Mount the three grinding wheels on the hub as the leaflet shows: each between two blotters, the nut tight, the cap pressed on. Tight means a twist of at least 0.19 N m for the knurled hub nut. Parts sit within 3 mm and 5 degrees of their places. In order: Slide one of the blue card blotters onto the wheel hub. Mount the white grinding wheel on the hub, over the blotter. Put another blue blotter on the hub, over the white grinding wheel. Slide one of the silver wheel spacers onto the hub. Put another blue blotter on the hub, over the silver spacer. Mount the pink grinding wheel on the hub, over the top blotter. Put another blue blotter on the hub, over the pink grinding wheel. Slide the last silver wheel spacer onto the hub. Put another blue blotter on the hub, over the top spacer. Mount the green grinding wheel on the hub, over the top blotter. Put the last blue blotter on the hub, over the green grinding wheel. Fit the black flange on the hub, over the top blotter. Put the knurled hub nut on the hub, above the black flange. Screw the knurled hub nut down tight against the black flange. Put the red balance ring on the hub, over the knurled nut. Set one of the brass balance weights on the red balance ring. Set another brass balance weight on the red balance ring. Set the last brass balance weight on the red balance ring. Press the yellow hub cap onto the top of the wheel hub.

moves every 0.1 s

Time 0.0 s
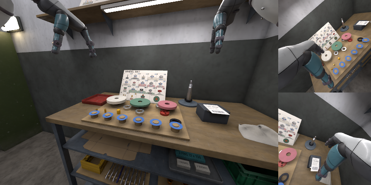C516 R586480364500600500553500584119t521487652i530630654m506630655e605508269 L435485357501600501446501416119t521514652i530370654m506370654e347509299 E532516

hold
R500499500 L500499500
R500495499e499496500 L500496499e499495498
R499491499e497492499 L499492499e498490496
R499487499e496489499 L499488498e497485495
R499485499e496487499 L499485498e497482494
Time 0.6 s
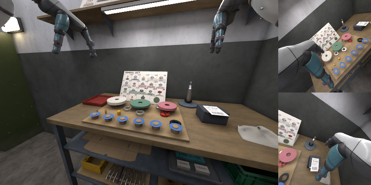C516 R586480364500600500554500584119t521487652i530630654m506630655e604508270 L435485358501600501446501416119t521514652i530370654m506370654e347509298 E532516

R499481499e495484499 L500482499e497478493
R500479499e494482499 L500479500e497475493
R500476500e493478499 L500476500e497471492
R500473500e492476499 L499473500e497469491
R500472500e491476499 L499472500e498468491
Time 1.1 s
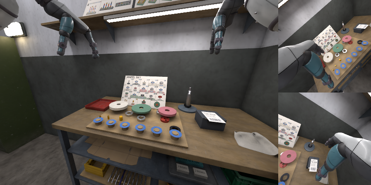C516 R588480367500600500553500585119t521487652i530630654m506630655e603509273 L437485361501600501446501416119t521514652i530370654m506370654e348506298 E532516

R500474500e492477499 L500474500501500499500e498471492
R500478500501500499500e495479498 L501478500e498475494
R500480500e496481498 L500480500e498476495
R500479500e495480498 L500479500e498475495
R500478500e494478499 L500478500e499474495
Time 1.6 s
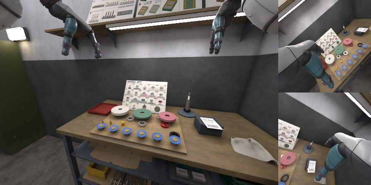C516 R590480370501600501553499585119t521487652i530630654m506630655e601510275 L439485363501600501446502416119t521514652i530370654m506370654e349504297 E532516

R500479500e495479498 L500480500e499475495
R500480500e495479499 L500479500e499475495
R500480500e495479499 L500479500e499475496
R500478500500500500500e494478499 L500478500e499474496
R500477500e494477499 L500477500e500474495
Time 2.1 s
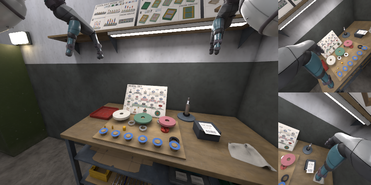C516 R592481373500600500553499585119t521487652i530630654m506630655e600511276 L441486366501600501446502416119t521514652i530370654m506370654e350503297 E532516

R500479500e495479499 L500479500e500476496
R500480500e496481499 L500481500e499478497
R500478500e496478499 L500479500e499475496
R500476500e495476498 L500476500e500473495
R500477500e495477499 L500477500e500474495
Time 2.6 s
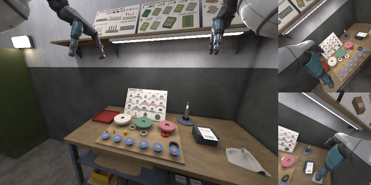C516 R593480375500600500554499584119t521487652i530630654m506630655e598509278 L442486368501600501446502416119t521514652i530370654m506370654e351499296 E532516

R500478500e495479499 L500479500e500476496
R500479500e496480499 L500479500e499477496
R500478500e495478498 L499478500e499475496
R499475499e495476498 L499476500e499473495
R499474499e495475498 L499475499e499472494
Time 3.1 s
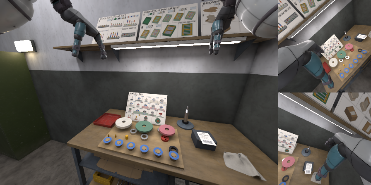C516 R594480377500600501554499584119t521487652i530630654m506630655e597510280 L444486371501600501446502416119t521514652i530370654m506370654e353499297 E532516

R499476499e495476497 L500476499e499472494
R500477499e495476497 L500477499e499473494
R500479500e496479497 L500479499e498475495
R500477500e495477496 L500478500e497474494
R499475499e493474496 L499476500e497471493
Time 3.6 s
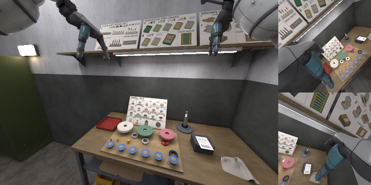C516 R596481380500600501554499584119t521487652i530630654m506630655e597509282 L446487374501600501446502416119t521514652i530370654m506370654e354497298 E532516

R499474499e492473495 L499475499e498469491
R499476499501500499500e492475495 L500476498501500500500e498470491
R500479499e492477495 L500479499e497472492
R500479500e490475493 L500479500e497471491
R500478501e488472492 L500478501e497469490
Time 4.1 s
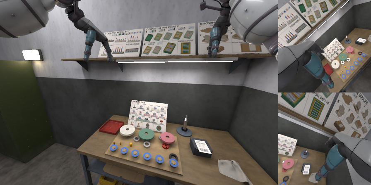C516 R601484387501600501554498584119t521487652i530630654m506630655e596512286 L450490380501600502446502416119t521514652i530370654m506370654e358496300 E532516

R501481501500500500500e486474492 L500480501e498468489
R501484500e486476491 L500484501e498470489
R501490501500500500500e486480491 L500489501e498473490
R501495502500500500500e487485494 L501492502500500500500e499480493
R502500504e491492498 L502496503499500500500e502488497
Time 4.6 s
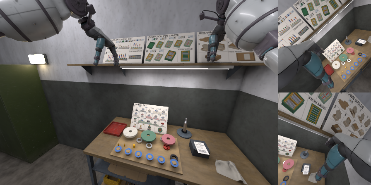C516 R607489397501600501553499585119t521487652i530630654m506630655e595512291 L456494391501600502446502416119t521514652i530370654m506370654e364494305 E532516

R503505505499500501500e495499501 L502502504e502495500
R502503504 L502501504
L501498501
hold
hold
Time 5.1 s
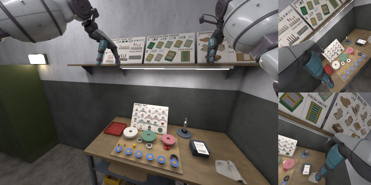C516 R608492399499600499553501585119t521487652i530630654m506630655e593513292 L457496392501600500446501416119t521514652i530370654m506370654e364493305 E532516

hold
B500501504
B501503512
B503507524
B504510536
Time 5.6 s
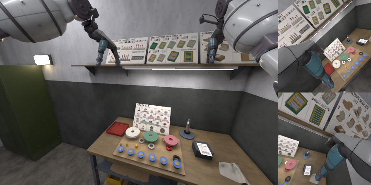C516 R608492399499600500553500585119t521487652i530630654m506630655e592513294 L457496392500600501446501416119t521514652i530370654m506370654e362493305 E532516

B505513547
B505516557
B506519565
B506520571
B506521576
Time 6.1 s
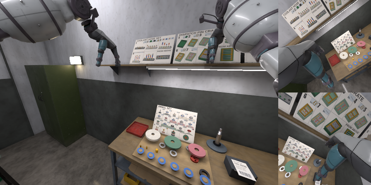C516 R608491399500600500553501585119t521487652i530630654m506630655e594513292 L457496392501600501446501416119t521514652i530370654m506370654e364493305 E532516

B507522579
B507523581
B507523581
B507523580
B507521576
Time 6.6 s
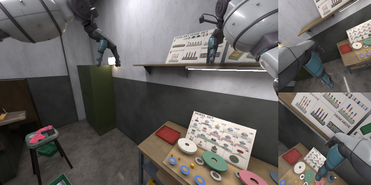C516 R608491399500600499553501585119t521487652i530630654m506630655e590513296 L457496392501600501446501416119t521514652i530370654m506370654e361493302 E532516

B506520571
B505518564
B505515555
B504512545
B504510535
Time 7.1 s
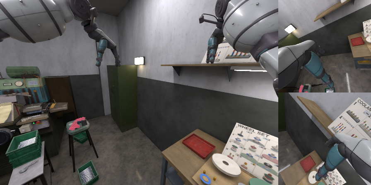C516 R608491399500600499553500585119t521486652i530630654m506630655e594513292 L457496392501600501446501416119t521514652i530370654m506370654e365493305 E532516

B503507523
B501503511
hold
hold
hold
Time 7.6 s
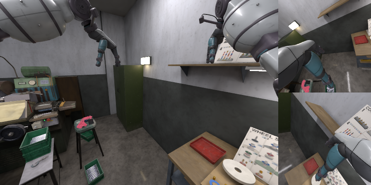C516 R608491399500600500554500584119t521486652i530630654m506630655e594513292 L457496392501600501446501416119t521514652i530370654m506370654e364493305 E532516

hold
hold
hold
hold
hold
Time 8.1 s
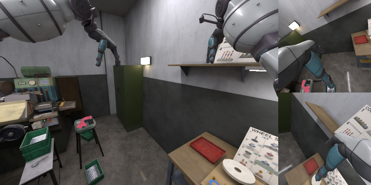C516 R608491399500600500553500585119t521486652i530630654m506630655e594513292 L457496392501600501446501416119t521514652i530370654m506370654e365493305 E532516

hold
hold
E497501
E480505
E452513
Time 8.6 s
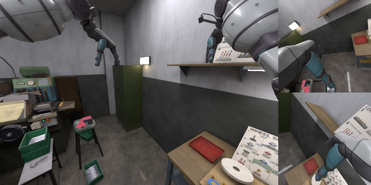C516 R605491401500600500552500585119t521486652i530630654m506630655e593513294 L455495391501600501448501415119t521514652i530370654m506370654e363493303 E531516

E418522
E387531
E363538
E349541
E346542
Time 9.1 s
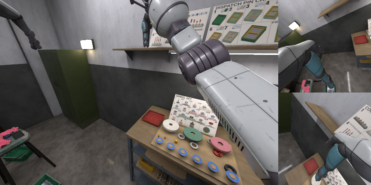C525 R495487430500600500498500600119t521486652i530630654m506630655e542509333 L373492341500600501502501400119t521514652i530370654m506370654e344489217 E499525

E355539
E375534
E405526
E442516
hold
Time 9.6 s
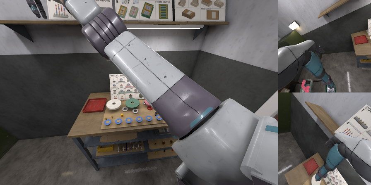C535 R378484390500600500440500580119t521486652i530630654m506630655e473506339 L331488246500600501560501420119t521514652i530370654m506370654e380486129 E463535

hold
hold
hold
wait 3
R500500500i499500500m500494500
Ri496500500m500465495
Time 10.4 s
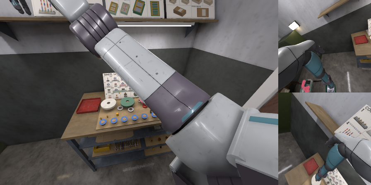C535 R372483385500600500437500577119t521486652i530630654m506629654e469505338 L331488240500600501563501422119t521514652i530370654m506370654e384485125 E461535

Ri494500499m501435470
Ri493500499m502436449
Rm503461446
hold
hold
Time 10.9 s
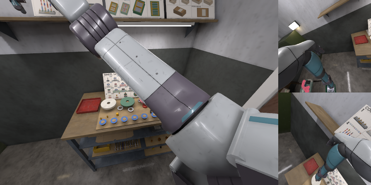C535 R372483385500600500437500577086t521486652i522629653m508556601e469505338 L331488240500600501563501422119t521514652i530370654m506370654e384485125 E461535

Rm500499496
hold
hold
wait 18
R508507501500502501500t500502501i500491502e508513514
R517516501500505502500t500506501i500487502e519526529
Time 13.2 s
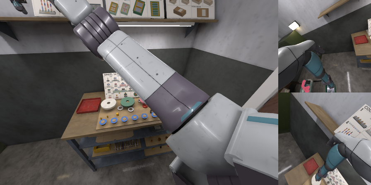C535 R374485385499600500438499579082t521487652i522625654m508554593e470507340 L331488240500600501563501422119t521514652i530370654m506370654e384485125 E461535

R529528503500508503500t500509501i500485501e534537542
R537535504500510503500t500511501i500488500e546536546
R542539504500511504500t500511501i500489500e555531545
R543541502499511504500e560525540
R543539500499511504500t500504498i500493500e563516534
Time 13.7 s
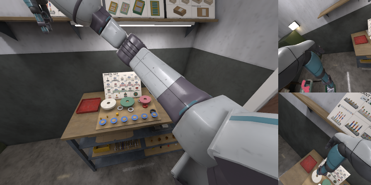C535 R393504386492600504454493589058t522501654i522606654m508554593e494524362 L331488240500600501563501422119t521514652i530370654m506370654e383486124 E461535

R542540500498511503500t500506499i500495500e564509528
R541542501498511503500t500509500e565505523
R541540502499511504500t500510500e565499518
R542540503499511504500t500508500i500490500m500500499e564497513
R543541502499511504500t500499500i500499500m501500500e556507510
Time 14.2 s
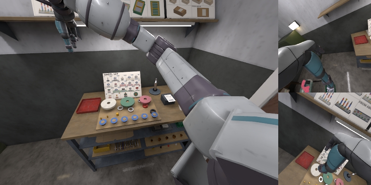C535 R414525387485599506473490596043t522513653i522598655m508554593e528527373 L331488240500600501563501422119t521514652i530370654m506370654e384486124 E461535

R542541501499511504500t499500500m501500500e547518508
R541542501499511503500t500501500m500500501e542525506
R540541502499512503500e541525504
R541540502499512503500e541523501
R541542502500512503500t500501500e541524500
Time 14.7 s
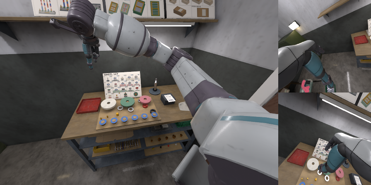C535 R433544388480598509492489599044t522513653i522601654m509554593e551538376 L331488240500600501563501422119t521514652i530370654m506370654e384485125 E461535

R542541502500511504500e541523497
R541541501500511503500e541522496
R541539501500511503500e540519494
R540541501500512503500e540519493
R540541502500512504500e540518490 L499501500
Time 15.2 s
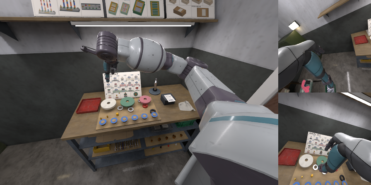C535 R454565389475596515514488598044t522514653i522601654m509554593e573549373 L331488240500600501563501422119t521514652i530370654m506370654e383485125 E461535

R540539502500511504500e540515488
R541540501500511503500e540513487
R541542500500511503500
R538537501500511503500
R524523501500507502500
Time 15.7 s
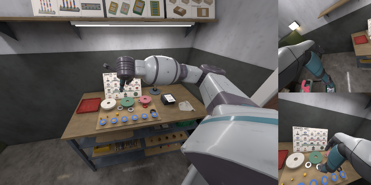C535 R475586389472594521534489593044t522514653i522601654m509554593e594557366 L331488240500600501563501422119t521514652i530370654m506370654e384485124 E461535

hold
hold
R498500500
hold
hold
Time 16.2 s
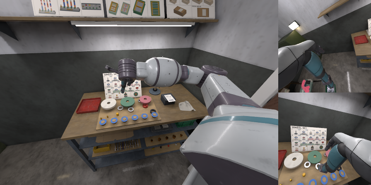C535 R478588390472593522536490593044t522514653i522601654m508554593e596557365 L331488240500600501563501422119t521514652i530370654m506370654e384485125 E461535

R517516501500505502500
R534533501501509503500
R542542501501511504500
R542540501501511504500
R541540501500512504500
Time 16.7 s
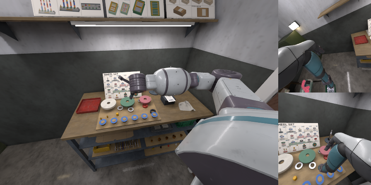C535 R492603390470592527550491586044t522514653i522601654m508554593e609559357 L331488240500600501563501422119t521514652i530370654m506370654e384485124 E461535

R540540501500512504500e531497480
R539540501501511504500e527494481
R540540501501511504500
R541541501500512504500
R541539502500512504500
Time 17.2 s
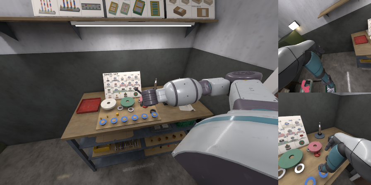C535 R516626391469589535569496572044t522514653i522601654m508554593e624557347 L331488240500600501563501422119t521514652i530370654m506370654e384485125 E461535

R539539501500512504500
R537538501501511504500
R530536501501509503500
R523533501500506502500
R514530500500504500500
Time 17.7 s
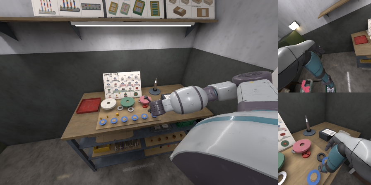C535 R532645392470587540580499560044t522514653i522601654m508554593e630556342 L331488240500600501563501422119t521514652i530370654m506370654e384485125 E461535

R507526500
R502516500500500500500
hold
hold
hold
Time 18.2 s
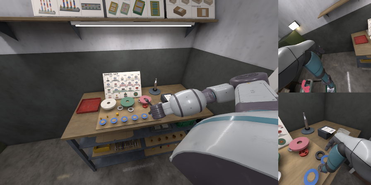C535 R533650392470586541580499560044t522514653i522601654m508554593e629558342 L331488240499600501563501422119t521514652i530370654m506370654e384485125 E461535

hold
hold
hold
hold
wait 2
R506504500
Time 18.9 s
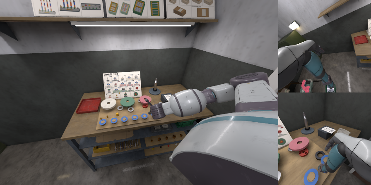C535 R533650392470587540580499560044t522514653i522601654m508554593e629558342 L331488240500600501563501422119t521514652i530370654m506370654e384485125 E461535

R511509500
R510515500
R504520500
R501522500
R500519500
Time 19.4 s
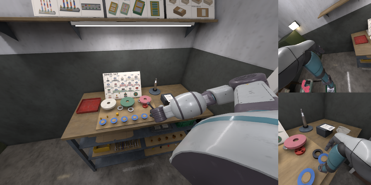C535 R536659392470587540580499560044t522514653i522601654m508554593e629560342 L331488240499600501563501422119t521514652i530370654m506370654e384485125 E461535

R500513500
R500508500
hold
hold
Rt500502500i500498500
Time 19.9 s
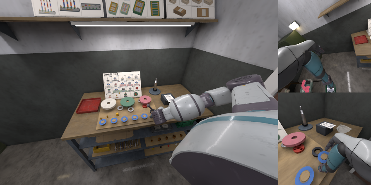C535 R536662392470586541580499560043t522514653i522601654m508554593e628562343 L331488240499600501563501422119t521514652i530370654m506370654e384485125 E461535

Rt500505500i500495500
hold
Rt500505500i500495500
Rt500504500i500496500
Rt500504500i500496500
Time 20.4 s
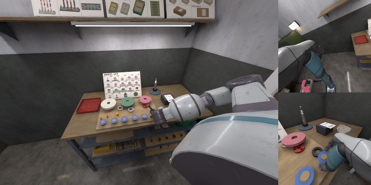C535 R536662392470587540580499560035t521519653i522595655m508554593e628561343 L331488240500600501563501422119t521514652i530370654m506370654e384485125 E461535

Rt500500499i500499500m500500499
Rt500501500i500499500m500500497
Rt500502500i500497500m500500496
hold
Rm500500498
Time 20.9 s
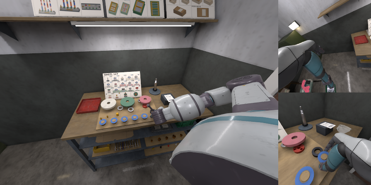C535 R536662392470587540580499560035t521519653i522594655m509554589e628561343 L331488240500600501563501422119t521514652i530370654m506370654e384485125 E461535

hold
R500499500m500500499
R500493500t501503500m500500499
R500486500
R500482500
R500483499
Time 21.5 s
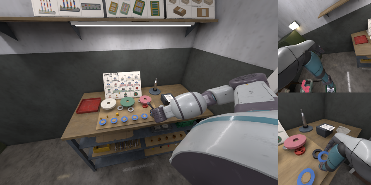C535 R536658392470586540580499560034t522520653i522594655m509555588e629559342 L331488240500600501563501422119t521514652i530370654m506370654e384485125 E461535

R500489500
hold
hold
hold
hold
hold
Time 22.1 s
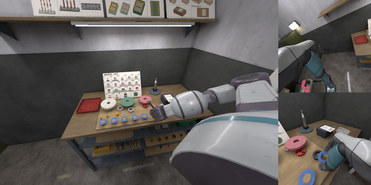C535 R536655392470587540580499560034t522520653i522594655m509555588e630558341 L331488240500600501563501422119t521514652i530370654m506370654e384485125 E461535

hold
hold
hold
Re501504498
hold
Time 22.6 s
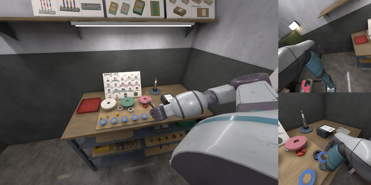C535 R536655392470587540580499560034t522520653i522594655m509555588e630558341 L331488240500600501563501422119t521514652i530370654m506370654e384485125 E461535

hold
Re502505497
R499499500
hold
Re501506497
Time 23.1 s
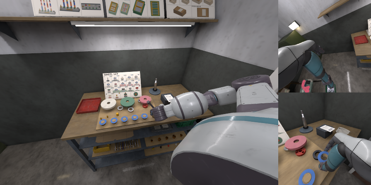C535 R536655392470587540580499560034t522520653i522594655m509555588e631560340 L331488240500600501563501422119t521514652i530370654m506370654e384485125 E461535

hold
Rt499502500
Re501505497
hold
hold
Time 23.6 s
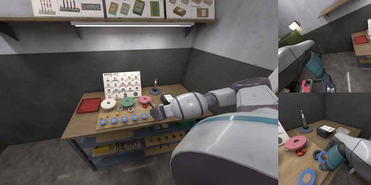C535 R536655392471587540580499560034t521520653i522594655m509555588e632563339 L330488240499600501563501422119t521514652i530370654m506370654e384485125 E461535

Re501507498
Re502509496
Re503511494
hold
Re504514493
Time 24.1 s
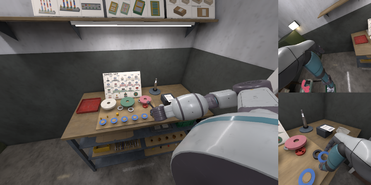C535 R536655391471587540580500560034t521520653i522594655m509555588e633565337 L331488240500600501563501422119t521514652i530370654m506370654e384485125 E461535

Re503511494
Re503513493
Re505518489
hold
hold
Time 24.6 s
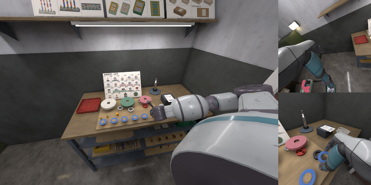C535 R536655392471587540580500560034t521520653i522594655m509555588e634569335 L331488240500600501563501422119t521514652i530370654m506370654e384485125 E461535

hold
R499499501
hold
hold
R503496510500498499500
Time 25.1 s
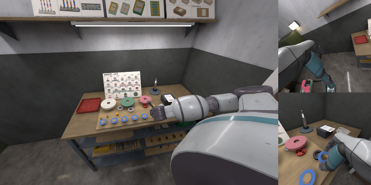C535 R536655392470587540580499560034t521520653i522594655m509555588e634569334 L331488240500600501563501422119t521514652i530370654m506370654e384485125 E461535

R506491521500495499500
R511484534500492500500
R514481542500490500500
R515478548500488500500t501503500
R516478550500487500500
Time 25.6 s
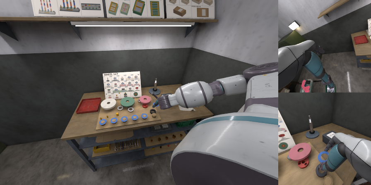C535 R542646412465587535569498572034t521520654i522594655m509555588e634545338 L331488240499600501563501422119t521514652i530370654m506370654e384485125 E461535

R516477551500487500500
R516477550500488500500
R517477550500488500500
R517477551500488500500
R517477551501488500500e492477502
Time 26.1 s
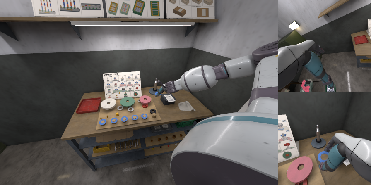C535 R549636436459587527553499585034t521520654i522594655m509555588e630524339 L331488240500600501563501422119t521514652i530370654m506370654e384485125 E461535

R517478551501488500500e489480505
R517478551500488500500e484480509
R516479551500488500500e476477514
R514478548501489501500e470477518
R513481545501490500500
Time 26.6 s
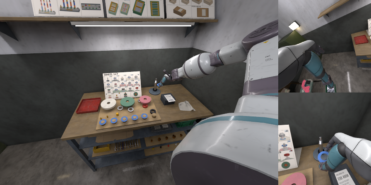C535 R557625461453586518533499594034t521520654i522594655m509555588e619512345 L331488240499600501563501422119t521514652i530370654m506370654e384485125 E461535

R514482543501490500500
R512481543501490500500
R512482544501490500500e447493527
R512481546501490500500e454511527 Le498503501
R514483544500490500500e465524524
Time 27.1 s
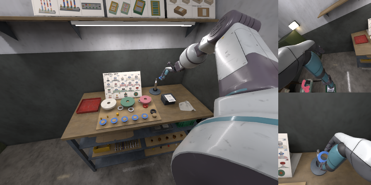C535 R566614486450586508513498599034t521520654i522594655m509555588e591505360 L331488240500600501563501422119t521514652i530370654m506370654e384486125 E461535

R510482537501492500500e479527519
R508491524500495500500
R506498511501498500500
hold
hold
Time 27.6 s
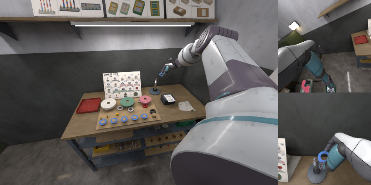C535 R568610495450586505506497600034t521520654i522594655m509555588e584515366 L330488240499600501563501422119t521514652i530370654m506370654e383486125 E461535

hold
hold
hold
hold
hold
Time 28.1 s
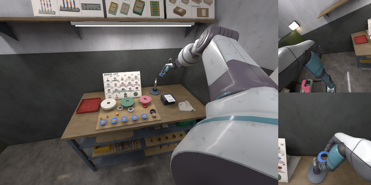C535 R568611495450586506506497600034t521520654i522594655m509555588e584515366 L330488240500600501563501422119t521514652i530370654m506370654e383486125 E461535

hold
hold
hold
R492506501
R483512503499500500500
R473519505
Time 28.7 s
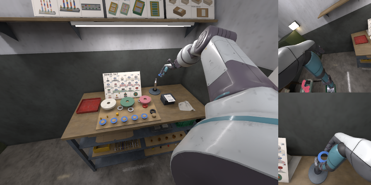C535 R565612495449586506506497600034t521520654i522594655m509555588e582516367 L330488240499600501563501422119t521514652i530370654m506370654e383486125 E461535

R469523506
R473527504
R483528502
R494529501
R499529500500500501500
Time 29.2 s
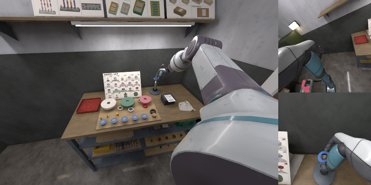C535 R554626497450586505506498600034t521520654i522594655m509555588e576525371 L330488240500600501563501422119t521514652i530370654m506370654e384486125 E461535

R501526499
R500520500
R499511500
hold
hold
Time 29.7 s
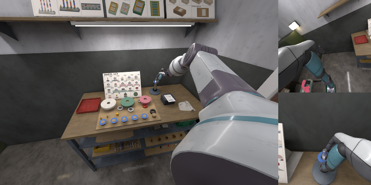C535 R554635497449586504506498600034t521520654i522594655m509555588e576532371 L330488240499600501563501422119t521514652i530370654m506370654e383486125 E461535

hold
hold
hold
hold
hold
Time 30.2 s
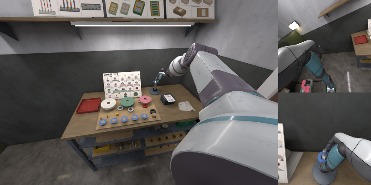C535 R554635497449586505506498600034t521520654i522594655m509555588e576532372 L330488240500600501563501422119t521514652i530370654m506370654e383486125 E461535

hold
hold
R501502501
R501505501
R501504501
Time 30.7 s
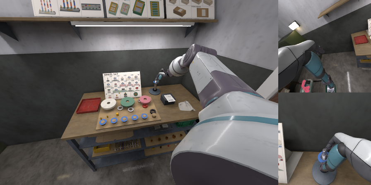C535 R554636498449586505506498600034t521520654i522594655m509555588e576533372 L330488240499600501563501422119t521514652i530370654m506370654e383486125 E461535

hold
hold
hold
hold
R500501500
hold
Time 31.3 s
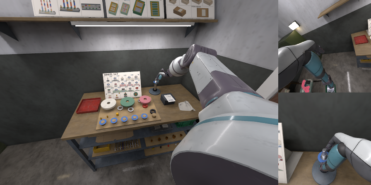C535 R554636498449586505506498600034t521520654i522594655m509555588e576534372 L330488240499600501563501422119t521514652i530370654m506370654e383486125 E461535

hold
hold
hold
R500492500
R500484500
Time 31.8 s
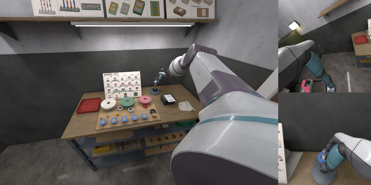C535 R554634498449586505506498600034t521520654i522594655m509555588e576533372 L330488240500600501563501422119t521514652i530370654m506370654e383486125 E461535

R500479500
R500481500
R500489500
hold
hold
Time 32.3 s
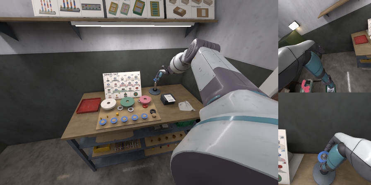C535 R554628498449586505506498600034t521520654i522594655m509555588e576528371 L330488240500600501563501422119t521514652i530370654m506370654e383486125 E461535

hold
R500499500
R500498499 L500502500
R500498499e501498500 L499504501e498504502
R500499500e501498501 L498507501e496507503
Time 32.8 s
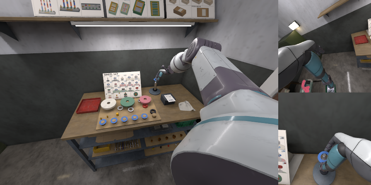C535 R554627497449586505506498600034t521520654i522594655m509555588e577526370 L331489240500600501563501422119t521514652i530370654m506370654e383486125 E461535

R500500501e502498502 L498509502499500499500e495511503
Re503496501 L499509501e495514503
Re502496501 L500510501e494516502
Re502497501 L500511500e494518502
R500496500e502497500 L501511499e494519502
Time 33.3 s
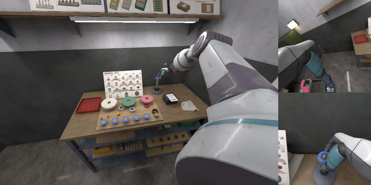C535 R558621492449586505506498600034t521520654i522594655m509555588e582519366 L334489236500600500563500422119t521514652i530370654m506370654e384487121 E461535

R501499499500499500500e501499501 L500514499e494521503
Re501499500 L500512500e495520502
Re500499500 L500512500e495520502
Re499500499 L501511500e495520502
R500501500e499501500 L501513499e496519502
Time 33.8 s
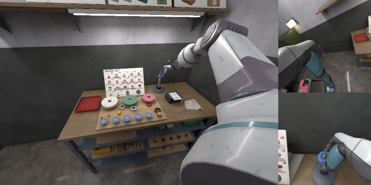C535 R562612487449586504505498600034t521520654i522594655m509555588e587510361 L338487231500600501563500422119t521514652i530370654m506370654e385489117 E461535

R500500500e499501499 L501512499e497518502
Re498501499 L501510499e498516501
R500501499e498502499 L501509499500500500500e498514502
Re498501499 L501507499e499512501
R500501500 L501506499e499510500
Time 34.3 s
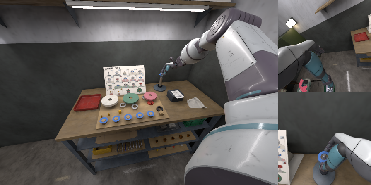C535 R565604484449586505505498600034t521520654i522594655m509555588e589503358 L341484227500600501563501422119t521514652i530370654m506370654e387490114 E461535

L500505500e499507500
R500502500 L500503500e500504500
L500502500500500500500
R501501500
hold
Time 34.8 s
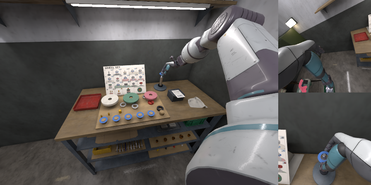C535 R565603483449586504505498600034t521520654i522594655m509555588e589502357 L342483226500600501563501422119t521514652i530370654m506370654e387491114 E461535

L500501500
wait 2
R500503500
R500507499 L500500500
R500511499
R500514500
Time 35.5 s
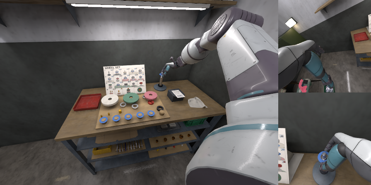C535 R565605483449586504505498600034t521520654i522594655m509555588e589504357 L342483226500600501563501422119t521514652i530370654m506370654e387491114 E461535

R500515500
R500516500
R500511500
hold
hold
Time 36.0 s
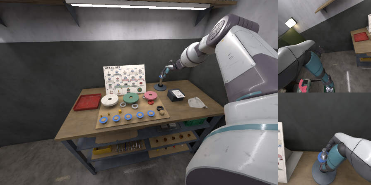C535 R565611483449586504505498600034t521520654i522594655m509555588e590508358 L342483226500600501563501422119t521514652i530370654m506370654e387490114 E461535

hold
hold
hold
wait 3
R500501500
hold
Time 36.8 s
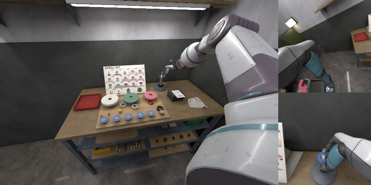C535 R565611483449586504505498600034t521520654i522594655m509555588e590508358 L342483226500600501563501422119t521514652i530370654m506370654e387491114 E461535

R499501500
hold
hold
R500501500
R500504500
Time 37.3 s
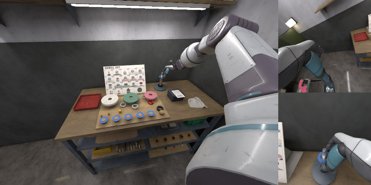C535 R565612483449586504505498600034t521520654i522594655m509555588e590508358 L342483226500600501563501422119t521514652i530370654m506370654e387491114 E461535

R501508500
R500513500
R500519500
R500528500
R500536501
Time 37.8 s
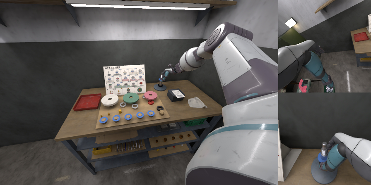C535 R565620483449586504505498600034t521520654i522594655m509555588e591514360 L342483226500600501563501422119t521514652i530370654m506370654e387491114 E461535

R501539500
R500536500
R500527500
R500518500t499502500i500498500
R500508500t500501500i500499500
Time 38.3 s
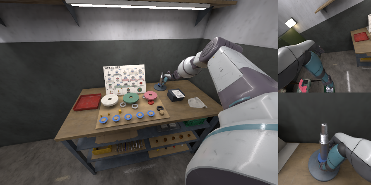C535 R565636483449586504505498600035t521519654i522594655m509555588e592526362 L342483226500600501563501422119t521514652i530370654m506370654e387491114 E461535

Rt500499500i500501500
R500501500
Rt500499500i500502500
Rt500499500
Rt500497500i500503500
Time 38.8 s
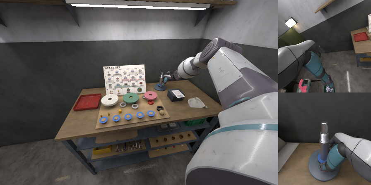C535 R565637483449586504505498600037t521518654i521596655m509555588e592527362 L342483226500600501563501422119t521514652i530370654m506370654e387491114 E461535

Rt500494500i500506500m500500501
Rm500500503
Rt500498500m500500504
hold
Rm500500502
hold
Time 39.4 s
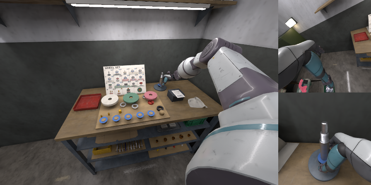C535 R565637483449586504505498600044t521513654i521602655m509554592e592527362 L342483226500600501563501422119t521514652i530370654m506370654e387491114 E461535

hold
R504494499
R508486499
R514476499
R517470499
R519467499
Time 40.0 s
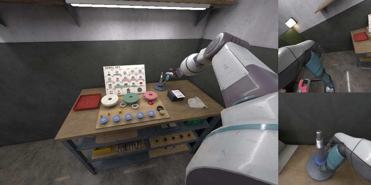C535 R569630483449586505505498600044t521514654i521602655m509554593e595521360 L342483226500600501563501422119t521514652i530370654m506370654e387490114 E461535

R519468498
R516474499
R511482499
R505491500
hold
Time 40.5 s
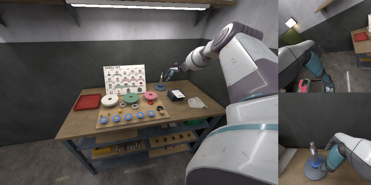C535 R577616482449586505505498600044t521514654i521602655m509554593e597513358 L342483226500600501563501422119t521514652i530370654m506370654e387491114 E461535

hold
L500500500
hold
Rt500494500i500510498m500502506
Rt500474498i502527494m498515528
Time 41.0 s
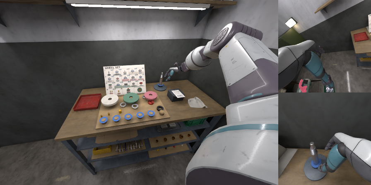C535 R577616482449586504505498600050t521511654i521607654m509555596e597513358 L342483226500600501563501422119t521514652i530370654m506370654e387491114 E461535

Rt500456489i506545484m497557547
R500500500t498454481i508542482m497588536
Rt499466479m499583513
Ri503516489m501550495
Rt501494493m501524492
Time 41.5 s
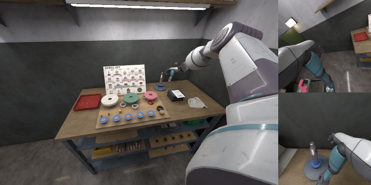C535 R577616482449586504505498600119t520457632i529656633m506651636e597513358 L342483226500600501563501422119t521514652i530370654m506370654e387491114 E461535

Rt501498497m500512495
Rm500507496
R501498500
R506490500
R511480498
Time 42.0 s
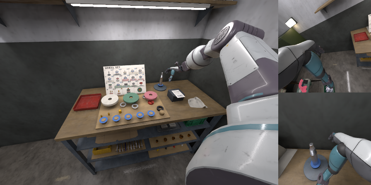C535 R579614482449586504505498600119t521456630i530659631m506660632e597512357 L342483226500600501563501422119t521514652i530370654m506370654e387491114 E461535

R515468491
R514463482t500502501i500498502m500498502
R501474469500501500500t500505504i500495505m500495505e510458478
R486490459499502500500t500505504e513460475
R477501453499502499500t500505505i500495505m500495505e520466471
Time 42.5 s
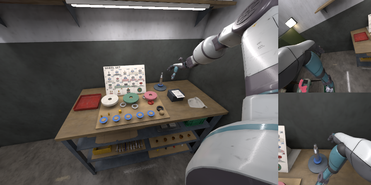C535 R580602471449586506507498600119t521460633i529656635m506656635e603496348 L342483226500600501563501422119t521514652i530370654m506370654e387491114 E461535

R474504450499502499500t500504506i500495505m500495505e526475470
R473506449t500503505i500495504m500495504e529482470
R473504449499501500500t500503503i500498501m500499500e531489470
R473503450499501500500t501507503i500494503m500497501
R474505450499501500500t501500500i501500501m500499501
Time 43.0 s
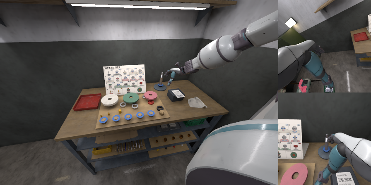C535 R564604442450586508511498599119t521467640i529648640m506651640e621488331 L342483226500600501563501422119t521514652i530370654m506370654e387490114 E461535

R473504452499501500500t500501501i500498501m500499501
R473505451t500506503i500495502m500497501
R474505451499501500500t499498499i500501499m500500501
R473505450499501500500t500498498
R472505450499501500500m500502500e519513485
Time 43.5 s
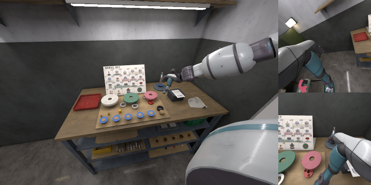C535 R550606417450586509514498599119t522467641i530649640m506650641e639497317 L342483226500600501563501422119t521514652i530370654m506370654e387491114 E461535

R471505451499501500500t500498499e513510490
R468506453499502500500e512516495
R464507455499502500500e509522501
R460507459499502500500
R456507464499502500500
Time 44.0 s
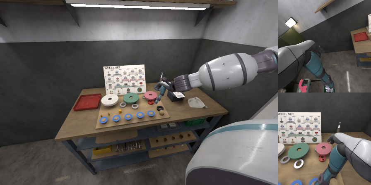C535 R534609395451586511518498598119t521465640i530650640m506651641e645507316 L342484226500600501563501422119t521514652i530370654m506370654e387491114 E461535

R451507471499502500500
R448507478499502500500
R448507486
R451506493499501500500
R454506499499502500500
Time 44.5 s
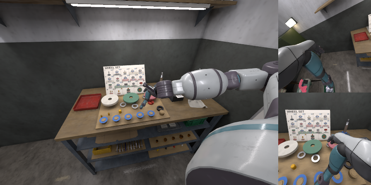C535 R506612385451587511522500598119t521465640i530650640m506651641e639540331 L342483226500600501563501422119t521514652i530370654m506370654e387490114 E461535

R453506504500502500500e467581528
R451506508e459575526
R448505514501501500500e450569525
R448507518500502500500e444563523
R447506522500502500500e441552521
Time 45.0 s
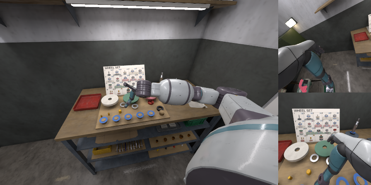C535 R480615391452587512524500597119t521465640i530650640m506651641e617578345 L342483226500600501563501422119t521514652i530370654m506370654e387490114 E461535

R447506523500502500500e440543519
R448505524501502501500e440539514
R449507523501502500500e440536511
R449505524501503500500e440527510
R449505525e441519509
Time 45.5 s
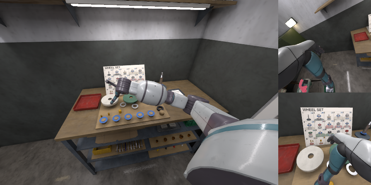C535 R455618403453587513527501596119t521465640i530650640m506651641e585597353 L342483226500600501563501422119t521514652i530370654m506370654e387490114 E461535

R450509524501502501500e446514507
R454514522501502501500e450512504
R468518516e466510500
R484522509e484509497
R496518504e497507497
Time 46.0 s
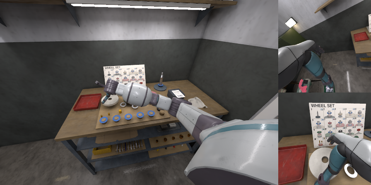C535 R435626412453587514529501596119t521465640i530650640m506651641e564603354 L342484226500600501563501422119t521514652i530370654m506370654e387490114 E461535

R501509501501501501500e501503498
hold
hold
hold
hold
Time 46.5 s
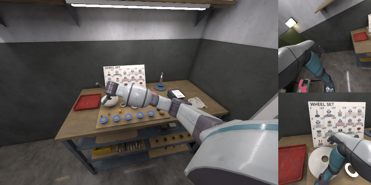C535 R435627412452587515530500595119t521465640i530650640m506651641e564604354 L342484226500600501563501422119t521514652i530370654m506370654e387491114 E461535

hold
hold
R500509501
R499518501t500502501i500499501m500498501
R498522500
R498518500t500508504i500496502m500496501
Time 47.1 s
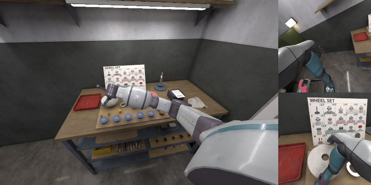C535 R434633412452587515530500596119t521466640i530649640m506650642e564607352 L342483226500600501563501422119t521514652i530370654m506370654e387491114 E461535

R499511500t500501500i500499500m500499500
R500504500t500504503i500496502m500498501
Rt500501501i500499501
Rt500502501i500498501
Rt500502501i500499501m500499501
Rt500503501i500498501m500499501
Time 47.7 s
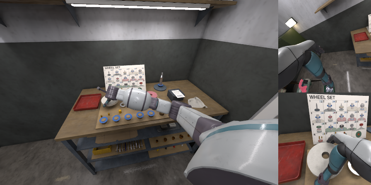C535 R434636412452587515530500595119t521471643i530645642m506646643e564608352 L342483226500600501563501422119t521514652i530370654m506370654e387491114 E461535

R500500500500499500500t500504501m500498501
Rt500505502i500497502m500498501
Rt500505502i500497502m500497501
Rt500506502i500496502m500497501
Rt500507503i500496502m500497502
Rt500507503i500496502
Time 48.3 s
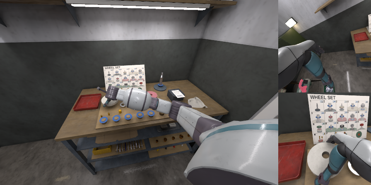C535 R434636412452587514529500596119t522475644i530641645m506642645e564608352 L342483226500600501563501422119t521514652i530370654m506370654e387491114 E461535

Rt500508503i500496502m500498501
Rt501509503i500495502m500497501
Rt501510504i500494503m500497502
Rt501511504i500493503m500497502
Rt501512505i500492504m500496502
Rt501514505i499491504
Rt501515505m500496501
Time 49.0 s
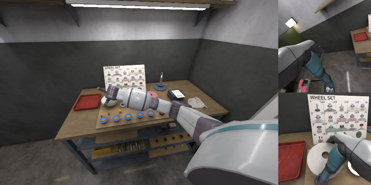C535 R434636412452587515529500596119t521476646i530640647m506640648e564608352 L342483226500600501563501422119t521514652i530370654m506370654e387491114 E461535

Rt501517506i499490504m500495502
Rt501518506i499489504
Rt501519506i499488505m500494502
R500499501t501521506i499487505m500494502
R500497501
R499493501t501522506i499486505m500493502
R499488501t501523506i499485504m501493501
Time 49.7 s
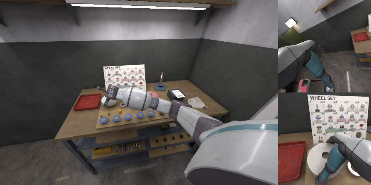C535 R434635412452587514529500596119t521477646i529640648m505639649e564607352 L342483226500600501563501422119t521514652i530370654m506370654e387491114 E461535

R500481500e499491506
R501479499t502525506i500483505m501492501
R501483499
R501492499t502527506
Ri499482506m501491502
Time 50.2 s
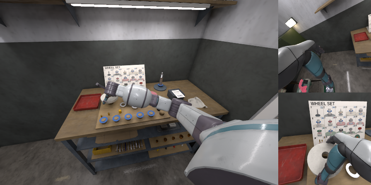C535 R434628412452587514529500596119t521477646i530640647m505640648e564605354 L342483226500600501563501422119t521514652i530370654m506370654e387490114 E461535

Rt502528507i499481506
R501496499
R507488495t501530507i499479506m501489502
R514479489
R522468483500499500500t502532507i499479506
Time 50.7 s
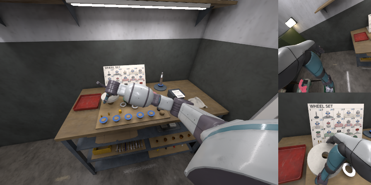C535 R438623409452587514529500596119t521477646i529639648m505639649e567604353 L342483226500600501563501422119t521514652i530370654m506370654e387490114 E461535

R528461479500497500500e528483504
R531456477t502534507i499477506m502489502e531479505
R532455476500497499500e530478504
R532455476500497499500e530478503
R534455478500497499500e531477502
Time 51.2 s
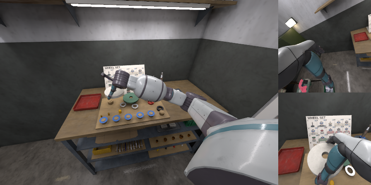C535 R452604399451586513525499597119t521477646i529639648m505639649e581594355 L342483226500600501563501422119t521514652i530370654m506370654e387491114 E461535

R538458482499497500500e536475500
R543460487499497500500e542471497
R548465494499497499500e549466493
R552469501500497499500
R554477509499497500500
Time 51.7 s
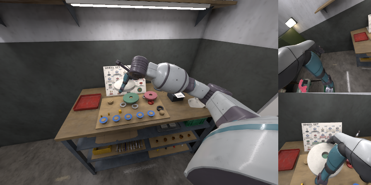C535 R474586394451586511520499598119t521477646i529639648m505639649e604579352 L342483226500600501563501422119t521514652i530370654m506370654e387491114 E461535

R555483516499497500500
R554489521500497500500
R553493526500497500500
R551496530500497500500
R549497534
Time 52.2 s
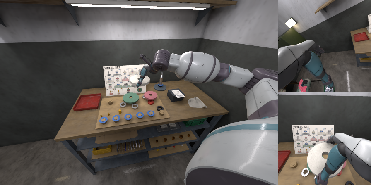C535 R504582407450586508514499599119t521477647i529639648m505639649e634551337 L342483226500600501563501422119t521514652i530370654m506370654e387491114 E461535

R546499537500498500500
R543501541500498500500e517455479
R540503545501498500500e509474487
R537505548501498500500e503491495
R533506550501498501500e499507502
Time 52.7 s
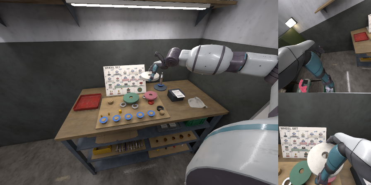C535 R525584429450586505509499600119t521477647i529639648m505639649e641532328 L342483226500600501563501422119t521514652i530370654m506370654e387490114 E461535

R529507552e494520509
R524506553501499500500
R521510553501498499500
R520509554501498500500t503535507i498477506m502488502
R522509554501498500500
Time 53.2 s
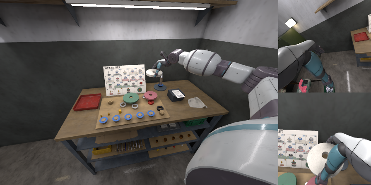C535 R535589454449586503505499600119t521477647i529639648m505639649e635549336 L342483226500600501563501422119t521514652i530370654m506370654e387491114 E461535

R527508551
R533507546501500500500
R540504539
R545503532
R544504526
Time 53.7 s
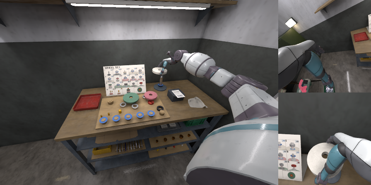C535 R556593478449586503503499600119t522478647i529639647m505639649e625563343 L342483226500600501563501422119t521514652i530370654m506370654e387491114 E461535

R538508520
R523518512
R510526505
R501528500500500499500t501535506
R501521499
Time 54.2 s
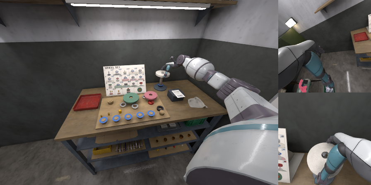C535 R564605483449586503503499600119t523478647i529640647m505639649e622567344 L342483226500600501563501422119t521514652i530370654m506370654e387491114 E461535

R501509499
R501502499
Rt499534506
hold
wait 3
R500497499
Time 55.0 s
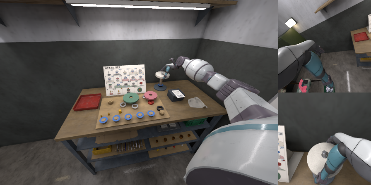C535 R564608483449586503504499600119t523478647i529640647m505640649e621568344 L342483226500600501563501422119t521514652i530370654m506370654e387491114 E461535

R498498498t498533506
hold
R498499498
hold
hold
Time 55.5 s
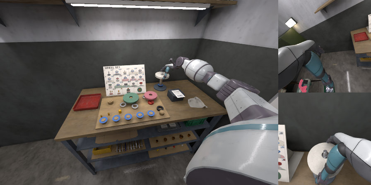C535 R563608482449586503504499600119t520478647i529640647m505640648e622569344 L342483226500600501563501422119t521514652i530370654m506370654e387491114 E461535

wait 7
R500496499
Rt502533506i499475506
R500496499
hold
hold
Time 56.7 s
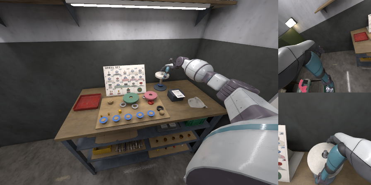C535 R563608482449586503504499600119t521478647i529640647m505640648e622568344 L342483226500600501563501422119t521514652i530370654m506370654e387491114 E461535

R499503499
R498509500
R499517500
R500521500
R500531499
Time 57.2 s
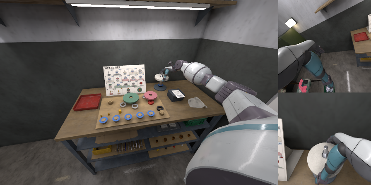C535 R562615482449586503504499600119t521478647i530640647m505640648e621571344 L342483226500600501563501422119t521514652i530370654m506370654e387491114 E461535

R500535500e496512499
R500536499e496512499
R499532499e495513499
R500524500e495511500
R500518500t501524506i498481506m502490502e495508501
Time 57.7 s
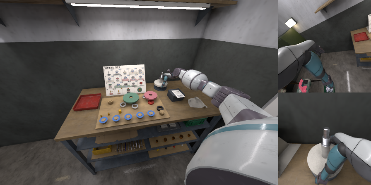C535 R562634482449586503504499600119t521478647i530640647m505640648e618578344 L342483226500600501563501422119t521514652i530370654m506370654e387490114 E461535

R499508499t500508503i499494503m501497501
Rt500500499i500501500m500501500
Rt500500499i500501499m500501499
Rt501500500m500501499
R500499500t501499500i500500499m500501499
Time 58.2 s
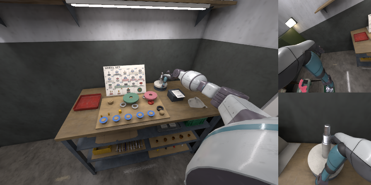C535 R562635482449586503504499600119t520476646i529642646m505642647e617579344 L342483226500600501563501422119t521514652i530370654m506370654e387491114 E461535

Rt500498499i500503498m500502498
Rt507492495i500508494m501507494
Rt505489493i500509493m501508493
Rt498493495i500506495m501506495
Rt496497498i500501499
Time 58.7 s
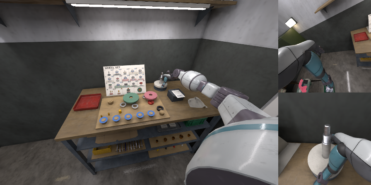C535 R562635483449586503504499600119t524465640i529650639m506650641e617579344 L342483226500600501563501422119t521514652i530370654m506370654e387491114 E461535

Rt497501500
hold
hold
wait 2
R501501500
R501501501
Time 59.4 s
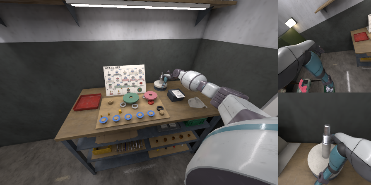C535 R562635483449586503504499600119t521466640i529649640m506650640e617579344 L342483226500600501563501422119t521514652i530370654m506370654e387491114 E461535

hold
hold
hold
R503493499
R508485499
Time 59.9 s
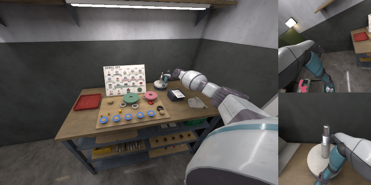C535 R563634483449586503504499600119t521466640i529649640m506650640e617579344 L342483226500600501563501422119t521514652i530370654m506370654e387491114 E461535

R514476499
R517471499
R519467499
R519468499
R515474499
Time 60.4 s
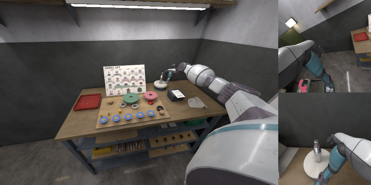C535 R571620482449586503504499600119t521466640i529649640m506650640e623571343 L342483226500600501563501422119t521514652i530370654m506370654e387491114 E461535

R511482499
R506491500m500500501
hold
hold
R499500500
hold
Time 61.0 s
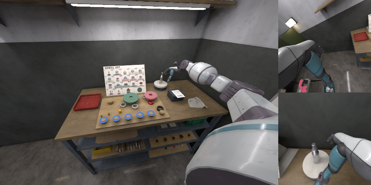C535 R574615482449586503504499600119t521466640i529649640m506650641e624569342 L342483226500600501563501422119t521514652i530370654m506370654e387491114 E461535

Rt500502502i499498503m500491502
Rt501507506i496492507m499455502
Rt501514509i494482511m501419480
Rt500517510i494483510m502420458
Rt501514507i496488506m503450452
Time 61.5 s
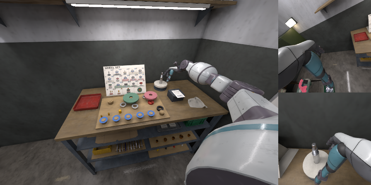C535 R574615482449586503504499600098t522481650i523634651m507564615e624569342 L342483226500600501563501422119t521514652i530370654m506370654e387491114 E461535

Rm501482470
Rt500503501i499497501
Rm500498496
R501498500
R506490500
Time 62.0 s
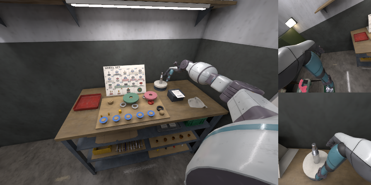C535 R575615482449586503504499600085t522486652i522629653m508554594e625569342 L342483226500600501563501422119t521514652i530370654m506370654e387491114 E461535

R511481498t499506502i500498501
R511476489500497500500t500510502i500495502
R507478478500493500500t500512501i500492501
R498486467500487500500t500512500i500490501e525464483
R489495458500482500500t500510500i500490500e524457483
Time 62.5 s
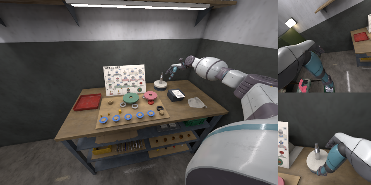C535 R577605471450586497491498600065t522501653i522618656m508554593e633558337 L342483226500600501563501422119t521514652i530370654m506370654e387491114 E461535

R485500452500480500500t500509500i500493499
R483501449499480500500t500510500i500493499e514440486 Le500500500
R482499448499481500500t500510500i500492500e509446488
R481499447499481501500t500503500i500490500e507460488
R481500449499481501500t500502500i500495500
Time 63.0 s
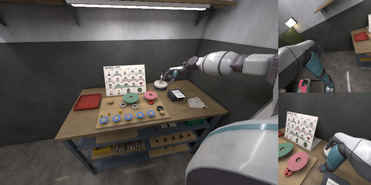C535 R569605447454587483462498592047t522513654i522606655m508554593e640530330 L342484226500600501563501422119t521514652i530370654m506370654e387491114 E461535

R481501453499480501500t500502500i500496500
R481501458499480501500t500503500i500497500m500500499
R480502460498479500500t500515499i501485499m500500497
R478502459498479500500t500501500i500499500m500501500
R476501457499479500500t500498500m500500501
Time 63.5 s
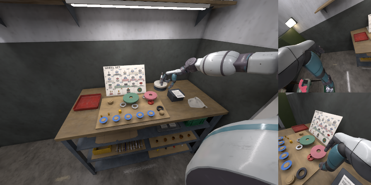C535 R557606422464587466429498571035t522520653i522596655m508554592e642526326 L342483226500600501563501422119t521514652i530370654m506370654e387491114 E461535

R475500455499480500500
R474500454499480500500
R476500456499480500500
R477502460499479500500
R478504465499479500500
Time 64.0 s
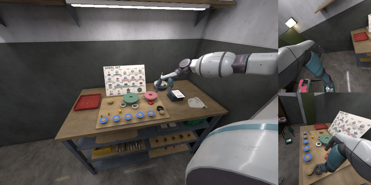C535 R546606399478587456409499542042t521515653i522601655m508554593e642526326 L342483226500600501563501422119t521514652i530370654m506370654e387491114 E461535

R477509467499480500500
R473517466499482500500
R468525464499482500500
R467530467499482500500
R469533473499482500500
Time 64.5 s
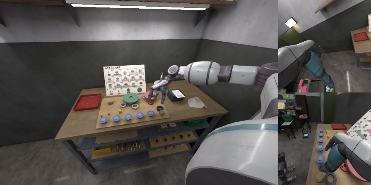C535 R531617382494587450400499510042t521515653i522601655m508554593e639542332 L342483226500600501563501422119t521514652i530370654m506370654e387491114 E461535

R475533480499484500500
R482531486500488500500e485548509
R489528492500494500500e490534504
R495526495500498500500e494519502
R498516498
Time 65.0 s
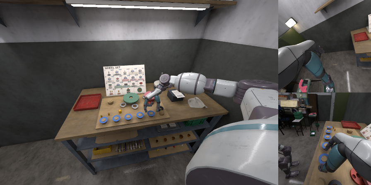C535 R525632376502586450400499495042t521515653i522601655m508554593e632563337 L342484226500600501563501422119t521514652i530370654m506370654e387491114 E461535

hold
hold
hold
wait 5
R498507499
R497513498
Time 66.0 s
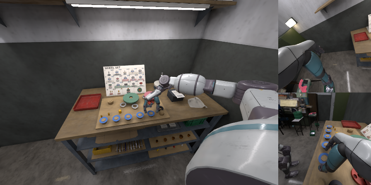C535 R524634376501587450400499495042t521515653i522601655m508554593e632564337 L342484226500600501563501422119t521514652i530370654m506370654e387491114 E461535

R497514499
R499508500
R500504500
hold
hold
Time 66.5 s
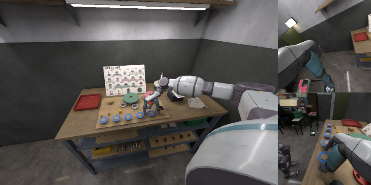C535 R523638376501587450400499495042t521515653i522601655m508554593e631567337 L342484226500600501563501422119t521514652i530370654m506370654e387491114 E461535

Rt500502500i500499500
Rt500505500i500495500
hold
Rt500505500i500495500
Rt500504500i500495500
Rt500504500
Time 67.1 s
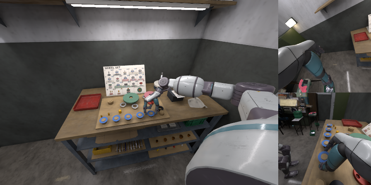C535 R523638376501587450400499495035t522520654i522596655m508554593e631567337 L342484226500600501563501422119t521514652i530370654m506370654e387491114 E461535

Rt500500499i500499500
Rt500501500i500498500m500500498
Rt500502500i500496500m500500497
Rt500503500m500500496
hold
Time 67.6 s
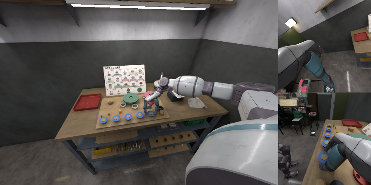C535 R523638376501587450400499495033t521520653i522594655m508554590e631567337 L342484226500600501563501422119t521514652i530370654m506370654e387491114 E461535

Rm500500498
hold
Ri500497499
R500499500
R500493500
R500486500
R500482500
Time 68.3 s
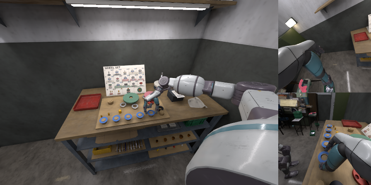C535 R523635375501587450400499495033t521520653i521594654m508554588e632565337 L342484226500600501563501422119t521514652i530370654m506370654e387491114 E461535

R500483500
R500489500
hold
hold
hold
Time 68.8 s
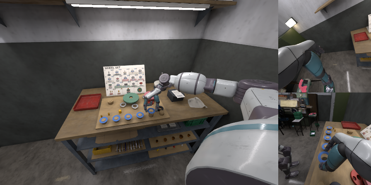C535 R524630375502587450400499495033t521520653i521594654m508554588e632563337 L342484226500600501563501422119t521514652i530370654m506370654e387491114 E461535

R502492506500504500500
R505482511500508500500
R508471518500513500500
R510465522500517500500
R512460526500519500500
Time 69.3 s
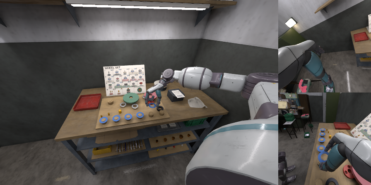C535 R526620382493587450401499512033t521520653i521594654m508554588e636551334 L342484226500600501563501422119t521514652i530370654m506370654e387491114 E461535

R512460527500520500500
R512463529500520500500
R513467532500520500500
R514472534500520500500
R515476536501520500500
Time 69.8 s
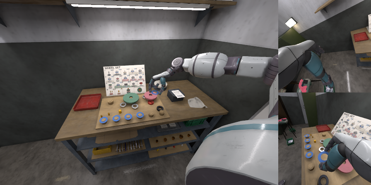C535 R532601399477586455412500547033t521520653i521594654m508554588e640531330 L342484226500600501563501422119t521514652i530370654m506370654e387491114 E461535

R515481536501520500500
R515485536501520500500
R515490537500520500500
R516494539501520500500
R516498542501520500500
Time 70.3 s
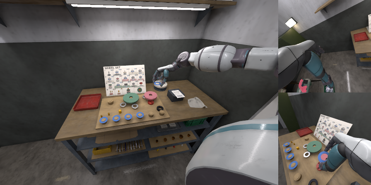C535 R539594417464586465431501572033t521520653i521594654m508554588e641523327 L342484226500600501563501422119t521514652i530370654m506370654e387491114 E461535

R517500543501519500500
R516501541501520500500
R515501538501520499500
R514500537501520499500
R513501537501519499500
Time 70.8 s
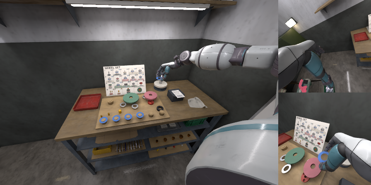C535 R548594440453587481464501593033t521520653i521594654m508554588e638522330 L342484226500600501563501422119t521514652i530370654m506370654e387491114 E461535

R513501536501516500500
R512501536501513500500e494515510
R512502535501512499500e496527510
R513503533501513499500e495520509
R513502532501515499500e490500510
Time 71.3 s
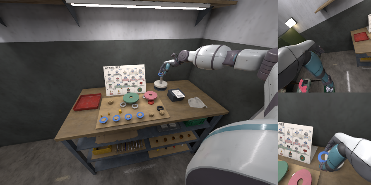C535 R555593459450587493488501599033t521520653i521594654m508554588e635529334 L342483226500600501563501422119t521514652i530370654m506370654e387490114 E461535

R511500530501514499500
R508502527500509499500
R507502525
R509504525501502500500
R510506526501502500500
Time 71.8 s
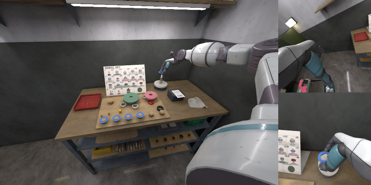C535 R560593473450587500502501600033t521520653i521594654m508554588e627524342 L342483226500600501563501422119t521514652i530370654m506370654e387490114 E461535

R509510525
R508513524
R506521517
R502529508
R501532502
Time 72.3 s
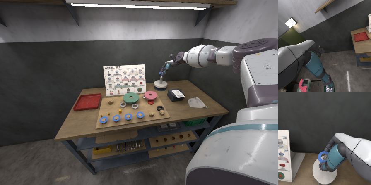C535 R564601483451587501503501600033t521520653i521594654m508554588e617527349 L342483226500600501563501422119t521514652i530370654m506370654e387490114 E461535

R501527500
R501517500
R500508500
Rt500502500
Rt500502500i500499500
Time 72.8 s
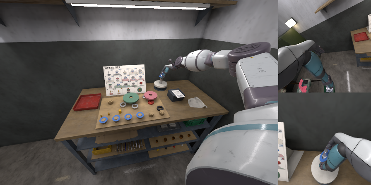C535 R564610483451587501503500600030t521523653i522591654m508554588e616530351 L342483226500600501563501422119t521514652i530370654m506370654e387490114 E461535

Rt500501500m500500504
Rt500502500m500500503
Ri500498500m500500501
Rm500501498
Rt500502500
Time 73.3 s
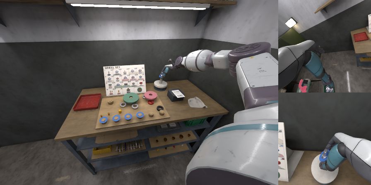C535 R564610483450587502503500600028t521524653i522590654m508554590e616530351 L342483226500600501563501422119t521514652i530370654m506370654e387490114 E461535

hold
hold
R501498500m500500501
R502496500
R503496500i500501500m500500502
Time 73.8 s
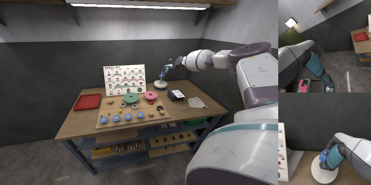C535 R564610483451587502503500600027t521525653i522590654m508554589e616530350 L342483226500600501563501422119t521514652i530370654m506370654e387490114 E461535

R504498500
Rt500499500
Ri500501500
hold
hold
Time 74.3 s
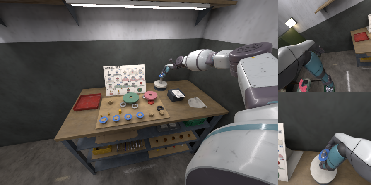C535 R565609483451587502503500600028t521525653i522591654m508555590e617530350 L342483226500600501563501422119t521514652i530370654m506370654e387490114 E461535

Rm500500501
hold
hold
R501500499
R502500498
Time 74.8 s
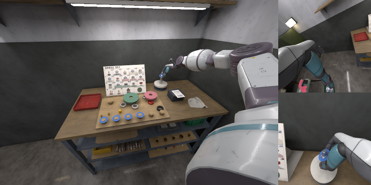C535 R565609483451587501503500600028t521525653i522592654m508554591e617530350 L342483226500600501563501422119t521514652i530370654m506370654e387490114 E461535

R502500498
hold
R500503500
R500506500
R500507500
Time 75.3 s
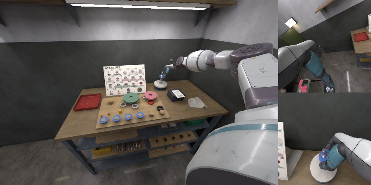C535 R566611482451587501503500600028t521525653i522592654m508554591e618530350 L342483226500600501563501422119t521514652i530370654m506370654e387490114 E461535

R500506500
R499505500
R499505500
R498505500
R498505500
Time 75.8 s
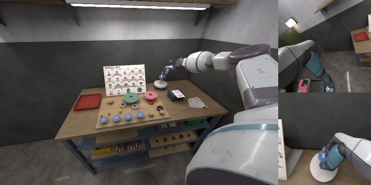C535 R565613483451587502503500600028t521525653i522592654m508554591e617531350 L342483226500600501563501422119t521514652i530370654m506370654e387490114 E461535

R499504500
hold
hold
hold
hold
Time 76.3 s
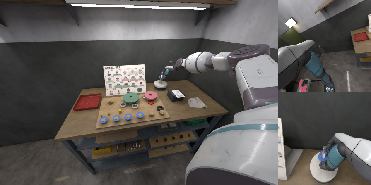C535 R565614483451587502503500600028t521524653i522592654m508554591e617532350 L342483226500600501563501422119t521514652i530370654m506370654e387490114 E461535

R500497500
R501494500
R503494500
R504497499
R503499499
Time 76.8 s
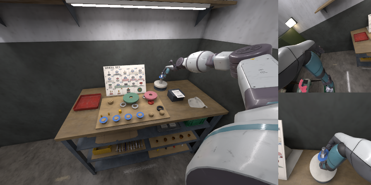C535 R566612482451587502503500600028t521524653i522592654m508554591e618531350 L342483226500600501563501422119t521514652i530370654m506370654e387490114 E461535

hold
R501502500
R501504500
R501505500
R501504500
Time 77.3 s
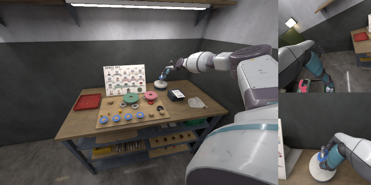C535 R567614482451587501503500600028t521525653i522592654m508554591e618532350 L342483226500600501563501422119t521514652i530370654m506370654e387490114 E461535

R500503500
hold
hold
R500500500
hold
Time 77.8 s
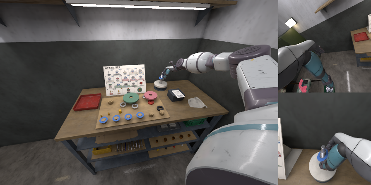C535 R567614482451587502503500600028t521524653i522592654m508554591e618532350 L342483226500600501563501422119t521514652i530370654m506370654e387490114 E461535

hold
R501500500
R503500500t500497500i499503500m500500501
R504500500t500494500i499505500m500500502
R504500499t500494500i499506500
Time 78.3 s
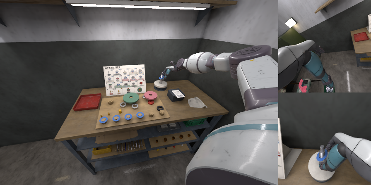C535 R568614482451587501503500600033t521521653i521595654m508554592e618533350 L342483226500600501563501422119t521514652i530370654m506370654e387490114 E461535

Ri500504500
R501498500
R502491500
R505484499
R506479497
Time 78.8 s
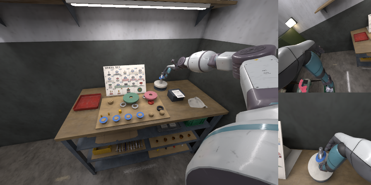C535 R570610482451587502503500600037t521518653i521598654m508554593e620532348 L342483226500600501563501422119t521514652i530370654m506370654e387490114 E461535

R507480494
R506485488
R504493481
R502499483e517502486
R500502488e511503491
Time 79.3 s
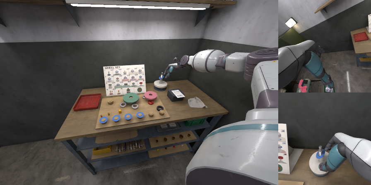C535 R571605475451587502503500600037t521518653i521598654m508554593e628532342 L342483226500600501563501422119t521514652i530370654m506370654e387491114 E461535

R498504494
R499508498
R498507500
R499506500
hold
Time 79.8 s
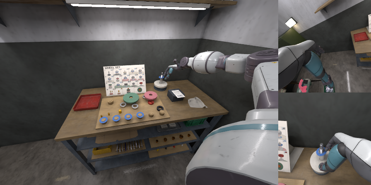C535 R571608474451587501503500600037t521518653i521598654m508554593e629533341 L342483226500600501563501422119t521514652i530370654m506370654e387491114 E461535

hold
hold
hold
hold
R506491500
R512480499
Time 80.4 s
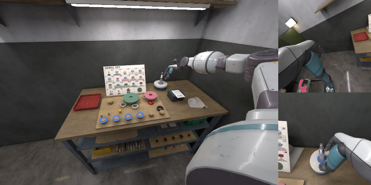C535 R571608474451587501503500600037t521518653i521598654m508554593e630533341 L342483226500600501563501422119t521514652i530370654m506370654e387491114 E461535

R515468493e520521484
R514465484500501500500t501499500i500501500e525538478
R505479475500504500500t501495500i500504500e527551474
R493493469500507500500t500495500e522549474
R485506463500508499500
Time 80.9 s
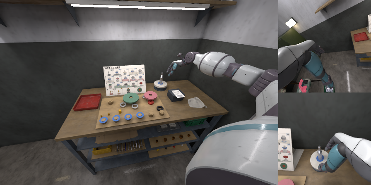C535 R574595465451587504509500600042t522515653i521601654m508554593e641552329 L342483226500600501563501422119t521514652i530370654m506370654e387491114 E461535

R478507457500509500500i500502500
R474509451500509500500
R474509448500509500500
R474510448500509500500e510529474
R473511448499509500500e508522478
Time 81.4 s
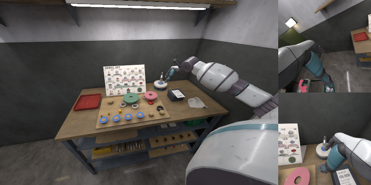C535 R563599441453587514526498597045t521513653i521603654m508554593e648573314 L342483226500600501563501422119t521514652i530370654m506370654e387491114 E461535

R472511448499509500500e506518481
R472511449499509500500e504514485
R471512450499510500500
R467514452499511500500
R462514456499511500500
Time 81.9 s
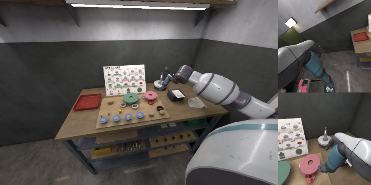C535 R548604416456586524544498590045t521513653i521603654m508554593e649581308 L342483226500600501563501422119t521514652i530370654m506370654e387491114 E461535

R457515461499510500500e492476526
R458514469499508499500
R466512480499506499500
R474509488499504500500
R477507491499503500500
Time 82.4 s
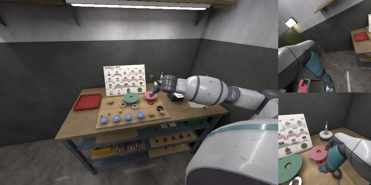C535 R530610402460586530557498582045t521513653i521603654m508554593e644566322 L342483226500600501563501422119t521514652i530370654m506370654e387490114 E461535

R478507491499503500500
R479506493499503500500
R480505496499503499500e469425535
R480505497499502499500e462438531
R480507496499502500500
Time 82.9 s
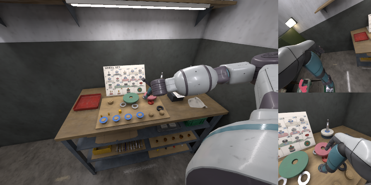C535 R520613399462587532562498579045t521513653i521603654m508554593e630532340 L342484226500600501563501422119t521514652i530370654m506370654e387490114 E461535

R480505497500503500500
R480506497499503500500
R471507497499504500500
R462510497500506500500
R459512496500507499500
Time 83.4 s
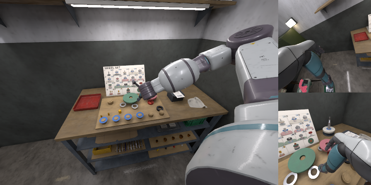C535 R508617398463586534566498575045t521513653i521603654m508554593e604515354 L342483226500600501563501422119t521514652i530370654m506370654e386491114 E461535

R464514496500506499500e442495524
R470515497500505500500e463518519
R480518497499504500500e480531514
R489522499e492534510
R496521499500500500500e499529506 Le498505502
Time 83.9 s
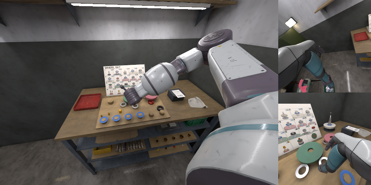C535 R493624396468587538574498568045t521513653i521603654m508554593e585523364 L342483226500600501563501422119t521514652i530370654m506370654e387491115 E461535

R497505502
R500503499
L499503499500500500500
hold
hold
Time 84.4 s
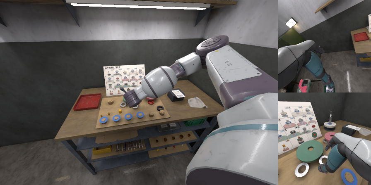C535 R492628397468587538573497568045t521513653i521603654m508554593e586526364 L342483226500600501563501422119t521514652i530370654m506370654e387491114 E461535

hold
hold
hold
hold
hold
R502507502
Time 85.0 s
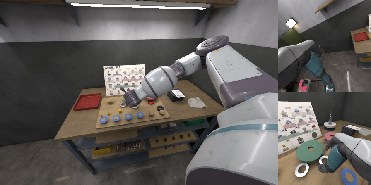C535 R492628397468587538573498568045t521513653i521603654m508554593e586526364 L342483226500600501563501422119t521514652i530370654m506370654e387491114 E461535

R505516503e505512501
R505523502e506523501 Le502497499
R503525501t500502500i500498500e504526502
R500521501t500504500i500496500m500500499e502522501 L501497500
R501521499t500502500i500498500m500499500e502521501
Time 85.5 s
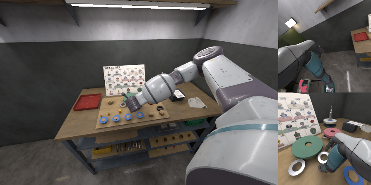C535 R494639397468587538573497568043t521515653i521601654m508554593e586536365 L342484226500600501563501422119t521514652i530370654m506370654e387491114 E461535

R499509500m500499500e503510500
Rm500500501e500504501
Rt498500500i500498500m500501500
R500502500500500500500t498504500i500495500
Rt497507500i500491500
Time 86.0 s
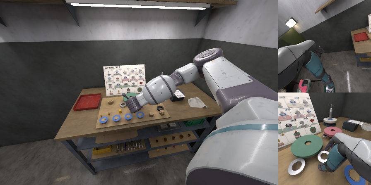C535 R494640397467586538573498568038t524517653i521597654m508555593e588538365 L342483226500600501563501422119t521514652i530370654m506370654e387490114 E461535

Rt498510500i501490500
Rt498511500i501489500
Rt498500500i500499500
Rt498508499i501492499m500500498
Rt499517497i502483497m500499496
Rt499524495i503477495
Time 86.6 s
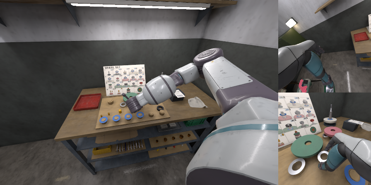C535 R494640397467586538573499568032t524521654i522592655m509554590e588538365 L342483226500600501563501422119t521514652i530370654m506370654e387490114 E461535

Rm500500496
Rt500526495i504476495m500500496
Rm500500496
Rm500500496
Rm500500496
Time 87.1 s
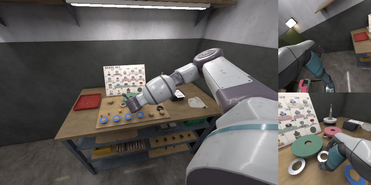C535 R494640397467586538573499568031t524521653i523591655m509554584e588538365 L342483226500600501563501422119t521514652i530370654m506370654e387490114 E461535

hold
Rm500500496
hold
R502499498
R503496495m500502498
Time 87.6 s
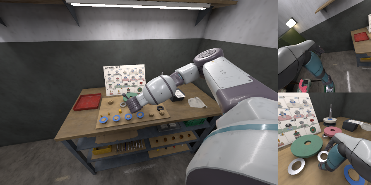C535 R494640396467587538573498568031t523521653i523591655m509554580e588538365 L342483226500600501563501422119t521514652i530370654m506370654e387490114 E461535

R503492493
R503486494
R502480496
R501474498
R500475499
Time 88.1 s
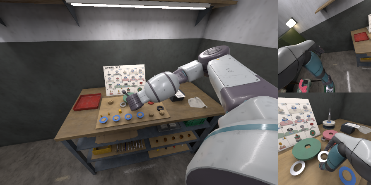C535 R495631394467587538573498568032t522522653i523592655m509556578e591535363 L342483226500600501563501422119t521514652i530370654m506370654e387490114 E461535

R500480500t503525495
R500488501
hold
hold
hold
R507495508500498500500t504525495i502476494
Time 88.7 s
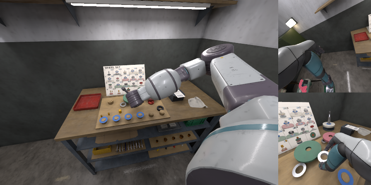C535 R495627395467587538573498568032t522522653i523592655m509556578e593533362 L342483226500600501563501422119t521514652i530370654m506370654e387490114 E461535

R515491518500496500500
R524485529500494500500
R530481537500493501500
R535479542500492501500
R536478543500492501500
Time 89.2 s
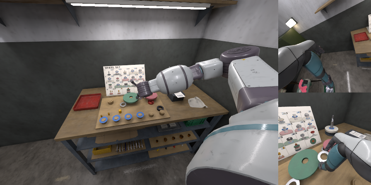C535 R507620410463587533566499575032t524521653i522591655m509556578e613534353 L342483226500600501563501422119t521514652i530370654m506370654e387490114 E461535

R535478543501492501500
R535478543501492501500
R535478543500491501500
R535477544500491501500
R535478544501492501500
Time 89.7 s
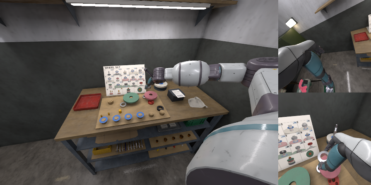C535 R525609432458587527553500585032t524521653i522591655m509556578e632540339 L342483226500600501563501422119t521514652i530370654m506370654e387490114 E461535

R535478544501492500500
R535478543501492500500
R535477544501492501500
R535478544501492501500
R535478543500492501500
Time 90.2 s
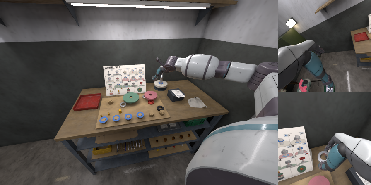C535 R542598454454586520540500592032t524521653i522591655m509556578e636543335 L342483226500600501563501422119t521514652i530370654m506370654e387490114 E461535

R533478542500491501500
R532481541501492501500
R532487542501495500500
R532495542e484489515 Le499500500
R527506535
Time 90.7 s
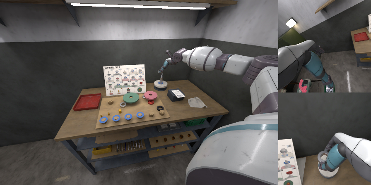C535 R559591476451586514529501596032t524521653i522591655m509556578e631538340 L342483226499600501563501422119t521514652i530370654m506370654e387490114 E461535

R521517526
R511521514
R503520504
R500512500
R500504499
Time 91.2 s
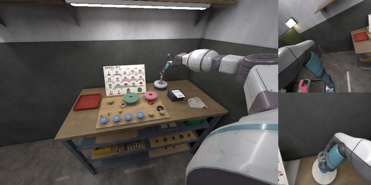C535 R565600483451586514529501596032t524521653i522591655m509556578e626537343 L342483226500600501563501422119t521514652i530370654m506370654e387491114 E461535

hold
hold
hold
hold
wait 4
R499498499
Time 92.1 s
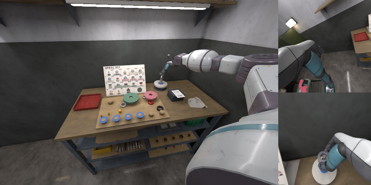C535 R565600483451586515529500596032t524521653i522591655m509556578e626537344 L342483226500600501563501422119t521514652i530370654m506370654e387491114 E461535

hold
hold
hold
R501502500
R501504500
R501507500
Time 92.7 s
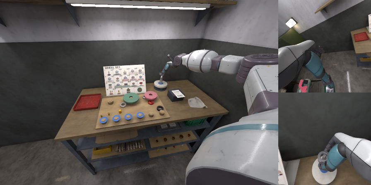C535 R565601483451586515529500596032t524521653i522591655m509556578e626537344 L342483226500600501563501422119t521514652i530370654m506370654e387491114 E461535

R501508500
R501510500
R500510500
R500506500
hold
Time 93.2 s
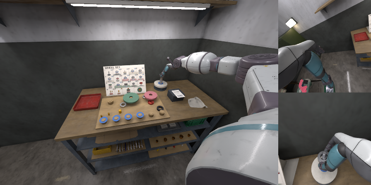C535 R565606483451586515529500596032t524521653i522591655m509556578e626538344 L342483226500600501563501422119t521514652i530370654m506370654e387491114 E461535

hold
hold
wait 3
R500503499501500500500
R500506499502500499500
R501512499502500499500
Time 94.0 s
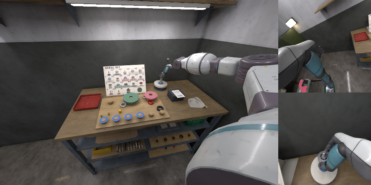C535 R565608483452586516529498596032t524521653i522591655m509556578e626538344 L342483226500600501563501422119t521514652i530370654m506370654e387491114 E461535

R500516500
R500524500
R500529500
R500532500
R500531500
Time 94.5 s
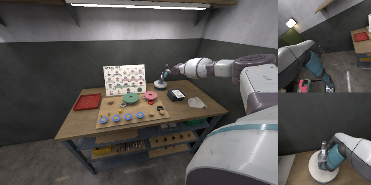C535 R565622483452586517529498596032t524521653i522591655m509556578e623539346 L342483226500600501563501422119t521514652i530370654m506370654e387491114 E461535

R500524500
R500517499t500519497i502482497e496506503
R500508500t500506499i501494499
Rt500499500i500501500
hold
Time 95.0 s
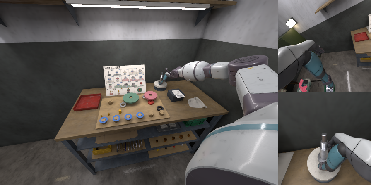C535 R565629483452586517529498596034t524520653i522593655m509556578e620541349 L342484226500600501563501422119t521514652i530370654m506370654e387491114 E461535

Rt500499500
Ri500501500
Rt500497500i500502500
Rt500494500i500508500m500499504
Rt498491500i500509500m500498509
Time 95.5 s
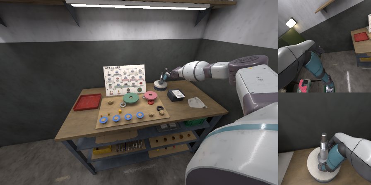C535 R565629483452586517529498596039t524517653i522596655m509556579e620541348 L342484226500600501563501422119t521514652i530370654m506370654e387491114 E461535

Rt498494500i500507500m500498509
Rt498498500m500499509
Rt498500500m500500506
hold
Rm500501502
Rt498501500
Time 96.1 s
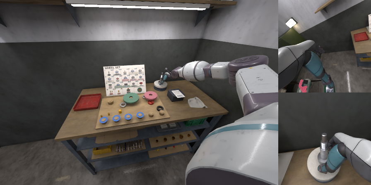C535 R565629483452586517529498596047t522512654i522603655m509555592e621541348 L342484226500600501563501422119t521514652i530370654m506370654e387491114 E461535

Rm500500501
hold
R501499499t498501499
R505492498
R510482497
R516470495t500501500
R521461492t501500501
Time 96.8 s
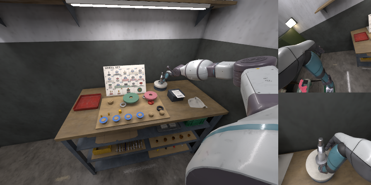C535 R569622482452586517530498596045t520513653i522603655m509554593e626541344 L342484226500600501563501422119t521514652i530370654m506370654e387491114 E461535

R521454491
R516452491500499500500
R506450492499494500500
R497450493499488500500
R489449494499485500500
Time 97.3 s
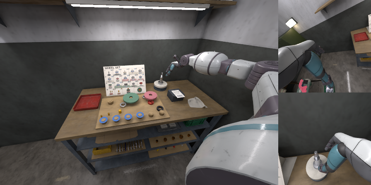C535 R575597477451586513522498598045t521513654i522603655m509554593e635542337 L342483226500600501563501422119t521514652i530370654m506370654e387491114 E461535

R484451494499485500500
R481451495498486500500
R482454495498487499500
R485462496499489500500
R490474497499492500500
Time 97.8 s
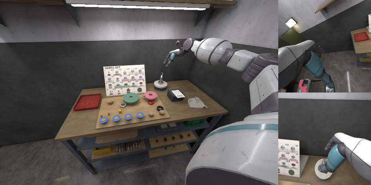C535 R567573474450587500498499600045t521513654i522603655m509554593e631536340 L342484226500600501563501422119t521514652i530370654m506370654e387491114 E461535

R496487499
R499496500500498500500
R500500500
hold
hold
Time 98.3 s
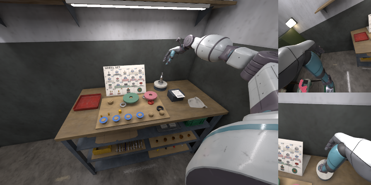C535 R565570473450587497494500600045t521513654i522603655m509554593e630535340 L342483226500600501563501422119t521514652i530370654m506370654e387491114 E461535

hold
R499501499
R500501498
R500502497
R500502495500499500500
R500503494499499499500
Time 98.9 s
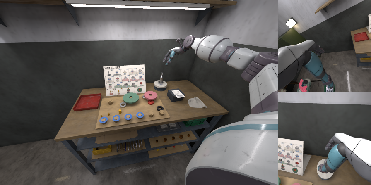C535 R565570472450587497494500600045t521513654i522603655m509554593e631536340 L342484226500600501563501422119t521514652i530370654m506370654e387491114 E461535

R500504493499499499500
R499505492
R499506491499498500500
R498506490499498499500
R497508488499498499500
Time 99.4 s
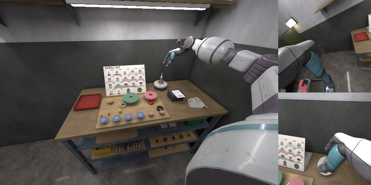C535 R565573467451587495491501600045t521513654i522603655m509554593e633538338 L342484226500600501563501422119t521514652i530370654m506370654e387491114 E461535

R497509487499497499500
R496511486499497500500
R494511485498497500500
R493513483498497500500
R491513482498496500500
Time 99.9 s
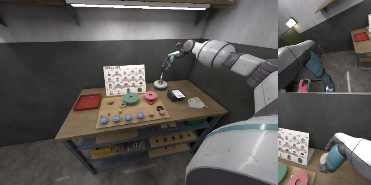C535 R562578461453588491487503599045t521513654i522603655m509554593e637542334 L342484226500600501563501422119t521514652i530370654m506370654e387491114 E461535

R489514481498496500500
R487514481498495500500
R486516480498495500500e504510495
R483516478498495500500e503510495
R481517476498494500500e503510495
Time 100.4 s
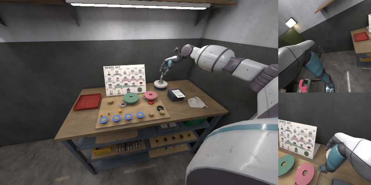C535 R556585450454587485479506598045t521513654i522603655m509554593e640546331 L342483226500600501563501422119t521514652i530370654m506370654e387491114 E461535

R478515476498494501500e501520497 Le499499500
R476517475498493501500e499524499
R467520470497492501500e498527499
R457529462497490501500e496532501
R449528457497488501500e495533501
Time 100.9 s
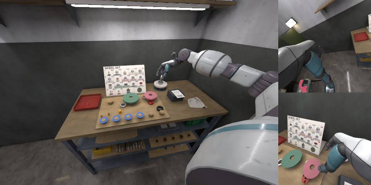C535 R546592439455587478470509595045t521513654i522603655m509554593e640553330 L342484226500600501563501422119t521514652i530370654m506370654e386491114 E461535

R446525455497487502500e494531502
R449518458498488502500e493526503
R458513464499490502500e493522503
R463507468499491502500e492520503
R463508466499490502500e491519504
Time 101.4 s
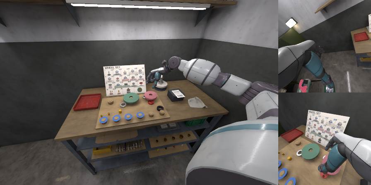C535 R522601418458585467452510587045t521513654i522603655m509554593e637565331 L342483226500600501563501422119t521514652i530370654m506370654e387491114 E461535

R462505467499490502500e490518505
R462505466499490502500
R462502466500491502500
R463502465501491501500
R465500465501490501500e487512508
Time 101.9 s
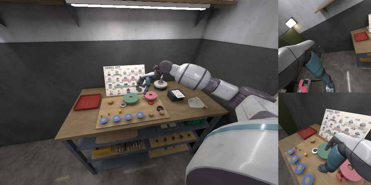C535 R502603400463584461438509578045t521513654i522603655m509554593e631574335 L342484226500600501563501422119t521514652i530370654m506370654e387491114 E461535

R466498465501490502500e487510508
R468497466501490502500e487509508
R469498466501491502500e485510509
R471496467501491502500e486508509
R473496468501491501500e487507509
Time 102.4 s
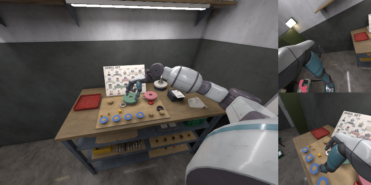C535 R487602383468584457426506567045t521513654i522603655m509554593e624579339 L342484226500600501563501422119t521514652i530370654m506370654e386491114 E461535

R476495470501492501500e487505508
R479495471501492501500e488505507
R481495473502493501500e489504507
R482496475502493501500e489504507
R484496477501494501500e490503506
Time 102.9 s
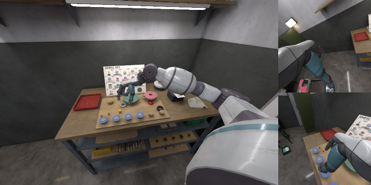C535 R475599367474586456416502555045t521513654i522603655m509554593e617581343 L342484226500600501563501422119t521514652i530370654m506370654e386491114 E461535

R487495479501494501500e491501506
R489497481501495501500e492502505
R491497484501496501500e493501504
R492497487501497500500e494499504
R494498490501497500500
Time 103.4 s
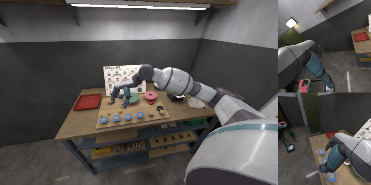C535 R469597357477586456412501547045t521513654i522603655m509554593e613581346 L342483226499600501563501422119t521514652i530370654m506370654e387491114 E461535

R496499493
R498499495500499500500
R499499497500499500500
hold
hold
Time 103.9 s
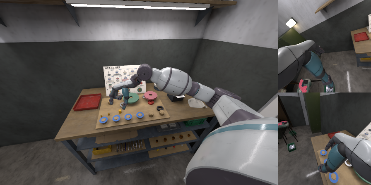C535 R468597355478587456411500545045t521513654i522603655m509554593e612582347 L342483226500600501563501422119t521514652i530370654m506370654e386491114 E461535

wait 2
B500500499
B504503491
B511507475
B518511458
B525514444
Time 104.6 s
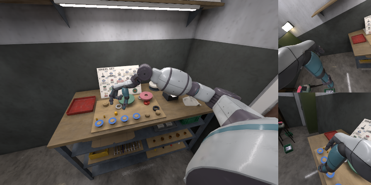C535 R468597355477587456411500545045t521513654i522603655m509554593e610582349 L342483226499600502563502422119t521514652i530370654m506370654e389491112 E461535

B529516435
B531516431
B529516434
B525514442
B519511454
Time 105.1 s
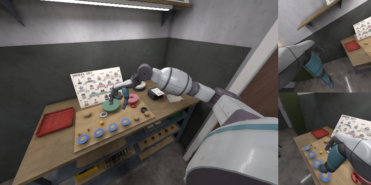C535 R468597355478587455411500545045t521513654i522603655m509554593e611582347 L342484226500600501563501422119t521514652i530370654m506370654e390491111 E461535

B512507470
hold
hold
hold
hold
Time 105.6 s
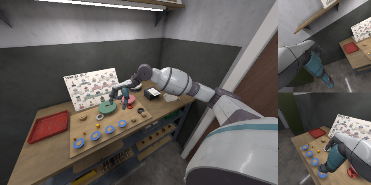C535 R468597355477587456411500545045t521513654i522603655m509554593e612582347 L342483226499600501563501422119t521514652i530370654m506370654e386491115 E461535

R499501501
hold
hold
hold
hold
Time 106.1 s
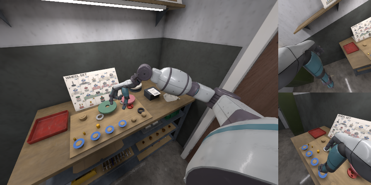C535 R468597355478587455411500545045t521513654i522603655m509554593e612582347 L342484226500600501563501422119t521514652i530370654m506370654e387491114 E461535

R502508499500499500500t500501500i500499500
R502518498500497500500t500504500i500496500
R503530498500494500500t500501500i500499500
R504537497500493501500t500504500i500496500
R505542496500492501500t500499500i500501500
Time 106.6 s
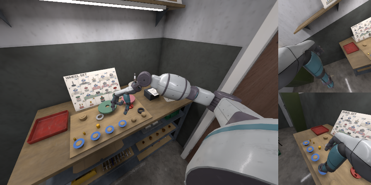C535 R469608354480587454408500539042t521515654i522601655m509554593e614585344 L342484226500600501563501422119t521514652i530370654m506370654e387491114 E461535

R506544496500491500500
R505543497500493500500
R504540497500496500500
R502533498
R501523499
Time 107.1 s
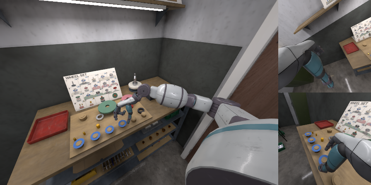C535 R472629352485586452404499529043t521514654i522601655m509554593e614592340 L342483226500600501563501422119t521514652i530370654m506370654e386491114 E461535

R501512500
hold
hold
R500500500
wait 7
R500501501
hold
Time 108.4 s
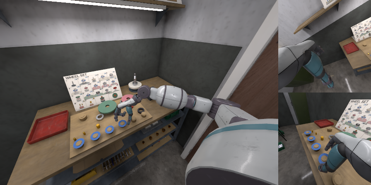C535 R472632352485587452404499529043t521514654i522601655m509554593e614593340 L342483226500600501563501422119t521514652i530370654m506370654e386491114 E461535

hold
hold
R499507500500499500500
R499514500
R499514500
R499508500
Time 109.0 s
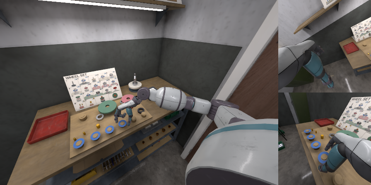C535 R472636352485587452404499529043t521514654i522601655m509554593e614595339 L342484226500600501563501422119t521514652i530370654m506370654e386491114 E461535

R500504500
hold
hold
Rt500501500i500498500
Rt500505500i500495500
hold
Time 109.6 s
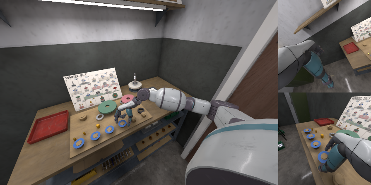C535 R471637352485587452404499529041t521515654i522599655m509554593e614596339 L342483226500600501563501422119t521514652i530370654m506370654e386491114 E461535

Ri500495500
Rt500504500i500495500
Rt500504500
Rt500504500
Rt500501499m500500499
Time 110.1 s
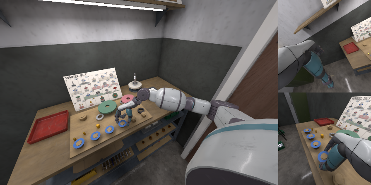C535 R471637352485587452404499529033t521521654i521594655m509554593e614596339 L342483226500600501563501422119t521514652i530370654m506370654e386491114 E461535

Ri500497499m500500498
Rm500500497
Rt500503500i500496500m500500497
hold
hold
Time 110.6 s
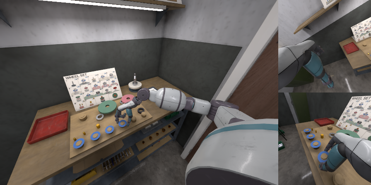C535 R471637352485587452404499529033t521520653i521593655m509554589e614596339 L342483226500600501563501422119t521514652i530370654m506370654e386491114 E461535

hold
R500499500
R500492500
R500486500
R500482500
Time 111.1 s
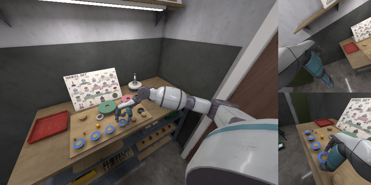C535 R471634352485587452404499529033t521520653i521593655m509554589e614595339 L342483226500600501563501422119t521514652i530370654m506370654e386491114 E461535

R500483500
R500489500
hold
R500500500
hold
R500499502
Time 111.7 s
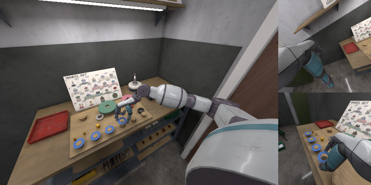C535 R471630352485587452404499529033t521520653i521593655m509554589e614593340 L342483226500600501563501422119t521514652i530370654m506370654e386491114 E461535

R502497510500502500500
R504493521500506500500
R506489534500510500500e506487503
R507486543500512500500
R508484549501513501500
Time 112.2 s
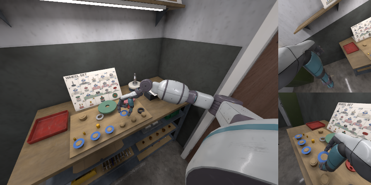C535 R474625368478586455409499542033t521520653i521593655m509554589e615589341 L342483226500600501563501422119t521514652i530370654m506370654e386491114 E461535

R509483551501514501500
R509483552500514500500
R508484551500514500500
R508483551500514500500
R509483551501515500500
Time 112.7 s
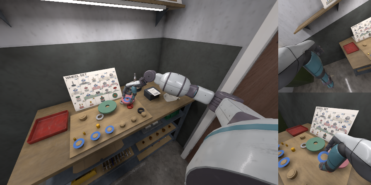C535 R478616396467586461423499564033t521520653i521593655m509554589e615585343 L342483226500600501563501422119t521514652i530370654m506370654e387491114 E461535

R509483551501515500500
R508483550501514500500
R508483550500514500500
R508484551500515499500
R508484551501515499500e487494510
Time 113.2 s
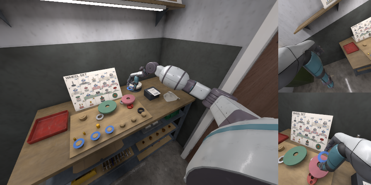C535 R482607423459586470442500581033t521520653i521593655m509554589e610584347 L342483226499600501563501422119t521514652i530370654m506370654e387491114 E461535

R507484550501514500500
R508484550501514500500
R508484550501515500500
R508483551501515500500
R507484549501515499500
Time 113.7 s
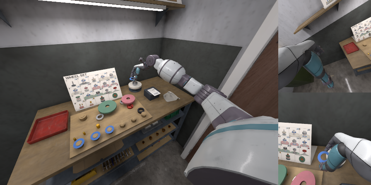C535 R486598450452586481464500593033t521520653i521593655m509554589e600582354 L342483226499600501563501422119t521514652i530370654m506370654e386491114 E461535

R506487544501514499500
R505491540501512500500
R506495543501507500500
R506501546
R504511539
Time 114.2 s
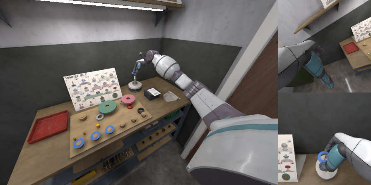C535 R490595473450586488477500597033t521520653i521593655m509554589e585580360 L342483226499600501563501422119t521514652i530370654m506370654e386491114 E461535

R502520527
R501522514
R501520504
R500512499
R500505499
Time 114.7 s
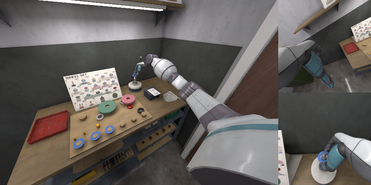C535 R490604478450586488477500597033t521520653i521593655m509554589e579582361 L342483226500600501563501422119t521514652i530370654m506370654e386491114 E461535

hold
hold
hold
hold
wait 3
R498503500
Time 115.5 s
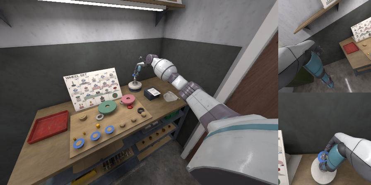C535 R490604478450586489477500597033t521520653i521593655m509554589e579582361 L342483226500600501563501422119t521514652i530370654m506370654e386491114 E461535

R498506500e501499500
R498510500
R500512500
R500515499
R500514500
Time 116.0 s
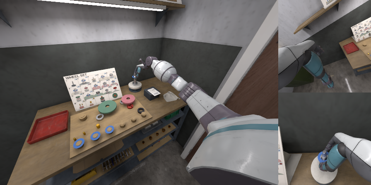C535 R490609478450586489477500597033t521520653i521593655m509554589e580583361 L342484226500600501563501422119t521514652i530370654m506370654e386491114 E461535

R500508500
hold
hold
R500500500
hold
hold
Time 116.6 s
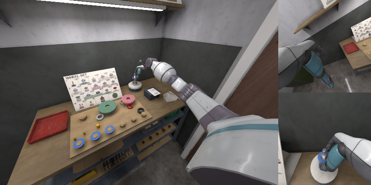C535 R490611478450586489477500597033t521520653i521593655m509554589e579584360 L342484226500600501563501422119t521514652i530370654m506370654e386491114 E461535

hold
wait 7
R501501500
R501504500
R500507500
R499512500
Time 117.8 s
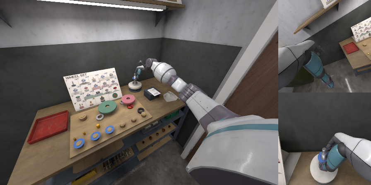C535 R490613478450586489477500597033t521520653i521593655m509554589e579584360 L342484226500600501563501422119t521514652i530370654m506370654e386491114 E461535

R500517500
R501524500
R501527501
R500524501
R499518500t500502500i500498500m500500499
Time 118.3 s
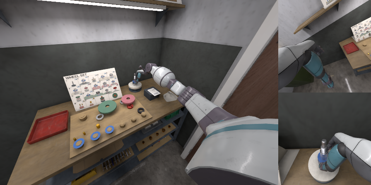C535 R490624478450586489477500597033t521520653i521593655m509554589e578589359 L342484226500600501563501422119t521514652i530370654m506370654e386491114 E461535

R500510499t500501500i500499500
Rt500499500i500501500m500500501
Rm500500501
Rt500499500i500501500
Rt500499500i500501500
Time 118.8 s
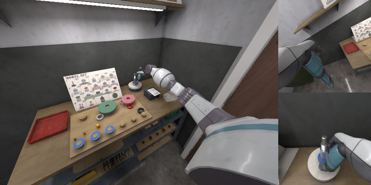C535 R490626478450586489477500597035t521519653i521595655m509554589e578590359 L342484226500600501563501422119t521514652i530370654m506370654e386491114 E461535

Rt500496500i500503500
Rt500492500i500509500m500500501
Rt500494500i500507500m500500502
Rt500498500m500500503
Rt500502500i500500499
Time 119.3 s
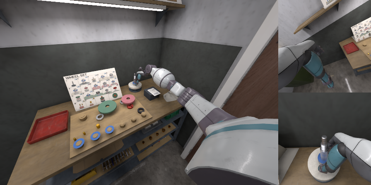C535 R490627478450586489477500597046t521512653i521602655m509554591e578590358 L342484226500600501563501422119t521514652i530370654m506370654e386491114 E461535

Rt500502500
Rm500500501
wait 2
R505490502
R512479503
R520465505
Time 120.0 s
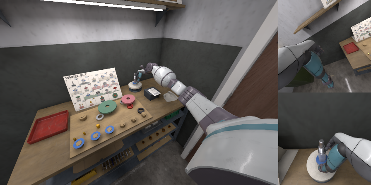C535 R492622479450586489477499597043t521514653i521602654m509554593e579588359 L342484226500600501563501422119t521514652i530370654m506370654e387491114 E461535

R524460504e514480504
R522462504
R516472504
R508487502
R502495501
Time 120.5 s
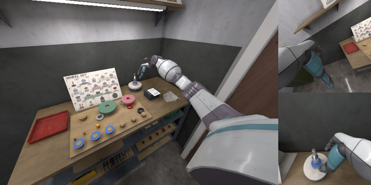C535 R501607481450586489477500597043t521514653i521602654m509554593e584581360 L342484226500600501563501422119t521514652i530370654m506370654e386491114 E461535

hold
hold
hold
Rt500493501i500510499m500502506
Rt500474498i502529493m498516528
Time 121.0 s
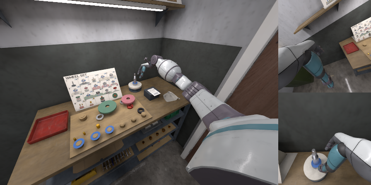C535 R501607481450586489477500597050t521510654i521607654m509555596e584581360 L342484226500600501563501422119t521514652i530370654m506370654e386491114 E461535

Rt500456489i505541487m497557546
Rt498454481i508546479m497588536
Rt498468482m499583513
Rt499482485i504517488
R500500500t502493492m501524492
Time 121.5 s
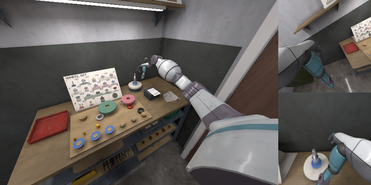C535 R501607481450586489477500597119t520459635i529658632m505649637e584581360 L342484226500600501563501422119t521514652i530370654m506370654e386491114 E461535

Rt502496495m500512494
Rt501499498m500507496
R501498501
R506490501
R510482499t500502501i500499502m500499502
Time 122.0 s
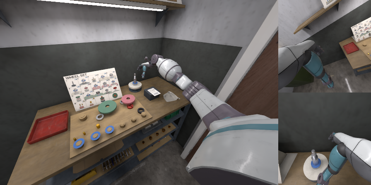C535 R502605481450586489477500597119t521456630i530659630m506660631e584580360 L342484226500600501563501422119t521514652i530370654m506370654e386491114 E461535

R511481486t500506504i500495505m500495505
R508486469t500508508i500492508m500492508
R502497455t500510510i500489510m500489510
R497506447t500511510i500489510m500489510e549499478
R493513444t500511507i500488509m500488509
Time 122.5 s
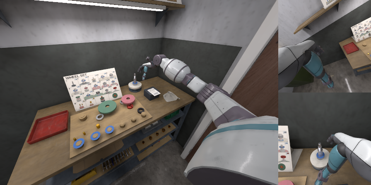C535 R504601462451586490478499597119t521469642i530647643m506647644e603579353 L342484226500600501563501422119t521514652i530370654m506370654e386491114 E461535

R492514444499499500500i500491507m500489508
R489514445t500505502i500493504m500494504
R486515446t500502502i500495503m500496503
R479517449t500502502m500498501
R473518453t500502502i501500500m500499500
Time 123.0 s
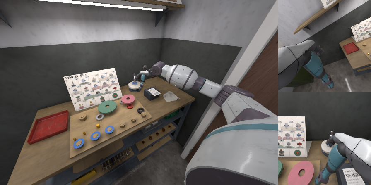C535 R498608436451587490478499597119t521476647i529638649m506638650e620576343 L342484226500600501563501422119t521514652i530370654m506370654e386491114 E461535

R466519459t500503500i500494503m500496501
R461521463499500499500t500496497i501500500m500499500e487518503
R460524468t501501500i500501500m500501500
R464525473i500503499m500502500
R477528482t502503502m500501500
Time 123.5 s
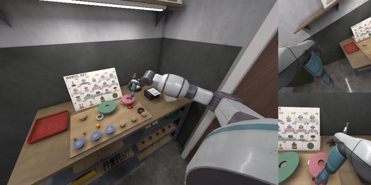C535 R478621417452587489478500597119t522478647i530638649m506638650e614585344 L342484226500600501563501422119t521514652i530370654m506370654e387491114 E461535

R489525491t500501501
R497516497
hold
hold
hold
hold
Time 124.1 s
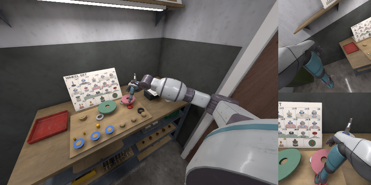C535 R477626415452587489478500597119t522478648i530638649m506638650e612590343 L342483226500600501563501422119t521514652i530370654m506370654e386491114 E461535

hold
hold
R500510500
R499519500t500502501i500498501m500498501
R498523499t500504501i500495502m500498500
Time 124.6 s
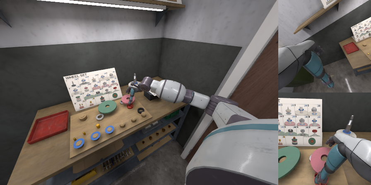C535 R476631415452587489477500597119t522479648i530637650m506637651e612591342 L342484226500600501563501422119t521514652i530370654m506370654e386491114 E461535

R498518500500500501500t500502501i500498501m500498501
R499511500
R500504500
hold
Rt500501500i500497501m500499501
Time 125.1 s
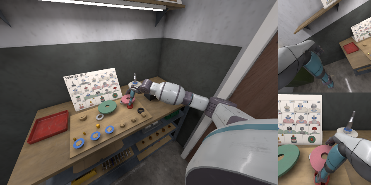C535 R476635415451586489477500597119t522481649i530635651m506635652e612593342 L342483226500600501563501422119t521514652i530370654m506370654e386491114 E461535

R500500500t500504503i500494503m500495503
Rt500507504i500491504m500492503
Rt500510504i500489503m500489502
Rt500512502i500489501m500489500
Rt500507502i500498501m500498500
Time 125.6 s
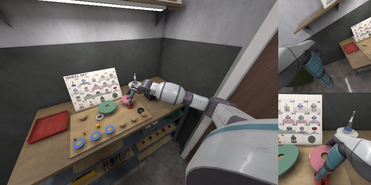C535 R476635415451586489477500597119t522486652i530626654m506626654e612593341 L342484226500600501563501422119t521514652i530370654m506370654e386491114 E461535

Rt500522505i500491503m500495501
Rt500537506i499481505m500490502
Rt501541505i499474505m500486501
Ri499474505
hold
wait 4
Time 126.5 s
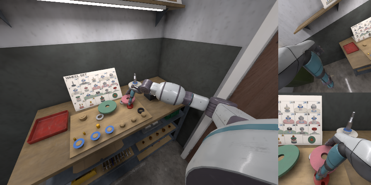C535 R476635415451586489478500597118t521488652i530627654m506626655e612593341 L342484226500600501563501422119t521514652i530370654m506370654e386491114 E461535

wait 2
R500499500
R500497500
R500493500
R500488499
R500483500
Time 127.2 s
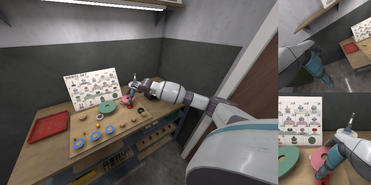C535 R476632415451586489477500597108t522493654i531614658m504630655e612592342 L342483226500600501563501422119t521514652i530370654m506370654e387491114 E461535

R501484500t501537503i498490501m502477500
R500488500i498501500m504469501
R500493500t499531501i499504499m504467500
hold
hold
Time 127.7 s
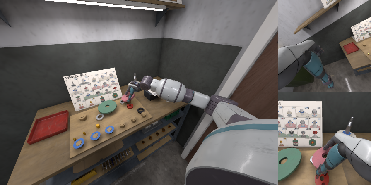C535 R476628415451586488477500597099t523500655i530603659m503634654e612591342 L342483226500600501563501422119t521514652i530370654m506370654e387491114 E461535

R502497499501500502500
R503495499501500505500t497531502m505467501e509494497
R503494499501500506500e511493496
R503494498501500506500
R502495498502500507500
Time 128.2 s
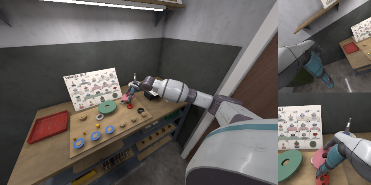C535 R477626415446583489478498597099t521498655i530602659m504634654e616589341 L342483226500600501563501422119t521514652i530370654m506370654e386491114 E461535

R503495499502500507500i498506499
R503496498501500506500
R503495498501500506500
R502495498501500506500
R503496498501500507500
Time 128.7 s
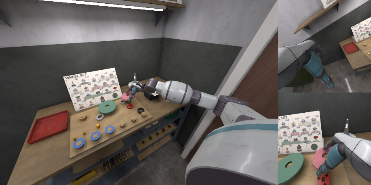C535 R477624414437577492478493597099t521498655i530602659m504634654e620588338 L342483226500600501563501422119t521514652i530370654m506370654e386491114 E461535

R503495499501499507500
R503496498501499506500
R502495499501500506500
R502495499501500506500
hold
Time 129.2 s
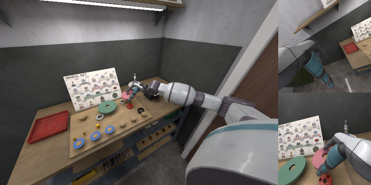C535 R478621414428569493479488597099t521498655i529602659m504634654e624587335 L342483226500600501563501422119t521514652i530370654m506370654e386491114 E461535

R501498499m504466501
hold
hold
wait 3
R502493508500501501500
R503486516500503501500
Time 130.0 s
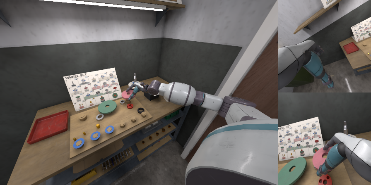C535 R479620416426567493480488597099t520498655i529602659m504634654e624587335 L342483226500600501563501422119t521514652i530370654m506370654e386491114 E461535

R505477526500504501500i498506499m504465501
R507472533500504501500
R508468538500505501500
R508468539500505501500
R508467540499505501500
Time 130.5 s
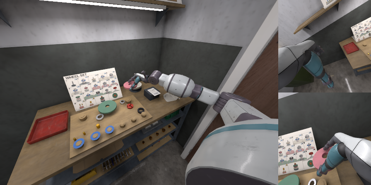C535 R482605434425566498488488599100t520498655i529603659m505633654e620584340 L342483226499600501563501422119t521514652i530370654m506370654e386491114 E461535

R509467540499506502500
R509469541500507502500
R509473542500506501500e482499513
R509479545500504501500e478499515
R510486548e474501515
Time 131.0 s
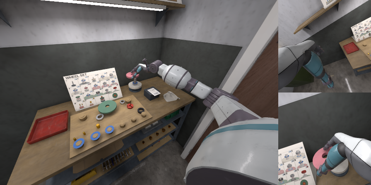C535 R487592457423564503496490599100t520498655i529603659m505633654e610583347 L342483226499600501563501422119t521514652i530370654m506370654e387491114 E461535

R510495549e471503515
R509501546
R507511535
R505518522
R503521510
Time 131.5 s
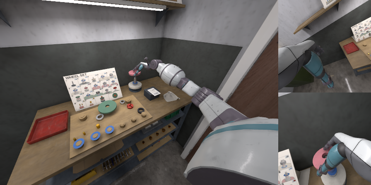C535 R490596475423564503496490599100t520498655i528603659m505633654e597586353 L342484226500600501563501422119t521514652i530370654m506370654e387491114 E461535

R501517502i499507499m503464501
R501509500
hold
Rm502465501
R500499499
hold
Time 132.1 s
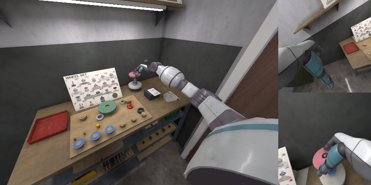C535 R490600475423564504497490599101t521498655i528605659m505633654e596588352 L342484226500600501563501422119t521514652i530370654m506370654e387491114 E461535

hold
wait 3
R501499499500500502500
R501500499
R501500499500500502500
R501498500501500502500
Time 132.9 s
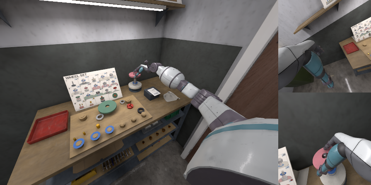C535 R490601475422562504497490599101t521498655i528605659m505633654e597589352 L342484226500600501563501422119t521514652i530370654m506370654e386491114 E461535

R501499500500500502500
R501500499500500502500
R501501499
R500504499500500501500
R500506500
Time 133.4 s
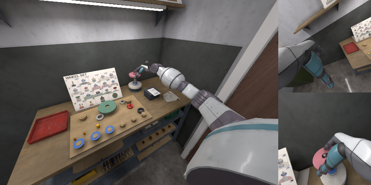C535 R491601475420560504497489599101t521498655i528605659m505633654e597590351 L342484226500600501563501422119t521514652i530370654m506370654e386491114 E461535

R500510499
R500511500t499531502i501504499
R500507500
hold
R501499499
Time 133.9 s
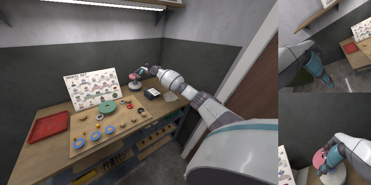C535 R491606475420560504497490599101t520498655i529604659m505633654e597592351 L342484226500600501563501422119t521514652i530370654m506370654e386491114 E461535

R501499499
hold
hold
hold
R500505500
R500511501
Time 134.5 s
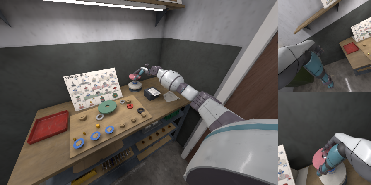C535 R491607475420560504497490599100t520498655i529604659m505633654e596592351 L342484226500600501563501422119t521514652i530370654m506370654e386491114 E461535

R500517501
R500519500
R500525500e498508497
R500528500e497509497
R500524500e497509497
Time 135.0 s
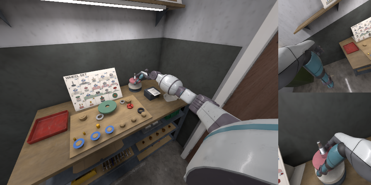C535 R491620476420560504497490599101t520497655i529604659m505633654e595596349 L342483226500600501563501422119t521514652i530370654m506370654e386491114 E461535

R500518500t499524503i500504500m501479502e497507497
R500509500t500508501i500502500m501491501
Rt500499500i500501500m501500500
Rm500501500
Rm500500499
Rt500501500i500501500m500500499
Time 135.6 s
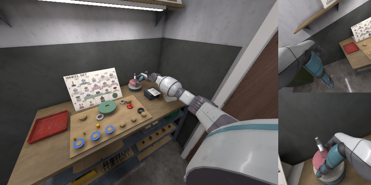C535 R491623476420560504497490599105t521494654i529606659m505635654e594598349 L342483226500600501563501422119t521514652i530370654m506370654e386491114 E461535

Rt500498499i500505499m500502498
Rt500489496i500517496m501506496
Rt500482491i501533489m501509493
Rt500481491i501534487m501510492
Rt502485492i501529486m500509493
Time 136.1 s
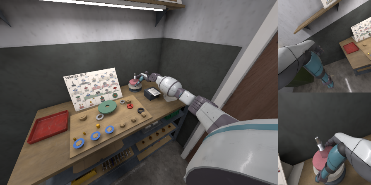C535 R491623476420560504497489599119t521479647i529632653m505643647e594598349 L342483226500600501563501422119t521514652i530370654m506370654e386491114 E461535

Rt498489494i500516490m500508494 L500500500
Rt497494497i500508494m500504497
Rt499496497m500501499
Rt501499499m500498501
Rt502499499
hold
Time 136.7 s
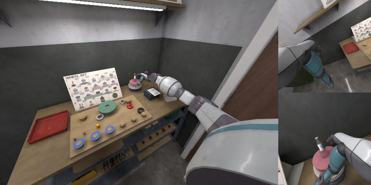C535 R491623476420560504497489599119t521468641i530647642m505649642e594598349 L342483226500600501563501422119t521514652i530370654m506370654e386491114 E461535

hold
R509493500
R519485499
R530477499
R535474497
R533475498
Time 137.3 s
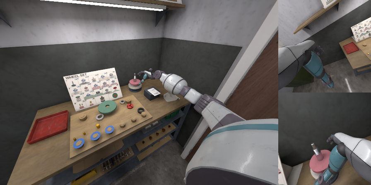C535 R501615475420560505498489599119t521468641i530647642m505648642e603593347 L342483226500600501563501422119t521514652i530370654m506370654e386491114 E461535

R525482499
R512491500
hold
hold
R500500500
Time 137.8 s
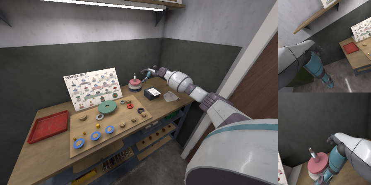C535 R508610475420560504497489599119t521468641i530647642m505648642e607590346 L342484226500600501563501422119t521514652i530370654m506370654e387491114 E461535

hold
hold
hold
R501500500
hold
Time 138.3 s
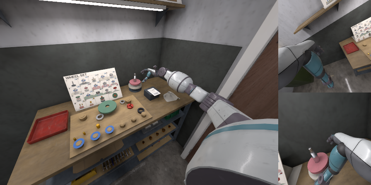C535 R508610475420560504497489599119t521468641i530647642m505648642e607590346 L342483226500600501563501422119t521514652i530370654m506370654e386491114 E461535

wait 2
Rm500498501
Rt500504504i497496504m500486503
Rt501509507i494489508m501435493
Rt499515509i493482510m502416468
Rt501515507i495485507m502429453
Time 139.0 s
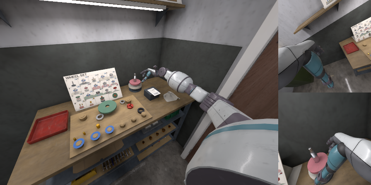C535 R508610475420560504497489599105t521478649i523635651m506574626e607590346 L342483226500600501563501422119t521514652i530370654m506370654e386491114 E461535

Rt501510505m502467462
Rt500505502m501491482
Rm501497492
Rm501499494
Rm500499495
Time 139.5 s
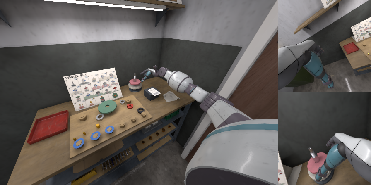C535 R508610475420560504497489599086t521486652i522629653m509555595e607590346 L342483226500600501563501422119t521514652i530370654m506370654e386491114 E461535

hold
hold
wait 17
R499501498t500503501i499497501
R495501490500499499500t500506502i499489502
R491502479500498498500t500509502i499486502
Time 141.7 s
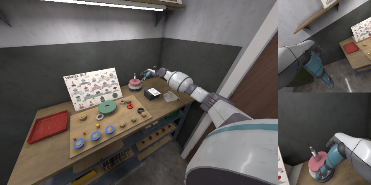C535 R507611472421561503496490599078t521490653i521622654m508555593e608590345 L342483226500600501563501422119t521514652i530370654m506370654e386491114 E461535

R486502466501496497500t500510501i500486501e521490491
R482504456501495496500t500510500i500489500e524487490
R479504450500494496500t500509499i500490500e523486490
R478505448500493496500t500509500i500490500e520487491
R477505449500493495500t500510500i500496500e517488492
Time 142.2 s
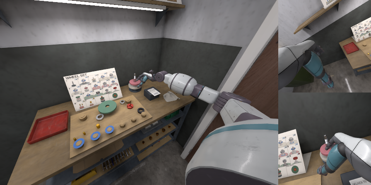C535 R497613448425566498487489598054t521505653i521604655m508555593e620584340 L342484226500600501563501422119t521514652i530370654m506370654e386491114 E461535

R477505449500493495500t500510500i500496500e514489494
R478505449499493496500i501492500m500500499
R478505448499494496500t500498500i500499500m501500500
R478505448500494495500t500499500i500501500
R478505448500493495500t500501500i500502500
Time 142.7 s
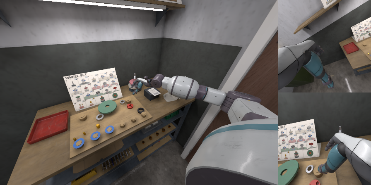C535 R486616421432573491476490596047t521510653i521602655m509555593e626580337 L342483226500600501563501422119t521514652i530370654m506370654e386491114 E461535

R478505449500493495500t500504500i500501500
R477505449500493496500m499500500
R477506448499494495500
R478506448499494495500
R478504449500494495500
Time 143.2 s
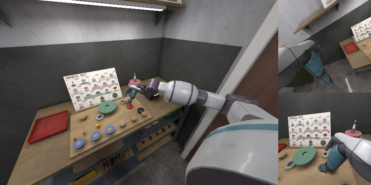C535 R475619393440578484465492593044t521514654i521602655m508555593e625584336 L342484226500600501563501422119t521514652i530370654m506370654e387491114 E461535

R478505449500493496500e491511502
R478505449500493496500e489513503
R478506449500494495500e486517503
R478506448500494495500
R478504449500494495500
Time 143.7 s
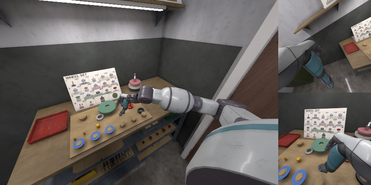C535 R465621369447582479456494589044t521514654i521602655m508555593e619592337 L342483226499600501563501422119t521514652i530370654m506370654e387491114 E461535

R478506448499494495500
R478506449500494495500
R480509454500494495500
R483513462500495496500
R489519475
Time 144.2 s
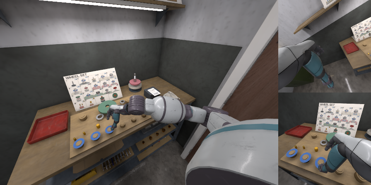C535 R454627342457587474446499584044t521514654i521602655m508555593e606606337 L342484226500600501563501422119t521514652i530370654m506370654e387491114 E461535

R495522488500498499500
R499515496
R500506499
hold
hold
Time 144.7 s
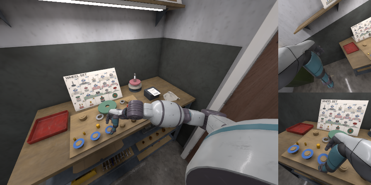C535 R453632341458587474445499584044t521514654i521602655m508555593e604610335 L342483226500600501563501422119t521514652i530370654m506370654e386491114 E461535

hold
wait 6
R499500500
hold
hold
hold
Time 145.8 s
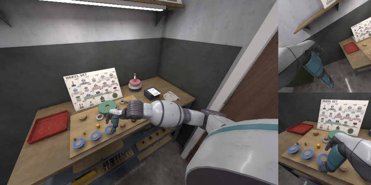C535 R453632341458587474445499584044t521514654i521602655m508555593e604610335 L342484226500600501563501422119t521514652i530370654m506370654e386491114 E461535

R499508499499500500500e501500499
R498515499
R498514499
R499509500
hold
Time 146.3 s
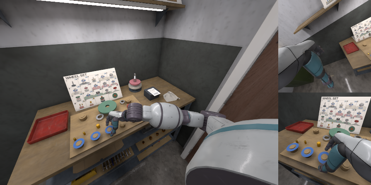C535 R452637340458587473445500584044t521514654i521602655m508555593e604612334 L342484226500600501563501422119t521514652i530370654m506370654e386491114 E461535

hold
R500500499
Rt500503500i500497500
Rt500506500i500495500
Rt500509500
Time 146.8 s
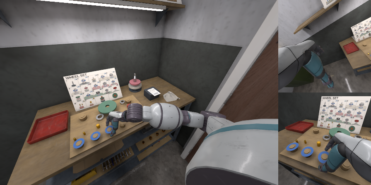C535 R452637340458587473445499584042t521515654i521601655m508555593e604612334 L342484226500600501563501422119t521514652i530370654m506370654e386491114 E461535

Rt500504500i500495500
Rt500503500i500495500
Rt500500499i500498500
Rt500501500m500500498
Rt500503500i500498500m500500497
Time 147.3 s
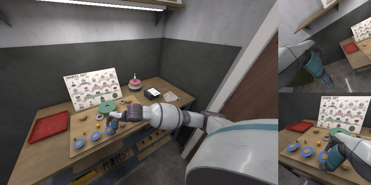C535 R452637340458587473445499584035t521520653i521596655m508555592e604612334 L342484226500600501563501422119t521514652i530370654m506370654e386491114 E461535

Rm500500496
hold
Ri500497499
hold
hold
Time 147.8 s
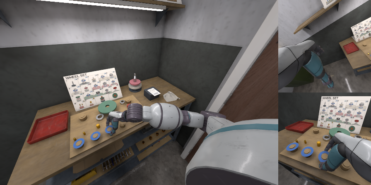C535 R452637340458587473445499584034t521521654i521595654m508555588e604612334 L342484226500600501563501422119t521514652i530370654m506370654e386491114 E461535

hold
R500496500
R500489500
R500483500
R500482500
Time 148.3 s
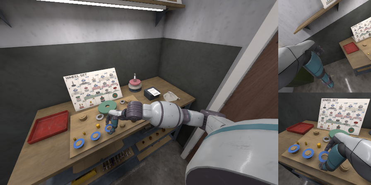C535 R452634340458587473445499584034t521521654i521595654m508555588e604611335 L342484226500600501563501422119t521514652i530370654m506370654e386491114 E461535

R500486500
hold
R500498500
hold
hold
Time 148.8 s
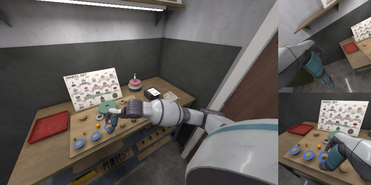C535 R452630340458587473445499584034t521521654i521595654m508555588e603610336 L342484226500600501563501422119t521514652i530370654m506370654e386491114 E461535

R503497510500501500500
R506494521500503500500
R509490534500505500500
R512488543500505500500e511480508
R514485549500506500500e512476509
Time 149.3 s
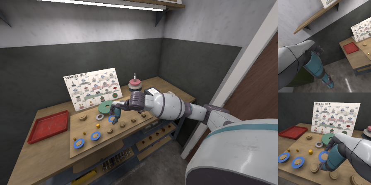C535 R456625356456587476451500587034t521521654i521595654m508555588e606604338 L342484226500600501563501422119t521514652i530370654m506370654e386491114 E461535

R514485551499506500500
R514484551500506500500
R514485550500507500500
R514485550500507500500
R514485550500506500500
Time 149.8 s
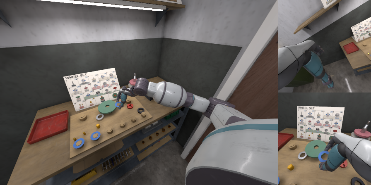C535 R463618382454586480461501592034t521521654i521595654m508555588e610595342 L342484226500600501563501422119t521514652i530370654m506370654e386491114 E461535

R514485550500506500500
R514485550500507500500
R514485550501507500500
R514485550501507500500e495491508
R514485550500507500500e493491509
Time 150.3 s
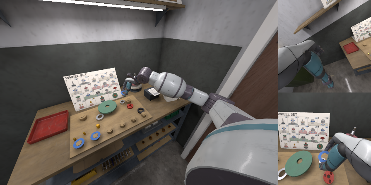C535 R470610406452586485471501596034t521521654i521595654m508555588e609590345 L342484226500600501563501422119t521514652i530370654m506370654e386491114 E461535

R514485550500507500500
R514485551501506500500
R514486550500506500500
R514485550500507500500
R514485550500507499500
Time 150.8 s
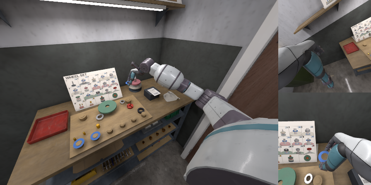C535 R478602436450586489483502598034t521521654i521595654m508555588e602587350 L342483226499600501563501422119t521514652i530370654m506370654e386491114 E461535

R513485550501507499500
R513485550501507500500
R513487549501507500500
R514489548501507499500e479490512
R513493549501505499500
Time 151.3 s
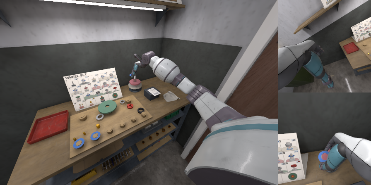C535 R485595459450586494493503600034t521521654i521595654m508555588e590584357 L342483226499600501563501422119t521514652i530370654m506370654e386491114 E461535

R513498549
R511510541
R508519530
R504527516501501500500
R501530505
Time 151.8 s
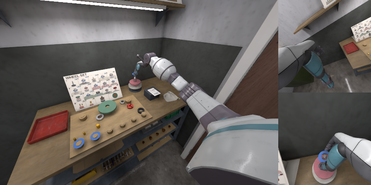C535 R490602478450586495495503600034t521521654i521595654m508555588e580583360 L342484226500600501563501422119t521514652i530370654m506370654e387491114 E461535

R500528500
R500522499
R500512500
R500505500
hold
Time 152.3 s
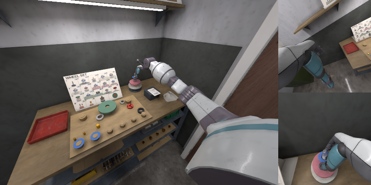C535 R490610478450586496495502600034t521521654i521595654m508555588e580587359 L342484226500600501563501422119t521514652i530370654m506370654e386491114 E461535

hold
hold
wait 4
R499502499
R499504499
hold
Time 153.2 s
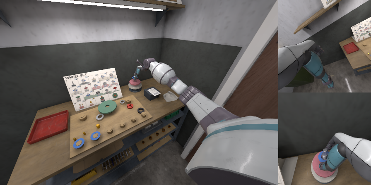C535 R489611478450587496495502600034t521521654i521595654m508555588e580587359 L342484226500600501563501422119t521514652i530370654m506370654e386491114 E461535

R500501500
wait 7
R500503500
R500506500
R500511500
R500514500
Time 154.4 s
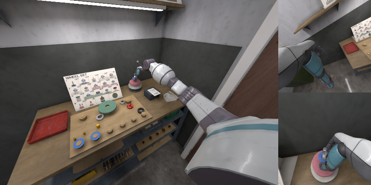C535 R489614478450587496495502600034t521521654i521595654m508555588e580588358 L342484226500600501563501422119t521514652i530370654m506370654e386491114 E461535

R500516500
R500516500i500498500
R500510500t500501500i500499500
Rt500499500i500501500
R500500500
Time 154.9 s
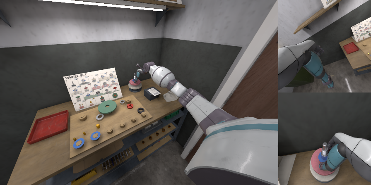C535 R489619478450586496495502600034t521520654i521596654m508555588e580591357 L342484226500600501563501422119t521514652i530370654m506370654e386491114 E461535

Rt500499500i500501500
Rt500498500i500501500
Rt500497500i500504500
Rt500494500i500506500m500500501
Ri500506500m500500503
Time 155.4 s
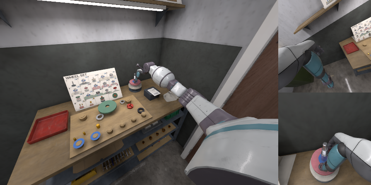C535 R489620478450586496495502600038t521518654i521598654m508555588e580591357 L342484226500600501563501422119t521514652i530370654m506370654e386491114 E461535

Ri500505500
Rt500499499i500501500m500500503
hold
hold
hold
R505491500e506493501
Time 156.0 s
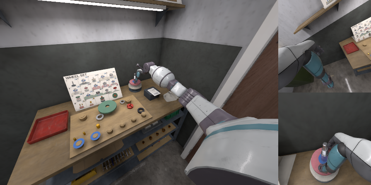C535 R490619478450586496495502600044t521514653i521603654m508554592e580591357 L342484226500600501563501422119t521514652i530370654m506370654e386491114 E461535

R512480501
R520466502i500499500
R524460501
R526454500
R525454497500499500500t500499500
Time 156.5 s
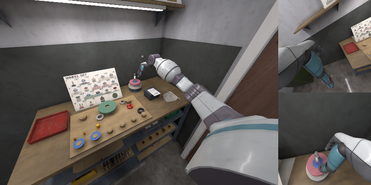C535 R501600478450586496495502600044t521514653i521602654m508554592e587583358 L342484226500600501563501422119t521514652i530370654m506370654e386491114 E461535

R515463485501497498500
R503477472502494496500i500501500
R490492462504490494500e524496492
R482502457505488493500e523498491
R477510454505487493500
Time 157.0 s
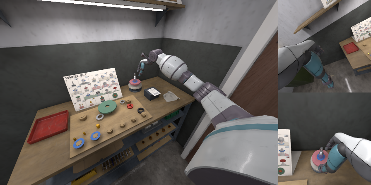C535 R499593461459591496481495598045t521513653i521603654m508554592e599579355 L342484226500600501563501422119t521514652i530370654m506370654e386491114 E461535

R476511452505487493500
R476512450505487493500
R475511449505487493500
R475512450505487492500
R474511450505487492500
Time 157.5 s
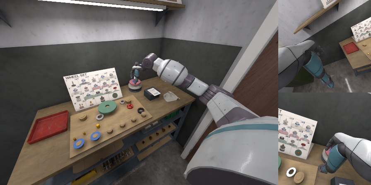C535 R487599435472596499459489590045t521513653i521603654m508554592e606580351 L342483226500600501563501422119t521514652i530370654m506370654e386491114 E461535

R472513451505486492500
R471512452505486492500e496503501
R469513454505487492500e491505503
R468512455505487493500
R466513455505487493500
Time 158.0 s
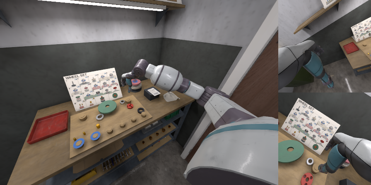C535 R472605411486599504437488577045t521513653i521603654m508554592e603583352 L342484226500600501563501422119t521514652i530370654m506370654e386491114 E461535

R464513457505488493500
R462513459505489493500
R461513461504489493500
R460513462504489493500e464513508
R458513463505489493500
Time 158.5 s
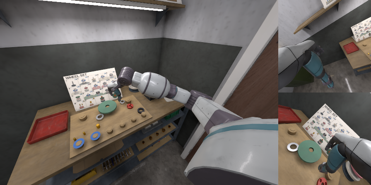C535 R452612390497599512422490561045t521513653i521603654m508554592e587591355 L342484226499600501563501422119t521514652i530370654m506370654e386491114 E461535

R457513465506488493500
R457514465505488493500
R458514465505488493500
R459514466505488494500e456508503
R466516471505490494500
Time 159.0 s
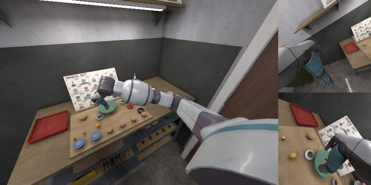C535 R431619373506597522410496542045t521513653i521603654m508554592e564598357 L342483226499600501563501422119t521514652i530370654m506370654e387491114 E461535

R475517479504492496500
R485521488502496498500
R493522494
R498515498
R500506499
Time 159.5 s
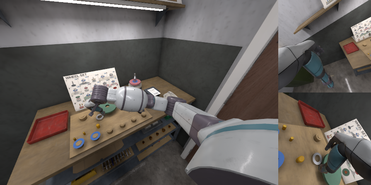C535 R425628368508597525407498538045t521513653i521603654m508554592e556602356 L342483226500600501563501422119t521514652i530370654m506370654e386491114 E461535

hold
hold
hold
hold
hold
R500508500
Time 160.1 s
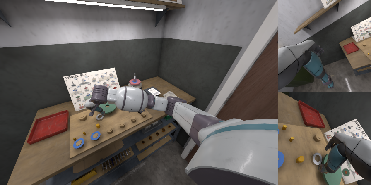C535 R425628368508597525407498538045t521513653i521603654m508554592e557602356 L342483226500600501563501422119t521514652i530370654m506370654e386491114 E461535

R499517500500499500500
R499524499
R499525499t500502500i500498500
R499523499t500505500i500495500
R499517500500500500500t500502500i500498500e502503497
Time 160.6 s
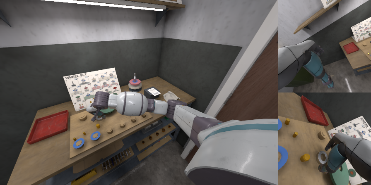C535 R425638368508597525407498537044t521514653i521602654m508554592e558607353 L342483226500600501563501422119t521514652i530370654m506370654e386491114 E461535

R500509500
hold
Rt500503500i500496500
Rt500506501i500492501
Rt501510501i501489501
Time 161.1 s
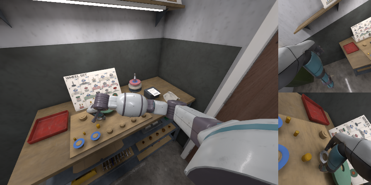C535 R424641368508597525407498537039t521517653i521599654m508554592e558607353 L342484226500600501563501422119t521514652i530370654m506370654e386491114 E461535

Rt501511500i501489500
Rt501501500i500497499
Rt502508499i501490498m500500499
Rt502517497i502481496m500500496
Rt503525496i504475495
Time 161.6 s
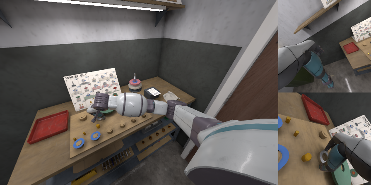C535 R424641368508597524407499537034t520519653i522592655m508554591e558607353 L342484226500600501563501422119t521514652i530370654m506370654e386491114 E461535

Ri503477495m500500496
Rt503526496i503477495m500500496
hold
Rm501500496
hold
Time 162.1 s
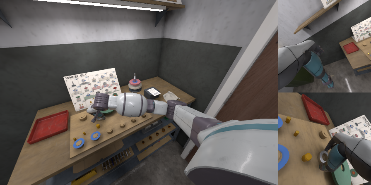C535 R424641368508597524407499537033t520519653i522591655m508555585e558607353 L342484226500600501563501422119t521514652i530370654m506370654e386491114 E461535

Rm500500496
hold
Rm500500496
R499501498
R497498494m500501498
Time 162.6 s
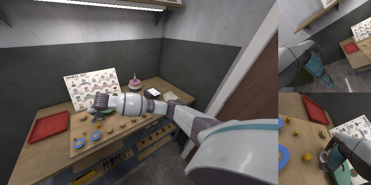C535 R424641368508597524407499537033t520519653i522591655m509555580e558607353 L342484226500600501563501422119t521514652i530370654m506370654e386491114 E461535

R496490492
R497478494
R499470498
R500469499
R500476500
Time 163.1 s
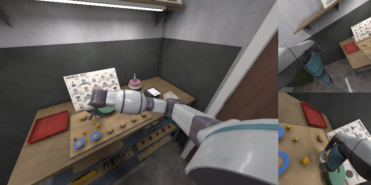C535 R423631365507597525407498537033t520519653i522591655m509555579e555604355 L342484226500600501563501422119t521514652i530370654m506370654e386491114 E461535

R500488500
hold
hold
hold
R495503495500497499500
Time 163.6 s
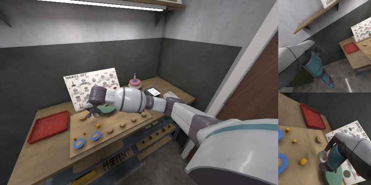C535 R423628365508597525407498537033t520519653i522591655m509555579e555603355 L342484226500600501563501422119t521514652i530370654m506370654e386491114 E461535

R490509491500494498500
R489516491500494498500
R492520494500495499500
R497522497e502506497
R500520499e504505497
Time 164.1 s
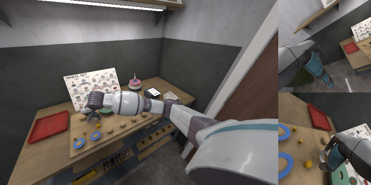C535 R419636362508596525404500529033t520519653i522591655m509555579e552606354 L342484226500600501563501422119t521514652i530370654m506370654e387491114 E461535

R501515500e504505497
R500509500t504526495e503504498
R500504499
hold
hold
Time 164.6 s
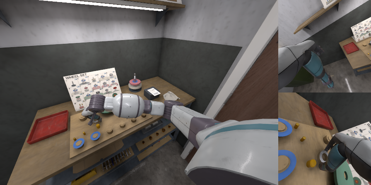C535 R419641362508596525404500529033t521520653i522591655m509555579e553607353 L342483226500600501563501422119t521514652i530370654m506370654e386491114 E461535

hold
R500501500t502520497i502482497
Rt501507499i501494499
Rt500499500i500501500
hold
Rt500499500
Ri500501500
Rt500497500i500503500
Rt501494500i500508500m500499504
Rt501492500i500512500m500499508
Rt500495500i500512500m500498509
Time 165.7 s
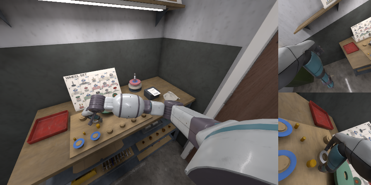C535 R419641362508596525404500529044t522513653i521600655m509554582e553607353 L342483226500600501563501422119t521514652i530370654m506370654e386491114 E461535

Rt500497500i500508500m500500509
Rm500500506
R500499500t500502500i500501500m500501505
R500492500t500511500i500491500m500500501
R500483500t501519498i502482499m500500496
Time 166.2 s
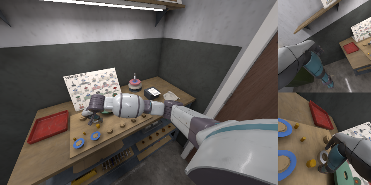C535 R419640362508596525404500529047t521513653i521606655m509554593e553607353 L342483226500600501563501422119t521514652i530370654m506370654e386491114 E461535

R500478500t501525497i502475498m500499496
R500480500t500496500i500502500m500500502
R500487500t499487501
Rt499483502i498515501
R500500500
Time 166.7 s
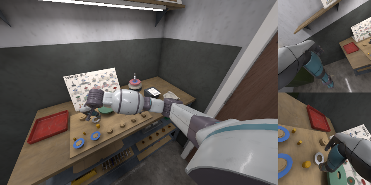C535 R419632362508596525404500529040t521516653i522600655m509554593e552604355 L342483226500600501563501422119t521514652i530370654m506370654e386491114 E461535

Rt500497500
Ri500501500
R500500500499500500500
R500500501496501502500
R501500502493502503500
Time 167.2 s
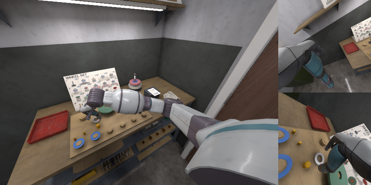C535 R419632362506597522405500530044t521514653i521602655m509554593e552604355 L342484226500600501563501422119t521514652i530370654m506370654e387491114 E461535

R502501503491502504500
R501501503489502505500
R501502503488502506500
R502502503488503505500
R502502503488503505500e510502498
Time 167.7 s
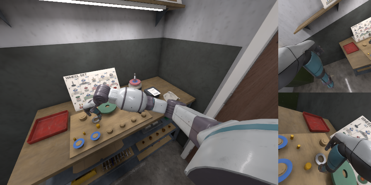C535 R420632362499600504406498534044t521514653i521602655m509554593e556606353 L342483226500600501563501422119t521514652i530370654m506370654e386491114 E461535

R502502503488503505500
R502501503488503506500
R501502503487502506500
R501502502488502506500
R502503503488503505500
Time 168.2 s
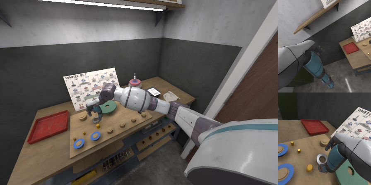C535 R420633363489598482408497538044t521514653i521602655m509554593e561609351 L342484226500600501563501422119t521514652i530370654m506370654e386491114 E461535

R502502503488503505500
R502503502488503505500
R501503502488503506500
R501503502488502505500
R501502503490502504500
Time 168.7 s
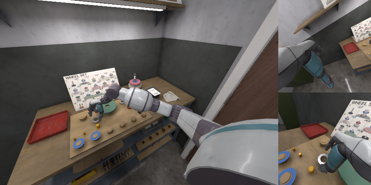C535 R420634363479589461410498544044t521514653i521602655m509554593e565612349 L342484226500600501563501422119t521514652i530370654m506370654e386491114 E461535

R501502502492502504500
hold
hold
R500499500
hold
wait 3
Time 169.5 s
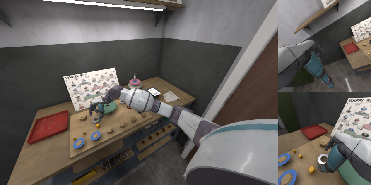C535 R420635363475587457411497545044t521514653i521602655m509554593e566614347 L342484226500600501563501422119t521514652i530370654m506370654e386491114 E461535

R499508500
R499515499t500502500i500498500
R499518499t500504500i500496500m500500499
R499514499t500501500i500499500m500501500
R500509499500499499500
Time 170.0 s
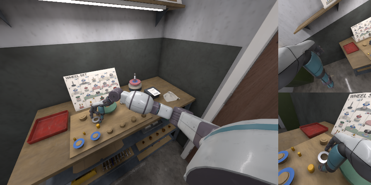C535 R420640363475587456411497545041t522516653i521600655m509554593e566616346 L342484226500600501563501422119t521514652i530370654m506370654e386491114 E461535

Ri500501500
R500504500500500500500t499502500i500496500
Rt498505500i500492500m500499500
Rt499509500i501489500
Rt498511500i501489500
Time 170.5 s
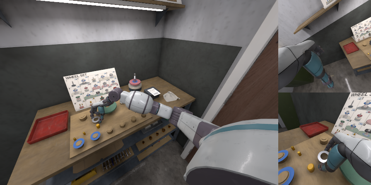C535 R420641363477587456411499545037t523517653i521595655m509555593e565616346 L342484226500600501563501422119t521514652i530370654m506370654e386491114 E461535

Rt498511500i500500499
Rt498503499i500496499
Rt499512498i502487498m500500497
Rt499520496i503477496m500499496
Rt499524496i503477495
Rt499526495i503477495m500500496
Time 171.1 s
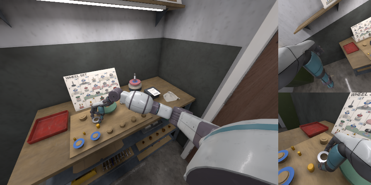C535 R420641363477587456411499545032t524519653i522590654m509553590e565616346 L342484226500600501563501422119t521514652i530370654m506370654e386491114 E461535

Rm500500496
Rm500500496
Rm500500496
hold
Rm500500496
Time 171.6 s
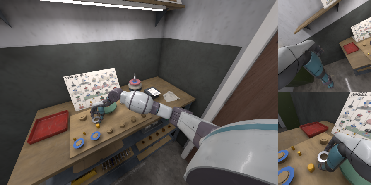C535 R420641363477587456411499545032t524520653i522590654m509554584e565616346 L342483226500600501563501422119t521514652i530370654m506370654e386491114 E461535

hold
R499502500m500501497
R499499500
R499494500
R499487500t500525496m500502498
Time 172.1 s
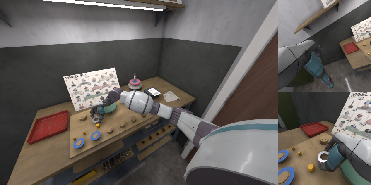C535 R420640363477587456411499545032t521520653i522590655m509555580e565616346 L342484226500600501563501422119t521514652i530370654m506370654e387491114 E461535

R500480500
R500476500t503525496m500501499
R500480500
R500490500
hold
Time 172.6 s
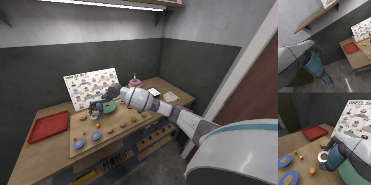C535 R420631363476587456411498545032t522521653i522591655m509556578e565613348 L342483226500600501563501422119t521514652i530370654m506370654e386491114 E461535

R500500500
hold
R501493500t504525495
R502483501e501491506
R507471506
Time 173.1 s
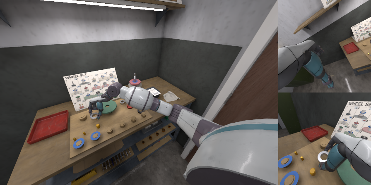C535 R420629363476587456411498545032t523521653i522591655m509556578e565612349 L342483226500600501563501422119t521514652i530370654m506370654e387491114 E461535

R515464514
R523466521500504500500
R528476524499511500500
R532485527499515500500
R537486531499514500500
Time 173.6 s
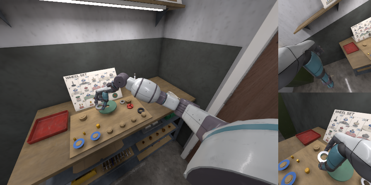C535 R430615372472586459416498554032t523521653i522591655m509556578e575604352 L342484226500600501563501422119t521514652i530370654m506370654e386491114 E461535

R540485535500513500500
R540485537500513500500
R538486539500512499500e531481499
R536485541500512500500e527480500
R534485543500512500500
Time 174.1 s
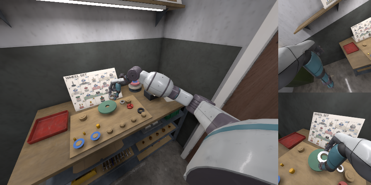C535 R452607394462586467432498574032t523521653i522591655m509556578e592596351 L342484226500600501563501422119t521514652i530370654m506370654e386491114 E461535

R532487543499513499500
R529486545500514499500
R527486548500515500500
R523487549500515500500
R521487550500515500500
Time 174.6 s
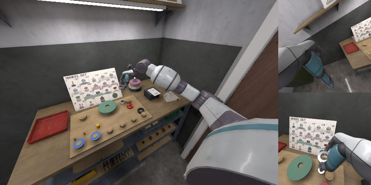C535 R465601416455586475451500587032t523521653i522591655m509556578e598590351 L342484226500600501563501422119t521514652i530370654m506370654e386491114 E461535

R519487550500515500500
R518488551500515499500
R517488551501514499500
R517488551501514499500e487491509
R517489549501514500500e486491509
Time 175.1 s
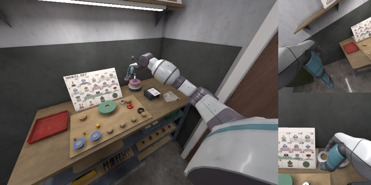C535 R476595446451586487477501597032t523521653i522591655m509556578e592586355 L342484226499600501563501422119t521514652i530370654m506370654e386491114 E461535

R516489546501515500500e485492509
R516491544500513500500e483493509
R518494545500508499500e482492509
R520499544501504499500e483492508
R521507540e486494506
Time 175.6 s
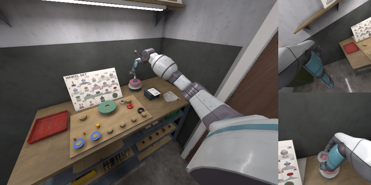C535 R485591468449586495494502600032t523521653i522591655m509556578e583581360 L342483226499600501563501422119t521514652i530370654m506370654e387491114 E461535

R516516529e491499502
R508526515
R502529504
R499526499
R499517499
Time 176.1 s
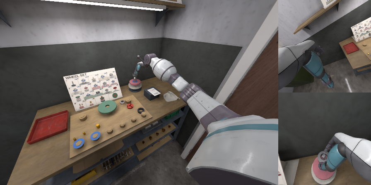C535 R490603478449586496495501600032t523521653i522591655m509556578e581584360 L342484226500600501563501422119t521514652i530370654m506370654e386491114 E461535

hold
hold
hold
hold
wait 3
R500503499501500500500
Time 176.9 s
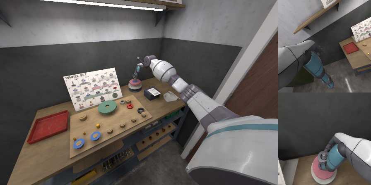C535 R490605478449586497495501600032t523521653i522591655m509556578e581585359 L342484226500600501563501422119t521514652i530370654m506370654e386491114 E461535

R500507499502500499500
R500512499502500499500
R500515499
R500521499
R500523500
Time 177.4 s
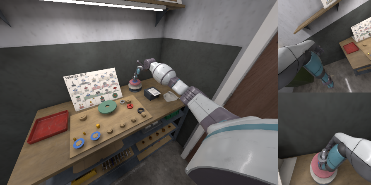C535 R490612478450587499495498600032t523521653i522591655m509556578e582588358 L342484226500600501563501422119t521514652i530370654m506370654e386491114 E461535

R500521500
R500516500t502519497i502482496
R500508500t501506499i501494499
Rt500499500i500501500
hold
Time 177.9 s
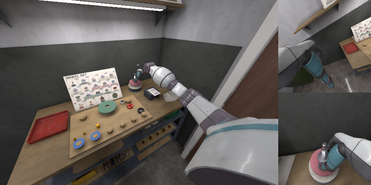C535 R490619478450587499495499600034t524520653i522592655m509556578e581591357 L342483226500600501563501422119t521514652i530370654m506370654e386491114 E461535

Rt500499500
Ri500501500
Rt500497500i500503500
Rt500494500i500508500m500499504
Rt499492500i500510500m500498508
Rt499496500i500507500m500498509
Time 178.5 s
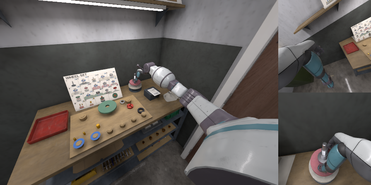C535 R490619478450587499495499600045t523512653i522601655m509554584e581591357 L342484226500600501563501422119t521514652i530370654m506370654e386491114 E461535

Rt499500500m500499509
Rm500500506
Rt499501500m500501504
Rm500501502
hold
Rm500500501
hold
R501499500
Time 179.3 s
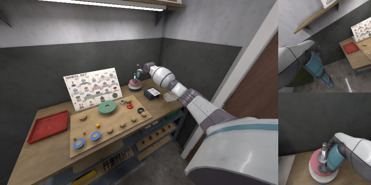C535 R490619478450587499495499600045t522513653i522603655m509554593e581591357 L342484226500600501563501422119t521514652i530370654m506370654e386491114 E461535

R506490500
R512479500
R520465500e517483502
R523458496t500501500i500499500
R519460481500498500500t500504500i500496500
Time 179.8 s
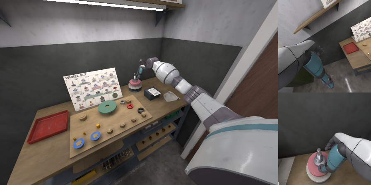C535 R497606478450587499495498600045t521513653i522603655m509554593e588585357 L342483226500600501563501422119t521514652i530370654m506370654e387491114 E461535

R508473464500496500500t500501500i500499500
R496490452499495500500
R488502447499494500500
R484509445499494500500
R483509445499494500500
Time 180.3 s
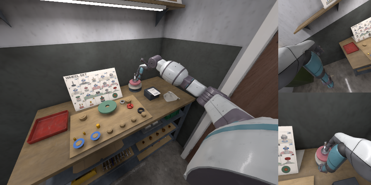C535 R496601454451587496487498599043t521514653i521601655m509554593e605584350 L342483226500600501563501422119t521514652i530370654m506370654e386491114 E461535

R483509445499494501500e525496487
R483509445499494501500e523494488
R483509444499494500500
R483509444499494500500
R482510445498493500500
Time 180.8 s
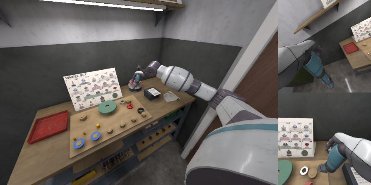C535 R487605425451587491478498598043t521514653i521601655m509554593e616582344 L342483226500600501563501422119t521514652i530370654m506370654e386491114 E461535

R481510446498493500500
R480510446499493500500
R479510446499493500500
R477510447499494500500
R475510448499494501500e495511499
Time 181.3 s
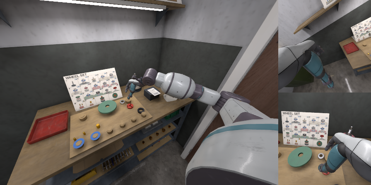C535 R477610397453587485468498595043t521514653i521601655m509554593e619584341 L342483226500600501563501422119t521514652i530370654m506370654e386491114 E461535

R474511448499494501500
R473510450499495500500
R472510451499495500500
R470510452500495500500
R469511452500495500500
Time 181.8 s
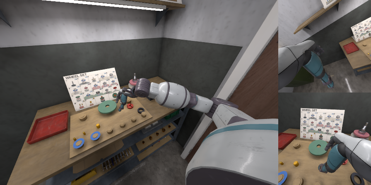C535 R462615370454587481459499591043t521514653i521601655m509554593e611596341 L342483226499600501563501422119t521514652i530370654m506370654e387491114 E461535

R467510453500495500500
R466510454499495500500e465528501
R466511454499494500500
R466511454500494500500
R467511454500495500500
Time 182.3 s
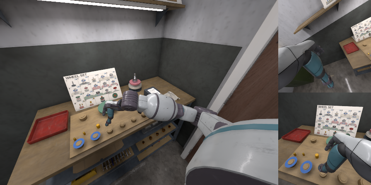C535 R447621348456587476451499587043t521514653i522601655m509554593e593612340 L342484226499600501563501422119t521514652i530370654m506370654e386491114 E461535

R468513457500495500500
R472518463499495500500e469522493
R482523475e483516492
R492523488500499500500
R498516496
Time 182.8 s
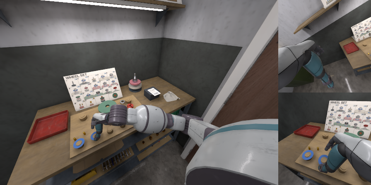C535 R433630329458587473445499584043t521514653i522601655m509554593e580623337 L342484226500600501563501422119t521514652i530370654m506370654e387491114 E461535

hold
hold
hold
hold
hold
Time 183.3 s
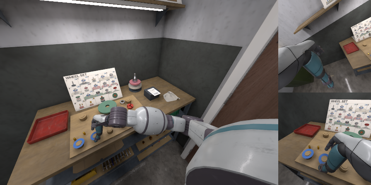C535 R433632329458587473445499584043t521514653i522601655m509554593e580623336 L342483226500600501563501422119t521514652i530370654m506370654e387491114 E461535

hold
R500500500
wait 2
R500507501
R501514501
R501514501
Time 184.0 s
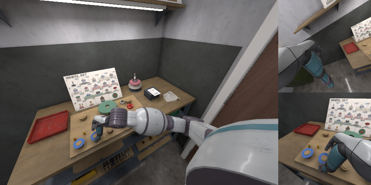C535 R433635329458587473445499584043t521514653i522601655m509554593e581624335 L342483226500600501563501422119t521514652i530370654m506370654e387491114 E461535

R501509501
R500504500
hold
hold
R500500500t500501500i500498500
Rt500505500i500495500
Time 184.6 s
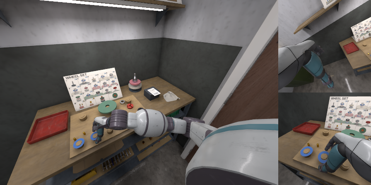C535 R433637329458587473445499584043t521514653i522601655m509554593e582625334 L342483226500600501563501422119t521514652i530370654m506370654e387491114 E461535

hold
Rt500505500i500495500
Rt500504500i500495500
Rt500504500
Rt500499500i500499500
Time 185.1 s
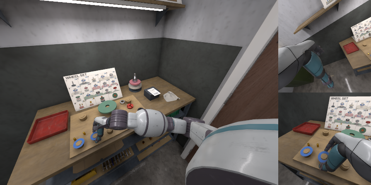C535 R433637329458587473445499584035t521519653i521595655m509554593e582625334 L342483226500600501563501422119t521514652i530370654m506370654e386491114 E461535

Rt500501500i500498500m500500498
Rt500502500i500497500m500500497
Rt500503500m500500497
Rt500504500m500500497
hold
R500499500i500497499
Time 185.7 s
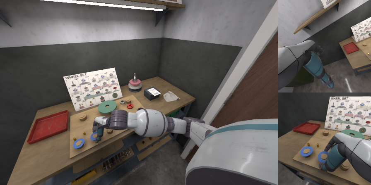C535 R433637329458587473445499584034t521520654i521594655m509554588e582625334 L342483226500600501563501422119t521514652i530370654m506370654e386491114 E461535

R500493500
R500486500
R500482500
R500483500
R500489500
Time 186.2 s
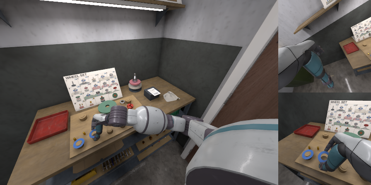C535 R433630329457586473445499584034t521520654i521594654m509554588e580623336 L342483226500600501563501422119t521514652i530370654m506370654e386491114 E461535

hold
hold
R504498510500501500500e505493504
R508494521500502500500e511488507
R513490534500504500500e516483509
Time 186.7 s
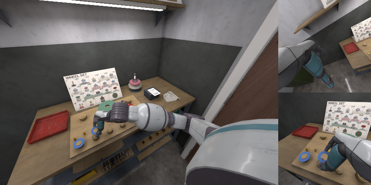C535 R435628333457587474447499584034t521520654i521594654m509554588e582621338 L342483226500600501563501422119t521514652i530370654m506370654e387491114 E461535

R517489543500505500500e520481509
R519487549499506500500e522478509
R520486550499506500500
R520486551500506500500
R519487550500505500500
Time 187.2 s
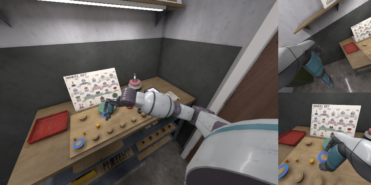C535 R445622361455586478456500590034t521520654i521594654m509554588e592610342 L342484226500600501563501422119t521514652i530370654m506370654e386491114 E461535

R519486550500506500500
R520486551501506500500
R520487550501506500500e513481506
R519487550500506500500e511481507
R519485550500506500500
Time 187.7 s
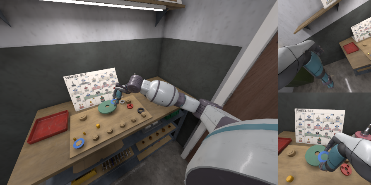C535 R455614387453586482465500594034t521520654i521594654m509554588e599600345 L342483226500600501563501422119t521514652i530370654m506370654e386491114 E461535

R519486550500506500500
R520487550500506500500
R520486550500506500500
R520486550500506500500
R519486551501506500500
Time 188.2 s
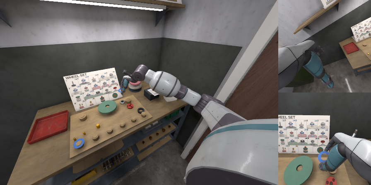C535 R465608411451586486474501597034t521520654i521594654m509554588e600594348 L342483226500600501563501422119t521514652i530370654m506370654e386491114 E461535

R519486551501506500500
R519487550500506500500e495489508
R520487550500506500500
R520486550501506500500
R519486550501507500500
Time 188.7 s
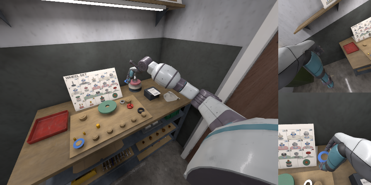C535 R476600441450586491485501599034t521520654i521594654m509554588e596589352 L342483226499600501563501422119t521514652i530370654m506370654e386491114 E461535

R519487549501507500500
R518488548500507500500
R518489548500506500500
R518493549501504500500
R518499549
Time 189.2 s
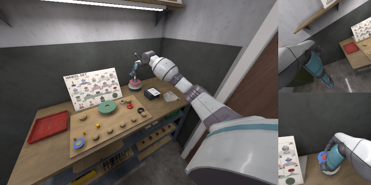C535 R486594467449586495494502600034t521520654i521594654m509554588e587585358 L342483226499600501563501422119t521514652i530370654m506370654e387491114 E461535

R516509541
R512517531e487496505
R506526517501501499500
R502530506
R499531499
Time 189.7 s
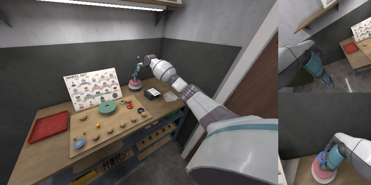C535 R490604478449586495494502600034t521520654i521594654m509554588e580585360 L342484226500600501563501422119t521514652i530370654m506370654e386491114 E461535

R499523499
R500512500
hold
R500500500
hold
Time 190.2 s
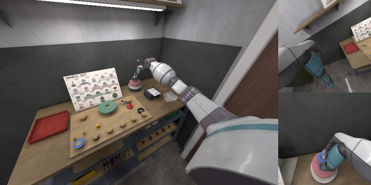C535 R490610478449586496494501600034t521520654i521594654m509554588e581588359 L342484226500600501563501422119t521514652i530370654m506370654e386491114 E461535

hold
hold
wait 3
R500502500
R500504500
hold
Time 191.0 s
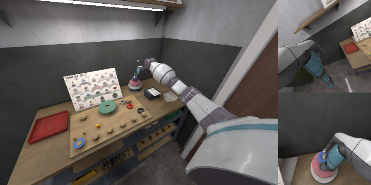C535 R490611478449586496494501600034t521520654i521594654m509554588e580588359 L342484226500600501563501422119t521514652i530370654m506370654e386491114 E461535

hold
hold
R500501500
R500504500
R500508500
R500510500
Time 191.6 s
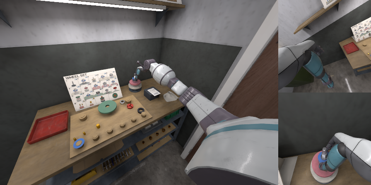C535 R490613478449586496494501600034t521520654i521594654m509554588e580589358 L342484226500600501563501422119t521514652i530370654m506370654e386491114 E461535

R500510500
R500509500
R500509500t500502500i500498500
Rt500501500i500499500
R500502500t500499500i500501500
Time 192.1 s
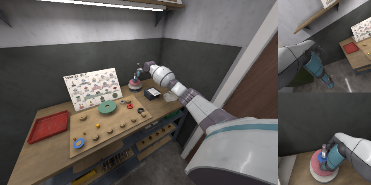C535 R490618478449586496494501600034t521520654i521594654m509554588e580591357 L342484226500600501563501422119t521514652i530370654m506370654e386491114 E461535

hold
Rt500499500i500501500
Rt500499500i500501500
Rt500497500i500503500
Rt500495500i500506500m500500501
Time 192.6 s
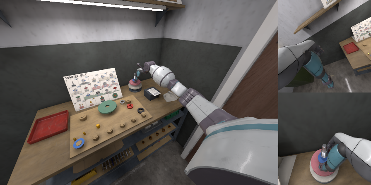C535 R490618478449586496494501600038t521517654i521597654m509554588e580591357 L342484226500600501563501422119t521514652i530370654m506370654e386491114 E461535

Rt500496500m500500503
Rm500500504
hold
hold
Rm500500501
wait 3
R505492501
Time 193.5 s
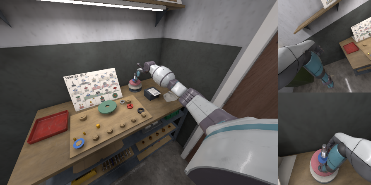C535 R490617478449586496494501600044t521514654i521601654m509554593e580591357 L342484226500600501563501422119t521514652i530370654m506370654e386491114 E461535

R511482501
R517470501
R520466501
R518469501
R514477501e510488502
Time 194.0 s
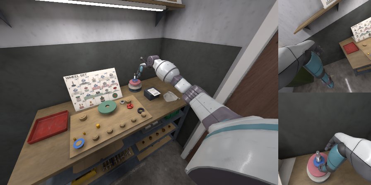C535 R498604479449586497495501600044t521514654i521601654m509554593e585585358 L342484226500600501563501422119t521514652i530370654m506370654e386491114 E461535

R507488501
hold
hold
hold
Ri500501500
Rt500493500i500510499m499502506
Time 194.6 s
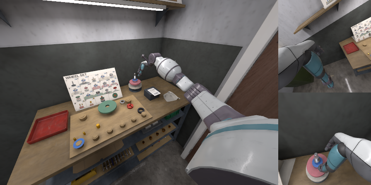C535 R500600479449586496494501600044t521514654i521602654m509554593e587583359 L342483226500600501563501422119t521514652i530370654m506370654e387491114 E461535

Rt500474498i502528494m498516528
Rt500456489i506547483m497557546
Rt498454481i508544480m498588536
Rt498468481m499583513
Rt499483486i504515490
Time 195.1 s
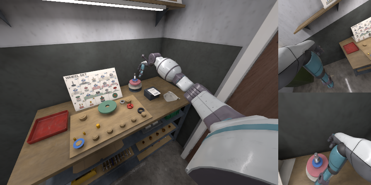C535 R500600479449586496494501600119t520463638i529653635m506635641e587583359 L342483226500600501563501422119t521514652i530370654m506370654e387491114 E461535

Rt502493493m500523492
Rt502497496m500511495
Ri500501499
Rm500503498
R501498500
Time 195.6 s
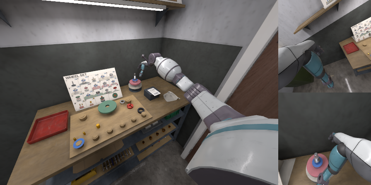C535 R500600479449586496494501600119t521456630i530660631m506660632e587583359 L342483226500600501563501422119t521514652i530370654m506370654e387491114 E461535

R506490500
R511480499
R516470493
R514467484t500502501i500497502m500499501
R502481470500499499500t500505504i500494505m500495505
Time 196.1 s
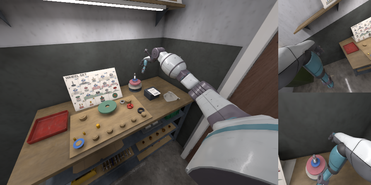C535 R506588474449586497495500600119t521457631i530659632m506660632e592579358 L342483226500600501563501422119t521514652i530370654m506370654e386491114 E461535

R486501457500497497500t500505504m500492508
R476513451500497496500t501505505i500496504m500495505e523504488
R474515451500497496500t500504505i500496504m500495504
R475516450500497497500t500503505i500496504m500497503
R475517450499497497500t500503504i500498502m500500501
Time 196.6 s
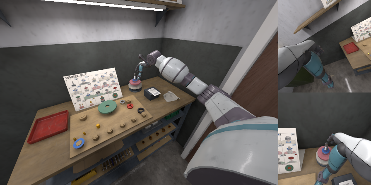C535 R496594452455589497491499600119t521463638i530652638m506652639e604581352 L342484226500600501563501422119t521514652i530370654m506370654e387491114 E461535

R474515451499497497500t500505502i500496502m500498501
R472516452500497497500t500499499i500499501m500499501
R470517453500497497500t500501501i500499501m500498501
R467517455499496497500t500506503i500495502m500496501e492510500
R464517458499496496500t500499499i500500501m501500500e485512503
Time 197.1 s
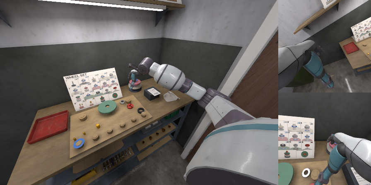C535 R479603425461592495486500599119t521468641i530647641m506649641e605586350 L342483226500600501563501422119t521514652i530370654m506370654e386491114 E461535

R462517460500497496500t500501500i500499501m500499501e479515504
R460518463500498497500t500504503i500497502m500498501
R459518465500498497500t500511506i500492503m500495501
R456518467500497497500t500497499i500502498m500502499
R455518469500497497500
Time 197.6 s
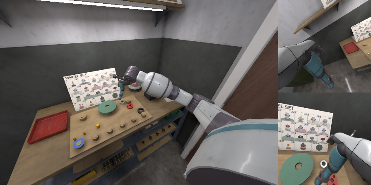C535 R458612406466594494481500598119t521471643i530645642m506648642e590596352 L342484226499600501563501422119t521514652i530370654m506370654e386491114 E461535

R454518471500498497500e459518505
R454518472500498497500t500497498e459516504
R456521473501498497500i500501500e460516501
R462524476501498497500
R475527484
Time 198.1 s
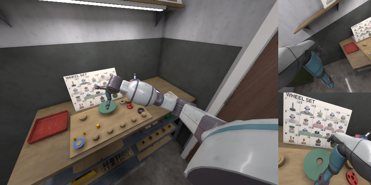C535 R436623392472596493478500598119t522466640i530650640m506650641e569605353 L342484226499600501563501422119t521514652i530370654m506370654e387491114 E461535

R488525492500499500500
R497516497
hold
hold
hold
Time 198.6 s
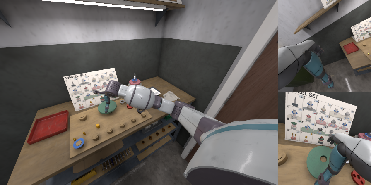C535 R434629391471596493477500597119t521466640i530650640m506650641e567608351 L342483226499600501563501422119t521514652i530370654m506370654e386491114 E461535

hold
hold
hold
hold
R500509500
R499518499t500502501i500499501m500498501
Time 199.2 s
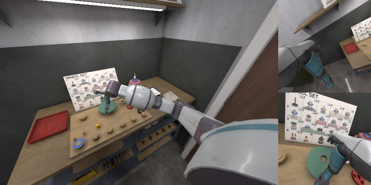C535 R434630391471596493478500597119t521466640i530650640m506650641e567608351 L342483226500600501563501422119t521514652i530370654m506370654e386491114 E461535

R498521499m500499500
R498517500t500507504i500496502m500497501
R499510500t500499500i500499500m500501500
Rt500504503i500496502m500499501
Rt500509504i500494503m500497501
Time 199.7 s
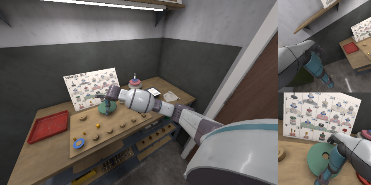C535 R434637391471596493477500597119t521469642i530647641m506649641e568611349 L342484226500600501563501422119t521514652i530370654m506370654e386491114 E461535

Rt500499499i500502500m500499501
Rt500498498i500500501m500497503
Rt500494496i500498503m500495505
Ri500492506m500491507
Ri500489508m500489508
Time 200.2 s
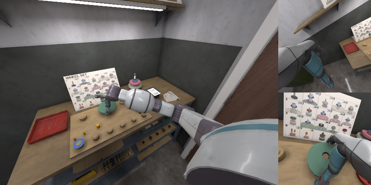C535 R434637391471596493478500597119t522470642i530643646m506643647e568611349 L342484226500600501563501422119t521514652i530370654m506370654e386491114 E461535

Ri500489507m500488507
Rt500505502i500497500m500500499
Rt500514506i500493501m500498498
Rt500524508i500487502m500496498
Rt500525508i500483504m500491501
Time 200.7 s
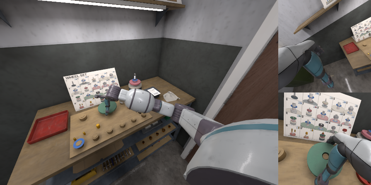C535 R434637391471596493477500597119t522476645i530637648m506638649e568611349 L342484226500600501563501422119t521514652i530370654m506370654e386491114 E461535

Ri499480505m500488502
Rt499523506i499479506m500487503
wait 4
Rt499522505
hold
hold
R500499501
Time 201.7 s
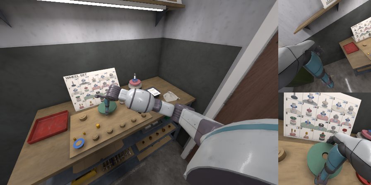C535 R434637391471596493477501597119t522477647i530637649m506637650e568611349 L342484226500600501563501422119t521514652i530370654m506370654e386491114 E461535

R500496501
R500492501t498521505i500479506m501487502e500494504
R500487500
R500482500t498520505i500478506
R500480499
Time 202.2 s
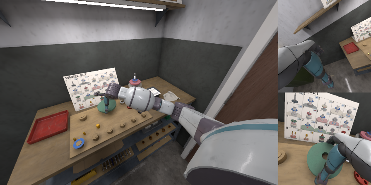C535 R434631391471596493477500597119t522477646i530637649m506637650e567609350 L342483226500600501563501422119t521514652i530370654m506370654e387491114 E461535

R500485500
hold
Rt498519504
R501499500
hold
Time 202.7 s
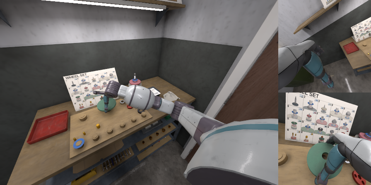C535 R434629391471596493477500597119t521477646i531636649m506637650e567608351 L342484226500600501563501422119t521514652i530370654m506370654e387491114 E461535

hold
hold
R501498499t499517505m500486503
hold
hold
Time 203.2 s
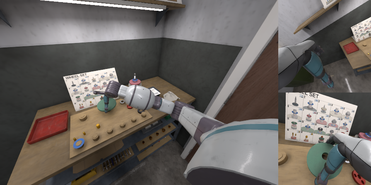C535 R434629391471596493477500597119t521475646i530635650m506635651e567608351 L342484226500600501563501422119t521514652i530370654m506370654e387491114 E461535

hold
R501487500
R502474499
R505459498
R509452496e500480512
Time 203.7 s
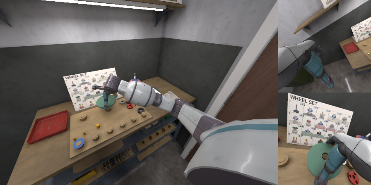C535 R435620390471595493478500597119t521475646i530635650m506635651e567606352 L342483226500600501563501422119t521514652i530370654m506370654e387491114 E461535

R516447496500501500500e504477512
R521445495499502500500e506478511
R523446493499502500500e507479510
R524447493499502500500e507478510
R525447494499502500500e507477509
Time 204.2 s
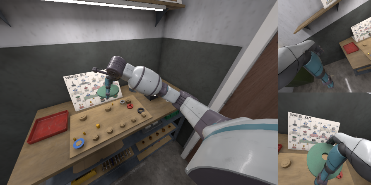C535 R447591387470595494481500598119t521475646i530635650m506635651e570595358 L342483226500600501563501422119t521514652i530370654m506370654e386491114 E461535

R526448496499502499500t500519505i498479505e507476509
R529450502499502499500e510476508
R532456511499503500500e515477506
R534466525
R535476536500502500500
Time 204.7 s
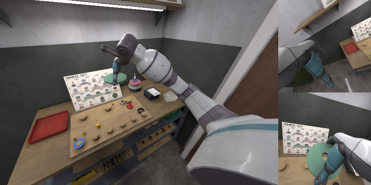C535 R461571392469595495485501599119t522475646i529635650m506635651e577584361 L342484226500600501563501422119t521514652i530370654m506370654e386491114 E461535

R533488544499502500500
R530497548499502500500
R524506550500502500500
R519511551501503500500
R513517551501503500500e506500498
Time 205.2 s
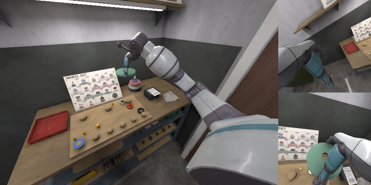C535 R475571419469595495489502599119t522475646i529635650m505635651e587580359 L342484226500600501563501422119t521514652i530370654m506370654e386491114 E461535

R508522550500503500500e500502500
R502526549500503501500t498520505i500479505e493506501
R498529548e488509501
R497530547501503501500e485508501
R498530547e483507502
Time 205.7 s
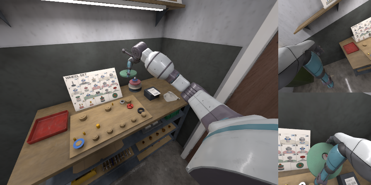C535 R476586445468595494493504600119t522475646i530635650m506635651e582583360 L342483226499600501563501422119t521514652i530370654m506370654e386491114 E461535

R503525548501502500500e483504503
R510520549501502500500e485500504
R518512550e488495504
R524508548e490492504
R524506542e492492504
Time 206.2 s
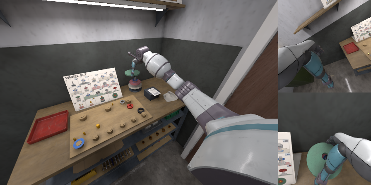C535 R484595470468594494494504600119t522475646i530635650m506635651e574581362 L342483226499600501563501422119t521514652i530370654m506370654e387491114 E461535

R521510533e493495503
R512519520e497503499
R504526508e501509496
R500528501
R499522499
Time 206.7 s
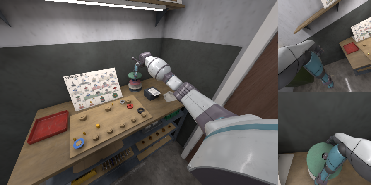C535 R489606478468595495494503600119t522475646i530635650m506635651e572583362 L342484226500600501563501422119t521514652i530370654m506370654e386491114 E461535

R500510499
R500503499501500500500
hold
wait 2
Ri499478505
hold
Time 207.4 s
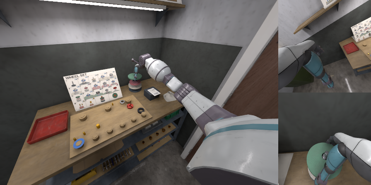C535 R489609478468595496495502600119t522475646i530635650m506635651e573585362 L342484226500600501563501422119t521514652i530370654m506370654e386491114 E461535

hold
hold
hold
R499497499
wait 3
R500503500500500499500
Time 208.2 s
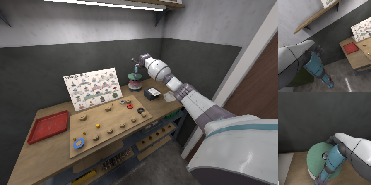C535 R489609478468595496495502600119t522475646i530635650m506635651e573585362 L342484226500600501563501422119t521514652i530370654m506370654e386491114 E461535

R499508501500500498500
R499513501
R500513500
R501514500
R500515500t498515504i500483504m501493501
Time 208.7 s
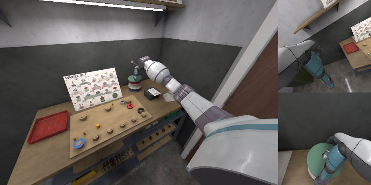C535 R488615478469595496495502600119t521475646i530635650m506634652e572587361 L342484226500600501563501422119t521514652i530370654m506370654e386491114 E461535

R500509500t500505502i500494502m500497501
R500504500t501500500i500501500m500500499
Rt500499499m500500499
Rt500499499i500500499m500500499
Rt500499499i500500499m500500499
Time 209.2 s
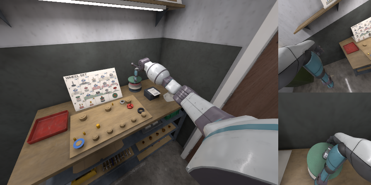C535 R488618478469595496495502600119t521473645i530638649m506636651e572588361 L342484226500600501563501422119t521514652i530370654m506370654e386491114 E461535

Rt501497498i500502498m500502498
Rt506494495i500508494m500509493
Rt500491493i500512492m500515490
Rt497494495m500513491
Rt496496497i500505497m500507496
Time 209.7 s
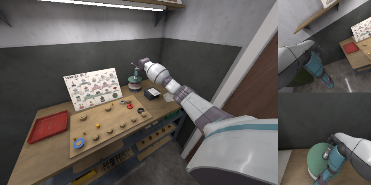C535 R488617478469595496495502600119t523464639i530648641m505649641e571588361 L342484226500600501563501422119t521514652i530370654m506370654e386491114 E461535

Rm500501500
hold
Rt500501501
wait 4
R500501501
hold
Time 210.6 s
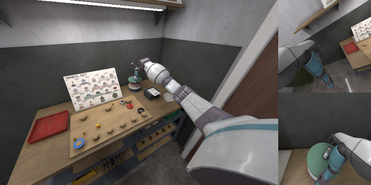C535 R488618478469595496495502600119t522466640i530649640m505650641e571588361 L342484226500600501563501422119t521514652i530370654m506370654e386491114 E461535

hold
hold
R503490500
R506480501
R510467501
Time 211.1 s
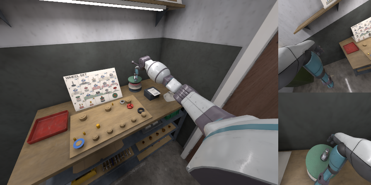C535 R490612479469595496495502600119t522466640i530649640m505650641e572586361 L342484226500600501563501422119t521514652i530370654m506370654e386491114 E461535

R512463501
R512465501e507484504
R509474501e506486504
R505487501
hold
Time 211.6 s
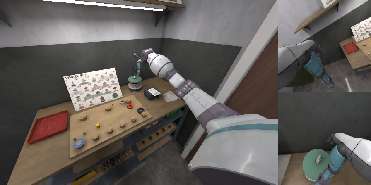C535 R495599479469595496495502600119t522466640i530649640m505650641e575580363 L342483226500600501563501422119t521514652i530370654m506370654e386491114 E461535

R499500500
hold
hold
hold
Ri500500501m500498500
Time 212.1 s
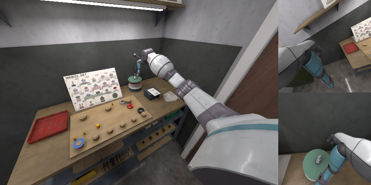C535 R494599479469595496495502600119t522466640i530649640m505650641e575580363 L342483226500600501563501422119t521514652i530370654m506370654e386491114 E461535

Rt500504504i497495505m500482503
Rt502510507i494488509m501434494
Rt501516510i493481511m502416471
Rt502516508i495484508m503429454
Rt502511505
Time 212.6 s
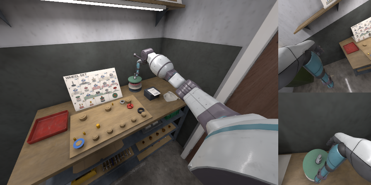C535 R494599479469595496495502600093t523482650i522631652m508560608e575580363 L342483226500600501563501422119t521514652i530370654m506370654e387491114 E461535

Rt499506502m501490481
Rm500497492
Rm500499494
hold
hold
hold
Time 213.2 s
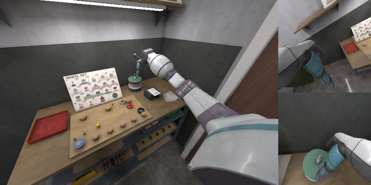C535 R494599479469595496495502600085t522486652i522629653m508555593e575580363 L342483226500600501563501422119t521514652i530370654m506370654e387491114 E461535

hold
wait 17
R503490500
R506480499t499507502i499491502
R505475490500498500500t499511502i499488502
R500480479500495501500t500513501i500486501
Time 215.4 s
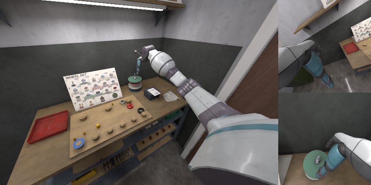C535 R496592476469595496493502600073t521494654i521620655m508555593e577578363 L342483226500600501563501422119t521514652i530370654m506370654e387491114 E461535

R493491466499491501500t500512500i500488500
R487502457498488501500t500510500i500489500
R483509451498486501500t500510500i500490500
R482510450498486502500t500510500
R482511449498486502500t500504500i500495500e521509489
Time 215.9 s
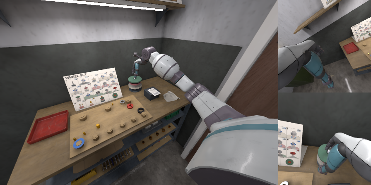C535 R488593453469594488472503596049t521510653i522604654m508555593e588583358 L342483226500600501563501422119t521514652i530370654m506370654e386491114 E461535

R482511449497486502500t500503500e519507490
R482510449497486502500t500503500
R482510449497486502500i500499500
R481510450497486502500i500496500m500500499
R481510450497486502500t500508500i501489500m500500497
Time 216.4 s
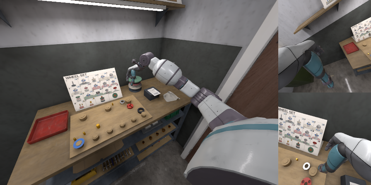C535 R479599426471593478449504586044t521514653i521600654m508555593e596587353 L342484226500600501563501422119t521514652i530370654m506370654e386491114 E461535

R480511449498485502500t500501500i500499500m500499500
R480510449498485502500i500504500m500500501
R479511450497484502500
R478511451497484502500i500503500
R476512452497485502500
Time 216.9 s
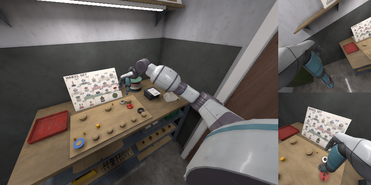C535 R468604399476592468428505569043t521515653i522602655m508555593e597593350 L342484226500600501563501422119t521514652i530370654m506370654e386491114 E461535

R474511452497485502500
R473511452498486502500
R473512452498487502500
R472512453498487501500
R471511454498487501500e479513501
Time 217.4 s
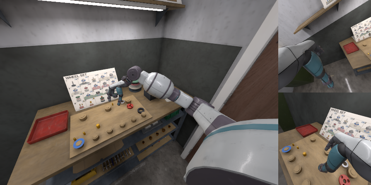C535 R454610374482590461413504550043t521514653i522602655m508555593e590600349 L342483226499600501563501422119t521514652i530370654m506370654e386491114 E461535

R470512455498487501500
R469512456498488502500
R467511456498488502500
R467511457498488502500
R466512457498487502500
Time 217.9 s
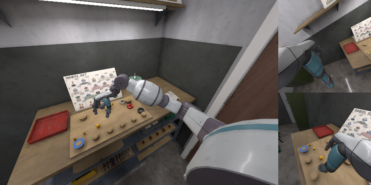C535 R438616351489589455404503529043t521514653i522602655m508555593e575608349 L342483226499600501563501422119t521514652i530370654m506370654e387491114 E461535

R466513458498487502500
R466512458499487501500
R466511458499487502500
R466511457498487502500
R467513459498487502500
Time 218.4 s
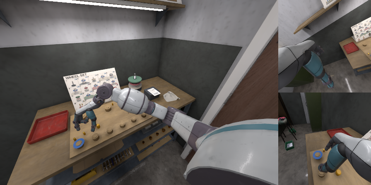C535 R422621330497587451400501507043t521514653i522602655m508555593e555616346 L342483226499600501563501422119t521514652i530370654m506370654e387491114 E461535

R472514466499489501500
R479517475499492501500
R488521485500496501500
R495523493
R499514498500500501500
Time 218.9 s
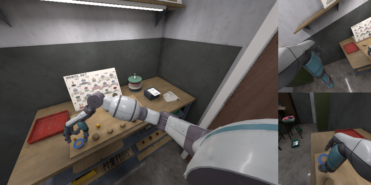C535 R413632319502587450400500495043t521514653i522602655m508555593e545622342 L342484226500600501563501422119t521514652i530370654m506370654e387491114 E461535

R500505499
hold
hold
hold
hold
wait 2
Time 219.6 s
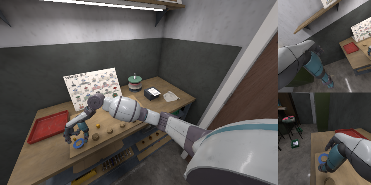C535 R413632318502587450400499495043t521514653i522602655m508555593e545622342 L342483226500600501563501422119t521514652i530370654m506370654e386491114 E461535

hold
R500507500
R500513500
R500513500
R500508500
hold
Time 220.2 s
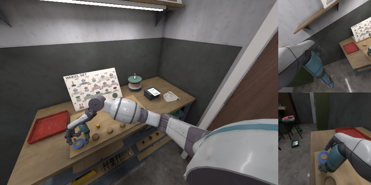C535 R413637318502587450400499495043t521514653i522602655m508555593e546624340 L342483226500600501563501422119t521514652i530370654m506370654e386491114 E461535

hold
Rt500502500i500498500
Rt500505500i500495500
hold
Rt500504500i500495500
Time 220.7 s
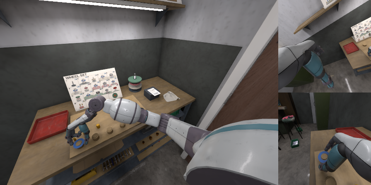C535 R413637318502587450400499495037t522519653i522597655m508555593e546624340 L342483226500600501563501422119t521514652i530370654m506370654e386491114 E461535

Rt500504500i500495500
hold
Rt500499500i500499500
Rt500501500i500499500m500500498
Rm500500497
Rt500503500i500498500m500500496
hold
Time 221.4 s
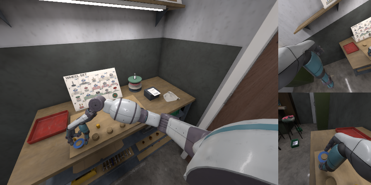C535 R413637318502587450400499495035t521519654i522595655m508555590e546624340 L342483226500600501563501422119t521514652i530370654m506370654e386491114 E461535

Ri500497500
R500499500
R500493500m500500499
R500486500t500503500
R499482500
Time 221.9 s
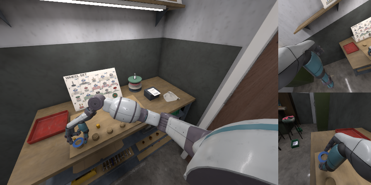C535 R413634318502587450400499495034t521520654i521594655m508555588e546623341 L342483226500600501563501422119t521514652i530370654m506370654e386491114 E461535

R499483500
R500489500
hold
hold
hold
R506497508499503500500
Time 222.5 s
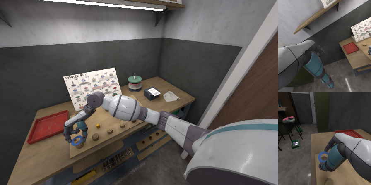C535 R413629318502587450400499495034t521520654i521595655m508555588e544622342 L342483226500600501563501422119t521514652i530370654m506370654e386491114 E461535

R514494518499506500500
R524491530500510500500
R530489537500513500500
R533487542500514500500
R533487543500514499500
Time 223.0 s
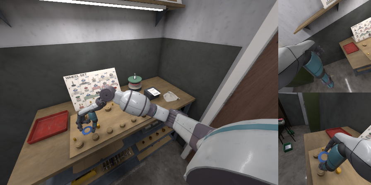C535 R424624334492586450401499513034t521520654i521595655m508555588e560618344 L342483226500600501563501422119t521514652i530370654m506370654e386491114 E461535

R533487542500514499500
R532487543500514500500e540483504
R532487544500513500500e538483504
R532487545500513500500
R530488545500513500500
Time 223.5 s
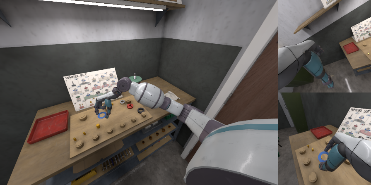C535 R441618357481586453407499538034t521520654i521595655m508555588e580610346 L342484226500600501563501422119t521514652i530370654m506370654e386491114 E461535

R529487546500513500500
R527487546500514499500
R526487547500514499500
R525488548500514500500
R525488548500515500500
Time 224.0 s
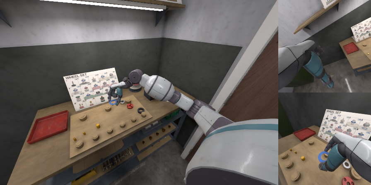C535 R455611382470586459419500559034t521520654i521595655m508555588e592603347 L342483226500600501563501422119t521514652i530370654m506370654e386491114 E461535

R524489548501516500500
R523488549501517500500
R521489549501517499500
R519488549501517499500
R518489549501517500500
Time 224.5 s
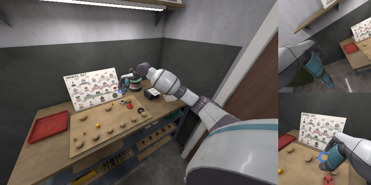C535 R466605408460586470440500580034t521520654i521595655m508555588e597597348 L342483226500600501563501422119t521514652i530370654m506370654e386491114 E461535

R517490550500517500500
R517490551500517500500
R516489551501516499500
R515489551501515499500
R514489551501515500500
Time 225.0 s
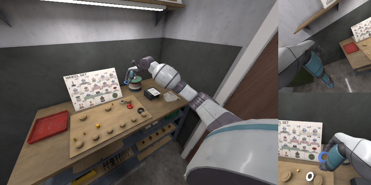C535 R474600432453586481463501593034t521520654i521595655m508555588e593593352 L342483226499600501563501422119t521514652i530370654m506370654e386491114 E461535

R515490551501515500500
R515490550501516499500e485489510
R513491544501515499500
R512493539501514499500
R514498541501509499500
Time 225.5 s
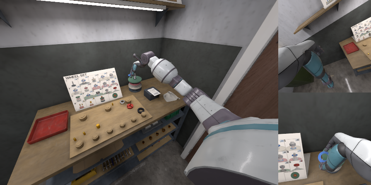C535 R482594460450586494491501600034t521520654i521595655m508555588e585589357 L342484226499600501563501422119t521514652i530370654m506370654e386491114 E461535

R517501545
R516509540501501500500
R513518530
R507527516
R501530505
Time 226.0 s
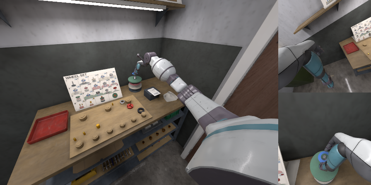C535 R490599477450586496494501600034t521520654i521595655m508555588e578587360 L342484226500600501563501422119t521514652i530370654m506370654e386491114 E461535

R498529499
R499523499
R500513500
hold
hold
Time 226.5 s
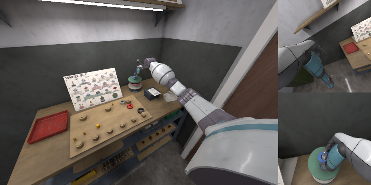C535 R490610478450586497494500600034t521520654i521595655m508555588e578591358 L342484226500600501563501422119t521514652i530370654m506370654e386491114 E461535

hold
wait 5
R500502500
R500504500
hold
hold
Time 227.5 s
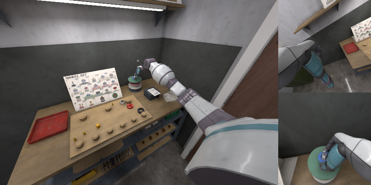C535 R490611478450586497494500600034t521520654i521595655m508555588e578591358 L342484226500600501563501422119t521514652i530370654m506370654e386491114 E461535

hold
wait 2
R500501500t500502500i500498500
Rt500501500i500499500
Rt500499500i500501500
hold
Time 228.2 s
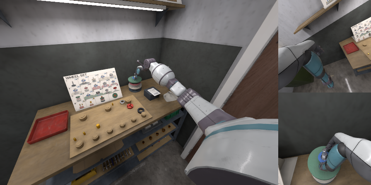C535 R490611478450586497494500600035t521520654i521596655m508555588e578591358 L342484226500600501563501422119t521514652i530370654m506370654e386491114 E461535

Rt500499500i500501500
Rt500498500i500501500
Rt500496500i500503500
Rt500492500i500506500m500500502
Rm500500503
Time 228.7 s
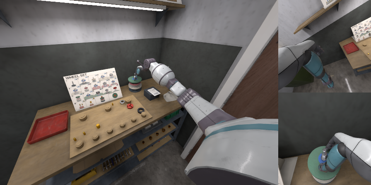C535 R490611478450586497494500600043t521514654i521600655m508555589e578591358 L342484226500600501563501422119t521514652i530370654m506370654e386491114 E461535

Ri500503500m500500504
Rt500499500
Rt500501500m500500502
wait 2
R505491500t500501500
R511480500
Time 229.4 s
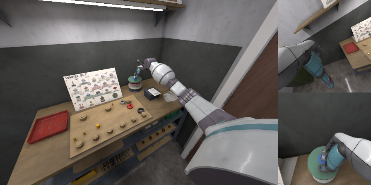C535 R490610478450586497494500600045t522513654i521602655m508555593e578591358 L342484226500600501563501422119t521514652i530370654m506370654e386491114 E461535

R520468496t500502500e519486501
R523466490500499500500t500500499i500501500
R520476483500494500500
R513491476500488500500
R509505466500484500500
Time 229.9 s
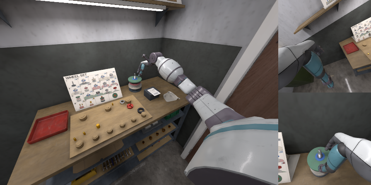C535 R500598470451587493484499599045t522513653i521603655m508555593e590586356 L342483226500600501563501422119t521514652i530370654m506370654e386491114 E461535

R509511459499482500500
R509513453499481500500
R510511451499480501500
R510512451499480501500
R509512452499480501500
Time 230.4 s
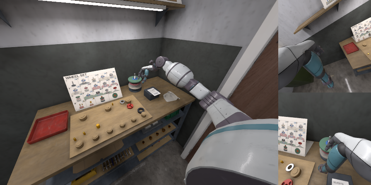C535 R505604444456587478453499588045t522513653i521603655m508555593e607589347 L342483226500600501563501422119t521514652i530370654m506370654e386491114 E461535

R508512455499480501500e524499485
R507512458499480500500
R506512462499480500500
R504512464499480500500
R502514460498482500500
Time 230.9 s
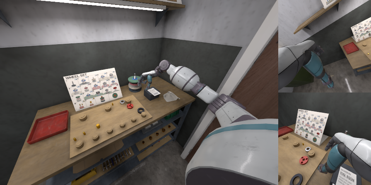C535 R509609423466587465426498567045t522513653i521603655m508555593e616589340 L342484226500600501563501422119t521514652i530370654m506370654e386491114 E461535

R499517453498483500500
R497521450499483501500
R494522450499483501500
R492522453499482500500
R491521458499482500500
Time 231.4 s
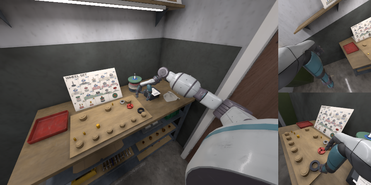C535 R507620398477587456409498542045t522513653i521603655m508555593e621593334 L342484226500600501563501422119t521514652i530370654m506370654e386491114 E461535

R492523465499485500500
R494524474499489500500
R497525483499493500500
R498524491
R499516497
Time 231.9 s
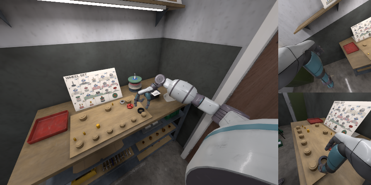C535 R505632387484587453404498529045t522513653i521603655m508555593e620599331 L342484226500600501563501422119t521514652i530370654m506370654e386491114 E461535

hold
hold
hold
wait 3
R500510500
R499520499t500502501i500499500
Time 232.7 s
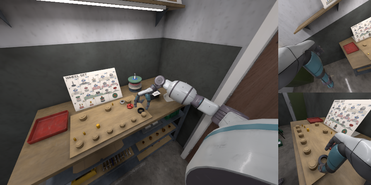C535 R505635387484587453404498529045t522513653i521603655m508555593e620600331 L342484226500600501563501422119t521514652i530370654m506370654e386491114 E461535

R499524499t500504501i501498500
R499520500t500510500i501491500m500500498
R499512500t499500500i500500499m500500501
Rt500498500i500501500m500500501
R500503499t498496500
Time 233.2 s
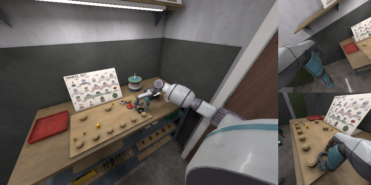C535 R504641387484587452404498529039t523518653i522600654m508555593e618604330 L342484226500600501563501422119t521514652i530370654m506370654e386491114 E461535

Rt498500500i500497500
Rt498504500i500493500
Rt498507500i500490500
Rt498511500i500489500
Rt498511500i500501500
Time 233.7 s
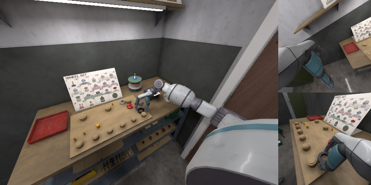C535 R504641387485587452404499529033t523520654i521594655m508555593e618604330 L342484226500600501563501422119t521514652i530370654m506370654e386491114 E461535

Rt498504499i500496499m500500499
Rt499511498i502488498m500500496
Rt500517496i503479496
Rt500520496i503480496m500500496
Rt499522496i502480496m500500496
Rm500500496
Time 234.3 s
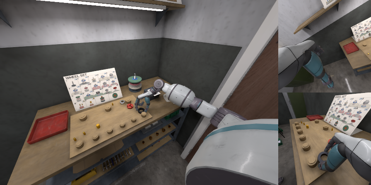C535 R505641387485587452404499529033t524520653i522591654m508555589e618603330 L342484226500600501563501422119t521514652i530370654m506370654e386491114 E461535

Rm500500496
Rm500500496
hold
Rm500500496
hold
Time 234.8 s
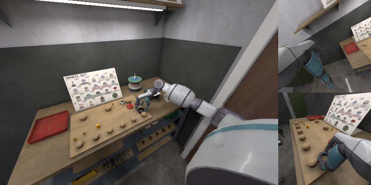C535 R505641387485587452404499529032t523520653i522591654m509555582e618603330 L342484226500600501563501422119t521514652i530370654m506370654e386491114 E461535

Rm500501497
R499500500
R499497500
R499490500
R499483500
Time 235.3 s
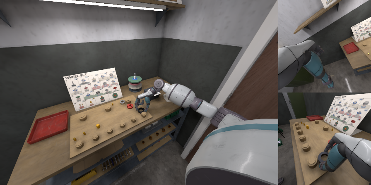C535 R504640387484587452404498529033t521521653i522591654m509556579e619603330 L342484226500600501563501422119t521514652i530370654m506370654e386491114 E461535

R500478500t503522496m500500499
R500478500
R500485500
R500494500
hold
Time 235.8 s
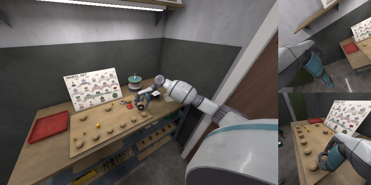C535 R504632387484587453404498529032t521521653i522592654m509556578e620600331 L342484226500600501563501422119t521514652i530370654m506370654e386491114 E461535

hold
R499495509500504500500
R498489520500508500500e498494506
R496481532500512500500t504522496e496491510
R494477540500516500500
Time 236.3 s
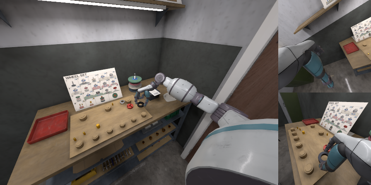C535 R503627395479586454408498538032t522521653i522592654m509556578e619598334 L342483226500600501563501422119t521514652i530370654m506370654e386491114 E461535

R494475545500518500500
R494474547500519500500
R494473547501520500500
R493473547501520500500
R493474547501519500500
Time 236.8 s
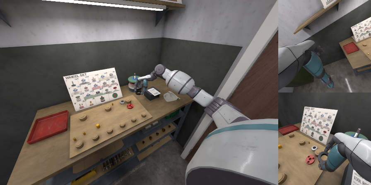C535 R500615416467586462423499564032t523521653i522592654m509556578e612594341 L342483226499600501563501422119t521514652i530370654m506370654e387491114 E461535

R493474547501519500500
R493474547501520499500
R493473547501520499500
R493473546501519500500
R493474545501519500500
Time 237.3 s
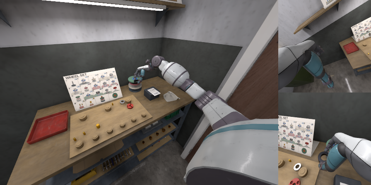C535 R496602442457586474449500586032t523521653i522592654m509556578e601590350 L342483226499600501563501422119t521514652i530370654m506370654e387491114 E461535

R493477540501520499500
R494480536501519499500
R494485538501514500500
R493489543501508500500
R492498545
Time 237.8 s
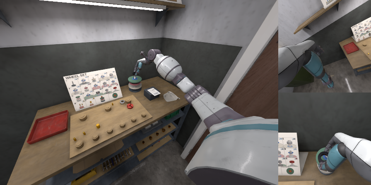C535 R492591466451586487476501597032t523521653i522592654m509556578e585585358 L342483226499600501563501422119t521514652i530370654m506370654e386491114 E461535

R493508542
R495520527
R498527511
R500527502
R501521500
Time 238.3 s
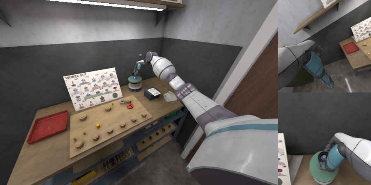C535 R490601478451586488477501597032t523521653i522592654m509556578e574585361 L342483226500600501563501422119t521514652i530370654m506370654e387491114 E461535

R500512500
hold
hold
hold
hold
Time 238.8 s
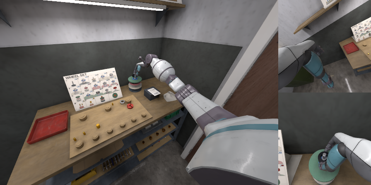C535 R490604478451587488477500597032t523521653i522592654m509556578e574586361 L342483226500600501563501422119t521514652i530370654m506370654e387491114 E461535

hold
hold
hold
R500503499501500499500
R500506498502500499500
R501509499e505502498
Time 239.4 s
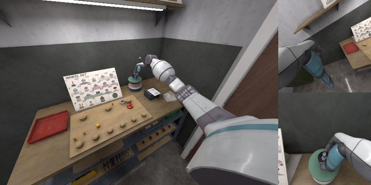C535 R490605478452587489477499597032t523521653i522592654m509556578e575587360 L342483226500600501563501422119t521514652i530370654m506370654e387491114 E461535

R501511500
R501511500
R500512499t501516498i502485498
R500507500t500505500i500495500
Rt500499500i500500499
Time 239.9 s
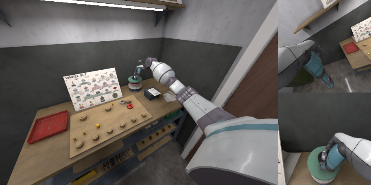C535 R490611478452587490477499597033t523521653i522592655m509556578e576589359 L342484226500600501563501422119t521514652i530370654m506370654e386491114 E461535

Ri500501500
Rt500499500
hold
Rt500497500i500502500
Rt499493500i500507500m500499504
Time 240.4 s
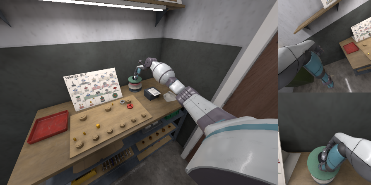C535 R490611478452587490477499597036t523518653i521595655m509556578e576589359 L342484226500600501563501422119t521514652i530370654m506370654e386491114 E461535

Rt499493500i500510500m500500507
Rt499496500i500507500m500500507
Ri500502500m500500508
Rt499501500m500500507
Rm500499506
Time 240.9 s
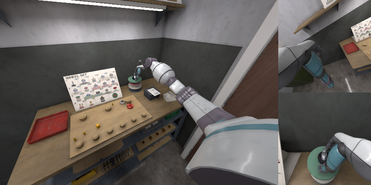C535 R490611478452587490477499597046t522512653i521603655m509555589e576589359 L342484226500600501563501422119t521514652i530370654m506370654e386491114 E461535

hold
hold
R504493501m500500501
R508484502
R514474503
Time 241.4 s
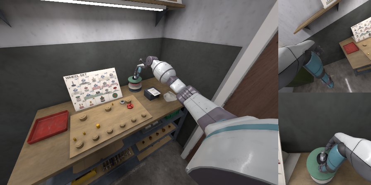C535 R492607478452587490477499597045t522513653i521603655m509554593e576588360 L342484226500600501563501422119t521514652i530370654m506370654e387491114 E461535

R517470503
R516472503
R511479502
R505489501
hold
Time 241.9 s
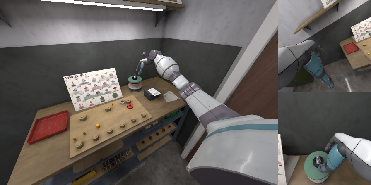C535 R498596480452587490477499597045t521513653i521603655m509554593e579583361 L342484226500600501563501422119t521514652i530370654m506370654e386491114 E461535

hold
hold
hold
Rt500497501i501504501m500500505
Rt500489501i505512501m499503525
Rt500480500i507518500m498528550
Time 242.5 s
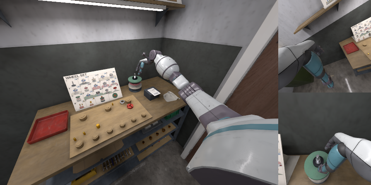C535 R498596480452587490477499597055t521507654i524611656m508554609e579583361 L342483226500600501563501422119t521514652i530370654m506370654e386491114 E461535

Rt500478498i507521498m500566554
Rt500483497i508515498m501564535
Rt500491498i506509498m503549511
Rm502522500
Ri501501500
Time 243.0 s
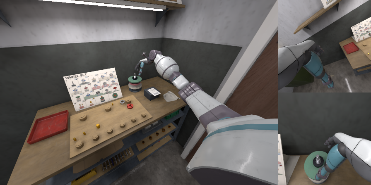C535 R498596480452587490477499597119t521486652i534630653m509628654e579583361 L342483226500600501563501422119t521514652i530370654m506370654e386491114 E461535

Rm500504500
hold
hold
R506490501
R511481500500500499500t500507502i500498501m500498500
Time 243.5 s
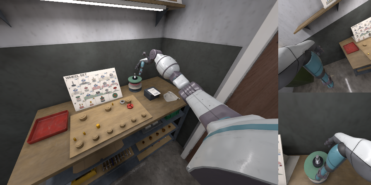C535 R499594480452587490477499597119t521486652i534630654m509630654e579582361 L342484226500600501563501422119t521514652i530370654m506370654e387491114 E461535

R510480487500501497500t500511502i500495501m500495500
R503490470501502495500t500513501i500492501m500491500
R496502457501503493500t500512500i500491500m500489500e536506486
R490512450501503491500t500510500i500490500m500489500
R486518446500502491500t500510500i500490500m500489500
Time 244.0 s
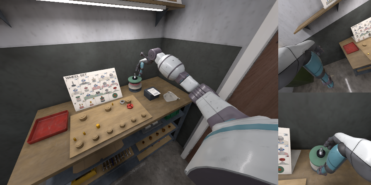C535 R499593462462592494482499598092t521504653i533616655m509617654e593583356 L342483226500600501563501422119t521514652i530370654m506370654e386491114 E461535

R484521446500502491500t500510500i500490500m500489500
R483521447500503490500t500511500i500489500m500489500
R481521448500503489500t500509500i500490500m500489500
R477522450500503490500t500503500i500490500m500495500
R472524453500503490500t500502500i500496500m500495500
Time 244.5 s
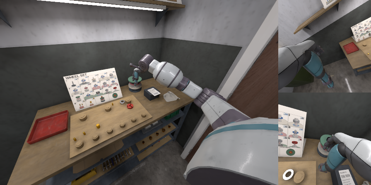C535 R490605435479598498488499599065t521516653i533600655m509602654e600586352 L342484226500600501563501422119t521514652i530370654m506370654e386491114 E461535

R466526458500503491500t500498500i500501500m500499500e478513504
R461526463500502491500t500508499i500497499m500495499e469515506
R458527467500502491500t500499500i500498500m500499500e460518507
R456528469500503491500t500503500i500498500m500498500e455520507
R459529473500503491500t500498500
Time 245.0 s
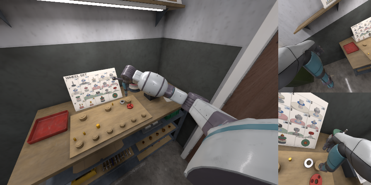C535 R472617418493600499493500600061t521518653i533598655m509599654e584595354 L342484226499600501563501422119t521514652i530370654m506370654e386491114 E461535

R466529478501502492500
R478529486501501495500
R490527493
R498517498
hold
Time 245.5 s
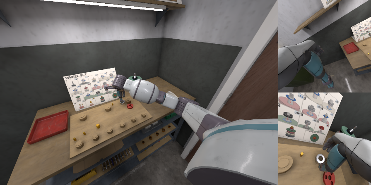C535 R462631411500600500495500600061t521517653i533599655m509599654e573602353 L342483226500600501563501422119t521514652i530370654m506370654e386491114 E461535

hold
hold
hold
hold
hold
R500507500
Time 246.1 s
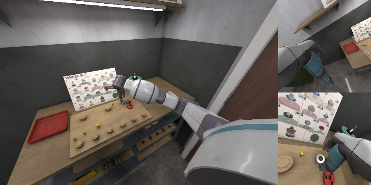C535 R463631411500600500495500600061t521517653i533599655m509599654e573602353 L342484226500600501563501422119t521514652i530370654m506370654e386491114 E461535

R500514501499500500500
R500520501
R500520501t500502500i500498500m500499500
R500518500t500503500i500499500e502503497
R500514500t500508500i500496500m500496500
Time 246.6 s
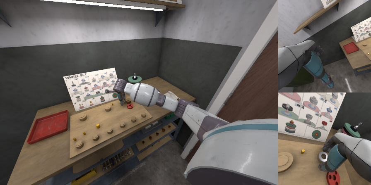C535 R463639412500600499495501600060t521518653i533598655m509598654e574605352 L342484226500600501563501422119t521514652i530370654m506370654e387491114 E461535

R500507500t500501500i500499500m500500501
Rt500506500i500496500m500497500
R500502500t500497500i501500500m500501500
Rt500502500i500496500m500496500
Rt500505500i500494500m500493500
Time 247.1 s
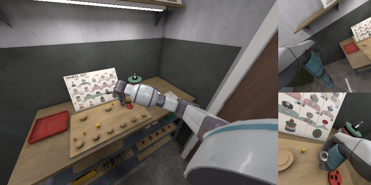C535 R462641412500600500495500600052t522522653i534595655m509595655e574605351 L342484226500600501563501422119t521514652i530370654m506370654e386491114 E461535

Rt500509500i500491500m500490500
Rt500511500i500488500m500489500
Rt500502500i500499500m500500499
Rt501507499i499498499m500499499
Rt501514497i499496498m500496498
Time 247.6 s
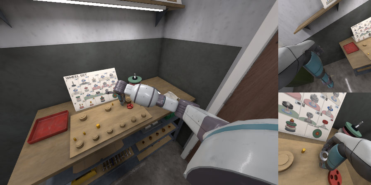C535 R462641412500600499495501600042t521526654i534589655m509588654e574605352 L342484226500600501563501422119t521514652i530370654m506370654e386491114 E461535

Rt501516496i499493498m500494498
Rt501518496i499490498m500491498
hold
R500500501
R500498501
R500493500t501514497i499492499m499494498
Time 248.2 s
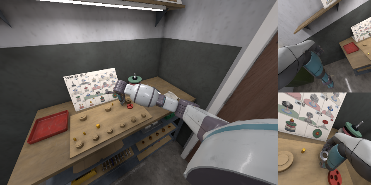C535 R462641412500600499495501600039t521528653i534588654m509587654e574605351 L342484226500600501563501422119t521514652i530370654m506370654e386491114 E461535

R500486500t501512498i499493499m500495499
R500480500t501513497m500494498
R500477500t501515497i499491498m500493498
R500480500t501513497i499492498m500494498
R500489500t501515497i499491498m500493498
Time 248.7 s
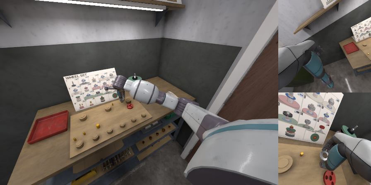C535 R462632412500600500495500600039t521528653i533588655m509587654e573603353 L342484226500600501563501422119t521514652i530370654m506370654e386491114 E461535

Rt501517496m499492497
hold
Ri499491498
R504495503500498500500m500493498
R511489508500494500500
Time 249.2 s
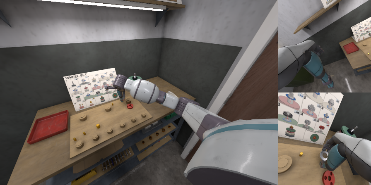C535 R464631413500600500493500600039t521528653i533588654m508586654e573602353 L342484226500600501563501422119t521514652i530370654m506370654e387491114 E461535

R519480516500490500500e525482504
R527473522500487500500e532475505
R531467528500484501500
R531464533499483501500
R528464537499482501500
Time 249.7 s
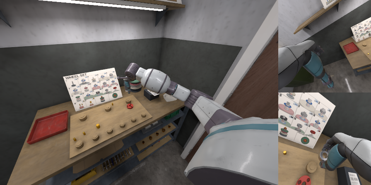C535 R476617424501600500470501595039t521528653i533588654m509586654e587590355 L342483226500600501563501422119t521514652i530370654m506370654e386491114 E461535

R524466540500482501500
R520470540500482501500
R516474539500481501500
R512477538500481501500
R509478538501481500500
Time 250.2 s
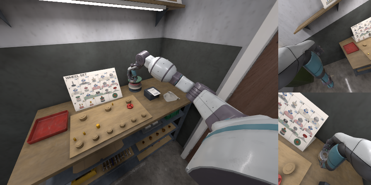C535 R486602447500600499437501577039t521528653i533588654m509586654e589581358 L342483226499600501563501422119t521514652i530370654m506370654e386491114 E461535

R507478541501481500500
R505477545500481501500
R504477547500481501500
R504479546501482500500
R504483539501484500500
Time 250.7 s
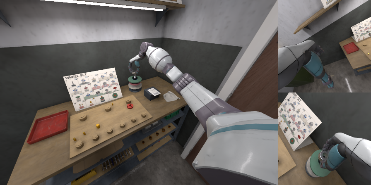C535 R489591470499600498414500552039t521528653i533588654m509586654e569571366 L342483226499600501563501422119t521514652i530370654m506370654e387491114 E461535

R503490527501488499500
R502500517501493499500
R501512511
R501516506
R501510503
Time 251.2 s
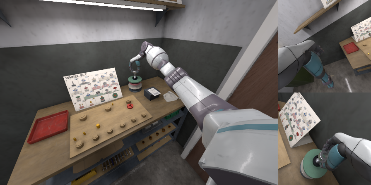C535 R490594477500600499410500544039t521528653i533588654m509586654e556563369 L342484226500600501563501422119t521514652i530370654m506370654e387491114 E461535

hold
R500498500501500500500
hold
R500499499
hold
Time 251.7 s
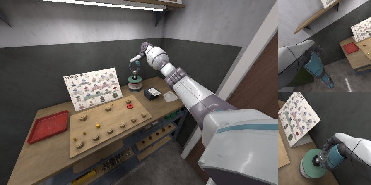C535 R490594478500600500410500544039t521528653i533588654m509586654e557564369 L342483226500600501563501422119t521514652i530370654m506370654e387491114 E461535

hold
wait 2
R500501500500500499500
R499505501
R499512501500500499500
R499518500
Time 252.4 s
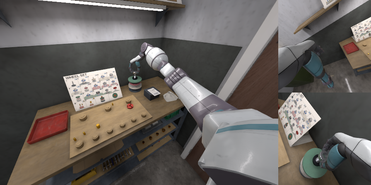C535 R490595478501600500410501544039t521528653i533588654m509586654e556564369 L342483226500600501563501422119t521514652i530370654m506370654e386491114 E461535

R500519500
R500516500
R500512500
R500511499
R500506499
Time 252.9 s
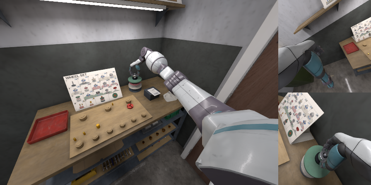C535 R490605478501600500410501544039t521528653i533588654m509586654e556569368 L342483226500600501563501422119t521514652i530370654m506370654e386491114 E461535

hold
hold
hold
hold
R500500499500516499500t500508499i500495499m500496499e512515496
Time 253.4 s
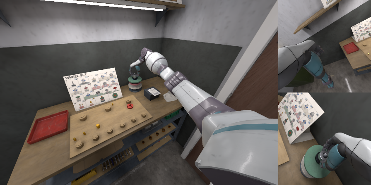C535 R490605478501600500410501544039t521528653i533588654m509587654e556569368 L342484226500600501563501422119t521514652i530370654m506370654e386491114 E461535

R500499499500532499500t501500500i500499500m500499500e516532491
R501499498500541500500t500501500e507540489
R501499499500545500500m500499500e491541487
R500499499500549499500i500499500e482533489
R500500498500551499500
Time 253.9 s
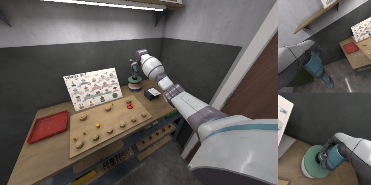C535 R490605477499600498470502595042t520527653i534589655m509588655e557587363 L342483226500600501563501422119t521514652i530370654m506370654e386491114 E461535

R499500498501552498500t501502500
R499500499501553498500i499498499m500497499
R499500499500555498500i499499499m500498499
R498500499500556498500t501498499i499503499m500502499
R497500499500555498500t501495499i499506500m500507499
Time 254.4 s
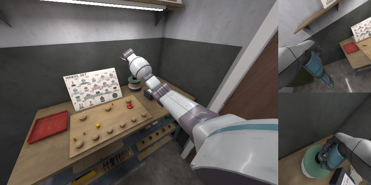C535 R489605477497600498562503579044t521525653i533591654m509589654e537585363 L342483226499600501563501422119t521514652i530370654m506370654e386491114 E461535

R497500499500528497500t502494500i500507501m500508500
R499499500500486497500t501496501i500503501m500505501
R504501500501456498500t500499501i501500500e549527497
R505499500500445500500e558525497
R504498501500443501500e552515497
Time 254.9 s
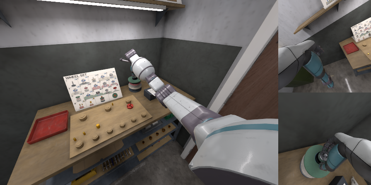C535 R489605477501600498532501595054t522521653i534595655m509595655e543587363 L342483226500600501563501422119t521514652i530370654m506370654e386491114 E461535

R501500501500445501500e540507498
R499499501500448502500t500504500i500498500m500497500
R499500501499450502500t500506500i500495500m500495500
R500500501499452502500m500495500e509484506
R501498502500454502500t499504500i500496500m500495500
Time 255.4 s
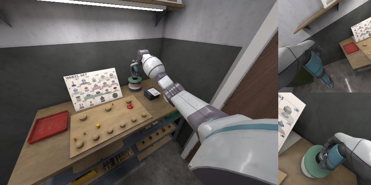C535 R489606478503600499437502577044t522526654i534590654m509590655e556585364 L342484226500600501563501422119t521514652i530370654m506370654e386491114 E461535

R501499502500457502500t500507499m500496499
R500499501499468502500t501518495i499492498m500492497
R498500499499499501500t502526493i498487497m500489496e488506498
R498499498500529500500t501521495i499489498m500491497e490537488
R499499499500545500500t502519496e486546483
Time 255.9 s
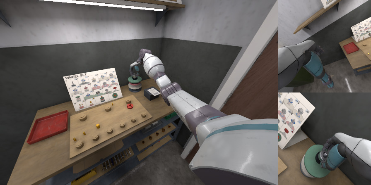C535 R490606478502600499425502566038t520530653i534589654m509587654e550584364 L342484226500600501563501422119t521514652i530370654m506370654e386491114 E461535

R500499499500550500500t503517496m500493498
R499499499500551500500t504515497i499493499m500494499
R499499499501553499500t504512498i498494499m500495499
R498499499501555498500t503509498i499495499m500497499
R498499499501556498500t502507499i499496500m500498500
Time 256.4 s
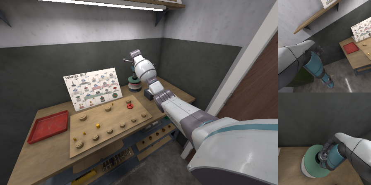C535 R490605477499600498508502600039t522529653i534590654m509587654e541594360 L342483226499600501563501422119t521514652i530370654m506370654e386491114 E461535

R497500499500557498500t501505500i499497500
R497500500500556498500t500501500i500499500m500499500
R498499500501542498500t500501500i500501500m500501500
R499500500501503498500t500500499
R501500500500466498500t500499500i500501500m500500499
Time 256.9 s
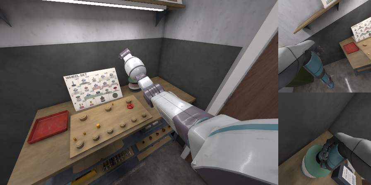C535 R489605477498600499570502572042t521528653i534591655m509590655e524584361 L342484226500600501563501422119t521514652i530370654m506370654e387491114 E461535

R503500500500448499500t500498500i500501500m500500499
R502498501501444501500t500496500i500504500m500503500
R501499501500444501500t501493500i500505500m500505500
R501499501500445501500t501502500i499497500m500500501
R500499501500447502500i499497499m500499500
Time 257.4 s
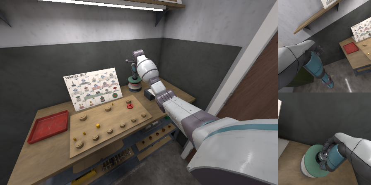C535 R489605477503600498480502598051t521522653i534595655m509593654e543594360 L342483226500600501563501422119t521514652i530370654m506370654e386491114 E461535

R501500502500449502500t500501500i499499499m500501500
R500499502499451502500t500502500i500499500m500498500e510469513
R500499502499452502500t500502500m500499500e510455517
R500498501499460502500t501517497i500492499m500492498e506452516
R501498501499478503500t502530492i499486497m500487496
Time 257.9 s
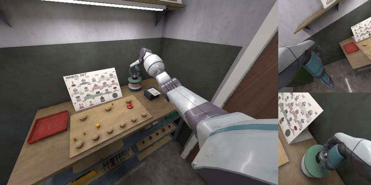C535 R490605478503600500411503546040t522529653i534590654m509589654e549577366 L342483226500600501563501422119t521514652i530370654m506370654e386491114 E461535

Rt502533490i498485496m499485495
R499498500500499501500t501524493i498489498m500490497
Rt500519495i499490498m500491498
Rt500517496i499491498m500492498
R499498501500507501500t500514497i499492499m500493499
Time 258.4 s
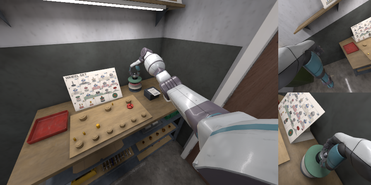C535 R490605478502600500410502544039t522530653i534589654m509589654e549575367 L342483226500600501563501422119t521514652i530370654m506370654e386491114 E461535

R499499500500525500500t500513498i499494499m500494499e500530490
R500499500500541500500t500512498i499495499m500496499e490547483
R500499500500548500500t500510498i499496499e487544483
R500499499500550500500t500508498i499497499m500498499
R500499499501551499500t501507499i499498500
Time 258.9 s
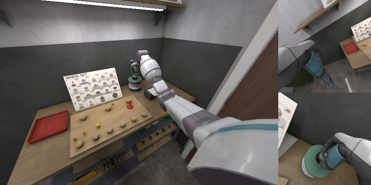C535 R490606477500600498464502593040t521529653i534589654m509589654e546593360 L342483226500600501563501422119t521514652i530370654m506370654e387491114 E461535

R500499500501553499500t501506499
R500499499501555499500t501510498i499496499m500496499
R499499499500557498500t501511498i499495499
R499499500500557498500t500505499i500497499m500498499
R499499500500556498500t500499500i500500501m500501500
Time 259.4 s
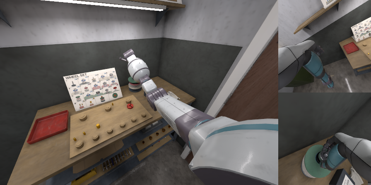C535 R489606477497600498558503581040t522528653i534589654m509589654e529590360 L342483226499600501563501422119t521514652i530370654m506370654e387491114 E461535

R499499499500536497500t500499500i500501500
R500499499501494497500t500499500
R502500500501460498500i500501500m500501500
R504500500500446500500t500498500i500501500
R503498501500444501500t500495500i500505500m500505500e546520498
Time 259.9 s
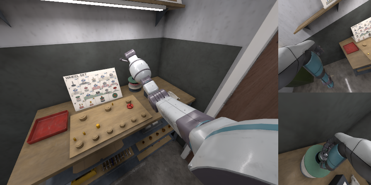C535 R489605477501600498526502597045t522526653i534592655m509591654e531593359 L342483226500600501563501422119t521514652i530370654m506370654e386491114 E461535

R502499501500445501500m500503500
R501500501500446501500t500502500i500497500m500498500
R500500501500448502500i500495500
R501499502499450502500t500505500m500496500
R500499502499452502500t499500500i499500500m500501500
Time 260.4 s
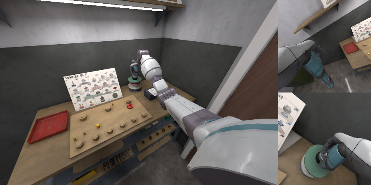C535 R490606478503600499444502583044t522527653i534591655m509591654e546591361 L342484226500600501563501422119t521514652i530370654m506370654e386491114 E461535

R501500502499453502500t500510498i499495499m500496499
R499499500499471502500t502522495i499489498m500491497
R498498500500507502500t503531491i499484497m500486496e488512495
R499499499500537501500t502528492i499486497m500489497e484542483
R500499498500550500500t503527493i498486497
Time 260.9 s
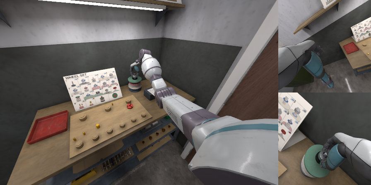C535 R490606478501600499436502577038t520530653i534589654m509588653e541589362 L342483226499600501563501422119t521514652i530370654m506370654e386491114 E461535

R499499499500553500500t503521495i498489498m500492498
R499499499500555499500t503517496i499491498m500494498
R499499499501556499500t503513498i499493499m500496500
R498499499501557499500t502510498i499494499m500497500
R498500499500557499500t502508499i499496499m500498500
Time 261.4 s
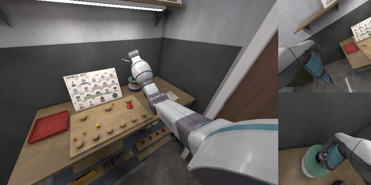C535 R490606477498600498530502596040t521529653i534590655m509588654e530597357 L342484226499600501563501422119t521514652i530370654m506370654e386491114 E461535

R498500500500557498500t500503499i500498499m500499499
R498499500500553497500t499500500i500499500m500500499
R498499500501520497500t500500499i500501500m500501500
R500499500501478498500t501500500m500501500
R503501500500452499500t501499500i500501500
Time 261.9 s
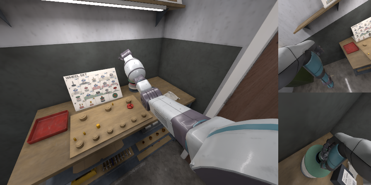C535 R489606477500600498555501583043t521527653i534591654m509591654e520589358 L342484226500600501563501422119t521514652i530370654m506370654e387491114 E461535

R503499501500445500500t500497500i500503500m500502500
R502499501500443501500t500494500i500505500m500505500
R501499501500443501500t501499501i499500500m500501501
R501499502500444502500t501503501i499495500m500496501
R501499502499447502500i499495500m500496500
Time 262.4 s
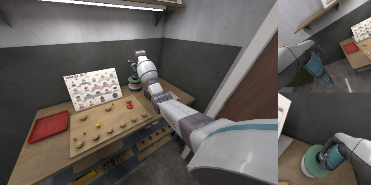C535 R489606477503600499467502594047t521525653i534593655m509592655e537597358 L342484226500600501563501422119t521514652i530370654m506370654e386491114 E461535

R501499502499449502500t500503500i500495500m500496500
R500499501499449502500t500506499i500498500m500498499e510458518
R500499501499456503500t501514497i499494499m500495498e510451519
R501498501499475503500t501518496i499493499m500493498
R501498500499491502500t501515497i499494499m500494499
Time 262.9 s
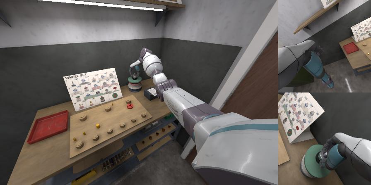C535 R490606478502600500411502545040t522529653i533590655m509589654e542578366 L342483226500600501563501422119t521514652i530370654m506370654e386491114 E461535

R500498500t500514497i499493499m500494499
Rt499511498i500494499m500495499
R499498500500506500500t499508498i500496499m500496499
R499499500500524500500t499506499i500497499m500497499e493533488
R500499499500541500500t499505499i499498499m500498499e487548481
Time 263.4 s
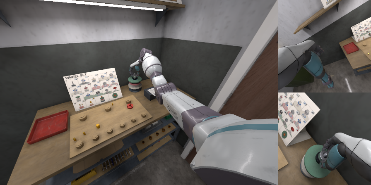C535 R489606478501600499422501562040t521528653i534589654m509588654e541583364 L342483226499600501563501422119t521514652i530370654m506370654e386491114 E461535

R500499499500550500500t500505500i499499500m500499500
R500499499501552499500t501506499i499498500
R500499499501554499500t502508499i499497500m500497500
R499500499500555499500t502506499
R499500499500557498500t501504499i500498499m500498499
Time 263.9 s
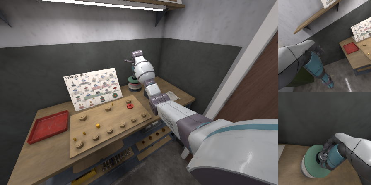C535 R490606477498600498505502600040t521528653i534590655m509588655e533598357 L342483226499600501563501422119t521514652i530370654m506370654e386491114 E461535

R498500499500557498500t501503499m500499499
R498500499500557498500t500502500i500499500
R498499499500555498500t500501500i500500501m500500501
R499499499500528497500t500500501i500501500m500501500
R500499500500485497500t500499500i499501500m500501500
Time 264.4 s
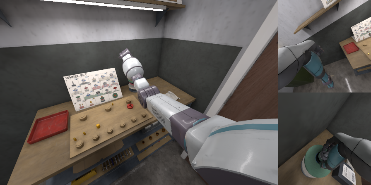C535 R489606477498600498571502570043t521527654i534591655m509590655e516585358 L342484226500600501563501422119t521514652i530370654m506370654e387491114 E461535

R502501500500456498500i499501500m500501500
R503500500501445500500t500498499i500502500m500502500
R502499501500443501500t500494499i500505500m500506500
R501499501500443501500t500494500m500504500
R500499501500444501500t500503500i500495500m500496500
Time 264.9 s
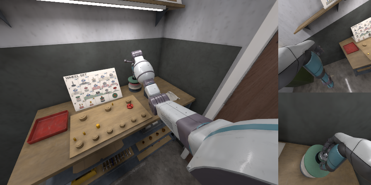C535 R489606477502600499481502598053t521522653i533596655m509595655e532598357 L342483226500600501563501422119t521514652i530370654m506370654e386491114 E461535

R501500501499446502500i500495500m500495500
R501499502499448502500i500495500m500495500
R500499502499450502500t500501500m500499500
R499499501499456502500t501509498i500495499m500496498e510455518
R500498500499487502500t502518496i499490498m500492497e505485506
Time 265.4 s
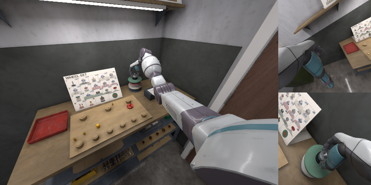C535 R490606478503600500414503551041t522527653i534589654m509589654e539583364 L342483226500600501563501422119t521514652i530370654m506370654e386491114 E461535

R502499500500523502500t501524494i499489498m500490497e499524491
R500500499500543502500t501521495
R500500499500550501500
R500500499500553500500t502517497i498491498
R499500499500555499500t502514497m500492498
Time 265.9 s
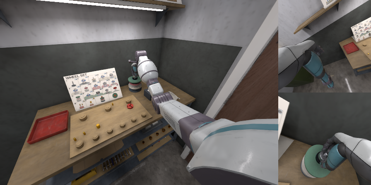C535 R490606477499600498477502597039t521529653i534589655m509588654e537597358 L342484226500600501563501422119t521514652i530370654m506370654e386491114 E461535

R499500499500556499500t501512498i499493499m500493499
R499500499500557498500t501511498i499494499m500495499
R498500499500557498500t501507499i499496499m500497499
R498500500500556498500t500501500i499499500m500499500
R499500499500542498500t500500499i500501500m500501500
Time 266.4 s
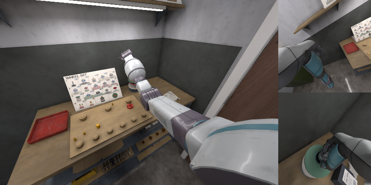C535 R489606477497600499569503572041t521528653i534590655m509589654e519589358 L342484226499600501563501422119t521514652i530370654m506370654e387491114 E461535

R500500500500503498500t500500499i500501500
R501500500500466498500t500499500i500501500m500501500
R502500500500448499500i500501500
R503499501500444500500t500496501i500504500m500504500
R502499501500443501500t500495501i500505500
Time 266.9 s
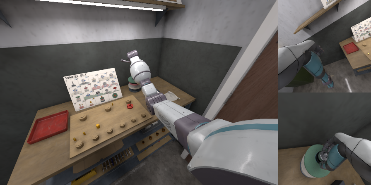C535 R489606477502600498510502599047t521525653i534593655m509592654e527597356 L342483226499600501563501422119t521514652i530370654m506370654e386491114 E461535

R501499501500443501500t500502500i500497500m500498500
R500499501500445502500t501505500i499497500m500497500
R501499502499447502500t500502500i500499500m500499500
R500499502499449502500t500502500i500498500m501500500
R499499502499451502500t500504499i500497499m500498499e510453520
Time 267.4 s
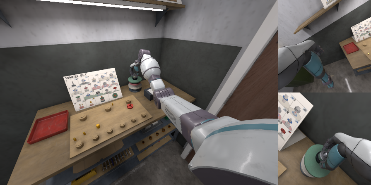C535 R489606478503600500424503565044t521527653i534592655m509591654e538590361 L342484226500600501563501422119t521514652i530370654m506370654e386491114 E461535

R500499501499463503500t501514497i499491498m500493498
R502498501499481502500t501525494i499488498m499488497
R500499500t501526493i499487498m499488497
hold
Rt501522495i499489498m500491498
Rt500518496i499491498m500492498
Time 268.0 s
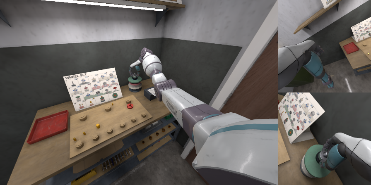C535 R490606478502600500410502544039t522529653i534589655m508588654e540578365 L342483226500600501563501422119t521514652i530370654m506370654e387491114 E461535

Rt500515496i499492498m500494498
R499499500t500512498i499494499m500495499
Rt499510498i499495499m500496499
Rt499510498
Rt499510498m500497499
Rt500509498i499496499
R500499500500503500500
R499499500500518500500e500524491
R500499499500535500500t500512498i500495499m500496499e497541485
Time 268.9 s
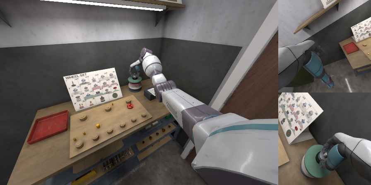C535 R489606478502600499415502553041t522528653i533589654m509589654e540582364 L342483226500600501563501422119t521514652i530370654m506370654e386491114 E461535

R501499499500545500500t500514497i500494499m500495498
R500499499501549500500t501516497i499493499m500494498
R500499499501552499500t502514497
R499499499501555499500
R499499499500557499500
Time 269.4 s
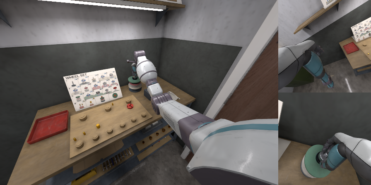C535 R489606477500600498477502597040t521529653i533589654m509589654e535598357 L342484226500600501563501422119t521514652i530370654m506370654e386491114 E461535

R499499499500557499500
R499499499500557498500t501508499i500496499m500496499
R499499499500556497500t500501500i500499500m500499500
R499499499500542497500t500499500i500501500m500501500
R499499499500502498500
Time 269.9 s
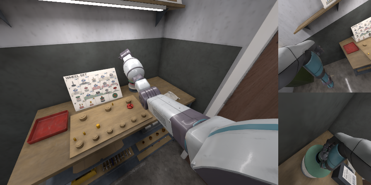C535 R489606477498600499573502568042t521527653i534590655m509590654e516585358 L342484226499600501563501422119t521514652i530370654m506370654e387491114 E461535

R501500500500466498500t500499500i500501500m500501500
R503501500500448499500t500499500
R503499501500443500500t500496500i500503500m500504500
R502500501500442501500m500503500
R501500501500443501500t500502500i500498500m500498500
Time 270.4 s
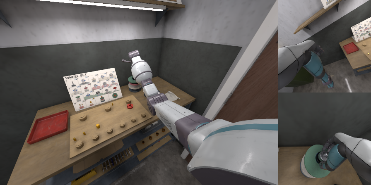C535 R489606477502600498509501600047t521525653i534593655m509593654e531598357 L342483226500600501563501422119t521514652i530370654m506370654e386491114 E461535

R501500501499445502500i500495500m500496500
R502499502499447502500m500496500
R502499502499450502500t500504500i500498500m500499500
R500500501499451502500t501515497i499494499m500494498e510455519
R500499500500472502500t502526493i499488497m500489496
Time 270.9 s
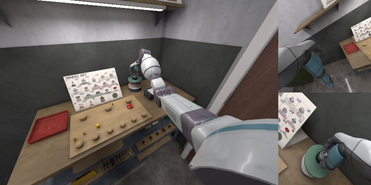C535 R489606478503600499424503565043t522527653i534590655m509590654e539585363 L342484226500600501563501422119t521514652i530370654m506370654e386491114 E461535

R501499500500509502500e500510496
R501499500500537501500t501523494m499490497
R500499500500549501500t500520495i498489498m499492498
R500499500500552500500t500517497i498491499m500493499
R500499500500554500500t500516497m500494499e479518489
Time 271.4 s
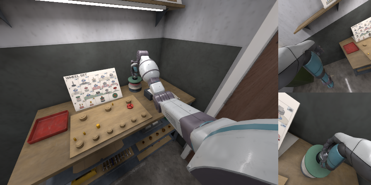C535 R489606478500600498461502592039t522529653i534590655m509589654e538596359 L342484226500600501563501422119t521514652i530370654m506370654e386491114 E461535

R500499499501556499500t500514497i499492498
R499500499500557499500t500511498i499494499m500496499
R499500499500557498500t500507498i499496499m500497499
R499499499500556498500t500503500i500498500m500499500
R499499499500552498500t501500500i500500501m499500500
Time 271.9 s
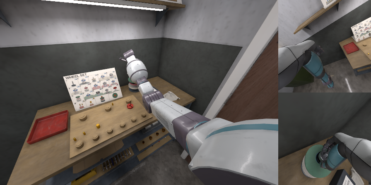C535 R489606477497600499557503582041t521528653i534590655m509589654e520591357 L342483226499600501563501422119t521514652i530370654m506370654e387491114 E461535

R500499499500519497500i500501500m500501500
R501500499500478497500t501500500
R503502500499452499500t500499500i500501500m501500500
R503500501499444500500t499497500i500502500m500502500e542531496
R502499501500442501500t499493500i500505500m500506500
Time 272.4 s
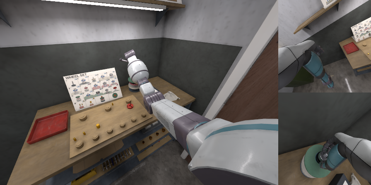C535 R489606477501600498528502596045t522526653i534592655m509591654e526596357 L342483226500600501563501422119t521514652i530370654m506370654e386491114 E461535

R501500501500442501500t499500500i500497499m500500501
R501499501500444502500t500501500i500497499m500499500
R501499501499446502500t501513498i499492499m500494499
R501500501499448502500t500503500i500498500m500498500
R500499502499450502500t500499500i500501500m500497500
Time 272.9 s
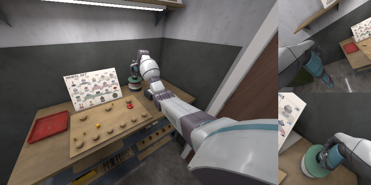C535 R489606477503600499435502576042t522528653i533590654m509591654e539592361 L342483226500600501563501422119t521514652i530370654m506370654e386491114 E461535

R500499502499456502500t500509498i500496499m500496499e506450518
R500499501499473502500t501522495i499490498m500491497
Rt502528493i499487498m499489497
Rt501524494m499490497
Rt501522495
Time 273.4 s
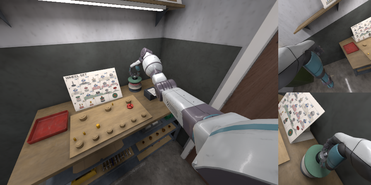C535 R490606478502600500410502544038t523530653i534590654m509588654e540578366 L342484226500600501563501422119t521514652i530370654m506370654e386491114 E461535

R499499500500504500500t500517496i498490498m500493498
R499499500500521500500t500514497i499492499m500495499e491530489
R500500499500539500500t500510498i499495499m500497499e484547481
R500500499500550500500t500508498i499496499m500498499
R500500499500554499500t500505499i499497499m501499500
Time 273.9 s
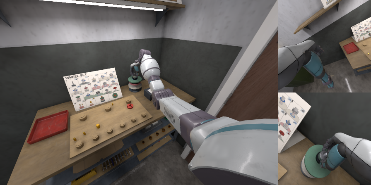C535 R490606478500600498440502580040t521529653i534590655m508588654e536593360 L342483226499600501563501422119t521514652i530370654m506370654e386491114 E461535

R500500499501555499500
R499500499501556499500t501508499i499495499m500497499
R499500499500557498500t502512498i499493499m500495499
R499500499500557498500t501511498
R498500499500557498500t500505500i500497500m500498500
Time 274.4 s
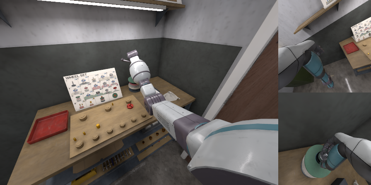C535 R489606477498600498536503593040t522529653i534590654m509588654e523596356 L342484226499600501563501422119t521514652i530370654m506370654e386491114 E461535

R498500499500555498500t500499500i500501500m500501500
R499500499500527497500t500499500
R500500499500485497500t500499500i500501500m500501500
R502501500500456498500t500498500i500501500m500501500
R503500500500445500500t500497500i500502500m500502500
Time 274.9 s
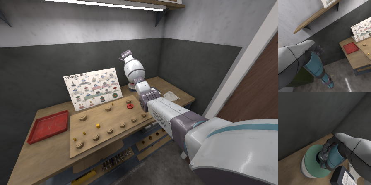C535 R489606477500600499550501586044t521527653i534592655m509591654e519593356 L342484226500600501563501422119t521514652i530370654m506370654e387491114 E461535

R502499501500443501500t500496500i500504500m500505500
R502499501500443501500i500503500m500503500
R501499501499443501500t500503500i499495500m500496500
R501500502499444502500i499495500m500495500
R501499502499446502500i500495500m500495500
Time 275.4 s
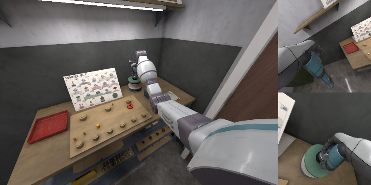C535 R489606478503600499453502588044t521526653i533591655m509591654e534596358 L342484226500600501563501422119t521514652i530370654m506370654e386491114 E461535

R501499501499448502500t501502500i500499500m500500499
R500498501499459502500t501510498i500496499m500497499
R499498500500494502500t502519496i499491498m500493498e495494502
R499499499500529502500t501522495i499490498m500491498e487531486
R500500498500548501500i499489498m500491498
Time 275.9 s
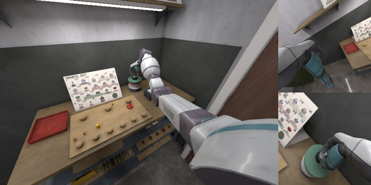C535 R489606478502600499426502567039t521529653i534590654m509588654e534589361 L342484226500600501563501422119t521514652i530370654m506370654e386491114 E461535

R499500499500553500500t502518496i499490498m500492498
R499500499500555499500t502515497i499491499m499493499
R499500499500557499500t502512498i498493499m499495499e470510489
R498500499500558499500t502510498i498495499m500496499
R498500499500558499500t501507498i499496499m500498499
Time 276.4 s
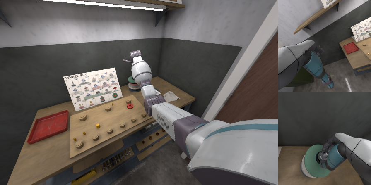C535 R490606477498600498516503599039t521529653i534590655m508588654e522598354 L342483226500600501563501422119t521514652i530370654m506370654e386491114 E461535

R498500499500557498500t501503500i500498500m500499500
R498500500500555498500t500501500i501500500m500500501
R498500500500528497500t501500500m500501500
R500500500501485498500t501500500i500501500
R502501500500456499500t500499500i500501500m500500499
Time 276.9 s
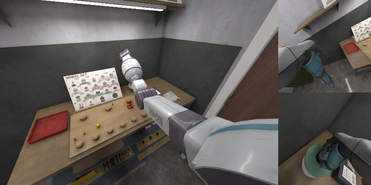C535 R489606477499600498565502576042t521528653i535591655m508590654e513588356 L342484226500600501563501422119t521514652i530370654m506370654e387491114 E461535

R503500500500445500500t500498500i500502500m500501500
R502498501500443500500t499493500i500506500m500505500e536522499
R501499501500443501500t500494500i499505500m501506500
R500499501500444502500t500502500i499495500m501497500
R500500501499444502500t501511499
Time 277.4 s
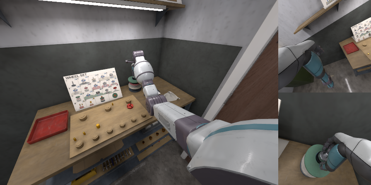C535 R489606477503600499471502596052t521522653i534595655m509594654e528598356 L342483226500600501563501422119t521514652i530370654m506370654e386491114 E461535

R501499502499446502500t501504500i500498500m500498500
R501498502499448503500t500502500i500499500m500501500
R500499501499455503500t500507499i499495499m500497499
R500498501499473503500t501516497i499489498m499492498
R500498500499490502500t502526493i498486497m499487496
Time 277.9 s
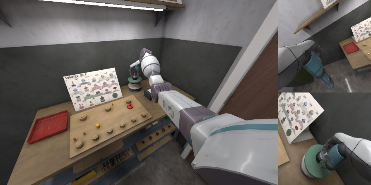C535 R490606478502600500411502545040t522529653i534589655m509589654e534580364 L342483226499600501563501422119t521514652i530370654m506370654e386491114 E461535

Rt501524494m499490497
Rt500521495i499488498m500491498
R500498500500504500500t500516496i499490498m500493498
R499498500500521500500t500514497i499492499m500494499e494527489
R500499500500540500500t499509498i499494499m500497499
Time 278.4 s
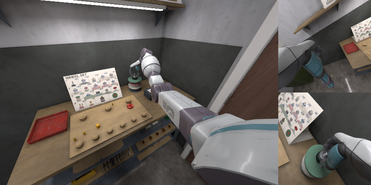C535 R489606478501600499416502554039t522529653i534588655m509588654e534584363 L342483226500600501563501422119t521514652i530370654m506370654e386491114 E461535

R500499499500550500500t500507499i499496499m500498500e486545479
R500499499501553499500t500505499i499497499m501499500
R500499499501555499500t500503499m501499500
R500499499500556499500
R499499499500557499500t501505500
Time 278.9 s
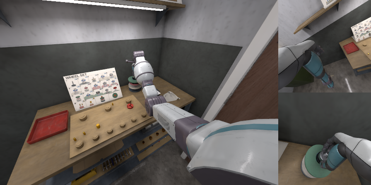C535 R490606477499600498485502599041t521528653i534589655m509589654e525599354 L342483226500600501563501422119t521514652i530370654m506370654e387491114 E461535

R499499499500557498500t501507499m500497499
R499500499500557497500t500503500i500498500m500499500
R499500499500555497500t500500499i500501500m500501500
R499499499500527497500t500499500
R500499499500485498500t500499500i500501500m500501500
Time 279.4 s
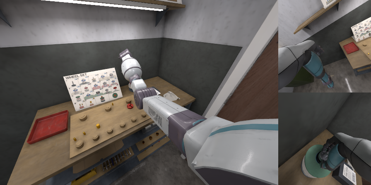C535 R489606477498600499573502568043t521528653i534591655m509591655e510585356 L342484226500600501563501422119t521514652i530370654m506370654e387491114 E461535

R502501500500456499500t500498500i500501500m500501500
R503500500500445500500t500497500i500502500m500502500
R503499501500443500500t500495500i500504500m500504500
R501500501500443501500t500496500i500504500m500503500
R501500501500444501500t501504500i499495500m500495500
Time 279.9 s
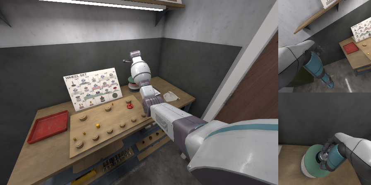C535 R489606477502600499491502600051t521523653i534595655m509594655e523599354 L342483226500600501563501422119t521514652i530370654m506370654e386491114 E461535

R501500501499444502500i499496500m500497500
R501500502499446502500t501501500i500499500m500499500
R501499502499448502500t500499500i500499500m500501500
R500499501499459502500t500509499i500493499m499494499
R500498500499494502500t502522496i499487498m499488497e493492502
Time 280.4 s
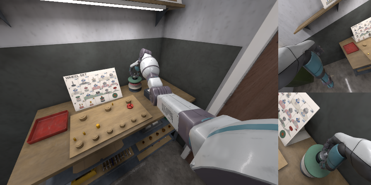C535 R490606478503600500416502554044t522527653i534590655m509591655e533584363 L342483226499600501563501422119t521514652i530370654m506370654e386491114 E461535

R500500499499529502500t503533491i498482496m499483495
R500501498500549501500t503529492i498485496m500487496e480543478
R499500498500555500500t503524494i498487497m500489497
R499500498500557499500t503517496i499489498m500492498
R498501499500557499500t503513498i499492499m500494499
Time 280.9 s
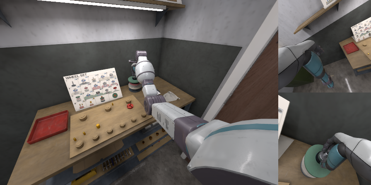C535 R490606477500600498477502597039t520529653i534589655m509588654e523598354 L342484226500600501563501422119t521514652i530370654m506370654e386491114 E461535

R498501499501558499500t502509498i499494499m500496499
R498501499500558498500t501506499i499495499m500497499
R497501499500556498500t500503500i500498500m500499500
R497501499500554498500t500501500i501500500m500499500
R498500499500524498500t501500500i500501500m500501500
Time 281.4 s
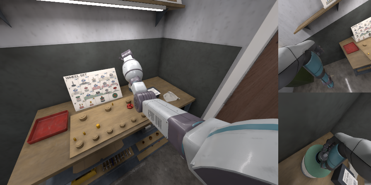C535 R489606477497600499563503577041t520528653i534590655m509589654e508587355 L342484226499600501563501422119t521514652i530370654m506370654e386491114 E461535

R500500500500481498500t501500500
R501501501500453498500t500499500i499500500
R502500501500445500500t500498500i500502500m500501500
R502499501500443501500t500494500i500505500m500506500
R501499501500443501500t500499500i499500500m501502500
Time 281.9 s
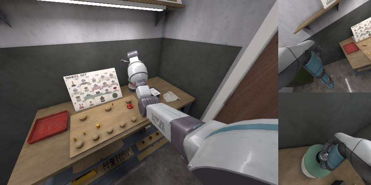C535 R489607477501600498510502600047t521525653i534593655m508592654e517598353 L342483226500600501563501422119t521514652i530370654m506370654e386491114 E461535

R501499501500443501500t501502500i499497500m501499500
R501499502500443502500t501515498i499490499m500492499
R502499502499444502500t500502500i500498500m500499500
R501499502499447502500i500499500m500500501
R501499501499457503500t500510498i499494499m500496499
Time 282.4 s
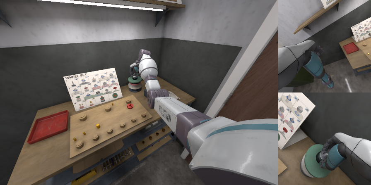C535 R489607478504600500427503568042t522528653i534590655m509590654e529587361 L342484226500600501563501422119t521514652i530370654m506370654e386491114 E461535

R500499501499476503500t501522495i499488497m500490497
R500499500t501524494i499488497m499489496
Rt500520496i499489498m500492498
Rt500517496i499491498m500493498
R500498500500508500500t500514497i499492499m500495499
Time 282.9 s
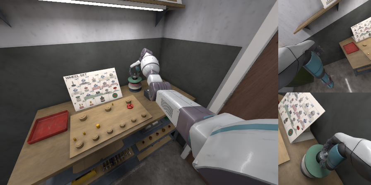C535 R490607478501600500410502544040t522529653i534589655m509589654e531579364 L342484226500600501563501422119t521514652i530370654m506370654e386491114 E461535

R500499500500526500500t500512498i499493499m500495499
R500499499500542500500t500510498i500494499m500496499
R500499499500551500500t500509498i500495499m500497499e483544478
R500499499501555499500t500507499m500497499
R499499499501557499500t501506499i499496499m499498499
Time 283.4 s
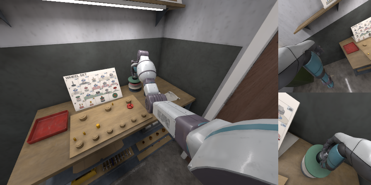C535 R490607477500600498452502588041t521528653i534589655m509589654e525597355 L342483226500600501563501422119t521514652i530370654m506370654e386491114 E461535

R499499499501558499500
R499499499500558498500
R499499499500557498500t501506499i499497499
R499499499500556498500t500502500i500499500m500499500
R499499499500550497500t500499500i501500500m501500500
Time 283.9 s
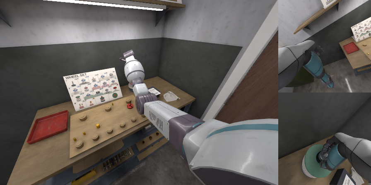C535 R489607477497600498559503581041t521528653i534590655m509590654e510591354 L342483226499600501563501422119t521514652i530370654m506370654e387491114 E461535

R500498499500515497500i500501500m500501500
R501499499500474498500t500499500m500501500
R502502500500451499500t500498500i499501500m500501500
R502500501500444500500t500497500i500502500m500503500
R502499501500443501500t500495500i500504500m500505500
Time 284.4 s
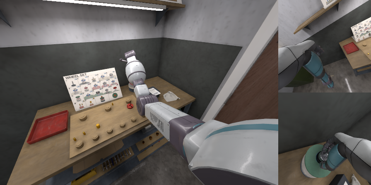C535 R489606477501600498526502597046t521525653i534592655m509592654e514597353 L342483226500600501563501422119t521514652i530370654m506370654e386491114 E461535

R502500501500442501500t501501500i500498500m500499500
R502500501500442501500t501504500i500494500m500495500
R501500502500443502500i500494500m500495500
R501499502499445502500t500501500i500499500m500499500
R501499501499448502500t500504499i499498499m500500499
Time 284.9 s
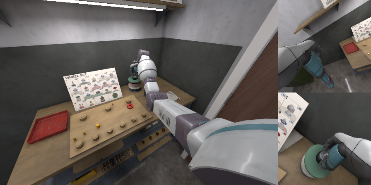C535 R489606478503600499431503573043t522526653i534589655m509590654e528591359 L342483226500600501563501422119t521514652i530370654m506370654e386491114 E461535

R501499500499471503500t500513498i499495499m500496499
R501499500500510502500t501520496i499490498m500492498
R500501499500539501500t501522494i499487497m500491497
R499501499500552500500t502519495i498488497
R499500499500556500500t502517496i498487498m500492498e477528480
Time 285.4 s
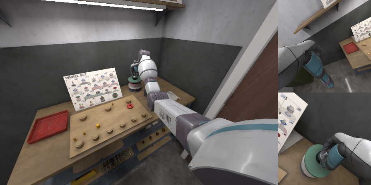C535 R490606478501600498447502585038t520530652i534590654m509588653e527595357 L342483226500600501563501422119t521514652i530370654m506370654e387491114 E461535

R499500499500557500500t503515497i498489498m500493499
R499500499501557499500t503515497m500494499
R498500499500557498500t503513498i499491499m500495499
R498500499500557498500t501509498i499494499m500497499
R498500499500556498500t500502500i500499500m500499500
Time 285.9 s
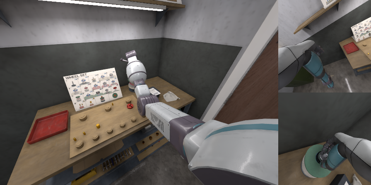C535 R489606477498600498536503593039t521529653i534590655m509588654e512595353 L342484226500600501563501422119t521514652i530370654m506370654e387491114 E461535

R498500499500545497500t499500500i500501500m500501500
R499500500500506497500t500499500
R500501500500468498500i500501500m500501500
R502502500499448499500t501499500i500501500
R503499500499443500500t500496500i500504500m500503500
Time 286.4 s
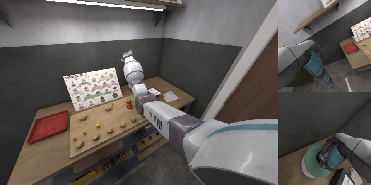C535 R489607477500600498542501591043t521527653i534592655m509591654e512595353 L342484226500600501563501422119t521514652i530370654m506370654e387491114 E461535

R502499501500442501500t501493500m500505500
R501500501500443502500t501501500i499496499m500499500
R501499502500443502500t501504500i499497499m500499500
R501499502499443502500t501517498i499491499m500492499
R501499502499445502500t500501500i500501500m500499500
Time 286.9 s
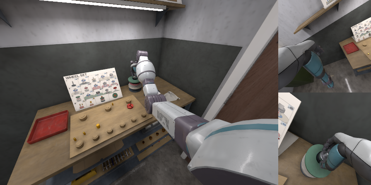C535 R489607477503600499444502582042t522528653i533590654m509591654e526595357 L342484226500600501563501422119t521514652i530370654m506370654e386491114 E461535

R501498502499449502500t499501500i500500501
R501499501500464502500t499513497i499495499m500495499
R500499501500484502500t500525494i499488498m500489497
R499500500499496501500t502527493i499486497m499488497
Rt501524494i499486497
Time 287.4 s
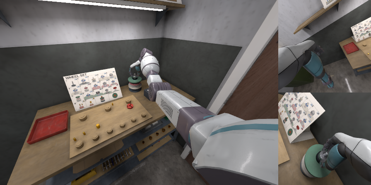C535 R490607478502600500410502544039t522530653i534590655m509588654e531579364 L342484226500600501563501422119t521514652i530370654m506370654e386491114 E461535

Rt501521495i499488498m500491498
Rt501517496i499491498m500494498
R500500500500514500500t501513497i499493499m500496499
R500500500500533500500t500511498i499494499m500497499
R500500499500547500500t500509498i499495499m500498499e487548478
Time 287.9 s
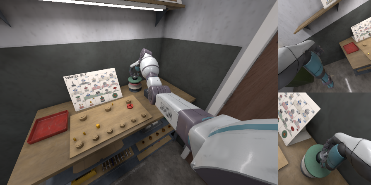C535 R490607478502600499417502556039t521529653i534590655m509588654e530587361 L342483226500600501563501422119t521514652i530370654m506370654e386491114 E461535

R499500499501554500500t501509499
R499500499501557499500t502508499
R499500499500557499500t503509498m500496499
R499501499500557499500
R499501499501558498500t505509498
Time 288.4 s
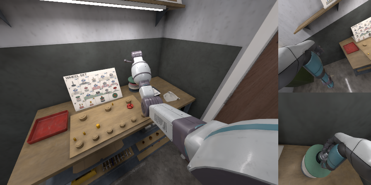C535 R489607477498600497509503600040t518529653i534590654m509589654e518599353 L342483226499600501563501422119t521514652i530370654m506370654e386491114 E461535

R498500499500557497500t503505500i500497500m500498500
R497500500500556497500t502500500i500499500m500501500
R497499500501539498500t502499500i499500500m500502500
R500500500501499498500t500499500i499500500m500501500
R502500499500464498500t500499501i500501500m500501500
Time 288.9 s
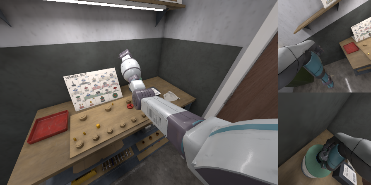C535 R489607477498600499569502573043t518528652i534591655m509591654e509588354 L342484226500600501563501422119t521514652i530370654m506370654e387491114 E461535

R503500499500447499500t500498501i500501500
R503499501500443500500t500495500i500504500m500505500
R502500501500443501500i500504500
R501500501500443501500t503502500i500496500m500498500
R501500502500443501500
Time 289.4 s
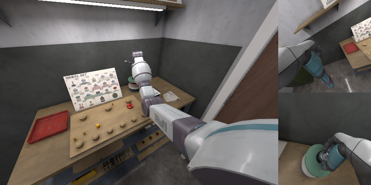C535 R489607477502600499477502597050t519524653i534595655m509595654e522599354 L342483226500600501563501422119t521514652i530370654m506370654e386491114 E461535

R502499502499443502500
R502499502499446502500i500497500m500496500
R502498502499451503500t501507498i500496499m500498499
R501499501499468502500t501517496i499491498m500494498
R500498500t501523494i499488497m500492497
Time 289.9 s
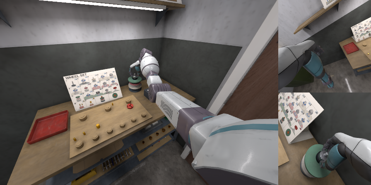C535 R490607478502600500411502546040t523529653i534589655m509589654e531580364 L342483226499600501563501422119t521514652i530370654m506370654e386491114 E461535

Rt500520495m500493498
Rt499519496
R500499500500499501500t499520495m500492498
Rt500527493i498485497m500489497
Rt500528492i498484496
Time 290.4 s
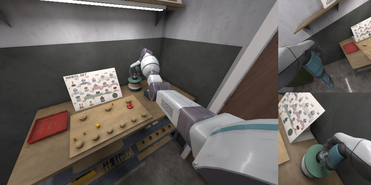C535 R490607478501600500410501544038t523530653i534589655m509588653e531580364 L342483226500600501563501422119t521514652i530370654m506370654e386491114 E461535

Rt500529492m499488497
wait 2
Ri498484496
Rt500529491
hold
R499499500500501500500
R499499500500511500500
R500499500500522500500
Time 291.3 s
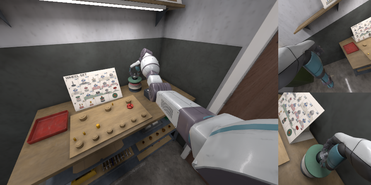C535 R490607478502600500413502549038t521530653i534588654m508587654e531582363 L342483226500600501563501422119t521514652i530370654m506370654e386491114 E461535

R500499500500528500500e491532486
R501499501500531500500
R501499501500531500500
R501499501501530499500
R501499501501520499500t508529492m500488496
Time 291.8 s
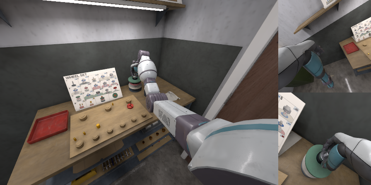C535 R489607477500600498448502586037t515530652i535587654m508588654e527596357 L342483226500600501563501422119t521514652i530370654m506370654e387491114 E461535

hold
R502499501500503500500t511529493m500487496
hold
hold
Rt512529492
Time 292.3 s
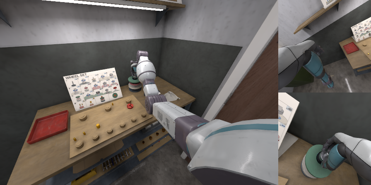C535 R489607477500600499454501589037t515530653i535587654m509588654e526597356 L342483226500600501563501422119t521514652i530370654m506370654e387491114 E461535

hold
hold
R502499501500514500500
R502499500500526500500t513529492
R501499500501531499500
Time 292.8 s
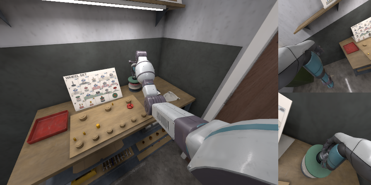C535 R489607477500600498465502594037t517530653i535587654m509588654e524598354 L342483226500600501563501422119t521514652i530370654m506370654e386491114 E461535

R501499500501529499500
R501499500501520499500
R501499500
Rt512529491i496484496
hold
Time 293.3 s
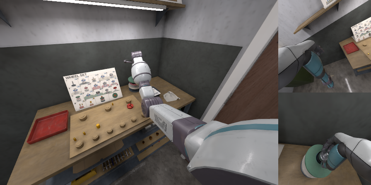C535 R489607477500600499496501600037t517530653i535587654m509588654e521600353 L342483226500600501563501422119t521514652i530370654m506370654e387491114 E461535

hold
Rt513529492
hold
hold
R501499500500511500500
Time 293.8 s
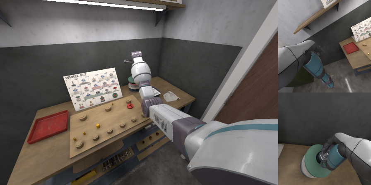C535 R489607477500600499496501600037t519530653i535588654m509588654e521600353 L342483226500600501563501422119t521514652i530370654m506370654e387491114 E461535

R501499500500519500500
R500499500500516500500t513530491
hold
hold
R501499500
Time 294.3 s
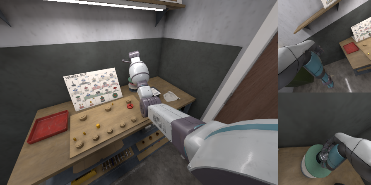C535 R489607477500600499513501599037t518530653i535588654m509588654e518599352 L342483226500600501563501422119t521514652i530370654m506370654e387491114 E461535

hold
Rt515530491
hold
hold
R501499500500512500500
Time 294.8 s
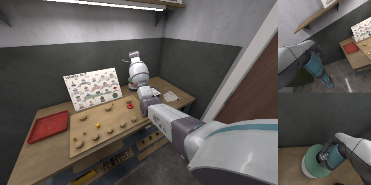C535 R489607477500600499513501599037t519530653i535588654m509588654e518599352 L342483226500600501563501422119t521514652i530370654m506370654e387491114 E461535

R501499500500520500500t515530491i495483496
R500499499500517499500
hold
hold
R502499499
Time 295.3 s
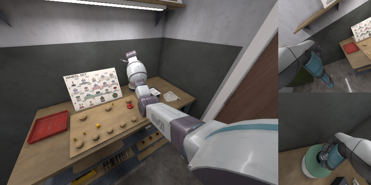C535 R489607477500600498530501595037t519530653i535588655m509588654e515597352 L342483226500600501563501422119t521514652i530370654m506370654e387491114 E461535

hold
hold
hold
R501499499500514500500
R501499499500526500500
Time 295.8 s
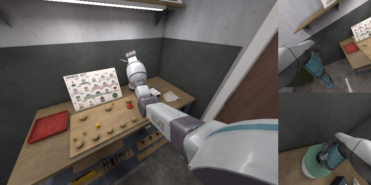C535 R489607477500600499535502594037t520530653i535588655m509588654e514596352 L342483226500600501563501422119t521514652i530370654m506370654e387491114 E461535

R501499499500532500500
R501499499500531499500t516530491m499486495
R499499499500521499500
R498500500500510499500m500491497
Rt519529491m500492497
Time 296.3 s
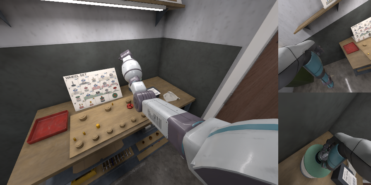C535 R489607477499600499567501574036t517530653i534589655m508585653e509589354 L342483226499600501563501422119t521514652i530370654m506370654e387491114 E461535

Rt519528492m500493498
Rt518527492i496483495
hold
hold
R498500501500512500500t519528492i496482495
R498499500500520500500t520530491i496481495m500491497
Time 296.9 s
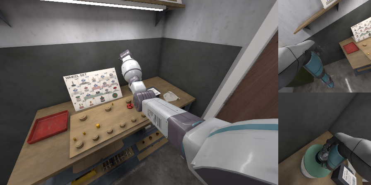C535 R489607477499600499571501571037t516530653i534589655m508585653e508587355 L342483226500600501563501422119t521514652i530370654m506370654e386491114 E461535

R498499500500517500500
Rm500493497
Rm500495498
Rt519529491i498482495
hold
hold
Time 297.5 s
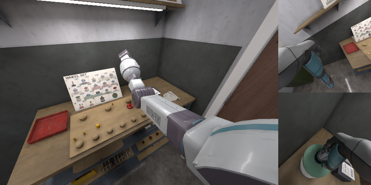C535 R490607477499600499579501561035t517530653i533589654m508583652e506583356 L342483226499600501563501422119t521514652i530370654m506370654e386491114 E461535

R496500503500497500500t510514497i498491498m500498499
R496500503500493500500t500499500i499500500m500499500
R496500503500494501500m500501500
Ri501501500
Rt501500500i501501500m500501500
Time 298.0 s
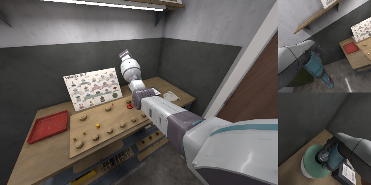C535 R490607477499600499575501566040t515527653i532590655m508585653e507585355 L342483226499600501563501422119t521514652i530370654m506370654e386491114 E461535

R496500500499498500500t502500500m500501500
R497500500499486500500t503496500i500505500m500504500
R498501501500472500500t505492500i500508500m501509500
R500502500500461500500t504493500i500508500m501510501
R501500500500455501500t503497500i501503500m501509501
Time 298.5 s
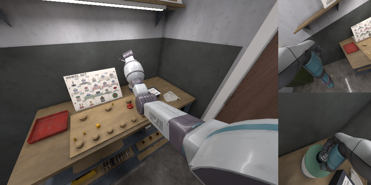C535 R489607477501600498541501591056t520520653i533599655m509596654e512594353 L342483226500600501563501422119t521514652i530370654m506370654e387491114 E461535

R502500501500453501500i501498500m500502501
R501500501500452501500m500498501
R501500501500452501500i500496500
R501500501499453502500m500498500
R501501501499453502500
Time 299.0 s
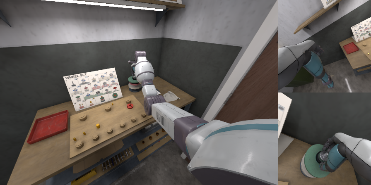C535 R490607478503600499458502591054t521521653i534595655m509595655e524598355 L342483226500600501563501422119t521514652i530370654m506370654e386491114 E461535

R500500501499452502500
R500499501499452502500
R500499501499456502500
R500499500499472502500
R499499499500489502500
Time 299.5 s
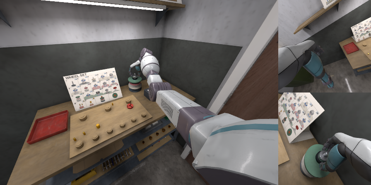C535 R490606478502600500411502546053t521521653i534594655m509595654e531580364 L342483226500600501563501422119t521514652i530370654m506370654e386491114 E461535

hold
Ri500498500m500498500
Rt501504500i500495500m500495500
Rt501508500i500491500m500492500
Rt501511500i500495500m500495500
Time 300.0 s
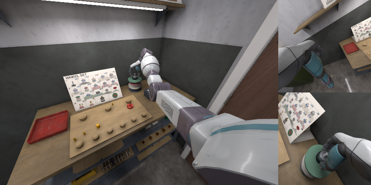C535 R489607478501600500410501544043t521526653i534589655m509589654e531580364 L342483226500600501563501422119t521514652i530370654m506370654e386491114 E461535

Ri500499500m500495500
Rt500502500i499497499m500498499
Rt501513497i499490498m500492497
Rt502524493i498485496m499487495
Rt503527492i499484496m499486495
Rt503529492i498483496m499485495
hold
Rm500486496
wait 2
R501500500t502522495i499487498m500489497
Rt502519496i499488498m500490497
R502501500
Rt502523495i498486497m499488497
Rt502526493i498485496m499487496
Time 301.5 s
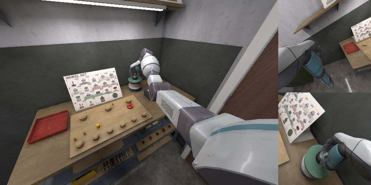C535 R490607478501600500410501544039t521528653i534588655m509587654e532580364 L342483226500600501563501422119t521514652i530370654m506370654e387491114 E461535

Rt503529492i498483496m499486495
hold
R502501500499501499500
R502501500499510499500
R502501500500517500500
R502501500500514500500
hold
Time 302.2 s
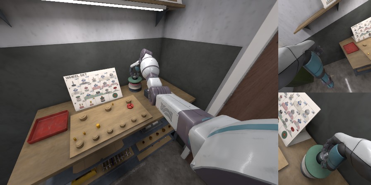C535 R490607478501600500417501556038t517529652i534586655m509588654e531586362 L342483226500600501563501422119t521514652i530370654m506370654e387491114 E461535

Rt510528493m499483495
hold
hold
R503501501500511499500t511529493i497485496
R503501501500520499500e493520490
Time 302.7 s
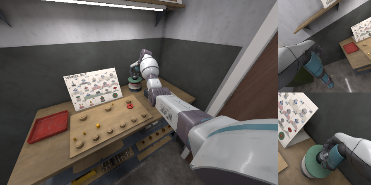C535 R490607478501600499421501561038t516529652i535586655m509588655e531587361 L342483226500600501563501422119t521514652i530370654m506370654e387491114 E461535

R502501500500516499500
R502501500t513527493i496484496m500485495
R502501500500503499500
Rt515525493i496485496m500486495
hold
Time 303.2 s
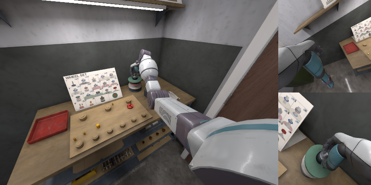C535 R490607478501600499429501571037t517529653i535587655m509587655e529591359 L342483226500600501563501422119t521514652i530370654m506370654e387491114 E461535

Rt516525494m499486495
hold
Rt513526493i496484496m499485495
R502501501500501500500t509520495i497488497m500489496
R502501501500496500500t503507499i499496499m500496499
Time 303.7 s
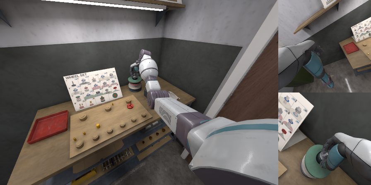C535 R489607478501600499428501570037t520529653i535587655m508587654e529591359 L342483226500600501563501422119t521514652i530370654m506370654e387491114 E461535

R502501501500492500500t499500500i500501500m500501500
R502501501500494500500t499499500
Ri500501500m500501500
R501501500t499499500m500501500
Rt499497500i500502500m500503500
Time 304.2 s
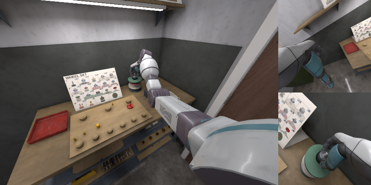C535 R490607478501600500423501564042t520527653i536590655m508590655e530589360 L342483226500600501563501422119t521514652i530370654m506370654e387491114 E461535

Rt500493500i499506500m501507500
Rt501491500i498510499m501511499
Rm501507499
Ri499504500m500503500
Ri500500501
Ri500499500
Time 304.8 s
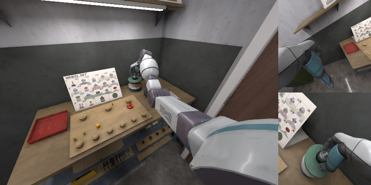C535 R490607478501600499424501565061t521518653i534599655m509599655e530589360 L342483226500600501563501422119t521514652i530370654m506370654e387491114 E461535

hold
R499500500i500499500
hold
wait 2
R500489500
R500477500
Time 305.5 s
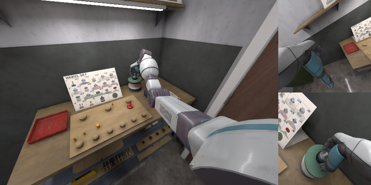C535 R490606478501600499424501564060t521518653i534598655m509599655e530588361 L342483226500600501563501422119t521514652i530370654m506370654e387491114 E461535

R500463500
R500458499t500498500i500502500m500501500
R499460500t500495500i500505500m500505500
R498471500
R498485500
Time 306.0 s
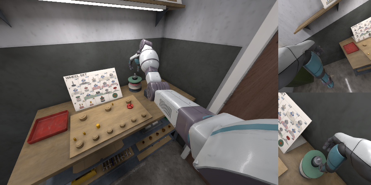C535 R489587478501600500424501564068t521514653i534602655m509602655e528578364 L342483226500600501563501422119t521514652i530370654m506370654e386491114 E461535

hold
hold
hold
hold
R502499500
R505498502502500500500
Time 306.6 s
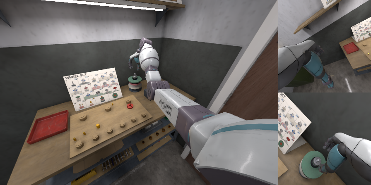C535 R489586478501600499424501564070t521513653i534603655m509603655e528577364 L342483226500600501563501422119t521514652i530370654m506370654e387491114 E461535

R509496503504501500500e511506500
R513495504506501500500e520511500
R517494503508501500500e527515500
R516494501509499500500e532518498
R513493497510498501500e537518497
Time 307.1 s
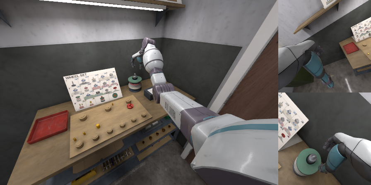C535 R496583480502599511424494565070t521513653i534603655m509603655e539583364 L342483226500600501563501422119t521514652i530370654m506370654e386491114 E461535

R508495491510496501500e542519495
R501498484510494500500e547519493
R493505475508491500500e550518492
R485512466506489500500e552515490
R479521456503487499500e553512488
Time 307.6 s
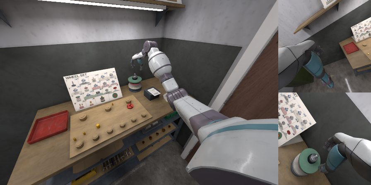C535 R494583470500596528417485553070t521513653i534603655m509604655e563593360 L342484226500600501563501422119t521514652i530370654m506370654e386491114 E461535

R476531446500485499500e553508487
R475541437497484499500e552506485
R477547431494483499500e549502485
R480551427490484499500e545499485
R486551426488486499500e540496486
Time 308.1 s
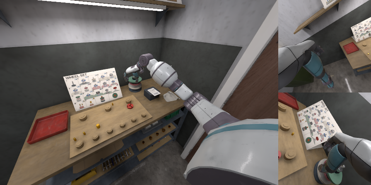C535 R483602441498597525406490531070t521513653i534603655m509604655e589595352 L342484226500600501563501422119t521514652i530370654m506370654e386491114 E461535

R491548429487488499500e535495487
R496543434487489499500e530494489
R499536443488491499500e524495491
R501527455490494499500e518495493
R501518469493496500500e511497495
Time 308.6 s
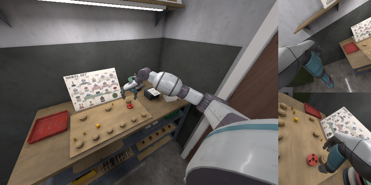C535 R480625404498600504401497514070t521513653i534603655m509604655e604592347 L342484226500600501563501422119t521514652i530370654m506370654e386491114 E461535

R501509484495498500500e506498498
hold
hold
hold
hold
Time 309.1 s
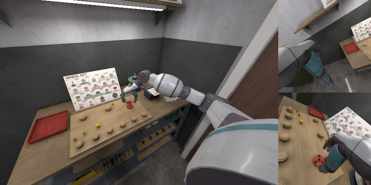C535 R481627399498600500401498512070t521513653i534603655m509604655e606591346 L342483226500600501563501422119t521514652i530370654m506370654e387491114 E461535

R501506500
R501511500
R501510500
hold
hold
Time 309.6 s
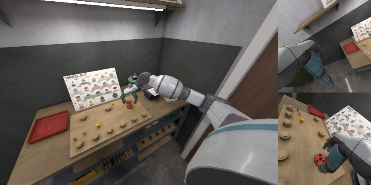C535 R481631399498600500401498512070t521513653i534603655m509604655e606592346 L342483226500600501563501422119t521514652i530370654m506370654e386491114 E461535

R500500500
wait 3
R499507500501499500500
R499514500
R499519499
R500519500t500502500i500499500m500498500
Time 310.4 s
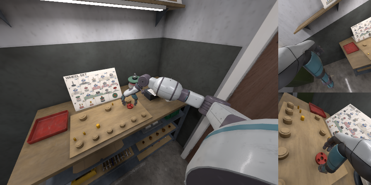C535 R480636399498600501401498511070t521513653i534603655m509604655e606594345 L342483226500600501563501422119t521514652i530370654m506370654e387491114 E461535

R500518500t500505500
R500514500t501509500i500497500m500497500
R500508500t500501500i500500499m500499500
Rt500498500i500499500
Rt500502500i500497500m500497500
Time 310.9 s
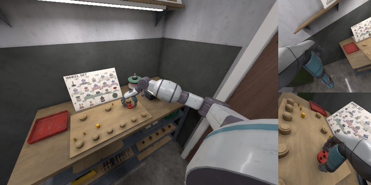C535 R480641400498600501401498511064t521517653i534601655m509601655e605596344 L342483226500600501563501422119t521514652i530370654m506370654e386491114 E461535

Rt500506500i500493500m500493500
Rt500509500i500491500m500490500
Rt500511500i500490500m500489500
R500502500t500511500i500495500m500495500
Rt500502500i500499500m500499500
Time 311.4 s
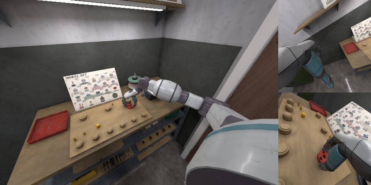C535 R481641400498600501401498511051t521521654i534592655m509592655e605596344 L342483226500600501563501422119t521514652i530370654m506370654e386491114 E461535

Rt501509498i499497499m500497498
Rt501516497i499493498m500493497
Rt501518497m500492497
Rt501519497i499491499m500491498
hold
hold
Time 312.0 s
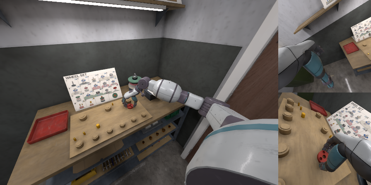C535 R481641400498600501401498511050t521521653i533591654m509591654e605596344 L342483226500600501563501422119t521514652i530370654m506370654e386491114 E461535

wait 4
R500501500
R500498500
R499493500
R499486500
R500481500
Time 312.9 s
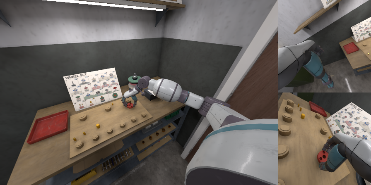C535 R480638399498600501401498511050t521521653i533591655m509591654e606595344 L342483226500600501563501422119t521514652i530370654m506370654e387491114 E461535

R501478500
R500481500
hold
R500498500
hold
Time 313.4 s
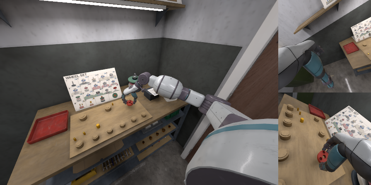C535 R481631399498600501401498511050t521521653i533591655m509591654e606593346 L342483226500600501563501422119t521514652i530370654m506370654e387491114 E461535

hold
R501495509500502500500
R502489519500504500500
R503481532500506500500
R504477540500507500500
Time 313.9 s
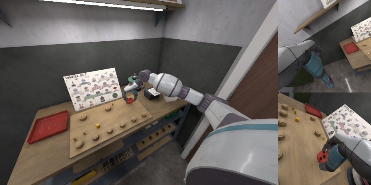C535 R481627407498600501401498516050t521521653i533591655m509591654e603592347 L342483226499600501563501422119t521514652i530370654m506370654e386491114 E461535

R505474545500508500500
R505473546500508500500
R505473547500508500500
R505473547500508500500
R505473547501509500500
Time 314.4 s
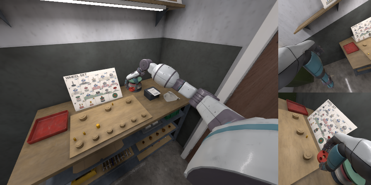C535 R484613431497600499405498530050t521521653i533591655m509591654e593588354 L342483226499600501563501422119t521514652i530370654m506370654e387491114 E461535

R505472547501509499500
R505472547501509499500
R505472547501508500500t503519497
R505473547501508500500
R505473547501509499500
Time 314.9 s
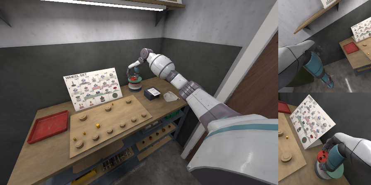C535 R487599456497600499410498544050t522521653i533591655m509591654e577580362 L342483226499600501563501422119t521514652i530370654m506370654e387491114 E461535

R504474546501509499500
R504475544501508499500
R504482536502507499500
R503492526502506499500
R502507516
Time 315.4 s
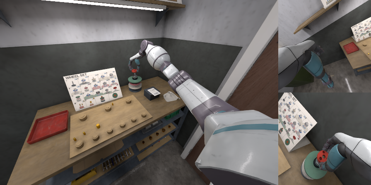C535 R489589476498600499417499556050t522521653i533591655m509591654e561567368 L342484226500600501563501422119t521514652i530370654m506370654e387491114 E461535

R501515509
R501513504
R500505501
hold
hold
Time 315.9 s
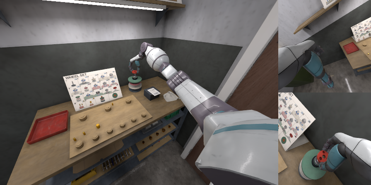C535 R489593478499600500417499556050t522521653i533591655m509591654e560568368 L342483226500600501563501422119t521514652i530370654m506370654e386491114 E461535

hold
Rt501519497i500492498
hold
hold
hold
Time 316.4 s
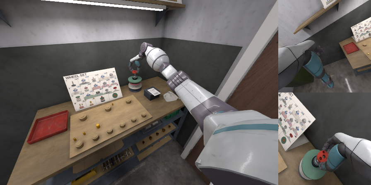C535 R489593478499600501417499556049t522522653i534591654m509591654e560568368 L342483226500600501563501422119t521514652i530370654m506370654e386491114 E461535

R500502500
R500506500499500500500
R500508500
R500508500e503501499
R500509500
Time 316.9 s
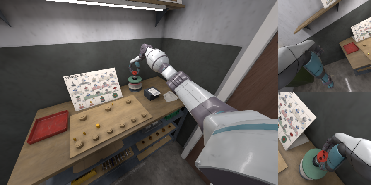C535 R489596478499600500417499556049t522522653i534591654m509591654e560569368 L342483226500600501563501422119t521514652i530370654m506370654e387491114 E461535

R500511500
R500513500
R500512500t501514498i499494499m499494498
R500508500t500505500i500498500m500498500
Rt500499500i500501500m500501500
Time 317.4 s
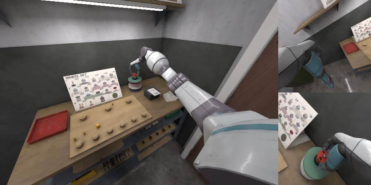C535 R489602478499600500417499556051t522521653i534592654m509592654e561571367 L342483226500600501563501422119t521514652i530370654m506370654e387491114 E461535

hold
Rt500499500i500501500m500501500
Ri500501500m500501500
Rt500497500i500503500m500503500
Rt500494500i500507500m500508500
Rt500492500i500509500m500509500
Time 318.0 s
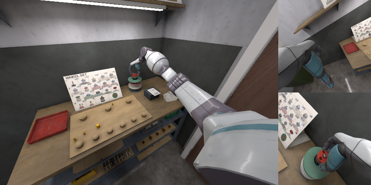C535 R489602478499600500417499556059t522517653i534596654m509596655e561571367 L342483226500600501563501422119t521514652i530370654m506370654e386491114 E461535

Rt500495500i499507500
Rt500498500
hold
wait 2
R500493500
R500484500
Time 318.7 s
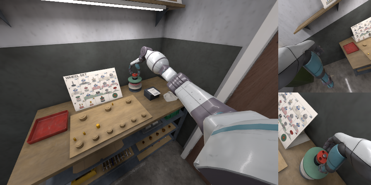C535 R489601478499600500417499556070t521512653i533603654m509603655e561571367 L342483226500600501563501422119t521514652i530370654m506370654e386491114 E461535

R500475500
R500472500
R500475500
R500481500
R500490500
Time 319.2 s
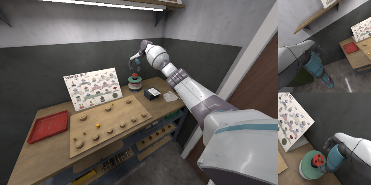C535 R489589478499600500417499556070t521512653i533603654m509603655e559565369 L342483226500600501563501422119t521514652i530370654m506370654e387491114 E461535

hold
hold
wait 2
Rt500498500i499504501m500494498
Rt500490501i496513501m498478487
Rt500480500i493519500m498461467
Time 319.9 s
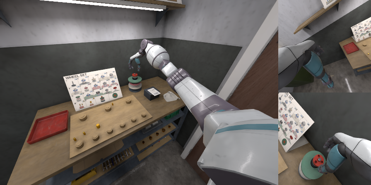C535 R489588478499600500417499556073t521506654i531612656m508588647e559565369 L342483226500600501563501422119t521514652i530370654m506370654e387491114 E461535

Rt500478499i490521498m500459452
Rt500484498i492514497m502475454
Rt500492498
hold
Rm500499496
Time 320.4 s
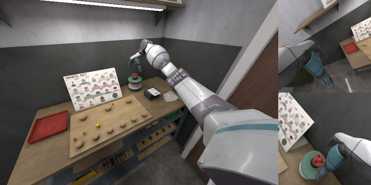C535 R489588478499600500417499556085t521486652i522629653m509555594e559565369 L342483226500600501563501422119t521514652i530370654m506370654e387491114 E461535

hold
hold
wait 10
R499503490500498500500t500509502i499490502
R498506477500496500500t500512502i499486502
R497511463500494500500t500514501i500484501
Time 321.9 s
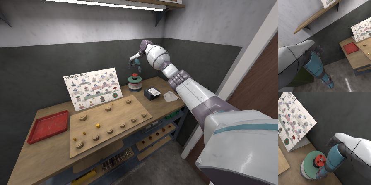C535 R489589475499600500416499555078t521490653i521624654m509554593e563568368 L342483226500600501563501422119t521514652i530370654m506370654e387491114 E461535

R497512454500492501500t500512500i500488500e539524488
R496515448500491500500t500510500i500489500
R496515446499491500500t500510500i500490500
R495517445499491500500t500510500i500489500
R494515445499490501500t500511500i500489500
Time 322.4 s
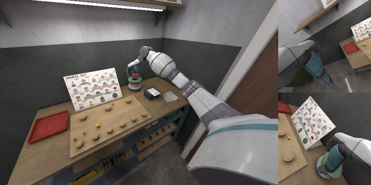C535 R486596450499600501410499543050t521508653i521604654m509554593e583580361 L342484226500600501563501422119t521514652i530370654m506370654e386491114 E461535

R494515445498489500500t500510500i501489500
R493517446498489500500t500510500i501489501
R487518448498488500500t500509500i501489501
R480521452499488500500t500510500i501489500e507510494
R470522459499488500500t500510500i500495500e494512498
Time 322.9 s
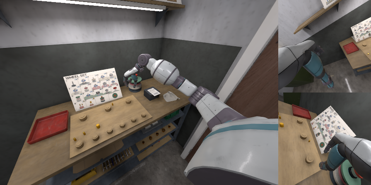C535 R480606420499600501403499522024t521525653i523585655m509554593e593586355 L342484226500600501563501422119t521514652i530370654m506370654e386491114 E461535

R462524466499489500500t500510500i500496500e482516501
R455524475498491500500t501506499i502490498m500500498
R451525483499492500500t500500499i500498500m500501500
R449524489500491500500t500501500i500501500
R450524491500491500500m500500501
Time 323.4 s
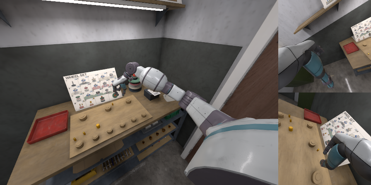C535 R457618408500600500400500505014t521532653i523580655m509555593e577595356 L342483226499600501563501422119t521514652i530370654m506370654e387491114 E461535

R455524492500491500500t500502500
R463526494500493500500
R476527496501496500500t500501500
R489526498
R497516499
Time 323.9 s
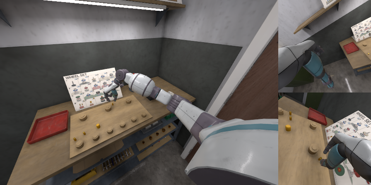C535 R441631405501600500400501495013t522535653i523581655m509554593e562601356 L342483226500600501563501422119t521514652i530370654m506370654e387491114 E461535

R500505500500500501500
hold
hold
hold
hold
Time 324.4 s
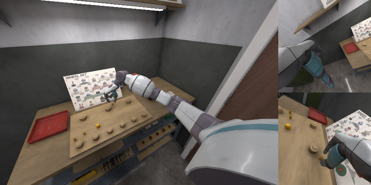C535 R441633405500600500400500495013t522535653i523581655m509554593e562601356 L342483226500600501563501422119t521514652i530370654m506370654e387491114 E461535

hold
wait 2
R499506500
R499513500t500502500i500498500
R499516500i500497499
R500513500t500506499i501493499m500500497
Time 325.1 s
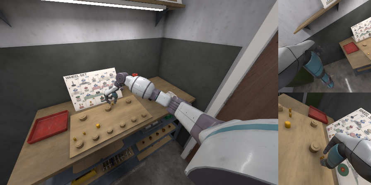C535 R441636405500600500400500495011t522535653i523581655m509554593e562603355 L342483226500600501563501422119t521514652i530370654m506370654e387491114 E461535

R500507500t500501500i500499500m500501500
Rm500500501
hold
Rt499500500i500499500
Rt500504500i501495500
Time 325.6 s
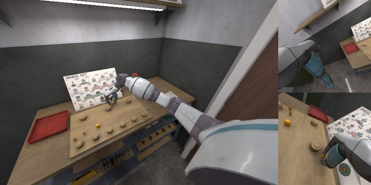C535 R441638405500600500400500495008t521538653i523578655m509554593e562604354 L342483226500600501563501422119t521514652i530370654m506370654e387491114 E461535

hold
Rt500504500i500495500
Rt499504500i500495500
Rt499504500
Rt500499500i500499500
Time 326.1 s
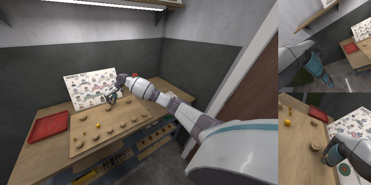C535 R441638405500600500400500495000t521542654i524572655m509554593e562604354 L342483226500600501563501422119t521514652i530370654m506370654e387491114 E461535

Rt501503499i501497499m500500499
Rt501506498i501493498m500500496
Rt501510497i501491497m500499496
Rm500500496
Ri501491497m500500496
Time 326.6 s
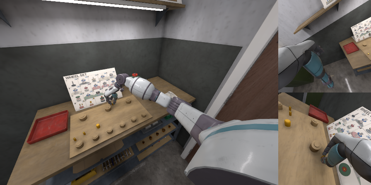C535 R441638405500600500400500495000t521543653i524571655m509554589e562604354 L342483226500600501563501422119t521514652i530370654m506370654e387491114 E461535

Rt501509498m500500496
Rm500500496
Rm500500496
hold
Rm500500496
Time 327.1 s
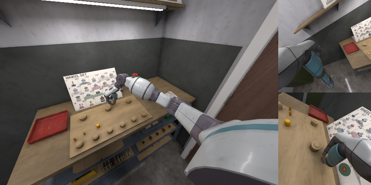C535 R441638405500600500400500495000t521543653i524571655m509554583e562604354 L342483226500600501563501422119t521514652i530370654m506370654e387491114 E461535

R500498500
R500494500
R500488500m500501498
R500484500
R500480500
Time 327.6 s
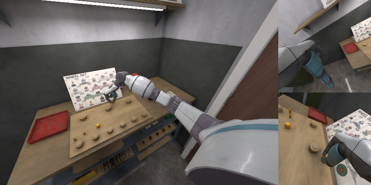C535 R441633405500600500400500495000t521543653i524571655m509555579e562602355 L342483226500600501563501422119t521514652i530370654m506370654e387491114 E461535

R500480500
R500486500
hold
hold
hold
R509495502500502500500e511495501
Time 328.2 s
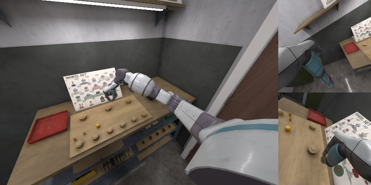C535 R441629405500600500400500495000t521543653i524571655m509555579e562600356 L342483226500600501563501422119t521514652i530370654m506370654e387491114 E461535

R520490504500504500500
R534484506500507500500
R542481508500509500500
R547477512500510501500
R547476516500509501500
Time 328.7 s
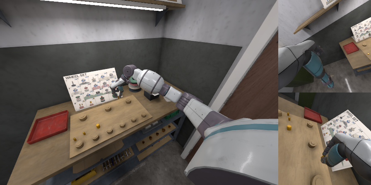C535 R458620409499600501400499508000t521543653i524571655m509555579e578596356 L342483226500600501563501422119t521514652i530370654m506370654e386491114 E461535

R545476520500510500500
R541476525499510500500
R537477531499510500500
R534477536500511500500
R529478540500513500500
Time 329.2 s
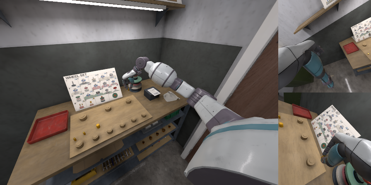C535 R479608423499600500403499526000t521543653i524571655m509555579e592588355 L342483226500600501563501422119t521514652i530370654m506370654e386491114 E461535

R524478543500514500500e501484506
R519480547501515500500
R515482550501515500500
R510484550501513500500
R507484551501512500500
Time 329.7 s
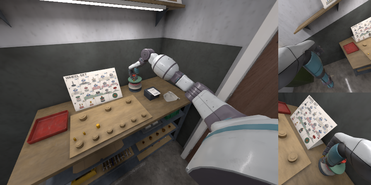C535 R489598448498600500413498549000t521543653i524571655m509555579e586581359 L342483226499600501563501422119t521514652i530370654m506370654e386491114 E461535

R505484552501511500500
R505485552501511499500
R505486550502511499500
R504487546502511500500
R503493537502508500500
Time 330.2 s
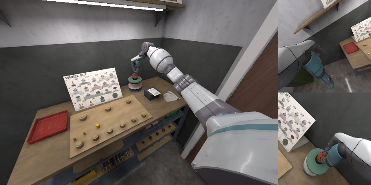C535 R492590474497600500425498566000t521543653i524571655m509555579e569571366 L342483226499600501563501422119t521514652i530370654m506370654e387491114 E461535

R502500526502505499500
R501511515502503499500t502509497m500501499
R500517508
R500515503
hold
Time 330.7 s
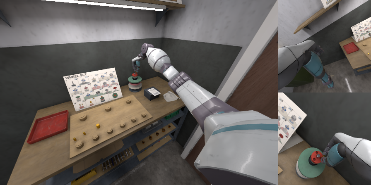C535 R493594482498600501428498569000t522543653i524571655m509556579e563570368 L342483226500600501563501422119t521514652i530370654m506370654e387491114 E461535

hold
hold
hold
hold
hold
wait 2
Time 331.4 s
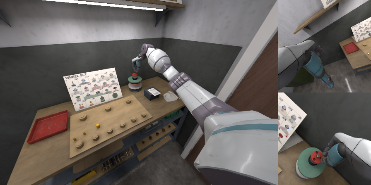C535 R493595482498600502428497569000t522543653i524571655m509556578e563570367 L342483226500600501563501422119t521514652i530370654m506370654e387491114 E461535

R499500500501500500500
R499501500
R500503500501500501500
R500503500
R500504500
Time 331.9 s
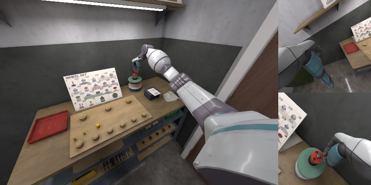C535 R493595482497600503428496569000t522543653i524571655m509556578e564571367 L342483226500600501563501422119t521514652i530370654m506370654e387491114 E461535

R499504500
R500505500
R500505500
hold
R500501500t501507498i501494498
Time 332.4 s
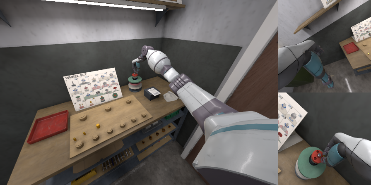C535 R493598482497600503428496569000t522543653i524571655m509556578e564572367 L342483226500600501563501422119t521514652i530370654m506370654e387491114 E461535

Rt500502499i500498499
Rt500499500i500501500
hold
Rt500499500i500501500
Rt500499500
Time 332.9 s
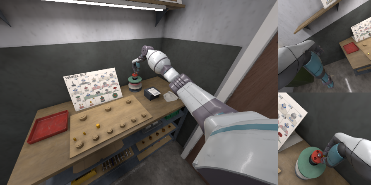C535 R493598482497600503428496569002t522542653i524572655m509556578e564572367 L342483226500600501563501422119t521514652i530370654m506370654e387491114 E461535

Rt500497500i499503500
hold
Rm500500502
Rt500500501i500502500
Rm500499506
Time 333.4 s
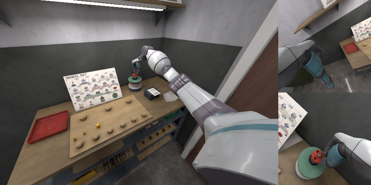C535 R493598482497600503428496569007t522539653i524576655m509556580e564572367 L342483226500600501563501422119t521514652i530370654m506370654e387491114 E461535

Rm500498510
hold
Rt500500499m500500506
Rm500500503
hold
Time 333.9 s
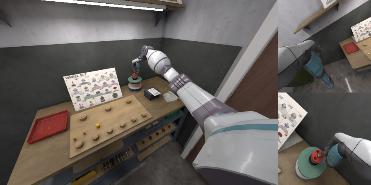C535 R493598482497600503428496569005t522539653i524576655m509554591e564572367 L342483226500600501563501422119t521514652i530370654m506370654e387491114 E461535

Rm500500502
R500498500
R500489500
R500479497t500498500i500502500m500500501
R497475486500498500500t500495500i499505500e511493500
R495480473500496500500
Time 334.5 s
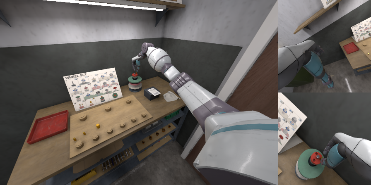C535 R492592481497600503428496569007t522538653i524577655m509554592e566570367 L342483226500600501563501422119t521514652i530370654m506370654e387491114 E461535

R491491460500494500500
R488503451499493500500
R487510448499492499500
R486511447499492499500
R486510446499492500500
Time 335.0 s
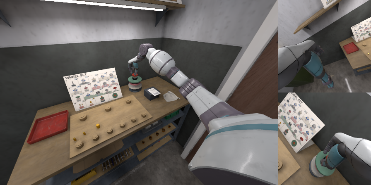C535 R487590458498600504420496560013t521535653i523581655m509554593e580578362 L342483226500600501563501422119t521514652i530370654m506370654e386491114 E461535

R486510446498492500500
R486509446498492500500e521508490
R486510446498491500500e520506491
R486510446498491500500
R486511446498492500500
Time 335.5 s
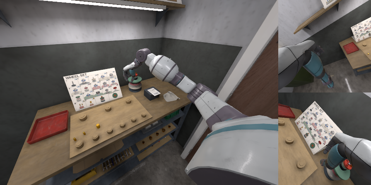C535 R479596427498600503412497547013t522535653i523581655m509554593e592583357 L342483226500600501563501422119t521514652i530370654m506370654e386491114 E461535

R486510447499492500500
R485510447499491500500
R484510447498490500500
R482511447498490499500
R480512449499490499500
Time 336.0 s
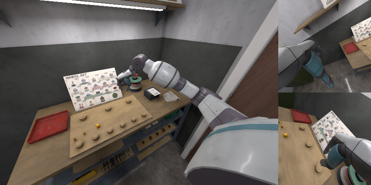C535 R472600402498600502406497534013t521535653i523581655m509554593e596587354 L342483226500600501563501422119t521514652i530370654m506370654e386491114 E461535

R477512450499490500500
R474511451498491500500
R472511452499491500500
R470512454499492499500
R467512456499493500500
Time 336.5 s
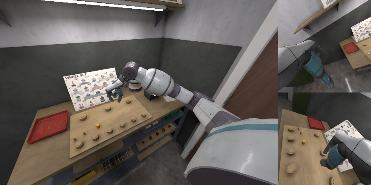C535 R457607374499600501401499517013t522535653i523581655m509554593e588594354 L342483226500600501563501422119t521514652i530370654m506370654e386491114 E461535

R465512458499493500500
R464513460499493500500e466514502
R461513461500493500500
R459513463500493500500
R458513465499492500500
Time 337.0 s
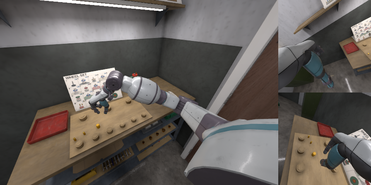C535 R437614353499600501400499504013t522535653i523581655m509554593e569602354 L342483226499600501563501422119t521514652i530370654m506370654e386491114 E461535

R457513467499492500500
R457513467500492500500
R457513467500492500500
R457513467500492500500
R457513468500493500500
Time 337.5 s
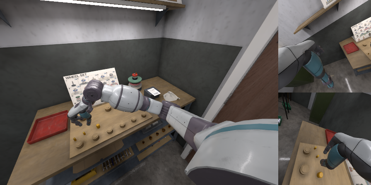C535 R415620336500600500401500489013t521535653i523581655m509554593e545609352 L342483226499600501563501422119t521514652i530370654m506370654e387491114 E461535

R462516471500493501500
R469520476500494501500
R481523485
R491522493500499501500
R498515498
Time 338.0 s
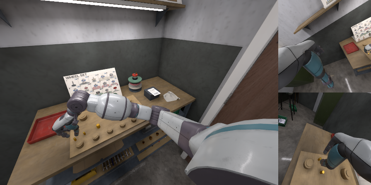C535 R401631325500600500402500481013t522535653i523581655m509554593e532614347 L342484226500600501563501422119t521514652i530370654m506370654e387491114 E461535

R500505500
hold
hold
hold
hold
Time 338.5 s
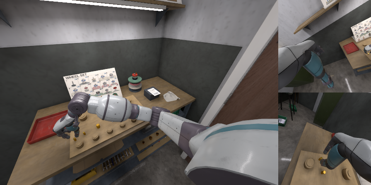C535 R401632325500600500402500481013t521535653i523581655m509554593e532615346 L342483226500600501563501422119t521514652i530370654m506370654e387491114 E461535

hold
hold
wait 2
R500507500500499499500
R501514499t500501501i500498500
R501517499t500501500
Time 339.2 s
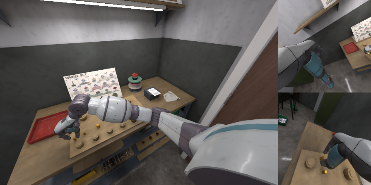C535 R401636325501600500402500480012t521535653i523581655m509554593e533615346 L342483226500600501563501422119t521514652i530370654m506370654e387491114 E461535

R501514500t500505499i501494499m500500498
R500509500t500501500i500499500m499500500
R500503500t500501500
Rm500500501
Ri500499500
Rt500504500i501495500
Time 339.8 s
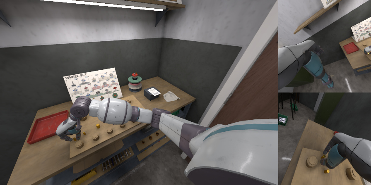C535 R401639325501600500402500480009t522537653i523578655m509554593e534617345 L342483226500600501563501422119t521514652i530370654m506370654e387491114 E461535

hold
Rt500504500i501495500
Rt500504500i501495500
Ri500495500
Rt499504500i500495500
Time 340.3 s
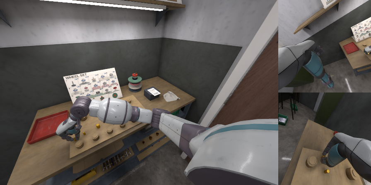C535 R401638325500600500402500480001t522542653i524571656m509554593e534617345 L342483226500600501563501422119t521514652i530370654m506370654e387491114 E461535

Rt500501500i500497499
Rt501505498i501494497m500500498
Rt501509497i501491496m500499496
hold
Ri501492498m500500496
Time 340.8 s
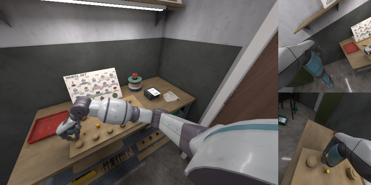C535 R401639325501600500402500480000t521543653i524570654m509553589e534617345 L342483226500600501563501422119t521514652i530370654m506370654e386491114 E461535

Rm500500496
Rm500500496
Rm500500496
hold
Rm500500496
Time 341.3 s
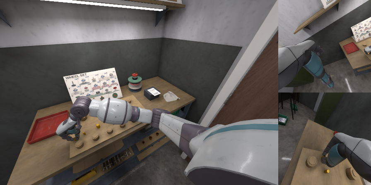C535 R401639325501600500402500480000t521543653i524570655m509554583e534617345 L342483226500600501563501422119t521514652i530370654m506370654e387491114 E461535

R500498500
R500494500m500500497
R500488500m500501498
R500484500
R500480500
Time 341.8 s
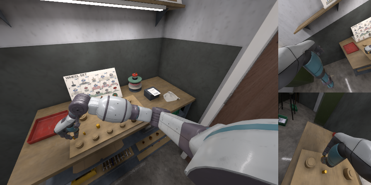C535 R401633325500600500402500481000t521543653i524570655m509555580e533615346 L342483226500600501563501422119t521514652i530370654m506370654e386491114 E461535

R500480500m500501499
R500486500
R500494500
hold
hold
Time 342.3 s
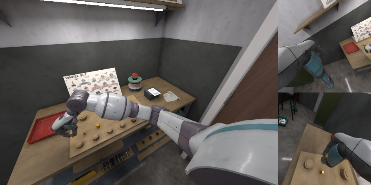C535 R401628325500600500402500480000t521543653i524570655m509556579e531613347 L342483226500600501563501422119t521514652i530370654m506370654e387491114 E461535

R508497507500503500500
R518494514500507500500
R530490524500511500500e533494509
R538487529500514500500
R543484534500516500500
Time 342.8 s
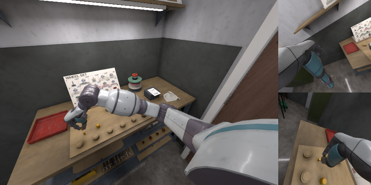C535 R414624336500600500400500498000t521543653i524570655m509556579e543611350 L342483226500600501563501422119t521514652i530370654m506370654e386491114 E461535

R543486534500516500500
R542486536501515500500
R541485537501514500500
R539485538500514499500
R538485540500515499500
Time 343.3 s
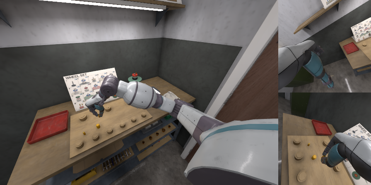C535 R436616355500600500403500525000t521543653i524570655m509556579e566606353 L342483226500600501563501422119t521514652i530370654m506370654e386491114 E461535

R536486542500515500500
R535487543500515500500
R533486544500515499500
R531485546501515499500
R529486547501516500500e521483503
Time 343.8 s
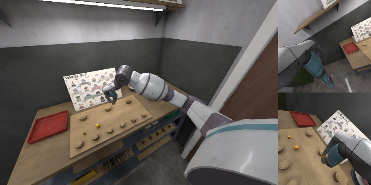C535 R454609378500600500414500550000t521543653i524570655m509556579e581599353 L342483226500600501563501422119t521514652i530370654m506370654e386491114 E461535

R527487547501517500500e518484502
R524487547501518500500
R522488546501519500500
R520490546501519500500
R518489548501519500500
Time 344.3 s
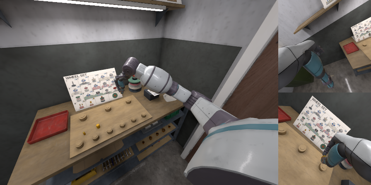C535 R466603403499600501435499576000t521543653i524570655m509556579e586593355 L342484226500600501563501422119t521514652i530370654m506370654e386491114 E461535

R516490549501519499500
R515490550501520499500
R514490551501519500500
R512490553501519500500
R511490554501518500500t502508498e480490510
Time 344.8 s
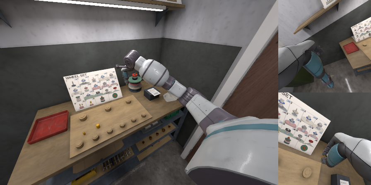C535 R473597430499600500465500594000t521543653i524570655m509556579e580589358 L342484226499600501563501422119t521514652i530370654m506370654e386491114 E461535

R511490554502517499500e479488511
R511490554502517499500e476487510
R511489554502517500500
R511488555502517500500
R511492554501516499500
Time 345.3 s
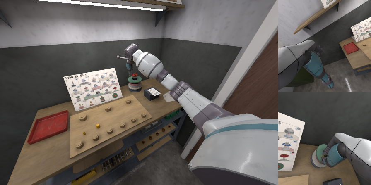C535 R480592459500600500495500600000t522543653i524570655m509556579e566582364 L342484226499600501563501422119t521514652i530370654m506370654e386491114 E461535

R509492550502516499500
R508493544502516499500
R506497533502512500500
R504502523502507500500
R502512514
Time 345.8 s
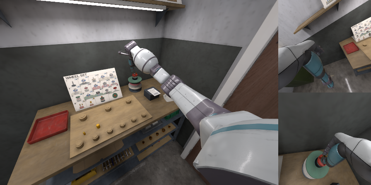C535 R484590477500600501515500599000t522543653i524570655m509556579e552574367 L342484226500600501563501422119t521514652i530370654m506370654e387491114 E461535

R501518508
R500515504
hold
R499500500
hold
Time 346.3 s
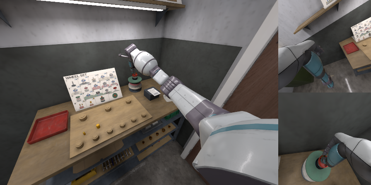C535 R484595479500600502515498599000t522543653i524570655m509556579e551576367 L342484226500600501563501422119t521514652i530370654m506370654e386491114 E461535

hold
hold
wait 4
R500502500
R501504500500500499500
R501505501
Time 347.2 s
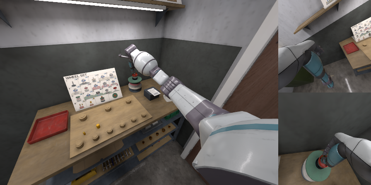C535 R484596479501600502515498599000t522543653i524570655m509556579e551576367 L342484226500600501563501422119t521514652i530370654m506370654e386491114 E461535

R500504501
R500505500
R500506499
hold
Rt501506498i501494498
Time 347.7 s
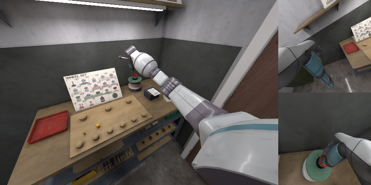C535 R484598479501600502515498599000t522543653i524570655m509556579e552577366 L342484226500600501563501422119t521514652i530370654m506370654e386491114 E461535

Rt500502499i500498499
R500500500t500499500i500501500
hold
Rt500499500i500501500
Rt500499500i500501500
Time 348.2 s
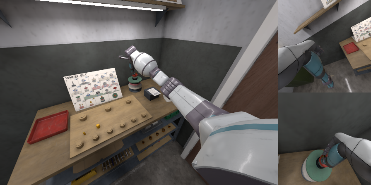C535 R485598479501600502515498599002t521541653i524572655m509556579e552577366 L342484226500600501563501422119t521514652i530370654m506370654e386491114 E461535

Rt500497500i499503500
hold
Ri499504500m500500502
Rm500498505
Rt500501500i500502500m500496507
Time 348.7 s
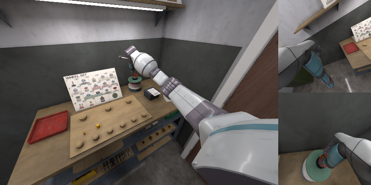C535 R485598479501600502515498599007t521538653i524576655m509555581e552577366 L342484226500600501563501422119t521514652i530370654m506370654e386491114 E461535

Rm500499508
Rm500500505
Rm500501503
Rm500500503
hold
Rm500500503
R500498500m500501502
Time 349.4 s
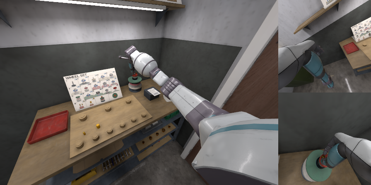C535 R484598479501600502515498599005t521539653i524577655m509553591e551577366 L342484226500600501563501422119t521514652i530370654m506370654e386491114 E461535

R500489500m500501502e502493502
R499480498t500498501i500502500
R496476487500498500500t500495501i499505500
R492479474500496500500t500496500
R488492461500494500500
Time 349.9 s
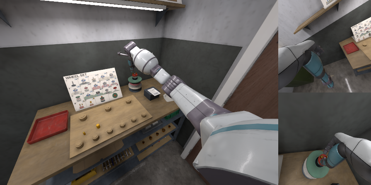C535 R483589474501600502513497599011t521536654i523581655m509554593e554575367 L342484226500600501563501422119t521514652i530370654m506370654e387491114 E461535

R485504453500492500500
R484512449499491500500e523520492
R483513448498491500500e521517492
R483512448498491500500
R482513447498491500500
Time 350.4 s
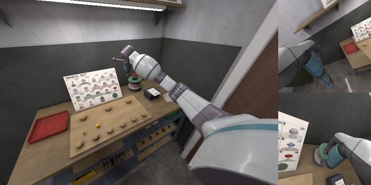C535 R475594448501600503497497600012t521535653i523582655m509554593e565585363 L342484226500600501563501422119t521514652i530370654m506370654e386491114 E461535

R483512447498491500500
R483512448498492500500
R483512448498491500500e509512494
R482512448498490500500e507511494
R481512449499490500500e503511494
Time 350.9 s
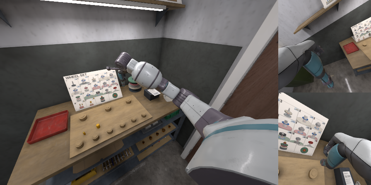C535 R466600421501600502481498598013t521535653i523582655m509554593e571592359 L342483226500600501563501422119t521514652i530370654m506370654e386491114 E461535

R479512449499490500500e499512494
R477514449498490500500e496513495
R476514450498490500500
R475513451498491500500
R474513452499492500500
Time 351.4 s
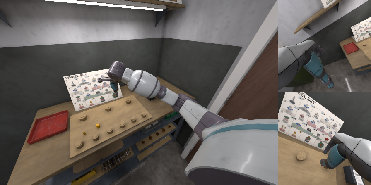C535 R454606395500600502465498594013t521535653i523582655m509554593e569599356 L342483226500600501563501422119t521514652i530370654m506370654e387491114 E461535

R472514453499492500500
R472514454499492500500e480512495
R470513455499492500500e478511496
R469513456499492500500
R468514457499492500500
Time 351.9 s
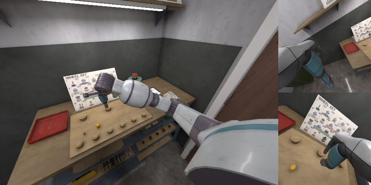C535 R441612373500600501453499588013t521535653i523582655m509554593e558606353 L342484226500600501563501422119t521514652i530370654m506370654e386491114 E461535

R467514458499492500500
R466514458499492500500
R466514458500491500500e471510492
R467514458500491500500e471509492
R468515459499491500500e471510490
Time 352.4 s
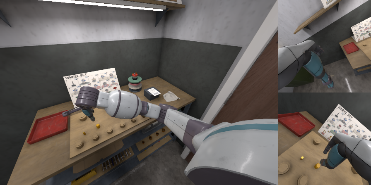C535 R422620348500600501439499579013t521535653i523582655m509554593e542612349 L342483226499600501563501422119t521514652i530370654m506370654e387491114 E461535

R471518463499492500500e476512488
R476520471500493501500e483511489
R485523481e493511491
R493524491
R499514498
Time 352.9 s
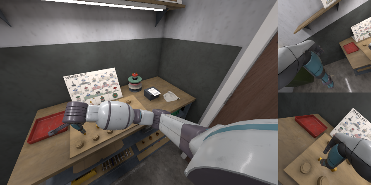C535 R411631335500600501432500573013t521535653i523582655m509554593e534618344 L342483226500600501563501422119t521514652i530370654m506370654e387491114 E461535

hold
hold
R500500500
hold
hold
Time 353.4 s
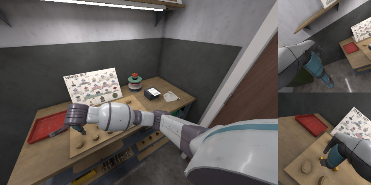C535 R411632335500600500432500573013t521535653i523582655m509554593e535619344 L342483226500600501563501422119t521514652i530370654m506370654e387491114 E461535

hold
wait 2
R500507501
R500514501499500499500t500502500i500498500
R500517500t501504499i501495499m500500499
R499513500t500501500i500498500m499500500
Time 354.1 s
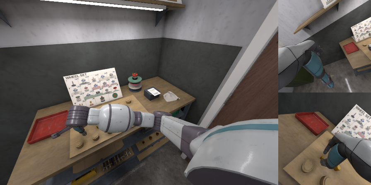C535 R411636335501600500432501573011t521536653i523581655m509554593e535620342 L342483226500600501563501422119t521514652i530370654m506370654e387491114 E461535

R500508500
Rm500500501
hold
Rt500501500i500497500
Rt500504500i501494500
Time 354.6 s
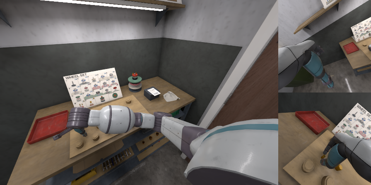C535 R411639335501600500432501573009t521537653i523578655m509554593e536621342 L342483226500600501563501422119t521514652i530370654m506370654e386491114 E461535

Rt500505500i501494500
Ri501494500
Rt500504500i501494500
Rt500504500i501494500
Rt500499500i500498499
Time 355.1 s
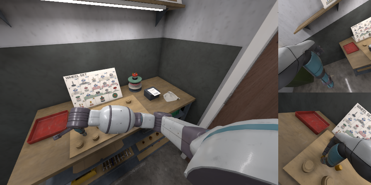C535 R411639335501600500432501573001t521542654i525571656m509554593e536621342 L342483226500600501563501422119t521514652i530370654m506370654e386491114 E461535

Rt500503499i500495498m500500499
Rt501507498i501492497m500500496
Rt501510497i502491497
Rm500500496
Rt501510497i502491497m500500496
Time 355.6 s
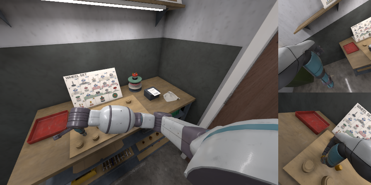C535 R411639335501600500432501573000t522542653i525570655m509554589e536621342 L342483226500600501563501422119t521514652i530370654m506370654e387491114 E461535

Ri501491497m500500496
Rt501509498m500500496
Rm500500496
hold
Rm500500496
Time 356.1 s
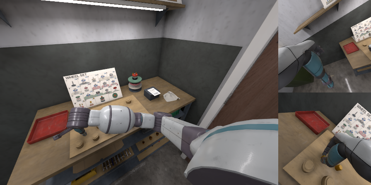C535 R411639335501600500432501573000t522542653i525569655m509555583e536621342 L342483226500600501563501422119t521514652i530370654m506370654e387491114 E461535

R500497500
R500494500
R500489500m500501498
R500484500
R500479500
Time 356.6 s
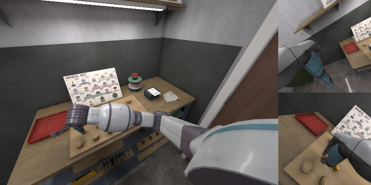C535 R411633335500600500432501573000t522542653i525569655m509556579e535620343 L342483226500600501563501422119t521514652i530370654m506370654e387491114 E461535

R500479500e494490506
R500486500
hold
hold
hold
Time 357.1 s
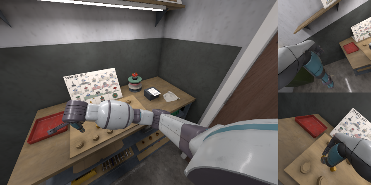C535 R411629335501600500432501573000t522542653i525569655m509556579e533617344 L342484226500600501563501422119t521514652i530370654m506370654e386491114 E461535

R505491505500503500500
R512481510500506500500
R520469517500510500500
R525462522500513500500
R528458526500515500500e504482514
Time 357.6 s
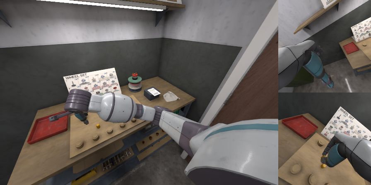C535 R420615343500600499444500583000t522542653i525569655m509556579e535614347 L342484226500600501563501422119t521514652i530370654m506370654e386491114 E461535

R529459527500515499500e506478516
R530461531500514499500e513464525
R530464534500514499500e523450532
R532468537500515499500e531442533
R532470540500515499500e534440528
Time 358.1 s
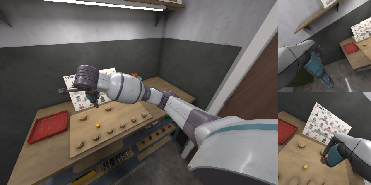C535 R436597360500600500468500595000t522542653i525569655m509556579e544594360 L342484226500600501563501422119t521514652i530370654m506370654e387491114 E461535

R532476541500516499500e535443523
R530480542500518500500e533446518
R529485543500519500500e531449513
R529488545500519500500e529451509
R529493546500519500500e527454506
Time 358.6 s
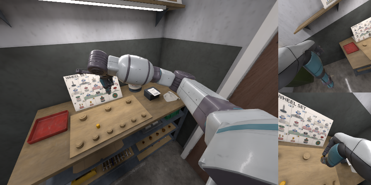C535 R452589383500600500500500600000t522542653i525569655m509556579e561566369 L342484226500600501563501422119t521514652i530370654m506370654e387491114 E461535

R529496548500519500500e524460503
R529497550500518500500e520474500
R529498550500516500500e515489499
R529501549500517500500e510498499
R527500548501518500500e506500499
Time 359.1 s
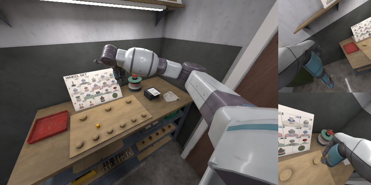C535 R467588409500600498533501595000t522542653i525569655m509556579e571554369 L342484226500600501563501422119t521514652i530370654m506370654e386491114 E461535

R525499548501518500500e500498500
R524500548501518499500e496498501
R523501550501516499500e494498501
R521499552501514500500e493498501
R520500554501513500500e488496502
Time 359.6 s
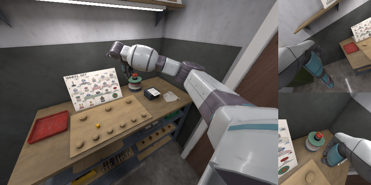C535 R479588435500600498559502581000t522542653i525569655m509556579e569553369 L342484226499600501563501422119t521514652i530370654m506370654e386491114 E461535

R519501554501513499500e482496503
R517500555502513499500e477495503
R515501554502514500500e471495503
R514501552502515500500e465493503
R512502546501514499500
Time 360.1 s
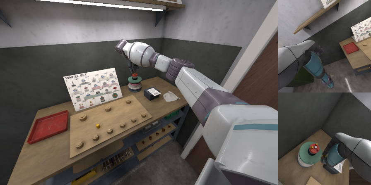C535 R489588463499600498578502563000t522542653i525569655m509556579e556550371 L342484226499600501563501422119t521514652i530370654m506370654e386491114 E461535

R509504535502510499500
R505508524502506499500
R503515514502503499500
R501520507
R500515503
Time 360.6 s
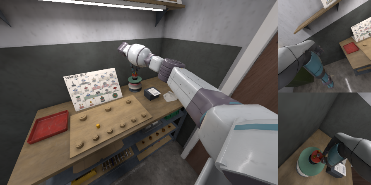C535 R492593473500600499583501556000t522542653i525569655m509556579e544550371 L342484226499600501563501422119t521514652i530370654m506370654e387491114 E461535

R499506501
hold
hold
hold
hold
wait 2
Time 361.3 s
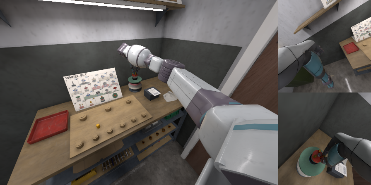C535 R491595473501600499583500556000t522542653i525569655m509556579e544551371 L342484226500600501563501422119t521514652i530370654m506370654e386491114 E461535

hold
R500502500
R501504500500500501500
R501505500
R501504500t502510497i501492498
R500505500
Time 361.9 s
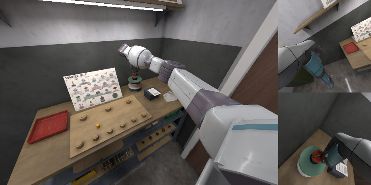C535 R491596473500600499583501556000t522542653i525570655m509556579e545552371 L342484226500600501563501422119t521514652i530370654m506370654e386491114 E461535

R500506500
hold
Rt501506498i501492497
Rt500502499i500497499
R500501500t500499500i500501500
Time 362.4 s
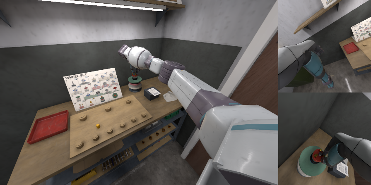C535 R492598473500600499583501556000t522543653i524570655m509556579e545553371 L342484226500600501563501422119t521514652i530370654m506370654e386491114 E461535

hold
Ri500502500
Rt500499500
Rt500497500i499504500
Rt500495500i499505500
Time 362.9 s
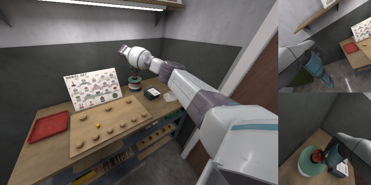C535 R491598473500600499583501556002t522541653i524572655m509556579e545553371 L342484226500600501563501422119t521514652i530370654m506370654e386491114 E461535

Rt500497500i499506500
Rt500499500i499505500
Rt500502500
Rt500503500
hold
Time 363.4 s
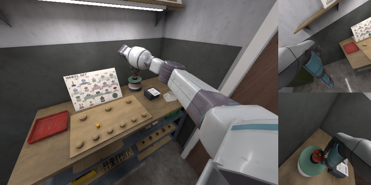C535 R491598473500600499583501556008t522538653i523578655m509556579e545553371 L342484226500600501563501422119t521514652i530370654m506370654e386491114 E461535

Ri500501501
Ri500500501
hold
hold
R500490500
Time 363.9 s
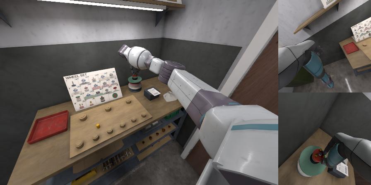C535 R491598473500600499583501556006t522540653i523577656m509556579e545553371 L342484226500600501563501422119t521514652i530370654m506370654e386491114 E461535

R499479499
R494475490500497500500t500496500i499505499m500499506
R489481479500494500500t500492500i499507499m500499505e517493501
R485494468500489500500t500490500i499508499m500499509
R481505460500485500500m500500505
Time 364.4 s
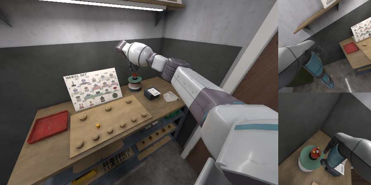C535 R487589466500600500577500563015t522534653i523584655m509554585e552550371 L342484226500600501563501422119t521514652i530370654m506370654e387491114 E461535

R477514454499483500500m500501505
R475515452499482500500m500500503e527511497
R474516450499482500500m500500503e523509497
R474515449499482501500m500500503e520509497
R474516449498482501500e515510497
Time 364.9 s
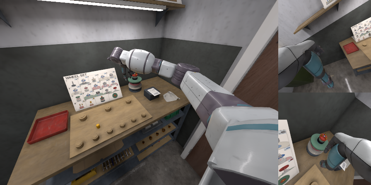C535 R475597440500600501554499584020t521530653i522586655m509554591e565556370 L342484226500600501563501422119t521514652i530370654m506370654e386491114 E461535

R475515450498482500500m500500502e511507498
R474516450498482500500
R475516450499482500500
R474515450499482501500
R474516449499482501500e501506499
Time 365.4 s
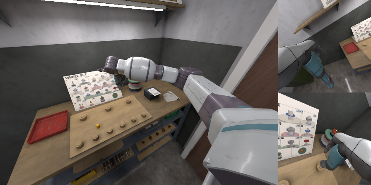C535 R462604414500600501524499597020t521530653i522586655m509554593e569561368 L342483226500600501563501422119t521514652i530370654m506370654e387491114 E461535

R474515449499481500500
R475515449499481500500
R474516449498482501500
R475516450498482501500e492509499
R475515450499482500500e490506500
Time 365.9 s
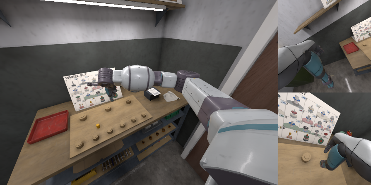C535 R450611391500600500495500600020t521530653i522586655m509554593e567565368 L342483226500600501563501422119t521514652i530370654m506370654e387491114 E461535

R475515450499482500500e487507500
R474516450499482500500e485510500
R475515451499482500500e484510500
R475515451500482501500e482510499
R476515453500483501500e483510499
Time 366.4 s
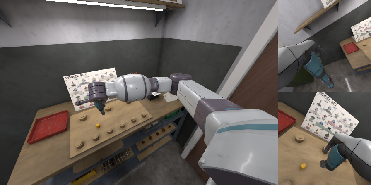C535 R436620362500600500460500592020t521530653i522586655m509554593e559569368 L342483226500600501563501422119t521514652i530370654m506370654e387491114 E461535

R481516462499486500500
R486517473499489500500
R492521484
R496523491499498501500
R499517496
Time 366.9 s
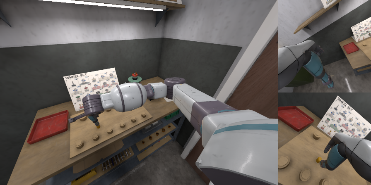C535 R429630349500600500445500584020t521530653i522586655m509554593e553576367 L342484226500600501563501422119t521514652i530370654m506370654e387491114 E461535

hold
hold
hold
hold
hold
hold
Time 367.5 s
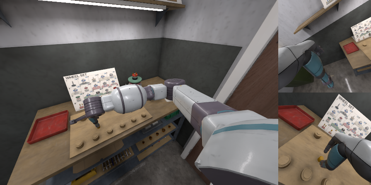C535 R429631349500600500445500584020t521530653i522586655m509554593e553577367 L342484226500600501563501422119t521514652i530370654m506370654e386491114 E461535

R500507501
R500514500501500500500t500501500i500498500e501503499
R501516500
R501512500t500507499i501492499m500500498
R501508500t500501500i500499500m499500500
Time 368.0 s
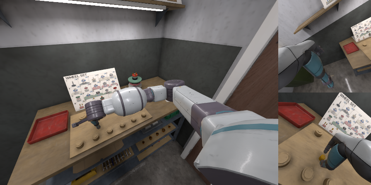C535 R429637349500600500445500584017t522532653i523584655m509554592e554579366 L342484226500600501563501422119t521514652i530370654m506370654e386491114 E461535

R500503500t500505499i501495499m500500499
Rt500498501i500503501m500500501
Ri500500501m500500501
Rt500501501i500497501
Rt500505500i500494500
Ri501493500
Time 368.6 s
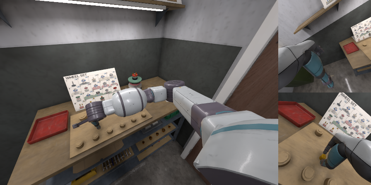C535 R429638349500600500445500584012t522535653i523579655m509554593e554579366 L342484226500600501563501422119t521514652i530370654m506370654e386491114 E461535

Rt500505500i501493500
Rt499500500i500498499
Rt500506498i501492497m500500499
Rt501514496i502487495m500499496
Rt502519494i503483494
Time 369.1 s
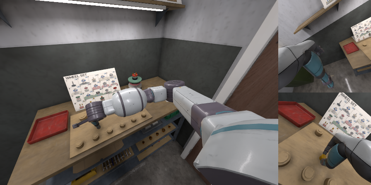C535 R429638349500600500445500584008t521536653i524575655m509554592e554579366 L342484226500600501563501422119t521514652i530370654m506370654e386491114 E461535

Rt502518495m500500496
Rm500500496
Rm500500496
Rm500500496
hold
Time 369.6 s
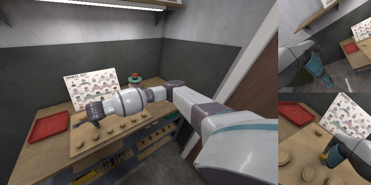C535 R429638349500600500445500584006t521538653i524575654m509554585e554579366 L342484226500600501563501422119t521514652i530370654m506370654e386491114 E461535

Rm500500496
R500497500
R500494500m500500496
R500489500
R500484500t502517495m500501498
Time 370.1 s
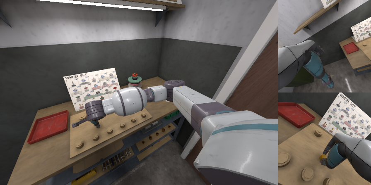C535 R429636349500600500445500584006t521538653i524575654m509554580e554578366 L342484226500600501563501422119t521514652i530370654m506370654e386491114 E461535

R500480500
R500479500
R500486500e498491503
hold
hold
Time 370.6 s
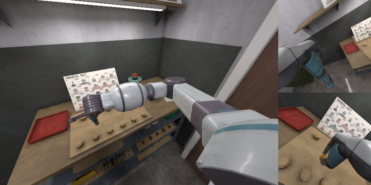C535 R429628349500600501445499584007t522538653i524575655m509555579e553574367 L342484226500600501563501422119t521514652i530370654m506370654e386491114 E461535

hold
R506496508
R513492517500499500500
R522488528500498500500
R528485535499498500500e540483500
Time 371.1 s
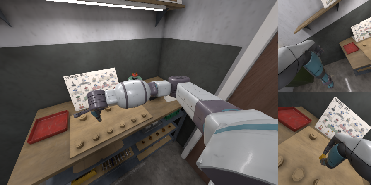C535 R433625353500600501445500583007t522538653i524575655m509555579e561572367 L342484226500600501563501422119t521514652i530370654m506370654e387491114 E461535

R532482540499498500500e544481498
R532481542e543480497
R532482542500498500500e541482495
R531482543e538484493
R529481544500499500500e534485493
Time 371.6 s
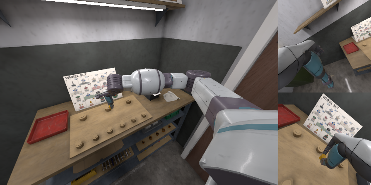C535 R449616374500600500442500581007t522538653i524575655m509555579e582562365 L342483226500600501563501422119t521514652i530370654m506370654e386491114 E461535

R528482544500499500500e530486493
R528484545500498500500e526487493
R526482547500498500500
R525483547
R524484547500498500500
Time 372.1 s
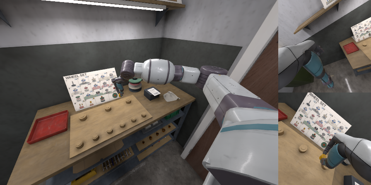C535 R463607398501600500439501579007t522538653i524575655m509555579e595556362 L342483226500600501563501422119t521514652i530370654m506370654e386491114 E461535

R522484548
R521484549500498500500t503517495i502484495m500501499
R519484550500498500500e501492500
R518485550500498500500e497492502
R516485551501498500500e494493503
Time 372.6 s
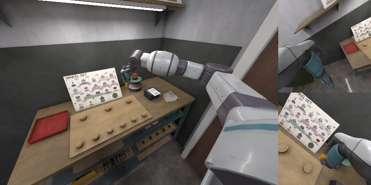C535 R475598426501600499436501577007t523538653i524575655m509556578e597552361 L342483226499600501563501422119t521514652i530370654m506370654e386491114 E461535

R515486551501498500500
R514485551501498500500
R514487551
R514486552501498500500
R514485551
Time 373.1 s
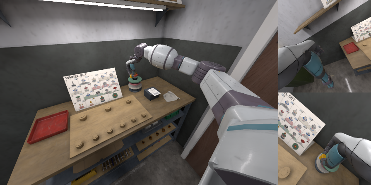C535 R483591454501600499433501574007t523538653i524575655m509556578e589551364 L342483226499600501563501422119t521514652i530370654m506370654e386491114 E461535

R513486550500498499500
R512488547e467491509
R510493540501499500500e471492508
R508499531502499500500
R505511519
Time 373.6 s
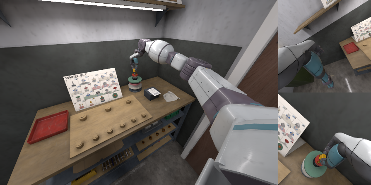C535 R489586476501600498431502572007t523538653i524575655m509556578e574548369 L342484226500600501563501422119t521514652i530370654m506370654e387491114 E461535

R502516510
R501514503
hold
R500500500
hold
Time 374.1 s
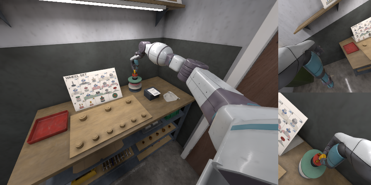C535 R490591479501600500431501572007t523538653i524575655m509556578e572550369 L342483226500600501563501422119t521514652i530370654m506370654e386491114 E461535

hold
hold
hold
hold
hold
R500502499
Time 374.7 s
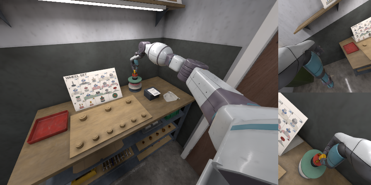C535 R490591479501600500431501572007t523538653i524575655m509556578e572550369 L342484226500600501563501422119t521514652i530370654m506370654e386491114 E461535

R499506499501500501500t501516495
R499508500
R500509500
R500508500
R500509500
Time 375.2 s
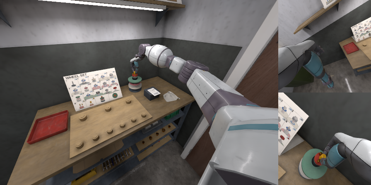C535 R489595478501600501431500572007t523538653i524576655m509556578e573552369 L342484226500600501563501422119t521514652i530370654m506370654e386491114 E461535

R500508500
R500507500
R500508500
hold
R500507501
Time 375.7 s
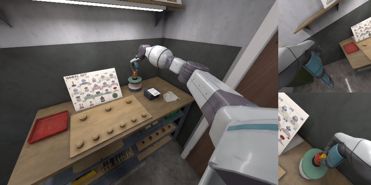C535 R489596479500600501431499572007t523539652i524576655m509556578e573553369 L342484226500600501563501422119t521514652i530370654m506370654e386491115 E461535

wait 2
R500504501
R500501501
R500499501t500516496
R500497500
R500497500
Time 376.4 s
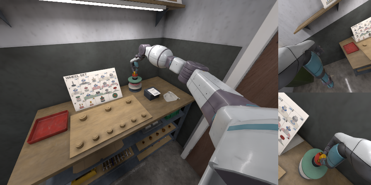C535 R489595478500600501431500572007t523538653i524575655m509556578e573553369 L342484226500600501563501422119t521514652i530370654m506370654e386491114 E461535

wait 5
R500499500t500512496i502487496
Rt500504499i501496499
Rt500499500i500501500
hold
Ri500501500
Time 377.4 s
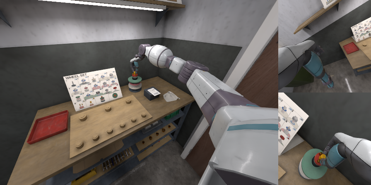C535 R489595478500600501431500572010t523536653i524577655m509556578e573553369 L342484226500600501563501422119t521514652i530370654m506370654e386491114 E461535

Rt500499500
R500501500t500497500i499503500
Rt500493500i499508499m500498503
Rt499494500m500499505
Rt499497500i499505500m500499510
Rt499500500m500500510
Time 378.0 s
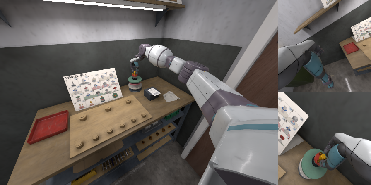C535 R489595478500600501431500572019t522530653i523585654m509554584e573553369 L342484226500600501563501422119t521514652i530370654m506370654e386491114 E461535

Rm500500504
Rm500500503
Rm500500503
Rm500500503
Rm500500503
hold
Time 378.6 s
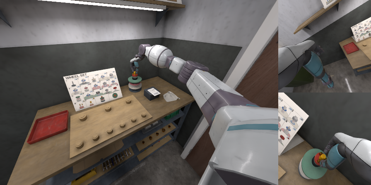C535 R489595478501600501431500572019t522531653i522585655m509554592e573553369 L342484226500600501563501422119t521514652i530370654m506370654e386491114 E461535

R500498500
R500489500
R500476499e500487501
R501461495
R503452489t500499500i500501500
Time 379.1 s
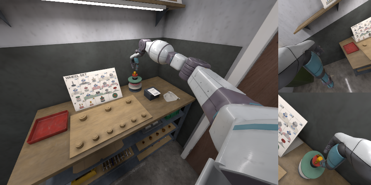C535 R490583477500600501431500572019t522531653i522585655m509554593e574548369 L342483226500600501563501422119t521514652i530370654m506370654e387491114 E461535

R507454475t500495500i500505500
R512462463t500492500i499508500
R514469456t500489500i499510500e543491488
R514473455t500491500i499508500e539491488
R511479462e531493489
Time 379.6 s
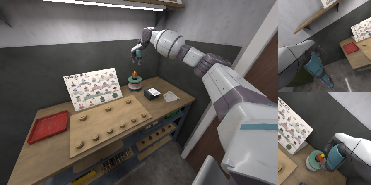C535 R495567459501600502431499572034t521520653i522596655m509554593e591543364 L342483226500600501563501422119t521514652i530370654m506370654e386491114 E461535

R507485472
R503493486
hold
R500501501
hold
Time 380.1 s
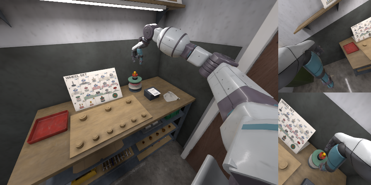C535 R497563452501600501431500572037t521518653i521597655m509554593e597542362 L342484226500600501563501422119t521514652i530370654m506370654e387491114 E461535

hold
hold
R500499499
hold
R501500500
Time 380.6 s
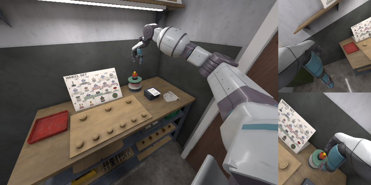C535 R497562452501600500431500572037t521518653i521597655m509554593e597542362 L342484226500600501563501422119t521514652i530370654m506370654e386491114 E461535

hold
hold
hold
hold
hold
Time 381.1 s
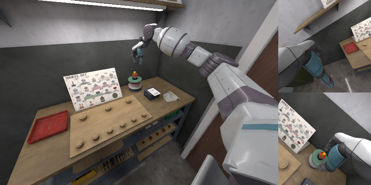C535 R497562452501600500431500572037t521518653i521597655m509554593e597542362 L342484226500600501563501422119t521514652i530370654m506370654e386491114 E461535

hold
hold
hold
hold
hold
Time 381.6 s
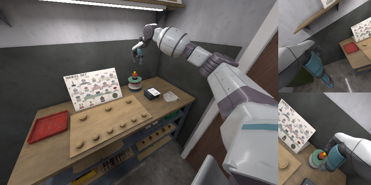C535 R497562452501600500431500572037t521518653i521597655m509554593e597542362 L342484226500600501563501422119t521514652i530370654m506370654e386491114 E461535

done
